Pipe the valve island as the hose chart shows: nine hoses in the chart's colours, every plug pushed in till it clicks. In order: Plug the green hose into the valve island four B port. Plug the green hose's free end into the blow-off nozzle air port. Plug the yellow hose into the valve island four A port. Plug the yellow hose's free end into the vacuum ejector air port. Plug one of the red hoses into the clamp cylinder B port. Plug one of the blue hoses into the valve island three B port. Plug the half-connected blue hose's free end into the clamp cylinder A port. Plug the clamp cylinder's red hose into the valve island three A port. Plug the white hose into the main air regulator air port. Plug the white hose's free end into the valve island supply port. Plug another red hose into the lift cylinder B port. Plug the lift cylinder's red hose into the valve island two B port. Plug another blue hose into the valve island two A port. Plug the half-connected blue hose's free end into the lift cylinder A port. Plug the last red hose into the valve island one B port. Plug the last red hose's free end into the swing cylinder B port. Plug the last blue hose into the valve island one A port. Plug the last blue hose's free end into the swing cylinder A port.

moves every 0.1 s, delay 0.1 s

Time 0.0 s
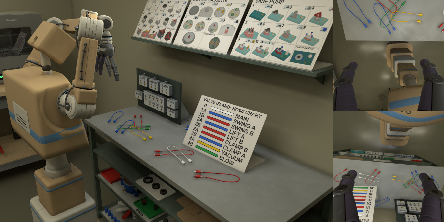C521 R432592608500600500434500575126t500426646i500574647e427535553 L410607685500600500565500424126t500575646i500426647e357545665

R499499499 L499499499
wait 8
Lt500499500i500501500
L499497498t500488500i500512500
L499495498i500512500
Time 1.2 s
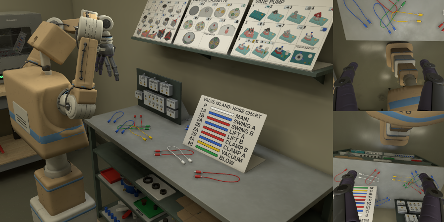C521 R432592608500600500434500575126t500426646i500574647e427535553 L410607685500600500565500424126t500573646i500427647e357545665

Lt500490500i500511500
Lt500493500i500511500
Lt500494500i500511500
Lt500495500i500511500
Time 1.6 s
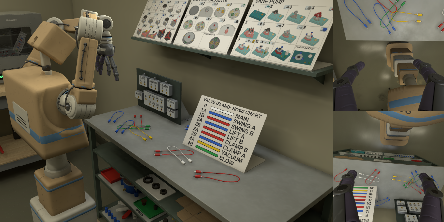C521 R432592608500600500434500575126t500426646i500574647e427535553 L410606684500600500565500424099t500559647i500444647e358545664

Lt500494499i500511499
Lt500493500i500511495
L498499498t500492500i500512490
L498498498t500492499i500513485
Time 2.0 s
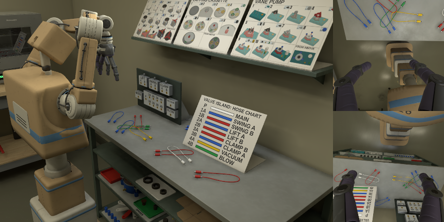C521 R432592608500600500434500575126t500426646i500574647e427535553 L410606685500600500565500424076t500551646i500458644e358545664

L498498498t500492496i500511489
Lt500492493i500510494
Lt500492490i500509498
Lt500488488i500506499
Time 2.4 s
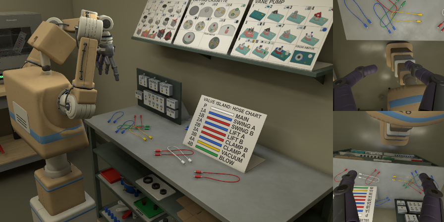C521 R432592608500600500434500575126t500426646i500574647e427535553 L410606684500600500565500424051t500540641i500473631e357544664

Lt500490491i500504499
R499497498e501498501 L499497499t500493495e499496498
R499492498e501493501 L499492498t500495499e497490497
R499485498e501487501 L499485498t500495500i500501500e497484497
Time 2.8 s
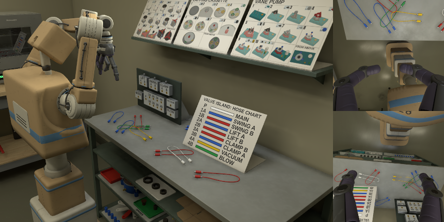C521 R432592608500600500434500575126t500426646i500574647e427535553 L410605684500600500565500424034t500528630i500478630e357544663

R499480499e500481502 L499480498t500495500e498479498
R499475499e496478502 L499474499t500495499i500502499e499476496
R499472499e489478503 L499471499t500498500i500500501e500476493
R500472499e490478503 L499472499t500499499i500504499e500477493
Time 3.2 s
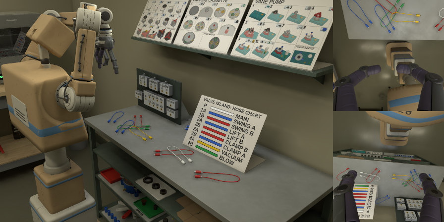C521 R432583608500600500434500575126t500426646i500574647e426527553 L410596684500600500565500424027t500522630i500479630e355535662

R499476499e496479502 L499476499t500497498i500508497e500478497
R499478499e500479502 L499478499t500501500i500499500e500478499
R500478499e500479502 L500477499t500501501e500478499
R500477499e500479502 L499477499e500478499
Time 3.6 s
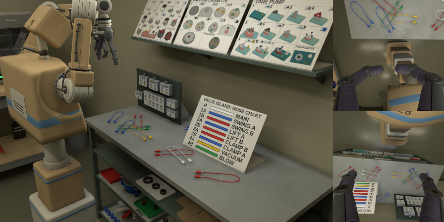C521 R432573608500600500434500575126t500426646i500574647e423518553 L410586684500600500565500424023t500521629i500482629e355525660

R499476498e500478501 L499476499i500498501e500478499
R499478498e503478501 L499478499e499478501
R499477499e501478501 L499477498e500478499
R499478499e500479502 L499477498e500479500
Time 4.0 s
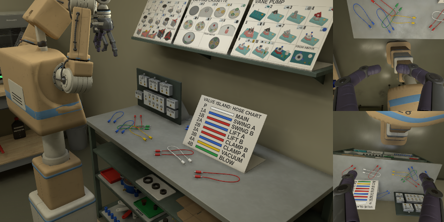C521 R432563608500600500434500575126t500426646i500574647e423508553 L410577684500600500565500424027t500522630i500479631e354515659

R499478499e501479502 L499477499e500478500
R499478498e502479502 L499478499e500479500
R500478498e502479501 L499478499e501479500
R499478499e501479501 L499477498e501479500
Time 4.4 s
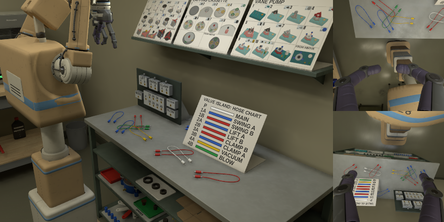C521 R432554608500600500434500575126t500426646i500574647e423499553 L410568684500600500565500424027t500522630i500478631e353505659

R499478499e501479502 L499477498e501479500
R499481498e506480501 L499481499e501480503
R499485498e512482500 L499486499e501482505
R499491499e509489501 L500492499e501490504
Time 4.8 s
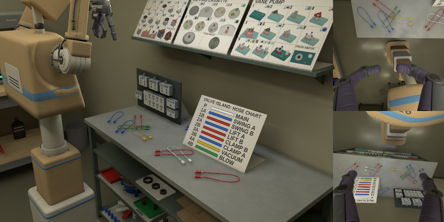C521 R432546608500600500434500575126t500426646i500574647e424490553 L410560684500600500565500424027t500522630i500478631e353496659

R500497499e503497502 Le502498501
hold
hold
hold
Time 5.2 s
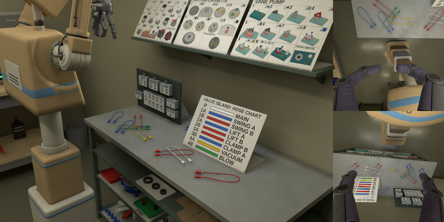C521 R432545608500600500434500575126t500426646i500574647e427488553 L410559684500600500565500424027t500522630i500478631e353493660

hold
B500501498
B499502493
B498504486
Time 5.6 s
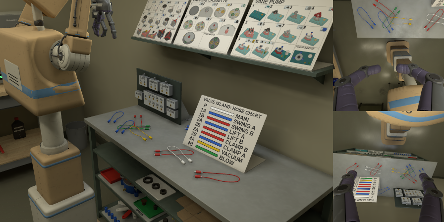C521 R432545608500600500435500576126t500426646i500574647e426488553 L410559684500600500565500424027t500522630i500478631e353493660

L498498498 B497506478
B496509469
B495512462
B494514454
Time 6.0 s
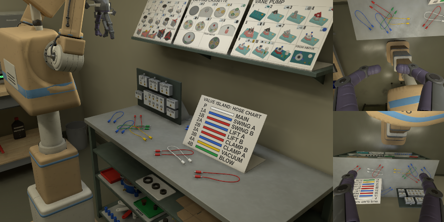C521 R431545604500600500440500580126t500426646i500574647e422488550 L414559682500600500559500420027t500522630i500478631e355493662

B494515448
B493517441
B492520435
B491521430
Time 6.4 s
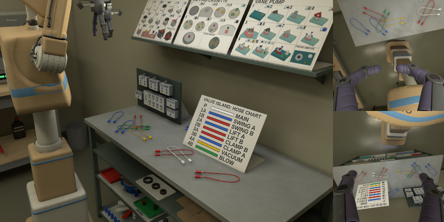C521 R427545597500600500454500589126t500426646i500574647e411488545 L423559677500600500546500411027t500522630i500478631e361493666

B491522425
B491523423
B491525418
B491525418
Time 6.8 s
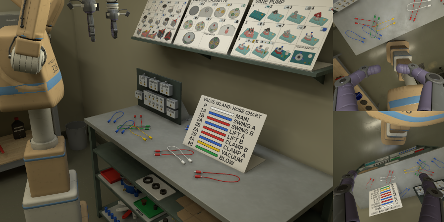C521 R419545589500600500474500597126t500426646i500574647e393488542 L433559667500600500526500403027t500522630i500478631e370493670

B490526415
B490527413
B490527412
B490526414
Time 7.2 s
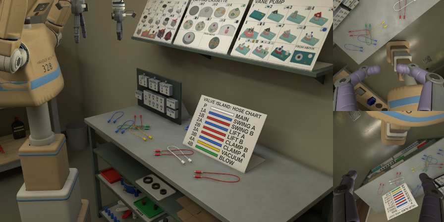C521 R410545581500600500499500600126t500426646i500574647e372488542 L442559653500600500501500400027t500522630i500478631e381493672

B490525416
B490525418
B491524421
B491523424
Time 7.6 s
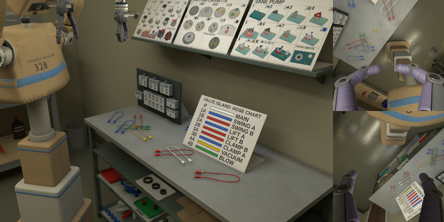C521 R398545577500600500523500597126t500426646i500574647e352488548 L447559639500600500476500403027t500522630i500478631e393493671

B491522426
B492520433
B493519437
B493517443
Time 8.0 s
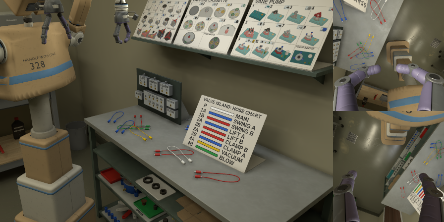C521 R388545575500600500543500590126t500426646i500574647e336488556 L449559625500600500457500410027t500522630i500478631e402493668

B494515449
B495513456
B495511463
B496509471
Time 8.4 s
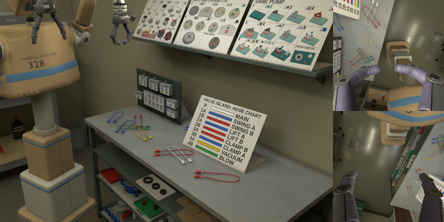C521 R381545575500600500555500583126t500426646i500574647e327488564 L448559616500600500445500417027t500522630i500478631e409493665

B497507479
B498504488
B499501495
hold
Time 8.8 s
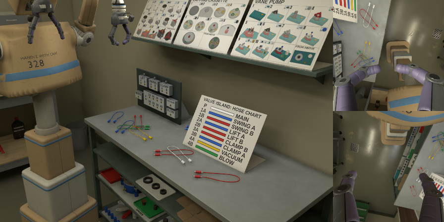C521 R378545575500600500560500580126t500426646i500574647e323488568 L448559613500600500440500420027t500522630i500478631e411493664

hold
hold
hold
hold
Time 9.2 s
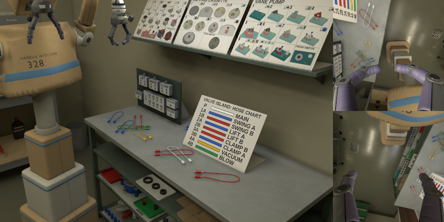C521 R378545575500600500560500580126t500426646i500574647e322488568 L447559613500600500440500420027t500522630i500478631e411493663

hold
L499502500500501501500
L500506499499502503500
L500511498498503504500
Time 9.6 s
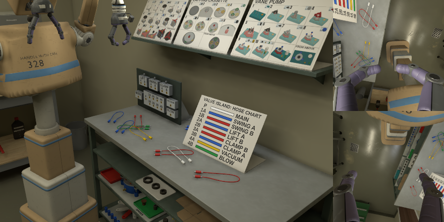C521 R378545575500600500560500580126t500426646i500574647e322488568 L447560613499600500439499420027t500522630i500478631e412494663

L501516497497504506500
L501521496497505508500
L500526495495506510500
L499529494493507511500
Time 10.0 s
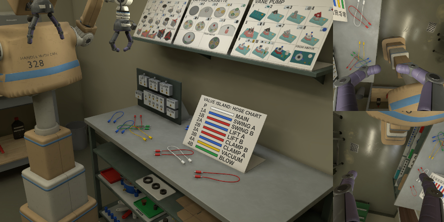C521 R378545575500600500560500580126t500426646i500574647e322488568 L448567611489599497435490425027t500522630i500478631e419497664

L498532493492507513500
L497535493490506514500
L495537492488504515500
L493538492486503516500e537536519
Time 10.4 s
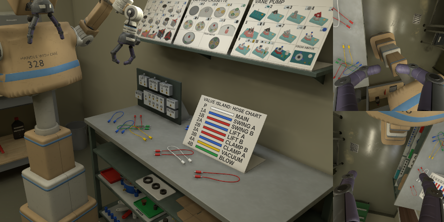C521 R378545575500600500560500580126t500426646i500574647e322488568 L447582607469594487432469434027t500522630i500478631e433506668

L491536491484502516500
L488533489482500517500
L486528485479497517500
L484517478478494517500
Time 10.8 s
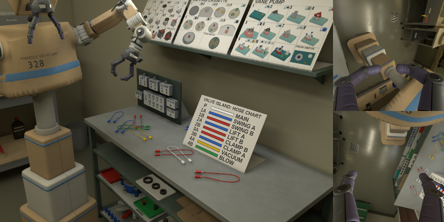C521 R378545575500600500560500580126t500426646i500574647e322488569 L443597602447579469442439445027t500522630i500478631e448522676

L481502469476492517500
L479483460475491517500
L478465455475491517500e509545507
L481449455476491517500e507543503
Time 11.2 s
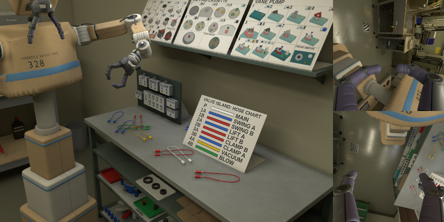C521 R378545575500600500560500580126t500426646i500574647e322488569 L435595588436550441465413465027t500522630i500478631e456542684

L487439461476490518500e504541501
L497432470476489520500e501538501
L508426479475488522500e499540501
L521423490475486524500e497541503
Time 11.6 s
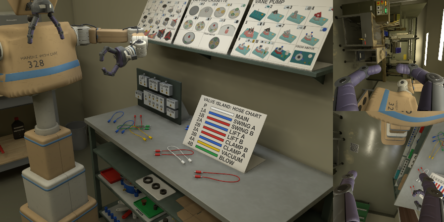C521 R378545575500600500560500580126t500426646i500574647e322487568 L432569572438510422493400493027t500522630i500478631e458558685

L534426501476484526500e495540505
L544434508479482531500e492542505
L551455508487480540500e488548502
L549484502496480549500e483552499
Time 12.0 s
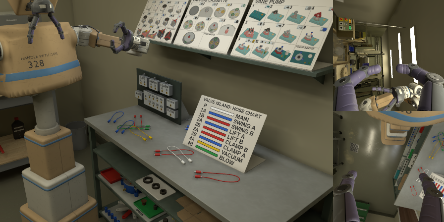C521 R378545575500600500560500580126t500426646i500574647e322488569 L448540572463465414530408524027t500522630i500478631e456573687

L537514495504482551500e480549495
L524534492508485550500e479544493
L514546494510487547500e478540493
L508552499510487545500e476537493
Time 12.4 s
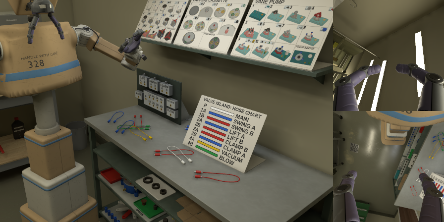C521 R378545575500600500560500580126t500426646i500574647e322487568 L465547570512464408577444531027t500522630i500478631e449592687

L504556507510485544500e474534494
L502558516510484542500e473532496
L503559525509482540500e471531497
L507563536508478540500e468530499
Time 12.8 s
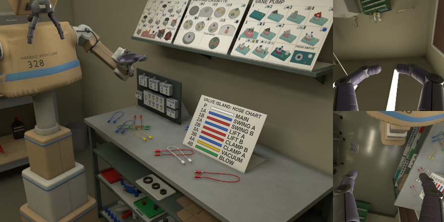C521 R378545575500600500560500580126t500426646i500574647e323487568 L469572575544495410589492545027t500522630i500478631e439606686

L513568550508473540500e465529503
L520578567508467541500e460529509
L523584581508464538500e457526514
L522584588508465534500e459520518
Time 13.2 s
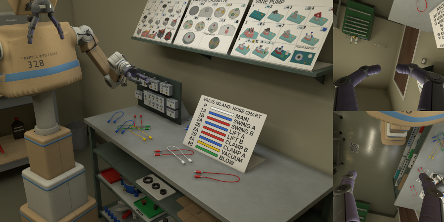C521 R378545575500600500560500580126t500426646i500574647e323488568 L477604599567537435558529576027t500522630i500478631e423619690

L518583594508466531500
L512578597508467527500
L501571596509469523500
L492563595509471521500
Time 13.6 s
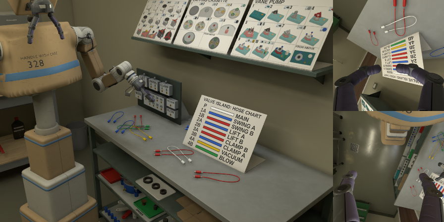C521 R378545575500600500560500580126t500426646i500574647e323488568 L483639639565571473504533594027t500522630i500478631e404627697

L485554592509473519500
L478547585508475517500e480497525
L475537576508478514500
L474528565508482511500
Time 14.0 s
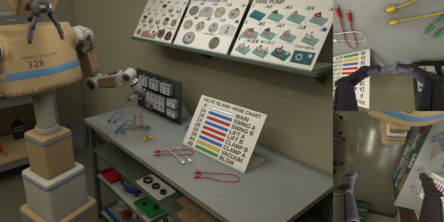C521 R378545575500600500560500580126t500426646i500574647e323488568 L477662676549587503463518591027t500522630i500478631e392627706

L475522558507484510500
L478516547506487508500
L481511535504490506500
L485507525503493504500
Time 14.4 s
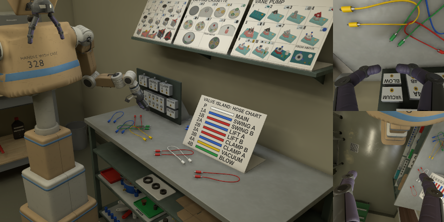C521 R378545575500600500560500580126t500426646i500574647e323488568 L467672700535592520443504582027t500522630i500478631e385626713

L491503514502496502500
L495500506502498501500
hold
hold
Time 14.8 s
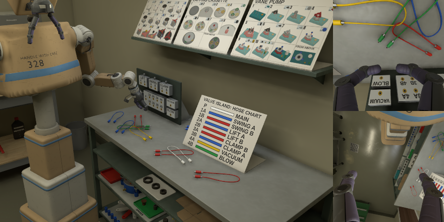C521 R378545575500600500560500580126t500426646i500574647e323488568 L464673705531592524439500579027t500522630i500478631e383625715

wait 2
L499498499
L499497498
hold
L499498499
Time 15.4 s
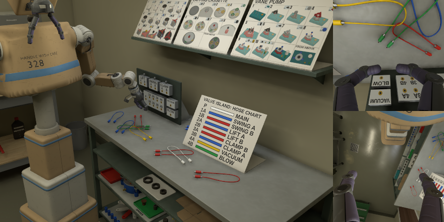C521 R378545575500600500560500580126t500426646i500574647e323488568 L464673705531592524439500579027t500522630i500478631e384625716

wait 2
L504509503499508499500t500505500i500496500
L510521506499517498500
L513530508500523496500i500496500
L514534509501526494500
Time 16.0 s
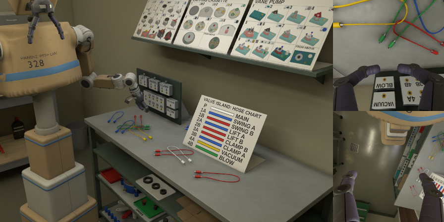C521 R378545575500600500560500580126t500426646i500574647e323488568 L467677706534592519448501586033t500525630i500476631e380627708

L513536510502527493500
L514537509502527492500
L515535508503525492500
L514533507502521493500
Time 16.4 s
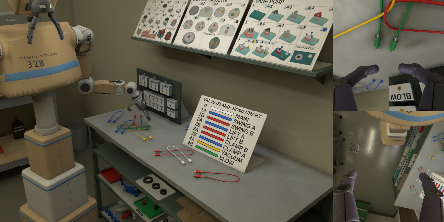C521 R378545575500600500560500580126t500426646i500574647e323488569 L474693709546588506484502599036t500527630i500474631e380629697

L510528505501513495500
L504519501500505497500e511499502
L492510500
L482503500
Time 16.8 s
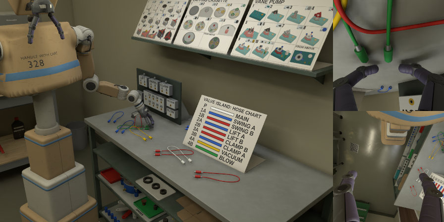C521 R378545575500600500560500580126t500426646i500574647e323488568 L479705711553585497504501600036t500527630i500474631e386629703

L477500501
L478500501
L486500501
L494500500
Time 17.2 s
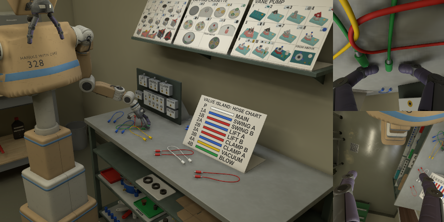C521 R378545575500600500560500580126t500426646i500574647e323488568 L472706711553585497504501600036t500527630i500474630e380628702

hold
Lt500500501
Lt500494501i500505501
hold
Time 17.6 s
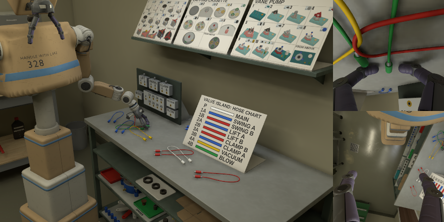C521 R378545575500600500560500580126t500426646i500574647e323488568 L471706711553585497504501600036t500527630i500474630e379628702

Lt500496500i500505500
L498499500t500498500i500505500
Li500505500
Lt500498500i500505500
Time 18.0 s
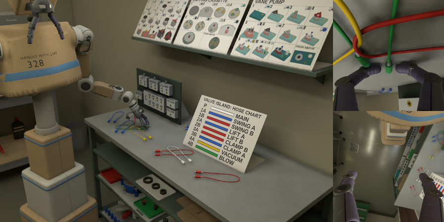C521 R378545575500600500560500580126t500426646i500574647e323488568 L470706711553585497504501600025t500521630i500479630e379628702

Lt500497500i500505500
Lt500497500i500505500
Lt500497500i500505500
Lt500497500i500505500
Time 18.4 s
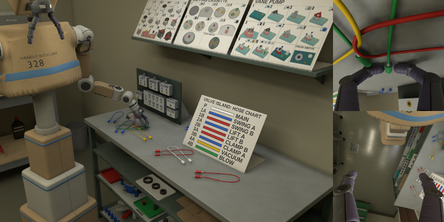C521 R378545575500600500560500580126t500426646i500574647e323488568 L470706711553585497504501600016t500518630i500485630e379628702

Lt500496500i500505500
Lt500499500i500500501
Lt500496497i500508495
Lt500491494i500516489
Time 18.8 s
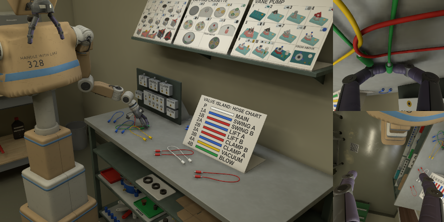C521 R378545575500600500560500580126t500426646i500574647e323488568 L470705711553585497504501600010t500515630i500489631e379628702

Lt500489493i500519487
Lt500493496i500513492
Lt500496498i500509495
hold
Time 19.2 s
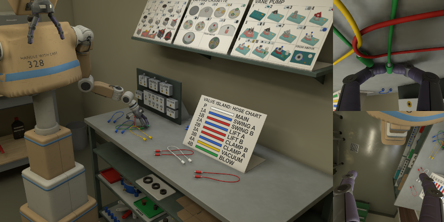C521 R378545575500600500560500580126t500426646i500574647e323488568 L470706711553585497504501600008t500514629i500490630e379628702

hold
L499485500t500494498i500511495
L499472501500499500500
L501464509500491502500t500493497i500512494
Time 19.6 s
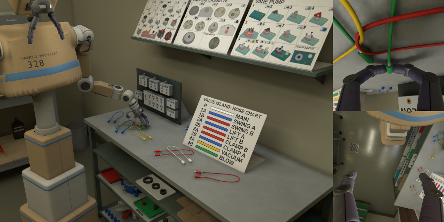C521 R378545575500600500560500580126t500426646i500574647e323488568 L470702711553585498504501600008t500515629i500490630e378628703

L504463518499482504500t500491495i500514491
L507466526499474505500t500490494i500516489
L509471532499470504500t500488493i500518487
L511474534500468503500t500487492i500520486
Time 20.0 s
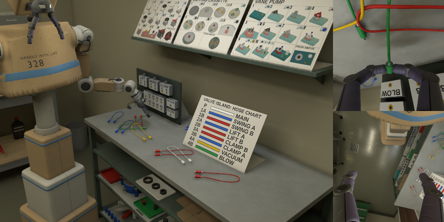C521 R378545575500600500560500580126t500426646i500574647e323488568 L472689719547587510476501597008t500514629i500490630e379629701

L512477534501468502500t500486491i500522484
L515492531501476501500
L519508527501485500500
L519515521
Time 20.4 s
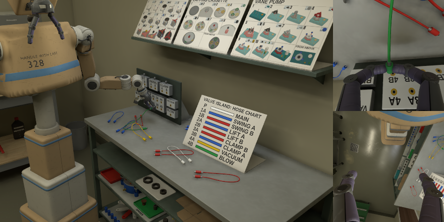C521 R378545575500600500560500580126t500426646i500574647e323488568 L479684733538589527442500581007t500514629i500490630e388628705

L515515515
L508509508
hold
Lt500487492i500520485
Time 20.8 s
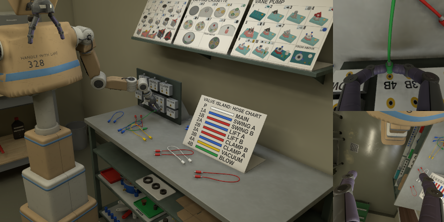C521 R378545575500600500560500580126t500426646i500574647e323488568 L484689739537588529439500579007t500514629i500490630e397626708

Lt500491495i500515490
Lt500494497i500511494
L500499501500500499500
L504499503501500498500
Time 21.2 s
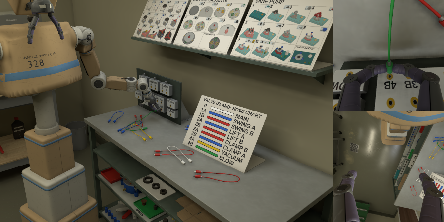C521 R378545575500600500560500580126t500426646i500574647e323488568 L484689739537588529439500579008t500514630i500490631e397626708

L505498504502500498500i500511493
L505497504
L504497504500500499500
L504498504
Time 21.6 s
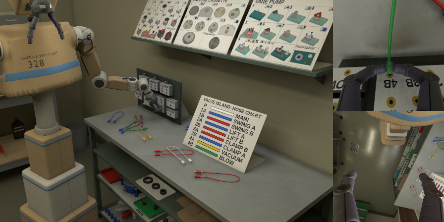C521 R378545575500600500560500580126t500426646i500574647e323488568 L487689740539587530439500579008t500514630i500490631e398626709

L503498504
L503498504
L502498503
Lt500492496i500513492
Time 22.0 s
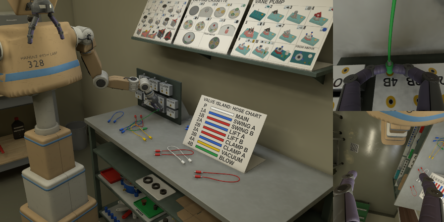C521 R378545575500600500560500580126t500426646i500574647e323488568 L489689742539587530439500579008t500514629i500490630e400625709

Lt500491495i500515490
Lt500489494i500517488
Lt500488493i500519487
L501498501t500486492i500522484
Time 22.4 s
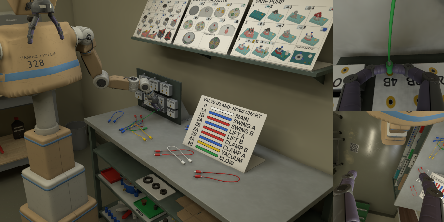C521 R378545575500600500560500580126t500426646i500574647e323488568 L489689742539587530439500579008t500514629i500490630e400625709

L502498502
L503497503
L503497504
L504497504
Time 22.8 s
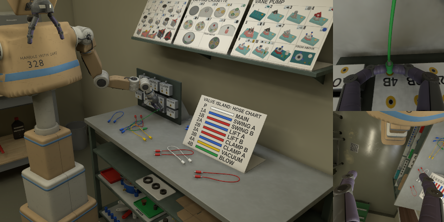C521 R378545575500600500560500580126t500426646i500574647e323488568 L489689742539587530439500579007t500514629i500490630e401625710

L505497505
L505498505
hold
hold
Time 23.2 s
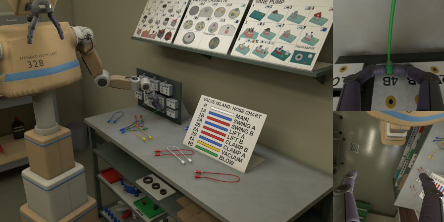C521 R378545575500600500560500580126t500426646i500574647e323488568 L490689743539587530439500579007t500514629i500490630e402624710

hold
L503498503
L504498504
hold
hold
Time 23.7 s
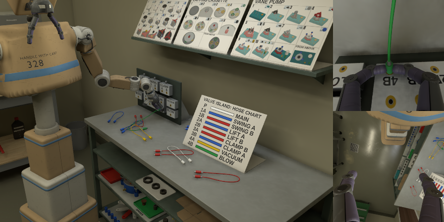C521 R377545575500600500560500580126t500426646i500574647e323488568 L490689743539587530439500579008t500514629i500490630e403624710

hold
hold
L501498502
L499498500e498502496
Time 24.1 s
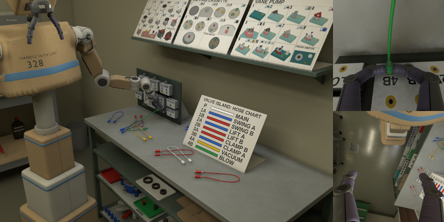C521 R377545575500600500560500580126t500426646i500574647e323488568 L490689743539587530439500579008t500514629i500490630e403624710

L498498500
hold
hold
hold
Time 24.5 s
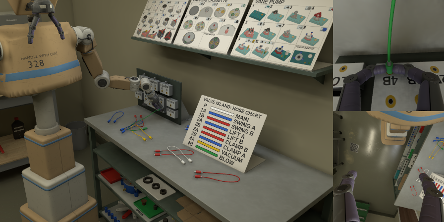C521 R378545575500600500560500580126t500426646i500574647e323488569 L490689743539587530439500579007t500514629i500490630e402625709

L498498499t500488492i500521485
L497498498t500491495i500516490
Lt500494497i500511493
hold
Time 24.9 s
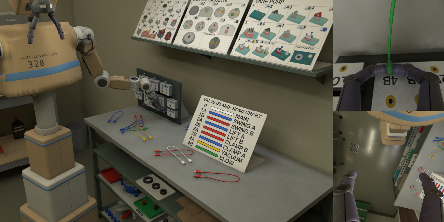C521 R378545575500600500560500580126t500426646i500574647e323488568 L490689743539587530439500579008t500514630i500490631e402625709

Lt500492496i500513492
Lt500491495i500516490
Lt500492496i500513492
L497499500t500497499i500505498
L497499501t500501500i500499500
Lt500504500i500497500
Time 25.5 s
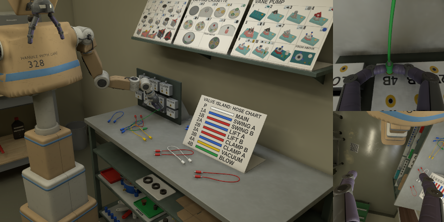C521 R378545575500600500560500580126t500426646i500574647e322488568 L490689743539587530439500579008t500515630i500490631e401625709

Lt500506500i500495499
L499498500t500506500i500492499
Lt500501500i500492499
Li500496500
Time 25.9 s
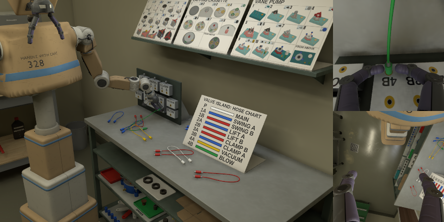C521 R378545575500600500560500580126t500426646i500574647e323488568 L489689743539587530439500579021t500521630i500483630e401625709

L496498497i500500501
L489497492
L482491487i500501500
L478478483
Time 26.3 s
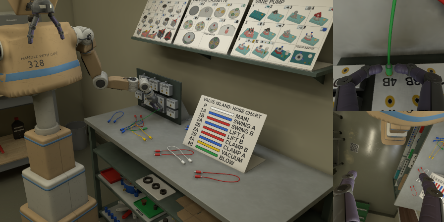C521 R378545575500600500560500580126t500426646i500574647e323488568 L487689741539587530439500579022t500519630i500481631e399626708

L474472476500501500500
L471478466500503501500
L470492458499505502500
L472507452499507502500
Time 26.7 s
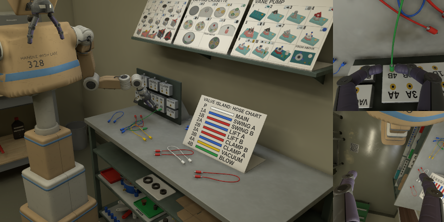C521 R378545575500600500560500580126t500426646i500574647e323488568 L476680729540587529441500581021t500519630i500482631e386627707

L474518450499508502500
L475522449498508503500e486497506
L476521452498508503500e492498502
L478518458498507502500e496499502
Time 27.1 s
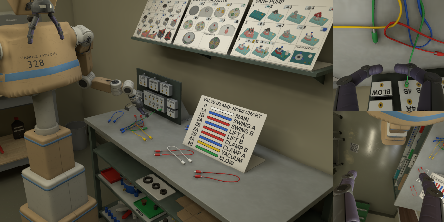C521 R378545575500600500560500580126t500426646i500574647e323488569 L465688709539589523450500587021t500519630i500482631e378626711

L483512469499505501500e498499501
L491505485
hold
hold
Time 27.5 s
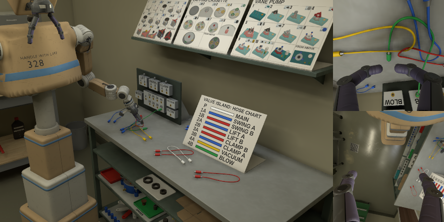C521 R378545575500600500560500580126t500426646i500574647e323488568 L460692698539590520455499589021t500519630i500482631e377625712

hold
L504507502t500503500i500497500
L508517505499501500500
L510522506
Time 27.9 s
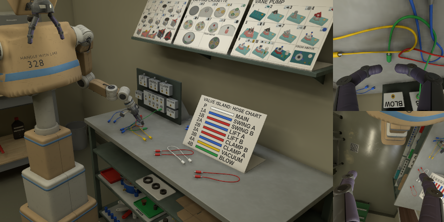C521 R378545575500600500560500580126t500426646i500574647e323488568 L461695699539590520455500590024t500521630i500480631e377626711

L510522506499501500500
L508519505
L505514503
L502507502
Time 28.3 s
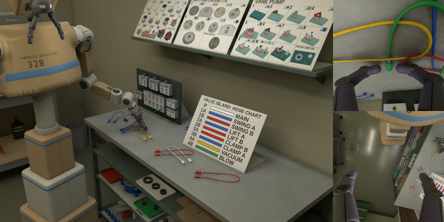C521 R378545575500600500560500580126t500426646i500574647e323488568 L465705701539590518456500590027t500522630i500479631e380628706

hold
hold
hold
hold
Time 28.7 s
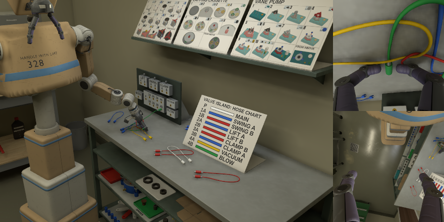C521 R378545575500600500560500580126t500426646i500574647e323488568 L466706702539590518456501590026t500522630i500479630e382628705

Lt500494500i500505500
hold
Li500505500
Lt500497500i500505500
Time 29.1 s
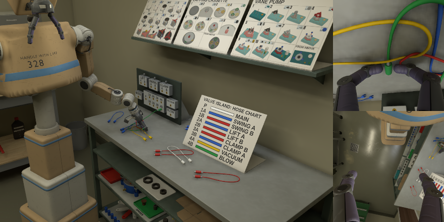C521 R378545575500600500560500580126t500426646i500574647e323488568 L466706702539590518456500590018t500517629i500483630e382628705

Li500505500
Lt500503500i500505500
Li500505500
Lt500503501i500502500
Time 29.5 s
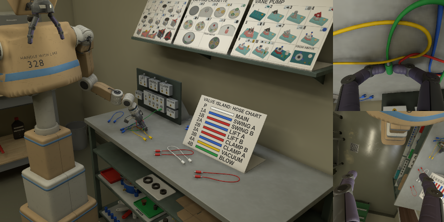C521 R378545575500600500560500580126t500426646i500574647e323488568 L466706702539590518457501590013t500517629i500488631e382628705

Lt500494498i500507496
Lt500488495i500514491
L499498500t500490496i500512493
hold
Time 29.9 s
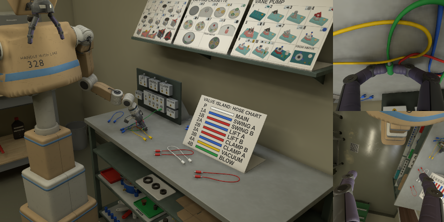C521 R378545575500600500560500580126t500426646i500574647e323488568 L466706702539590518456501590008t500515629i500491629e382628705

Lt500491496i500512493
Li500513493
Lt500490495
Li500514492
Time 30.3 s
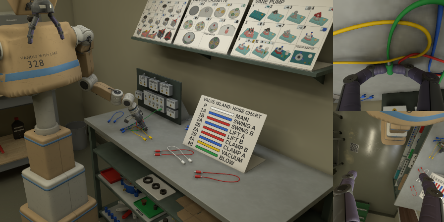C521 R378545575500600500560500580126t500426646i500574647e323488568 L466706702539590518456501590007t500514629i500490630e382628705

Lt500490495i500515491
hold
Lt500489494i500516490
L499490500i500517490
L499478500
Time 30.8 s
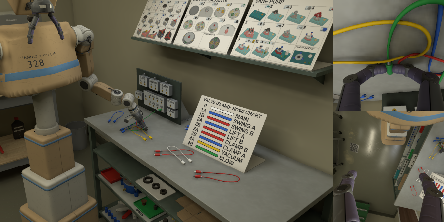C521 R378545575500600500560500580126t500426646i500574647e323488568 L466706702539590518456501590007t500514629i500490630e382628705

L507470504500499501500t500488493i500518489
L518466509499497503500t500487492i500519487
L532466515497495505500t500485491i500521485
L542471519496493506500i500522485
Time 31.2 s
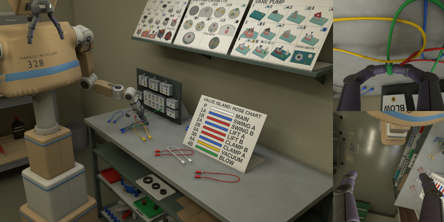C521 R378545575500600500560500580126t500426646i500574647e323488568 L470695703537591519455500589007t500514629i500490630e383628706

L547475522496492507500
L549476523497492507500
L540489521498494505500
L531505519499496502500
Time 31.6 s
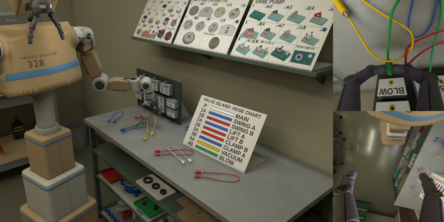C521 R378545575500600500560500580126t500426646i500574647e323488568 L489685712527595517446500584007t500513629i500490630e405626700

L520515515
L514518512500499500500
L507512507
L502504502
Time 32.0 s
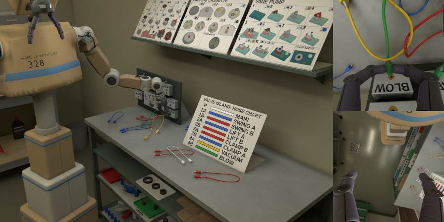C521 R378545575500600500560500580126t500426646i500574647e322487568 L500690718523596516443500582007t500513629i500490630e419620701

hold
hold
hold
hold
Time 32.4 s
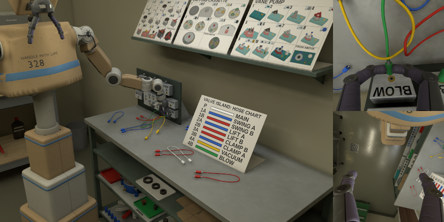C521 R378545575500600500560500580126t500426646i500574647e322487568 L501692719523596516443500582007t500513629i500490630e421619702

hold
hold
hold
hold
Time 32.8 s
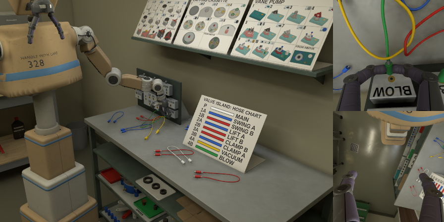C521 R378545575500600500560500580126t500426646i500574647e322487568 L501692719524596516443500582007t500513629i500490630e421619702

hold
hold
hold
hold
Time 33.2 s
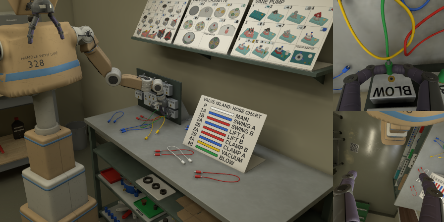C521 R378545575500600500560500580126t500426646i500574647e322487568 L500692719524596516443500582007t500513629i500490630e421619702

L500497503
L502496505501500499500
L503496505
L504497504
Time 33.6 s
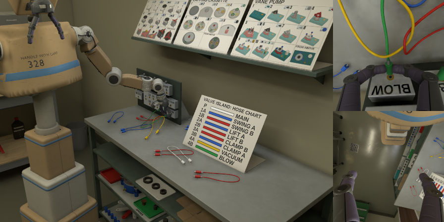C521 R378545575500600500560500580126t500426646i500574647e322487568 L501691720524596517443500582007t500513629i500490630e421619702

L504497504
L503498504
hold
hold
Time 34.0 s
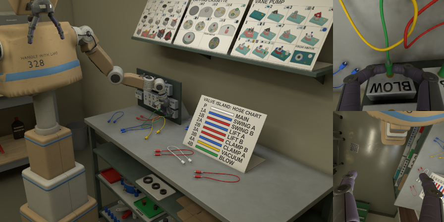C521 R378545575500600500560500580126t500426646i500574647e322487568 L503692722524596517443500582007t500513630i500490630e424617703

hold
hold
L501497502
L502497503
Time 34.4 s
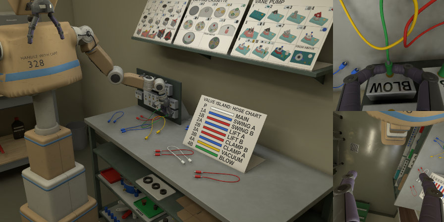C521 R378545575500600500560500580126t500426646i500574647e322487568 L503692722524596517443500582007t500513630i500490630e424617703

L503497504
L504497504
L504497504500500499500
L505497505
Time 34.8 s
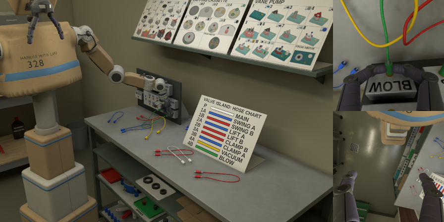C521 R378545575500600500560500580126t500426646i500574647e323487568 L504692722524596517443499582007t500513629i500490630e425616703

hold
hold
hold
L499496501
L497496499
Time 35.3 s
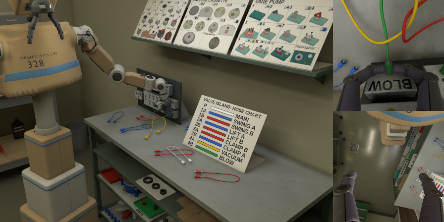C521 R378545575500600500560500580126t500426646i500574647e323488568 L505692723524595517443500582007t500513629i500490630e426615703

L497497499i500523484
hold
hold
L497497499
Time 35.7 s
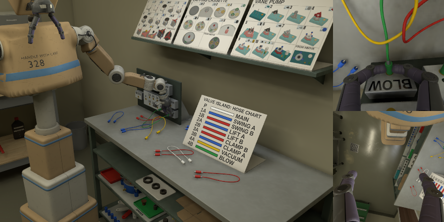C521 R378545575500600500560500580126t500426646i500574647e322487568 L505692723525595517443500582007t500513630i500490630e425616703

L496497498
hold
hold
hold
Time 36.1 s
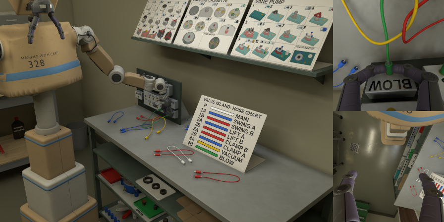C521 R378545575500600500560500580126t500426646i500574647e322487568 L505691723525595517443500582007t500513630i500490631e425616703

L497498499t500492496i500513493
L497498500t500500499i500501500
Lt500502500i500498500
L498498500t500504500i500496500
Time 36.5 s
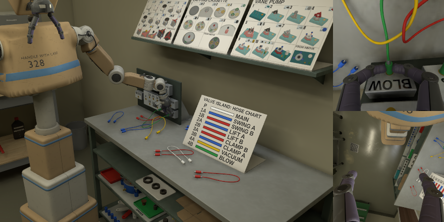C521 R378545575500600500560500580126t500426646i500574647e322487568 L504691723525595517443500582009t500514630i500489631e425616703

Lt500507500i500492499
Lt500505500i500492499
Lt500501500i500495500
Li500499500
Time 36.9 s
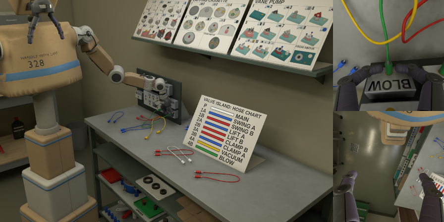C521 R378545575500600500560500580126t500426646i500574647e322487568 L504691723524595517443500582023t500520630i500481631e425616703

L495497497
L488497492
L481490487502500497500
L475476483506500492500
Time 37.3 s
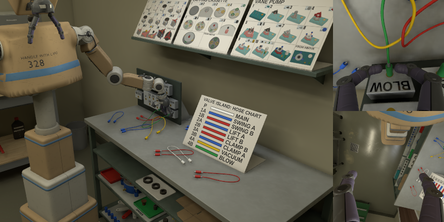C521 R378545575500600500560500580126t500426646i500574647e322487568 L502691721525595517443500582022t500519630i500481631e422618703

L473468477506495490500
L473470470499485491500
L476479467492476494500
L481490469486471498500
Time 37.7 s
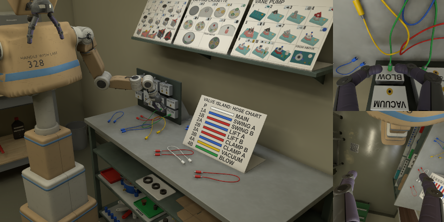C521 R377545575500600500560500580126t500426646i500574647e322487568 L491679711534591524432506573022t500519630i500481631e405625704

L484496470483468501500
L485498470483467503500
L485498470485467504500
L485498471486467505500
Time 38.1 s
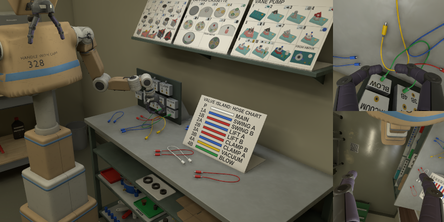C521 R378545575500600500560500580126t500426646i500574647e323488568 L485678698523596516407517533021t500519630i500481631e404627698

L486498472487468505500
L488499476489472505500
L491498483492480505500
L495498491496490503500
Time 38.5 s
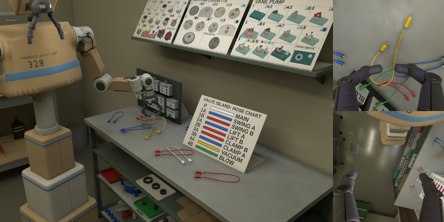C521 R378545575500600500560500580126t500426646i500574647e323487568 L479678688511599506401512489021t500519630i500481631e407626693

hold
hold
hold
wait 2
B503499500
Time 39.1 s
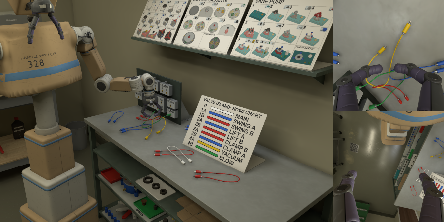C521 R378545575500600500560500580126t500426646i500574647e323487568 L479678686509599504402510483021t500519630i500481631e408626692

B509498500
B516496500
B523495501
B529493501
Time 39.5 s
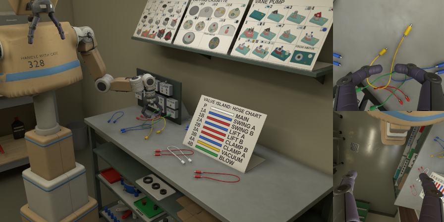C521 R380545573500600500560500580126t500426646i500574647e325488565 L481678684509599504402510483021t500519630i500481631e411626689

B534492501
B538491501
B543489501
B546488501
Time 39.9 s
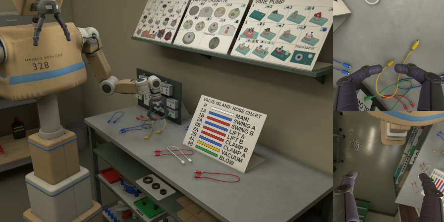C521 R389545562500600500559500580126t500426646i500574647e334488554 L490678673509599505402510483021t500519630i500481631e420626679

B547489501
B546489501
B546489501
B544489501
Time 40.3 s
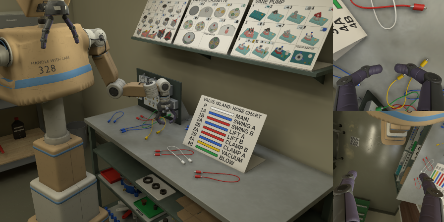C521 R402545546500600500559500581126t500426646i500574647e347488539 L502678658509599505402510483021t500519630i500481631e432626664

B540490501
L498498500 B535492501
B531493501
B524494501
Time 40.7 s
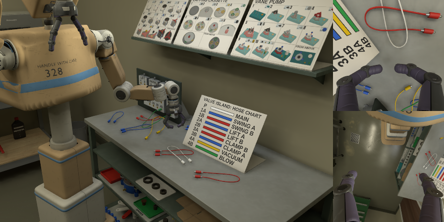C521 R414545533500600500559500581126t500426646i500574647e358487526 L513678645509599505402510482021t500519630i500481631e443626651

B517496500
B510498500
hold
hold
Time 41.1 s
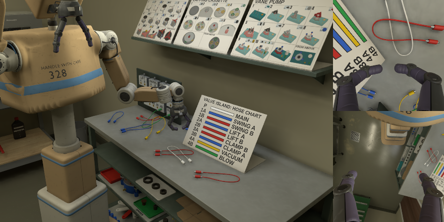C521 R419545527500600500559500581126t500426646i500574647e363487520 L518678639509599505402510482021t500519630i500481631e448626645

hold
hold
hold
L495501506499490500500t500503500i500497500
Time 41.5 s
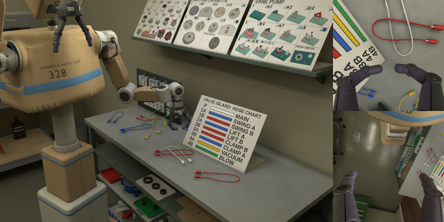C521 R419545528500600500559500581126t500426646i500574647e364487520 L518678640509599505402510482021t500519630i500481631e448626645

L490503515497480501500
L485505523495471501500i500498500
L484506527495466502500
L483507529495462503500
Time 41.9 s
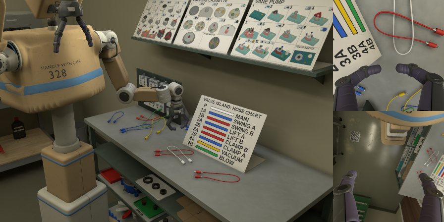C521 R419545527500600500559500581126t500426646i500574647e364487520 L515680645507600503409507459027t500522630i500479631e446627645

L484507528496462503500
L484507528497462503500
L483506529497463504500
L483506528497463504500
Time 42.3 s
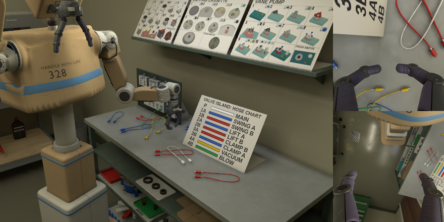C521 R419545528500600500559500581126t500426646i500574647e364488520 L509684657502600498445500416027t500522630i500479631e445627647

R497499500 L483506529497462505500
L483506529498462505500
L484505529499463506500
L483505529499463506500
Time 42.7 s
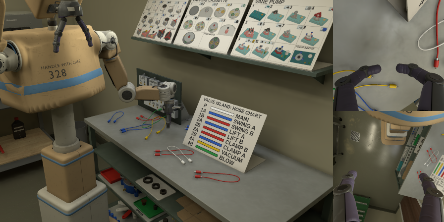C521 R419545528500600500559500581126t500426646i500574647e364487520 L502687669498600493496493400027t500522630i500479631e447626650

L483505529500463507500
L483505528500463507500
L484504528500464507500
L486504525500467507500
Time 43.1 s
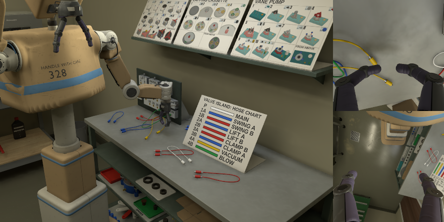C521 R419545528500600500559500581126t500426646i500574647e364487520 L496690681493599490549494413027t500522630i500479631e451624654

L488503520501473506500
L492501511501485503500
hold
hold
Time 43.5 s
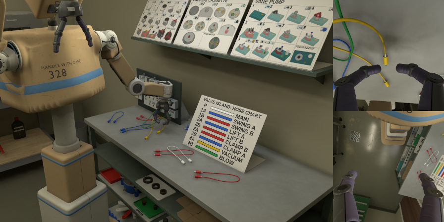C521 R419545528500600500559500581126t500426646i500574647e364487520 L491692690490599486578499438027t500522630i500479631e456620658

hold
R498500500 Le499501500
R498504500e502505502 L499503500500500500500e500505500
R498511500e501512502 L499510500e502511500
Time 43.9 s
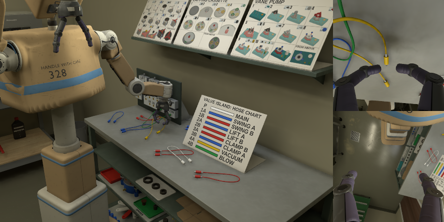C521 R419545527500600500559500581126t500426646i500574647e364488520 L491692690490599487579500438027t500522630i500479631e456621658

R498516500e501517502 L499515499e503515500
R498514500e501516503 L499513499e503514500
R497507500e501509503 L499506500e503507501
Re501502501
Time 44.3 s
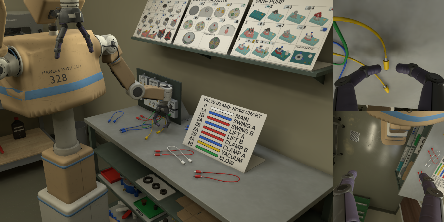C521 R419551528500600500559500581126t500426646i500574647e364493520 L491698690490599487579500438027t500522630i500479631e456626658

L498498500
R498499499
hold
L498498499500500501500t500504500i500496500
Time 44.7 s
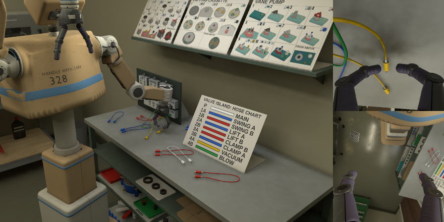C521 R419551528500600500559500581126t500426646i500574647e363494520 L491698690490599487579500438027t500522630i500479631e456626658

L491500493495500505500t500505500i500495500
L484503487489501509500
L481509485487501510500
L483514485489501509500
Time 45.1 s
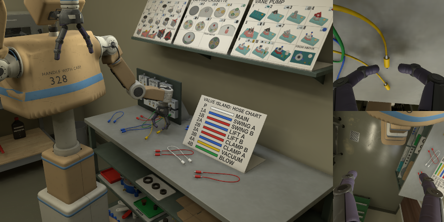C521 R419551528500600500559500581126t500426646i500574647e363494520 L488699687483597480578501438035t500526630i500475631e457625660

L490514491494501505500
L498511500
L505506508500500500500
L508502511
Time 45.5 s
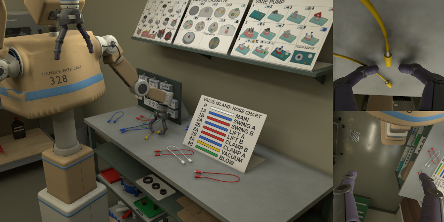C521 R419551527500600500559500581126t500426646i500574647e363494520 L484705684474592470577501437037t500527630i500474631e462622661

L506499509
hold
hold
hold
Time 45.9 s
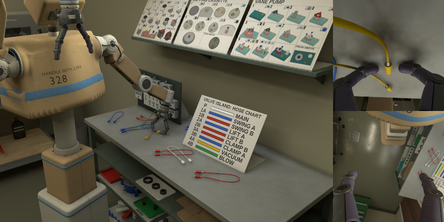C521 R419551528500600500559500581126t500426646i500574647e363494520 L487706687474592470577501437036t500526630i500474630e466618664

Lt500495500i500504500
Lt500494500i500505500
L498498499
Li500504500
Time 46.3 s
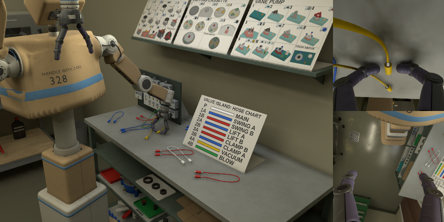C521 R419551528500600500559500581126t500426646i500574647e363494520 L487706687475592470577501437027t500522630i500478630e466618664

Li500504500
Lt500498500i500504500
Lt500497500i500504500
Lt500497500i500504500
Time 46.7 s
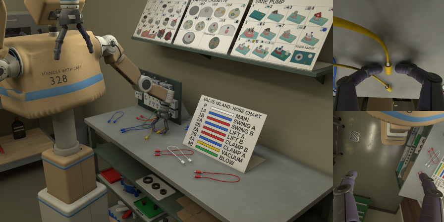C521 R419551528500600500559500581126t500426646i500574647e363494520 L487706687475592470577501437021t500519630i500482630e466619664

Lt500497500i500504500
Lt500497500i500504500
Lt500497500i500504500
Lt500497500i500504500
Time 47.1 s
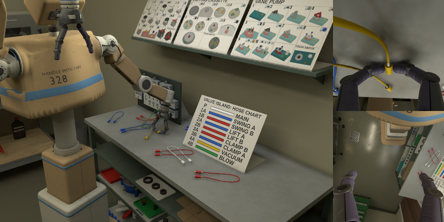C521 R419551528500600500559500581126t500426646i500574647e363494520 L487706687475592470577501437013t500516630i500487630e466619664

Lt500501500i500500501
L498499500t500496498i500507496
Lt500491494i500516490
Lt500486491i500521485
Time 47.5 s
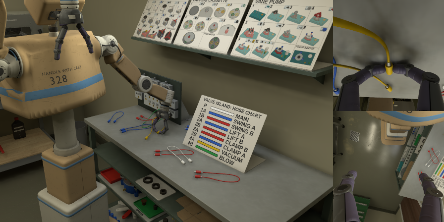C521 R419551528500600500559500581126t500426646i500574647e363494520 L487706687475592470577501437009t500514629i500489630e466619664

Lt500487492i500519487
L499497499t500487493i500519488
Lt500491496i500514492
Lt500494498i500510496
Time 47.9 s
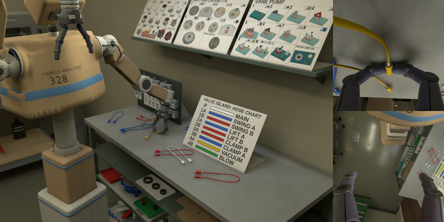C521 R419551528500600500559500581126t500426646i500574647e363494520 L487706687475592470577501437007t500513629i500489629e466619664

Li500510495
hold
L498493500
L497481501
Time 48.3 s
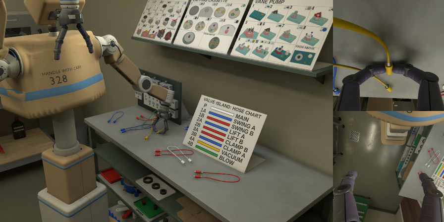C521 R419551528500600500559500581126t500426646i500574647e363494520 L487706687475592470578501437008t500514630i500489630e466619664

L497472503500504498500
L496473507500514492500t500492496i500512493
L493481512501523488500t500491494i500515491
L491491516502530486500t500489493i500517489
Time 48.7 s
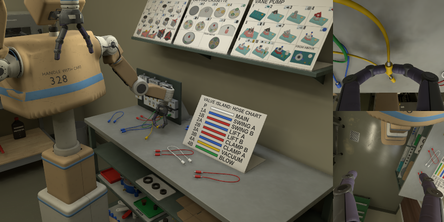C521 R419551528500600500559500581126t500426646i500574647e363494520 L486696689478594474569496427008t500513630i500489630e460622664

L492497518502534485500t500488492i500519487
L493499517503535485500t500487492i500521486
L495498516504535486500t500487491i500521485
L496495516505536488500
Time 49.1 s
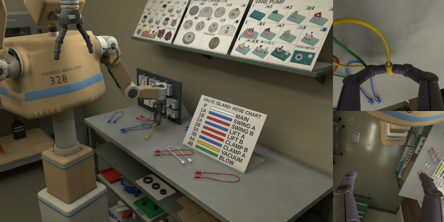C521 R419551528500600500559500581126t500426646i500574647e363494520 L484696697489598486525489404007t500513629i500490630e449628663

L496493515506536489500t500485491i500522485
L497492513506536490500
L498490513506536491500
L499488513507537492500
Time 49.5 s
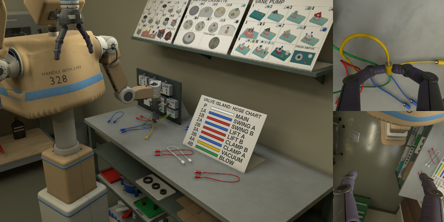C521 R419551528500600500559500581126t500426646i500574647e364494520 L484693703500600496471496404007t500513629i500489630e442632658

L499486512507537492500
L499485511507536493500
L500483512507536494500
L499482513508537494500
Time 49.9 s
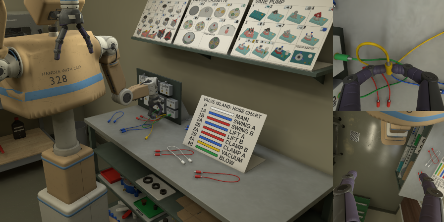C521 R419551528500600500559500581126t500426646i500574647e364494520 L484688709511599503427510433007t500513629i500489630e439633654

L498481514508537494500
L497481514509536495500
L496480516509537496500
L494481517509536496500
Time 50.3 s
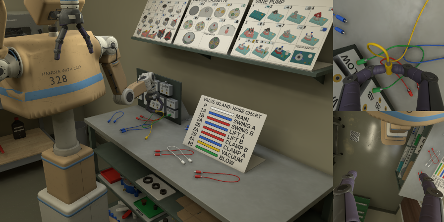C521 R419551528500600500559500581126t500426646i500574647e364494520 L484681715521598506404522481007t500513629i500489630e441633652

L492480519510537496500
L491482520511536496500
L489482522512536496500
L487483524513535496500
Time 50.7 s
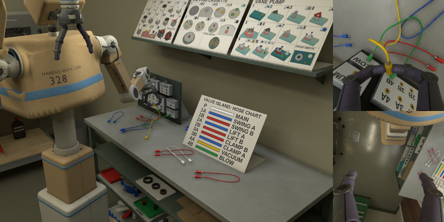C521 R419551528500600500559500581126t500426646i500574647e364494520 L482673723531595506410527535007t500513629i500489630e448631654

L487484524513533496500
L488487521511528497500
L491490515509521498500
L494494508505511499500
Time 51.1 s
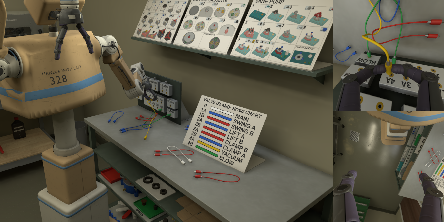C521 R419551528500600500559500581126t500426646i500574647e364494520 L477668733539592506437522574007t500513629i500489630e455626662

Lt500486491i500522485
Lt500490494i500517490
Lt500494497i500511494
hold
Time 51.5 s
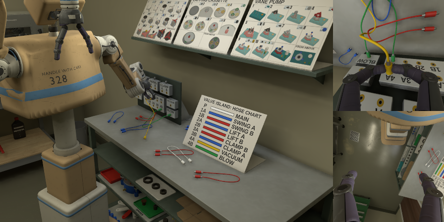C521 R419551527500600500559500581126t500426646i500574647e364494520 L477667734540591506441520579007t500513630i500489630e455625664

L500498499504499504500t500493496
L502498497510499509500
L507505500512499509500
L513516506509500507500
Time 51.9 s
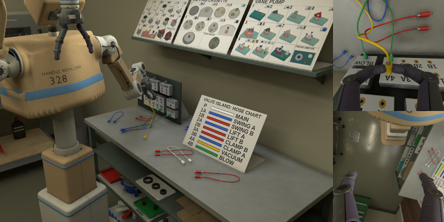C521 R419551528500600500559500581126t500426646i500574647e364494520 L478667734532593515439508579007t500513630i500489631e452627661

L515523510505500504500t500491495i500514492
L514523512t500490494i500516490
L510515509t500488493i500518489
Lt500487492i500520487
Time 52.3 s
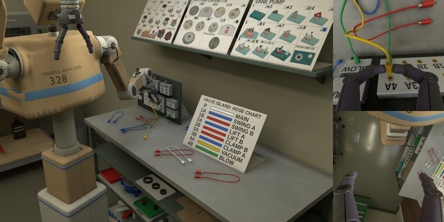C521 R419551528500600500559500581126t500426646i500574647e364494520 L484677738527594521439500579007t500513630i500489630e445630662

Lt500486491i500522485
L498498499t500490494i500517490
Lt500493496i500511494
hold
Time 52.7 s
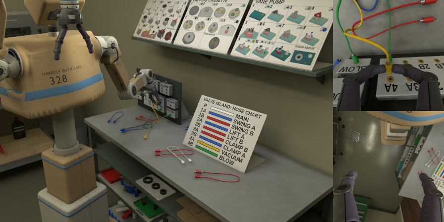C521 R419551527500600500559500581126t500426646i500574647e363494520 L484677738527594521439500579007t500513630i500489631e445629663

L499498501500500499500
L501497503502500497500
L503497504503501496500
L503497505
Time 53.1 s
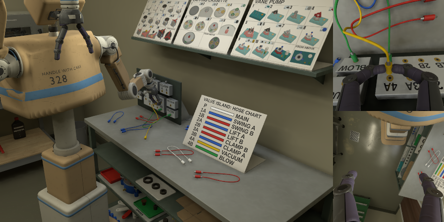C521 R419551528500600500559500581126t500426646i500574647e364494520 L485677739530593523439500579007t500513630i500489631e446629662

L503497505501500498500
L503498504
L503498503
L503498503
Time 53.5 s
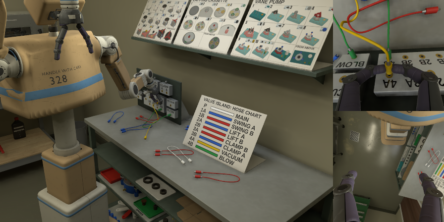C521 R419551528500600500559500581126t500426646i500574647e364494520 L487677741532592524440501580007t500513630i500489631e447629663

L503498503
hold
Lt500492495i500514492
Lt500490494i500516490
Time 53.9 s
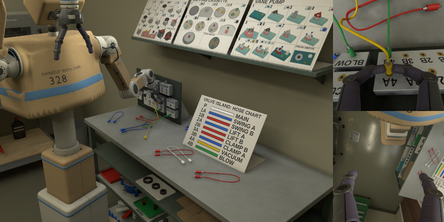C521 R419551527500600500559500581126t500426646i500574647e364494520 L488677742532592524440501580007t500513630i500489631e447628664

Lt500489493i500518488
Lt500487492i500521486
L501498502t500485490i500523484
L502498503
L503498504
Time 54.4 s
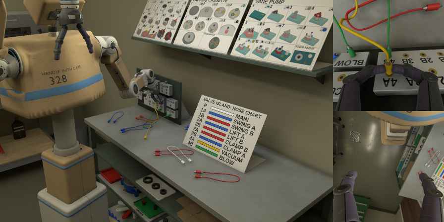C521 R419551528500600500559500581126t500426646i500574647e364494520 L488677742532592524439501580007t500513630i500489630e447628665

L503498504
L504497504
L505497505
hold
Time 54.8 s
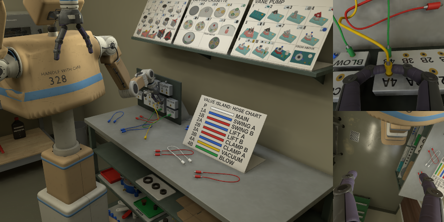C521 R418551527500600500559500581126t500426646i500574647e364494520 L489677742532592523439501580007t500512629i500489630e447628666

hold
hold
L499497500
L497497499
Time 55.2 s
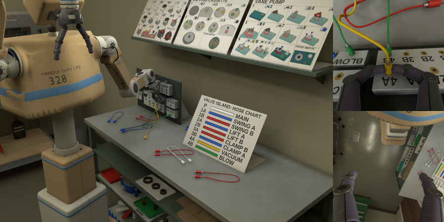C521 R419551527500600500559500581126t500426646i500574647e364494520 L489677743532592524439501580007t500512629i500489630e448627666

hold
hold
Lt500489493i500519488
Lt500492495i500515491
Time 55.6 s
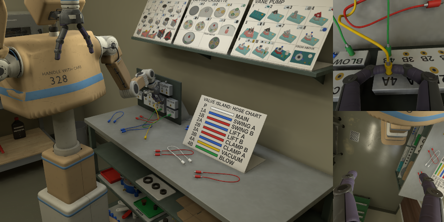C521 R419551528500600500559500581126t500426646i500574647e364494520 L489677743532592524440500580007t500512629i500489631e447628665

L498498499t500489493i500518488
L498498499t500488492i500520486
L497498499t500486491i500522484
Li500523484
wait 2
L498498499500500500500t500493496i500513493
Lt500500499i500501500
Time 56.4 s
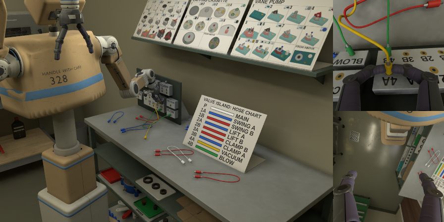C521 R419551528500600500559500581126t500426646i500574647e363494519 L489677743532592524440500580007t500512630i500489631e447628665

L498498500t500502500i500498500
Lt500504500i500496500
Lt500507500i500493499
Lt500505500i500493499
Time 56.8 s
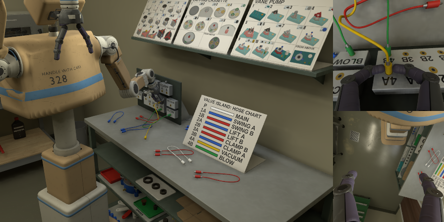C521 R419551527500600500559500581126t500426646i500574647e363494520 L489677743532592524440500580014t500516630i500486631e447628665

Lt500502500i500496500
Li500499500
L496498496t500499500
L488497491i500501500
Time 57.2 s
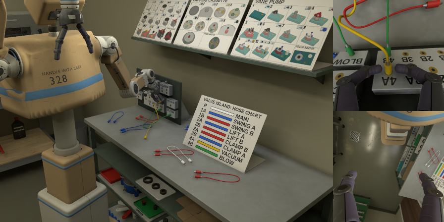C521 R419551528500600500559500581126t500426646i500574647e364494520 L489677743532592524440500580022t500520630i500481631e447628665

L481489485501500498500
L476474481503500496500
L479466476501494494500
L490471473495482492500
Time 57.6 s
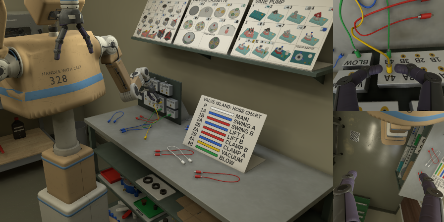C521 R419551528500600500559500581126t500426646i500574647e364494520 L482670737535590527439500579021t500519630i500481631e449630658

L503482473488472491500
L513491475485468492500
L516496477484467492500
L517499478484466492500
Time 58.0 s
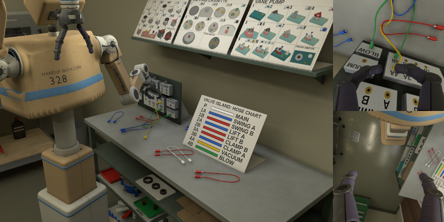C521 R419551528500600500559500581126t500426646i500574647e364494520 L484664726535590527414519548021t500519630i500482631e449631648

L518500477484466492500
L518500477484466493500
L518501477484465493500
L517503477485466494500
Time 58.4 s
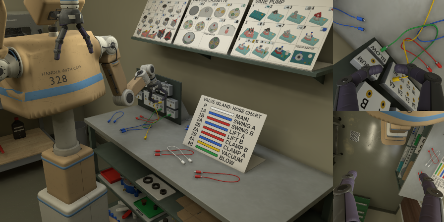C521 R419551528500600500559500581126t500426646i500574647e364494520 L492664716531592523406533495021t500519630i500482631e442634648

L517505477486465494500
L517506478486465494500
L518508477486464494500
L517509478487465495500
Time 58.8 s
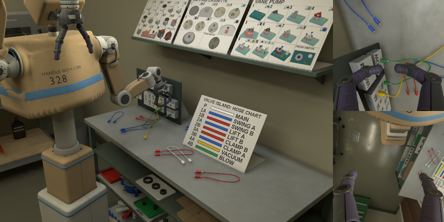C521 R419551528500600500559500581126t500426646i500574647e364494520 L499667706528594519424533444021t500519630i500482631e437634651

L518510477487464496500
L517511478487465496500
L517512477488465496500
L517512477488465497500
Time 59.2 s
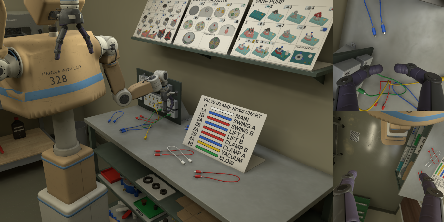C521 R419551528500600500559500581126t500426646i500574647e364494520 L507673697524596515465523409021t500519630i500482631e439634654

L516511478489466497500
L515510481491470497500
L510507486493478498500
L504502493496489499500
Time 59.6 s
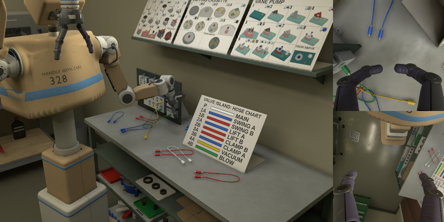C521 R419551528500600500559500581126t500426646i500574647e363494520 L514678688521597511511509401021t500519630i500482631e444632653

L500499498499497500500
hold
hold
L498498500 B498500500
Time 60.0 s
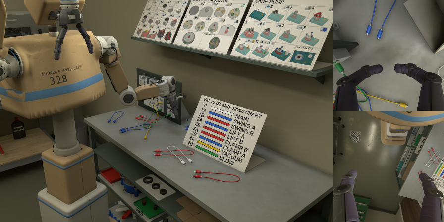C521 R419551528500600500559500581126t500426646i500574647e363494520 L515679687520597510516507402021t500519630i500482631e446632653

B488499500
B474497500
B461496500
B450495500
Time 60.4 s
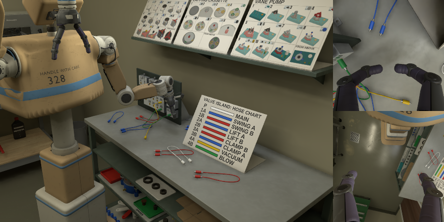C521 R414551531499600500559500581126t500426646i500574647e358493522 L509679690520597510516507402021t500519630i500482631e441632655

B442495500
B439494499
B440494499
B445495500
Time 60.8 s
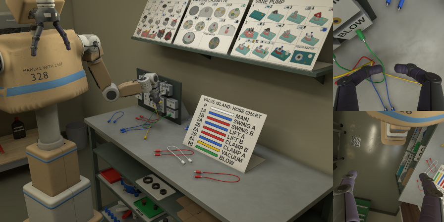C521 R391551544500600500559500581126t500426646i500574647e338493534 L487679703520597510516507402021t500519630i500482631e421632667

B454496500
B465497500
B479498500
hold
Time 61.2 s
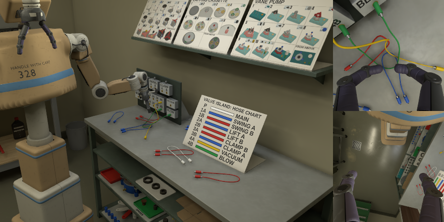C521 R375551553500600500559500581126t500426646i500574647e322494544 L472678712521597510516507402021t500519630i500482631e405632677

hold
hold
hold
hold
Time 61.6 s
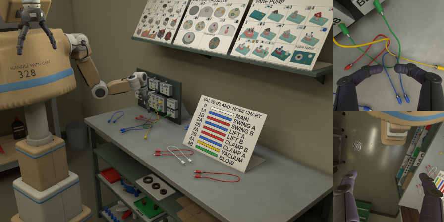C521 R377551553500600500559500581126t500426646i500574647e321494545 L472679712520597510516507402021t500519630i500482631e403632678

hold
hold
hold
hold
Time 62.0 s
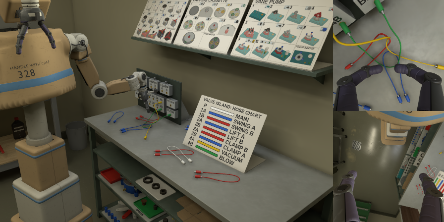C521 R375551553500600500559500581126t500426646i500574647e320494545 L471679712520597510516507402021t500519630i500482631e403632678

hold
L498501492495492501500t500503500i500497500
L497505483490483502500
L497509475487475503500
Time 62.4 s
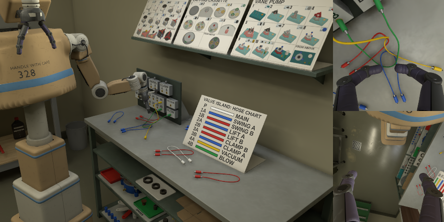C521 R376551553500600500559500581126t500426646i500574647e320494545 L472679710519598507523503403024t500520630i500480631e404632678

L498511470485470505500
L498511468483468507500
L498511468484468508500
L497511468484467510500
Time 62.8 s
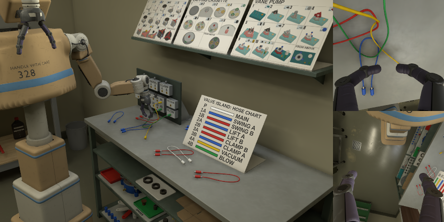C521 R376551553500600500559500581126t500426646i500574647e320494545 L471685697511599492562487423027t500522630i500479631e408631675

L497511468485468511500
L498510468486468513500
L498510469488469514500
L498509473490473513500
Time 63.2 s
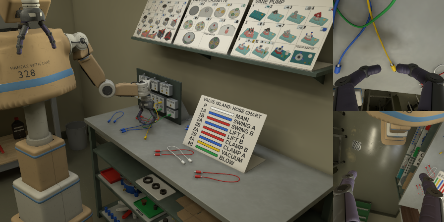C521 R376551553500600500559500581126t500426646i500574647e320494545 L470690683501597474592489463027t500522630i500479631e416628670

L497507477491478512500
L497503486495487507500
hold
hold
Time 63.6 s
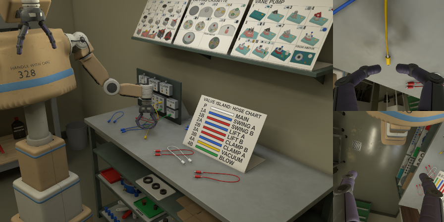C521 R376551553500600500559500581126t500426646i500574647e320494545 L469693675497594465599500490027t500522630i500479631e422624667

hold
hold
L499498500
L499503498496500501500
L497512494490500501500
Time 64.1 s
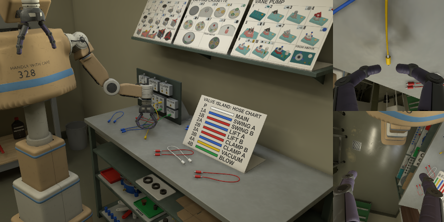C521 R376551553500600500559500581126t500426646i500574647e320494545 L469693675496593465599500489027t500522630i500479631e422624667

L497518489487500501500
L497522486488500501500
L498519486492500500500
L498516487496500499500
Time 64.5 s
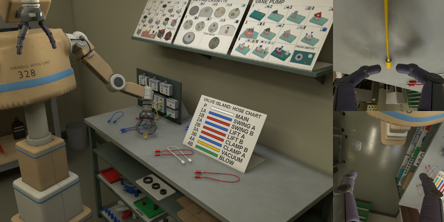C521 R376551553500600500559500581126t500426646i500574647e320494545 L468702670494586449599501489027t500522630i500479631e429619668

L499509492
L499503496
hold
hold
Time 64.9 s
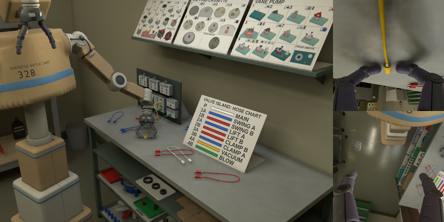C521 R376551553500600500559500581126t500426646i500574647e320494545 L469706668494585447599500489026t500521630i500479630e430618669

Lt500494501i500504501
hold
Li500504500
L497499500t500497500i500505500
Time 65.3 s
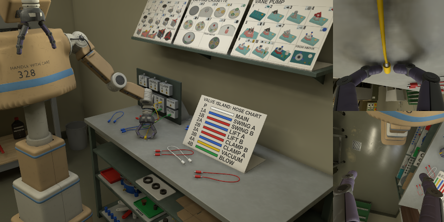C521 R376551553500600500559500581126t500426646i500574647e320494545 L469706667495585447599500489018t500516630i500482630e430618669

L497498500i500505500
Lt500498500
Lt500497500i500504500
Lt500501500i500501500
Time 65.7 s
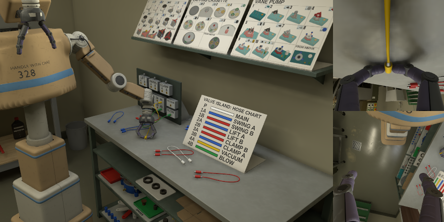C521 R376551553500600500559500581126t500426646i500574647e320494545 L469706667495585447599500489011t500514630i500486630e430618668

Lt500496497i500509495
Lt500491493i500517489
Lt500489493i500518489
Lt500493496i500512493
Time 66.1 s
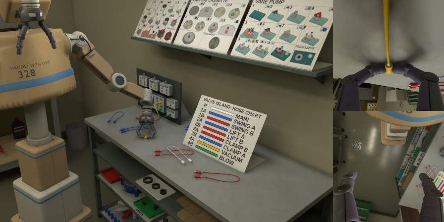C521 R376551553500600500559500581126t500426646i500574647e320494545 L469706667494585447599500489008t500513629i500489629e430618668

Lt500496498i500508496
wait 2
L498486500t500493497i500510495
L498473501500501499500
L500469504502508494500i500511495
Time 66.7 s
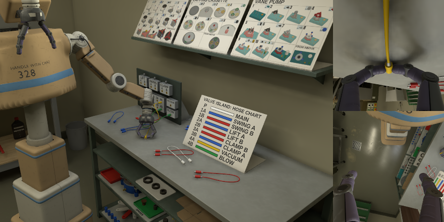C521 R376551553500600500559500581126t500426646i500574647e320494545 L468704668494585447599500489008t500513629i500489630e429619667

L502471506503517488500t500492495i500514492
L504478510505525483500t500490494i500516490
L505485512506529481500t500489493i500518488
L505488513506531481500t500487493i500520487
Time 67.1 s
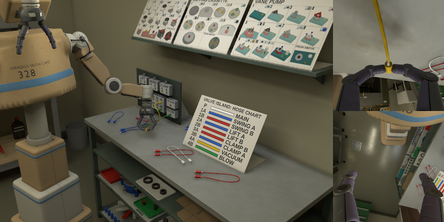C521 R376551553500600500559500581126t500426646i500574647e320494545 L470693671497588453594486468008t500513629i500488630e424623666

L505489513507532481500t500486491i500522485
L505490513508531482500
L505489513509532483500
L505489513509532484500
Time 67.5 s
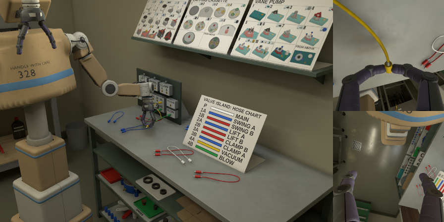C521 R376551553500600500559500581126t500426646i500574647e320494545 L473690676502592462564469430008t500512629i500488630e419626666

L505490513509532485500
L505490514510532486500
L505489514511533486500
L505489513511533487500
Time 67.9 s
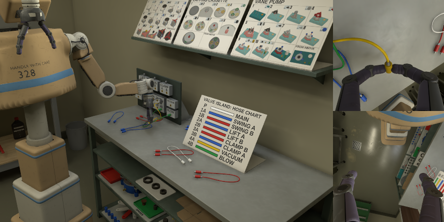C521 R376551553500600500559500581126t500426646i500574647e320494545 L476686682507596473517472406008t500512629i500488630e415628666

L505490513511533489500
L505490513512533490500
L505489513512532490500
L505489513513533491500
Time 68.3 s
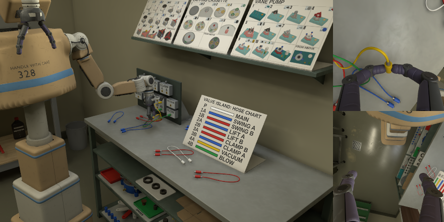C521 R376551553500600500559500581126t500426646i500574647e320494545 L479682688513598483467489406008t500512629i500488630e413629668

L506489513513533492500
L505490513514533493500
L505489514515533494500
L505489513515533496500
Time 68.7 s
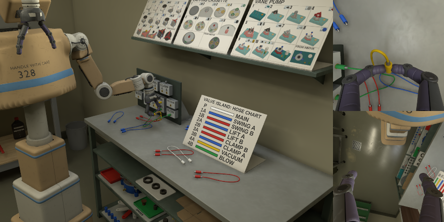C521 R376551553500600500559500581126t500426646i500574647e320494545 L482678694519598495426511433008t500512629i500488630e410630669

L506488514515534496500
L506489514515533497500
L505489514516533498500
L505489513517532499500
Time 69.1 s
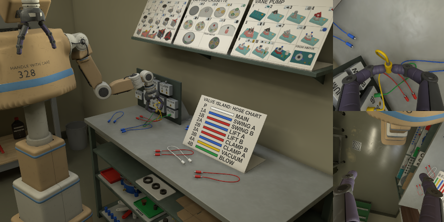C521 R376551553500600500559500581126t500426646i500574647e320494545 L485674701525597505405525480008t500512629i500488630e409631673

L505488513518533500500
L505489513517532501500
L505489513517532502500
L505489513518531503500
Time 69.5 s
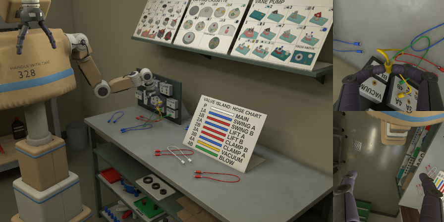C521 R376551553500600500559500581126t500426646i500574647e320494545 L488670706530594517408524532008t500512629i500488630e407631678

L505489513519530504500
L504490512516526503500
L503492509512520503500
L501495505507512502500
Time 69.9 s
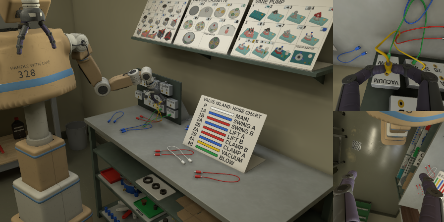C521 R376551553500600500559500581126t500426646i500574647e320494545 L491667712535590526430506571008t500512629i500488630e406629686

Lt500488493i500520486
Lt500492495i500515490
Lt500495497i500511493
L499499500
L504503502
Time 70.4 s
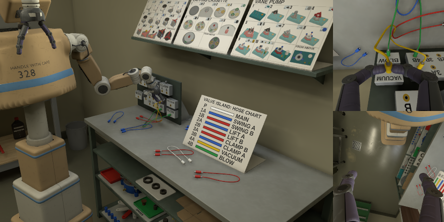C521 R376551553500600500559500581126t500426646i500574647e320494545 L492666713536589528438500578008t500513629i500488630e406629688

L509508505501500499500
L513513508
L513516511t500493497i500512493
L512514511t500492496i500514492
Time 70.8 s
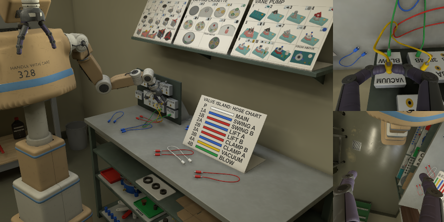C521 R376551553500600500559500581126t500426646i500574647e320494545 L495670715536589529438500578008t500513629i500489630e408627690

L509511509t500490495i500516490
L504506505t500489494i500518488
Lt500488493i500520486
Li500519487
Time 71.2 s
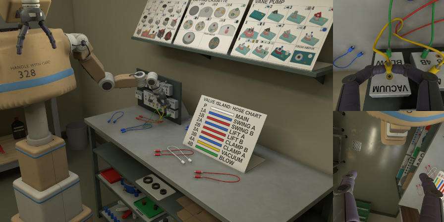C521 R376551553500600500559500581126t500426646i500574647e320494545 L500676719536588529438500578008t500513630i500488630e411624693

Lt500492495i500514491
L499498500t500495497i500511494
L500498501
L503497503502501498500
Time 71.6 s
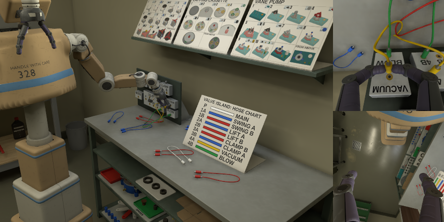C521 R376551553500600500559500581126t500426646i500574647e320494545 L500676719537588529438500578008t500513630i500489630e411624693

L504496504503501497500t500494497
L504497505502501497500
L503497504501500498500
L503497503
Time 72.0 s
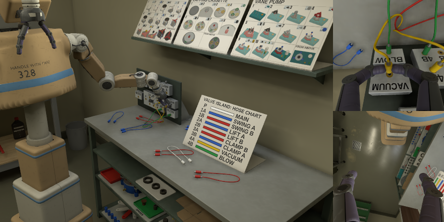C521 R376551553500600500559500581126t500426646i500574647e320494545 L502675721539587531439500579008t500513630i500489630e412623694

L503498503
L503498503
L502498503
Lt500493497i500512493
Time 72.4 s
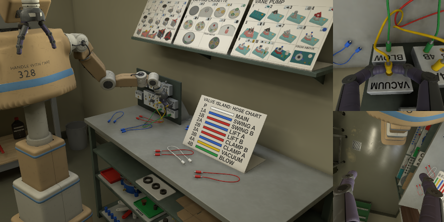C521 R376551553500600500559500581126t500426646i500574647e320494545 L504675722540586531438500579008t500513630i500489630e413622695

Lt500492495i500514491
Lt500490495i500516490
Lt500489494i500518488
L501497501t500487492i500521485
L502497502t500486491i500522484
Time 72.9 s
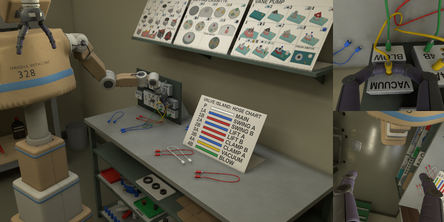C521 R376551553500600500559500581126t500426646i500574647e321494545 L504675723540586531439500579008t500513630i500489630e413622695

L503497503
L503497503
L504497504
L505497504
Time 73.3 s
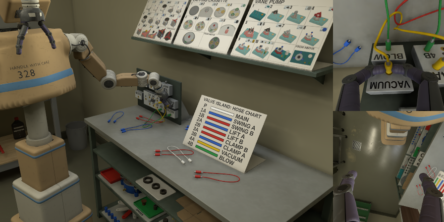C521 R376551553500600500559500581126t500426646i500574647e321494545 L505675723540586531439500579008t500513629i500488630e414621695

L505497504
hold
L502497502
hold
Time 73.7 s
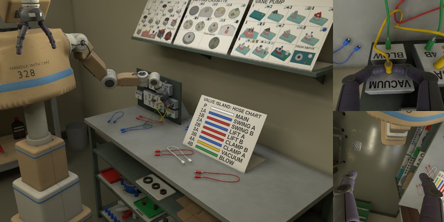C521 R376551553500600500559500581126t500426646i500574647e321494546 L505675724540586531439500579008t500513629i500488630e415621695

hold
L500497500
L498497499
L497497498
hold
Lt500490494i500518488
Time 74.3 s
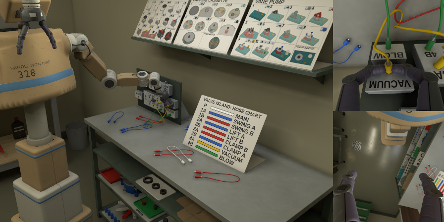C521 R376551553500600500559500581126t500426646i500574647e321494545 L505675724540586531438500579008t500513629i500489630e415621695

Lt500489494
Lt500491495i500515491
L498498499t500497498i500505497
L499498500t500501500i500499500
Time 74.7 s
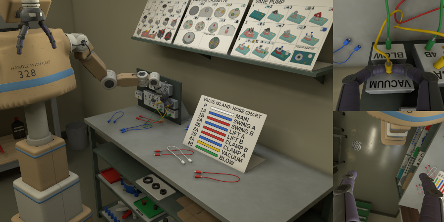C521 R376551553500600500559500581126t500426646i500574647e320494545 L505675724540586531438500579008t500513630i500489630e414621695

Lt500503500i500497500
Lt500505500i500495500
Lt500506500i500493500
Lt500503500i500495500
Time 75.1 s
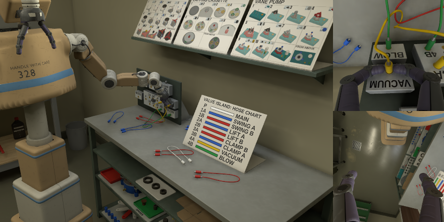C521 R376551553500600500559500581126t500426646i500574647e320494545 L505675723540586531438500579016t500517630i500485630e415621695

Li500498500
hold
L498498499
hold
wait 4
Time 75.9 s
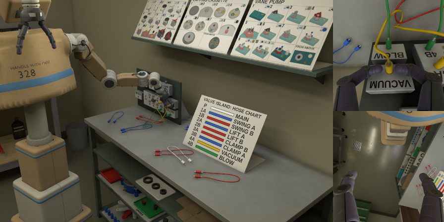C521 R376551553500600500559500581126t500426646i500574647e320494545 L505675723540586531438500579021t500519630i500482630e415621695

L498497500
hold
L498498500
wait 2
L491497494
L483494488
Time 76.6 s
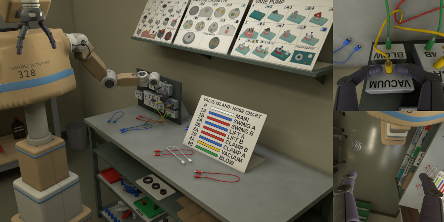C521 R376551553500600500559500581126t500426646i500574647e320494545 L505675724540586531438500579021t500519630i500482630e415621695

L477482482
L472470481499498500500
L463475490496488501500
L455489500492478503500
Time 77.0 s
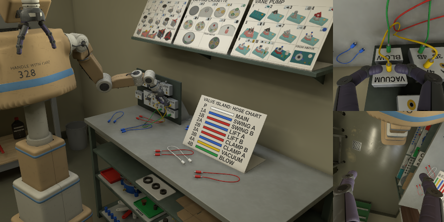C521 R376551553500600500559500581126t500426646i500574647e320494545 L497669717540586531438501578021t500519630i500482630e406626692

L455504509490471504500
L457514515490467504500
L459519518492465504500
L461519520494466504500
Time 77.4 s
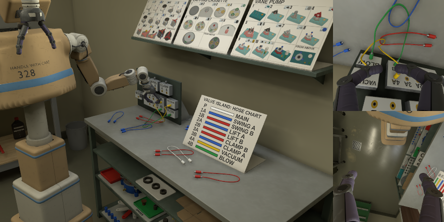C521 R376551553500600500559500581126t500426646i500574647e321494545 L478669720524592532413506549021t500519630i500482630e399630688

L463519522496465504500
L465520523498465504500
L469521526500465504500
L471521528501465503500
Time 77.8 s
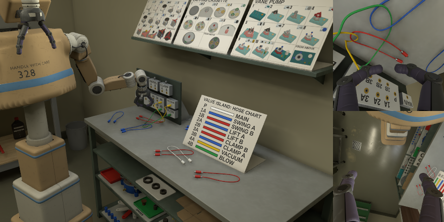C521 R376551553500600500559500581126t500426646i500574647e320494545 L463678729503595533400503500021t500519630i500482630e396630692

L474520529503466503500
L474521530505467504500
L478519527506471503500
L482515522506476502500
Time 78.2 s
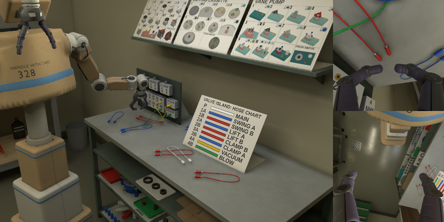C521 R376551553500600500559500581126t500426646i500574647e321494545 L451688742481593532412499452021t500519630i500482630e400626697

L489507512504486501500
L495501504
hold
hold
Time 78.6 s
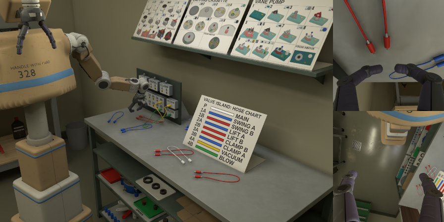C521 R376551553500600500559500581126t500426646i500574647e320494545 L446692748472591531426500433021t500519630i500482630e404624699

hold
hold
L499499500
L500499500
hold
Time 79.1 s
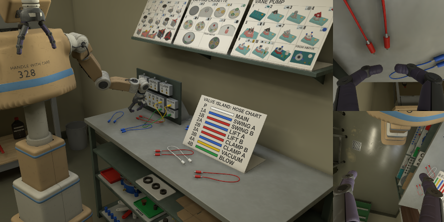C521 R376551553500600500559500581126t500426646i500574647e320494545 L447693748472591532425500433021t500519630i500482630e404624699

hold
hold
L494511505501499501500t500507500i500492500
L490523510501498501500
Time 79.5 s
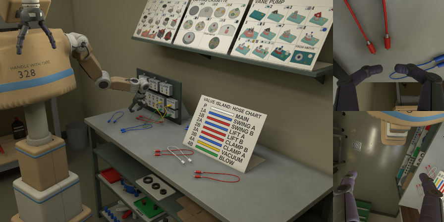C521 R376551553500600500559500581126t500426646i500574647e320494545 L447693748472591532425500433022t500520630i500481630e404624699

L489526511
L491524508
L498516500501500500500
L506508492
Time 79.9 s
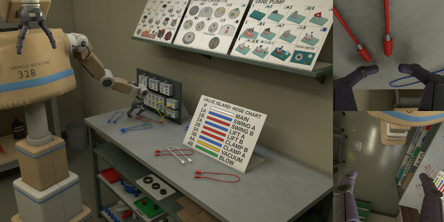C521 R376551553500600500559500581126t500426646i500574647e320494545 L443704753470590532427500432036t500526630i500474630e410621699

L511502487
L512499485
L512499484
L511499486
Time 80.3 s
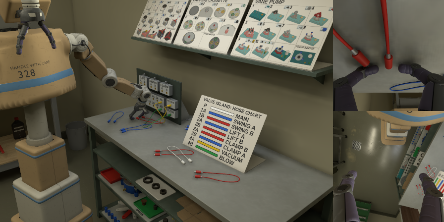C521 R376551553500600500559500581126t500426646i500574647e320494545 L448706747470590533427500432035t500526630i500474630e415620697

L506499491t500501501i500500501
hold
hold
Li500499501
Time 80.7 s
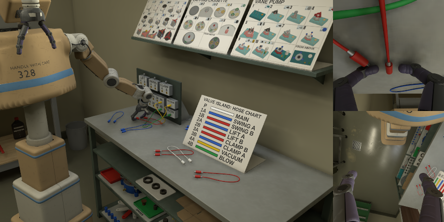C521 R376551553500600500559500581126t500426646i500574647e321494545 L451706745470590533427500432035t500526630i500475630e418619695

Lt500495501i500504501
Lt500495500
L498498499i500505500
Lt500498500i500505500
Lt500498500i500505500
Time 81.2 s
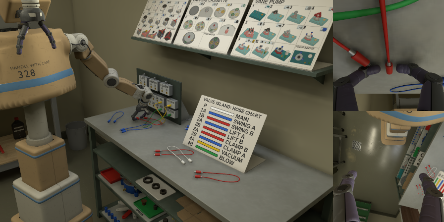C521 R376551553500600500559500581126t500426646i500574647e321494545 L451706744470590533427500432027t500522630i500478631e418619695

Lt500498500i500505500
Lt500497500i500505500
Lt500497500i500505500
L498499499t500496500i500505500
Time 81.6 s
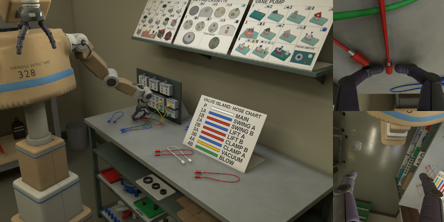C521 R376551553500600500559500581126t500426646i500574647e320494545 L451706744470590532427500432019t500519630i500484630e417619695

Lt500496500i500505500
Li500505500
Lt500501500i500501500
L498498500t500496497i500508495
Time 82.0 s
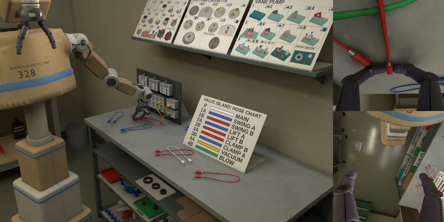C521 R376551553500600500559500581126t500426646i500574647e320494545 L451706744470590532427500432010t500515630i500488631e418619695

Lt500490494i500516489
Lt500488493i500518488
Lt500493496i500512493
Lt500496498i500508496
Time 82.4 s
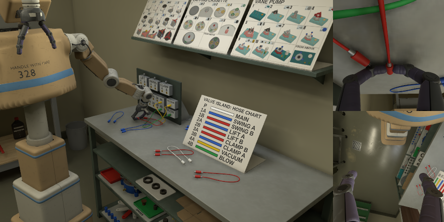C521 R376551553500600500559500581126t500426646i500574647e320494545 L451706744470590532427500432008t500515629i500490629e417619695

hold
hold
Lt500493497i500510495
hold
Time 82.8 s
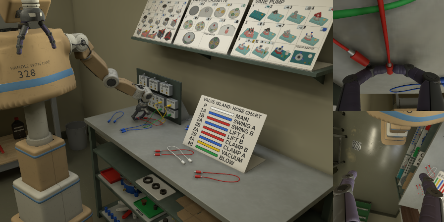C521 R376551553500600500559500581126t500426646i500574647e320494545 L451706744470590532427500432008t500515629i500490630e417620695

hold
hold
L498486499
L499473499499501500500
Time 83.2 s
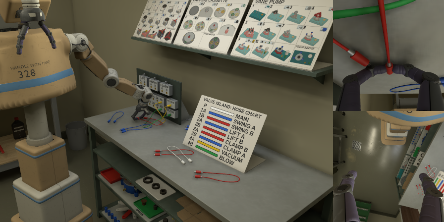C521 R376551553500600500559500581126t500426646i500574647e320494545 L451706744470590532427500432008t500514629i500490630e417619695

L503464496497507499500i500512494
L509462492495515499500t500492496i500514492
L514463488494523499500t500490495i500516490
L519466485492529498500t500489494i500518488
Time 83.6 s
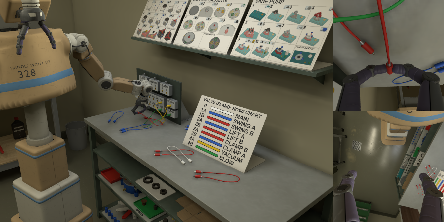C521 R376551553500600500559500581126t500426646i500574647e320494545 L453693743475591532420499440008t500514629i500490630e408624697

L521469484493532498500t500487492i500520486
L522470484494533498500t500486491i500522484
L520471485496532498500
L521470484497533497500
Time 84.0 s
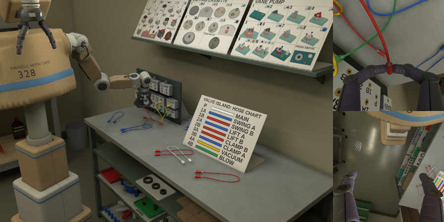C521 R376551553500600500559500581126t500426646i500574647e321494545 L462681736491595531402497481008t500514629i500490630e403626696

L521471484499533497500
L521471484500533497500
L520473484501532497500
L521473485503532497500
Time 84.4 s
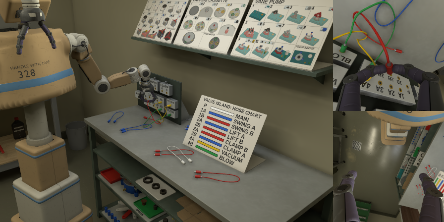C521 R376551553500600500559500581126t500426646i500574647e320494545 L472669729509595528404501529008t500514629i500490630e404628691

L521474485505532496500
L522474486506531496500
L524481494506525497500
L527488504504518498500
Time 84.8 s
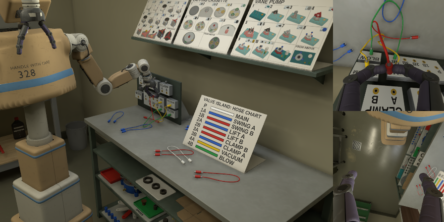C521 R376551553500600500559500581126t500426646i500574647e320494545 L482658723527593526427502569008t500514629i500490630e408629684

L525496512502510498500
L519500514
L510501509
L502499503
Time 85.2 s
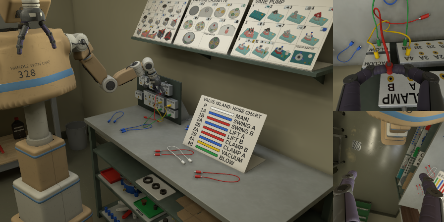C521 R376551553500600500559500581126t500426646i500574647e320494545 L493657726533591524441500580008t500514629i500490630e415625687

Lt500488493i500520486
Lt500491495i500515490
Lt500494497i500511494
hold
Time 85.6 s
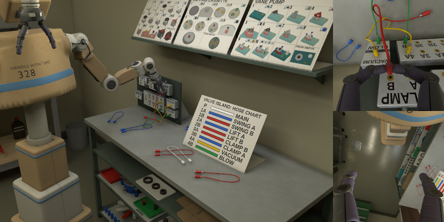C521 R376551553500600500559500581126t500426646i500574647e320494545 L494657727534591524440501580008t500514629i500490630e416624688

L500498502502499499500
L503497503504499497500
L504497504503499496500
L504497504
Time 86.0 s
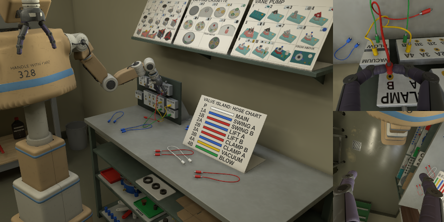C521 R376551553500600500559500581126t500426646i500574647e320494545 L495657728535590527439499580008t500514629i500490630e414624689

L504498504
L504498504
L502498503
Li500512493
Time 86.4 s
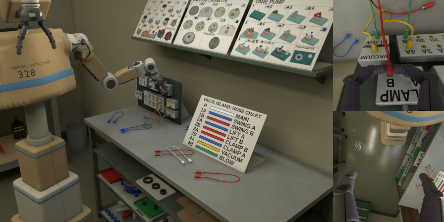C521 R376551553500600500559500581126t500426646i500574647e320494545 L497657730536589528439500579008t500514629i500490630e415623691

L500498501t500492496i500514491
Lt500490495i500516490
Lt500489494i500518488
L500498501t500487492i500521485
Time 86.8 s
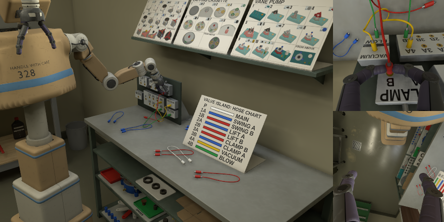C521 R376551553500600500559500581126t500426646i500574647e321494545 L497657730536589528439500579008t500514629i500490630e416623691

L501498502t500486492i500522484
L502498503
L503497503
L504497504
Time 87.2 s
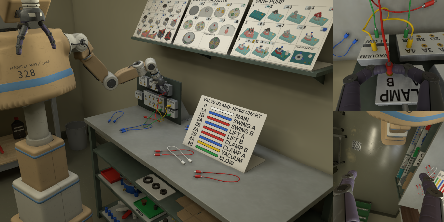C521 R376551553500600500559500581126t500426646i500574647e321494545 L498657730536589528439500579008t500514629i500490630e416622691

L504498505
L504498504
hold
hold
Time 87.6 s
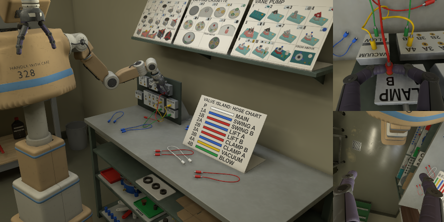C521 R376551553500600500559500581126t500426646i500574647e321494546 L499657731536589528439500579007t500514629i500490630e417622692

hold
L499497500
L497497499
L497498499
hold
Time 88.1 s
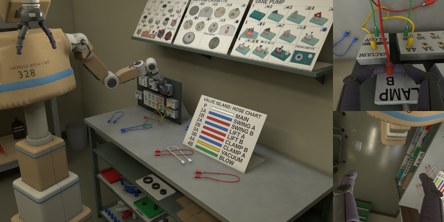C521 R376551553500600500559500581126t500426646i500574647e321494546 L499657731537589528439500579007t500514629i500490630e416622692

Lt500488493i500521486
Lt500491495i500516490
Lt500495497i500511494
Lt500498499i500504498
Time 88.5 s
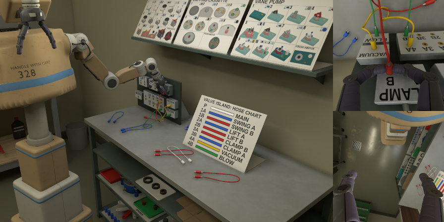C521 R376551553500600500559500581126t500426646i500574647e320494545 L499657731537589528439500579007t500514630i500490630e416622691

L498498501t500501500i500499500
Lt500503500i500497500
L498498500t500505500i500496500
L498498500t500506500i500493499
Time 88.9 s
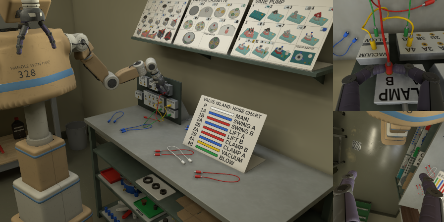C521 R376551553500600500559500581126t500426646i500574647e320494545 L498656731536589528439500579011t500516630i500488631e416622691

Lt500502500
Li500496500
hold
hold
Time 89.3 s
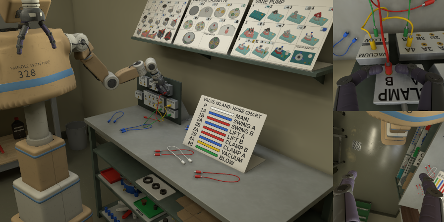C521 R376551553500600500559500581126t500426646i500574647e320494545 L498656731536589528439500579022t500519630i500481630e416622691

L498497499
hold
hold
hold
L491498494
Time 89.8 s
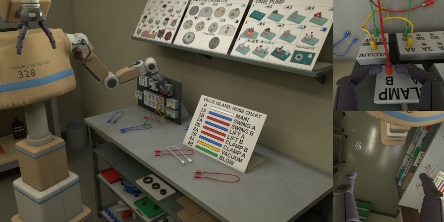C521 R376551553500600500559500581126t500426646i500574647e320494545 L498656731536589528439500579022t500519630i500481630e416622691

L483496487
L473490479501500499500
L466486475500497498500
L463497478494487496500
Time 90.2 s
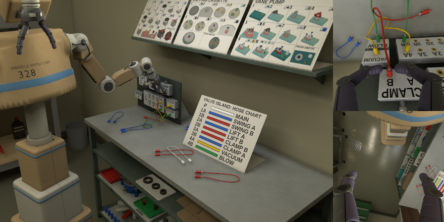C521 R376551553500600500559500581126t500426646i500574647e320494545 L490654725538588529439500579022t500519630i500481630e412626687

L466513484487476495500
L470524490484470495500
L475526494485468495500
L475527495485466496500
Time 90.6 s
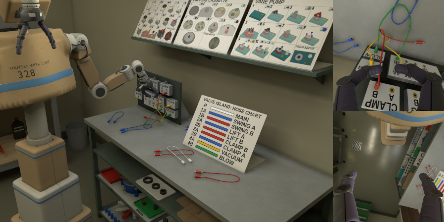C521 R376551553500600500559500581126t500426646i500574647e321494545 L477660719535590525416517552022t500519630i500481630e401632679

L476524495486467497500
L476523494487467497500
L476522493488466498500
L477519493489466499500
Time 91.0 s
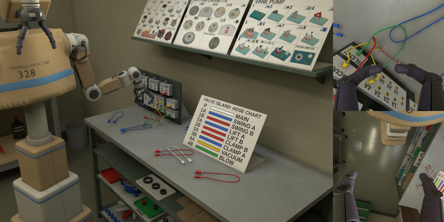C521 R376551553500600500559500581126t500426646i500574647e321494545 L468671717527594522404527503022t500519630i500481630e393635677

L476518493489466500500
L477517492490466500500
L477516491490465500500
L477514491491466501500
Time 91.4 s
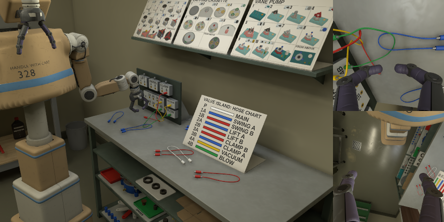C521 R376551553500600500559500581126t500426646i500574647e321494545 L458679713517597519415524453022t500519630i500481630e387635677

L476513490491465502500
L476512489492465503500
L476511488493465504500
L477510487493465505500
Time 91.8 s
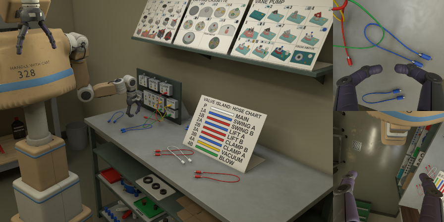C521 R376551553500600500559500581126t500426646i500574647e321494545 L448685709506599512449514415022t500519630i500481630e383635677

L476509486493465506500
L476508485494465506500
L476507485494465507500
L476506484495465508500
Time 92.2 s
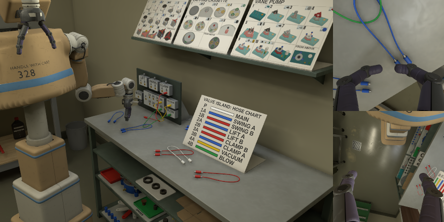C521 R376551553500600500559500581126t500426646i500574647e321494545 L438690703494600503497503400022t500519630i500481630e381635678

L477504484495467509500
L479503486496470509500
L482503488497476508500
L488501493499486505500
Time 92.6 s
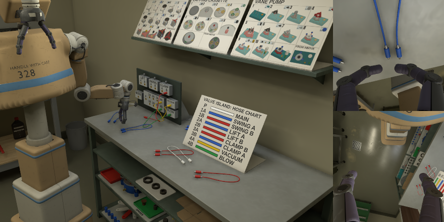C521 R376551553500600500559500581126t500426646i500574647e321494545 L429692697483598492542500409022t500519630i500481630e379635679

L495499497500495502500
hold
hold
hold
hold
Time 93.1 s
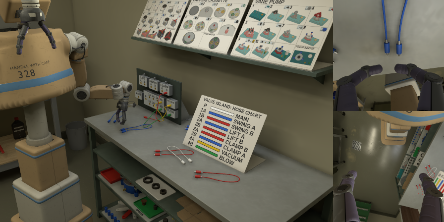C521 R376551553500600500559500581126t500426646i500574647e321494545 L427692695480597490549501413022t500519630i500481630e378635679

L499499500
hold
L499499500
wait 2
L495508499495499507500t500507501i500493500
L491518498492499513500
L489524496491499514500t500506500
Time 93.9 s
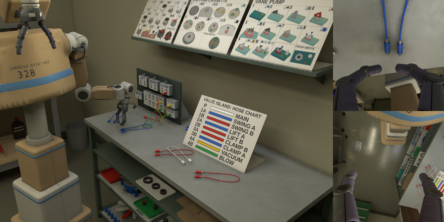C521 R376551553500600500559500581126t500426646i500574647e321494545 L426695695474595485550500413028t500523630i500478631e380635679

L490524496493499510500
L494520498497499505500
L501513501
L508506505500500500500
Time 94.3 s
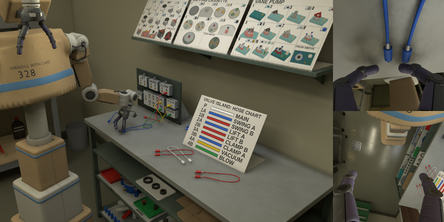C521 R376551553500600500559500581126t500426646i500574647e321494545 L423705694462590478551500414036t500527630i500474631e390635677

L513500508
L515499510
L514500509i500499501
L508499505
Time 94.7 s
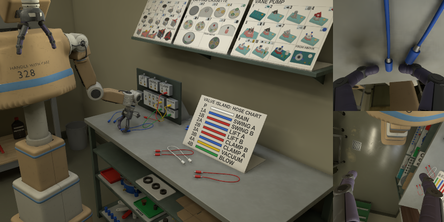C521 R376551553500600500559500581126t500426646i500574647e321494545 L429706697462590477551500414035t500527630i500475630e397634678

Lt500500501
hold
hold
Lt500495500i500504501
hold
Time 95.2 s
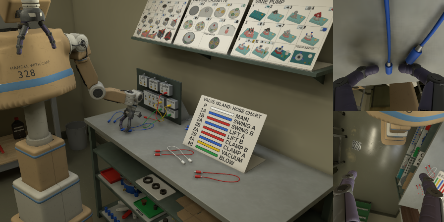C521 R376551553500600500559500581126t500426646i500574647e321494545 L431706698462590477551500414035t500526630i500475630e400633679

Li500505500
Lt500497500i500505500
Li500505500
Lt500498500i500505500
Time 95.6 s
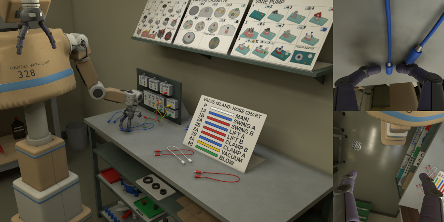C521 R376551553500600500559500581126t500426646i500574647e321494545 L430706698462590477551500414025t500521630i500479630e399633679

Lt500497500i500504500
Lt500497500i500504500
Lt500497500i500504500
Lt500497500i500504500
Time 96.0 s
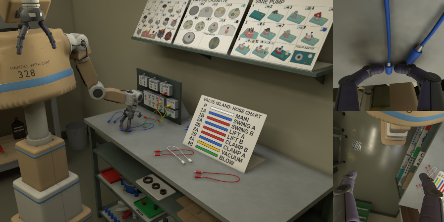C521 R376551553500600500559500581126t500426646i500574647e321494545 L430706698462590477551500414017t500518630i500485630e399633679

Lt500497500i500504500
Lt500496501i500504501
Lt500499499i500503498
Lt500494496i500512493
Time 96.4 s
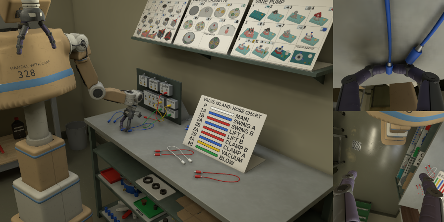C521 R376551553500600500559500581126t500426646i500574647e321494545 L430706698462590477551500414010t500515630i500488631e399633679

Lt500489492i500519486
L499498500t500491494i500515490
L499498500t500495498i500509495
Lt500496498i500508495
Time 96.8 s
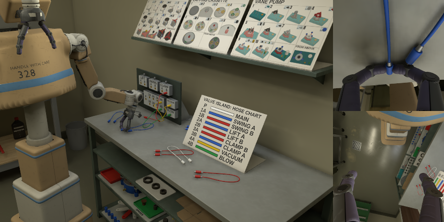C521 R376551553500600500559500581126t500426646i500574647e321494545 L430706698462590477551500414008t500514629i500490629e399633679

hold
L499499500
Lt500493497i500510495
hold
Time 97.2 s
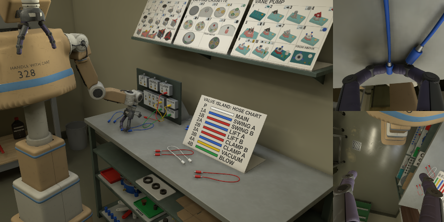C521 R376551553500600500559500581126t500426646i500574647e321494545 L430706698462590477551500414008t500514629i500490630e399633679

hold
hold
hold
hold
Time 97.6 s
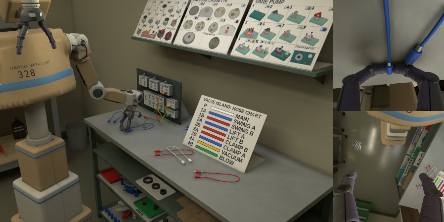C521 R376551553500600500559500581126t500426646i500574647e321494545 L430706698462590477551500414008t500514629i500489630e399633679

L498486500
L500474500501502498500
L510474504501508491500i500512493
L521482509502516485500t500492496i500514492
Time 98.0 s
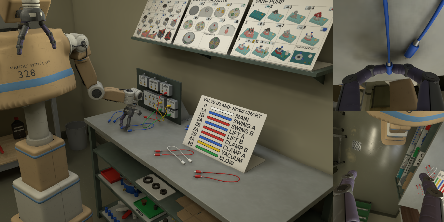C521 R376551553500600500559500581126t500426646i500574647e321494545 L431701698463590479550500413008t500514629i500489630e396633680

L529492512503523481500t500490495i500516490
L533499513504528479500t500494497i500511494
L533500513505531480500i500512493
L531498512507533482500t500492496i500514492
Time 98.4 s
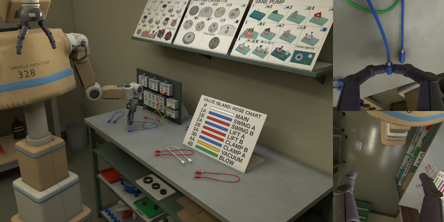C521 R376551553500600500559500581126t500426646i500574647e321494545 L443698703482598490520494402008t500513629i500489630e395634678

L529494511507535485500t500490495i500516490
L527490510507536487500t500489494i500518488
L523487508507536490500t500488492i500520486
L520484505508537493500t500487491i500522484
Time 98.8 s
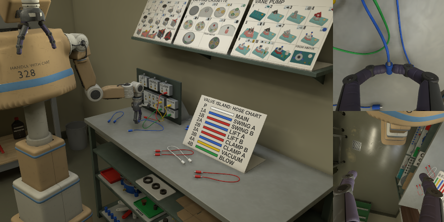C521 R376551553500600500559500581126t500426646i500574647e321494545 L456696708503600502471503404007t500513629i500489630e396634674

L517480503508538495500
L512478501507537497500
L505476496507536498500t500487492
L499474491507536499500
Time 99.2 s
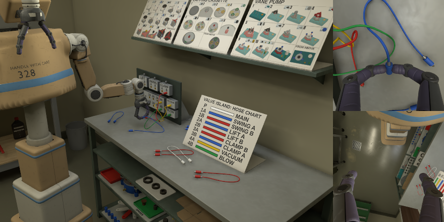C521 R376551553500600500559500581126t500426646i500574647e321494545 L464689710513599508427515434007t500513629i500489630e396634674

L489476485506533499500
L482480481505526498500
L486488486503515498500
L493495494
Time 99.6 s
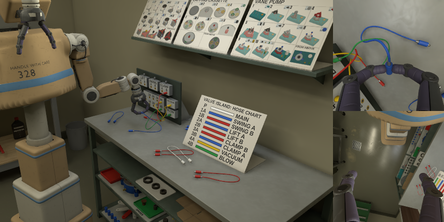C521 R376551553500600500559500581126t500426646i500574647e320494545 L461679704520597510406522476007t500513629i500489630e390636669

Lt500488493i500520486
Lt500492495i500515490
Lt500495498i500511494
L498498500500500500500
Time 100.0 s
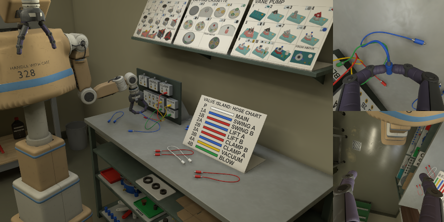C521 R376551553500600500559500581126t500426646i500574647e321494546 L460679703521597510405523480007t500513629i500489630e388636667

Lt500494497 B499504500
B498514500
B497526500
B496535499
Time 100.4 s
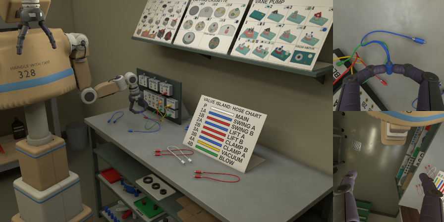C521 R376551554500600500559500581126t500426646i500574647e322494548 L460678704521597510405523481008t500514630i500490630e389636670

B495538499
B496532500
B497519500
hold
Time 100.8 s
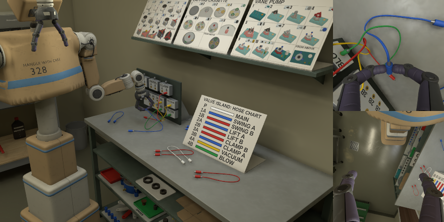C521 R385551569500600500559501581126t500426646i500574647e329494560 L469679719521597510404522480008t500514630i500490630e397636682

hold
hold
hold
L502501504
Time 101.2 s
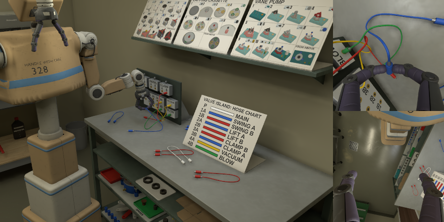C521 R383551567500600501559499581126t500426646i500574647e329494561 L468678718521597510405523481008t500514630i500490630e397636683

hold
hold
hold
hold
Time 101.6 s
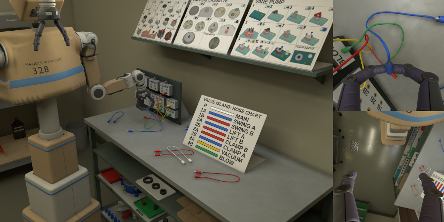C521 R385551570500600500559500581126t500426646i500574647e329494562 L469679719521597510405522481008t500514630i500490630e397636684

hold
hold
L502498510497505496500
L503498520494511491500
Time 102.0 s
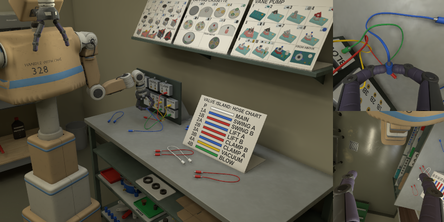C521 R384551569500600500559500581126t500426646i500574647e329494562 L469679719521597510405522481008t500514630i500490630e397636684

L502499529492518486500i500512493
L501501534492522482500t500492495i500514491
L499503534496526480500t500490494i500516489
L495502531501527481500t500489493i500518487
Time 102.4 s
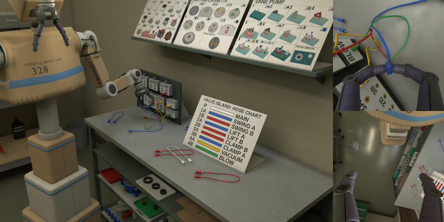C521 R384551569500600500559500581126t500426646i500574647e329494562 L471679730539592492408539499008t500514630i500490630e420630674

L490502527507527481500t500488493i500520486
L487502521510525480500t500486491i500522484
L487504518511523478500
L492506518510521478500i500523483
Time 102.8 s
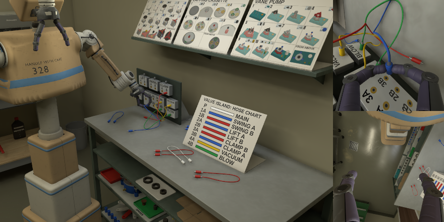C521 R384551569500600500559500581126t500426646i500574647e329494561 L469680741559578478430563534007t500513629i500490630e435621689

L507511514507514484500i500523484
L520515508504507492500e491502515
L524516502502502498500
L521513499
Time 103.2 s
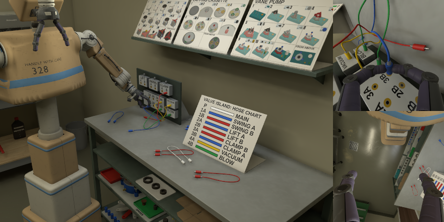C521 R384551569500600500559500581126t500426646i500574647e329494561 L472685747571564471456573553007t500513629i500490630e432620702

L512507499
hold
Lt500487492i500521485
L499498500t500491495i500516490
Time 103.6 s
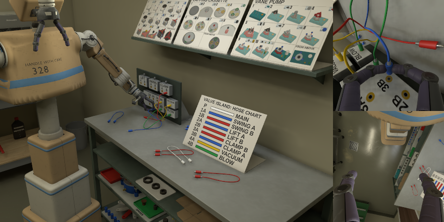C521 R385551569500600500559500581126t500426646i500574647e329494561 L478689746571565471456572554007t500513629i500490630e431620704

Lt500494497i500512493
L502497502501500499500
L504496504501500498500t500493497
L504496505
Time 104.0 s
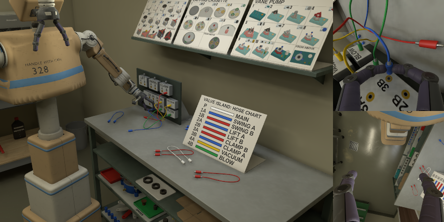C521 R384551569500600500559500581126t500426646i500574647e329494562 L479689747571565472456572554007t500514630i500490630e431620704

L503497504501499499500
L503498503
L503498503
L503498504
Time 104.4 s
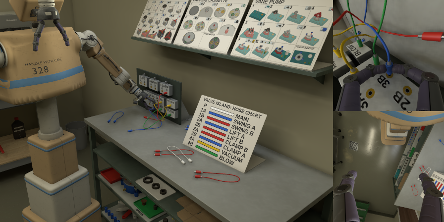C521 R384551569500600500559500581126t500426646i500574647e329494562 L481689749572564473457572555007t500514630i500490631e431619705

L503498504
L502498502500500500500t500491495i500514491
Lt500490495i500516490
Lt500489494i500518488
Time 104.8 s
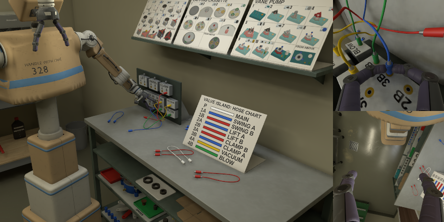C521 R384551569500600500559500581126t500426646i500574647e329494562 L482688750572564473457572555007t500514630i500490630e430619707

Lt500487492i500520486
Lt500485491i500523483
L501498502
L502498503
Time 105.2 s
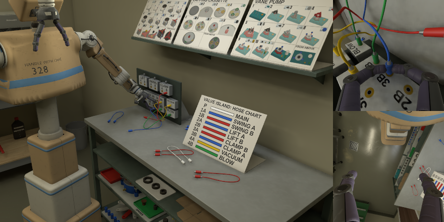C521 R384551569500600500559500581126t500426646i500574647e329494562 L482689750572564473457572555007t500513630i500490630e430619707

L503498504
L504498504
L504498505
L503498504
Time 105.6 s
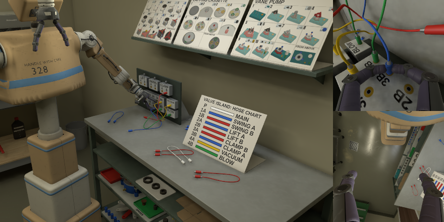C521 R384551569500600500559500581126t500426646i500574647e329494562 L483689750572564473457572555007t500513630i500490630e430619708

hold
hold
L500498501
L497498499
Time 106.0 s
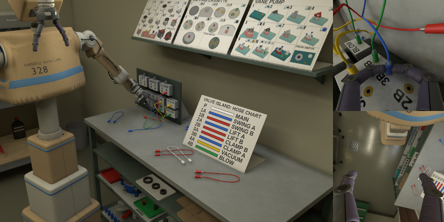C521 R384551569500600500559500581126t500426646i500574647e329494562 L483689750572564473457572555007t500513630i500490630e430619709

L497498498
hold
Lt500487492i500521485
Lt500489493i500520486
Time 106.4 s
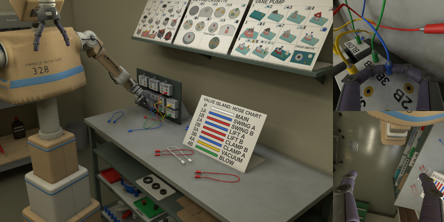C521 R385551569500600500559500581126t500426646i500574647e329494562 L483689750572564473457572555007t500513630i500490631e431619707

Lt500491495i500516490
L498499500t500497498i500506497
Lt500501500i500499500
Lt500503500i500497500
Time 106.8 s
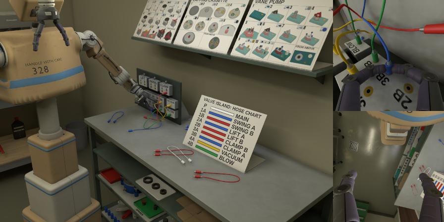C521 R384551569500600500559500581126t500426646i500574647e329494561 L483689751572564473457572555008t500514630i500489631e430619707

L499499500t500505500i500496499
Lt500507500i500493499
Lt500503500i500493500
Li500496500
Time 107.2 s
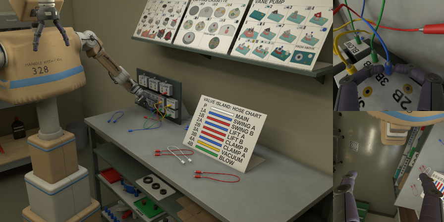C521 R385551569500600500559500581126t500426646i500574647e329494562 L483689751572564473457572555020t500520630i500483630e430619708

L497497499t500499500i500499500
L491497494
L483495490500500499500
L470487493502500497500
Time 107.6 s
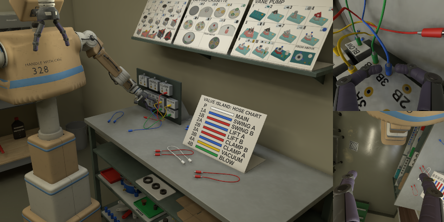C521 R384551569500600500559500581126t500426646i500574647e329494561 L481689749572564473457572555022t500519630i500481630e431619706

L461479496503499496500
L464483489495493503500
L477492480485486511500
L487502473479482518500
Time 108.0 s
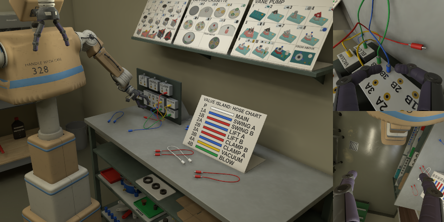C521 R384551569500600500559500581126t500426646i500574647e329494562 L467683746573564477451573549022t500519630i500481630e435619699

L494508471478480521500
L495510471479477522500
L493510472480475523500
L491509473482475522500
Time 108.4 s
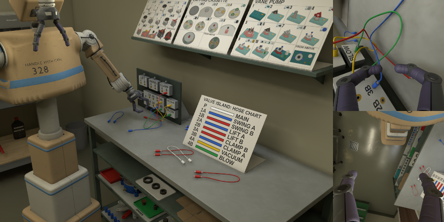C521 R385551569500600500559500581126t500426646i500574647e329494562 L464687734558578476421561508022t500519630i500481630e432623684

L491508474484474522500e470516479
L491507475486472523500e466516484
L490507475487471523500e465514490
L491505475490471522500
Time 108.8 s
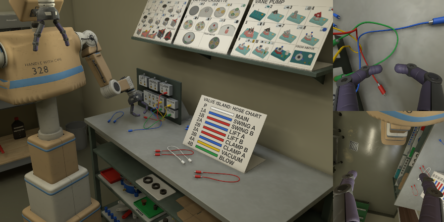C521 R384551569500600500559500581126t500426646i500574647e329494562 L460691723538589477411529464022t500519630i500481630e420630674

L491504476492470522500
L492503477494470521500
L492502477495468521500
L493500476497468521500
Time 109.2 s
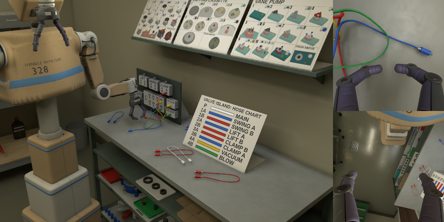C521 R384551569500600500559500581126t500426646i500574647e329494562 L456693713517597480431498427022t500519630i500481630e405635676

L494500477499468521500
L494499477502468521500
L496497478504468520500
L496496478506468519500
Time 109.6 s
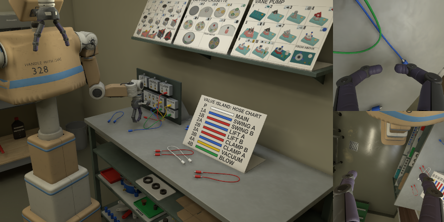C521 R384551569500600500559500581126t500426646i500574647e329494562 L453694704495599485475485404022t500519630i500481630e398636688

L497495479508469518500
L498495482509472516500e516496507
L500495486508477513500e509500492
L500496491504486507500e504502489
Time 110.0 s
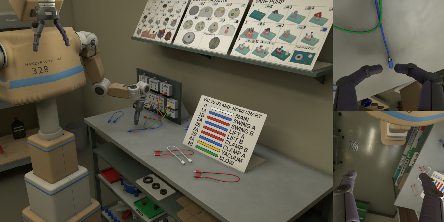C521 R385551569500600500559500581126t500426646i500574647e329494561 L451693696475596492519497402022t500519630i500481630e403634697

L499497497501495502500e502501495
hold
hold
hold
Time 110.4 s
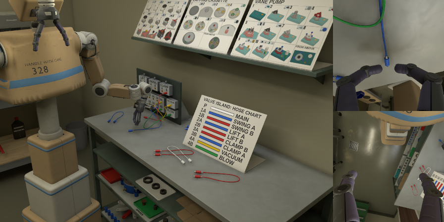C521 R384551569500600500559500581126t500426646i500574647e329494562 L451693695471596492527500404022t500519630i500481630e404634694

hold
L495506500498499507500t500503500i500498500e508500491
L490514500496498514500e517499485
L486521498494498517500i500498500
L484522497495498515500
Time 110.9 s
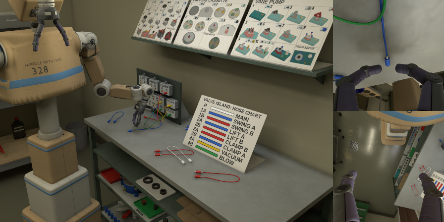C521 R384551569500600500559500581126t500426646i500574647e329494562 L449696695462592489529500404025t500522630i500480630e407634691

L485520497497499510500
L488515497
L492507498
hold
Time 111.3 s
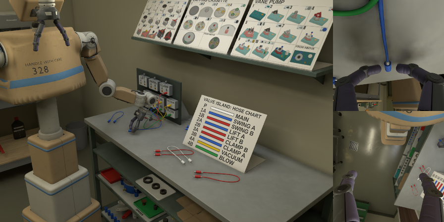C521 R385551569500600500559500581126t500426646i500574647e329494562 L444705693448584484530500405027t500522630i500479630e413633688

L499499500
hold
hold
hold
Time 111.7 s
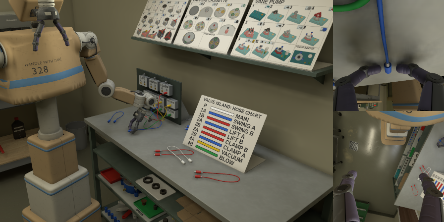C521 R384551569500600500559500581126t500426646i500574647e329494562 L443705693449584484530500405027t500522630i500479630e412633688

hold
Lt500494500i500505500
hold
Lt500495500i500505500
Lt500497500i500505500
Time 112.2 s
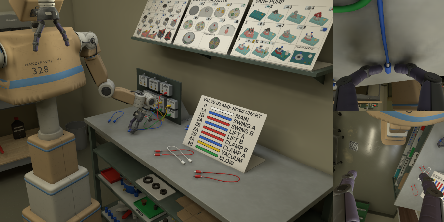C521 R384551569500600500559500581126t500426646i500574647e329494562 L443705693449585484530500405019t500518630i500482630e412633688

Li500505500
Lt500498500i500505500
Lt500497500i500505500
Lt500501500i500501500
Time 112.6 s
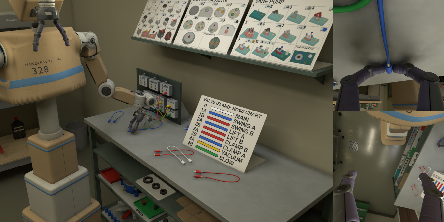C521 R384551569500600500559500581126t500426646i500574647e329494562 L443705693449585484530500405011t500515630i500487631e412633688

Lt500496497i500509495
Lt500490493i500517489
Lt500486491i500521485
L499499499
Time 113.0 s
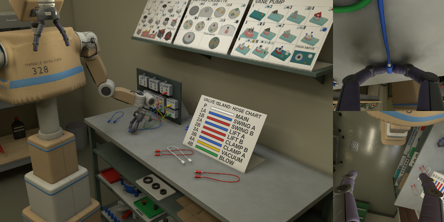C521 R384551569500600500559500581126t500426646i500574647e329494562 L443705693449585484530500405008t500514629i500490630e412633688

Lt500486492i500519487
L498499500t500490495i500514492
hold
Lt500492496i500512493
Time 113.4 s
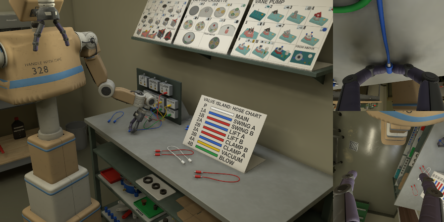C521 R384551569500600500559500581126t500426646i500574647e329494562 L443705693449585484530500405008t500514629i500489630e412633688

Lt500490495i500515492
Lt500489494i500517490
Lt500487493i500519488
Lt500486491i500521485
Lt500485491i500522485
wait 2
Le497501497
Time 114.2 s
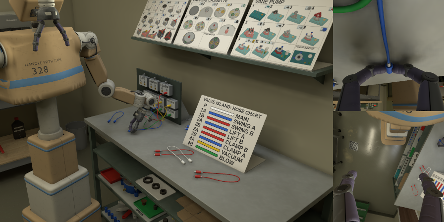C521 R384551569500600500559500581126t500426646i500574647e329494562 L443705693449585484530500405008t500513630i500489630e412633688

hold
L498491500
L498479499500500499500e490503498
L506473503497505494500t500488492i500520487e491503493
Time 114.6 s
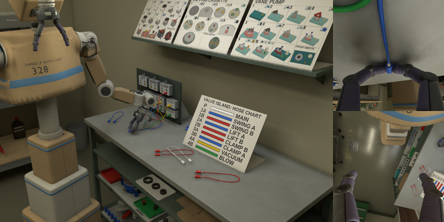C521 R384551569500600500559500581126t500426646i500574647e329494562 L443704693449585484530500405008t500513630i500489631e411633687

L516477510494514487500t500487491i500521485e497502492
L525487515493522481500t500486491i500522484
L530498517493527478500
L532502518494529477500
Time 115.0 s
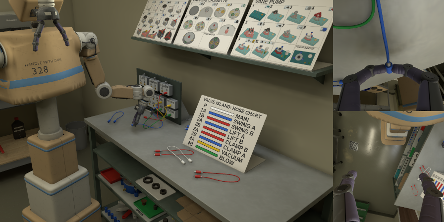C521 R384551569500600500559500581126t500426646i500574647e329494562 L450696697462591486511490401008t500513630i500489631e408634685

L532502518496530476500
L532501519499531476500
L531500519502532476500
L529496519506531476500
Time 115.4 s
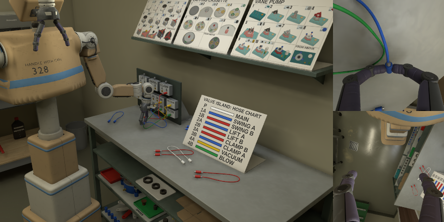C521 R385551569500600500559500581126t500426646i500574647e329494562 L465698704488599491465487407007t500513630i500489631e409634685

L526492520509531477500
L521483520512531480500
L515473520515532482500
L507465518517532486500
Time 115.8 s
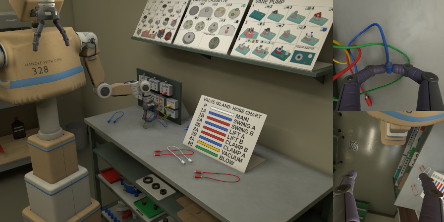C521 R384551569500600500559500581126t500426646i500574647e329494562 L477695713517598500427513433007t500513630i500489631e405635686

L500458517519533491500
L496456515520534496500t500485490i500523484
L495458514521534499500
L497462513521533501500
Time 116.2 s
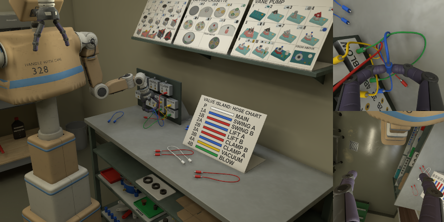C521 R384551569500600500559500581126t500426646i500574647e329494562 L479679720535593513409537481008t500513630i500489631e401635686

L498465512520533502500e525495486
L499469512520533503500e531493484
L500471512520533504500e527493485
L501475511519530505500e520494489
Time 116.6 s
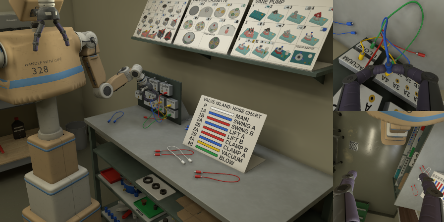C521 R385551569500600500559500581126t500426646i500574647e329494562 L479665726543588521413533536008t500513630i500489631e409634680

L501478509517526504500e514495493
L500484506512518503500e507497497
Le502499500
Lt500486492i500521486
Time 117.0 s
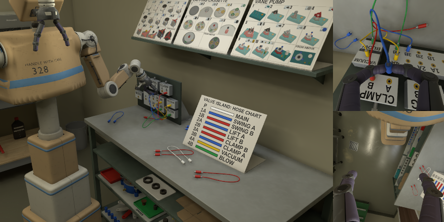C521 R384551569500600500559500581126t500426646i500574647e329494562 L480657730547585525432517572008t500513630i500489631e416632676

Lt500490494i500516490
Lt500493496i500512493
hold
B500499500
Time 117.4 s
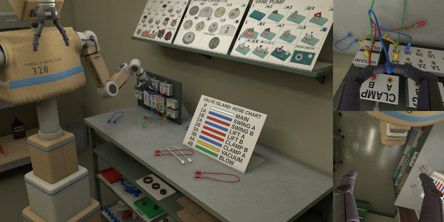C521 R384551569500600500559500581126t500426646i500574647e329494562 L480656730546585525433515572008t500513630i500489631e416632676

B499490501
B498475502
B497464504
L494494495501500499500 B497462504
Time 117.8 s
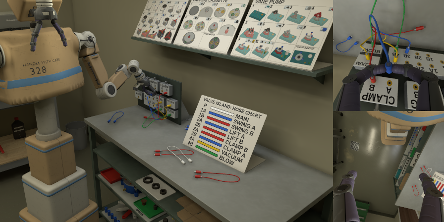C521 R381551565500600500559501581126t500426646i500574647e326494557 L476657726546585525432516572008t500513630i500489631e412632672

L497497499 B497468503
B499483501
hold
hold
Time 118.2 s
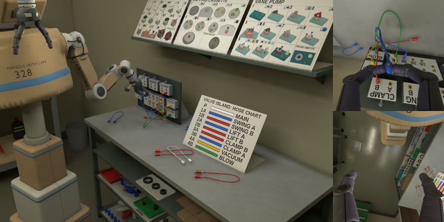C521 R372551555500600501558499581126t500426646i500574647e319494549 L467655717547584526432515572008t500513630i500489631e403632665

hold
hold
hold
hold
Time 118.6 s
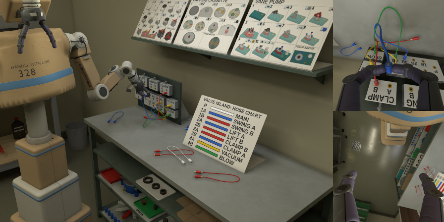C521 R374551557500600500558500581126t500426646i500574647e319494548 L468656718546585526432515572008t500513630i500489631e404632664

hold
hold
hold
hold
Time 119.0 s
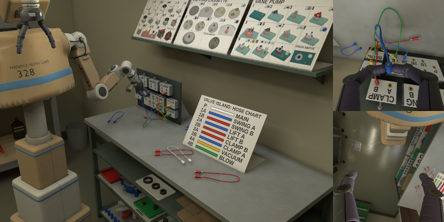C521 R374551557500600500558500581126t500426646i500574647e319494549 L468656718546585526432515572008t500513630i500489631e404632664

hold
L504496508497503498500
L511495519493505496500
L520496528489507494500t500492495i500513492
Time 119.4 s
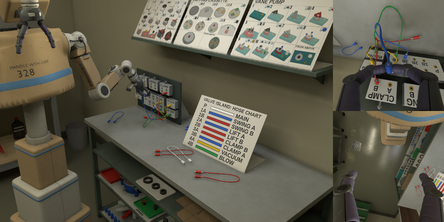C521 R374551556500600500558500581126t500426646i500574647e319494548 L470656720549585522434519573008t500513630i500489631e406631664

L524496531489508493500t500490494i500516491
L525497528492506494500t500489493i500518489
L523498523496504497500t500487492i500520487
L518500516t500486491i500522485
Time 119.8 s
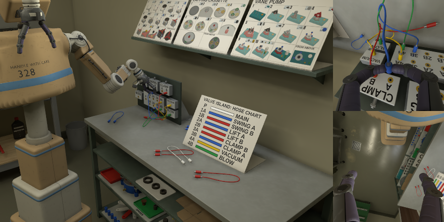C521 R374551557500600500558500581126t500426646i500574647e319494548 L481656732557582505443534575007t500513630i500489631e424620673

L515500512t500485490i500524483
L508500506
L502499502
Lt500486491i500522485
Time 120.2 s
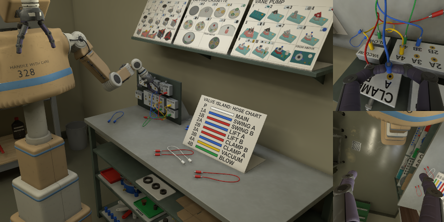C521 R374551557500600500558500581126t500426646i500574647e319494548 L487656736556582505444534576007t500513630i500489631e421621683

Lt500490494i500516490
Lt500493496i500512493
hold
hold
hold
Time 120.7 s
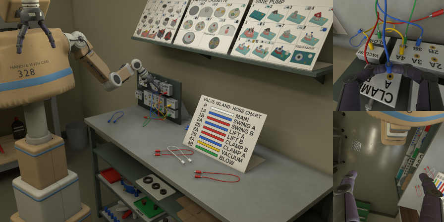C521 R374551557500600500558500581126t500426646i500574647e319494548 L487656736557582505444534576007t500513630i500489631e421622683

hold
L499496502501499498500
L501495504502499497500
L503496504502499497500
L503497504
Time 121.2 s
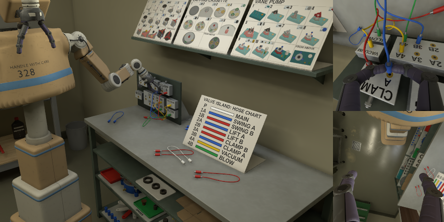C521 R374551557500600500558500581126t500426646i500574647e319494548 L488656737559581507444534576008t500513630i500489631e420622683

L503498504
L503498503
L502498503
L502497503
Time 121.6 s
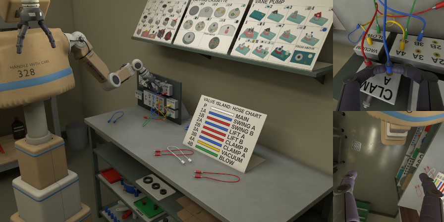C521 R374551557500600500558500581126t500426646i500574647e319494548 L490656739559580507444534575008t500513630i500489631e419622685

hold
Lt500491494i500514491
Lt500489493i500516489
Lt500488492i500519488
Lt500486491i500522485
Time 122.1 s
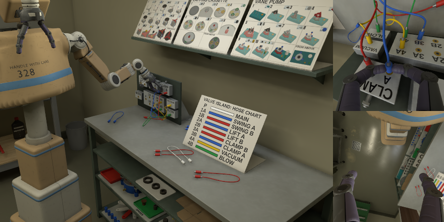C521 R374551557500600500558500581126t500426646i500574647e319494548 L490656739559580508444534576007t500513630i500489631e418622686

L500498502t500484489i500524483
L501498503
L502497503
L503497503
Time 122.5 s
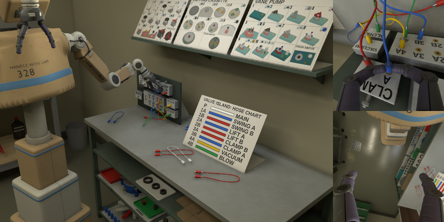C521 R374551556500600500558500581126t500426646i500574647e319494548 L490656739559580507444534576007t500513630i500489631e418622687

L504498504
L504497505
L503497504
hold
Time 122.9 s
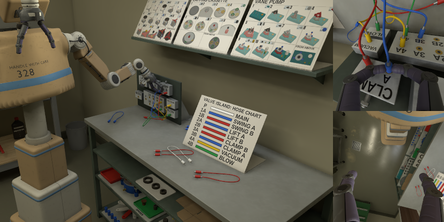C521 R374551557500600500558500581126t500426646i500574647e319494549 L491656740559580507444534576007t500513630i500489631e418622688

hold
L499497500
L497497499
hold
L496497499
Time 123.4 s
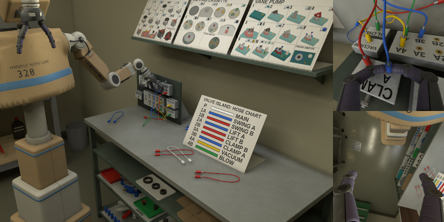C521 R374551557500600500558500581126t500426646i500574647e319494549 L491656740559580508444534575007t500513630i500489631e418622688

Lt500486491i500522485
L497498499t500487492i500520486
Lt500486490i500522484
Lt500485489i500524482
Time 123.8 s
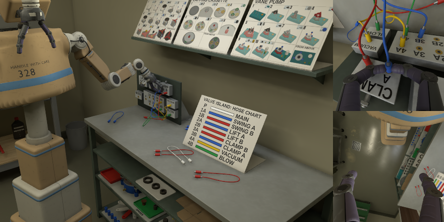C521 R374551557500600500558500581126t500426646i500574647e319494548 L491656740559580508444534575007t500513630i500489631e418622687

Lt500488492i500519487
Lt500496498i500507497
L498498500t500501500i500499500
Lt500503500i500497500
Lt500505500i500495500
Lt500507500i500492499
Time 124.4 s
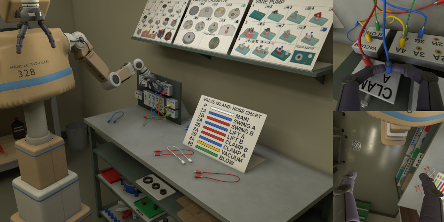C521 R374551557500600500558500581126t500426646i500574647e319494548 L491656740559580508444534575011t500514631i500487632e418622688

Lt500504500i500494499
Lt500501499i500497499
L497497499
L491497494i500501500
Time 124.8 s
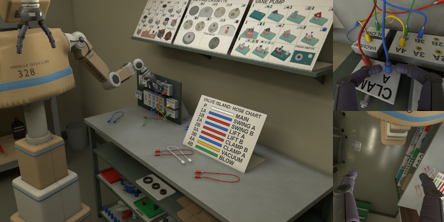C521 R374551557500600500558500581126t500426646i500574647e319494548 L491656740559580508444534575023t500520630i500481631e418622688

L483496488
L472490481
L465486473498497500500
L474498459493488501500
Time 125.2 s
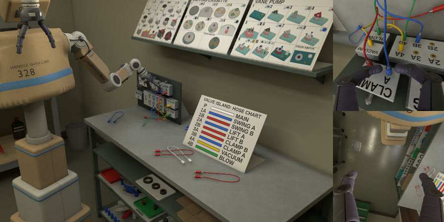C521 R374551557500600500558500581126t500426646i500574647e319494548 L485654736560580508444534576021t500519630i500481631e422621679

L489512449489479502500
L501521449487475502500
L507526451486475501500
L507528454487477500500
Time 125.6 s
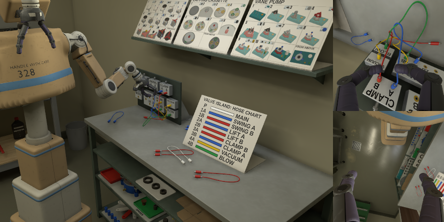C521 R374551556500600500558500581126t500426646i500574647e319494548 L479657718555582513426541554021t500519630i500482631e412628664

L506527457489480499500
L503518470493487498500
L500508487
L499500497498499499500
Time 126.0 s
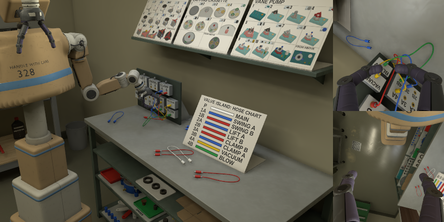C521 R374551557500600500558500581126t500426646i500574647e319494549 L482668701551585516415546525021t500519630i500482631e389635679

hold
hold
hold
hold
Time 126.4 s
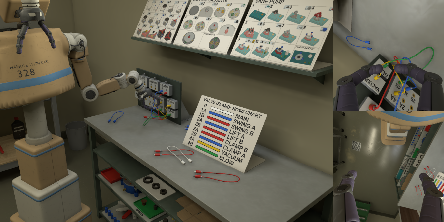C521 R374551557500600500558500581126t500426646i500574647e319494548 L482668701551585515415547523021t500519630i500482631e389635678

B501503500
B505513498
B511526496
B515535494
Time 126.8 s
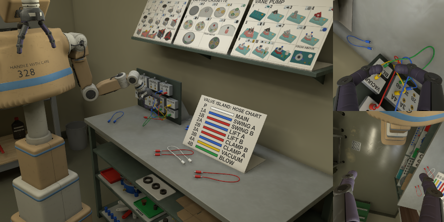C521 R375551557500600500558500581126t500426646i500574647e321494550 L483668701551584515415548523021t500519630i500482631e391635679

B514536494
B510526496
hold
L492493495501500499500
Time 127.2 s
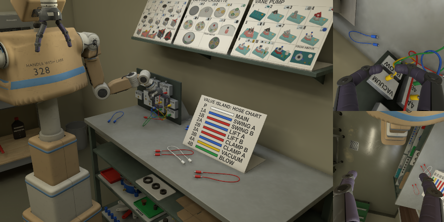C521 R389551566499600500560501580126t500426646i500574647e332494558 L499670708551585514415547524021t500519630i500482631e404635686

hold
hold
hold
hold
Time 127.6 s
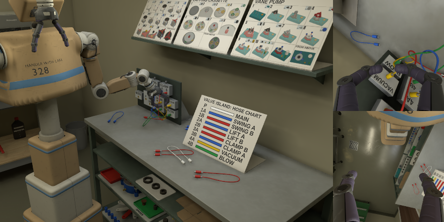C521 R386551564501600501560499580126t500426646i500574647e332494557 L496667706552584515416547525021t500519630i500482631e404635687

hold
hold
hold
hold
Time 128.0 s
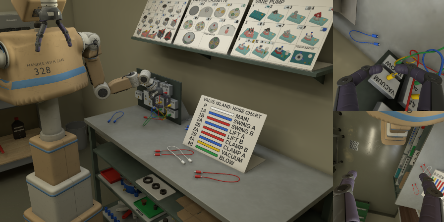C521 R388551565500600500560500580126t500426646i500574647e332494558 L498668707551585515415547525021t500519630i500482631e404635687

L492492508506495501500t500502500i500497500
L485484516512489502500t500503500
L476479523516484502500
L470478526518480500500
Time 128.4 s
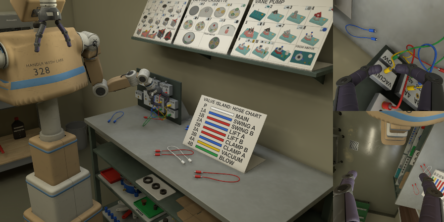C521 R388551565500600500560500580126t500426646i500574647e332494558 L495665711549584526413544522025t500521630i500480631e401633699

L465481530517478496500
L463487535514476492500
L462497540506475487500
L462507543497474483500
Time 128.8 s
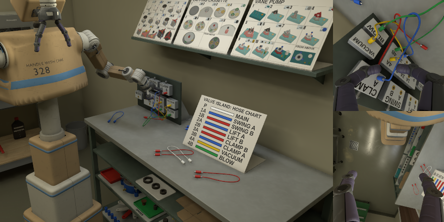C521 R387551565500600500560500580126t500426646i500574647e332494558 L481658724540572557411545505027t500522630i500479631e404612731

L465518539486476482500
L472524533478480483500
L481522526477485486500e429551447
L487519521478488490500e453569413
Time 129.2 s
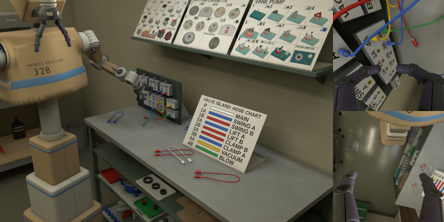C521 R387551565500600500560500580126t500426646i500574647e332494558 L468665740536573558428562468027t500522630i500479631e388606736

L489520516478490493500
L488524510478492496500
L489524506477493498500
L491523506476493499500e565511475
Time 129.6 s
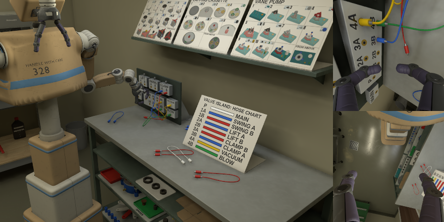C521 R387551565500600500560500580126t500426646i500574647e332494558 L464674748537584539442553438027t500522630i500479631e382632699

L492526506473492501500e571496502
L494528506468491502500e570485521
L498524502468493503500e551480530
L500519500472495504500e527480535
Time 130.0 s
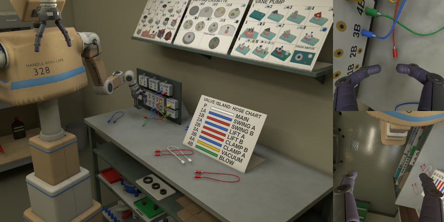C521 R388551565500600500560500580126t500426646i500574647e332494558 L460686750534594508451525417027t500522630i500479631e410632696

L499509499484497503500e508488525
L498501499e501496510
Le500499502
L499498499500500501500
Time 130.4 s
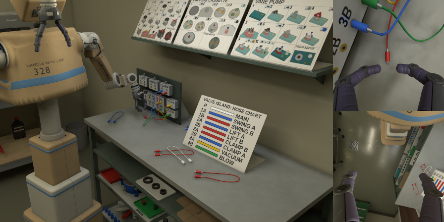C521 R387551565500600500560500580126t500426646i500574647e332494558 L460692750531594485455500411027t500522630i500479631e417627705

hold
L499498501500500500500
L499499500
L503507499
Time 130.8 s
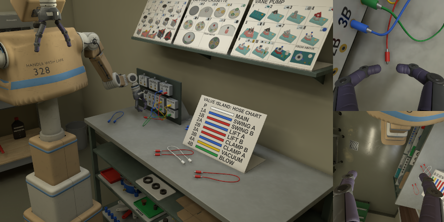C521 R388551565500600500560500580126t500426646i500574647e332494558 L461692749530594484455500411027t500522630i500479631e417627706

L507516497500501499500
L509522497
L509523497
L507521497
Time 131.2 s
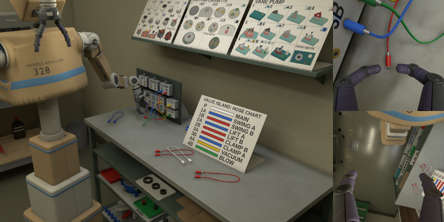C521 R387551565500600500560500580126t500426646i500574647e332494558 L463698749531594484454500411027t500522630i500479631e413627708

L505516497
L502508498
L500502499
hold
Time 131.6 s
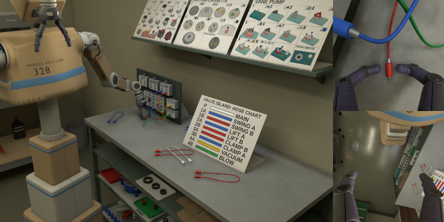C521 R388551565500600500560500580126t500426646i500574647e332494558 L466706748531594484454500411027t500522630i500479631e413626710

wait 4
L499499499
hold
Li500499500
hold
hold
Lt500495501i500504501
hold
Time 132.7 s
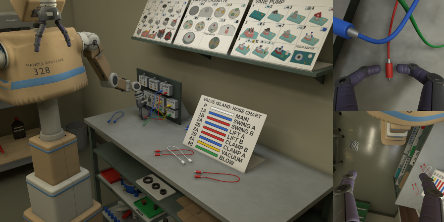C521 R387551565500600500560500580126t500426646i500574647e332494558 L466706748531594484454500411027t500522629i500478630e412626710

L499499500i500505500
Lt500497500i500505500
Li500505500
L499498500t500498500i500505500
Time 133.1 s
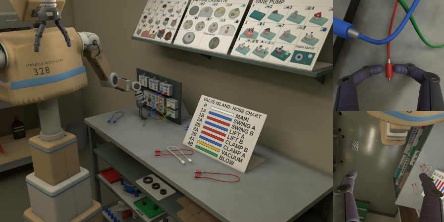C521 R387551565500600500560500580126t500426646i500574647e332494558 L466706748531594484454500411017t500517630i500484630e413626710

Lt500497500i500505500
L499499500t500497500i500505500
Lt500499499i500503498
Lt500494496i500511493
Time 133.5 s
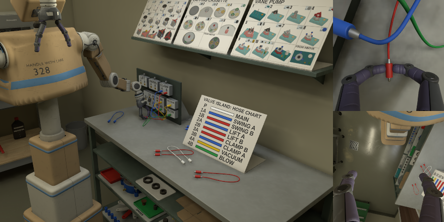C521 R387551565500600500560500580126t500426646i500574647e332494558 L466706748531594484454500411010t500514630i500488631e413626710

Lt500489492i500519487
Lt500487492i500521486
Lt500487493i500519488
Lt500491496i500514492
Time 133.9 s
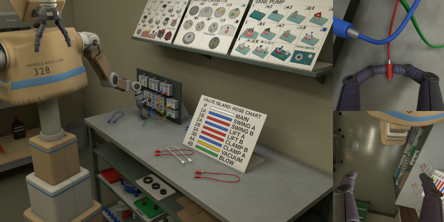C521 R388551565500600500560500580126t500426646i500574647e332494558 L466706748531594484454500411007t500513628i500490629e413626710

Lt500494498i500509496
Li500510495
L499499499
hold
Lt500493497i500511494
Lt500492495i500513492
Lt500490495i500516491
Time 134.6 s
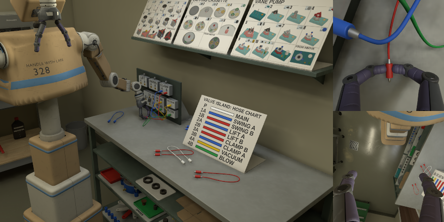C521 R387551565500600500560500580126t500426646i500574647e332494558 L466706748531594484454500411008t500513629i500489630e413626710

Lt500489494i500518489
Lt500488493i500519487
Lt500487492i500521486
hold
L496496497500504500500
L489491493500510500500
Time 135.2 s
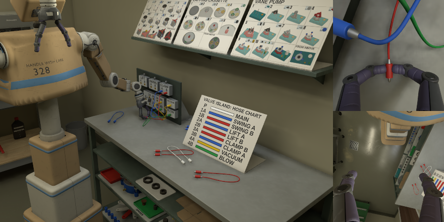C521 R387551565500600500560500580126t500426646i500574647e332494558 L466706748531594484454500411007t500513629i500490630e413626710

L485489491500515500500t500490494i500517489
L485492492501518501500t500492496i500513492
L487496493501518501500t500491495i500515491
L488498493500518501500
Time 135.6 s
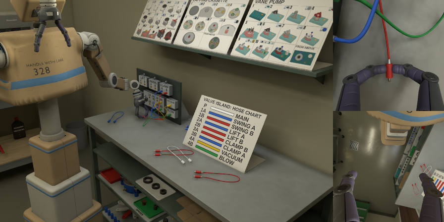C521 R387551565500600500560500580126t500426646i500574647e332494558 L461703744526594479435501424007t500513629i500490630e411626710

L489498492499518500500t500494497i500510495
L489498492499518500500
L488498493499519500500
L488499493499518500500i500510494
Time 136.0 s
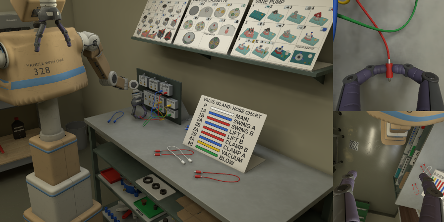C521 R388551565500600500560500580126t500426646i500574647e332494558 L456703741519594473418500443008t500514629i500490630e410625714

L489501493499517500500
L493505495499514499500
L496506497499509499500
Li500511493
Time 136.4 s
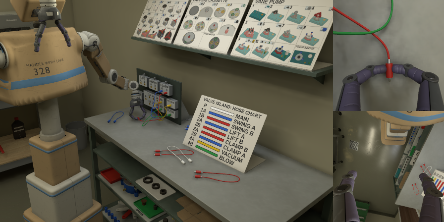C521 R387551565500600500560500580126t500426646i500574647e332494558 L453705739513594468407500463008t500514630i500490630e410622717

L499499500500501500500i500511494
Lt500494497i500510494
hold
Lt500497498i500506497
Lt500499500i500501500
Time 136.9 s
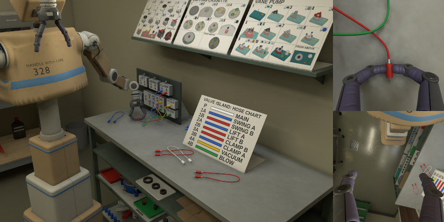C521 R387551565500600500560500580126t500426646i500574647e332494558 L453706739512594468406500465008t500514629i500490630e411621719

Lt500502500i500498500
Lt500504500i500496500
Lt500509501i500490500
Lt500510502i500489500
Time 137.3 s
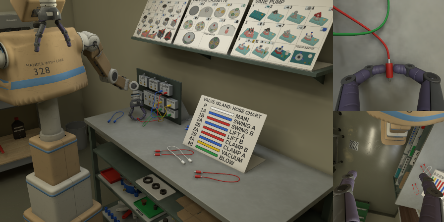C521 R387551565500600500560500580126t500426646i500574647e332494558 L453706739512594468406500465014t500517629i500487630e411621719

Lt500509502i500490500
Lt500507502
Lt500505501i500499500
Li500502501
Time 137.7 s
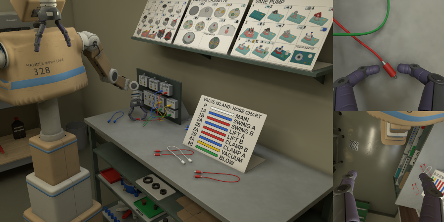C521 R387551565500600500560500580126t500426646i500574647e332494558 L453706739512594468406500465033t500525630i500476630e411621719

Lt500502501
Lt500498501i500502500
Lt500495499i500504498
Lt500491497i500509495
Lt500490496i500512494
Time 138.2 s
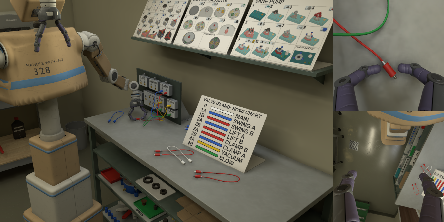C521 R387551565500600500560500580126t500426646i500574647e332494558 L453706739512594468406500465029t500524630i500479630e411621719

L499497499502498503500t500494498i500508497
L499495499506493508500t500504502i500493504
L500494499510488513500t500507504i500489506
L500493498514484516500
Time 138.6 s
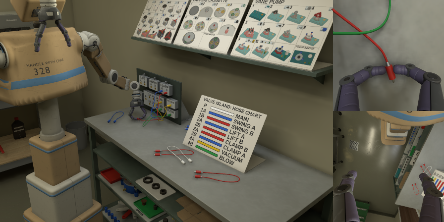C521 R387551565500600500560500580126t500426646i500574647e332494558 L453706739509595471408497461014t500517628i500487627e411623716

L501492498516483517500t500502501i500496501
L502492497517483516500i500500499
L502492497518482515500i500501499
L502492498519482513500t500499500
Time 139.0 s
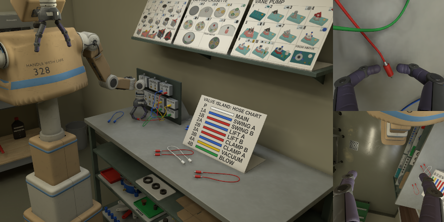C521 R388551565500600500560500580126t500426646i500574647e332494558 L453703739490599493422488439028t500523630i500478631e412628707

L501494499520483512500
L499498500519485511500
L497504501516488508500
L494511503508494504500
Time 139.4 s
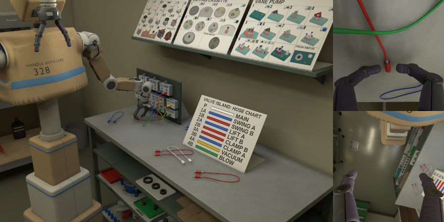C521 R387551565500600500560500580126t500426646i500574647e332494558 L454702739471595516442496419027t500522630i500478630e412628706

L493512503
hold
L498500500500500499500
hold
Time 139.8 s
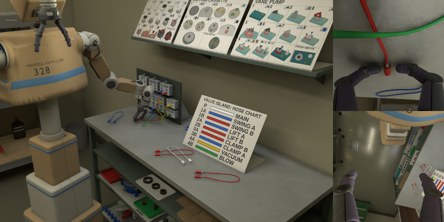C521 R387551565500600500560500580126t500426646i500574647e332494558 L452706740467592521446500416027t500522630i500479630e413627708

hold
Lt500496500i500504500
hold
Li500504500
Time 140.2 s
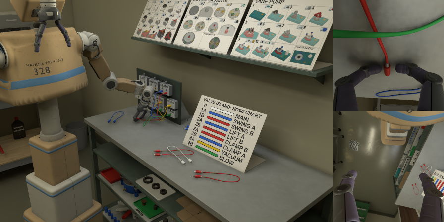C521 R387551565500600500560500580126t500426646i500574647e332494558 L452706740467592521446500416023t500520630i500480630e413627708

Lt500497500i500504500
Li500504500
L498499500t500497500i500504500
Lt500497500i500504500
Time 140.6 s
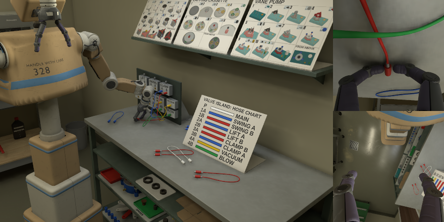C521 R387551565500600500560500580126t500426646i500574647e332494558 L452706740467592521446500416015t500516630i500485630e413627708

Lt500497501i500504501
Lt500502500i500500501
Lt500497498i500507496
Lt500491494i500515490
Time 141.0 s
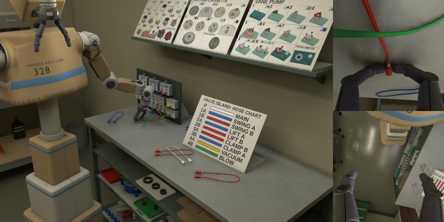C521 R387551565500600500560500580126t500426646i500574647e332494558 L452706740467592521446500416011t500515630i500487631e413627708

L499498500t500486491i500521485
Lt500488493i500518489
Lt500491496i500514493
Lt500494498i500509496
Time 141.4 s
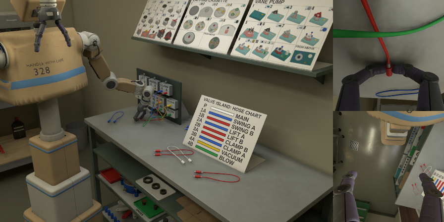C521 R388551565500600500560500580126t500426646i500574647e332494558 L452706740467592521446500416008t500513629i500489629e413627708

hold
hold
L499496500499506499500
L499493500498512498500
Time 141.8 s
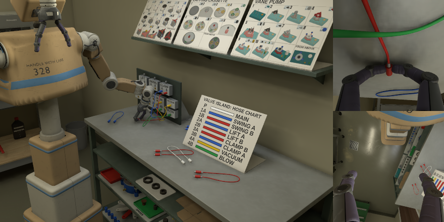C521 R387551565500600500560500580126t500426646i500574647e332494558 L452706740468592521446500416008t500513629i500489630e413627708

L499490500497516498500
L500490499497517497500
L500490500498518497500t500493496i500511494
L500490499498518497500t500494497i500510495
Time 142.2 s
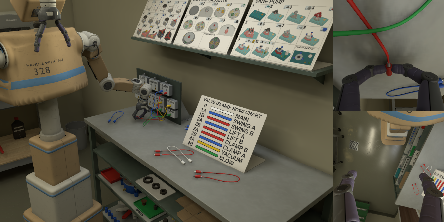C521 R387551565500600500560500580126t500426646i500574647e332494558 L453703740476594524428499431008t500513629i500489630e408628707

L501490500498518497500t500493496i500511494
L502490500498518497500t500494497i500510495
L503489501498518497500t500494496i500511494
L502489500498518497500i500510495
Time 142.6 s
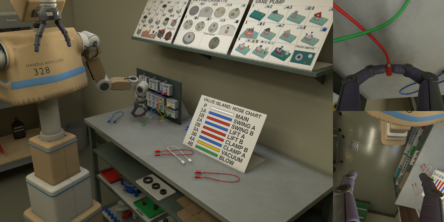C521 R387551565500600500560500580126t500426646i500574647e332494558 L454699740487596526412501452008t500513629i500489630e403630707

L503488500499518497500t500494497
L503488500500518496500t500493496i500512493
L503488500500518496500t500494497i500510495
L503489500500519496500e492497507
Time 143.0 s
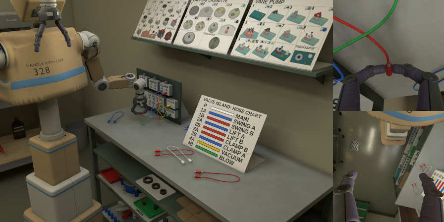C521 R388551565500600500560500580126t500426646i500574647e332494558 L456695740499596527403506477008t500513629i500489630e399630707

L504489501501518497500e492495510
L503489501502518497500t500494496i500511493e490495510
L503488501502518496500t500494497i500510495e488494511
L503488500501518496500e488493512
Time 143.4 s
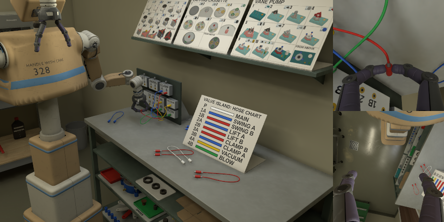C521 R387551565500600500560500580126t500426646i500574647e332494558 L458690741511595528401510504008t500513629i500489630e395629710

L504488500500518496500
L505488501499518496500i500510494
L506488502497517496500
L506488502496517496500
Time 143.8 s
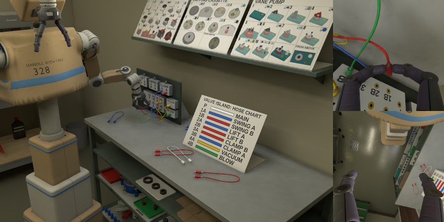C521 R387551565500600500560500580126t500426646i500574647e332494557 L461686741523594523406516529008t500513630i500489630e390626715

L506488502496517495500e496488517
L506488501496517495500e493485521
L507488501497517494500t500493496i500511494e493482522
L506488502497517494500t500492495i500513492e492483520
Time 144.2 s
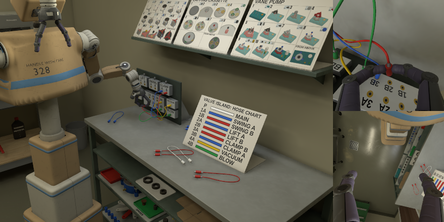C521 R387551565500600500560500580126t500426646i500574647e332494557 L465682741534594511417524550008t500513630i500489630e389621722

L506488502497517493500t500491494i500515490e494486515
L508489503498516493500t500489493i500517488
L513491506499514495500t500493496i500512493
L517494509499511497500t500495497i500510495
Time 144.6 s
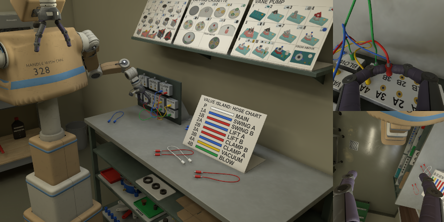C521 R387551565500600500560500580126t500426646i500574647e332494558 L469678742543590499434532567007t500513629i500489630e386615728

L519496510499508498500
L517497510500506499500
L509498506
L502498502
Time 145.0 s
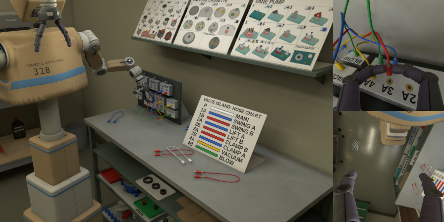C521 R388551565500600500560500580126t500426646i500574647e332494558 L476677746545589493442534574008t500513629i500489630e394611732

hold
hold
L501497502501499498500
L503496505503499496500
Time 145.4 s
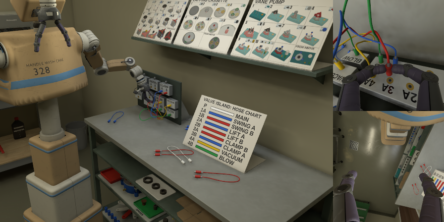C521 R387551565500600500560500580126t500426646i500574647e332494557 L477677746545589494442534574008t500513629i500489630e395611733

L504496506
L504497505
L504498504
L503499503
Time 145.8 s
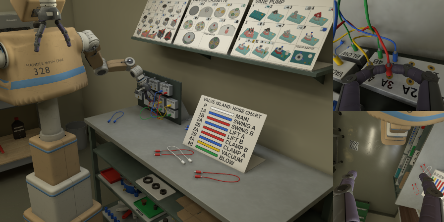C521 R387551565500600500560500580126t500426646i500574647e332494558 L479676749548588496443534575008t500513629i500489630e395611733

L502498502
hold
Lt500494496i500511493
Lt500492496i500513492
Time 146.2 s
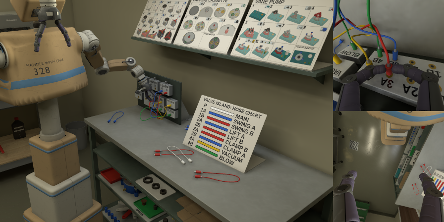C521 R387551565500600500560500580126t500426646i500574647e332494557 L480676749548588496443534575008t500513629i500489630e397610733

Lt500491495i500515490
Lt500488493i500518487
L501498501t500487492i500520486
L502498502i500521485
L503498503
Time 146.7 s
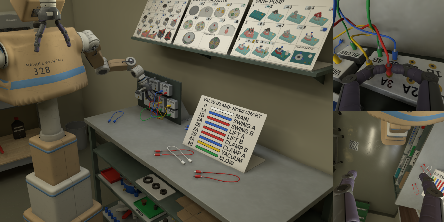C521 R387551565500600500560500580126t500426646i500574647e332494558 L480676750547588496443534575008t500513629i500489630e397610733

L504498504
L504498504
L504497504
L504497504
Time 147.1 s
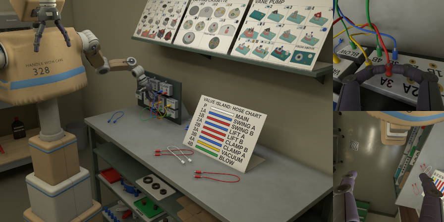C521 R387551565500600500560500580126t500426646i500574647e333494558 L481676750547588496443534575007t500513629i500489630e398610734

hold
hold
hold
L502497502
L503497503
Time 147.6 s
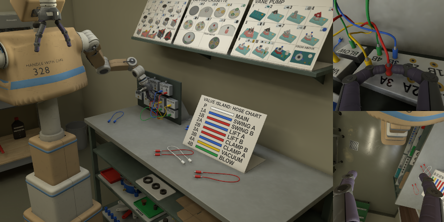C521 R387551565500600500560500580126t500426646i500574647e333494558 L482676751547588496443534575007t500513629i500489630e399609734

hold
hold
hold
L500497501
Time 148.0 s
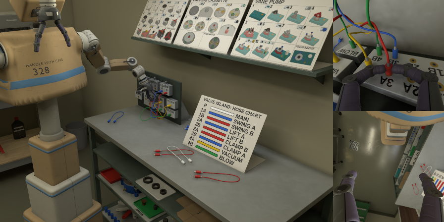C521 R387551565500600500560500580126t500426646i500574647e333494558 L482676751547588496443534575007t500513629i500489630e399609734

L498497499
L497497499
hold
Lt500488493i500520486
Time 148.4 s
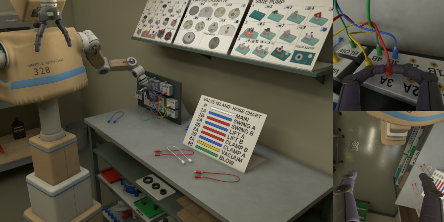C521 R388551565500600500560500580126t500426646i500574647e333494558 L482676751548588496443534575007t500513629i500489630e398610734

Lt500487491i500521484
hold
hold
L497497499
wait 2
Lt500493496i500512493
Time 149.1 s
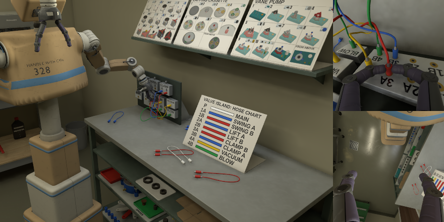C521 R388551565500600500560500580126t500426646i500574647e332494557 L482676751548588496443534575007t500513629i500489630e398610733

L498497500t500500499i500501500
Lt500502500i500498500
Lt500504500i500496500
Lt500506500i500494499
L499499500t500504500i500494500
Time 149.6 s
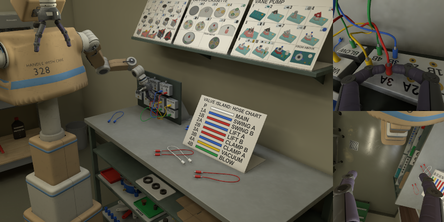C521 R387551565500600500560500580126t500426646i500574647e332494557 L481676751548588496443534575012t500515630i500487631e398610734

Li500496500
L498498498
L492498494
L484495490501500499500
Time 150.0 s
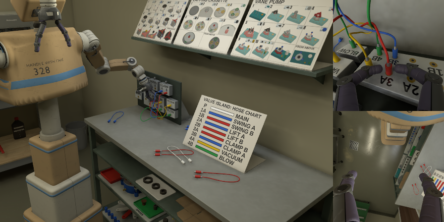C521 R388551565500600500560500580126t500426646i500574647e332494557 L481676751548588496443534575021t500519630i500481630e398610734

L475485488503500496500
L470474488505501493500
L471470481507507491500
L476473472508515490500e461505484
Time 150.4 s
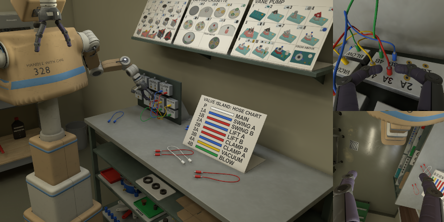C521 R387551565500600500560500580126t500426646i500574647e332494557 L473671746552585500445534576022t500519630i500481630e385612731

L487482460509523492500e473506485
L499493452510528494500e489506489
L507501445511530496500e500507491
L511504442513530497500e508510492
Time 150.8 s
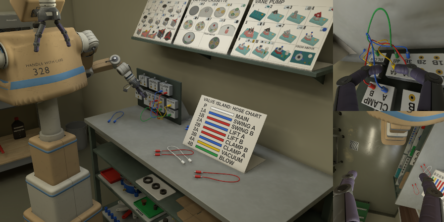C521 R387551565500600500560500580126t500426646i500574647e332494558 L467663731561579494473527592022t500519630i500481630e373614725

L514506443515529498500e516512493
L516507444517528499500
L518509446520528499500
L519511451521527499500
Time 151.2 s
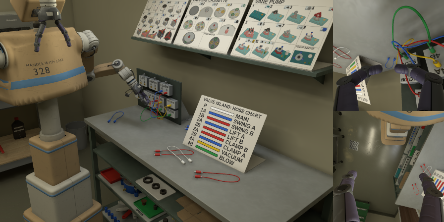C521 R387551565500600500560500580126t500426646i500574647e332494558 L473666707559580486515506599022t500519630i500481630e379619722

L519513456522527499500
L519513460524528500500
L518513464524527500500
L516513469523526499500
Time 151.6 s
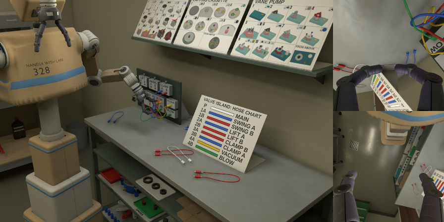C521 R388551565500600500560500580126t500426646i500574647e332494558 L481672688555583490552475582022t500519630i500481630e392625717

L514512474522524499500
L510509481518519500500
L505504489510511500500
L501500496
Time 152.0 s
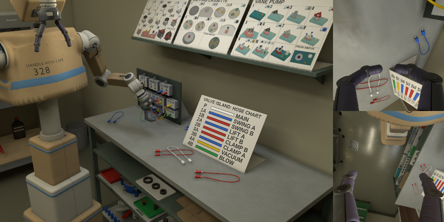C521 R387551565500600500560500580126t500426646i500574647e332494558 L488678677553585498574455550022t500519630i500481630e404624717

hold
hold
hold
B504498500
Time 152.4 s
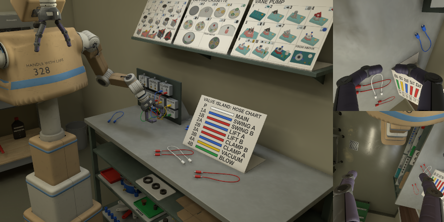C521 R387551565500600500560500580126t500426646i500574647e332494558 L488678676553585499576453545022t500519630i500481630e405624717

B511494500
B519489500
B526485500
B533481500
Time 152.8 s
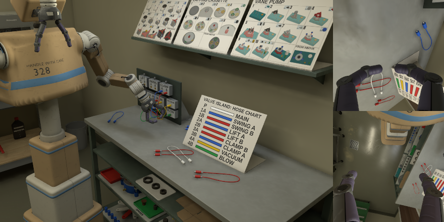C521 R389551562500600500560500580126t500426646i500574647e334494553 L490678672553585498576453546022t500519630i500481630e407624712

B538478501
B543476501
B546474500
B549472500
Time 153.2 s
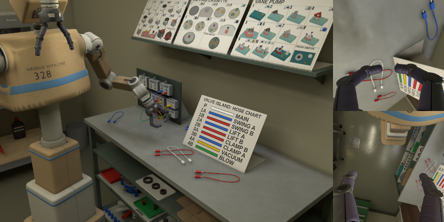C521 R396551544500600500560500580126t500426646i500574647e341494537 L497678656553585499576453546022t500519630i500481630e414624697

B549472500
B547473500
B545474500
B540477500
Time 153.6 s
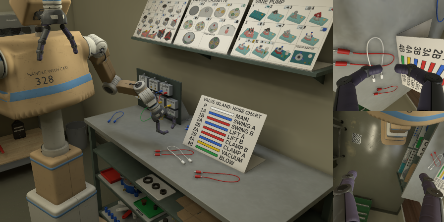C521 R406551523500600500560500580126t500426646i500574647e351494516 L506678634553585499576453546022t500519630i500481630e424624675

B536480500
B529484500
B522487500
B515491501
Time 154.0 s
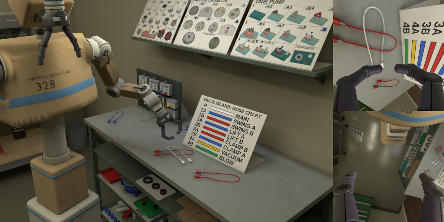C521 R413551507500600500560500580126t500426646i500574647e357494501 L513678619553585499576453546022t500519630i500481630e430624660

B507496501
hold
hold
hold
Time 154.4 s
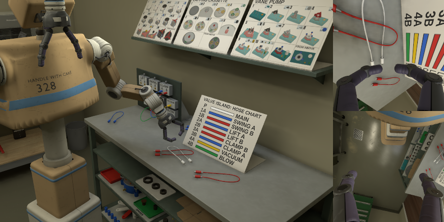C521 R414551503500600500559500580126t500426646i500574647e359494496 L515678615553585499576453546022t500519630i500481630e432623656

hold
hold
hold
hold
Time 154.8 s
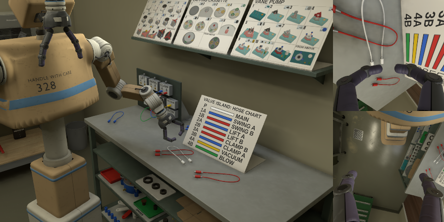C521 R415551503500600500559500580126t500426646i500574647e360494496 L515678615553585499576453546022t500519630i500481630e432624655

hold
L504506490494502504500t500503500i500497500
L510514478487504510500
L514522467481506515500i500498500
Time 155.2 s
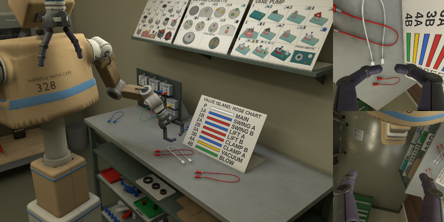C521 R414551504500600500559500580126t500426646i500574647e359494496 L516679614551586496577456546023t500520630i500481630e433625653

L516525463478507518500
L515523465478507517500
L512518471481506514500
L506509483489504508500
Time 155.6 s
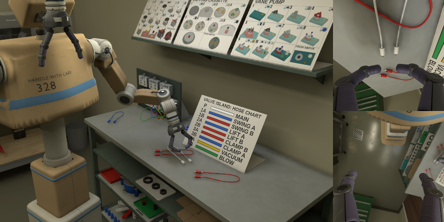C521 R415551503500600500559500580126t500426646i500574647e360494496 L522690598529590467588489547027t500522630i500479630e449626640

L501501494
L498498499499500500500
hold
hold
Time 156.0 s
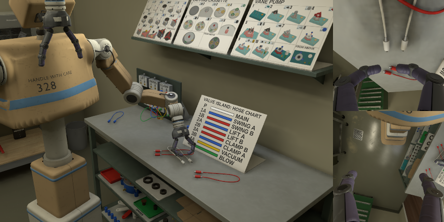C521 R415551503500600500559500580126t500426646i500574647e359494496 L523693593521588457590500544027t500522630i500479631e456624637

L501513494498500498500t500504500i500495500
L503526488496499497500
L503529487497499498500
L503524491
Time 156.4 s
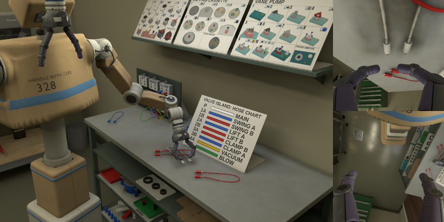C521 R415551504500600500559500580126t500426646i500574647e359494496 L524698591523586454589500545033t500525629i500475631e456624635

L498514502500500499500
L491504514
L488499520
L488499519
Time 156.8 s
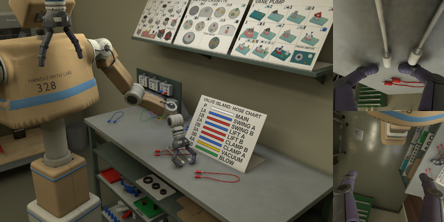C521 R415551503500600500559500580126t500426646i500574647e359494496 L524705591524585453589500545035t500526629i500474630e457624634

L492499512t500501501
hold
hold
hold
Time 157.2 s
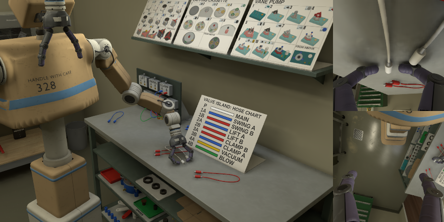C521 R415551504500600500559500580126t500426646i500574647e359494496 L521705596524585453589500545036t500526630i500474630e454625638

Lt500495501i500504501
Lt500495500
Li500505500
Lt500498500i500505500
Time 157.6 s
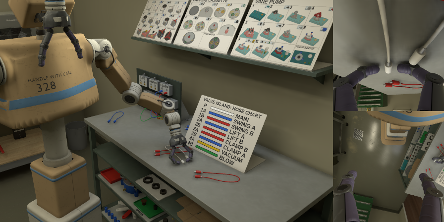C521 R415551503500600500559500580126t500426646i500574647e359494496 L521705597524585453589500545030t500523630i500476631e454625638

L499498499t500498500i500505500
Lt500498500i500505500
Lt500497500i500505500
L498499499t500497500i500505500
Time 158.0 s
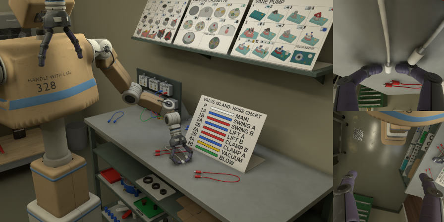C521 R415551503500600500559500580126t500426646i500574647e359494496 L521705596524585453589500545022t500520630i500482630e454625638

Lt500497500i500505500
Lt500497500i500505500
Lt500497500i500505500
Lt500496500i500505500
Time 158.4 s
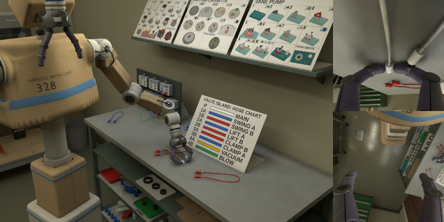C521 R415551503500600500559500580126t500426646i500574647e359494496 L521706596524585453589500545012t500517630i500488630e454625638

Lt500498499i500504498
L499499500t500493495i500512492
Lt500488492i500519486
L499498500
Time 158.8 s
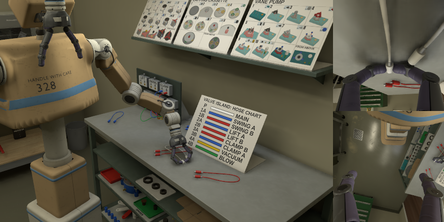C521 R415551503500600500559500580126t500426646i500574647e359494496 L521706596524585453589500545009t500515629i500490630e454625638

Lt500493496i500514492
Lt500496498i500509495
hold
hold
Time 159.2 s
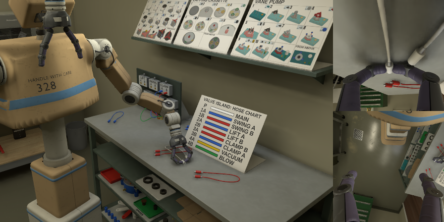C521 R415551503500600500559500580126t500426646i500574647e359494496 L521706596524585453589500545008t500514629i500490630e454625638

Lt500494497i500511494
hold
L498496500
L496485502
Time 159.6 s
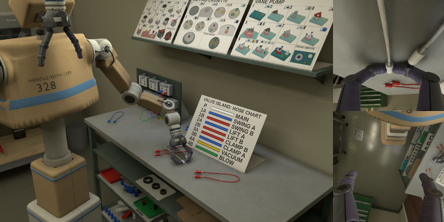C521 R415551503500600500559500580126t500426646i500574647e359494496 L521706596524585453589500545008t500515629i500490630e454625638

L493472506
L487462514t500493497i500512493
L481458521t500492496i500514491
L476461530500498500500t500490495i500516490
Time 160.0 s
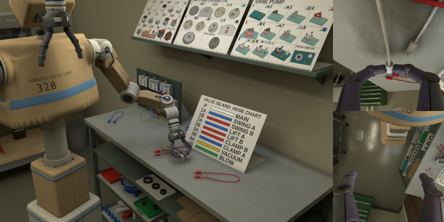C521 R415551503500600500559500580126t500426646i500574647e359494496 L519696599524585453589500545008t500515629i500490630e450625643

L473467537499497500500t500489494i500518488e475486539
L471470539499496500500t500487493i500520486e474476547
L469470540499496500500t500486492i500522484e473467550
L468472540499496501500e470467543
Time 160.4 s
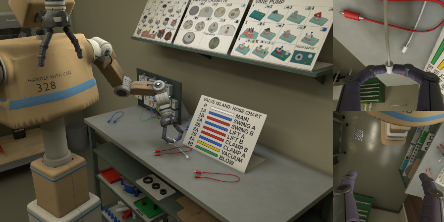C521 R415551504500600500559500580126t500426646i500574647e359494496 L509682614527585455587499549008t500514629i500490630e439619659

L468475540499495501500e467471533
L467480541500493501500i500523484e461476524
L465485542500491501500
L463490543500489501500
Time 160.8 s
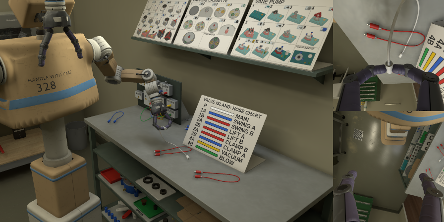C521 R415551504500600500559500580126t500426646i500574647e360494496 L496672631530585457583500556007t500514629i500490630e424607674

L463495543501488501500
L462498544501487501500
L462499543501487500500
L463499543501487500500t500487492i500521484e460495488
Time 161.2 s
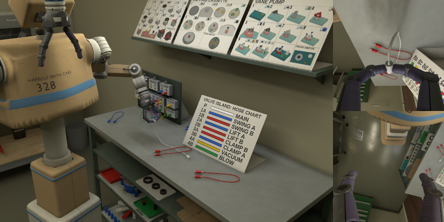C521 R415551503500600500559500580126t500426646i500574647e360494496 L481670650535586463572500570007t500514629i500490631e404601676

L463499543500486500500t500491495i500516489e465500484
L463500542500486500500t500494496i500513492e469497485
L463500543500487499500t500494497i500512493e473491489
L464499541500487499500i500511493e478489492
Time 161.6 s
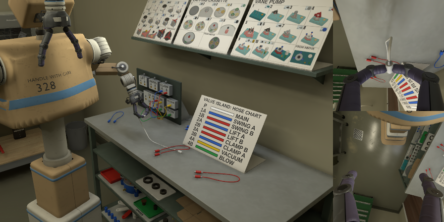C521 R414551504500600500559500580126t500426646i500574647e360494496 L466670668542586471556500583008t500514630i500490631e388599670

L465499540499487499500e482489494
L469499534500489499500e487491496
L477499526500492499500e493494498
L486499515500495500500
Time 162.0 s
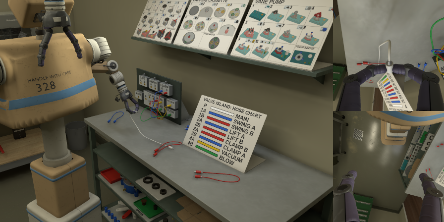C521 R414551504500600500559500580126t500426646i500574647e360494496 L453670685548585478541500591008t500514630i500490631e380595668

hold
hold
L500498499
hold
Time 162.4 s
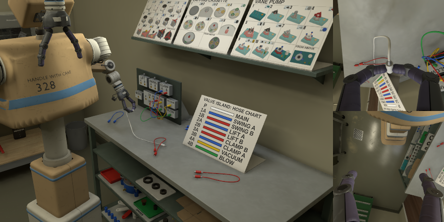C521 R414551504500600500559500580126t500426646i500574647e360494496 L449670689549585480537500593008t500514630i500490631e379594667

B497502500
B490506500
B482510500
B474514500
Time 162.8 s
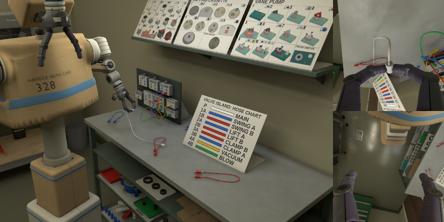C521 R414551504500600500559500580126t500426646i500574647e359494498 L449670691549585480537500593008t500514630i500490631e379594669

B466518500
B461521501
B457524501
B453526500
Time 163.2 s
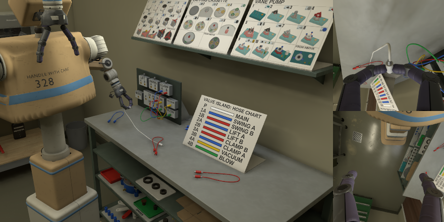C521 R407551519500600500559500580126t500426646i500574647e352494511 L442670705549585480537500593008t500514630i500490631e372594683

B451527500
B450528501
B450527501
B453526501
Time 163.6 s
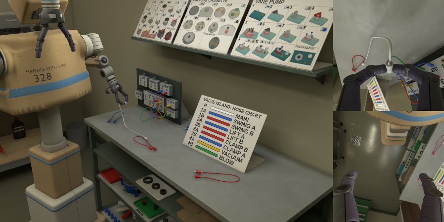C521 R398551540500600500559500581126t500426646i500574647e343494532 L433670726549585480537500593008t500514630i500490631e363594704

B458524500
B463521500
B468517500
L501498497 B475514500
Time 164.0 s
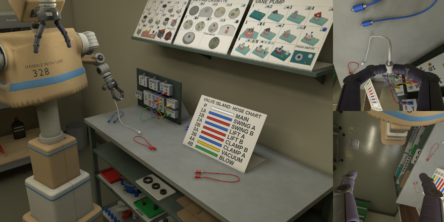C521 R389551560500600500559500581126t500426646i500574647e335494551 L423670745549585480537501593008t500514630i500490631e354594722

B483509500
B491505501
hold
hold
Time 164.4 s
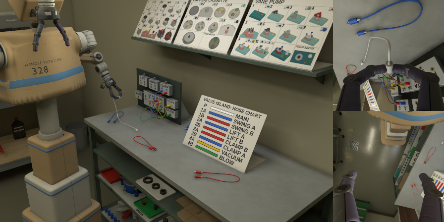C521 R385551567500600500559500581126t500426646i500574647e331494558 L419670753549585480537501593008t500514630i500490631e350594730

hold
hold
hold
L510504508501493499500e507515496
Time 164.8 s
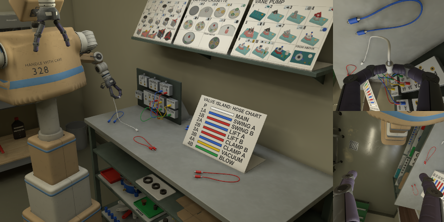C521 R386551567500600500559500581126t500426646i500574647e331494559 L420670753549585480537500593008t500514630i500490631e350594731

L523509517502485498500e513527492
L535513525503477496500i500513492e520537487
L541513532505472494500t500492496i500515490e523537486
L542507538506469493500t500490495i500517488e523532486
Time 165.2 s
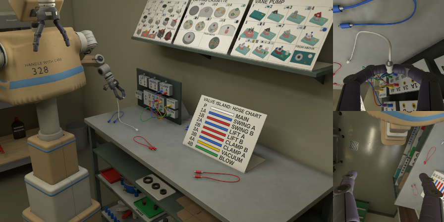C521 R386551567500600500559500581126t500426646i500574647e331494559 L428674759554583492519498598008t500514630i500490631e355603728

L535498542507469494500t500489494i500519487e521525490
L513486541504469501500t500487493i500521485e515510500
L491480538498470507500t500486492i500522483e511496511
L480490533492469509500e515491517
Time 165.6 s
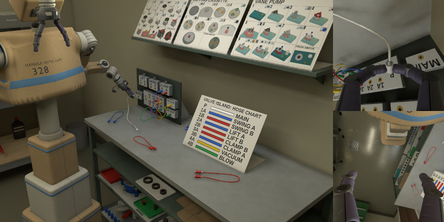C521 R386551567500600500559500581126t500426646i500574647e331494559 L442675776556580521476491597007t500514630i500490630e363613725

L481509526488471508500e522494517
L494521522490479505500
L508526519494488503500
L515525516
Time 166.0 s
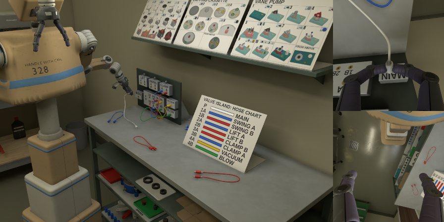C521 R386551567500600500559500581126t500426646i500574647e331494558 L436677789538588527442500582007t500514630i500490630e371610731

L514519512
L508510507
hold
Lt500488492i500521484
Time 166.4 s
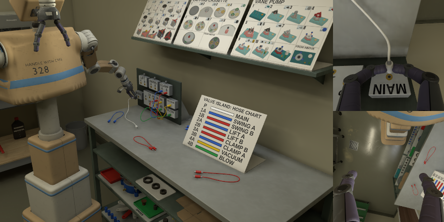C521 R386551567500600500559500581126t500426646i500574647e331494558 L441686795535590527439501579007t500514630i500490630e382609735

Lt500491495i500516489
L500499499t500494497i500511493
L503498500
L506497501501501500500
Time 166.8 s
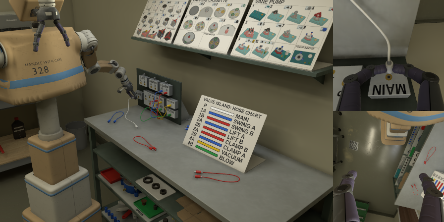C521 R386551567500600500559500581126t500426646i500574647e331494558 L441686795535590527439500579008t500514630i500490631e382609735

L506497502
L505497503
L504497503
L504498503
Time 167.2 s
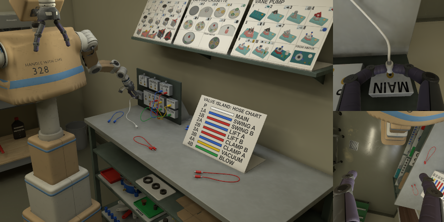C521 R386551567500600500559500581126t500426646i500574647e331494558 L444685796535589527439500579008t500514630i500490631e384609736

L503499503
L503498502
L502498501
Lt500493496i500514491
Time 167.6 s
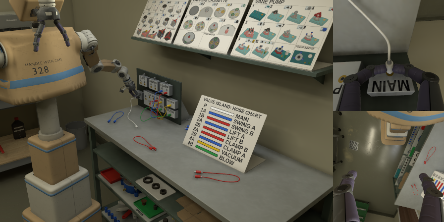C521 R386551567500600500559500581126t500426646i500574647e331494558 L445685797535589527439500579008t500514630i500490630e386608737

Lt500491495i500516489
Lt500490494i500518487
Lt500487493i500521485
L502497501t500486492i500522483
L503497502
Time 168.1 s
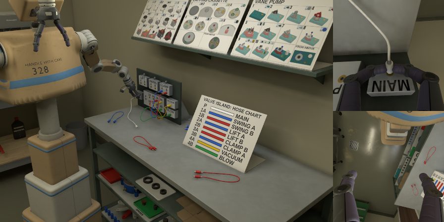C521 R386551567500600500559500581126t500426646i500574647e331494558 L446685797535589528439499579007t500514630i500490630e387608737

L504497503
L505497503
L505497504
L506497504
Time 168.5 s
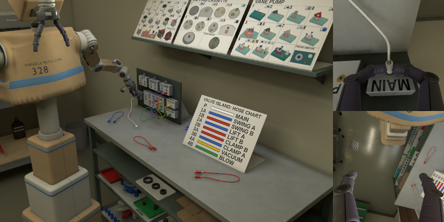C521 R386551567500600500559500581126t500426646i500574647e331494559 L446685798535590527439500579007t500514630i500490630e388607737

L505497504501500499500
hold
hold
hold
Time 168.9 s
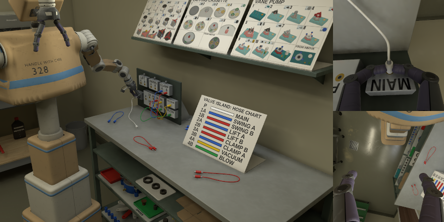C521 R386551567500600500559500581126t500426646i500574647e331494559 L447685798535589528439499579007t500514630i500490630e389607738

L504497502
L504497503
hold
hold
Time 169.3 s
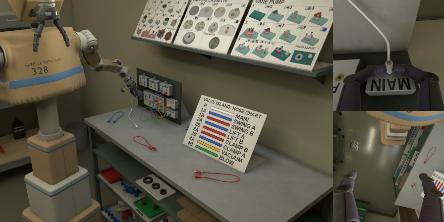C521 R386551567500600500559500581126t500426646i500574647e331494559 L447685798535589528439499579007t500514630i500490630e390607738

hold
L502497501
L500497499
L499497499
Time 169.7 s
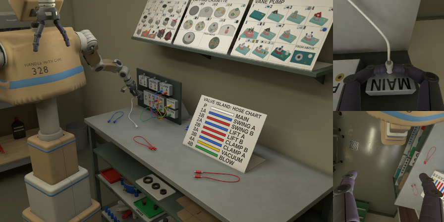C521 R386551567500600500559500581126t500426646i500574647e331494559 L447685798535589528439499579007t500514630i500490630e389607738

hold
hold
L498497498
L498498497
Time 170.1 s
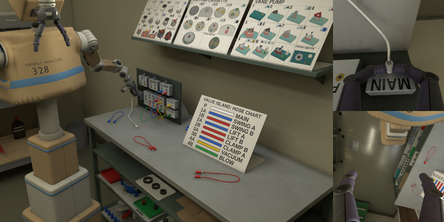C521 R386551567500600500559500581126t500426646i500574647e331494558 L447685798536589528439499579007t500514630i500490630e388607737

hold
hold
L498498498t500493496i500513492
L498498499t500500499i500501500
Lt500502500i500498500
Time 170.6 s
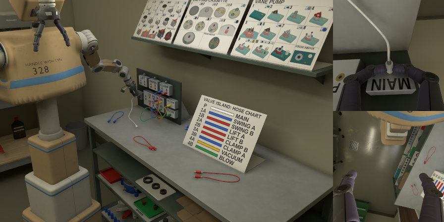C521 R386551567500600500559500581126t500426646i500574647e331494558 L447685798536589528439499579008t500514630i500490631e388607737

L498498500t500504500i500496500
Lt500506501i500492500
Lt500504500i500491499
Lt500501500i500494500
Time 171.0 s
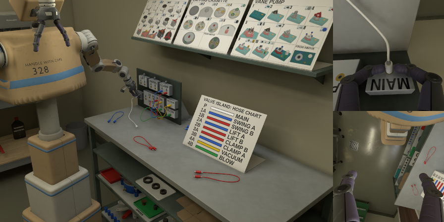C521 R386551567500600500559500581126t500426646i500574647e331494558 L446685798536589528439499579019t500520630i500484631e388607737

L498498498i500498500
L492497493t500499500
L485494487t500499500i500501500
L478482482500500499500
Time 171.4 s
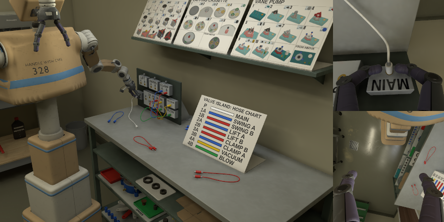C521 R386551567500600500559500581126t500426646i500574647e331494558 L445685797535589528439499579022t500520630i500481631e386608737

L477471479500498497500e465508485
L485474473495489495500
L496487468488478492500
L507502467484471491500
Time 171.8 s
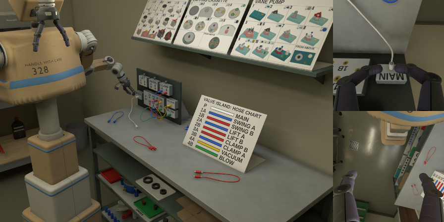C521 R385551567500600500559500581126t500426646i500574647e331494559 L437676787537588528431506572021t500519630i500481630e373612730

L513512469482469492500
L515516470481468492500
L514514471482468493500
L513512472482468494500e523518481
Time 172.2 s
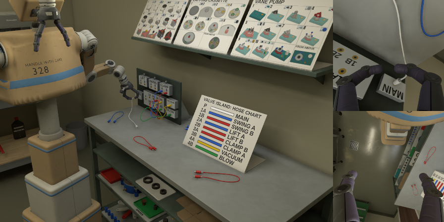C521 R386551567500600500559500581126t500426646i500574647e331494559 L442681774536591522409529530021t500519630i500481630e377620722

L512511473482468494500e524517481
L511511474482467495500e523514481
L509510476482468496500e522511483
L509508476482467496500e523510483
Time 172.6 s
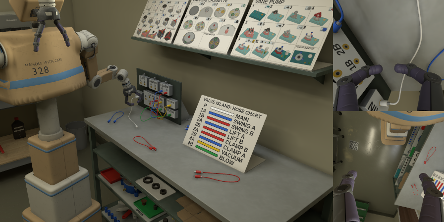C521 R386551567500600500559500581126t500426646i500574647e331494559 L447686763534593515410537478021t500519630i500481630e385627714

L508508476482467497500e524509482
L507506478483467498500
L506505478482467499500
L505504479482467500500
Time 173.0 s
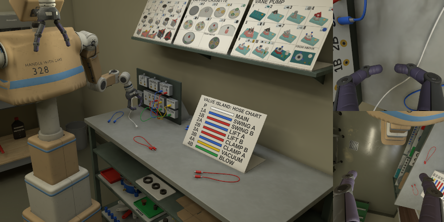C521 R386551567500600500559500581126t500426646i500574647e331494559 L451690753533594507433528431021t500519630i500481630e395631706

L504503480483467501500e535503478
L503502481483467502500e540501470
L503502480483466503500e537499468
L502500480484467504500e525498475
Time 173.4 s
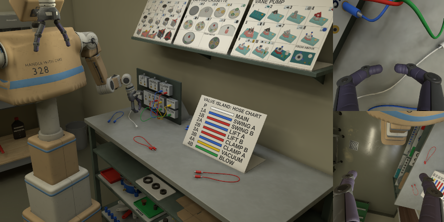C521 R386551567500600500559500581126t500426646i500574647e331494559 L453692745531595497474505403021t500519630i500481630e409632696

L500499481484467505500
L500499483484466505500
L500499483484466506500
L499498483485467507500
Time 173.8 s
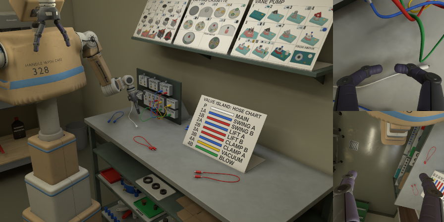C521 R386551567500600500559500581126t500426646i500574647e331494559 L454693737527595488523482405021t500519630i500481630e418631687

L499498483485467508500
L498498484486467509500
L498497484486468510500
L497497484486467511500
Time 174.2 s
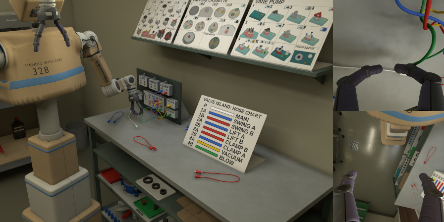C521 R386551567500600500559500581126t500426646i500574647e331494559 L454692729523595480567469433021t500519630i500481630e420631682

L497497484487467511500
L497497483488467513500
L497498483488467514500
L496499483489468514500e497501495
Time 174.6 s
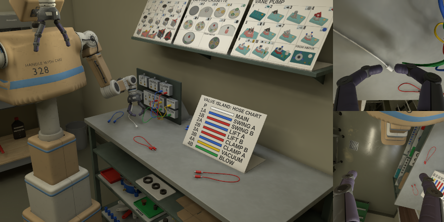C521 R386551567500600500559500581126t500426646i500574647e331494559 L453692722518594472594475477021t500519630i500481630e419631678

L496499483490468515500e497501495
L497499485492472514500
L497499488494476512500
L497499493496486507500
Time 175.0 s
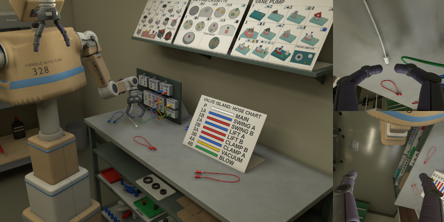C521 R386551567500600500559500581126t500426646i500574647e331494559 L452692716512593466597496523021t500519630i500481630e417632675

L498499497498495502500
hold
hold
hold
hold
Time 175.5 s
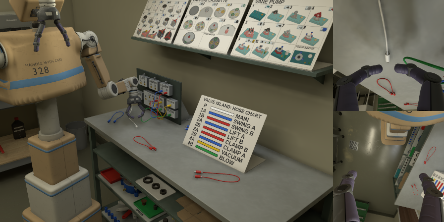C521 R386551567500600500559500581126t500426646i500574647e331494559 L451692714511593465595500531021t500519630i500481630e416632675

hold
L498498501
hold
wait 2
L500508496498500499500t500503500i500497500
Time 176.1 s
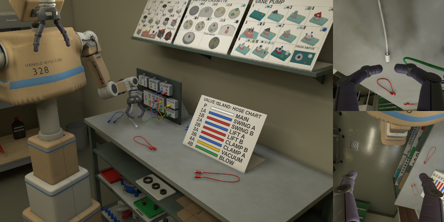C521 R386551567500600500559500581126t500426646i500574647e331494559 L451692715511593465595500531021t500519630i500481630e416632675

L500519491496500498500
L500524489495500498500
L501524489496500498500
L502520491
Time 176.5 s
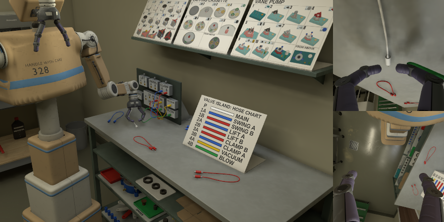C521 R386551567500600500559500581126t500426646i500574647e331494559 L452699712513591460595500530026t500522630i500479631e416632676

L501515492
L499507495
L499501498500499500500
hold
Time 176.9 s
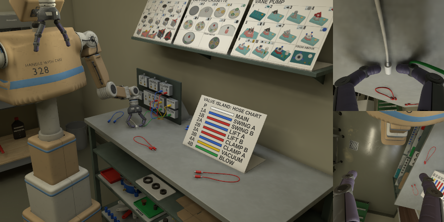C521 R386551567500600500559500581126t500426646i500574647e331494559 L453706709513590459595500530027t500522630i500479630e415633676

hold
Lt500494500i500504500
hold
Li500504500
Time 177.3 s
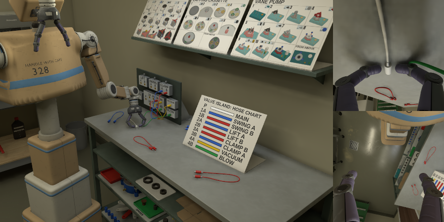C521 R386551567500600500559500581126t500426646i500574647e331494559 L453706708514590459595500531022t500519630i500480630e415633676

L498498500t500497500i500504500
Li500504501
Lt500498500i500504500
L499499500t500497500i500505500
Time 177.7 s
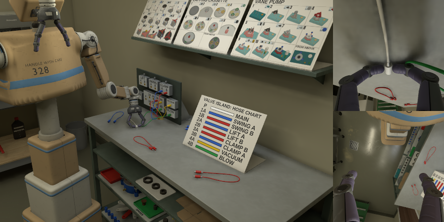C521 R386551567500600500559500581126t500426646i500574647e331494559 L452706709514590459595500531013t500515630i500485630e415633676

Lt500497500i500505500
Lt500499499i500503498
Lt500493496i500512493
Lt500487492i500520487
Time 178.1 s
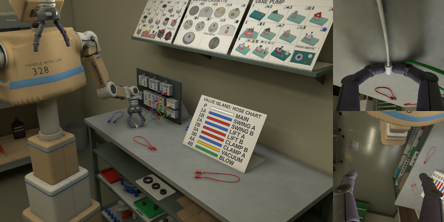C521 R386551567500600500559500581126t500426646i500574647e331494559 L452706709514590459595500531010t500514630i500488630e415633676

Lt500487492i500520487
Lt500491495i500515492
Lt500494497i500510495
L499499499i500511495
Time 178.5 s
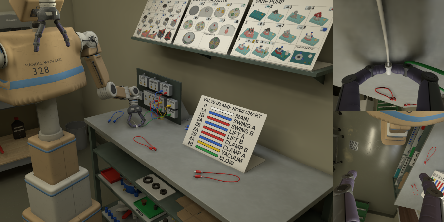C521 R386551567500600500559500581126t500426646i500574647e331494559 L453706709514590459595500531008t500513629i500489630e415633676

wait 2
Lt500492496i500513493
Lt500490495i500515491
Lt500489493i500517489
Lt500488493i500520488
Lt500486492i500522486
Lt500488493i500520488
L498497500t500485491i500523485
L498486500
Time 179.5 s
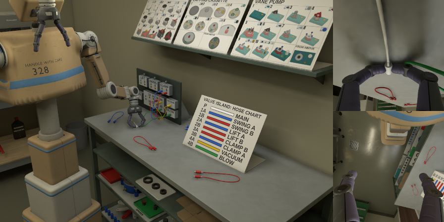C521 R386551567500600500559500581126t500426646i500574647e331494559 L453706709514590459595500531007t500512629i500489630e415633676

L498474502501502499500t500486492i500521486
L497473513505510497500t500489493i500518488
L495479525510520494500t500487492i500520487
L493489536513528492500t500488492
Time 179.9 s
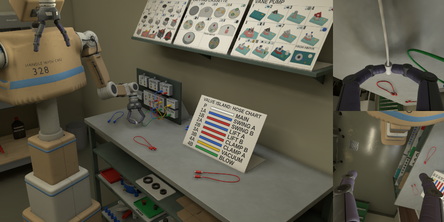C521 R386551567500600500559500581126t500426646i500574647e331494559 L452698710513591461597497526007t500512630i500489631e416632674

L493498539514532492500t500490494i500516490
L493502539515533492500t500489493i500518488
L493502537515534492500t500487492i500520487
L495500534515535493500t500486491i500522485
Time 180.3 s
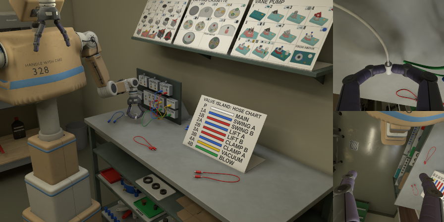C521 R386551567500600500559500581126t500426646i500574647e331494559 L450697727510596475597485481007t500512630i500489631e414633683

L496499532514536494500t500485490i500523484
L496499529513535495500e488499523
L497499528513535495500e486498524
L498498525513535496500e484498522
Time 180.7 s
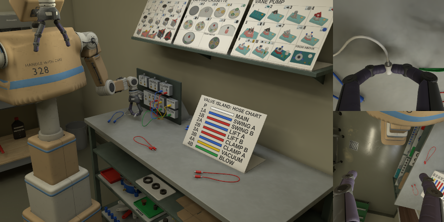C521 R386551567500600500559500581126t500426646i500574647e331494559 L449698741509599489573486433007t500512630i500489631e409633692

L499496523513535497500e484498521
L499496521513536498500
L499496519512536498500
L500495518511535499500
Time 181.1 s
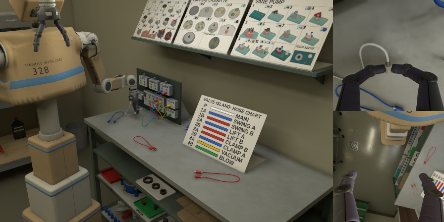C521 R386551567500600500559500581126t500426646i500574647e331494559 L449697751511599504528500404007t500512630i500488631e402632702

L500494517512536500500
L500493515512535501500
L501492515512536502500
L501491513511535503500
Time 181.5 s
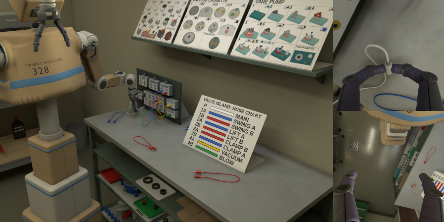C521 R386551567500600500559500581126t500426646i500574647e331494559 L449695759515598514476517404007t500512630i500489631e395629710

L501491511511535503500
L501490510511536503500
L500490509511535504500
L500489508511535505500
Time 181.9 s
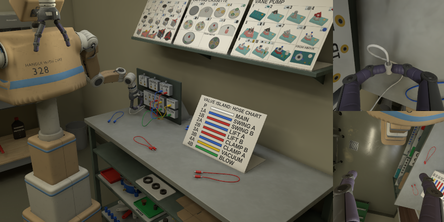C521 R386551567500600500559500581126t500426646i500574647e331494559 L451692764519596521431529434007t500512630i500489631e388624719

L500488507512535506500
L500486506511535506500
L500485505511535507500
L499485504510535507500
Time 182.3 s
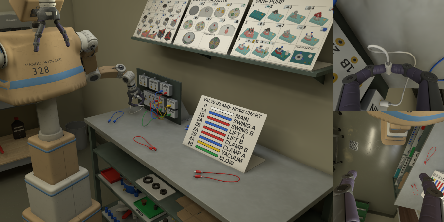C521 R386551567500600500559500581126t500426646i500574647e331494559 L451688767524593526406529481007t500512630i500489631e383618727

L499483503510536508500
L497482502509535508500
L496481502508535508500
L495479501507535509500
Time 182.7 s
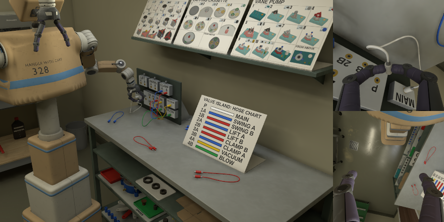C521 R386551567500600500559500581126t500426646i500574647e331494559 L451682769527592527407517534007t500512630i500488631e379609734

L497480501507534509500e500482513
L503494506505527507500e508492507
L511509511503519504500
L515518513501510502500
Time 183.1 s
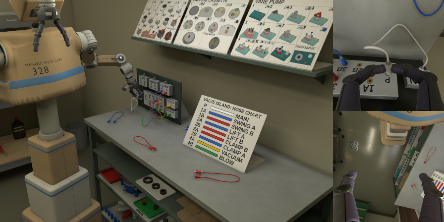C521 R386551567500600500559500581126t500426646i500574647e331494559 L451676770528593523432502573007t500512630i500488631e379602740

L513518512
L507511507501500500500
hold
Lt500487491i500522485
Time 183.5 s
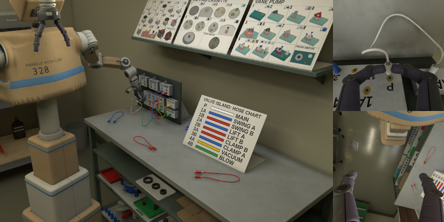C521 R386551567500600500559500581126t500426646i500574647e331494559 L456683775528594521439500579007t500512630i500488631e387603740

Lt500490494i500516490
Lt500493496i500512493
L501498501
L503497503501500499500
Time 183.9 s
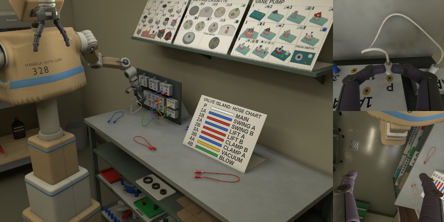C521 R386551567500600500559500581126t500426646i500574647e331494559 L456683775528593522439500579007t500512630i500489631e387603740

L504497505501501498500
L504497505
L504497504
L505498503
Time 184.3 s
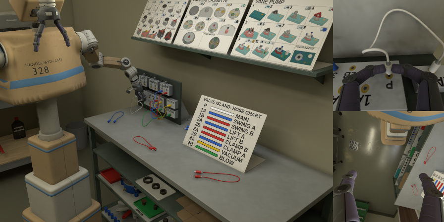C521 R386551567500600500559500581126t500426646i500574647e331494559 L458683777530593523439500579007t500512630i500489631e388602741

L503499503
L502498502t500492495i500513492
Lt500491495i500515491
Lt500489493i500518489
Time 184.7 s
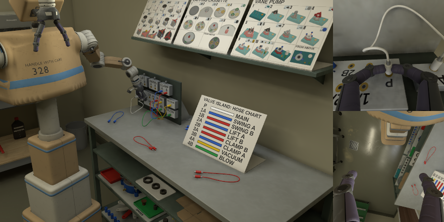C521 R386551567500600500559500581126t500426646i500574647e331494559 L460683778530593522439500579007t500512630i500488631e390602741

Lt500488492i500520487
L501498501t500486491i500523485
L502498502t500485490i500523483
L503498503
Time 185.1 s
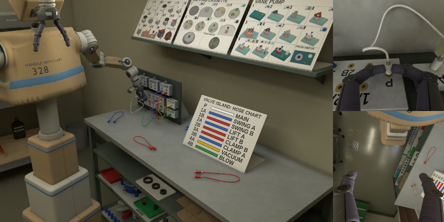C521 R386551567500600500559500581126t500426646i500574647e331494559 L460683778530593522439500580007t500512630i500488631e390602741

L504498503
L504498503
L505497504
L505497504
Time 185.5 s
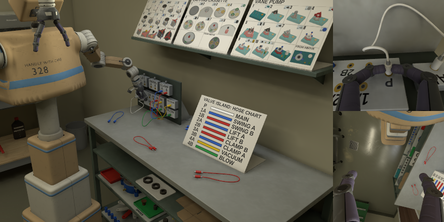C521 R386551567500600500559500581126t500426646i500574647e331494559 L460683778530593522440500580007t500512629i500488631e391602741

hold
L503497502
hold
hold
L500497500
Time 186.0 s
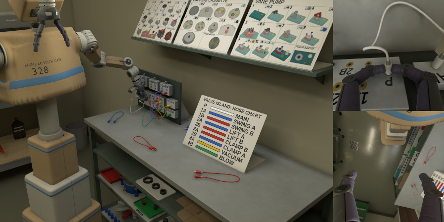C521 R386551567500600500559500581126t500426646i500574647e331494559 L461683779530593522439500580007t500512629i500488631e392601741

L498497498
hold
Lt500487492i500522486
Lt500491494i500517490
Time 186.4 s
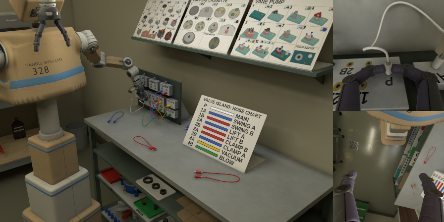C521 R386551567500600500559500581126t500426646i500574647e331494559 L461683779530593523439500579007t500512630i500488631e391602741

Lt500493496i500512493
L498498499
hold
L497499498
hold
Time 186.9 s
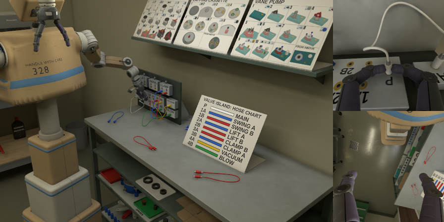C521 R386551567500600500559500581126t500426646i500574647e331494559 L461683779530593523439500579007t500512630i500489631e391602741

Lt500492495i500513492
Lt500491494i500515490
Lt500489493i500518489
L498498499t500491495i500514492
Lt500497498i500505497
L499498500t500501500i500499500
Lt500503500i500497500
Lt500505500i500495500
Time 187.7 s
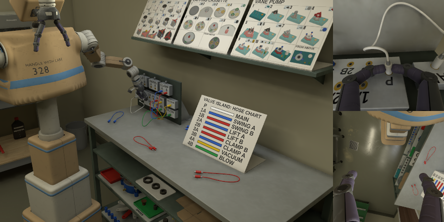C521 R386551567500600500559500581126t500426646i500574647e331494558 L461683779530593523439500579009t500513630i500488631e391602741

Lt500507500i500494499
Lt500504500
Li500498500
L498498498
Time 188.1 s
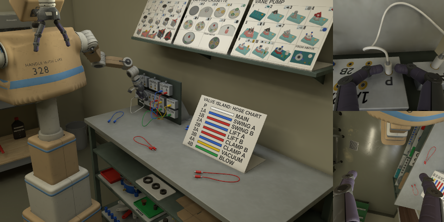C521 R386551567500600500559500581126t500426646i500574647e331494559 L461683779530593523439500579021t500520630i500482631e391602741

L492497493
L484494487501500499500
L477481481503500497500
L476469475505502495500e454506487
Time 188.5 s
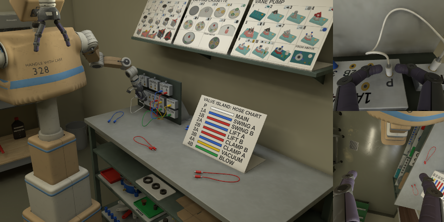C521 R386551567500600500559500581126t500426646i500574647e331494559 L458682776530592523439500579022t500520630i500481631e386602741

L482472463505509497500e464510484
L493484449504516502500e482508489
L503498441502522507500
L509507438500525509500
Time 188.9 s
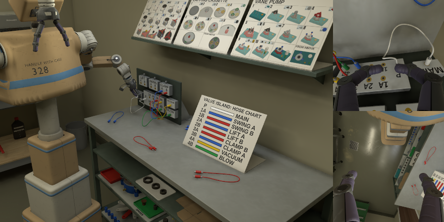C521 R385551567500600500559500581126t500426646i500574647e331494559 L451672761536590526449496586022t500520630i500481631e372605736

L511511437499526509500
L511511435499528509500e530501507
L511510437499528508500
L512510436499528507500e541501505
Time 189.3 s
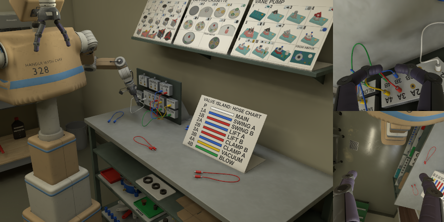C521 R386551567500600500559500581126t500426646i500574647e331494559 L455676735532594514484491598022t500520630i500481631e380606737

L513510436498528506500e548495506
L513510437498529506500e551495502
L514510438497530505500e552498495
L516509438497529504500e551501489
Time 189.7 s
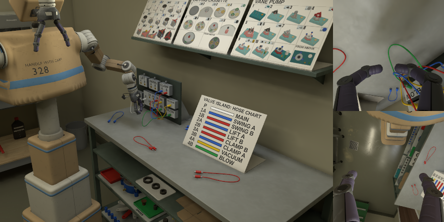C521 R386551567500600500559500581126t500426646i500574647e331494559 L460681708526596502525492597022t500520630i500481631e398606738

L516509439496529503500e547506481
L517508439496530502500e540513474
L518508440495530500500e533517468
L518508441495529499500e529517465
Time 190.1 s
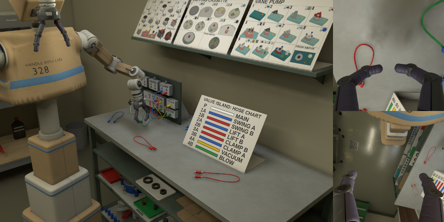C521 R386551567500600500559500581126t500426646i500574647e331494558 L466686682520597488563497578022t500520630i500481631e418609730

L516507447495526498500
L513505455496521498500
L507502473497513499500
L502500490
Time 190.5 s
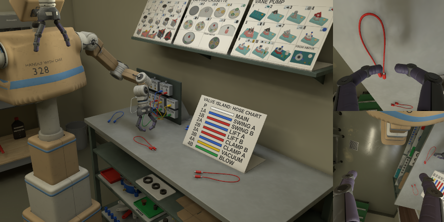C521 R386551567500600500559500581126t500426646i500574647e331494559 L473690659514596476587500550022t500520630i500481631e428615716

hold
hold
hold
hold
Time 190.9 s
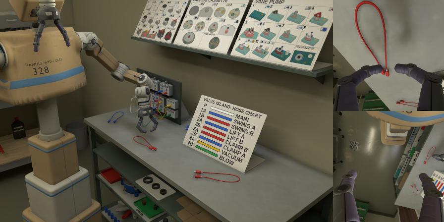C521 R386551567500600500559500581126t500426646i500574647e331494559 L474690657513596474589500546022t500520630i500481631e429615715

L499510496t500502500i500497500
L499523492500500499500
L498529491t500502500
L498527492
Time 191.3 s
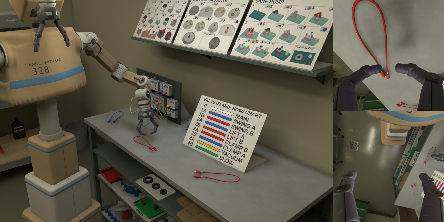C521 R386551567500600500559500581126t500426646i500574647e331494559 L474695655513596474589500546025t500521630i500480631e428617713

L499521495
L499515499
L498508500
hold
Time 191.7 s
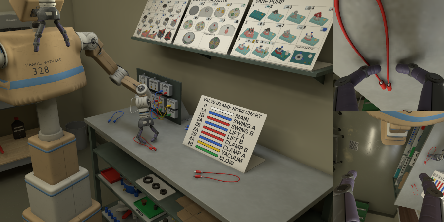C521 R386551567500600500559500581126t500426646i500574647e331494559 L474705653513596474589500546027t500522630i500479631e427620709

hold
hold
Lt500494500i500505500
hold
hold
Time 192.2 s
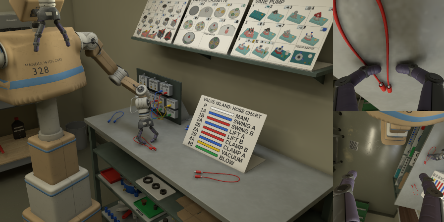C521 R386551567500600500559500581126t500426646i500574647e331494559 L474706653514595474589500546024t500520630i500480630e427620708

Lt500498500i500504500
Li500504501
Lt500498501i500504501
Lt500497501i500504501
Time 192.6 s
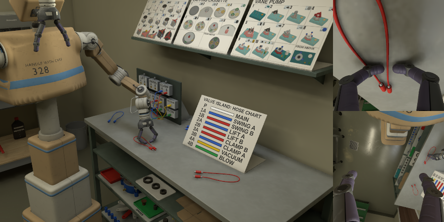C521 R386551567500600500559500581126t500426646i500574647e331494559 L474706653514595474589500546013t500515630i500485630e427620708

Lt500496500i500505500
Lt500496500i500505500
Lt500497500i500505500
Lt500497500i500505500
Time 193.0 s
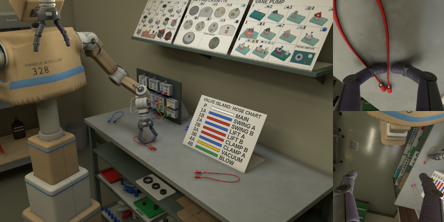C521 R386551567500600500559500581126t500426646i500574647e331494559 L474706653514596474589500546004t500511630i500491630e427620709

Lt500497500i500505500
Lt500496500i500505500
Lt500501500i500501500
L499500500t500495496i500510494
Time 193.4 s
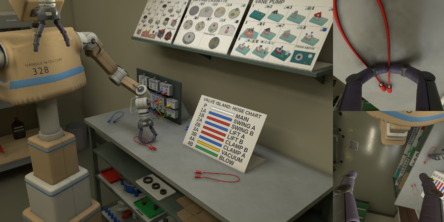C521 R386551567500600500559500581126t500426646i500574647e331494559 L474706653514595474589500546000t500509630i500494631e427620709

L499500500t500489492i500518487
L499499500t500484489i500523482
Lt500485490
Li500522483
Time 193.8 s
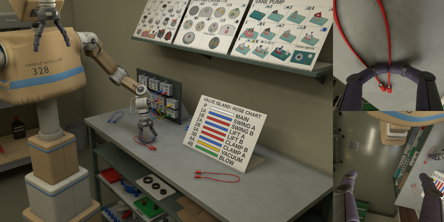C521 R386551567500600500559500581126t500426646i500574647e331494559 L474706653514595474589500546000t500509630i500495630e427620709

hold
hold
L502494505500495500500
L505490511500491500500
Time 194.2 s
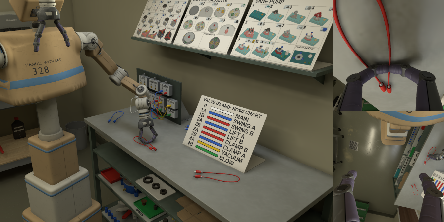C521 R386551567500600500559500581126t500426646i500574647e331494559 L474706653514596474589500547000t500509630i500495630e427620709

L507492513500489499500t500486491i500521485
L506498512500488500500t500490494i500516490
L506502512500488500500t500493495i500512493
L506503511500489500500
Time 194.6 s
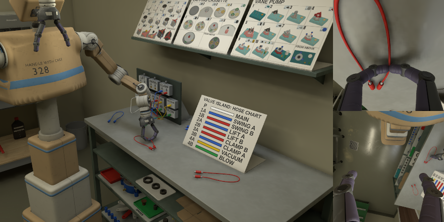C521 R386551567500600500559500581126t500426646i500574647e331494559 L477704659518596477580500560000t500509631i500494631e426620711

L504501507t500492495
L500499502500498499500
L499498500
hold
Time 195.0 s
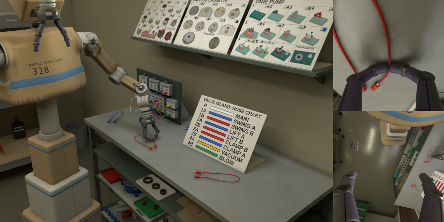C521 R386551567500600500559500581126t500426646i500574647e331494559 L479705661520595478575500566000t500509631i500494631e425620711

hold
hold
Lt500494495i500510493
Lt500501497i500501496
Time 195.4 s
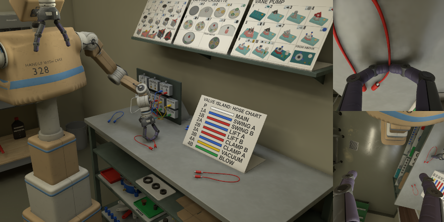C521 R386551567500600500559500581126t500426646i500574647e331494559 L479705661520595478575499566000t500509631i500494631e425620712

Lt500509499i500489499
Lt500513501i500484500
Lt500511501i500485501
Lt500506501i500492501
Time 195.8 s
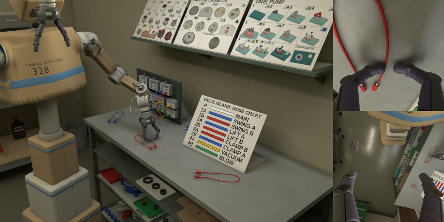C521 R386551567500600500559500581126t500426646i500574647e331494559 L479705661520595478575499566019t500519630i500484630e425620712

Lt500501500
hold
hold
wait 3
L499488500
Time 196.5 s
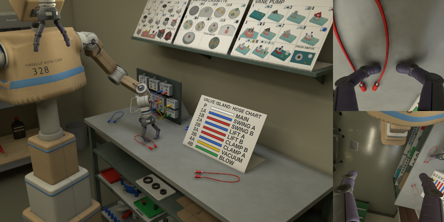C521 R386551567500600500559500581126t500426646i500574647e331494559 L479705661520595478575499566027t500522630i500479631e425620712

L499477498500501500500
L503472488500505500500
L508473476499511500500
L513480461498518500500
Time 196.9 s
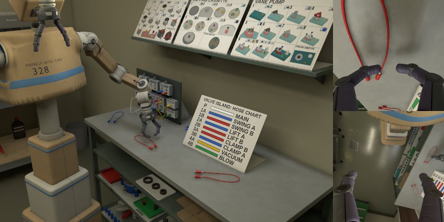C521 R386551567500600500559500581126t500426646i500574647e331494559 L480697658520595477578499563027t500522630i500479631e426618713

L517488450497523499500
L516493451497523499500
L513494459497519498500
L507495477498511498500
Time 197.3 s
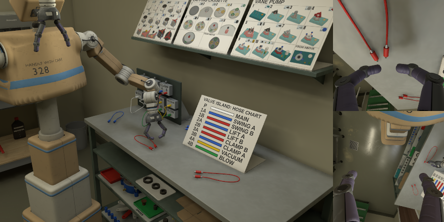C521 R386551566500600500559500581126t500426646i500574647e331494559 L487693639512594468593500536027t500522630i500479631e437617699

L501497492499504499500
hold
hold
L498511494496500499500t500505500i500495500
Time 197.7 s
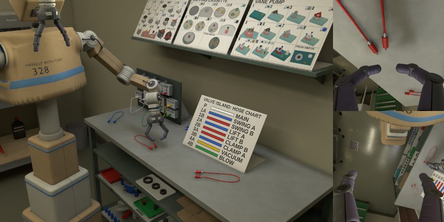C521 R386551567500600500559500581126t500426646i500574647e331494559 L488692635511593466595500530027t500522630i500479631e440616695

L498523488493500498500
L499527486494500498500
L499525489496500498500t500501500
L498517499
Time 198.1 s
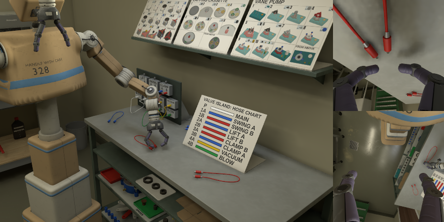C521 R386551567500600500559500581126t500426646i500574647e331494559 L488702630512591459595501530036t500527630i500474631e439618692

L494509510
L493502518
L492499520
L492499519
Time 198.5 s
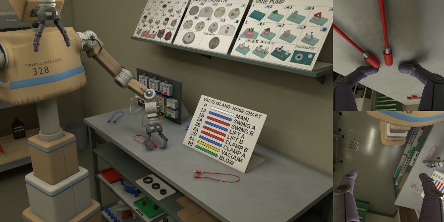C521 R386551567500600500559500581126t500426646i500574647e331494559 L486705634513590458595500530036t500527630i500474631e437619693

L493499517
L495499511
hold
hold
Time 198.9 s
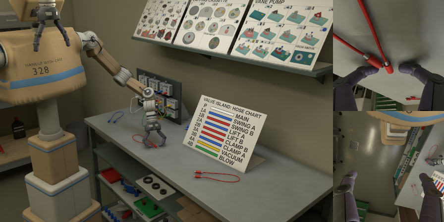C521 R386551567500600500559500581126t500426646i500574647e331494559 L484706640513590458595500530036t500526630i500474630e435619699

hold
Lt500494500i500505500
hold
Li500505500
Lt500498500i500505500
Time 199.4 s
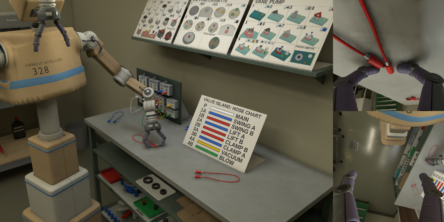C521 R386551567500600500559500581126t500426646i500574647e331494559 L484706641513590458595500530028t500522630i500477630e434619699

Li500504500
Lt500498500i500504500
Lt500497500i500504500
Lt500497500i500504500
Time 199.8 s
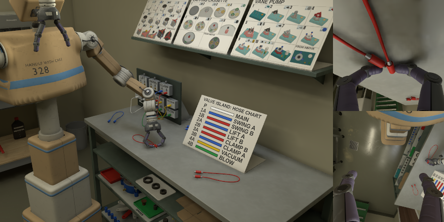C521 R386551567500600500559500581126t500426646i500574647e331494559 L484706641513590458595500530021t500520630i500482630e435619699

Lt500497500i500504500
Lt500497500i500504500
Lt500497500i500505500
L499499500t500496500i500505500
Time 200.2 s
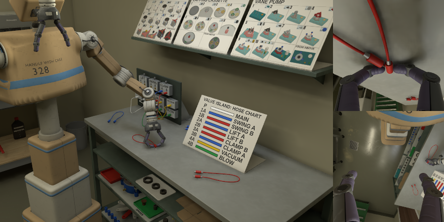C521 R386551567500600500559500581126t500426646i500574647e331494559 L484706640513590458595500530013t500516630i500486630e435619699

Lt500501500i500501500
Lt500496497i500508495
Lt500490494i500516489
Lt500486491i500521485
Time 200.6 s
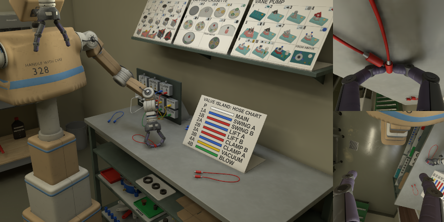C521 R386551567500600500559500581126t500426646i500574647e331494559 L484706640513590458595500530010t500515629i500489630e435619699

Lt500489494i500517489
Lt500491496i500514493
Lt500494498i500510496
hold
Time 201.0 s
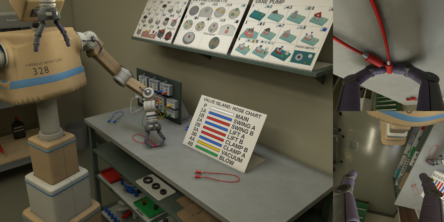C521 R386551567500600500559500581126t500426646i500574647e331494559 L484706640513590458595500530008t500514629i500489629e435619699

Lt500493497i500511494
L498492500t500491495i500514491
L498479500t500490494i500516490
L495469506501497500500
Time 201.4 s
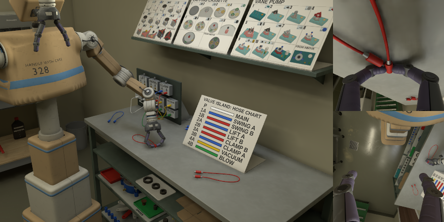C521 R386551567500600500559500581126t500426646i500574647e331494559 L484705641513590458595500530008t500514629i500489630e435619700

L489465518502491501500t500493496i500512493
L482467532502485501500t500491495i500514492
L476472544503480501500t500490494i500516490
L473476550503477501500t500488493i500518488e470486545
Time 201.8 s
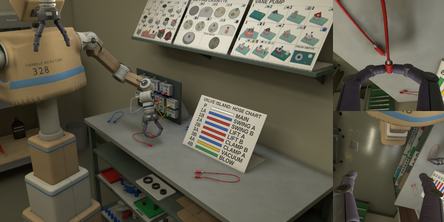C521 R386551567500600500559500581126t500426646i500574647e331494559 L481692648517591462591500542008t500514629i500490630e430616712

L473478553503475500500t500487492i500520486
L473480555503473500500t500486491i500521485
L474481554502473500500t500485491i500522485
L475482554501472500500e460478530
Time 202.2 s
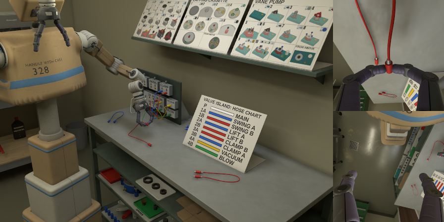C521 R386551567500600500559500581126t500426646i500574647e331494559 L470683670528592475571498571007t500513629i500489630e417608731

L475483556500471500500
L475484557499471499500
L476485558499470499500e441493509
L478486558499469499500e437510493
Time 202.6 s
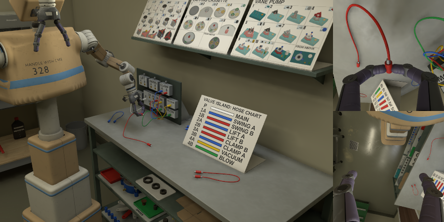C521 R386551567500600500559500581126t500426646i500574647e331494558 L461676694536592487537498593007t500513630i500489630e398599742

L478487559499469499500e439519481
L477488560499468499500e448515480
L477489559498467499500e461510481
L476489558498467499500e472501489
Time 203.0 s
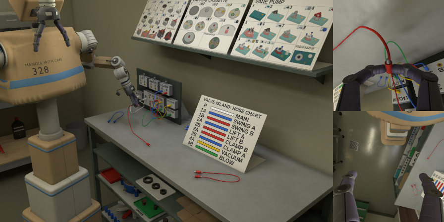C521 R386551567500600500559500581126t500426646i500574647e331494559 L453671718540592502494501600007t500513630i500489630e374603738

L475487558499466500500e481491499
L478483557500469502500
L484478553501476503500
L494476553502485503500
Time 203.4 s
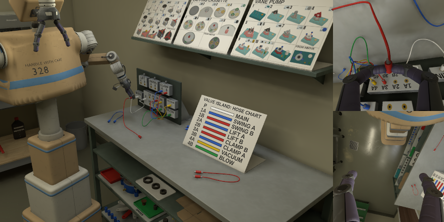C521 R386551567500600500559500581126t500426646i500574647e331494559 L444665743536592517451503587007t500513630i500489630e366600737

L506477554501494502500
L516481552t500487492i500521486
L522488545t500486491i500523484
L525495535
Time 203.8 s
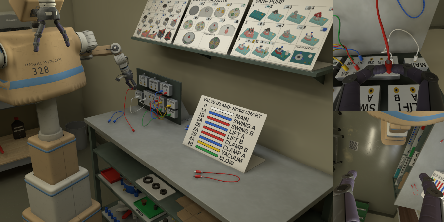C521 R386551567500600500559500581126t500426646i500574647e331494559 L445657765530593522440501580007t500513630i500489630e372590744

L522500524e528499506
L516501514e520506501
Le511505500
L501499500t500487492i500521486
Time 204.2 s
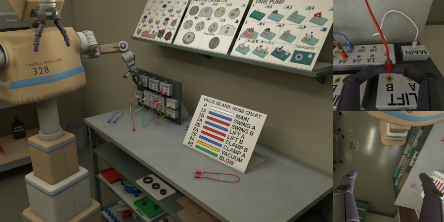C521 R386551567500600500559500581126t500426646i500574647e331494558 L455657777530593522440501580007t500513630i500489630e383589747

L499499500501499500500t500491494i500516490
Lt500494497i500512494
hold
Lt500494496
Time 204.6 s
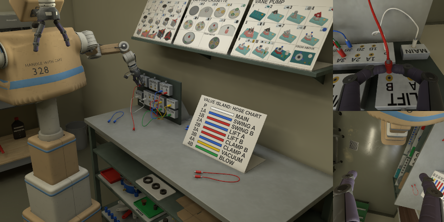C521 R386551567500600500559500581126t500426646i500574647e331494559 L455657777530593523439500579007t500513630i500489631e384589747

Lt500493496
L498498499
hold
hold
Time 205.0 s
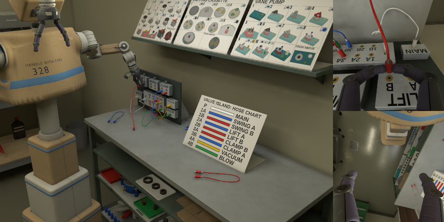C521 R386551567500600500559500581126t500426646i500574647e331494559 L455657777530593523439500579007t500513630i500489631e383589747

hold
L502496500500501500500
L505494502
L506495503
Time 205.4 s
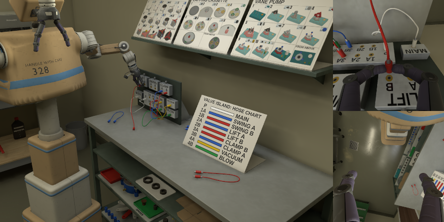C521 R386551567500600500559500581126t500426646i500574647e331494559 L456657777530593523439500580007t500513630i500489631e384589747

L505497504501500500500
L504497504
L503498503
L502498502
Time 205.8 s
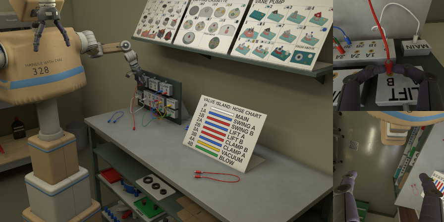C521 R386551567500600500559500581126t500426646i500574647e331494559 L458656779530593523440500580007t500513630i500489631e387588748

hold
Lt500492495i500513492
Lt500491494i500515490
Lt500489493i500517489
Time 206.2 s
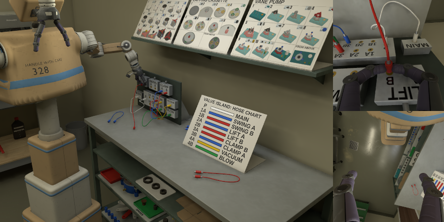C521 R386551567500600500559500581126t500426646i500574647e331494559 L459656780530593523440500580008t500513630i500489631e387588748

Lt500487491i500520486
L501498501t500486490i500522484
L502498502t500485490i500523483e508504499
L503498502e508507498
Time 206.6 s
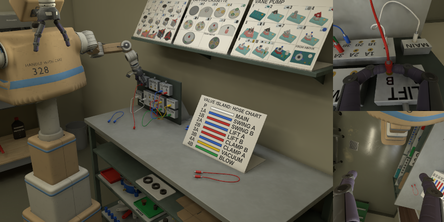C521 R386551567500600500559500581126t500426646i500574647e331494559 L459656780530593523440500580007t500513630i500489631e388588748

L504498503e508505498
L505497503
L505497503
hold
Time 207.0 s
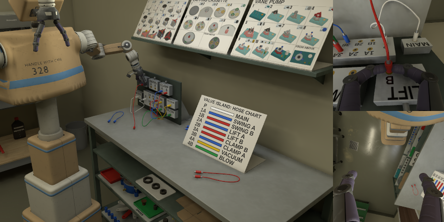C521 R386551567500600500559500581126t500426646i500574647e331494558 L460656781530593523440500580007t500513630i500489631e390590747

hold
hold
hold
L502497502
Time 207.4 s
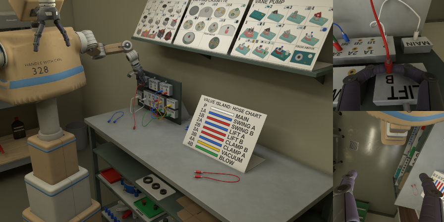C521 R386551567500600500559500581126t500426646i500574647e331494559 L460656781530593523440500580007t500513630i500489631e390589747

L503497502
L503497502
hold
hold
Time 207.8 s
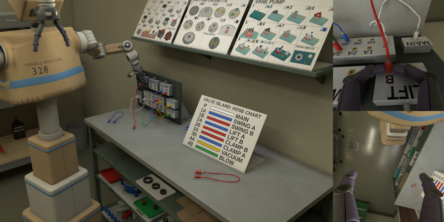C521 R386551567500600500559500581126t500426646i500574647e331494558 L461656781530593523440499580007t500513630i500489631e390589747

L501497500
L499497498
L498497498
hold
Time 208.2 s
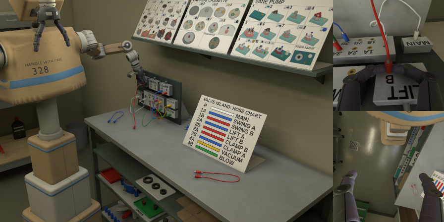C521 R386551567500600500559500581126t500426646i500574647e331494559 L461656781530593523440500580007t500513630i500489631e390590747

hold
L498497498t500487491i500521485
L497497497t500486490i500523483
hold
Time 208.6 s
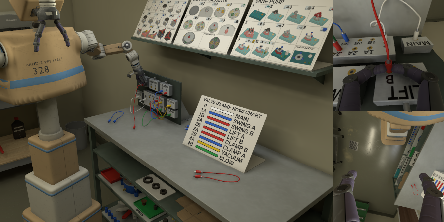C521 R386551567500600500559500581126t500426646i500574647e331494558 L461656781530593523440500580007t500513630i500489631e389590747

hold
hold
L498497499t500492495i500513492
L498497500t500500499i500501500
Lt500502500i500498500
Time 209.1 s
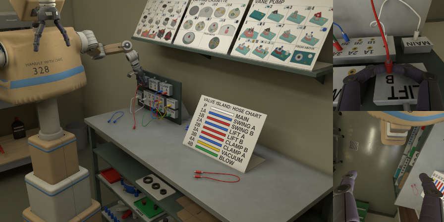C521 R386551567500600500559500581126t500426646i500574647e331494558 L460656781530593523440500580007t500513630i500489631e389590747

Lt500504500i500496500
Lt500507501i500492499
Lt500505500
Lt500502500i500496500
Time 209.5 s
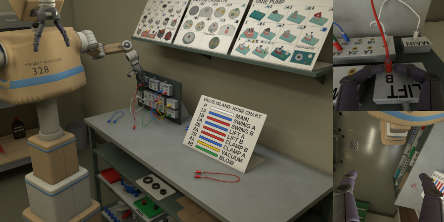C521 R386551567500600500559500581126t500426646i500574647e331494558 L460656781530593523440500580019t500519631i500484631e389589747

L498498498i500499500
L491498493t500499500
L483496487501500499500
L473489478503499496500
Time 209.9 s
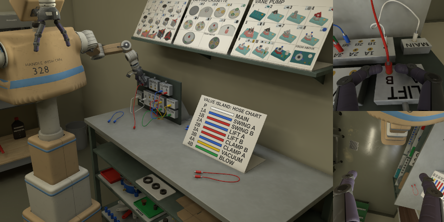C521 R386551567500600500559500581126t500426646i500574647e331494558 L458656780530592523440499580022t500520630i500481631e388590747

L468485472504496492500
L476494472502485489500
L491509477497474488500
L503519481494468487500
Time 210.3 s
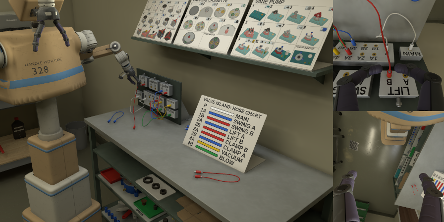C521 R385551567500600500559500581126t500426646i500574647e331494558 L448653769537587532429504570022t500519630i500481631e372596741

L507522484492468488500
L506521485490468488500
L504520485489468488500e509530478
L502518484489467488500
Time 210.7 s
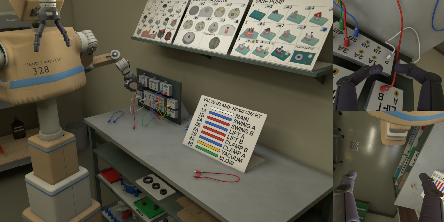C521 R386551567500600500559500581126t500426646i500574647e331494559 L451662763535586538408525529022t500519630i500481631e372608733

L501518484488467488500
L501516485487468489500
L501515485487468489500
L500515485486468490500
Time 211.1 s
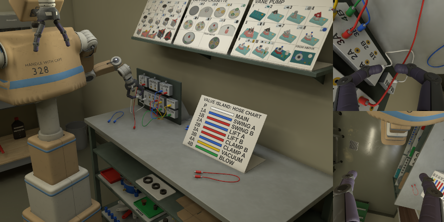C521 R386551567500600500559500581126t500426646i500574647e331494559 L452670757531587538411541478022t500519630i500481631e376619724

L499514485486468491500
L499513484486467491500
L498512484486468492500
L499509488488471493500e529518467
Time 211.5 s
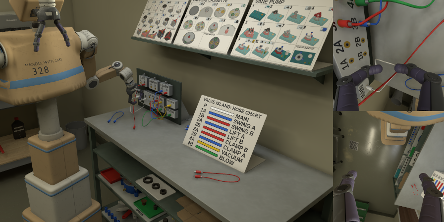C521 R386551567500600500559500581126t500426646i500574647e331494559 L452677750526591533438542433022t500519630i500481631e382627713

L498507490489476495500e538519453
L497507489490478497500e536515452
L497508486489475497500e529508457
L496508484487470497500e522504464
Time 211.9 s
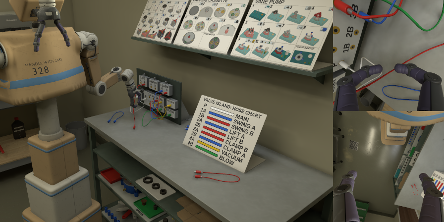C521 R386551567500600500559500581126t500426646i500574647e331494559 L451681745522594526469532410022t500519630i500481631e395634696

L495508483485467497500e518501472
L495508484485465498500e514499481
L496508484485465499500
L497507484486466501500
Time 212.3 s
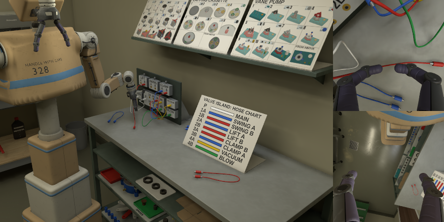C521 R386551567500600500559500581126t500426646i500574647e331494559 L450686738516598513517510402022t500519630i500481631e404635683

L497506483486466502500
L496506482486466503500
L496505481485466504500
L497505481485466506500
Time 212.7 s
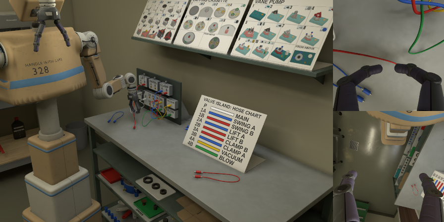C521 R386551567500600500559500581126t500426646i500574647e331494559 L449689730510600498562492422022t500519630i500481631e409634679

L498505481485467507500
L499504480485467508500
L499503478485467509500e511497499
L500502478485468510500
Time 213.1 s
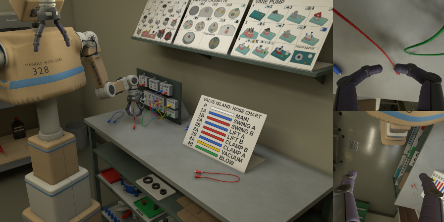C521 R386551567500600500559500581126t500426646i500574647e331494559 L448692721504598479592488463022t500519630i500481631e412633677

L501501479486472511500
L501501481488477510500
L500500488493485507500
hold
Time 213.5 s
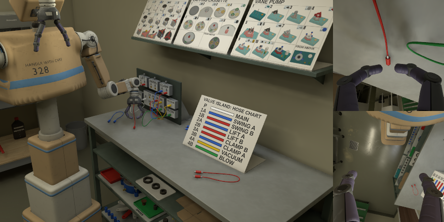C521 R386551567500600500559500581126t500426646i500574647e331494559 L449693713502593463600499502022t500519630i500481631e416632677

hold
hold
L498508495494501499500t500503500i500497500
L498517490489502498500
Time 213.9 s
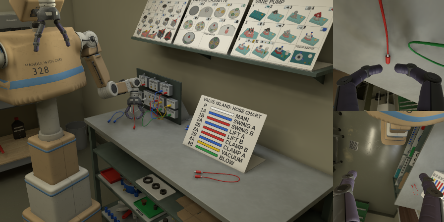C521 R386551567500600500559500581126t500426646i500574647e331494559 L449693712501592461600501504022t500519630i500481631e416632677

L499521487488502498500
L499521487491501499500
L499519487
L499513490499500499500
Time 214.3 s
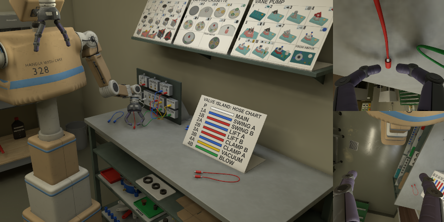C521 R386551567500600500559500581126t500426646i500574647e331494559 L449703706501585447600500502027t500522631i500478631e417632682

L498506494
L498501498
L499499500
hold
Lt500493500i500505500
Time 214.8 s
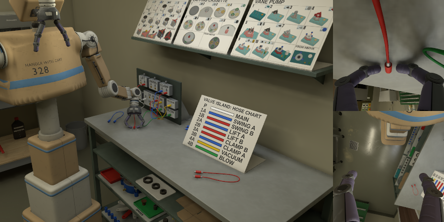C521 R386551567500600500559500581126t500426646i500574647e331494559 L449705704502585447600499502027t500522630i500478631e416632682

hold
Li500505500
Lt500497500i500505500
Li500505500
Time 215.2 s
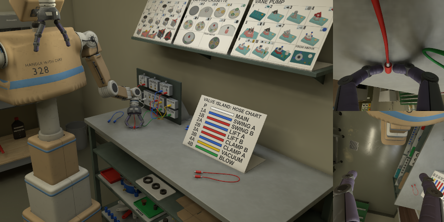C521 R386551567500600500559500581126t500426646i500574647e331494559 L449705704502585447600499502016t500515630i500483631e416632682

Lt500498500i500505500
L499499500t500497500i500505500
Lt500499498i500504497
Lt500493495i500512492
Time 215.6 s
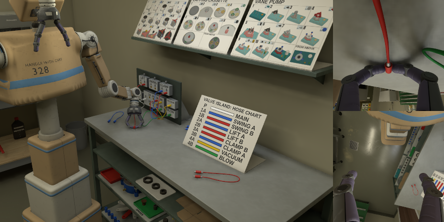C521 R386551567500600500559500581126t500426646i500574647e331494559 L449705704502585447600499502010t500514631i500487631e416632682

Lt500488491i500520486
Lt500490494i500515491
Lt500495497i500510495
Li500509496
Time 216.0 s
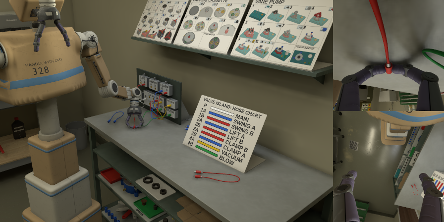C521 R386551567500600500559500581126t500426646i500574647e331494559 L449706704502585447600499502008t500513629i500488630e416632682

L498499499
Li500509495
hold
L499499500
hold
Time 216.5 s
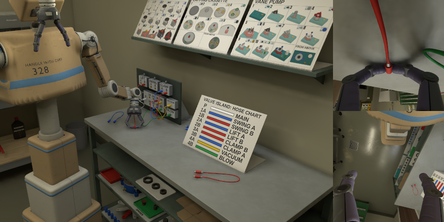C521 R386551567500600500559500581126t500426646i500574647e331494559 L449706704502585447600499502008t500513629i500489630e416632682

hold
Lt500494497i500511494
Lt500495497i500509495
Lt500494497i500511494
Lt500492496i500513492
Lt500491495i500515491
Lt500490494i500517489
L499497500t500488492i500520486
L499486500t500489493i500518488
L499474501501501498500t500493496i500513492
L499471510505506490500t500495497i500510494
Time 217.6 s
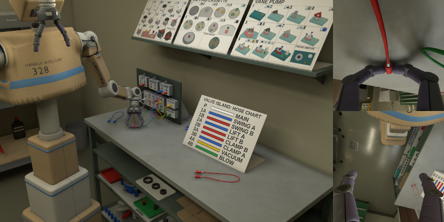C521 R386551567500600500559500581126t500426646i500574647e331494559 L449704705502585447600499502008t500513629i500489630e416632681

L499476522511511480500t500493496i500512493
L499487530516515474500t500492495i500514491
L500495534520518471500t500490494i500516489
L501498535523521471500t500491495i500515490
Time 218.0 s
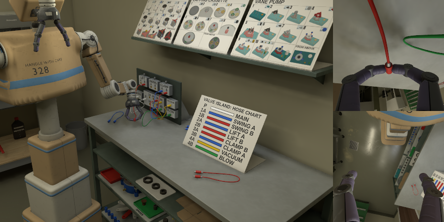C521 R386551567500600500559500581126t500426646i500574647e331494559 L449695713517589458596476487008t500513629i500489630e420631675

L502497533525522473500t500493497i500512493
L502496531526523476500t500492495i500514491
L502496529527524480500t500493496i500513492
L503495525527523484500t500495497i500510494
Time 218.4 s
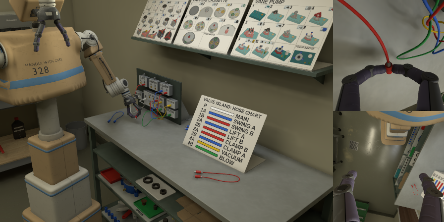C521 R386551567500600500559500581126t500426646i500574647e331494559 L452694727543588479571452448008t500513629i500489630e427627677

L503495522526522486500t500493496i500512493
L504494520526522488500t500492495i500514491
L504493519527522491500t500490494i500516489
L504492519529523493500t500488493i500519487
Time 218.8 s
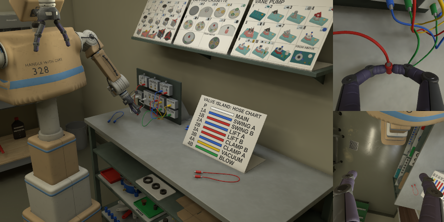C521 R386551567500600500559500581126t500426646i500574647e331494559 L454693738558581494538467414008t500513629i500489630e433624681

L504492518531525495500t500488492i500520486
L504492516531526497500t500486492i500522485
L505492515531527499500
L505491513531527500500
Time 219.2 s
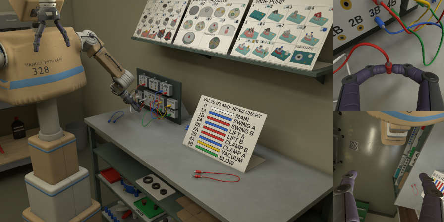C521 R386551567500600500559500581126t500426646i500574647e331494559 L457690746566575506503505400008t500513629i500489630e440618685

L505491512530528502500
L505490511529528503500
L504491510528528504500
L504491508527528503500
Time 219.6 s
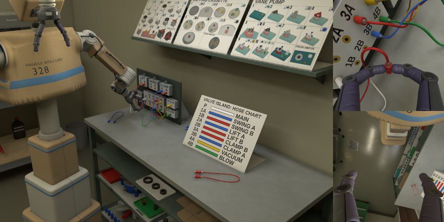C521 R386551567500600500559500581126t500426646i500574647e331494559 L459687751569572511466545417008t500513629i500488630e442615689

L503492506527528504500
L502492505525527503500
L501492504524528503500
L500492504523528503500
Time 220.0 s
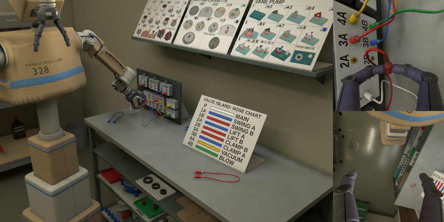C521 R386551567500600500559500581126t500426646i500574647e331494559 L461684754570571510438567460008t500513629i500488630e442616690

L499494503521528503500
L498495502520529502500t500489494i500519488
L497495501519529500500t500491495i500516490
L496496500518529499500t500494497i500512493
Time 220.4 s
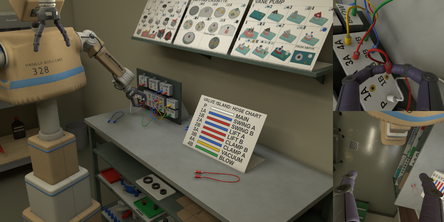C521 R386551567500600500559500581126t500426646i500574647e331494559 L462682755570571503429569511008t500513629i500489630e439618692

L497497500517530498500t500492496i500514492
L502502501515527498500t500490495i500516490
L514510503510519498500t500489493i500518488
L523515503506510498500t500487492i500520486
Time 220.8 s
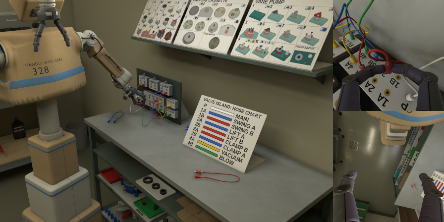C521 R386551567500600500559500581126t500426646i500574647e331494559 L462682755571570491444563555008t500513630i500489630e435619698

L526516504503505499500t500489493i500518488
L520512503t500488492i500520486
L509505502500499500500t500485491i500523485
hold
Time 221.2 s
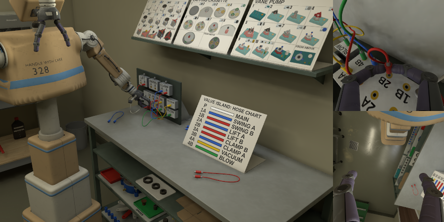C521 R386551567500600500559500581126t500426646i500574647e331494559 L472689756570570487452560563008t500513630i500489630e431620702

Lt500488493i500519488
Lt500491495i500514492
R498498500 L499499499t500493496i500512494
R498495500e500496502 Le500495502
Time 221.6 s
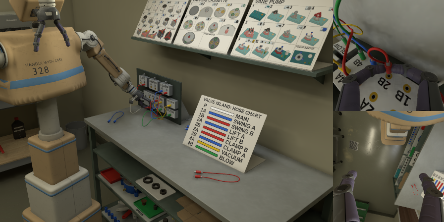C521 R386551567500600500559500581126t500426646i500574647e331494559 L472689757571570488451560563007t500512630i500488631e431620702

R498492500e500492501 Le498492504
R498489499e501489500 Lt500492495i500513492e495490506
R497489499e502490501 L498498500t500493496i500512493e496489506
R497491499e502492501 Le500489506
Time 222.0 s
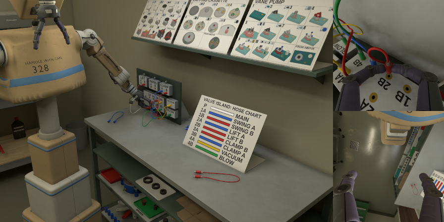C521 R386548567500600500559500581126t500426646i500574647e331491559 L472689756571570488451561563008t500512630i500488631e431617703

R498495500e502496501
hold
hold
hold
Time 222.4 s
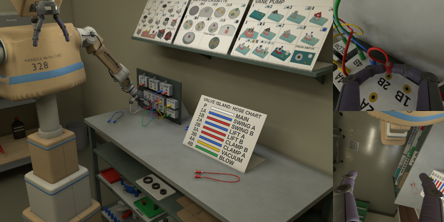C521 R386546567500600500559500581126t500426646i500574647e331489558 L472689757571570488451560563008t500513630i500488631e431614705

hold
hold
R498498499 Le502496503
R498497499 Le503493506
R498497500 Lt500492496i500513493
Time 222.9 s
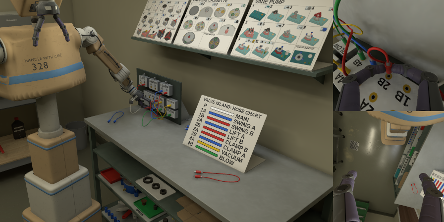C521 R386546567500600500559500581126t500426646i500574647e331488559 L472689757571570488451560563008t500513630i500488631e431614705

Lt500493496i500512493
R497498500
L499497499
hold
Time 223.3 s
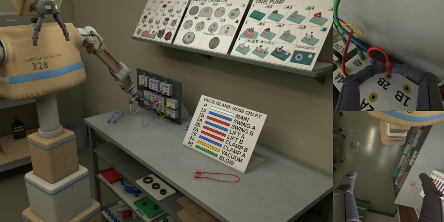C521 R386545567500600500559500581126t500426646i500574647e331488559 L472689757571570488451560563008t500513630i500489631e432613706

hold
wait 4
B499500500
L500498498 B498501500
L501498496 B496501500
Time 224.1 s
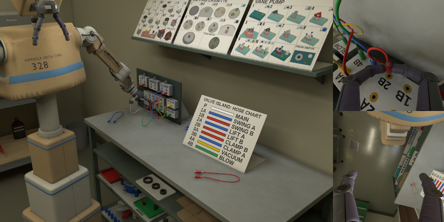C521 R386545567500600500559500581126t500426646i500574647e331488559 L472689756571570488451560563008t500513630i500489631e432613706

L502499495 B494502500
L503498494 B492502500
L505498492e506497496 B490503500
L506498490 B488503500
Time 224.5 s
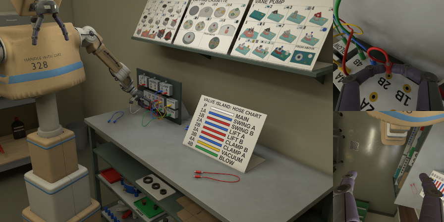C521 R384545569500600500559500581126t500426646i500574647e329488561 L472689757571570488451560563008t500513630i500489631e431613706

L507498490 B487503500
L507499489 B486504499
L508498488 B485504499
L509498488 B484504500
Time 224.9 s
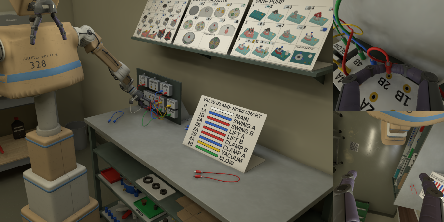C521 R381545573500600500559500581126t500426646i500574647e326488565 L472689756571570488451560563008t500513630i500489631e431612707

L509498487 B484504500
L509498487 B484504500
L508499488 B484504500
L508498488 B485504500
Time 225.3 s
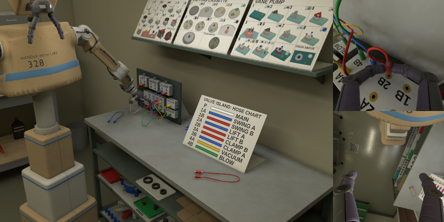C521 R376545578500600500559500581126t500426646i500574647e321488570 L472689757571570488451560563008t500513630i500489631e429611707

L507498489 B486504499
L507498489 B487504499
L506498491 B488503500
L505498492 B490503500
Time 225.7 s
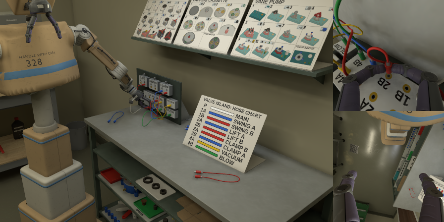C521 R373545583500600500559500581126t500426646i500574647e317488575 L472689757570570488451560563008t500513630i500489631e427611707

L503498494 B491502500
L502498495 B494502500
L501498496 B496501500
hold
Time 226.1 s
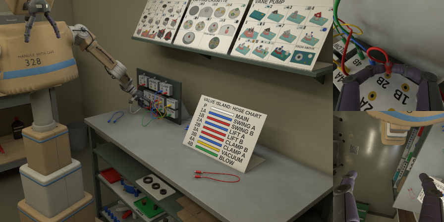C521 R370545586500600500559500581126t500426646i500574647e315488578 L471689757571570488451560563008t500513630i500489631e426610708

hold
hold
Le497503498
Le492508495
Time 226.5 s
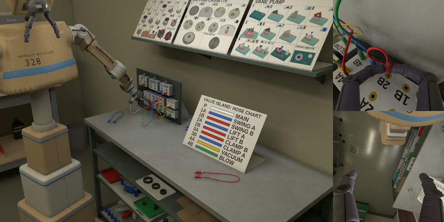C521 R370545586500600500559500581126t500426646i500574647e315488579 L472689757571570488451560563008t500513630i500489631e426610708

Le489511494
Lt500492495i500514492e487511496
Lt500490494i500516490e486511499
Lt500488493i500518489e484511502
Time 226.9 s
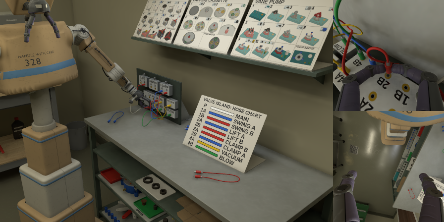C521 R370545586500600500559500581126t500426646i500574647e315488579 L472689757570570488451560563008t500513630i500489631e422614706

Lt500487492i500520487e483512504
Lt500486491i500522485e480512507
L499498500t500485489i500524483e478512509
Lt500485490e476511512
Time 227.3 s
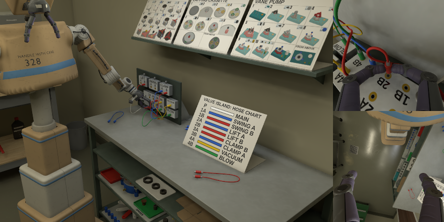C521 R370545586500600500559500581126t500426646i500574647e315488579 L472689757570571488451560563007t500512630i500488631e415619707

Le474511514
Le473509516
Le472507518
Le472505520
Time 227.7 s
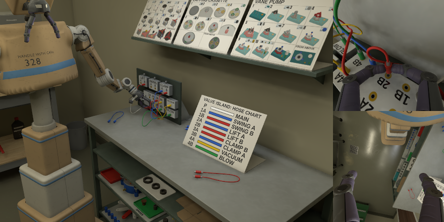C521 R370545586500600500559500581126t500426646i500574647e315488579 L472689757570570488451560563007t500512630i500488631e404623712

Le473503521
Le474501522
L499497500e477498522
L500497500497500495500e484495523
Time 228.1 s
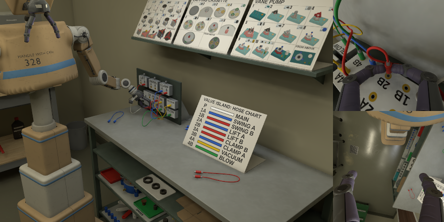C521 R370545586500600500559500581126t500426646i500574647e315488579 L472689757570570488451560563007t500512630i500489631e393625720

L501497501493499491500
L502497503493499491500
L503496504495499493500t500486491i500522485
L503497504497500496500t500489493i500517489
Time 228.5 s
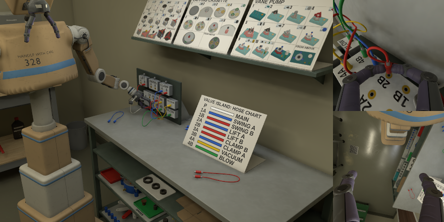C521 R370545586500600500559500581126t500426646i500574647e315488579 L473689757576563484456569558007t500512630i500489631e390623728

L504497504t500493496i500512494
L504497503
L503498503i500512493
Lt500492495i500514492
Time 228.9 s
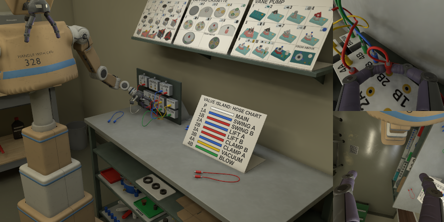C521 R370545586500600500559500581126t500426646i500574647e315488579 L474689758578560482458572556007t500513630i500489631e392620733

Lt500490494i500516491
Lt500489493i500518489
Lt500487492i500520487
Lt500485490i500523484
L501497502i500524483
L503497503
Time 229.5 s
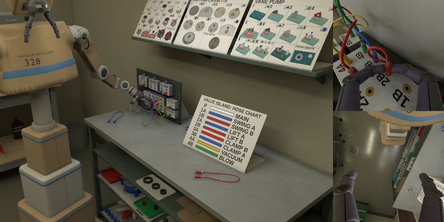C521 R370545586500600500559500581126t500426646i500574647e315488579 L475689759578560482458571556007t500512630i500488631e393619734

L504497504
L504497504
L504497504
L505497505
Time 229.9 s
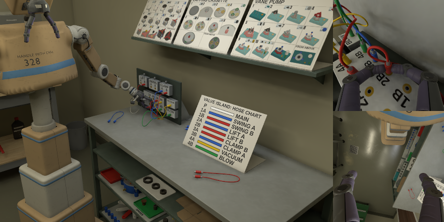C521 R370545586500600500559500581126t500426646i500574647e315488579 L475689759578560482458572556007t500512630i500488631e394618735

hold
L504497504
hold
hold
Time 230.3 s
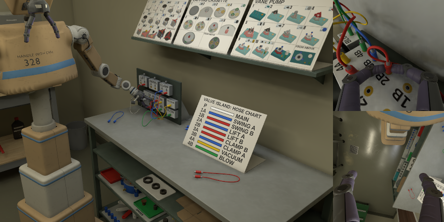C521 R370545586500600500559500581126t500426646i500574647e315488579 L476689760578560482458572556007t500512630i500488631e395617736

L500497501
L498497499
L497497498
hold
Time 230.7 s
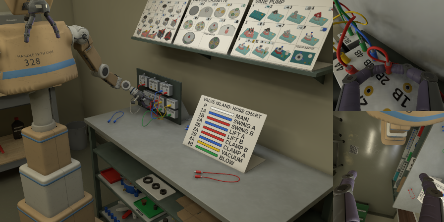C521 R370545586500600500559500581126t500426646i500574647e315488579 L476689760578560482458571556007t500512630i500488631e394618735

Lt500488493i500520488
Lt500492495i500514492
Lt500492495i500513492
L499498499t500495496i500509494
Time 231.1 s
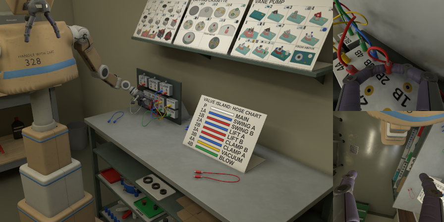C521 R370545586500600500559500581126t500426646i500574647e315488579 L476689760578560482458571556007t500513630i500489631e393619735

Lt500501499i500500498
L499498500t500506500i500494500
Lt500506501i500493500
Lt500505500i500493500
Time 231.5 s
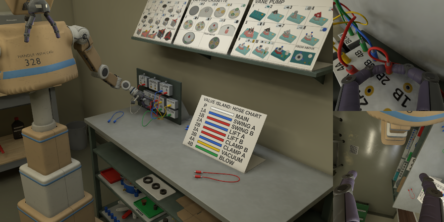C521 R370545586500600500559500581126t500426646i500574647e315488579 L476689760578560482458572556012t500515630i500487630e394618735

Lt500503500i500497500
Lt500502500
hold
hold
hold
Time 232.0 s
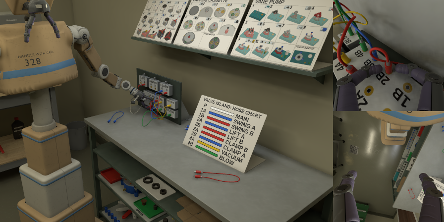C521 R370545586500600500559500581126t500426646i500574647e315488579 L476689760578560482458571556023t500521630i500481631e394618735

Lt500499500
hold
L498497498
hold
Lt500499499
Lt500499500
hold
L498498499
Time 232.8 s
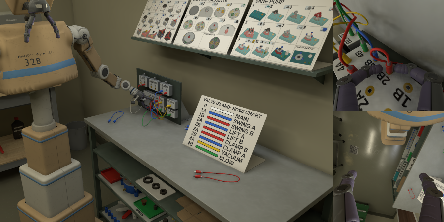C521 R370545586500600500559500581126t500426646i500574647e315488579 L476688760578560482458571556021t500519630i500481631e394619735

L492497495
L484496490
L472488492
L465478495499499500500
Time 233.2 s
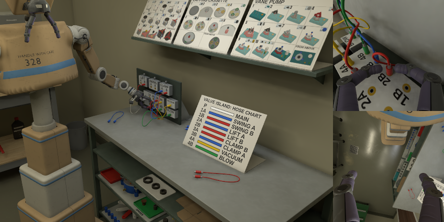C521 R370545586500600500559500581126t500426646i500574647e315488579 L472688757578560482458571556021t500519630i500481631e390621731

L468468490496495503500
L477463482491491506500e479511474
L492466473486485511500e485507481
L502473468480481514500e491503491
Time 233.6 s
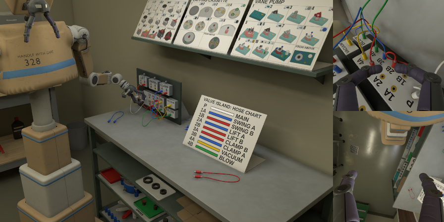C521 R370545586500600500559500581126t500426646i500574647e315488579 L460675752575564485447572545021t500519630i500481631e380627720

L503484468477479515500e494499502
L495496472475479517500e492496512
L484506475476478518500e487495516
L474511475478478518500e482495515
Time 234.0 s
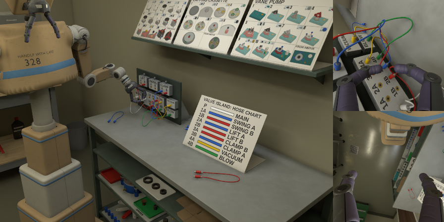C521 R370545586500600500559500581126t500426646i500574647e315488579 L460671740563576484423564503021t500519630i500481631e376627719

L465513471480476519500e475495511
L460512468483476519500e472494508
L461509468488478517500e473493506
L467505473492482513500e478493506
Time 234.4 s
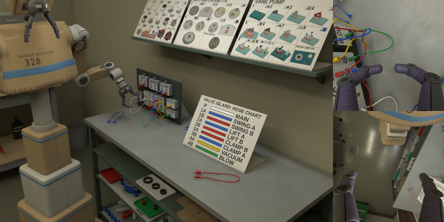C521 R370545586500600500559500581126t500426646i500574647e315488579 L445677728546587482415537462021t500519630i500481631e366625723

L480502484496489508500e487496505
L492500495498496503500
L498499500
hold
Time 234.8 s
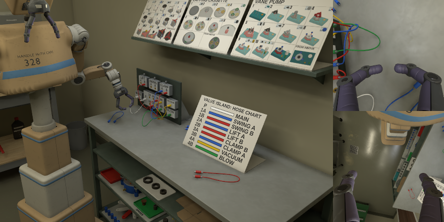C521 R370545586500600500559500581126t500426646i500574647e315488579 L438678723540590484418527449021t500519630i500481631e360624725

hold
hold
B497500500
B487500500
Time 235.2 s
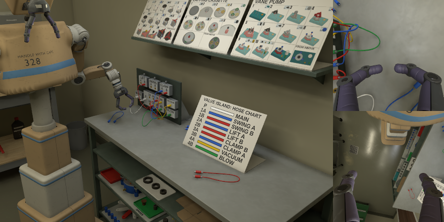C521 R370545586500600500559500581126t500426646i500574647e315488579 L438678723540590483418527449021t500519630i500481631e360623725

B474499499
B461499498
B450499498
B442498498
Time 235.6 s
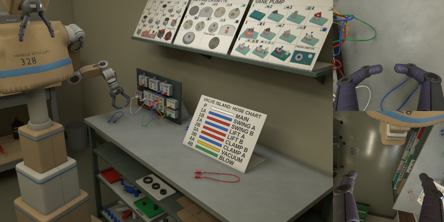C521 R359545593500600500560500580126t500426646i500574647e306488585 L428678729540590483418527450021t500519630i500481631e351623731

B437498498
B436498498
B440499498
B445499498
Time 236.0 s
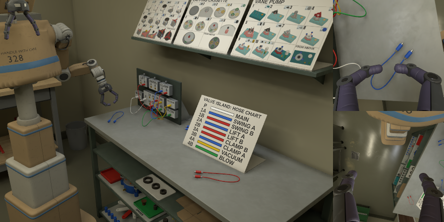C521 R337545608500600500560500580126t500426646i500574647e285488599 L407678744540590483418527450021t500519630i500481631e331623745

B455499499
B466499499
B480499499
hold
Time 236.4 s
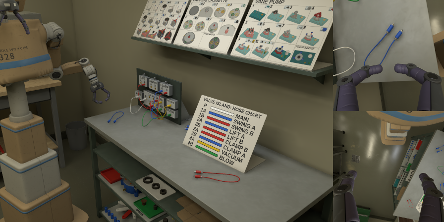C521 R322545619500600500560500580126t500426646i500574647e270488611 L393678754540590482418527450021t500519630i500481631e316623756

hold
hold
hold
hold
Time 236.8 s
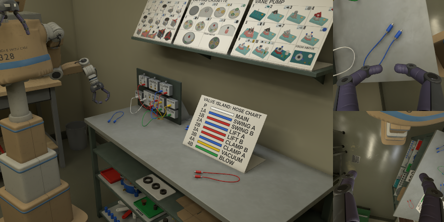C521 R324545618500600500560500580126t500426646i500574647e268488612 L394678753539590483417527450021t500519630i500481631e315624757

hold
hold
hold
R499499499 L508501501498491501500t500503500i500497500e504499506
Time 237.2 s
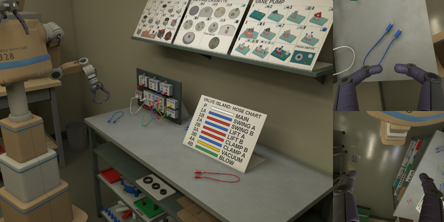C521 R323545618500600500560500580126t500426646i500574647e268488612 L393678754540590483417527450021t500519630i500481631e315623757

L517503503496482503500e510498511
L523506502494474504500e516497513
L526509500492469505500e521501506
L525511495490466506500e526507493
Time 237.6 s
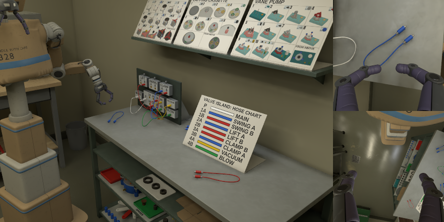C521 R323545618500600500560500580126t500426646i500574647e268488612 L401681754539591488434519428027t500522630i500479631e319623761

L523511491489465507500e529510482
L520511488488466508500e529510477
L518511486487466508500e530509473
L515511485487467509500e529508469
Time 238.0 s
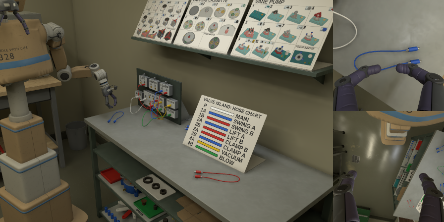C521 R323545618500600500560500580126t500426646i500574647e268488611 L411687750534594490476498403027t500522630i500478631e331626755

L513511483486467510500
L510510481486466512500
L508508481487467513500e525501469
L505506481489467514500e522500464
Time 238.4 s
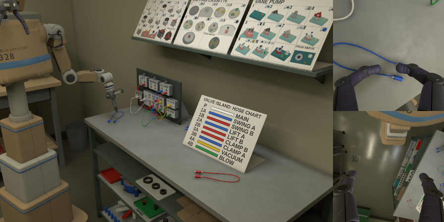C521 R323545618500600500560500580126t500426646i500574647e268488612 L416692743524596485526479406027t500522630i500478631e342629742

L502505480489467515500e519498465
L499502480490468516500e515496470
L496500482491468517500e513495476
L493498483492468519500e511496481
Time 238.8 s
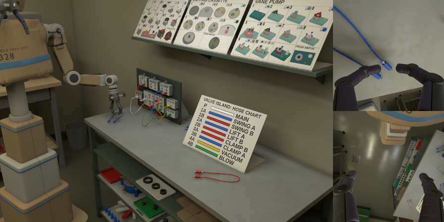C521 R323545618500600500560500580126t500426646i500574647e268488611 L417694734510597477570476433027t500522630i500478631e351628728

L491497484493469520500e509496485
L490494486494472519500e507497490
L490494489496477516500e505497495
L494495494499488509500
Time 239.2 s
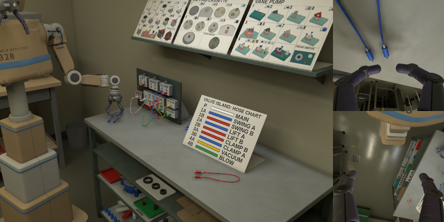C521 R323545618500600500560500580126t500426646i500574647e268488612 L413693728496595468596495471027t500522630i500478631e355626721

hold
hold
L499499500500500500500
hold
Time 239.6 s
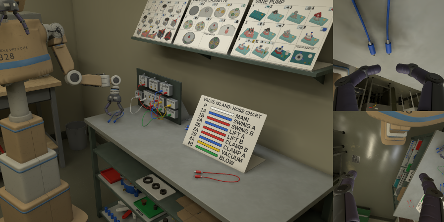C521 R323545618500600500560500580126t500426646i500574647e268488611 L412693727492594467597500478027t500522630i500478631e355626721

hold
L498498500
hold
L498503498496499501500t500505500i500496500
L498512494489498502500
L498519489485497502500
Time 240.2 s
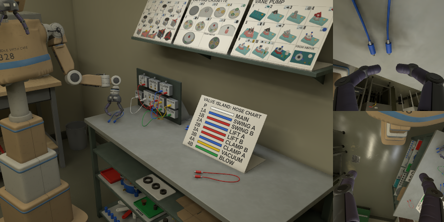C521 R323545618500600500560500580126t500426646i500574647e268488611 L412694727492593465598500478029t500523630i500478631e356625721

L498523486487497502500i500498500
L498521489491498501500
L498514497
L499507506
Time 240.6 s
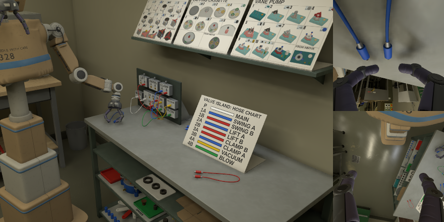C521 R323545618500600500560500580126t500426646i500574647e268488611 L412703721490585448598500482036t500527630i500474631e363623725

L501502514
L502500518
L502499518
L501499514
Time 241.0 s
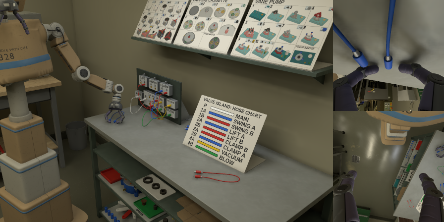C521 R323545618500600500560500580126t500426646i500574647e268488611 L412705726491585448598500482036t500527630i500474630e365622730

L500499508
hold
hold
hold
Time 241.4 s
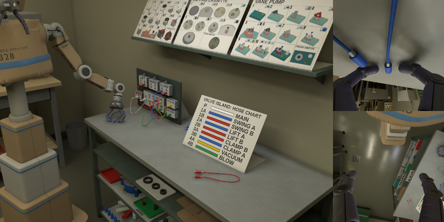C521 R323545618500600500560500580126t500426646i500574647e268488611 L413705730491585448598500482036t500527630i500474630e367621733

Lt500494500i500504501
Li500505500
L498498499
Lt500498500i500505500
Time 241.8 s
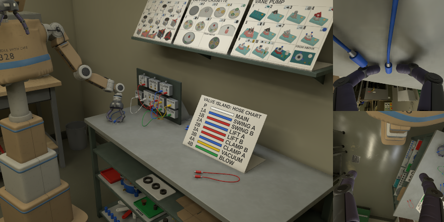C521 R323545618500600500560500580126t500426646i500574647e268488611 L413705730491585448598500482027t500522630i500478630e367621733

Li500505500
Lt500498500i500505500
L498499500t500497500i500505500
Lt500496500i500505500
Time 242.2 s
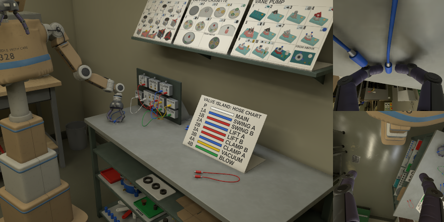C521 R323545618500600500560500580126t500426646i500574647e268488611 L413705730491585448598500482020t500520630i500483630e367621733

Li500505500
Lt500497500i500505500
Lt500497500i500505500
Lt500501500i500501500
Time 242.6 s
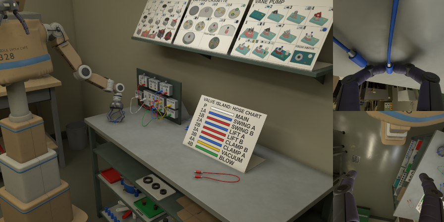C521 R323545618500600500560500580126t500426646i500574647e268488611 L413706730491585448598500482011t500516630i500488630e367621733

Lt500496498i500507496
Lt500491494i500515490
L499498500t500488493i500518488
Lt500492496i500513492
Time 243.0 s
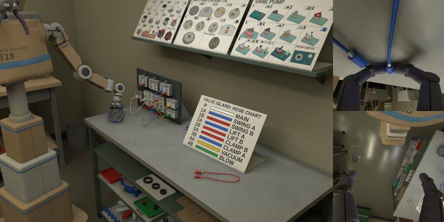C521 R323545618500600500560500580126t500426646i500574647e268488611 L413706730491585448598500482008t500515629i500490630e367621733

Lt500496498i500508496
Li500508495
hold
L499497499t500493497i500510495
L499486499
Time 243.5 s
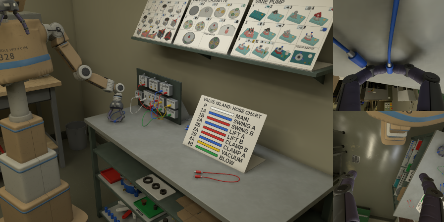C521 R323545618500600500560500580126t500426646i500574647e268488611 L413706730491585448598500482008t500515629i500490630e367621733

L499474500500501499500
L502469501501508493500i500512494
L506470503502517487500t500491496i500514492
L510477505503525481500t500490495i500516490
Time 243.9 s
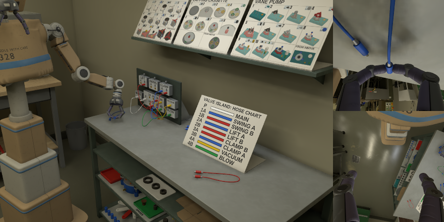C521 R323545618500600500560500580126t500426646i500574647e268488611 L414698730492586449597496478008t500514629i500490630e364622727

L513485506503529478500t500488493i500518488
L514489506504531477500t500487492i500520486
L514489507505531478500t500486491i500522484
L513488507506531478500
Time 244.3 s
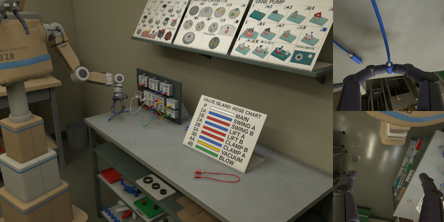C521 R323545618500600500560500580126t500426646i500574647e268488611 L420691733499589455576471442008t500514630i500490630e364622725

L513488507507531479500
L514489507508532479500
L514490507509532480500
L513489507510532481500e502500511
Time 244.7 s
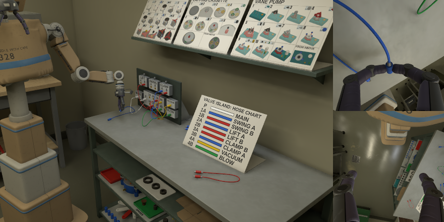C521 R323545618500600500560500580126t500426646i500574647e268488611 L426687736508592463531462413008t500514630i500490630e365622726

L513489507510532481500
L513489507510532482500
L514489507511532483500
L513489506513532484500
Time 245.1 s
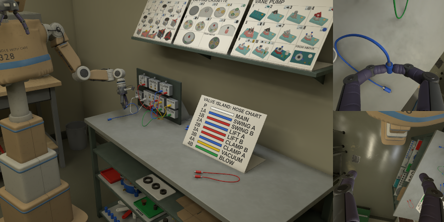C521 R323545618500600500560500580126t500426646i500574647e268488612 L433683739518594470478474406008t500514630i500490630e366622730

L513489507514533484500
L513489507514532485500
L514489507515532486500
L513489507516532487500
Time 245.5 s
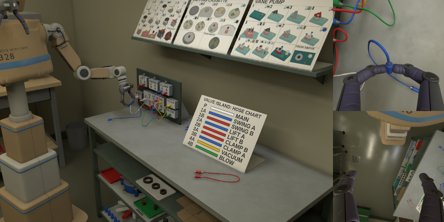C521 R323545618500600500560500580126t500426646i500574647e268488612 L439679742527594479434502425008t500514630i500490630e365622737

L513489507517532487500
L513489506517532488500
L513489506518532488500
L513489507519531489500
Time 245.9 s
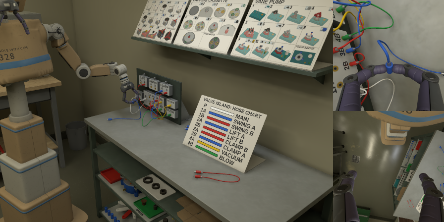C521 R323545618500600500560500580126t500426646i500574647e268488612 L446676745536592487411531467008t500514630i500490630e364620747

L514489507520531490500
L514489507521531491500
L513489507522531492500
L513489507522531492500
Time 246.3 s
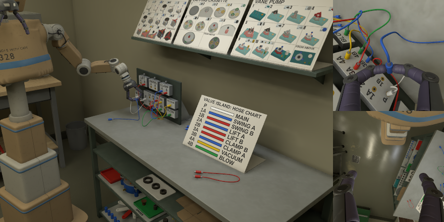C521 R323545618500600500560500580126t500426646i500574647e268488611 L453672748545589495413545519008t500514630i500490630e364617758

L513489507523530493500
L511490506520525494500
L509491505517521495500
L504494502510512497500
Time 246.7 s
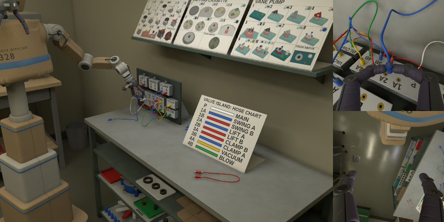C521 R323545618500600500560500580126t500426646i500574647e268488611 L459668751553585502436539566008t500514630i500490630e366610767

Lt500489493i500518488
Lt500492496i500513492
Lt500494497i500511494
L499498500
L504502503500498500500
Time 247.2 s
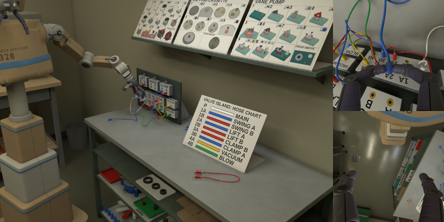C521 R323545618500600500560500580126t500426646i500574647e268488611 L460667752556583503445534576008t500514630i500490630e366608769

L511507505499497500500
L516512506
L517514507t500492496i500513492
L516514507t500491494i500515490
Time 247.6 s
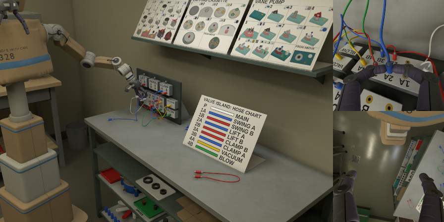C521 R323545618500600500560500580126t500426646i500574647e268488611 L465671753555583504443535574008t500514630i500490631e370607766

L513512506t500489493i500517488
L508507503t500488492i500519486
Lt500487492i500521485
L498498500
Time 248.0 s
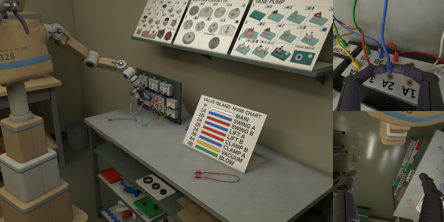C521 R323545618500600500560500580126t500426646i500574647e268488611 L471677756555583504442535574008t500514630i500490630e376606762

Lt500491495i500516490
Lt500494497i500511494
hold
L499497501501500499500
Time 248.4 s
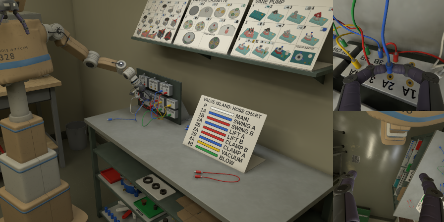C521 R323545618500600500560500580126t500426646i500574647e267488611 L471677756556583504443535574008t500514630i500490631e376606761

L501496503503499497500
L503496505504499496500
L503497505
L503497504
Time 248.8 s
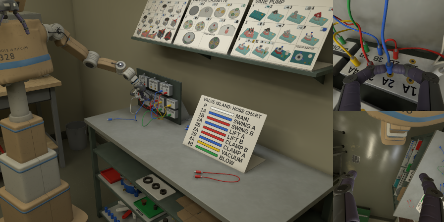C521 R323545618500600500560500580126t500426646i500574647e268488611 L473676757558581508443534575008t500514630i500490631e376606762

L503498504
L502498503
hold
Lt500493496i500512492
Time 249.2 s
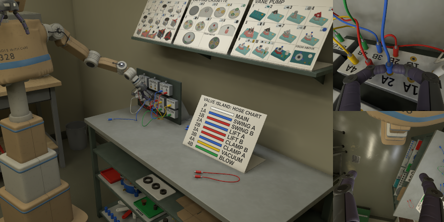C521 R323545618500600500560500580126t500426646i500574647e268488611 L474676759558581508443534575008t500514630i500490631e377605761

Li500512493
Lt500494496i500511493
L499497501t500492495i500514491
L501497502t500490494i500517489
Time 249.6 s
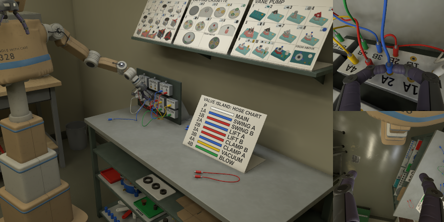C521 R323545618500600500560500580126t500426646i500574647e268488611 L474676759559581508443534575008t500514630i500490630e377605761

L502497503t500489493i500519487
L502497503t500487492i500521485
L503497504t500486491i500522483
L504497505
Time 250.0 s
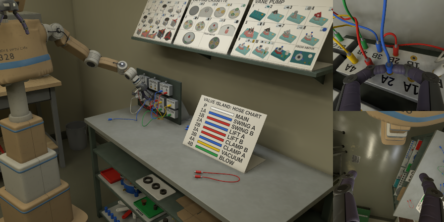C521 R323545618500600500560500580126t500426646i500574647e268488612 L475676759558581508443534575008t500514629i500490630e378604760

Li500522484
L503497504
L502497503500500499500
hold
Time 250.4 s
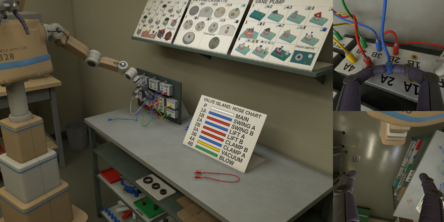C521 R323545618500600500560500580126t500426646i500574647e268488612 L476676760558581508443534575007t500514629i500490630e380603759

L500496502
hold
hold
L501496503
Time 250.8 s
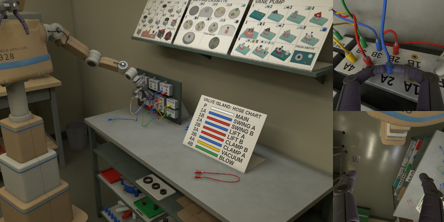C521 R323545618500600500560500580126t500426646i500574647e268488612 L476676760559581508444534575008t500514629i500490630e380604759

L502496504
L503496504
hold
hold
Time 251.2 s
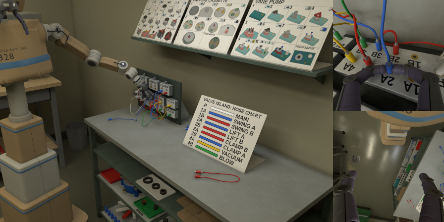C521 R323545618500600500560500580126t500426646i500574647e268488612 L476676760559581507444534575008t500514629i500490630e380603759

hold
L500496502
L497496500
L497496499
hold
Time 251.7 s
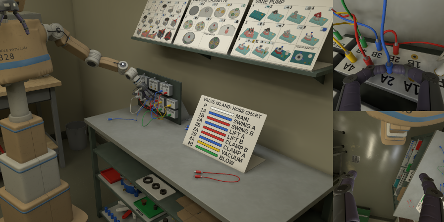C521 R323545618500600500560500580126t500426646i500574647e268488612 L476676760559580508444534575008t500514630i500490630e379604759

hold
hold
L497497499
hold
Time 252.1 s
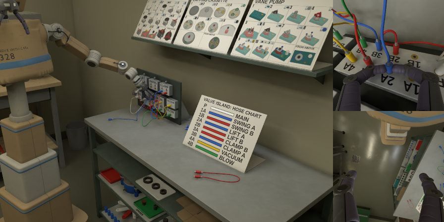C521 R323545618500600500560500580126t500426646i500574647e267488611 L476676760559580508444534575008t500514630i500490630e379604760

hold
L496497500t500493496i500512493
Lt500501500i500501500
Lt500502500i500498500
Lt500504500i500496500
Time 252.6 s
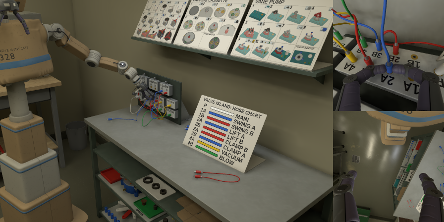C521 R323545618500600500560500580126t500426646i500574647e267488611 L476676760559580508444534575009t500515630i500489631e379604760

Lt500506500i500492499
Lt500504500i500493499
Lt500501500i500496500
L497498499
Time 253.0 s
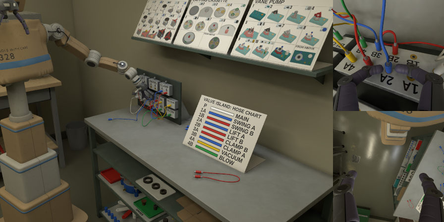C521 R323545618500600500560500580126t500426646i500574647e268488611 L476676760559580508444534575022t500520630i500482630e379604760

L491497494t500499500
L483495489
L474484487
L468473488498498501500
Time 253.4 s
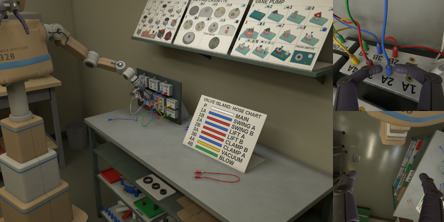C521 R323545618500600500560500580126t500426646i500574647e268488611 L471675757559580508443534575021t500519630i500481631e375606763

L463473488493491503500
L461483488487483505500
L465495489483476508500
L470505490482471509500
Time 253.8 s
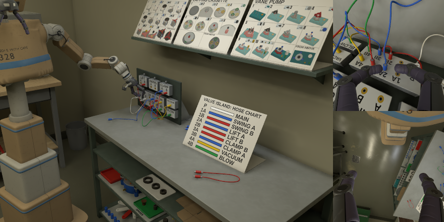C521 R323545618500600500560500580126t500426646i500574647e268488611 L456667753554584507430540560021t500519630i500481631e364611768

L473511490482470510500
L472512489483469510500
L472512489484468510500
L473511489486468510500
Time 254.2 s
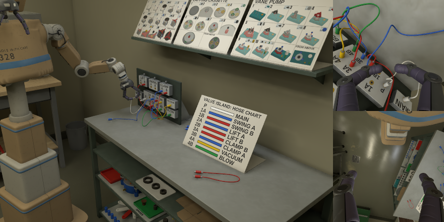C521 R323545618500600500560500580126t500426646i500574647e268488612 L445672749539592505409538514021t500519630i500481631e361619755

L474511490487468511500
L475511490488467511500
L475512491490466511500
L476512491492466511500
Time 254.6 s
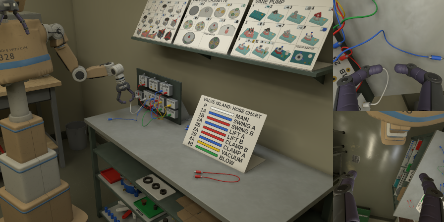C521 R323545618500600500560500580126t500426646i500574647e268488612 L434677745523597502409522465021t500519630i500481631e359624741

L477511492493466512500
L478510493494466512500
L479510495496467511500
L479511496498467511500
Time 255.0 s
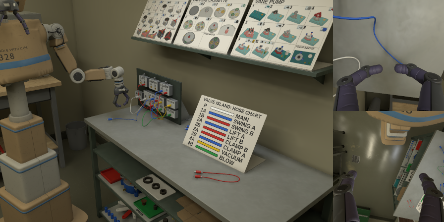C521 R323545618500600500560500580126t500426646i500574647e268488612 L425682743506600499435503424021t500519630i500481631e358625733

L480511496499466512500
L480511496500466512500
L481511496502467512500
L481511496503467512500
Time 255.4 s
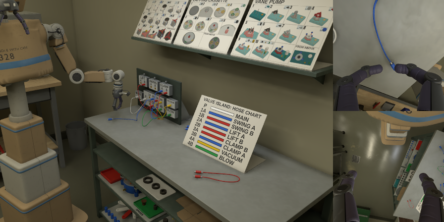C521 R323545618500600500560500580126t500426646i500574647e268488612 L416688741490599497479495402021t500519630i500481631e357626732

L483509497504471511500
L486507498503477509500
L491504499502486506500
L496500500501495502500
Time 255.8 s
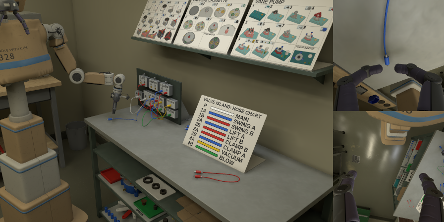C521 R323545618500600500560500580126t500426646i500574647e268488612 L410692740476597495518499402021t500519630i500481631e358625733

L499498500
hold
L499500499500500501500t500503500i500497500
L496508500499499506500
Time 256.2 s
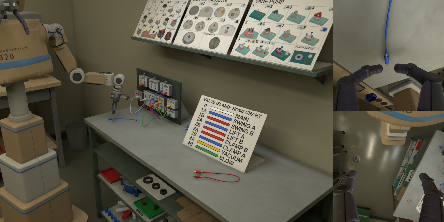C521 R323545618500600500560500580126t500426646i500574647e268488612 L410692740475597495520500402021t500519630i500481631e358625733

L492516501497499511500
L490522501497499513500
L489523501497499511500
L489519500
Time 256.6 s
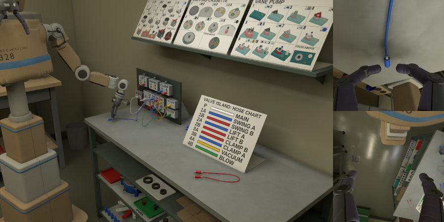C521 R323545618500600500560500580126t500426646i500574647e268488612 L407700740460591492521500402027t500522630i500479631e366621736

L489514499
L493507498500500500500
L496501499
hold
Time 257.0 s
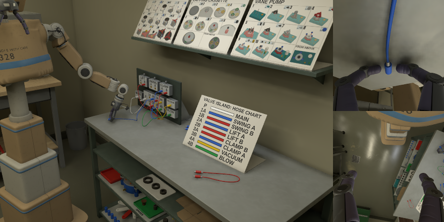C521 R323545618500600500560500580126t500426646i500574647e267488611 L404706740457590490522500402027t500522630i500479630e370619738

hold
hold
Lt500493500i500505500
hold
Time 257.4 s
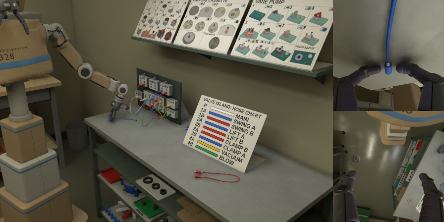C521 R323545618500600500560500580126t500426646i500574647e268488612 L404706740458590490522500402026t500522630i500479630e370619738

Li500505500
Li500505500
Lt500499500i500505500
Lt500498500i500505500
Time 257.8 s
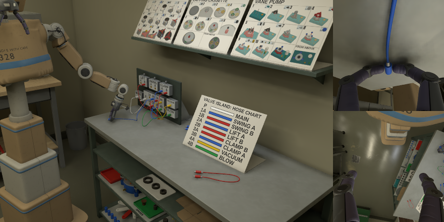C521 R323545618500600500560500580126t500426646i500574647e268488612 L404706740458590490522500402013t500515630i500485630e370619738

Lt500497500i500505500
L498499500t500499499i500503498
Lt500494496i500512493
Lt500488492i500519487
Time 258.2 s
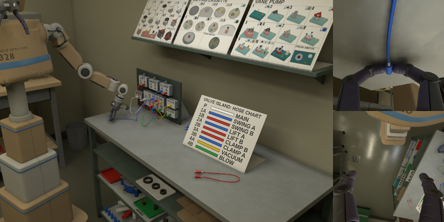C521 R323545618500600500560500580126t500426646i500574647e268488612 L404706740458590490522500402010t500514630i500488630e370619738

L499498499t500487491i500520486
Lt500487493i500519488
Lt500491496i500514493
Lt500494498i500510496
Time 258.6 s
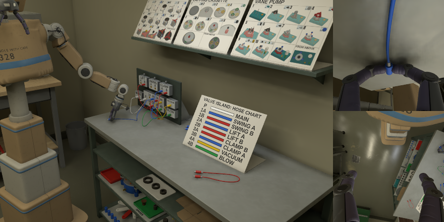C521 R323545618500600500560500580126t500426646i500574647e268488612 L404706740458590490522500402008t500513629i500489630e370618738

L498498500t500494497i500510495
L498496500
L498485500
L499473500500502499500
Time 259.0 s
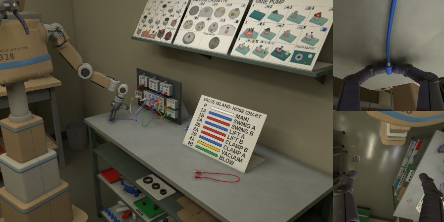C521 R323545618500600500560500580126t500426646i500574647e268488612 L404705740458590490522500402008t500513629i500489630e370619738

L501471503496510495500t500493496i500511493
L505475506492519491500t500492495i500513492
L508486509490527488500t500490494i500516490
L511494511490532486500t500489494i500518489
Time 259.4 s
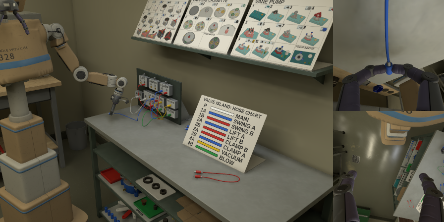C521 R323545618500600500560500580126t500426646i500574647e268488612 L406695742465593491503491400008t500513629i500489630e363623735

L512497511491533485500t500488492i500520487
L512496512493534485500t500486491i500521485
L510494511495534485500
L509492511496535486500
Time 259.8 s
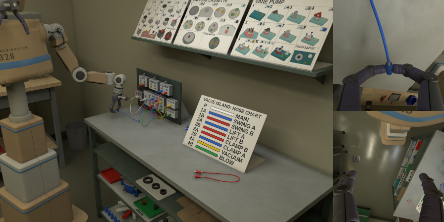C521 R323545618500600500560500580126t500426646i500574647e268488612 L412694747481598493454484413007t500513629i500489630e360624737

L508490511499535486500
L508488512501535486500
L507484513503535488500e496500507
L507479514505535488500e498500506
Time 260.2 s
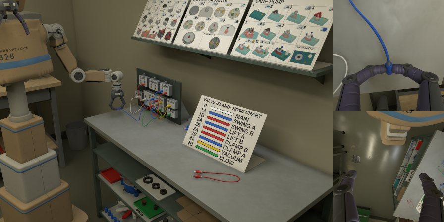C521 R323545618500600500560500580126t500426646i500574647e268488612 L416690752498600497415497448007t500513629i500489630e357625738

L507474515507534489500
L506468517509535489500
L508461520510534490500e504500486
L511457523511534490500e510498481
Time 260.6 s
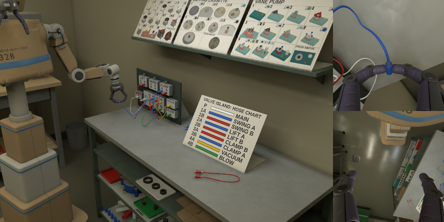C521 R323545618500600500560500580126t500426646i500574647e268488612 L421679759516599505401516497007t500513629i500489630e356626738

L515457525510533489500e518494485
L519460528509533489500e525489491
L523464530509533488500e528486499
L526470530509532487500e528484509
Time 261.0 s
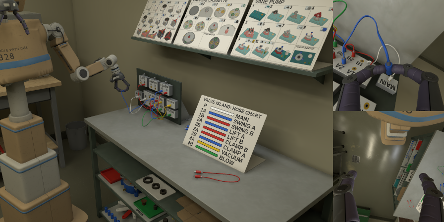C521 R323545618500600500560500580126t500426646i500574647e268488611 L429662770535594505416528546007t500513629i500489630e363623731

L529479529507526488500e520486526
L530487527505519491500e507490540
L528495523503511495500e496494544
L522500517
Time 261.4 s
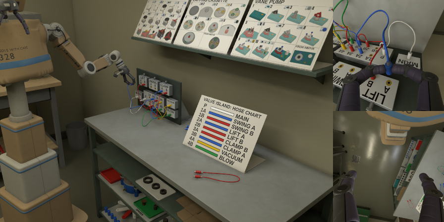C521 R323545618500600500560500580126t500426646i500574647e268488611 L442655781549587498441535573007t500513629i500489630e372617740

L511501510
hold
Lt500488492i500520487
Lt500491495i500514491
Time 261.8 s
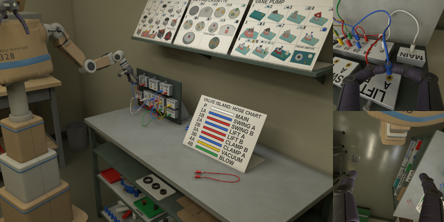C521 R323545618500600500560500580126t500426646i500574647e268488611 L447656785549587498443535574007t500513629i500489630e371615750

L498499499t500494497i500510494
hold
L500499501
L503498503
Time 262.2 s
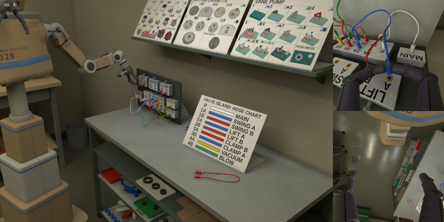C521 R323545618500600500560500580126t500426646i500574647e268488611 L447656785550587498442535574008t500513630i500489630e370616750

L504498504501500500500
L504498504
L503498504
L502498504
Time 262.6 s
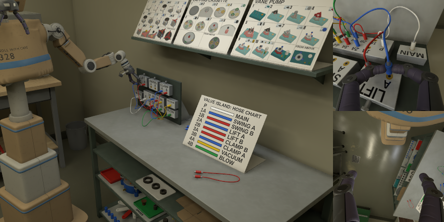C521 R323545618500600500560500580126t500426646i500574647e268488611 L450656787549587499442534574008t500513630i500489630e370615753

L502498504
L502498503
L501497502
L500497501
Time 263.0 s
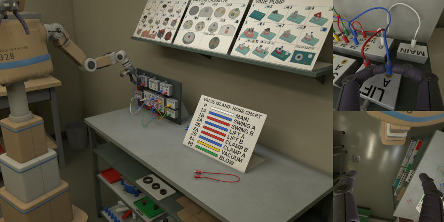C521 R323545618500600500560500580126t500426646i500574647e268488611 L451656788549587499442534575008t500513630i500489630e371614755

Lt500493496i500513493
Lt500491495i500515491
Lt500490494i500517489
L500498501t500488492i500520486
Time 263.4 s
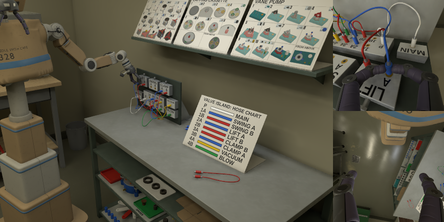C521 R323545618500600500560500580126t500426646i500574647e268488611 L451656788549587499442534575007t500513629i500489630e371613755

L501498502t500486491i500522485
L502498503
L502497504
L503497504t500487492
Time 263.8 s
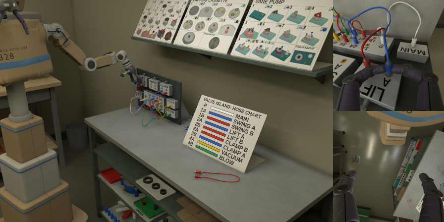C521 R323545618500600500560500580126t500426646i500574647e268488611 L452657789549587499442534575007t500513629i500489630e371613756

L504497505
hold
hold
hold
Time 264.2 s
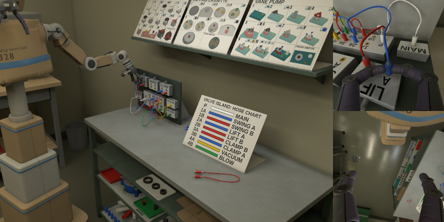C521 R323545618500600500560500580126t500426646i500574647e268488612 L453657789549587499442534575007t500513629i500489630e371612757

hold
L501497503
L502497504
hold
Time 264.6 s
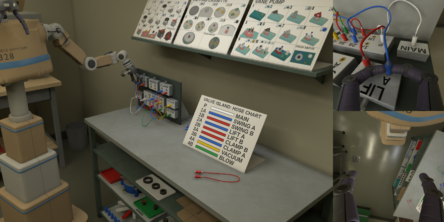C521 R323545618500600500560500580126t500426646i500574647e268488612 L453657789549587499442534575007t500513629i500489630e371612757

hold
hold
L499498501
L497498500
L496498499
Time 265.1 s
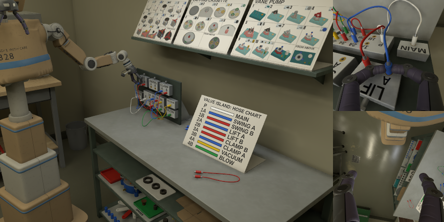C521 R323545618500600500560500580126t500426646i500574647e268488612 L453656789550587499442534575007t500513629i500489630e371612757

hold
hold
hold
L496498498
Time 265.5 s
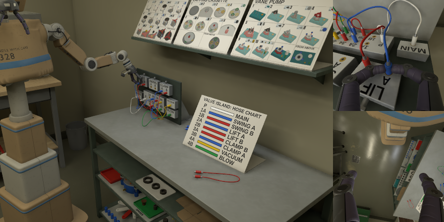C521 R323545618500600500560500580126t500426646i500574647e268488611 L453656789549587499442534574007t500512629i500489630e371613757

hold
hold
hold
L497498499t500493496i500512493
L498498500t500499500i500501500
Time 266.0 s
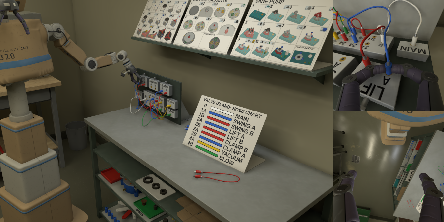C521 R323545618500600500560500580126t500426646i500574647e267488611 L453656789549587499442534574007t500512629i500489630e371613756

Lt500502500i500498500
Lt500504500i500496500
Lt500507500i500494499
Lt500505500i500494499
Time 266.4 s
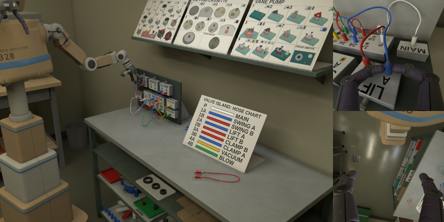C521 R323545618500600500560500580126t500426646i500574647e268488611 L452656789549587499442534574014t500516630i500486631e371612757

Lt500502500i500496500
L497497498i500499500
L490497493
L482496487500500499500
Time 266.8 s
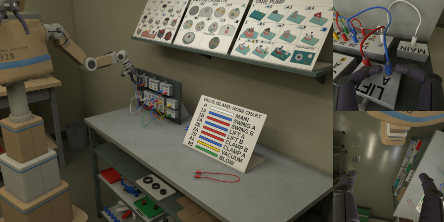C521 R323545618500600500560500580126t500426646i500574647e268488611 L452656789549587499442534574022t500519630i500481630e371613756

L472489480502499496500
L464484475503496494500
L468491467497486497500e497513439
L479502462488476503500e488512454
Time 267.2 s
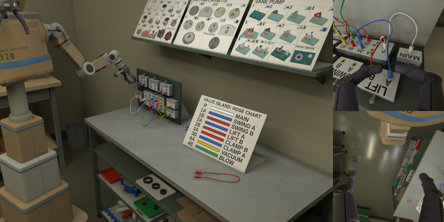C521 R323545618500600500560500580126t500426646i500574647e268488611 L440652781555584503441536572021t500519630i500481630e370618741

L490509462483471506500
L495512464481468507500
L497513465481467507500
L497512465483467507500
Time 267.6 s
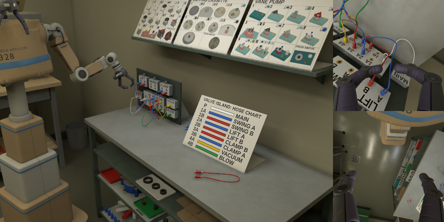C521 R323545618500600500560500580126t500426646i500574647e268488612 L437657765545589504415542531021t500519630i500481630e363623728

L497512463484467507500
L497512463485467507500
L497512463486466507500
L497512466487466507500
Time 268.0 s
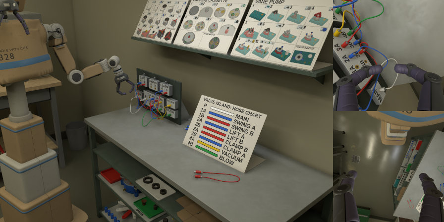C521 R323545618500600500560500580126t500426646i500574647e268488612 L436663750533594503408533479021t500519630i500481630e356626729

L498511469489469507500
L498508475492475505500
L498504484495485503500
hold
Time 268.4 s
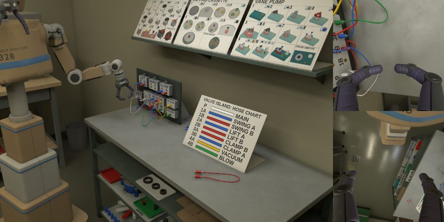C521 R323545618500600500560500580126t500426646i500574647e268488612 L435668738523597502423519439021t500519630i500481630e356626730

hold
hold
hold
B502500500
B505499500
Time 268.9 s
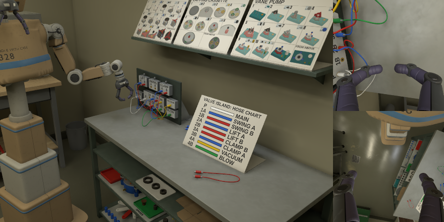C521 R323545618500600500560500580126t500426646i500574647e268488612 L435668737523597501424518438021t500519630i500481630e356626730

B508498500
B511498500
B513498500
B516497501
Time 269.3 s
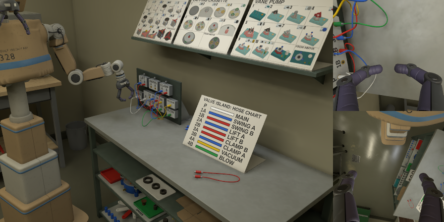C521 R325545616500600500560500580126t500426646i500574647e270488609 L437668735523597501424518438021t500519630i500481630e358626728

B519497501
B521496500
B523496500
B527496500
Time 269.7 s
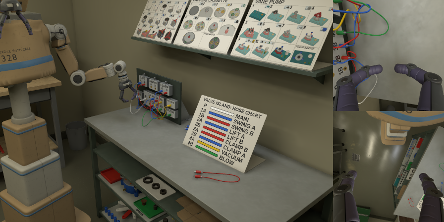C521 R330545610500600500560500580126t500426646i500574647e275488604 L442668730523597501424518438021t500519630i500481630e363626722

B529495501
B530494501
B532494500
B535494500
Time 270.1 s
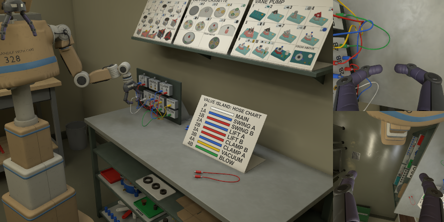C521 R339545601500600500560500580126t500426646i500574647e284488595 L450668721523597501424518438021t500519630i500481630e371626713

B537494501
B539494501
B541493501
B543492501
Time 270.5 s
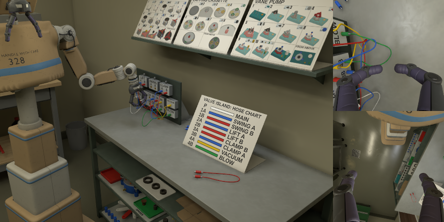C521 R349545590500600500560500580126t500426646i500574647e294488584 L460668710523597501424518438021t500519630i500481630e382626702

B543492500
B545492500
B546492501
B548492501
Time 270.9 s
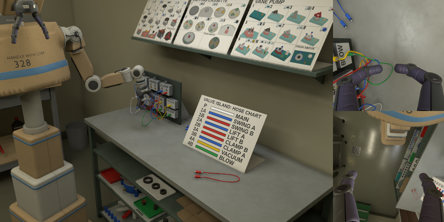C521 R362545576500600500560500580126t500426646i500574647e307488570 L473668696523597501424519438021t500519630i500481630e394626689

B549492501
B550492501
B551491501
B552491501
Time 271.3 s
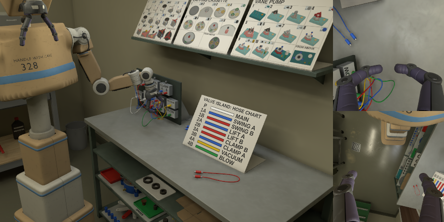C521 R377545562500600500560500580126t500426646i500574647e322488555 L487668682523597501424518438021t500519630i500481630e409626674

B552491501
B552491500
B553491500
B552491501
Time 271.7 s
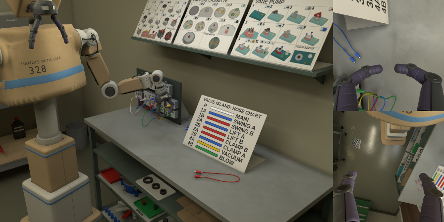C521 R392545546500600500559500580126t500426646i500574647e337488539 L502668666523597501424518437021t500519630i500481630e424626658

B551491501
B553491501
B550491501
B552491501
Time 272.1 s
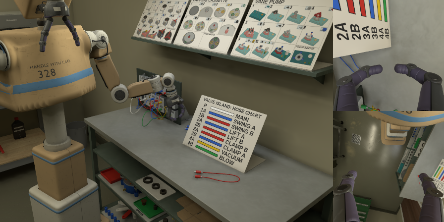C521 R408545530500600500559500581126t500426646i500574647e352488523 L518668651523597501424518437021t500519630i500481630e439626642

B550491501
B549492501
B547492501
B546492500
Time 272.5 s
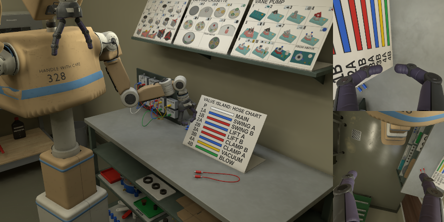C521 R423545514500600500559500581126t500426646i500574647e368488507 L533668635523597501425518437021t500519630i500481630e454626627

B545492500
B545492501
B543492501
B542493501
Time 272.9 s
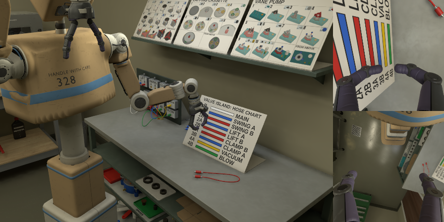C521 R436545500500600500559500581126t500426646i500574647e381488493 L546668622523597501425518437021t500519630i500481630e467626613

B539494501
B538493501
B535494500
B534494500
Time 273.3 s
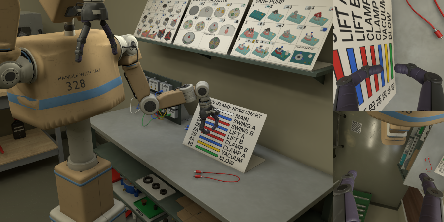C521 R449545488500600500559500581126t500426646i500574647e393488481 L558668610523597501425518437021t500519630i500481630e479626601

B532494500
B530495501
B527496501
B524496500
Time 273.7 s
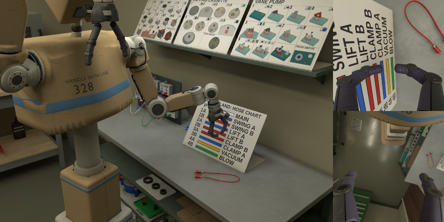C521 R458545478500600500559500581126t500426646i500574647e403488471 L567668600523597501425519437021t500519630i500481630e488626591

B523496500
B520496500
B517497501
B514498501
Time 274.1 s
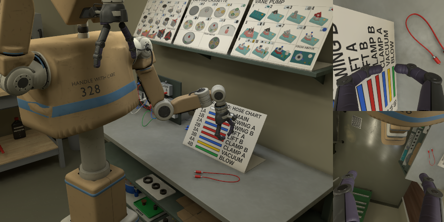C521 R465545472500600500559500581126t500426646i500574647e410488464 L574668593523597501425518437021t500519630i500481630e495626584

B511498500
B509498500
B506499500
B503500500
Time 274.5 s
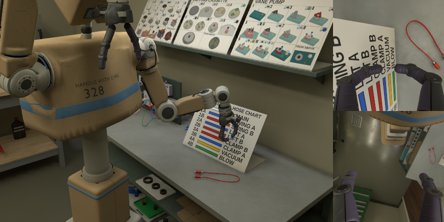C521 R468545468500600500558500581126t500426646i500574647e413488460 L577668590523597501425518436021t500519630i500481630e498626580

hold
hold
hold
hold
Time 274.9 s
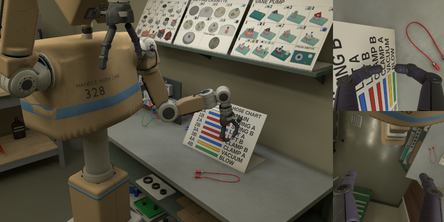C521 R469545468500600500558500581126t500426646i500574647e414488460 L578668589523597501425518436021t500519630i500481630e499626580

hold
L491508495500494504500t500503500i500497500
L481518492500488508500
L471526489501482512500
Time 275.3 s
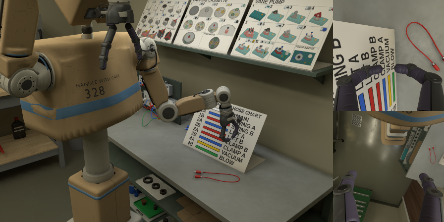C521 R469545467500600500558500581126t500426646i500574647e414488460 L577669588521598502427517434022t500520630i500481630e499626580

L464527488502478515500
L458527486502476517500
L456525484502476518500
L456523481502476519500
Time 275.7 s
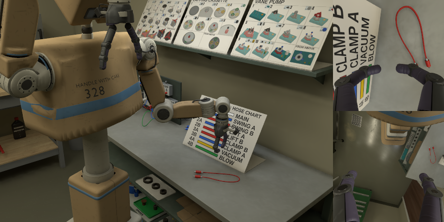C521 R469545468500600500558500581126t500426646i500574647e414488460 L562681584499600508447506415027t500522630i500479630e495627583

L457520478503477518500
L463517477503481516500
L470514479503485513500
L483507487502492507500
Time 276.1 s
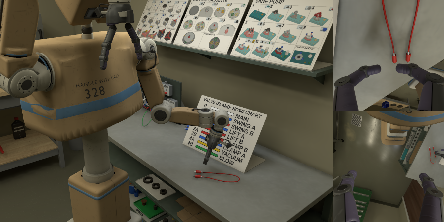C521 R469545467500600500558500581126t500426646i500574647e414488460 L544691575471595507476500403027t500522630i500478630e494628580

L493501495500497503500
hold
hold
hold
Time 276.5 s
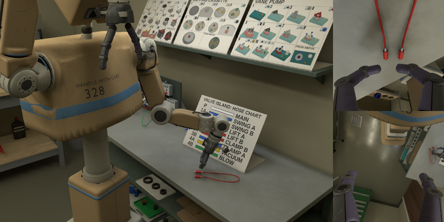C521 R469545468500600500558500581126t500426646i500574647e414488460 L540693572464593506484500401027t500522630i500478630e494628578

hold
L499499499
L500499499
hold
hold
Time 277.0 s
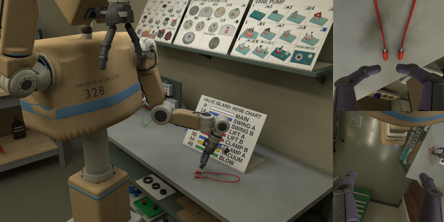C521 R469545467500600500558500581126t500426646i500574647e414488460 L540693572464593506484500401027t500522630i500478630e494628578

hold
L488506504501501505500t500505500i500496500
L478515508502501511500
L474520509503501512500i500496500
L476521509502502511500
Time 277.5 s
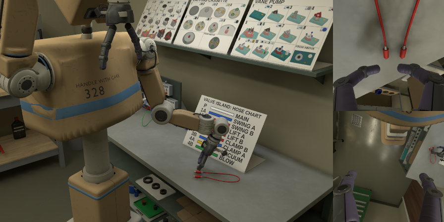C521 R469545467500600500558500581126t500426646i500574647e414488460 L536696574457590507483500401033t500526630i500476630e495627578

L484519505501501506500
L494514501500500502500
L506507498
L515501497
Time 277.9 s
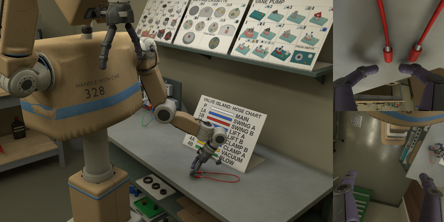C521 R469545468500600500558500581126t500426646i500574647e414488460 L529705576448585510482500402037t500527630i500474630e498626578

L519499497
L516498497
L510498498
hold
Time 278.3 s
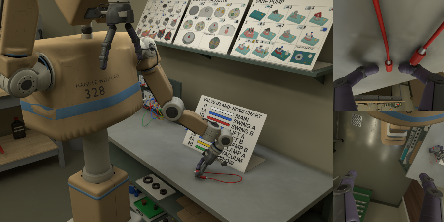C521 R469545467500600500558500581126t500426646i500574647e414488460 L536705575448585510482500402036t500527630i500474630e508622577

hold
hold
Lt500494500i500505500
hold
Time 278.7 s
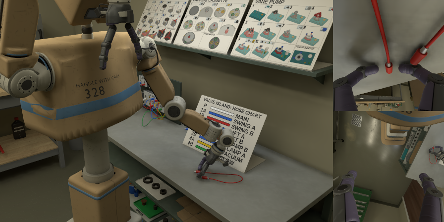C521 R469545468500600500558500581126t500426646i500574647e414488460 L537705575448585510482500402036t500527630i500474630e509622576

hold
Lt500498500i500505500
hold
Lt500498500i500504500
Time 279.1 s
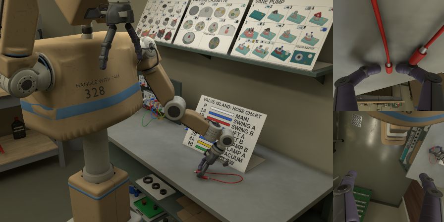C521 R469545467500600500558500581126t500426646i500574647e414488460 L537705575448585510482500402025t500521630i500479630e509622576

Lt500497500i500504500
Lt500497500i500504500
Lt500497500i500504500
Lt500496500i500504500
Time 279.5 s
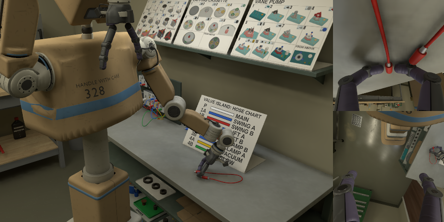C521 R469545467500600500558500581126t500426646i500574647e414488460 L537705575448585510482500402017t500518630i500484630e509622576

Li500504500
Lt500496500i500504500
Lt500501500i500501500
L499499500t500496497i500508495
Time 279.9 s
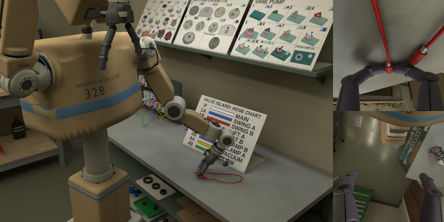C521 R469545467500600500558500581126t500426646i500574647e414488460 L537705575448585510482500402010t500515630i500488631e509622576

Lt500490493i500517489
Lt500486491i500521485
Lt500487492i500520487
Lt500489494i500517490
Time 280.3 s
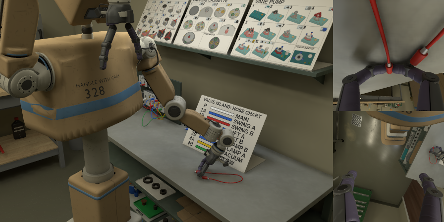C521 R469545468500600500558500581126t500426646i500574647e414488460 L537706575448585510482500402008t500514629i500489629e509622576

Lt500493497i500512494
Lt500494497i500510495
L498499500
hold
Lt500493497i500511494
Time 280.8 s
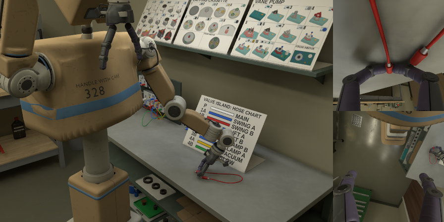C521 R469545467500600500558500581126t500426646i500574647e414488460 L537706575448585510482500402008t500514629i500489630e509622576

Lt500491495i500513492
Lt500490495i500515491
Lt500489494i500518489
Lt500487493i500520487
Lt500486491i500522485
hold
L498497500
L498486500
L499474500500501499500t500487493i500520487
L505472499497508493500t500490494i500517489
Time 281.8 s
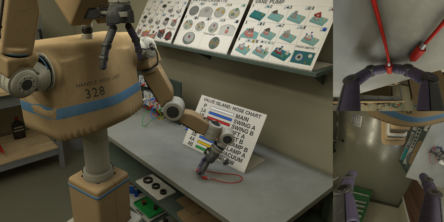C521 R469545468500600500558500581126t500426646i500574647e414488460 L537702575448585510482500402008t500514629i500490630e507622577

L511477498494515486500t500488493i500519487
L516487498494521481500t500487492i500521485
L519496499494525478500t500486491i500522484
L521499501495527477500
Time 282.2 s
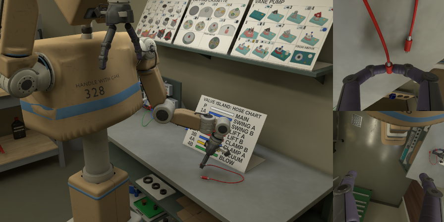C521 R469545467500600500558500581126t500426646i500574647e414488460 L544695574470595513459499409008t500513629i500489630e496627580

L520497502497527476500
L520493505500527476500
L519490508501528476500
L518486511503527476500
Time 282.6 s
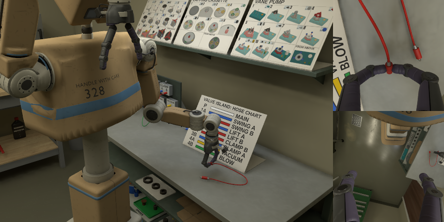C521 R469545468500600500558500581126t500426646i500574647e414488460 L554694576508599514430516431007t500513629i500490630e486629588

L516482515505527475500
L514476520507526475500
L510470524509526476500
L501462527512525476500
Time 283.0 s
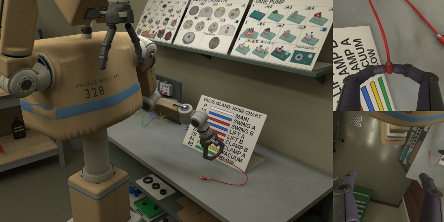C521 R469545468500600500558500581126t500426646i500574647e414488460 L562686583546588512420547463007t500513629i500490630e479624609

L491458526514523477500e509448563
L480463519516519480500e493474529
L474473511518513484500e476503499
L480484507514506490500
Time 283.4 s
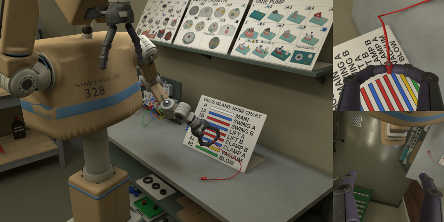C521 R469545468500600500558500581126t500426646i500574647e414488460 L558671592572569509431573499007t500513629i500490630e480607633

L491493504
hold
L500499501501499499500t500489493i500517488
Lt500493496i500512493
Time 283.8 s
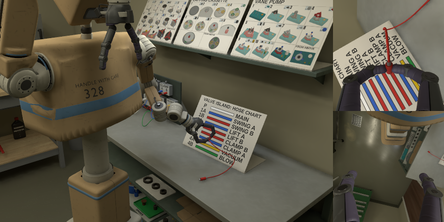C521 R469545467500600500558500581126t500426646i500574647e414488460 L555668593577563512436576507007t500513629i500490630e475609632

Lt500494497i500510494
hold
hold
hold
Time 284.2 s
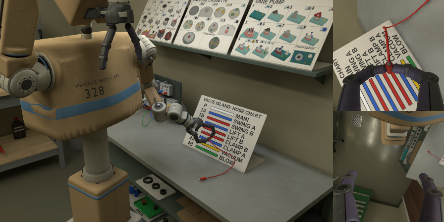C521 R469545467500600500558500581126t500426646i500574647e414488460 L555668593577563513436577508007t500514630i500490630e474610631

B494498500
B480493499
B465488498
B456484498
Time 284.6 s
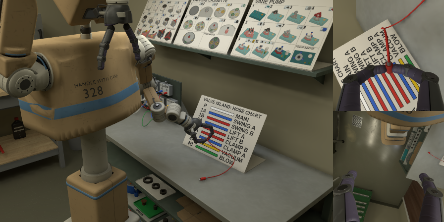C521 R466545469499600500559500581126t500426646i500574647e410488461 L551669595576563513436576508008t500514630i500490630e471610632

B453483498
B456484499
B467488499
B482494499
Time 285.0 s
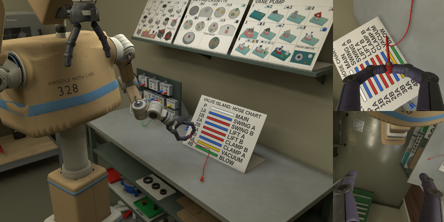C521 R443545475500600500559500581126t500426646i500574647e391488466 L530668600577562512437577508008t500514630i500490630e452610637

B492499500
B491502500
B483505500
B475507500
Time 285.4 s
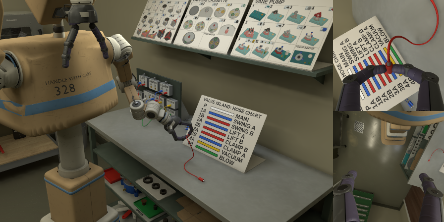C521 R442546476499600500559500581126t500426646i500574647e387488469 L528669601577563513436576508008t500514630i500490630e447610639

B467509500
B459511500
B452512500
B446514501
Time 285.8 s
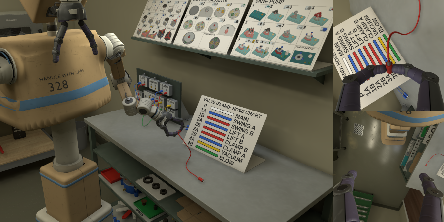C521 R430545489500600500559500581126t500426646i500574647e377488480 L517668614577563512436577508008t500514630i500490630e438609651

B441516501
B437517500
B433517500
B430518501
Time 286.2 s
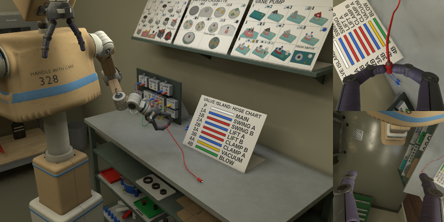C521 R415545509500600500559500581126t500426646i500574647e362488499 L501668634577563512436577508008t500514630i500490630e423610670

B428519501
B429519500
L499499500 B430518500
B431518500
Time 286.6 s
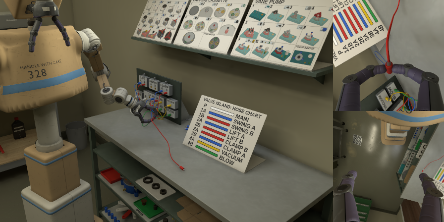C521 R395545533500600500559500581126t500426646i500574647e343488523 L481668659577563512436577508008t500514630i500490630e403610693

B434518500
B437517501
B441515501
B446514500
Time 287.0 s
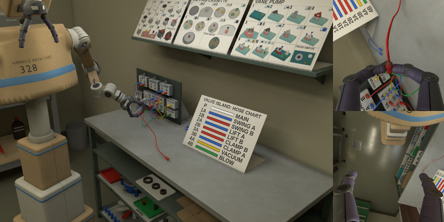C521 R377545555500600500559500581126t500426646i500574647e324488545 L463668681577563513436577508008t500514630i500490630e385610716

B453512500
B459511500
B465509500
B473507500
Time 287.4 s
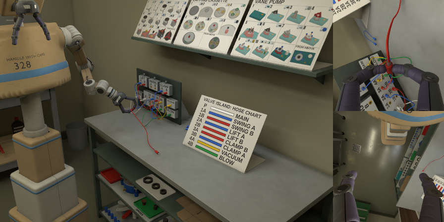C521 R364545571500600500559500581126t500426646i500574647e311488561 L450668696577563513436577508008t500514630i500490630e371610732

B483504500
B490503500
B495503500
B492508500
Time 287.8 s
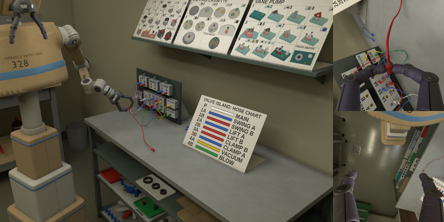C521 R360545576500600500559500581126t500426646i500574647e305488568 L446668702577563513436577508008t500514630i500490630e366610739

B486516500
B479525500
B474530501
B472531501
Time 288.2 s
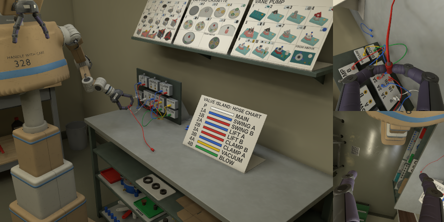C521 R359545585500600500559500581126t500426646i500574647e304488577 L445668711577563513436577508008t500514630i500490630e365610748

B474529500
B478524500
B484518500
hold
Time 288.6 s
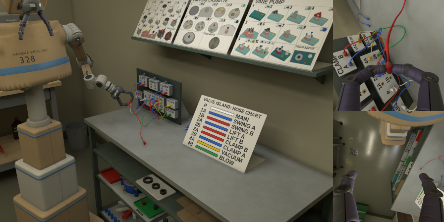C521 R358545602500600500559500581126t500426646i500574647e303488592 L443668728577563513436577507008t500514630i500490630e363610763

hold
hold
hold
hold
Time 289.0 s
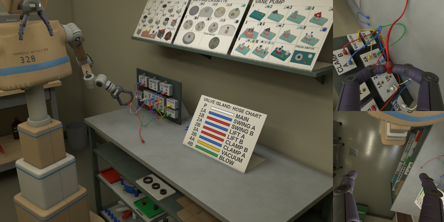C521 R357545602500600500559500581126t500426646i500574647e302488595 L443668728577563513436577508008t500514630i500490630e363610766

hold
hold
hold
hold
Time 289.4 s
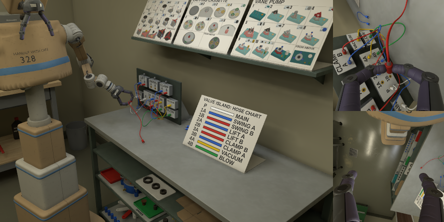C521 R358545603500600500559500581126t500426646i500574647e303488595 L444668729577563513436577508008t500514630i500490630e363610766

R498499499 L500495511503499508500
L502492522505498515500
L503492522505499515500t500493496i500511493
L503493515504500512500t500492495i500514491
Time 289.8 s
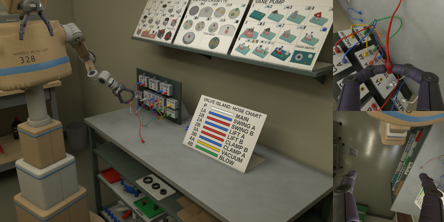C521 R358545603500600500559500581126t500426646i500574647e303488595 L444667734568571517427567510008t500514630i500490630e367605770

L502492510503500510500t500490494i500516489e485497503
L502490512504500509500t500489493i500518488e467522484
L501490515505500509500t500489494i500517489e460546459
L500492518505499509500t500489493i500518488e469560434
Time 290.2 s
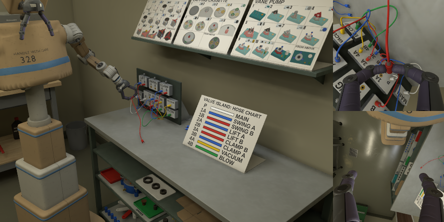C521 R358545603500600500559500581126t500426646i500574647e303488595 L447664740558579522418556513008t500514630i500490630e364603773

L499495518504499510500t500487492i500520486e488562414
L501496519505502512500t500486491i500521484e515554399
L504496522505506514500e542535402
L506497525505509516500e558516425
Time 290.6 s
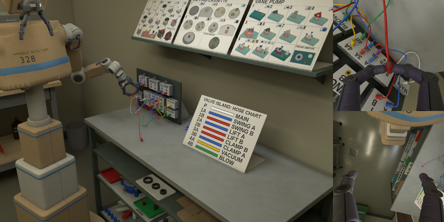C521 R358545603500600500559500581126t500426646i500574647e303488595 L447662748546585526411543517007t500514630i500490630e358626741

L508496527505510516500
L509502527502515508500
L508512526497522496500
L505522519493525485500
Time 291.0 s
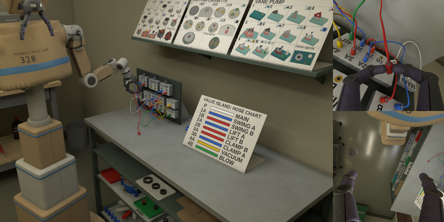C521 R358545603500600500559500581126t500426646i500574647e303488595 L450665759538590520411529535007t500514630i500490630e378629720

L502526511491523478500
L500529507490521473500e467501524
L501530505491518471500
L511528504494513476500
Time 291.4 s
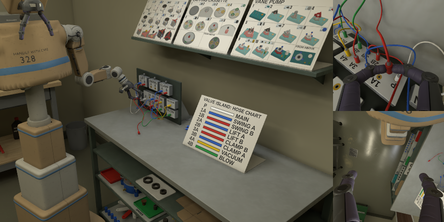C521 R357545603500600500559500581126t500426646i500574647e303488595 L452677762565575492439559553007t500514630i500490630e370629728

L523524505497507484500
L528519505499503492500
L526514504
L518508503
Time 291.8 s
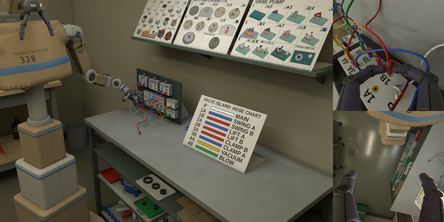C521 R358545603500600500559500581126t500426646i500574647e303488595 L462687764577560481457572555007t500514630i500490630e373626738

Lt500485491i500522485
hold
Lt500488493i500517489
Lt500492496i500512494
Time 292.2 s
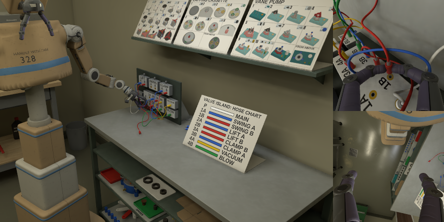C521 R358545603500600500559500581126t500426646i500574647e303488595 L465689764577561482457572555007t500513630i500490630e377625740

hold
hold
L499498501
hold
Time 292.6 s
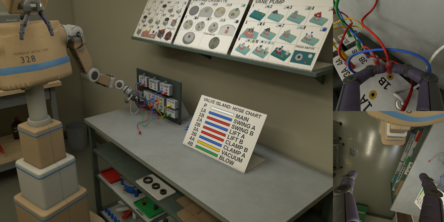C521 R358545603500600500559500581126t500426646i500574647e303488595 L465689764577561482457571555007t500513630i500489631e377625740

hold
hold
L501497503
L503496505500500499500
L503496506
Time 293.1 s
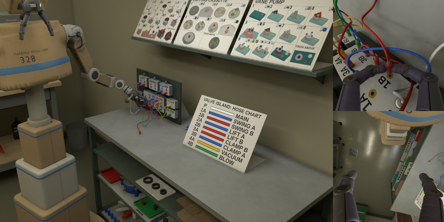C521 R358545603500600500559500581126t500426646i500574647e303488595 L466688765578560482457572555007t500513630i500489631e377624741

L503497505
L503498504
L503498503
hold
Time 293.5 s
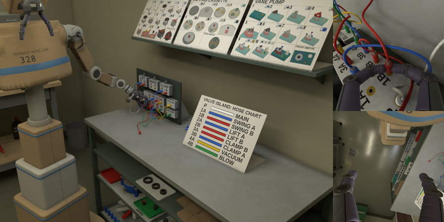C521 R358545603500600500559500581126t500426646i500574647e303488595 L467688767578560482458572555008t500513630i500489631e379623744

L500498501i500513492
Lt500490494i500516491
Lt500488493i500518489
Lt500486491i500521486
L501498502t500485490i500523484
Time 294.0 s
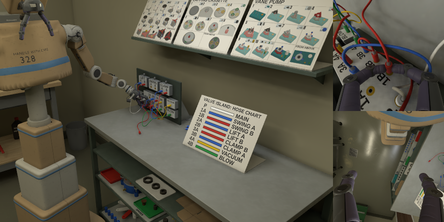C521 R358545603500600500559500581126t500426646i500574647e303488595 L468688768578560482458572555007t500513630i500489631e380622744

L502497503i500524483
L503497503t500484490
L503497504
L504497505
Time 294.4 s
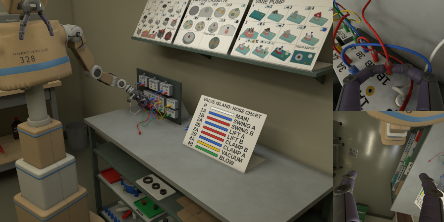C521 R358545603500600500559500581126t500426646i500574647e303488595 L468688768578560481457572555007t500513630i500489631e381622745

L504497505
L504497505
hold
L502497503
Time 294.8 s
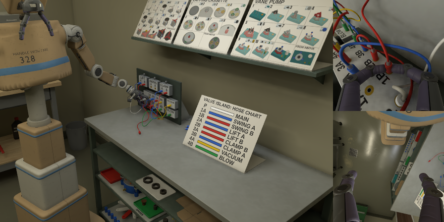C521 R358545603500600500559500581126t500426646i500574647e303488595 L469688769578560481457572555007t500513630i500489631e382620747

hold
hold
L502497503
L503497504
hold
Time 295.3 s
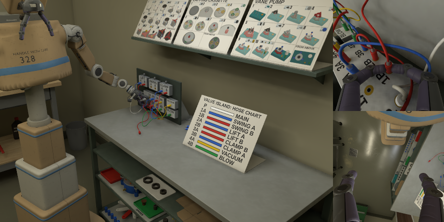C521 R358545603500600500559500581126t500426646i500574647e303488595 L469688769578560481457572555007t500513630i500489631e382620747

hold
hold
L501497502
L499497500
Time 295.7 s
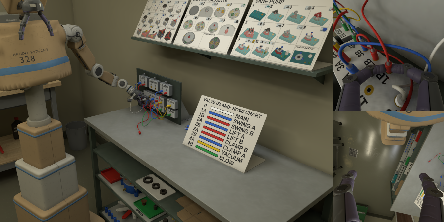C521 R357545602500600500559500581126t500426646i500574647e303488595 L469688769578560481458572555007t500513630i500489631e383620747

L498497499
hold
hold
hold
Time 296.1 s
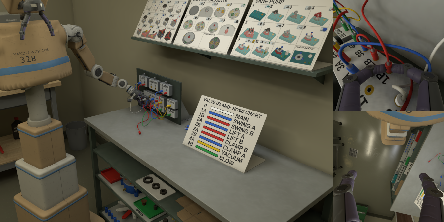C521 R358545603500600500559500581126t500426646i500574647e303488595 L469688769578560482457572555007t500513630i500489631e382621746

L498497499
L497498498
hold
hold
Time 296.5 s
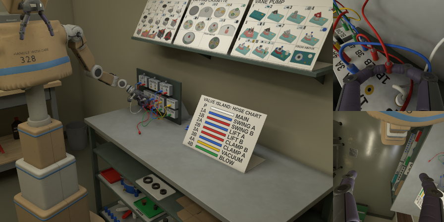C521 R358545603500600500559500581126t500426646i500574647e303488595 L469688769578560482458572555007t500513631i500489631e381621746

L498498499t500484489
Lt500489492i500517488
L498498500t500498497i500504495
Lt500505500i500494499
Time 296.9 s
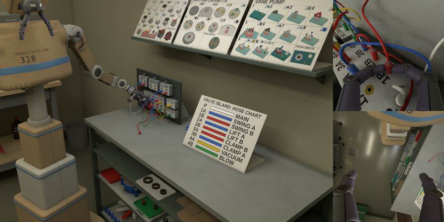C521 R358545603500600500559500581126t500426646i500574647e303488595 L469688769578560482458572555007t500513631i500489631e381621746

Lt500506501i500492500
Lt500506501i500491501
Lt500504500i500496501
Lt500503499i500499500
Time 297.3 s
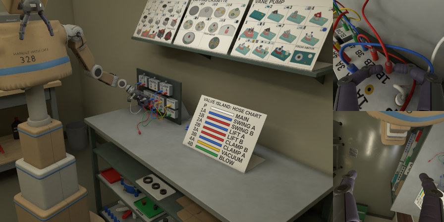C521 R358545603500600500559500581126t500426646i500574647e303488595 L469688769578560482458572555022t500519631i500481631e381621746

L498498499
hold
Lt500500499
Lt500499500
hold
Lt500499501
L495498497
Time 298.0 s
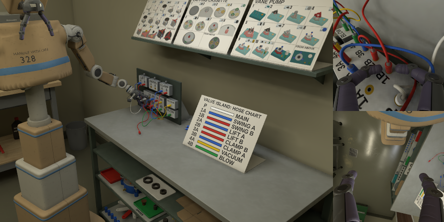C521 R358545603500600500559500581126t500426646i500574647e303488595 L469688769578560482457572555023t500520630i500481631e381621746

L488498491
L478492490t500499500
L466482493e474513480
L467477487503503501500
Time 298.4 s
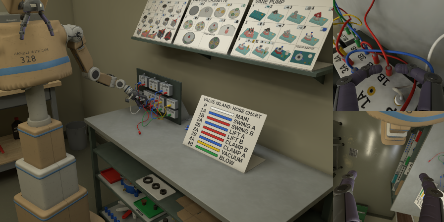C521 R358545603500600500559500581126t500426646i500574647e303488595 L464687766578560482457572555022t500520630i500481631e376624742

L478479471509509504500
L494485454513514507500
L508493444515517509500
L516498440515519510500e511504474
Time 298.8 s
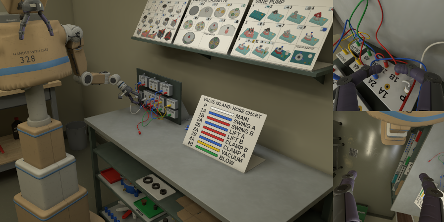C521 R357545603500600500559500581126t500426646i500574647e303488595 L455680756572567481460562567021t500519630i500481631e367629730

L517500440515522509500e515502479
L514500440515525509500e515500485
L511500441516527509500e516498491
L508501443515529508500e519497495
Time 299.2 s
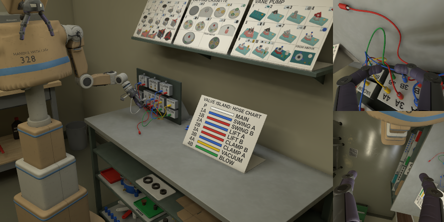C521 R358545603500600500559500581126t500426646i500574647e303488595 L461681730556580478477540589021t500519630i500481631e372630721

L505502446513530507500e522496498
L502503452511531505500e524495499
L499503457510532504500
L496503460509532503500
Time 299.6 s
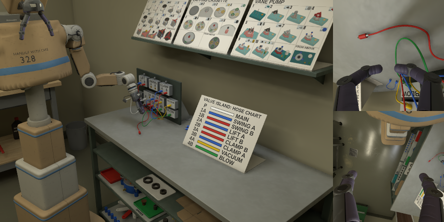C521 R358545603500600500559500581126t500426646i500574647e303488595 L463683708537589475515520597021t500519630i500481631e380628720

L493504463507533503500
L491505468506533502500
L490504472505534500500
L488505476503534499500e518493499
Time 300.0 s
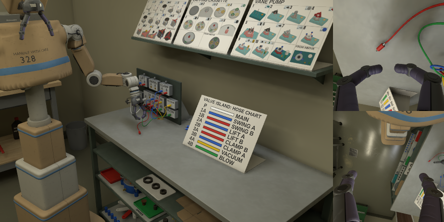C521 R358545603500600500559500581126t500426646i500574647e303488595 L461685692522594472557511581021t500519630i500481631e389626719

L487506481502534498500
L487507488501534497500
L489508497501533495500
L499508509500526495500
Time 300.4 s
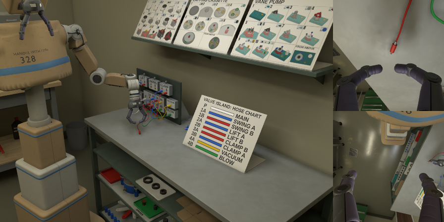C521 R358545603500600500559500581126t500426646i500574647e303488595 L456689684510594469590505544021t500519630i500481631e395623721

L514507520499512496500
L518503521
L510501512500499499500
L502498503
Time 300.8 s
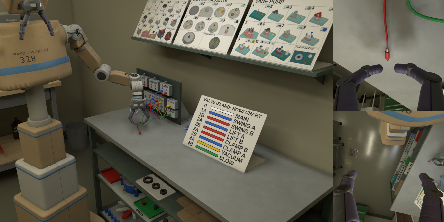C521 R358545603500600500559500581126t500426646i500574647e303488595 L459692690507594466597501522021t500519630i500481631e401619727

hold
hold
hold
L496508496497501499500t500503500i500497500
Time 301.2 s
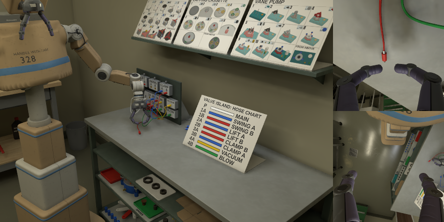C521 R358545603500600500559500581126t500426646i500574647e303488595 L460692691508594467597500523021t500519630i500481631e401619727

L493518493493502498500
L493524491493502498500
L495524490494501498500
L497519491
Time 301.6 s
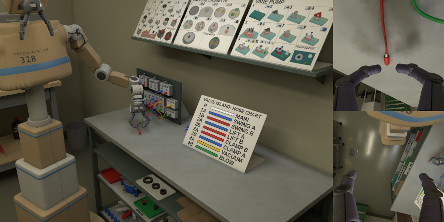C521 R358545603500600500559500581126t500426646i500574647e303488595 L459699688508591460598500521027t500522630i500479631e401619727

L499514493
L499507496
hold
hold
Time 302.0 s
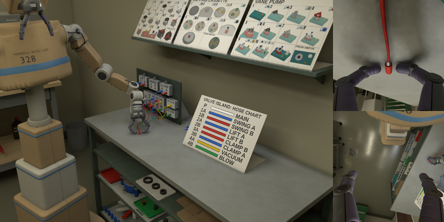C521 R358545603500600500559500581126t500426646i500574647e303488595 L459706685509590457598500520027t500522630i500478630e403618725

hold
Lt500494501i500504501
hold
Lt500495500i500505500
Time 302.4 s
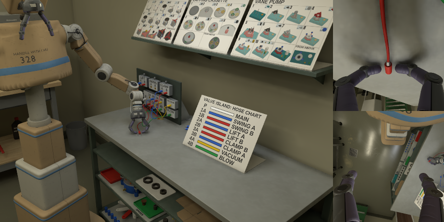C521 R358545603500600500559500581126t500426646i500574647e303488595 L459706685509590457598500521022t500518630i500480630e403618725

L498498499t500498500i500505500
Lt500498500i500505500
L498498500i500504500
Lt500497500i500505500
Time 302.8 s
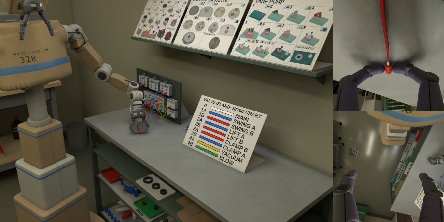C521 R358545603500600500559500581126t500426646i500574647e303488595 L459706685509590457598500521012t500515630i500486630e402618725

Lt500501500i500501500
L498499500t500496497i500508495
Lt500491493i500516489
Lt500486491i500521485
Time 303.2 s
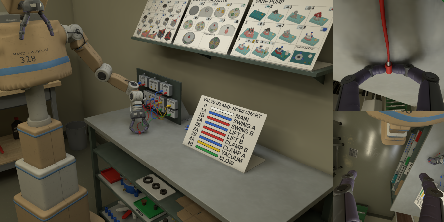C521 R358545603500600500559500581126t500426646i500574647e303488595 L458706685509590457598500521009t500514629i500488629e402618725

Lt500491495i500515491
Lt500493497i500511495
Lt500495498i500509496
hold
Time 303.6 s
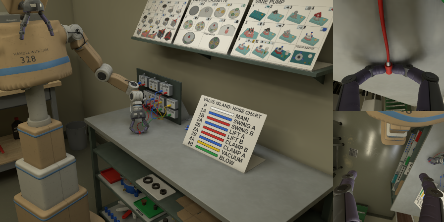C521 R358545603500600500559500581126t500426646i500574647e303488595 L459706685509590457598500521008t500513629i500489629e402618725

L498499499
hold
Lt500494497i500510495
Lt500492496i500513493
Lt500491495i500515491
Lt500489494i500517490
Lt500488493i500519488
L499499500t500487492i500521486
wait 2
L498486499
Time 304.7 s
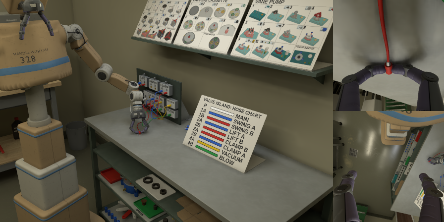C521 R358545603500600500559500581126t500426646i500574647e303488595 L459706685509590457598500520008t500513629i500489629e403618724

L498473501500499500500
L499465508502492503500
L500462518504484506500
L502466527506475507500
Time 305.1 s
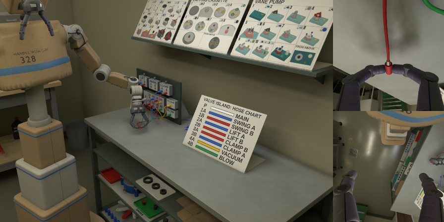C521 R358545603500600500559500581126t500426646i500574647e303488595 L459696687510591460596502528007t500513629i500489630e399620727

L503472532507469508500e496503498
L503474534506466508500e499502494
L504475533506466506500e502501488
L505477529506470504500e501503469
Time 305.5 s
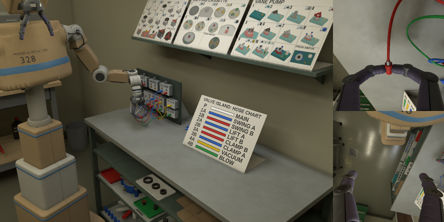C521 R358545603500600500559500581126t500426646i500574647e303488595 L461684701515595473575507566007t500513629i500489630e396621727

L502481524505474503500e500504458
L499484521504477503500e500502464
L499481526505473502500e497501474
L501477531505468501500e493502484
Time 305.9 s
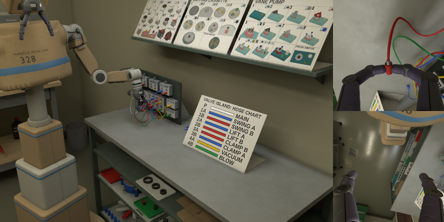C521 R358545603500600500559500581126t500426646i500574647e303488595 L463677711519597485545504589007t500513629i500489630e396623714

L501474534505465500500e492503495
L502474534505465498500
L502474534504464496500
L502474535504464494500
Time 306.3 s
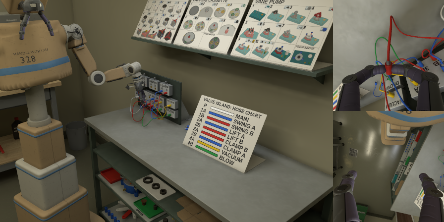C521 R358545603500600500559500581126t500426646i500574647e303488595 L464668726523597502498499600007t500513629i500489630e394624710

L503474534503465493500
L503475534503466492500
L508480534502471492500
L515487534501478493500
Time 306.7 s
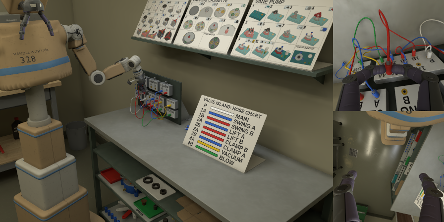C521 R358545603500600500559500581126t500426646i500574647e303488595 L467658741528594519450498586007t500513629i500489630e392624718

L519495528501487496500t500488493i500520487
L519500522t500491495i500516490
L512501512500500499500t500489494i500518489
Lt500488493i500520487
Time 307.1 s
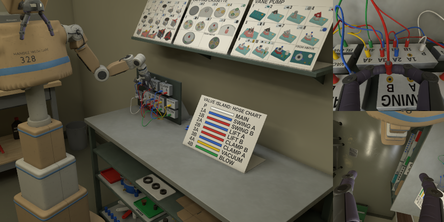C521 R358545603500600500559500581126t500426646i500574647e303488595 L475657752528593524436499577007t500513629i500489630e396621730

hold
Lt500491495i500515490
L498498500t500495498i500509495
hold
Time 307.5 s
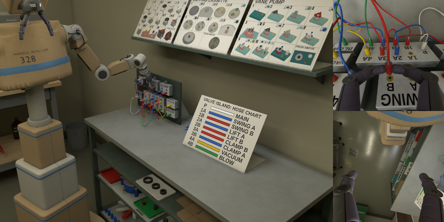C521 R358545603500600500559500581126t500426646i500574647e303488595 L475657752529593524437500577007t500513629i500489630e397620732

L499498501
L501496503499500501500
L502495504498501502500
L503496504
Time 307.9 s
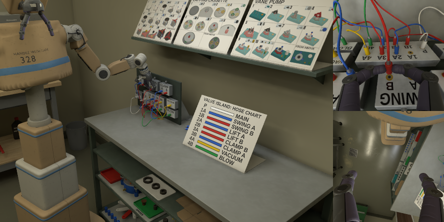C521 R358545603500600500559500581126t500426646i500574647e303488595 L476657753528593523437500578008t500513630i500489630e398620732

L503497504
L503498504
L502498503
L500498502t500494497i500510494
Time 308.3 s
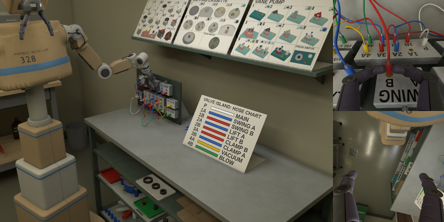C521 R358545603500600500559500581126t500426646i500574647e303488595 L478656755527594522438500578008t500513630i500489630e401618733

Lt500492496i500512493
Lt500491495i500514491
Lt500490494i500517489
L499498501t500488492i500520486
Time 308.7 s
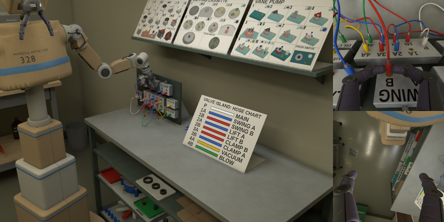C521 R358545603500600500559500581126t500426646i500574647e303488595 L478656755528594522438500578008t500513629i500489630e401617733

L500498502t500487492i500521485
L501498503
L502498504
L503497504
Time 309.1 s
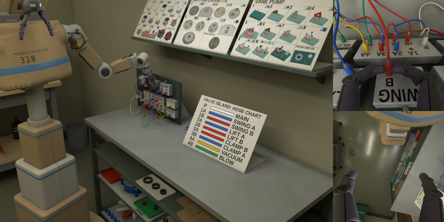C521 R358545603500600500559500581126t500426646i500574647e303488595 L478657755527594522438500578007t500512629i500489630e401617734

L503497504
L504497505
hold
hold
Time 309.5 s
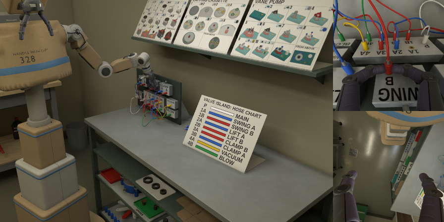C521 R358545603500600500559500581126t500426646i500574647e303488595 L480657756527594522438500578007t500512629i500489630e402616735

hold
L498497500
L496497498
hold
Lt500489493i500519486
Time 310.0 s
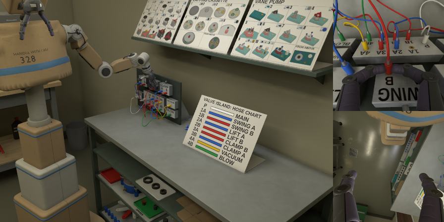C521 R358545603500600500559500581126t500426646i500574647e303488595 L479657756528594522438500578007t500512629i500489630e402617734

Lt500490494i500517488
Li500518487
Lt500491495i500515490
Lt500497498i500506497
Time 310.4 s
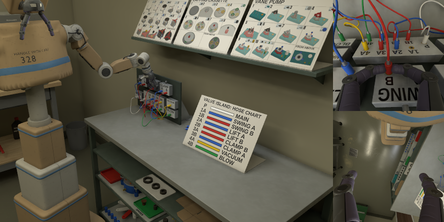C521 R358545603500600500559500581126t500426646i500574647e302488595 L479656756528594522438500578007t500513629i500489630e401617734

L498498500t500501500i500499500
Lt500503500i500497500
Lt500505500i500495500
Lt500506501i500494500
Lt500503500
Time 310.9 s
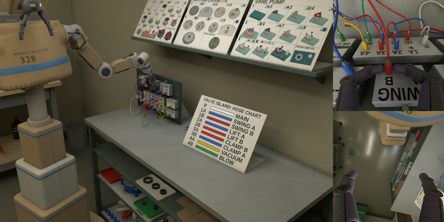C521 R358545603500600500559500581126t500426646i500574647e302488595 L479656756528594522438500578016t500517630i500485630e402617734

Lt500501500i500498500
L497498498
L490497492
L482495485501500499500
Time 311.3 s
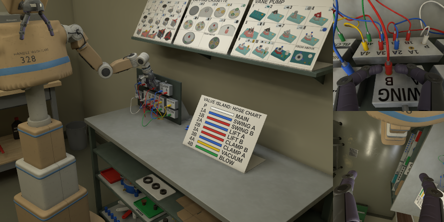C521 R358545603500600500559500581126t500426646i500574647e303488595 L479656755528594522437500578021t500519630i500482631e401617734

L473488479504499495500
L465482478506497491500
L459482491505491490500
L455486506502485490500
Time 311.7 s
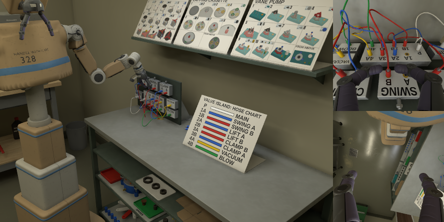C521 R358545603500600500559500581126t500426646i500574647e303488595 L467652748535589528435502576021t500519630i500482631e391624726

L455490519498481489500e463511491
L457492526496479489500
L457493528495478489500
L458493527496479490500
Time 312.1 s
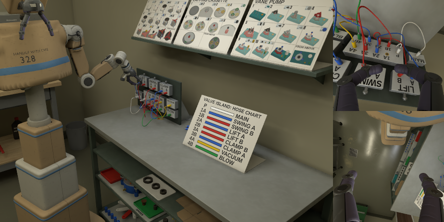C521 R358545603500600500559500581126t500426646i500574647e303488595 L450648756540585535418515556021t500519630i500482631e375629721

L463493523497482491500
L471494518498486493500
L482495511498491495500
L493497505
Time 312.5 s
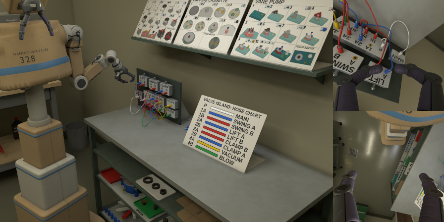C521 R358545603500600500559500581126t500426646i500574647e303488595 L436646765541582540410528534021t500519630i500482631e364630715

hold
hold
hold
B502500500
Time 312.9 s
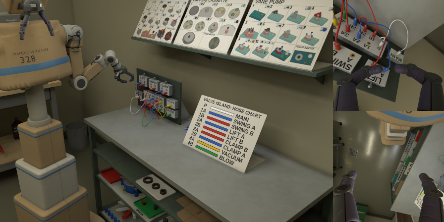C521 R358545603500600500559500581126t500426646i500574647e303488595 L436646766541582541410529533021t500519630i500482631e363630714

B506499500
B511497500
B516496500
B521494501
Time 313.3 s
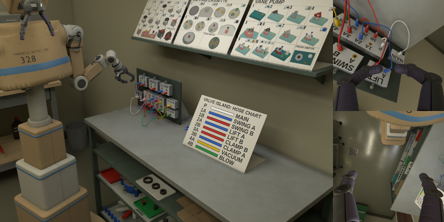C521 R359545601500600500559500581126t500426646i500574647e305488593 L438646764541582541410529533021t500519630i500482631e365630713

B525493501
B530493501
B534492501
B537490501
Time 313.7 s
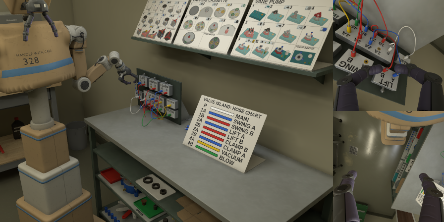C521 R367545592500600500558500581126t500426646i500574647e312488585 L445646755541582541410529533021t500519630i500482631e372630704

B540489501
B543489501
B547488501
B548488501
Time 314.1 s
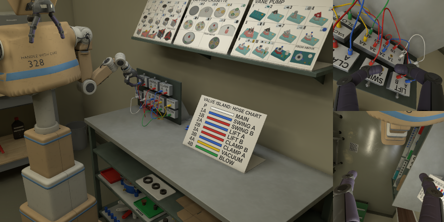C521 R379545578500600500558500581126t500426646i500574647e323488572 L456646742541582541410529532021t500519630i500482631e382630691

B550487501
B552487501
B552487501
B552487501
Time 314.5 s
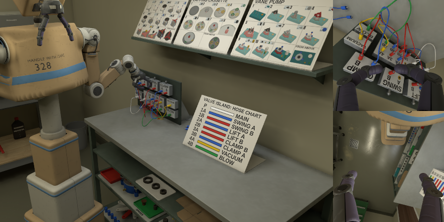C521 R393545561500600500558500582126t500426646i500574647e337488555 L470646725541582541410529532021t500519630i500482631e396630675

B554486501
B553486501
B551487502
B550487502
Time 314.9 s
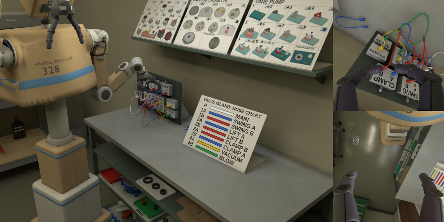C521 R408545544500600500558500582126t500426646i500574647e351488538 L484646708541582541410529532021t500519630i500482631e411630658

B547488501
L497498501500500500500 B547488501
B543489501
B541490501
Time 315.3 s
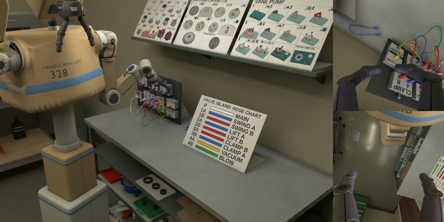C521 R422545529500600500557500582126t500426646i500574647e365488522 L497646693540582541409529531021t500519630i500482631e424630642

B537491501
B532492501
B529492501
B525493500
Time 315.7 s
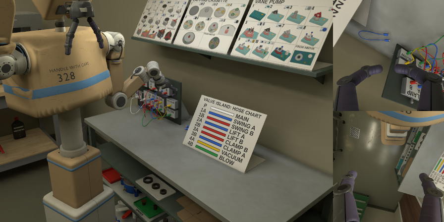C521 R432545517500600500557500582126t500426646i500574647e376488510 L507646682540582542409529531021t500519630i500482631e434630630

B520495500
B515496500
B511497500
hold
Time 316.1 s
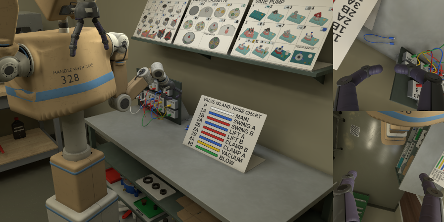C521 R437545511500600500557500582126t500426646i500574647e382488503 L512646675540582542409529531021t500519630i500482631e440630623

hold
hold
hold
hold
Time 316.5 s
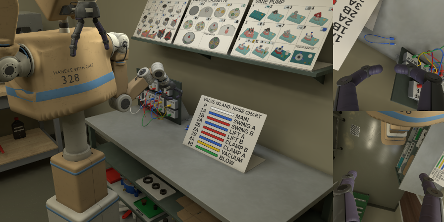C521 R437545511500600500557500582126t500426646i500574647e383488502 L512646675540582541409529531021t500519630i500482631e441630622

hold
R498501499 L499500499
R497505500e499506501 L498505500e494506506
R497512500e499514503 L498511500e492514509
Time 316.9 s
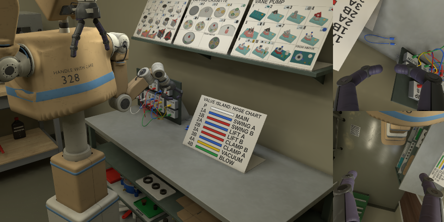C521 R438546511500600500557500582126t500426646i500574647e383488501 L513646675540582542409529531021t500519630i500482631e441630623

R498519500e500521502 L498519500e491520510
R498524500e502523494 L499523500e489520512
R498527499e503524490 L499526500e488520513
R498524499e501523495 L498522499e492520508
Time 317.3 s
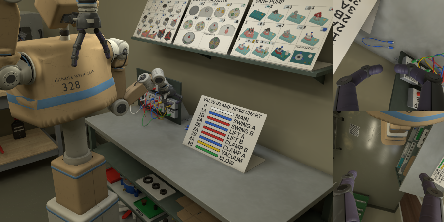C521 R437554511500600500557500582126t500426646i500574647e383495501 L512655675540582542409529531021t500519630i500482631e437637627

R498522500e501522498 L498521499e495521506
R498521500e501522500 L498521500e496521505
R498520500e500522501 L499520500e498521504
R498521499e500522500 L499521499e498521504
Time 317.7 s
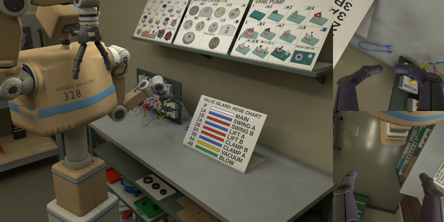C521 R437564511500600500557500582126t500426646i500574647e383505499 L512665675540582542409529531021t500519630i500482631e434646630

R498519499e500521501 L499519500e498521504
R498519499e501521500 L498519500e497520505
R498520500e500521501 L498519500e497521504
R498520500e500521503 L499518500e498521504
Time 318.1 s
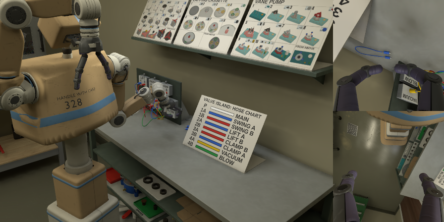C521 R438573510500600500557500582126t500426646i500574647e383514499 L512674675540582542409529531021t500519630i500482631e432655632

R498515500e498519510 L499513500e502521502
R498508500e498514510 L499508500e501515503
Le500506503
hold
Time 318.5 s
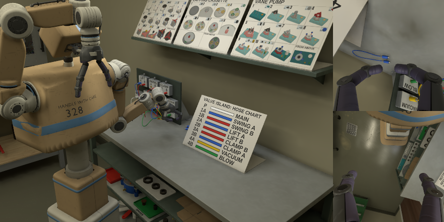C521 R437579511500600500557500582126t500426646i500574647e383521502 L513680675540582541409529531021t500519630i500482631e433663633

L498498499
hold
hold
L507501510498494496500t500503500i500497500
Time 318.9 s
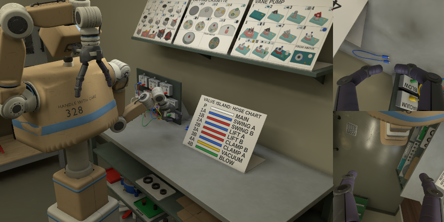C521 R437579511500600500557500582126t500426646i500574647e383521502 L512679675540582542409529531021t500519630i500482631e432663634

L516502522495487492500
L524503533492480488500
L528503538490475486500
L529501540489472486500
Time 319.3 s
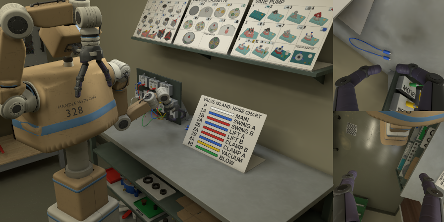C521 R438579511500600500557500582126t500426646i500574647e383521502 L520681685541580543409541509026t500522630i500479631e437662638

L528498540488471486500
L524497536487471488500
L521496532486471489500
L518496527485471492500
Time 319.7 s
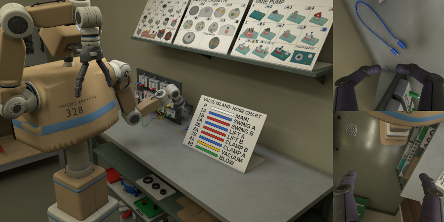C521 R438579511500600500557500582126t500426646i500574647e383521501 L532682701536582544423553464027t500522630i500479631e451659648

L516497522484470495500
L513499513482472499500
L510502504481474502500
L509508491478476506500
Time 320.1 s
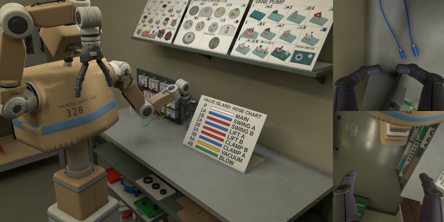C521 R438579511500600500557500582126t500426646i500574647e382521501 L539682708523591535449542425027t500522630i500479631e468651654

L508514480476479509500
L507517473476485511500
L505517472479491510500
L501510481488496506500
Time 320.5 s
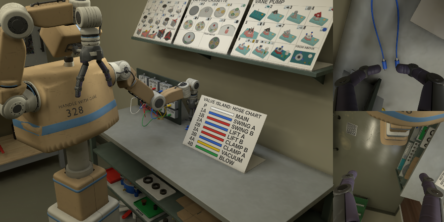C521 R438579511500600500557500582126t500426646i500574647e382521501 L542689699503600507469508405027t500522630i500479631e483640656

hold
hold
hold
L499513501499498499500t500505500i500495500
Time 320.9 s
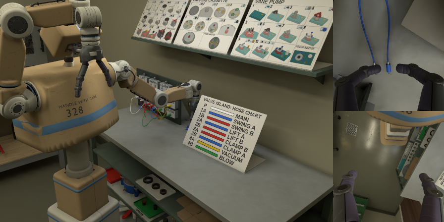C521 R437578511500600500557500582126t500426646i500574647e382521501 L542691696500600500471500404027t500522630i500479631e487637656

L499527502499495499500
L499531502500495499500
L498527501
L490517502
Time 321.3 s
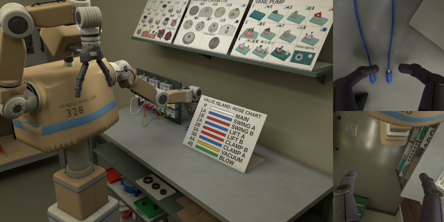C521 R438579511500600500557500582126t500426646i500574647e382521501 L542702697500600499476499403036t500527630i500474631e488636656

L482507503
L478501504
L479500503
L486499502
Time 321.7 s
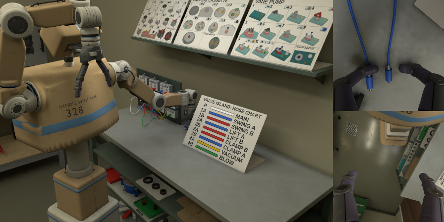C521 R437579511500600500557500582126t500426646i500574647e382521501 L536706698501600500476500403037t500527630i500474631e484640655

hold
hold
hold
hold
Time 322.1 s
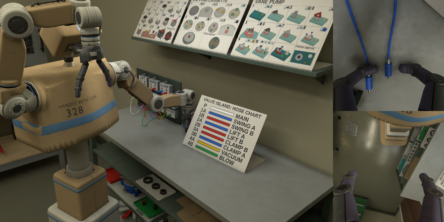C521 R438579511500600500557500582126t500426646i500574647e382521501 L534706699501600500476500403037t500527630i500474631e482643655

Li500501500
hold
L499498499
hold
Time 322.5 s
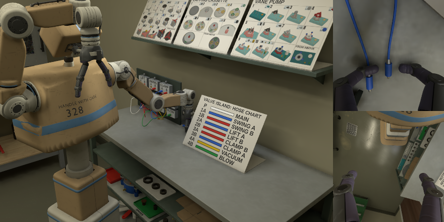C521 R437579511500600500557500582126t500426646i500574647e382521501 L534706699501600500476500403036t500527630i500474631e482643655

hold
hold
Lt500495500i500505500
hold
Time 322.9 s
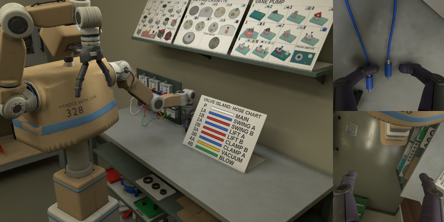C521 R438579511500600500557500582126t500426646i500574647e382521501 L534706699501600500476500403036t500527630i500475631e482642655

Lt500496500i500505500
Lt500497500i500505500
Li500505500
Lt500497500i500505500
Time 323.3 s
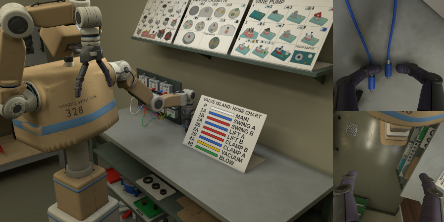C521 R438579511500600500557500582126t500426646i500574647e382521501 L534706699501600500476500403024t500521630i500481631e482642655

Lt500497500i500505500
Lt500496500i500505500
Lt500496500i500505500
Lt500496500i500505500
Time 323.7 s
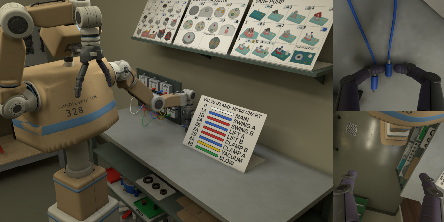C521 R437579511500600500557500582126t500426646i500574647e382521501 L534706699501600500476500403014t500517630i500486631e482642655

Lt500496500i500505500
Lt500499499i500504498
L499499499t500493495i500513492
Lt500487491i500521485
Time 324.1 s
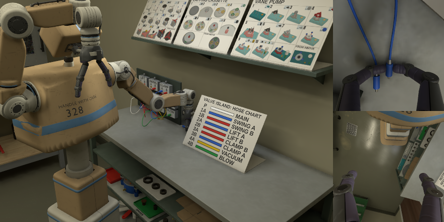C521 R437579511500600500557500582126t500426646i500574647e382521501 L534706699501600500476500403010t500515630i500489631e482642655

Lt500485491i500523484
hold
L498499499
hold
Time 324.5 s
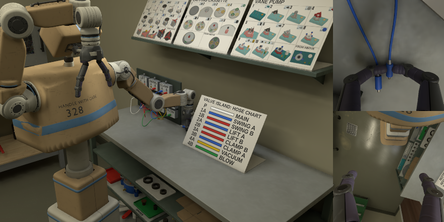C521 R438579511500600500557500582126t500426646i500574647e382521501 L534706699501600500476500403006t500514629i500491630e482642655

hold
L498500500
hold
hold
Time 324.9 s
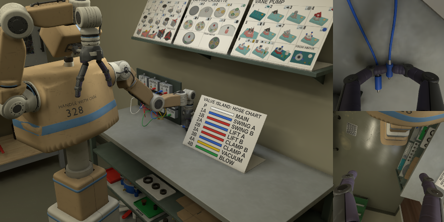C521 R437579511500600500557500582126t500426646i500574647e382521501 L534706699501600500476500403006t500513629i500491630e482642655

hold
L497487499
L494475497500500499500
L488470491503501496500
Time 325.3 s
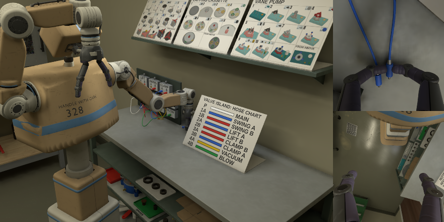C521 R438579511500600500557500582126t500426646i500574647e382521501 L534703698501600500476500403006t500513629i500491630e482643655

L481472483506503494500
L475478475509505491500
L472483470511506488500
L470485468513506488500
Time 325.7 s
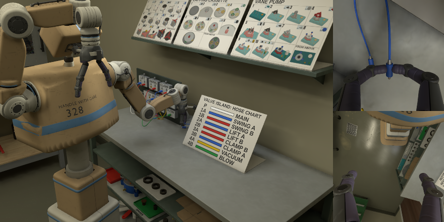C521 R437579511500600500557500582126t500426646i500574647e382521501 L526693691513599510472513405006t500513629i500491630e470653648

L469485468513506488500
L469485468513507488500
L470486469513506488500
L473487472512505490500
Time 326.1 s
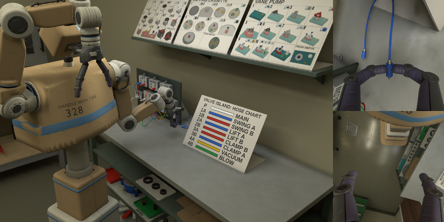C521 R437579511500600500557500582126t500426646i500574647e383521502 L514687678532591526468536412006t500513629i500491630e446663636

L478489477510504491500
L488494487506503495500
L495497494
hold
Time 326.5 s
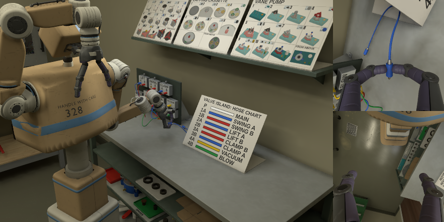C521 R437579511500600500557500582126t500426646i500574647e383521502 L507683671542584536468550419006t500513629i500491630e423661635

hold
hold
hold
R497497500 L498497500
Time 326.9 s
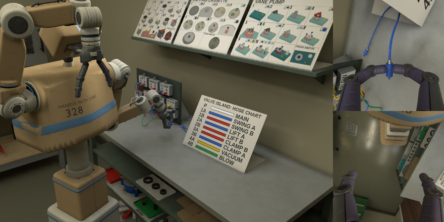C521 R438579511500600500557500582126t500426646i500574647e383521502 L507684671542584535468550419006t500513629i500491630e423661635

R498493500e500494501 L499492500e501495497
R498486500e501487499 L499485500e500487498
R498479499e500480500 L499478500e499480501
R498473499e499478508 L499473500e500478504
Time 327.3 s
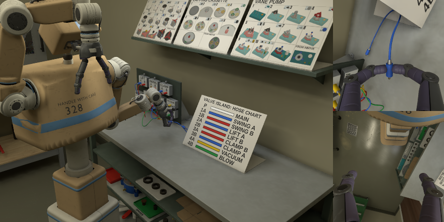C521 R437575511500600500557500582126t500426646i500574647e383519502 L507679671542584535468550419006t500513629i500491630e423659634

R498472500e499477511 L499472500e501478504
R498474500e500478508 L499474500e501478503
R499477499e501479502 L499476500e499478502
R499478499e501478499 L499476499e499477501
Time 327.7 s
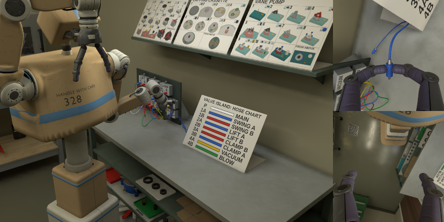C521 R437564511500600500557500582126t500426646i500574647e382509505 L507669671542584535468550419006t500513629i500491630e423649635

R498477500e500478500 L498476499e499477501
R497478500e500479500 L498477500e499478501
R498478500e500479500 L498477500e500479501
R498479500e501479499 L499479500e499479501
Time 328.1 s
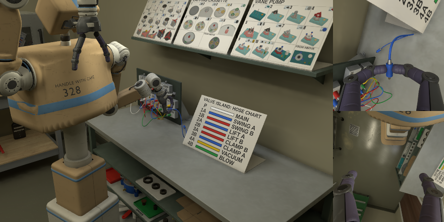C521 R437555511500600500557500582126t500426646i500574647e382500505 L507659671542584535468550419006t500513629i500491630e423640636

R498478499e501479499 L499478500e499478501
R498479499e501479496 L498479500e498478500
R498483499e502479488 L498482499e496477499
R498490499e502487490 L498489499e497485500
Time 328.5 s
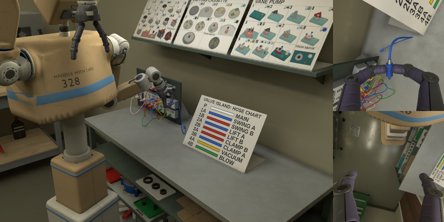C521 R438546511500600500557500582126t500426646i500574647e382491505 L507651671542584535468550419006t500513629i500491630e423631636

Le499495500
hold
hold
hold
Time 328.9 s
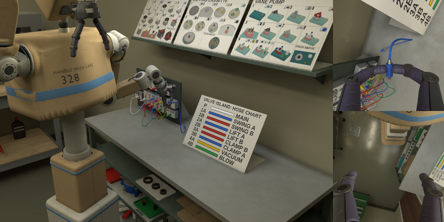C521 R438545510500600500557500582126t500426646i500574647e383488502 L507650671542584535468550419006t500513629i500491630e422627636

hold
hold
L499498500 B498496500
B493488500
B486478499
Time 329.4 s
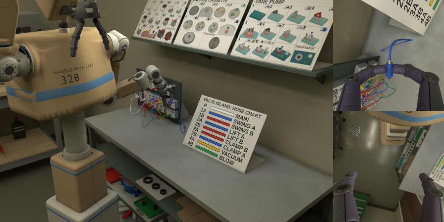C521 R437545510500600500557500582126t500426646i500574647e382488502 L507650671542584535468550419006t500513629i500491630e422627636

B480470499
B476463499
L497498499500500499500 B473458498
B471454498
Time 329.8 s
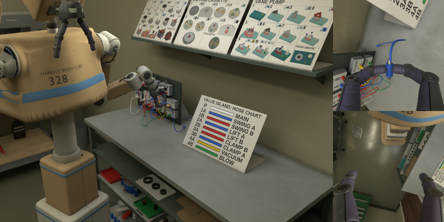C521 R423545505500600500557500582126t500426646i500574647e368488495 L494649665542584535468550419006t500513629i500491630e408627630

L500499500 B472456498
B472457499
R499499501 B476462499
B481470499
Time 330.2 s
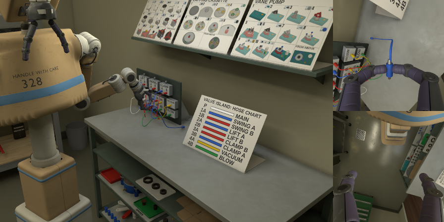C521 R404545496500600500558500582126t500426646i500574647e349488488 L475650656542584535468550419006t500513629i500491630e389627622

B487480499
B493490499
B494497500
B488503500
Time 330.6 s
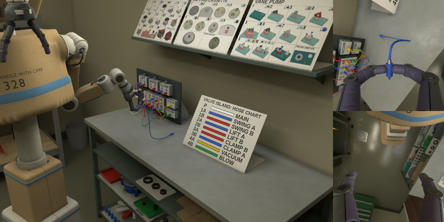C521 R392545492500600500558500582126t500426646i500574647e339488484 L464649651543583535468550420006t500513629i500491630e379627617

B478507500
B467509500
B457512500
B449514500
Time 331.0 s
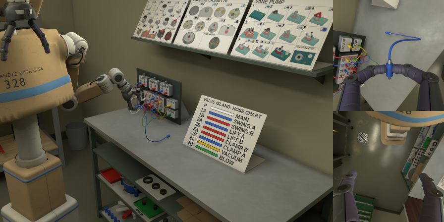C521 R388545498500600500558500581126t500426646i500574647e332488491 L460650658542584535467550420006t500513629i500491630e373627623

B442516501
B436517501
B435518500
B434518500
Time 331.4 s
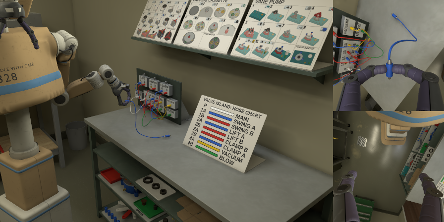C521 R372545518500600500558500582126t500426646i500574647e317488510 L443650677542584535468550420006t500513629i500491630e357627642

B433518500
B438517500
B442516501
B448514501
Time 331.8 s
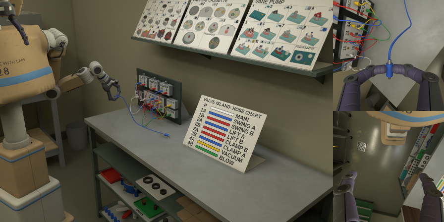C521 R354545540500600500558500582126t500426646i500574647e299488531 L425650700543584535468550419006t500513629i500491630e340627665

B457511500
B467509500
B477507500
B487504500
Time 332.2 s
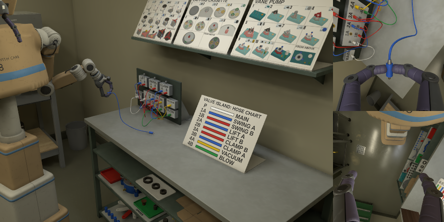C521 R341545555500600500558500582126t500426646i500574647e287488546 L412650715543584534468550419006t500513629i500491630e327627680

B495504500
B497512500
B494523500
B491533499
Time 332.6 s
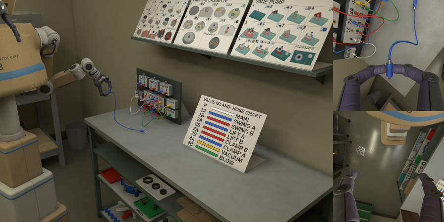C521 R340545558500600500558500582126t500426646i500574647e286488551 L411649718543583535468550420006t500513629i500491630e326627684

B490539499
B489542499
B489540500
B491535500
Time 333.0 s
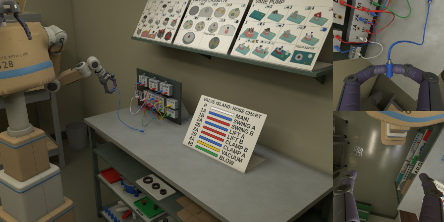C521 R345545575500600500558500582126t500426646i500574647e291488566 L417650734543584534468550419006t500513629i500491630e332627699

B494524500
B497512500
hold
hold
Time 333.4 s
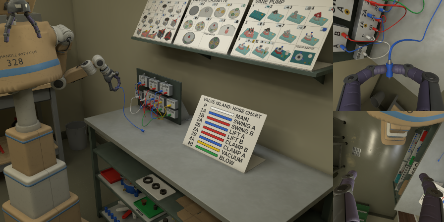C521 R350545585500600500558500582126t500426646i500574647e294488575 L421650745542584534468549419006t500513629i500491630e335627710

hold
hold
hold
hold
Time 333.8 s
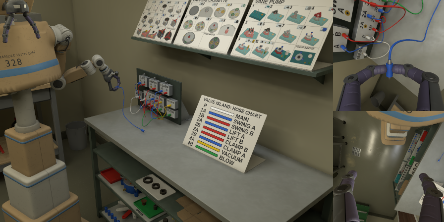C521 R349545584500600500558500582126t500426646i500574647e295488576 L421650744543584535468550420006t500513629i500491630e336627709

hold
hold
hold
hold
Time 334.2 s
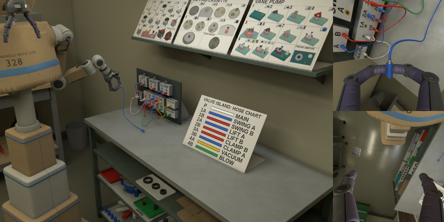C521 R349545584500600500558500582126t500426646i500574647e295488576 L421650744543584535468550420006t500513629i500491630e335627709

L495511504499503504500
L491524508498507508500
L488534509496511511500
L486539510496513512500
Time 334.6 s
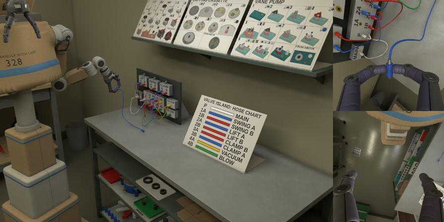C521 R350545585500600500558500582126t500426646i500574647e295488576 L419655746539586531461547420006t500513629i500491630e339629702

L485543510495513513500
L485543511495513513500
L485541512495514513500
L486538511495514512500
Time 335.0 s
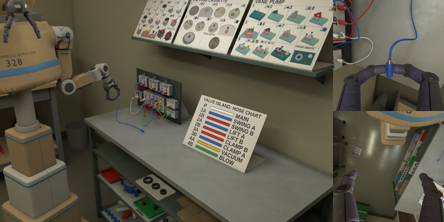C521 R350545584500600500558500582126t500426646i500574647e295488576 L414673749528594518439532427006t500513629i500491630e354630689

L487536511495514513500
L489532509495513513500
L489530509495513513500
L490528508495513511500
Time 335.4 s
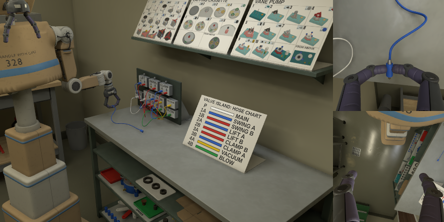C521 R349545584500600500558500582126t500426646i500574647e295488576 L409689753513599506421514440006t500513629i500491630e360630697

L492526506496510508500
L495524503497505504500
L497520501499502502500
L499516499
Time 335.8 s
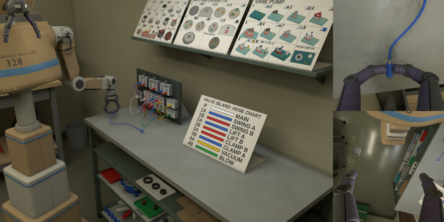C521 R350545584500600500558500582126t500426646i500574647e295488576 L406701756501600499413500451006t500513629i500491630e363629705

L499508500
hold
hold
L499498499
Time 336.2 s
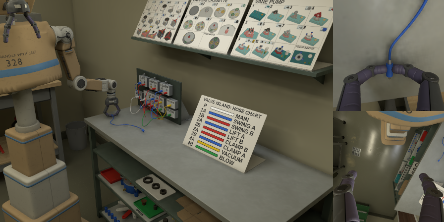C521 R350545584500600500558500582126t500426646i500574647e295488576 L406706756500600499413499452006t500513629i500491630e364629706

hold
Lt500490494i500515491
Lt500498499i500504498
Lt500502500i500499500
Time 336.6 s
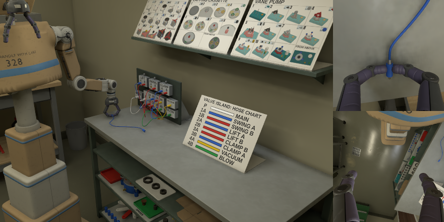C521 R350545584500600500558500582126t500426646i500574647e295488576 L406706756500600499413500452006t500514629i500491630e364629706

Lt500503500i500497500
Lt500506501i500492500
Lt500510500i500488499
Lt500505500i500491500
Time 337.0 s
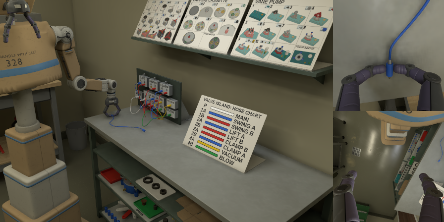C521 R350545584500600500558500582126t500426646i500574647e295488576 L406706756500600499413500452014t500518630i500487630e364629706

hold
Li500499501
Lt500499500
hold
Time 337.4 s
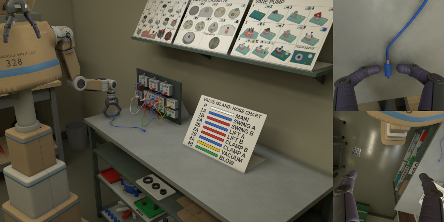C521 R350545584500600500558500582126t500426646i500574647e295488576 L406706756500600499413500452028t500523630i500478630e364629706

hold
hold
hold
L499499501
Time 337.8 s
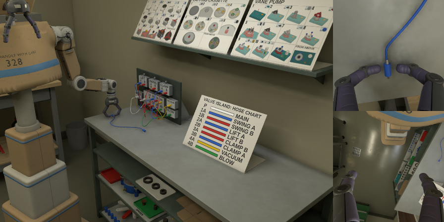C521 R350545584500600500558500582126t500426646i500574647e295488576 L406706756500600499413500452027t500522630i500478631e364629706

hold
hold
hold
hold
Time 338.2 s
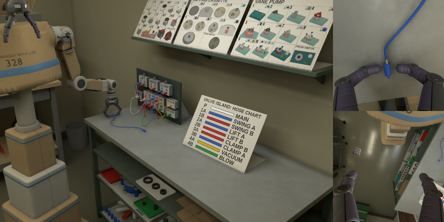C521 R350545584500600500558500582126t500426646i500574647e295488576 L406706756500600499413500452027t500522630i500478631e365629706

hold
hold
L499498500501500501500
L500495499508498505500
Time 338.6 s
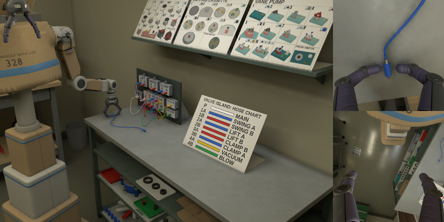C521 R350545584500600500558500582126t500426646i500574647e295488576 L406706756500600499413500452027t500522630i500478631e365629706

L502492497516497510500
L504491494522497514500
L504492492525496516500
L502494493526496517500
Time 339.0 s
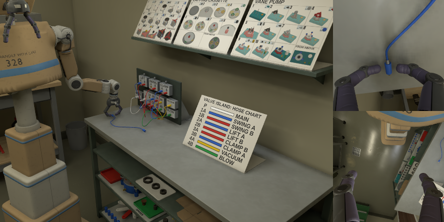C521 R349545584500600500558500582126t500426646i500574647e295488576 L407703756487597519414499448027t500522630i500478631e359629712

L501495496525497516500
L497502504518498510500
L494510509509499505500
L494509506
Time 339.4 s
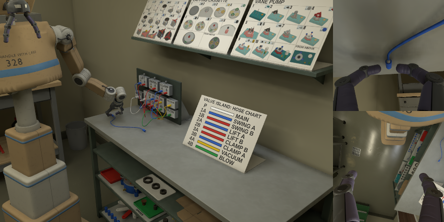C521 R350545584500600500558500582126t500426646i500574647e295488576 L407702756467581549417500444027t500522630i500478631e369624721

L496503501
hold
hold
hold
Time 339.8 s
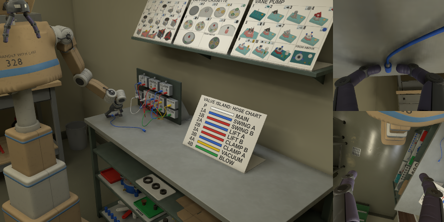C521 R349545584500600500558500582126t500426646i500574647e294488576 L405705758465579550417500444027t500522630i500478631e371625720

hold
Lt500495500i500505500
hold
Li500505500
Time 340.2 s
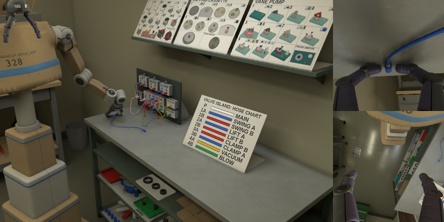C521 R350545584500600500558500582126t500426646i500574647e295488576 L406705758465579550417500444023t500520630i500481631e371625720

Lt500498500i500505499
Lt500498500i500505500
Lt500497500i500505500
Lt500497500i500505500
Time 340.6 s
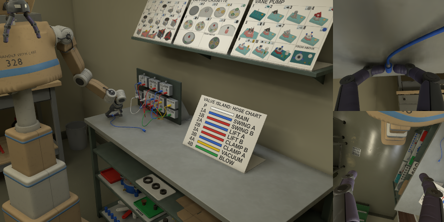C521 R350545584500600500558500582126t500426646i500574647e295488576 L406705758465579550417500444013t500516630i500486631e371625720

Lt500496500i500505500
Lt500499499i500504498
L499499500t500494495i500512492
Lt500488492i500520486
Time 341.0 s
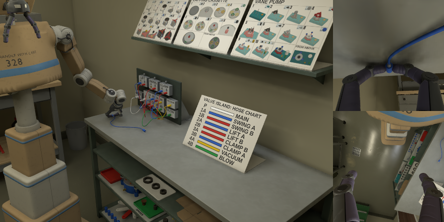C521 R350545584500600500558500582126t500426646i500574647e295488576 L406705758466579550417500444009t500515630i500489631e371625720

Lt500486491i500521485
Lt500485492i500522485
Lt500485491
L498499500
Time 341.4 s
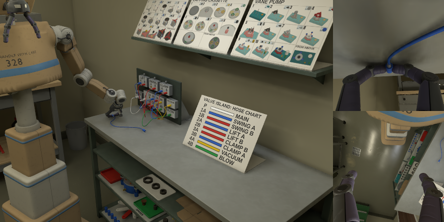C521 R350545584500600500558500582126t500426646i500574647e295488576 L406705758465579550417500444008t500514629i500489630e371625719

Li500523484
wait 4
L499486500
L501473500500501499500
L512467499497507496500
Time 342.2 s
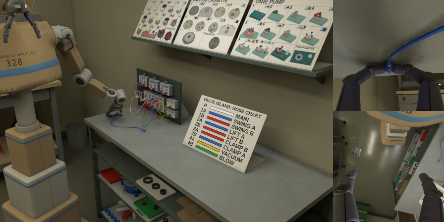C521 R350545584500600500558500582126t500426646i500574647e295488576 L406704758465579550417500444008t500513630i500489631e370624721

L525467497493513494500
L538470497492520493500
L548473498492526491500
L549474499494529491500
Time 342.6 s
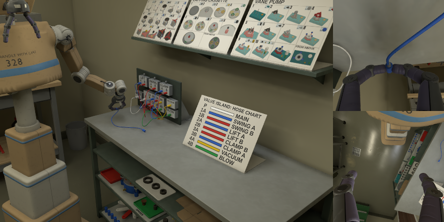C521 R349545584500600500558500582126t500426646i500574647e295488576 L416691757481585549409502459008t500513630i500489631e365622728

L547472501497531492500
L543471503501531494500
L540470504503532495500
L535471505504532496500
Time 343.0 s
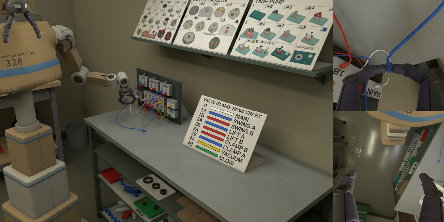C521 R350545584500600500558500582126t500426646i500574647e295488576 L437681757510588546401511501008t500513630i500489631e365623727

L529473505505532497500
L521478505504532497500
L515482505503531496500
L509489505501530494500
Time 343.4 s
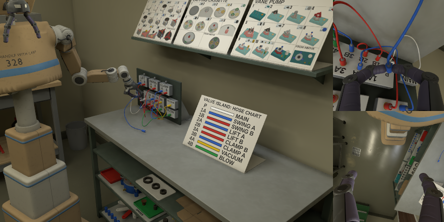C521 R350545584500600500558500582126t500426646i500574647e294488576 L451670759534585540412513546008t500513630i500489631e364625723

L506496505500528494500
L511508508500519495500
L518517512500510497500
L521519513
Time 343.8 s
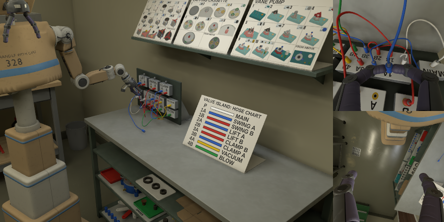C521 R349545584500600500558500582126t500426646i500574647e295488576 L456669761552582524436519575008t500513630i500489631e368627713

L517515511
L509507506
hold
L498498500
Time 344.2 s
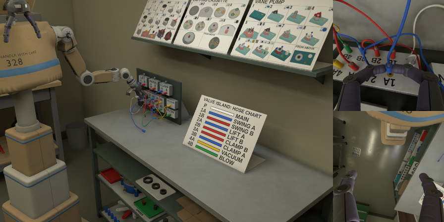C521 R350545585500600500558500582126t500426646i500574647e294488576 L464676765554581522439519577008t500513630i500489631e374624718

hold
L499498501499500499500
L500498503496501495500
L500499504493502491500
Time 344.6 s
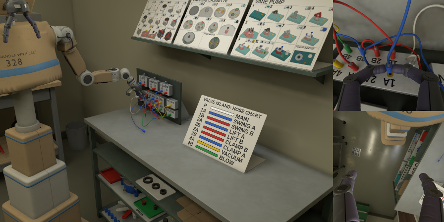C521 R349545584500600500558500582126t500426646i500574647e294488576 L464676765554581522439520577008t500513630i500489631e374624719

L500499504493502491500
L501498504495501493500
L503497504
L504498504499500498500
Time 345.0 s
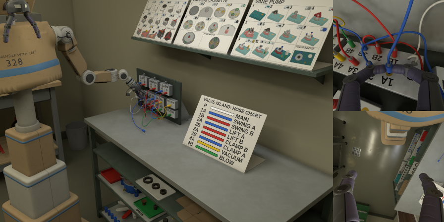C521 R350545584500600500558500582126t500426646i500574647e294488576 L465676767563576514444533576008t500513630i500489631e375623719

L503498503
L502498503
L501497503
L500498502500500500500
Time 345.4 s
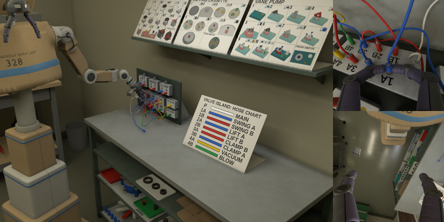C521 R350545584500600500558500582126t500426646i500574647e294488576 L467676768565575513444535575008t500513630i500489631e377622721

hold
hold
L501497502
L502497503
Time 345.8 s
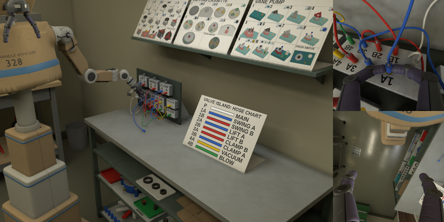C521 R349545584500600500558500582126t500426646i500574647e295488576 L467676768565575513444535576008t500513630i500489631e377622721

L503498504
L503498504
L504497505
L504497505
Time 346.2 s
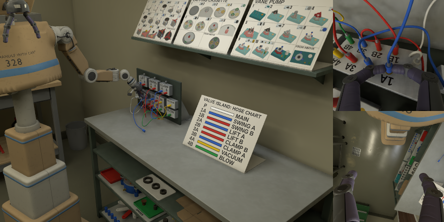C521 R349545584500600500558500582126t500426646i500574647e295488576 L468676768564575513444535575008t500513629i500489631e378621722

hold
hold
L501497503
hold
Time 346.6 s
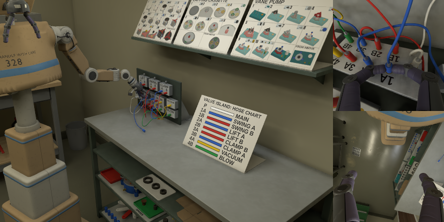C521 R349545584500600500558500582126t500426646i500574647e295488576 L469676769564575513444535575008t500513629i500489631e379621723

hold
L502498504
L503498504
hold
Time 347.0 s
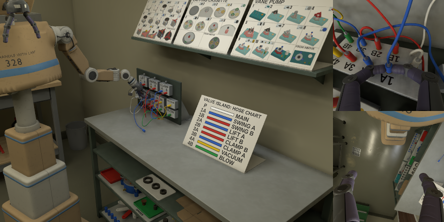C521 R349545584500600500558500582126t500426646i500574647e295488576 L469676769564575513444535575008t500513629i500489631e379621723

hold
hold
L500497502
L498497501
L497498500
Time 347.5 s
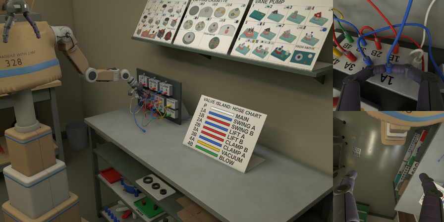C521 R350545584500600500558500582126t500426646i500574647e295488576 L469676769564575513444535575008t500513629i500489631e379621723

hold
hold
L497498499
L496498499t500485491i500524483
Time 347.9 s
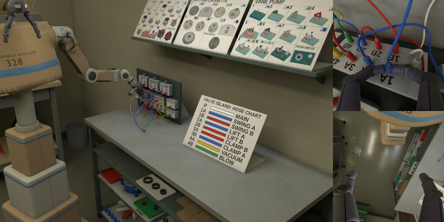C521 R350545584500600500558500582126t500426646i500574647e295488576 L469676769565575513444535575008t500513630i500489631e378621722

hold
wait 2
Lt500487491i500523484
L497499500t500494496i500512492
Lt500503500i500498498
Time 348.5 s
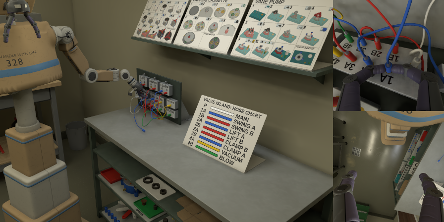C521 R350545584500600500558500582126t500426646i500574647e294488575 L469676769565575513444535575007t500513630i500489632e378621722

Lt500507501i500493499
Lt500507501i500492499
Lt500505500i500493500
Lt500501499i500498500
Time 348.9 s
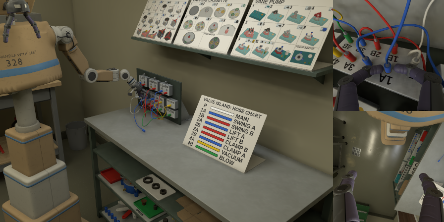C521 R349545584500600500558500582126t500426646i500574647e294488576 L468676769565575513444535575020t500519631i500482630e378621722

hold
L497497498
L491497493
L483494489e489509485
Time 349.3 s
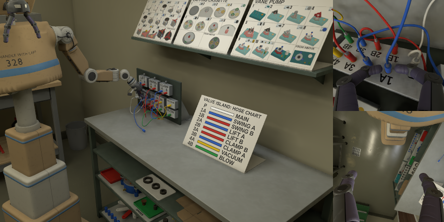C521 R350545584500600500558500582126t500426646i500574647e294488576 L468676769564575513444535575022t500519630i500481630e378622722

L474483487e485511480
L469472483501502501500e485511478
L471468473506508504500e488509478
L480470460512515507500e493506479
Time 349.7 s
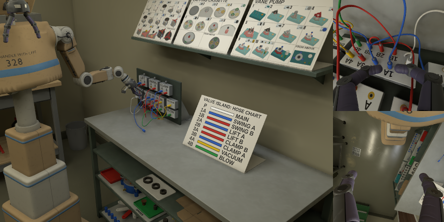C521 R349545584500600500558500582126t500426646i500574647e294488576 L457669762564576513445533577022t500519630i500481630e372626714

L493478450516522510500e495504484
L504488444518526512500
L509496441518529513500
L510501440517530513500
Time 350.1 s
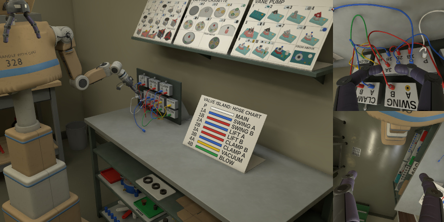C521 R350545584500600500558500582126t500426646i500574647e295488576 L455661741556581513470505595022t500519630i500481630e368628707

L511506442516530513500
L511511440515531514500
L510515442513531513500
L510517442511532513500
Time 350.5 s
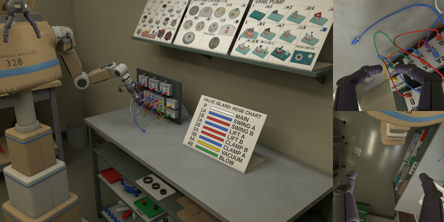C521 R349545584500600500558500582126t500426646i500574647e295488576 L459665717545588511514481597022t500519630i500481630e370627711

L508519445509533513500
L505519447507534512500
L501516452505533511500
L498514456504532510500
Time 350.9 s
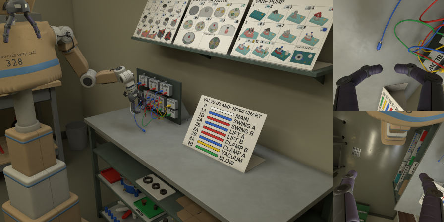C521 R350545584500600500558500582126t500426646i500574647e294488576 L462674694533594505560475576022t500519630i500481630e382623710

L495510463501529508500
L493505472499524506500
L494501484499514503500
hold
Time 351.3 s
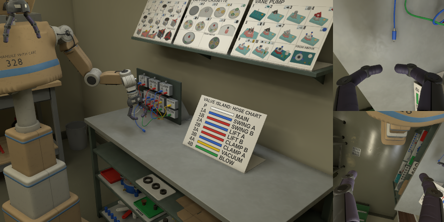C521 R350545584500600500558500582126t500426646i500574647e294488576 L460678679523597497586481547022t500519630i500481630e390620704

hold
L499498500
hold
B500501500
B499509498
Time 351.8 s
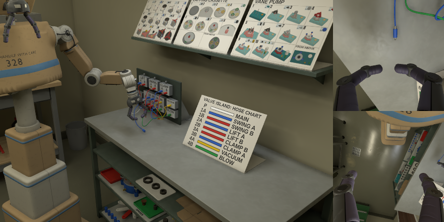C521 R350545584500600500558500582126t500426646i500574647e294488576 L460678679523597496587481545022t500519630i500481630e391620704

B499522496
B498534494
B497540492
B497539492
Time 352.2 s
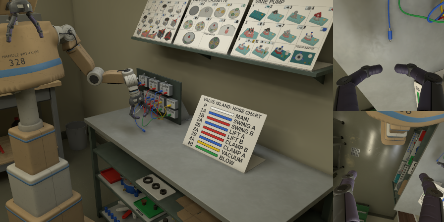C521 R352545589500600501559499581126t500426646i500574647e298488583 L464678683523597496587481545022t500519630i500481630e396620710

B498532494
B499518497
hold
hold
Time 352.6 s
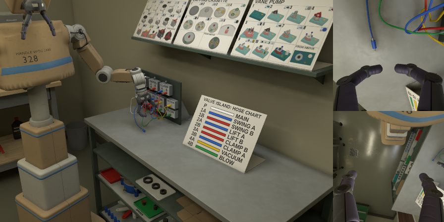C521 R360545603500600500560501580126t500426646i500574647e303488593 L473679693522597495588482543022t500519630i500481630e404620719

hold
hold
hold
hold
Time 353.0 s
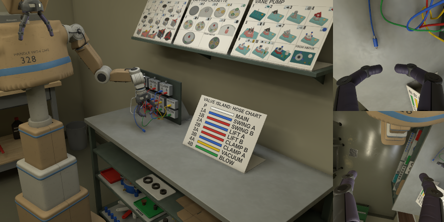C521 R358545600500600500560500580126t500426646i500574647e304488594 L472678692523597496588481543022t500519630i500481630e404620719

hold
hold
hold
hold
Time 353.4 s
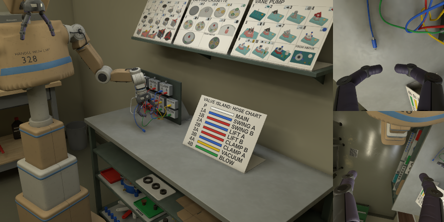C521 R359545601500600500560500580126t500426646i500574647e304488594 L472678692523597495588481543022t500519630i500481630e404620719

L492499506493500500500t500503500i500497500
L485502512485501500500
L479514515479501500500
L478526514477501500500
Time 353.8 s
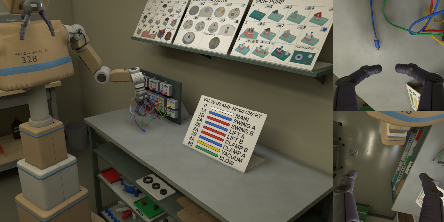C521 R359545601500600500560500580126t500426646i500574647e304488594 L469679694523596486588486544026t500521630i500479630e401622720

L480532514480501500500e479505522
L485530513484500499500
L492518507491500499500
L497506503
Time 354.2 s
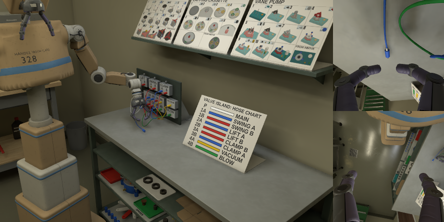C521 R359545601500600500560500580126t500426646i500574647e304488594 L462691699521589459589500545027t500522630i500478631e392624729

hold
hold
L500507494499499499500
L503516489497498498500
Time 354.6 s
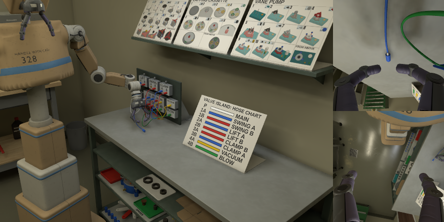C521 R359545601500600500560500580126t500426646i500574647e304488594 L462693700522587457589500545027t500522630i500478631e392624730

L505521487497499498500
L505521488498499498500
L505519489
L503514492
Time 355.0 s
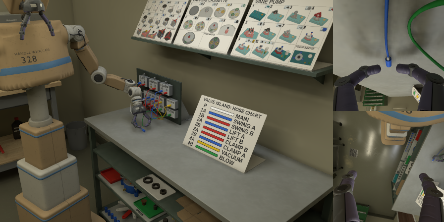C521 R359545601500600500560500580126t500426646i500574647e304488594 L464701695524585453588500547027t500522630i500478631e394623728

L501507495
hold
hold
hold
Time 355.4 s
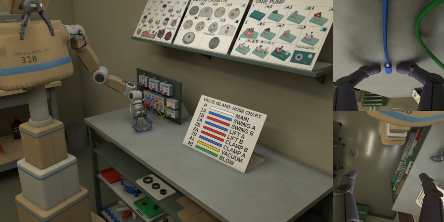C521 R359545601500600500560500580126t500426646i500574647e304488594 L465706693525585453588500547027t500522630i500479630e396623726

Lt500494501i500504501
hold
Lt500495500i500505500
Lt500497500i500505500
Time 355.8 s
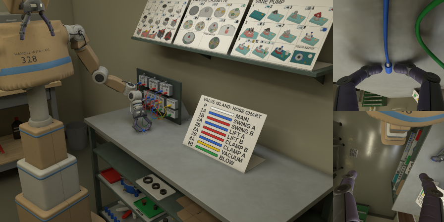C521 R359545601500600500560500580126t500426646i500574647e304488594 L465705693525585454588500547019t500517630i500482631e396623726

Li500505500
Lt500498500i500505500
Lt500497500i500505500
Lt500499500i500500501
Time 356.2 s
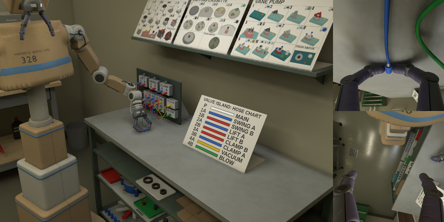C521 R359545601500600500560500580126t500426646i500574647e304488594 L465706693525585454588500547011t500515630i500487630e396623726

Lt500497498i500508496
Lt500491494i500516490
Lt500487491i500521485
Lt500491494i500515490
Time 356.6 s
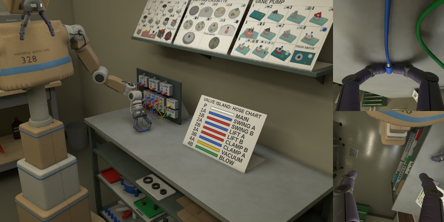C521 R359545601500600500560500580126t500426646i500574647e304488594 L465706693525585454588500547008t500513629i500489630e396623726

Lt500495497i500510494
Lt500496498i500508495
hold
L499496500
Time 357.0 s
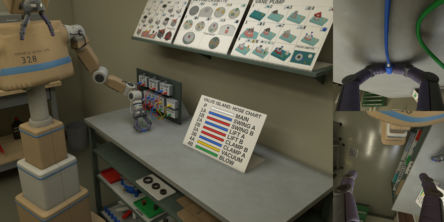C521 R359545601500600500560500580126t500426646i500574647e304488594 L465706693525585454588500547008t500514629i500489630e396623726

L499485500t500494497i500510495
L498472501500499500500
L495460505500493502500t500493497i500511494
L491453512500487504500t500492496i500514492
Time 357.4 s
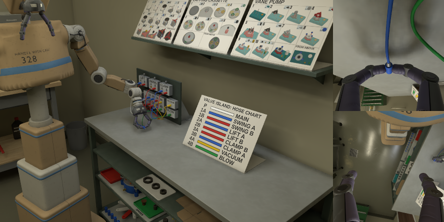C521 R359545601500600500560500580126t500426646i500574647e304488594 L465698693525585454587500549008t500513629i500489630e394624727

L487451519501481506500t500490495i500516491
L486453524502476507500t500489494i500518489e493501506
L488455527502474507500t500487493i500520487e498490538
L488458527501474506500t500486491i500522484e504475566
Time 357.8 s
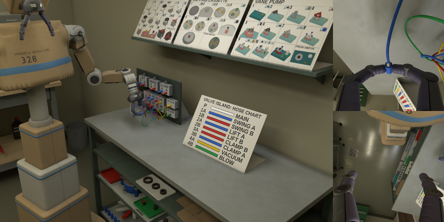C521 R359545601500600500560500580126t500426646i500574647e304488594 L460679702531588465569504572008t500513629i500489630e386626728

L485459526499474506500e509462575
L484461528498471506500e511454568
L486462533498468505500e512449558
L491469537498467503500e507451546
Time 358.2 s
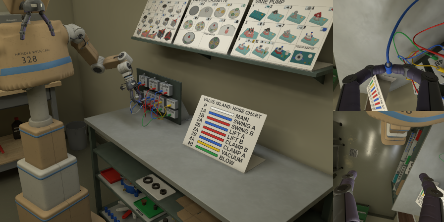C521 R359545601500600500560500580126t500426646i500574647e304488594 L456663714537591479534508594007t500513629i500489630e388613755

L494475541498466501500e503454538
L498484543497467499500e496462528
L501491547497466498500e492468523
L503496549497466496500e487476517
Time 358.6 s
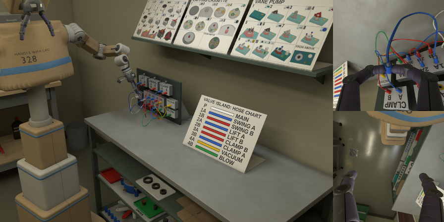C521 R359545601500600500560500580126t500426646i500574647e304488594 L455654732542590496485512598007t500513629i500489630e389595772

L504498547497467494500e484490510
L504499541497472494500
L502500533498478495500
L500499519499487496500
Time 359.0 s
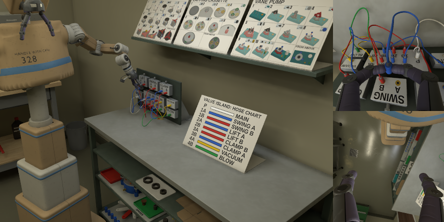C521 R359545601500600500560500580126t500426646i500574647e304488594 L457654752547588511446519582007t500513629i500489630e383589777

Lt500488493i500520486
Lt500492495i500515490
Lt500495497i500511493
hold
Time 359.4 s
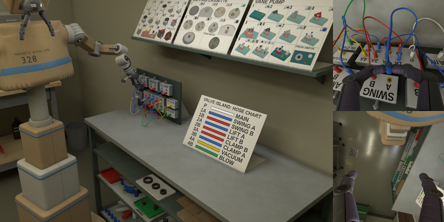C521 R359545601500600500560500580126t500426646i500574647e304488594 L458655755548587514440520578008t500513629i500489630e380591777

Li500511494
L504499502
L512501507501499500500
L518502512
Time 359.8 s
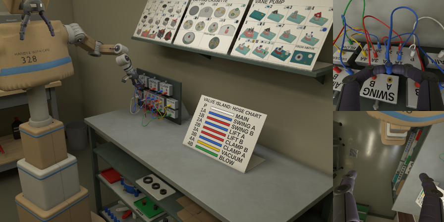C521 R359545601500600500560500580126t500426646i500574647e304488594 L459655756548586514440520578008t500513629i500489630e380591777

L520503515500499500500t500493497i500512493
L515501512t500492495i500514491
L506499506t500490495i500516490
Lt500491495i500515490
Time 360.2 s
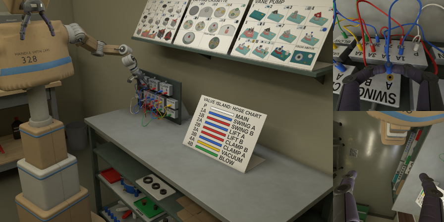C521 R359545601500600500560500580126t500426646i500574647e304488594 L467657761547587515439520577008t500513629i500489630e385591776

Lt500494497i500511494
hold
hold
L501499502501500499500
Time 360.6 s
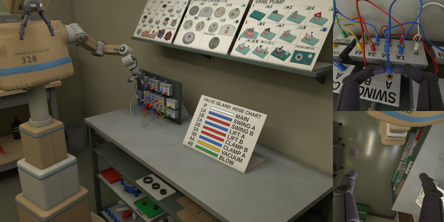C521 R359545601500600500560500580126t500426646i500574647e304488594 L467656761548587515439520577008t500513630i500489630e385590776

L503498504502500498500
L503498505502500498500
L503498504501500498500
L503498504
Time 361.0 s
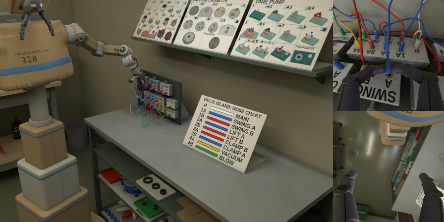C521 R359545601500600500560500580126t500426646i500574647e304488594 L469656763549585517440519577008t500513630i500489630e385591776

L503498504
L503498503
L502498502
L501498502
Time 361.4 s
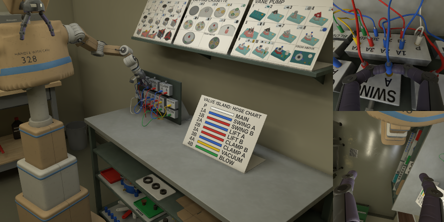C521 R359545601500600500560500580126t500426646i500574647e304488594 L471657764550585517440520577008t500513629i500489630e385591776

Li500512493
Lt500492496i500514491
Lt500491495i500516489
Lt500488493i500519486
L501498501t500487492i500521485
L502498502t500486492i500522484
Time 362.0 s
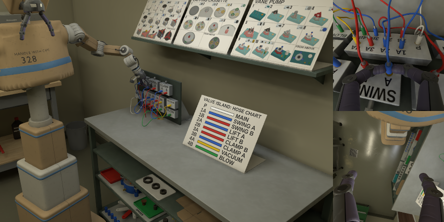C521 R359545601500600500560500580126t500426646i500574647e304488594 L471657764550585517440520577008t500513629i500489630e385590776

L502497503
L503497504
L504498504
L504498504
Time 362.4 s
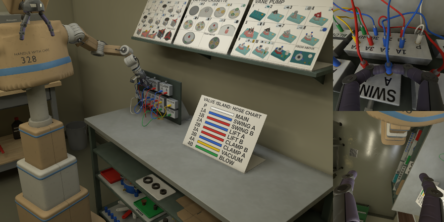C521 R359545601500600500560500580126t500426646i500574647e304488594 L471656765550585517440520578008t500513629i500489630e386590775

L503498504
hold
hold
hold
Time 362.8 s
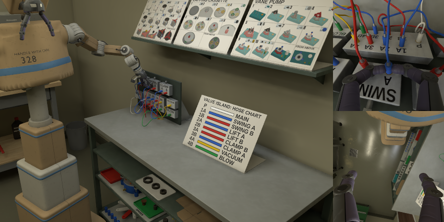C521 R359545601500600500560500580126t500426646i500574647e304488595 L472656765550585517440520578007t500513629i500489630e386590775

L502498502
L503498503
hold
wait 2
L500498501
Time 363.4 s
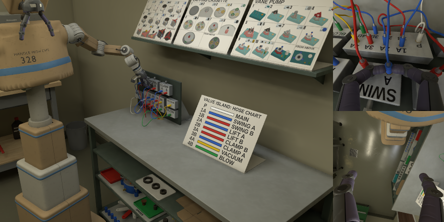C521 R359545601500600500560500580126t500426646i500574647e304488595 L472656765550585517440520578008t500513629i500489630e387590775

L498498499
hold
L498498499
hold
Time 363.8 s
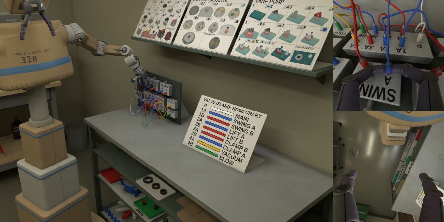C521 R359545601500600500560500580126t500426646i500574647e304488595 L472656765550585517440520577007t500513629i500489630e386590775

hold
Lt500490494i500518488
Lt500494496i500513492
L497498499t500495497i500511493
Li500511494
Lt500494497
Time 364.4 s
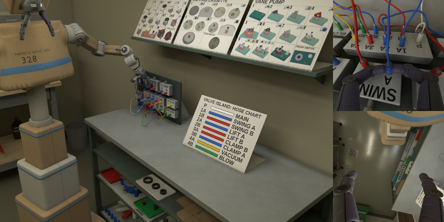C521 R359545601500600500560500580126t500426646i500574647e304488594 L472656765550585517440520577008t500513629i500489630e386590775

Lt500492496i500513492
Lt500491495i500515490
Lt500490494i500517488
Lt500488493i500519487
Lt500494497i500510494
Lt500501500i500501500
Lt500502500i500498500
L498499500t500504500i500496500
Lt500506501i500493500
L499498500t500504500i500493500
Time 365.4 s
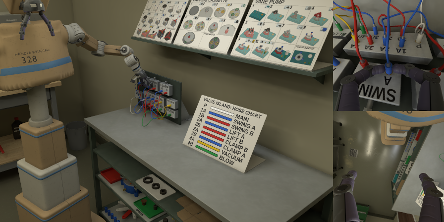C521 R359545601500600500560500580126t500426646i500574647e304488594 L472657765550585517440520577014t500517630i500486630e386590775

Li500496500
Li500499500
Lt500499500e499508495
Le496526485
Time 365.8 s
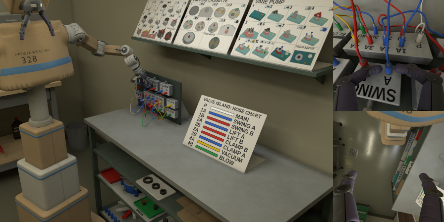C521 R359545601500600500560500580126t500426646i500574647e304488594 L472656765550585517440520577022t500520630i500481631e386590775

L499498500e494539476
Le497542469
Le500539465
Le504537461
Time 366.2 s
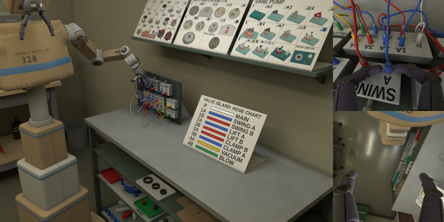C521 R359545601500600500560500580126t500426646i500574647e304488594 L472656765550585517440520577021t500519630i500481630e384604767

L498498500501499500500e507532459
L498498500e509527458
Le510522458
Le510518459
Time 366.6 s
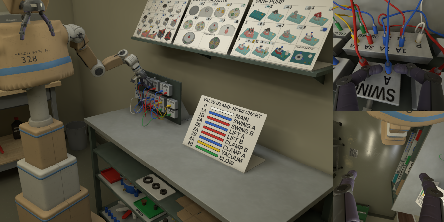C521 R359545601500600500560500580126t500426646i500574647e304488594 L472656765550585517440520577021t500519630i500481630e386617750

Le508514462
Le506510466
Le503508471
Le501506476
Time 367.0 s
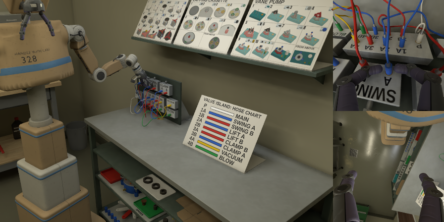C521 R359545601500600500560500580126t500426646i500574647e304488594 L472657765550585516440520578021t500519630i500481630e390623733

Le498505480
Le497504484
L498497501e496503487
Le496503489
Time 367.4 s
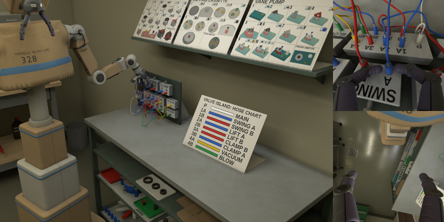C521 R359545601500600500560500580126t500426646i500574647e304488594 L472657765550585516440520577021t500519630i500481630e391625723

Le497502492
L495497498
L489497493
L480494486
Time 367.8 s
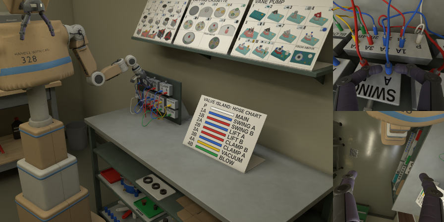C521 R359545601500600500560500580126t500426646i500574647e304488594 L471656764550585517440520577021t500519630i500481630e390626718

L470486480
L461481474503500501500e471507477
L455479467509500504500e444510509
L452482460512500508500e436507535
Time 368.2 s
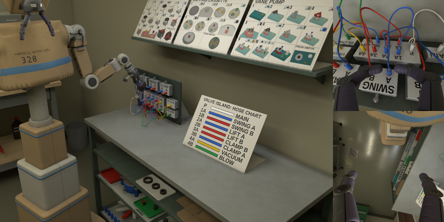C521 R359545601500600500560500580126t500426646i500574647e304488594 L458651755549585520439517578021t500519630i500481630e382629708

L453487457507500511500e459501526
L459490460501500512500
L466493466496499512500
L475496477495499510500
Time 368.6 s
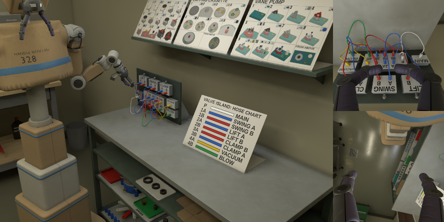C521 R359545601500600500560500580126t500426646i500574647e304488595 L440646739537589529438501578021t500519630i500481630e363630718

L486498488496499506500
L494499497
hold
hold
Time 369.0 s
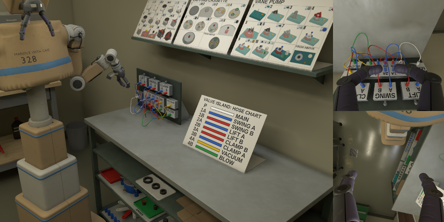C521 R359545601500600500560500580126t500426646i500574647e304488594 L435646735530592525437500578021t500519630i500481630e363630713

L499498500
hold
hold
hold
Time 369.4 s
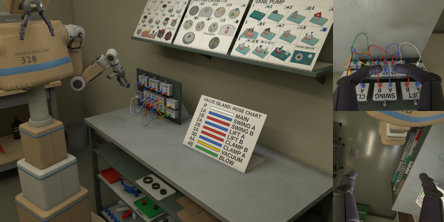C521 R359545601500600500560500580126t500426646i500574647e304488594 L435646735530592525437499578021t500519630i500481630e363630713

hold
hold
hold
hold
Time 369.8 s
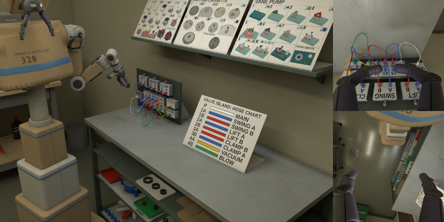C521 R359545601500600500560500580126t500426646i500574647e304488594 L435646735530592525437500578021t500519630i500481630e363630713

hold
hold
hold
hold
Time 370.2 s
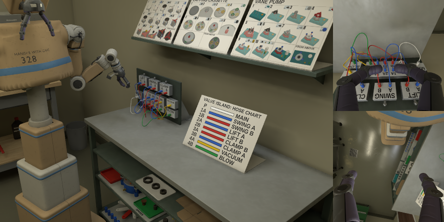C521 R359545601500600500560500580126t500426646i500574647e304488594 L435646735530592525437499578021t500519630i500481630e363630713

done
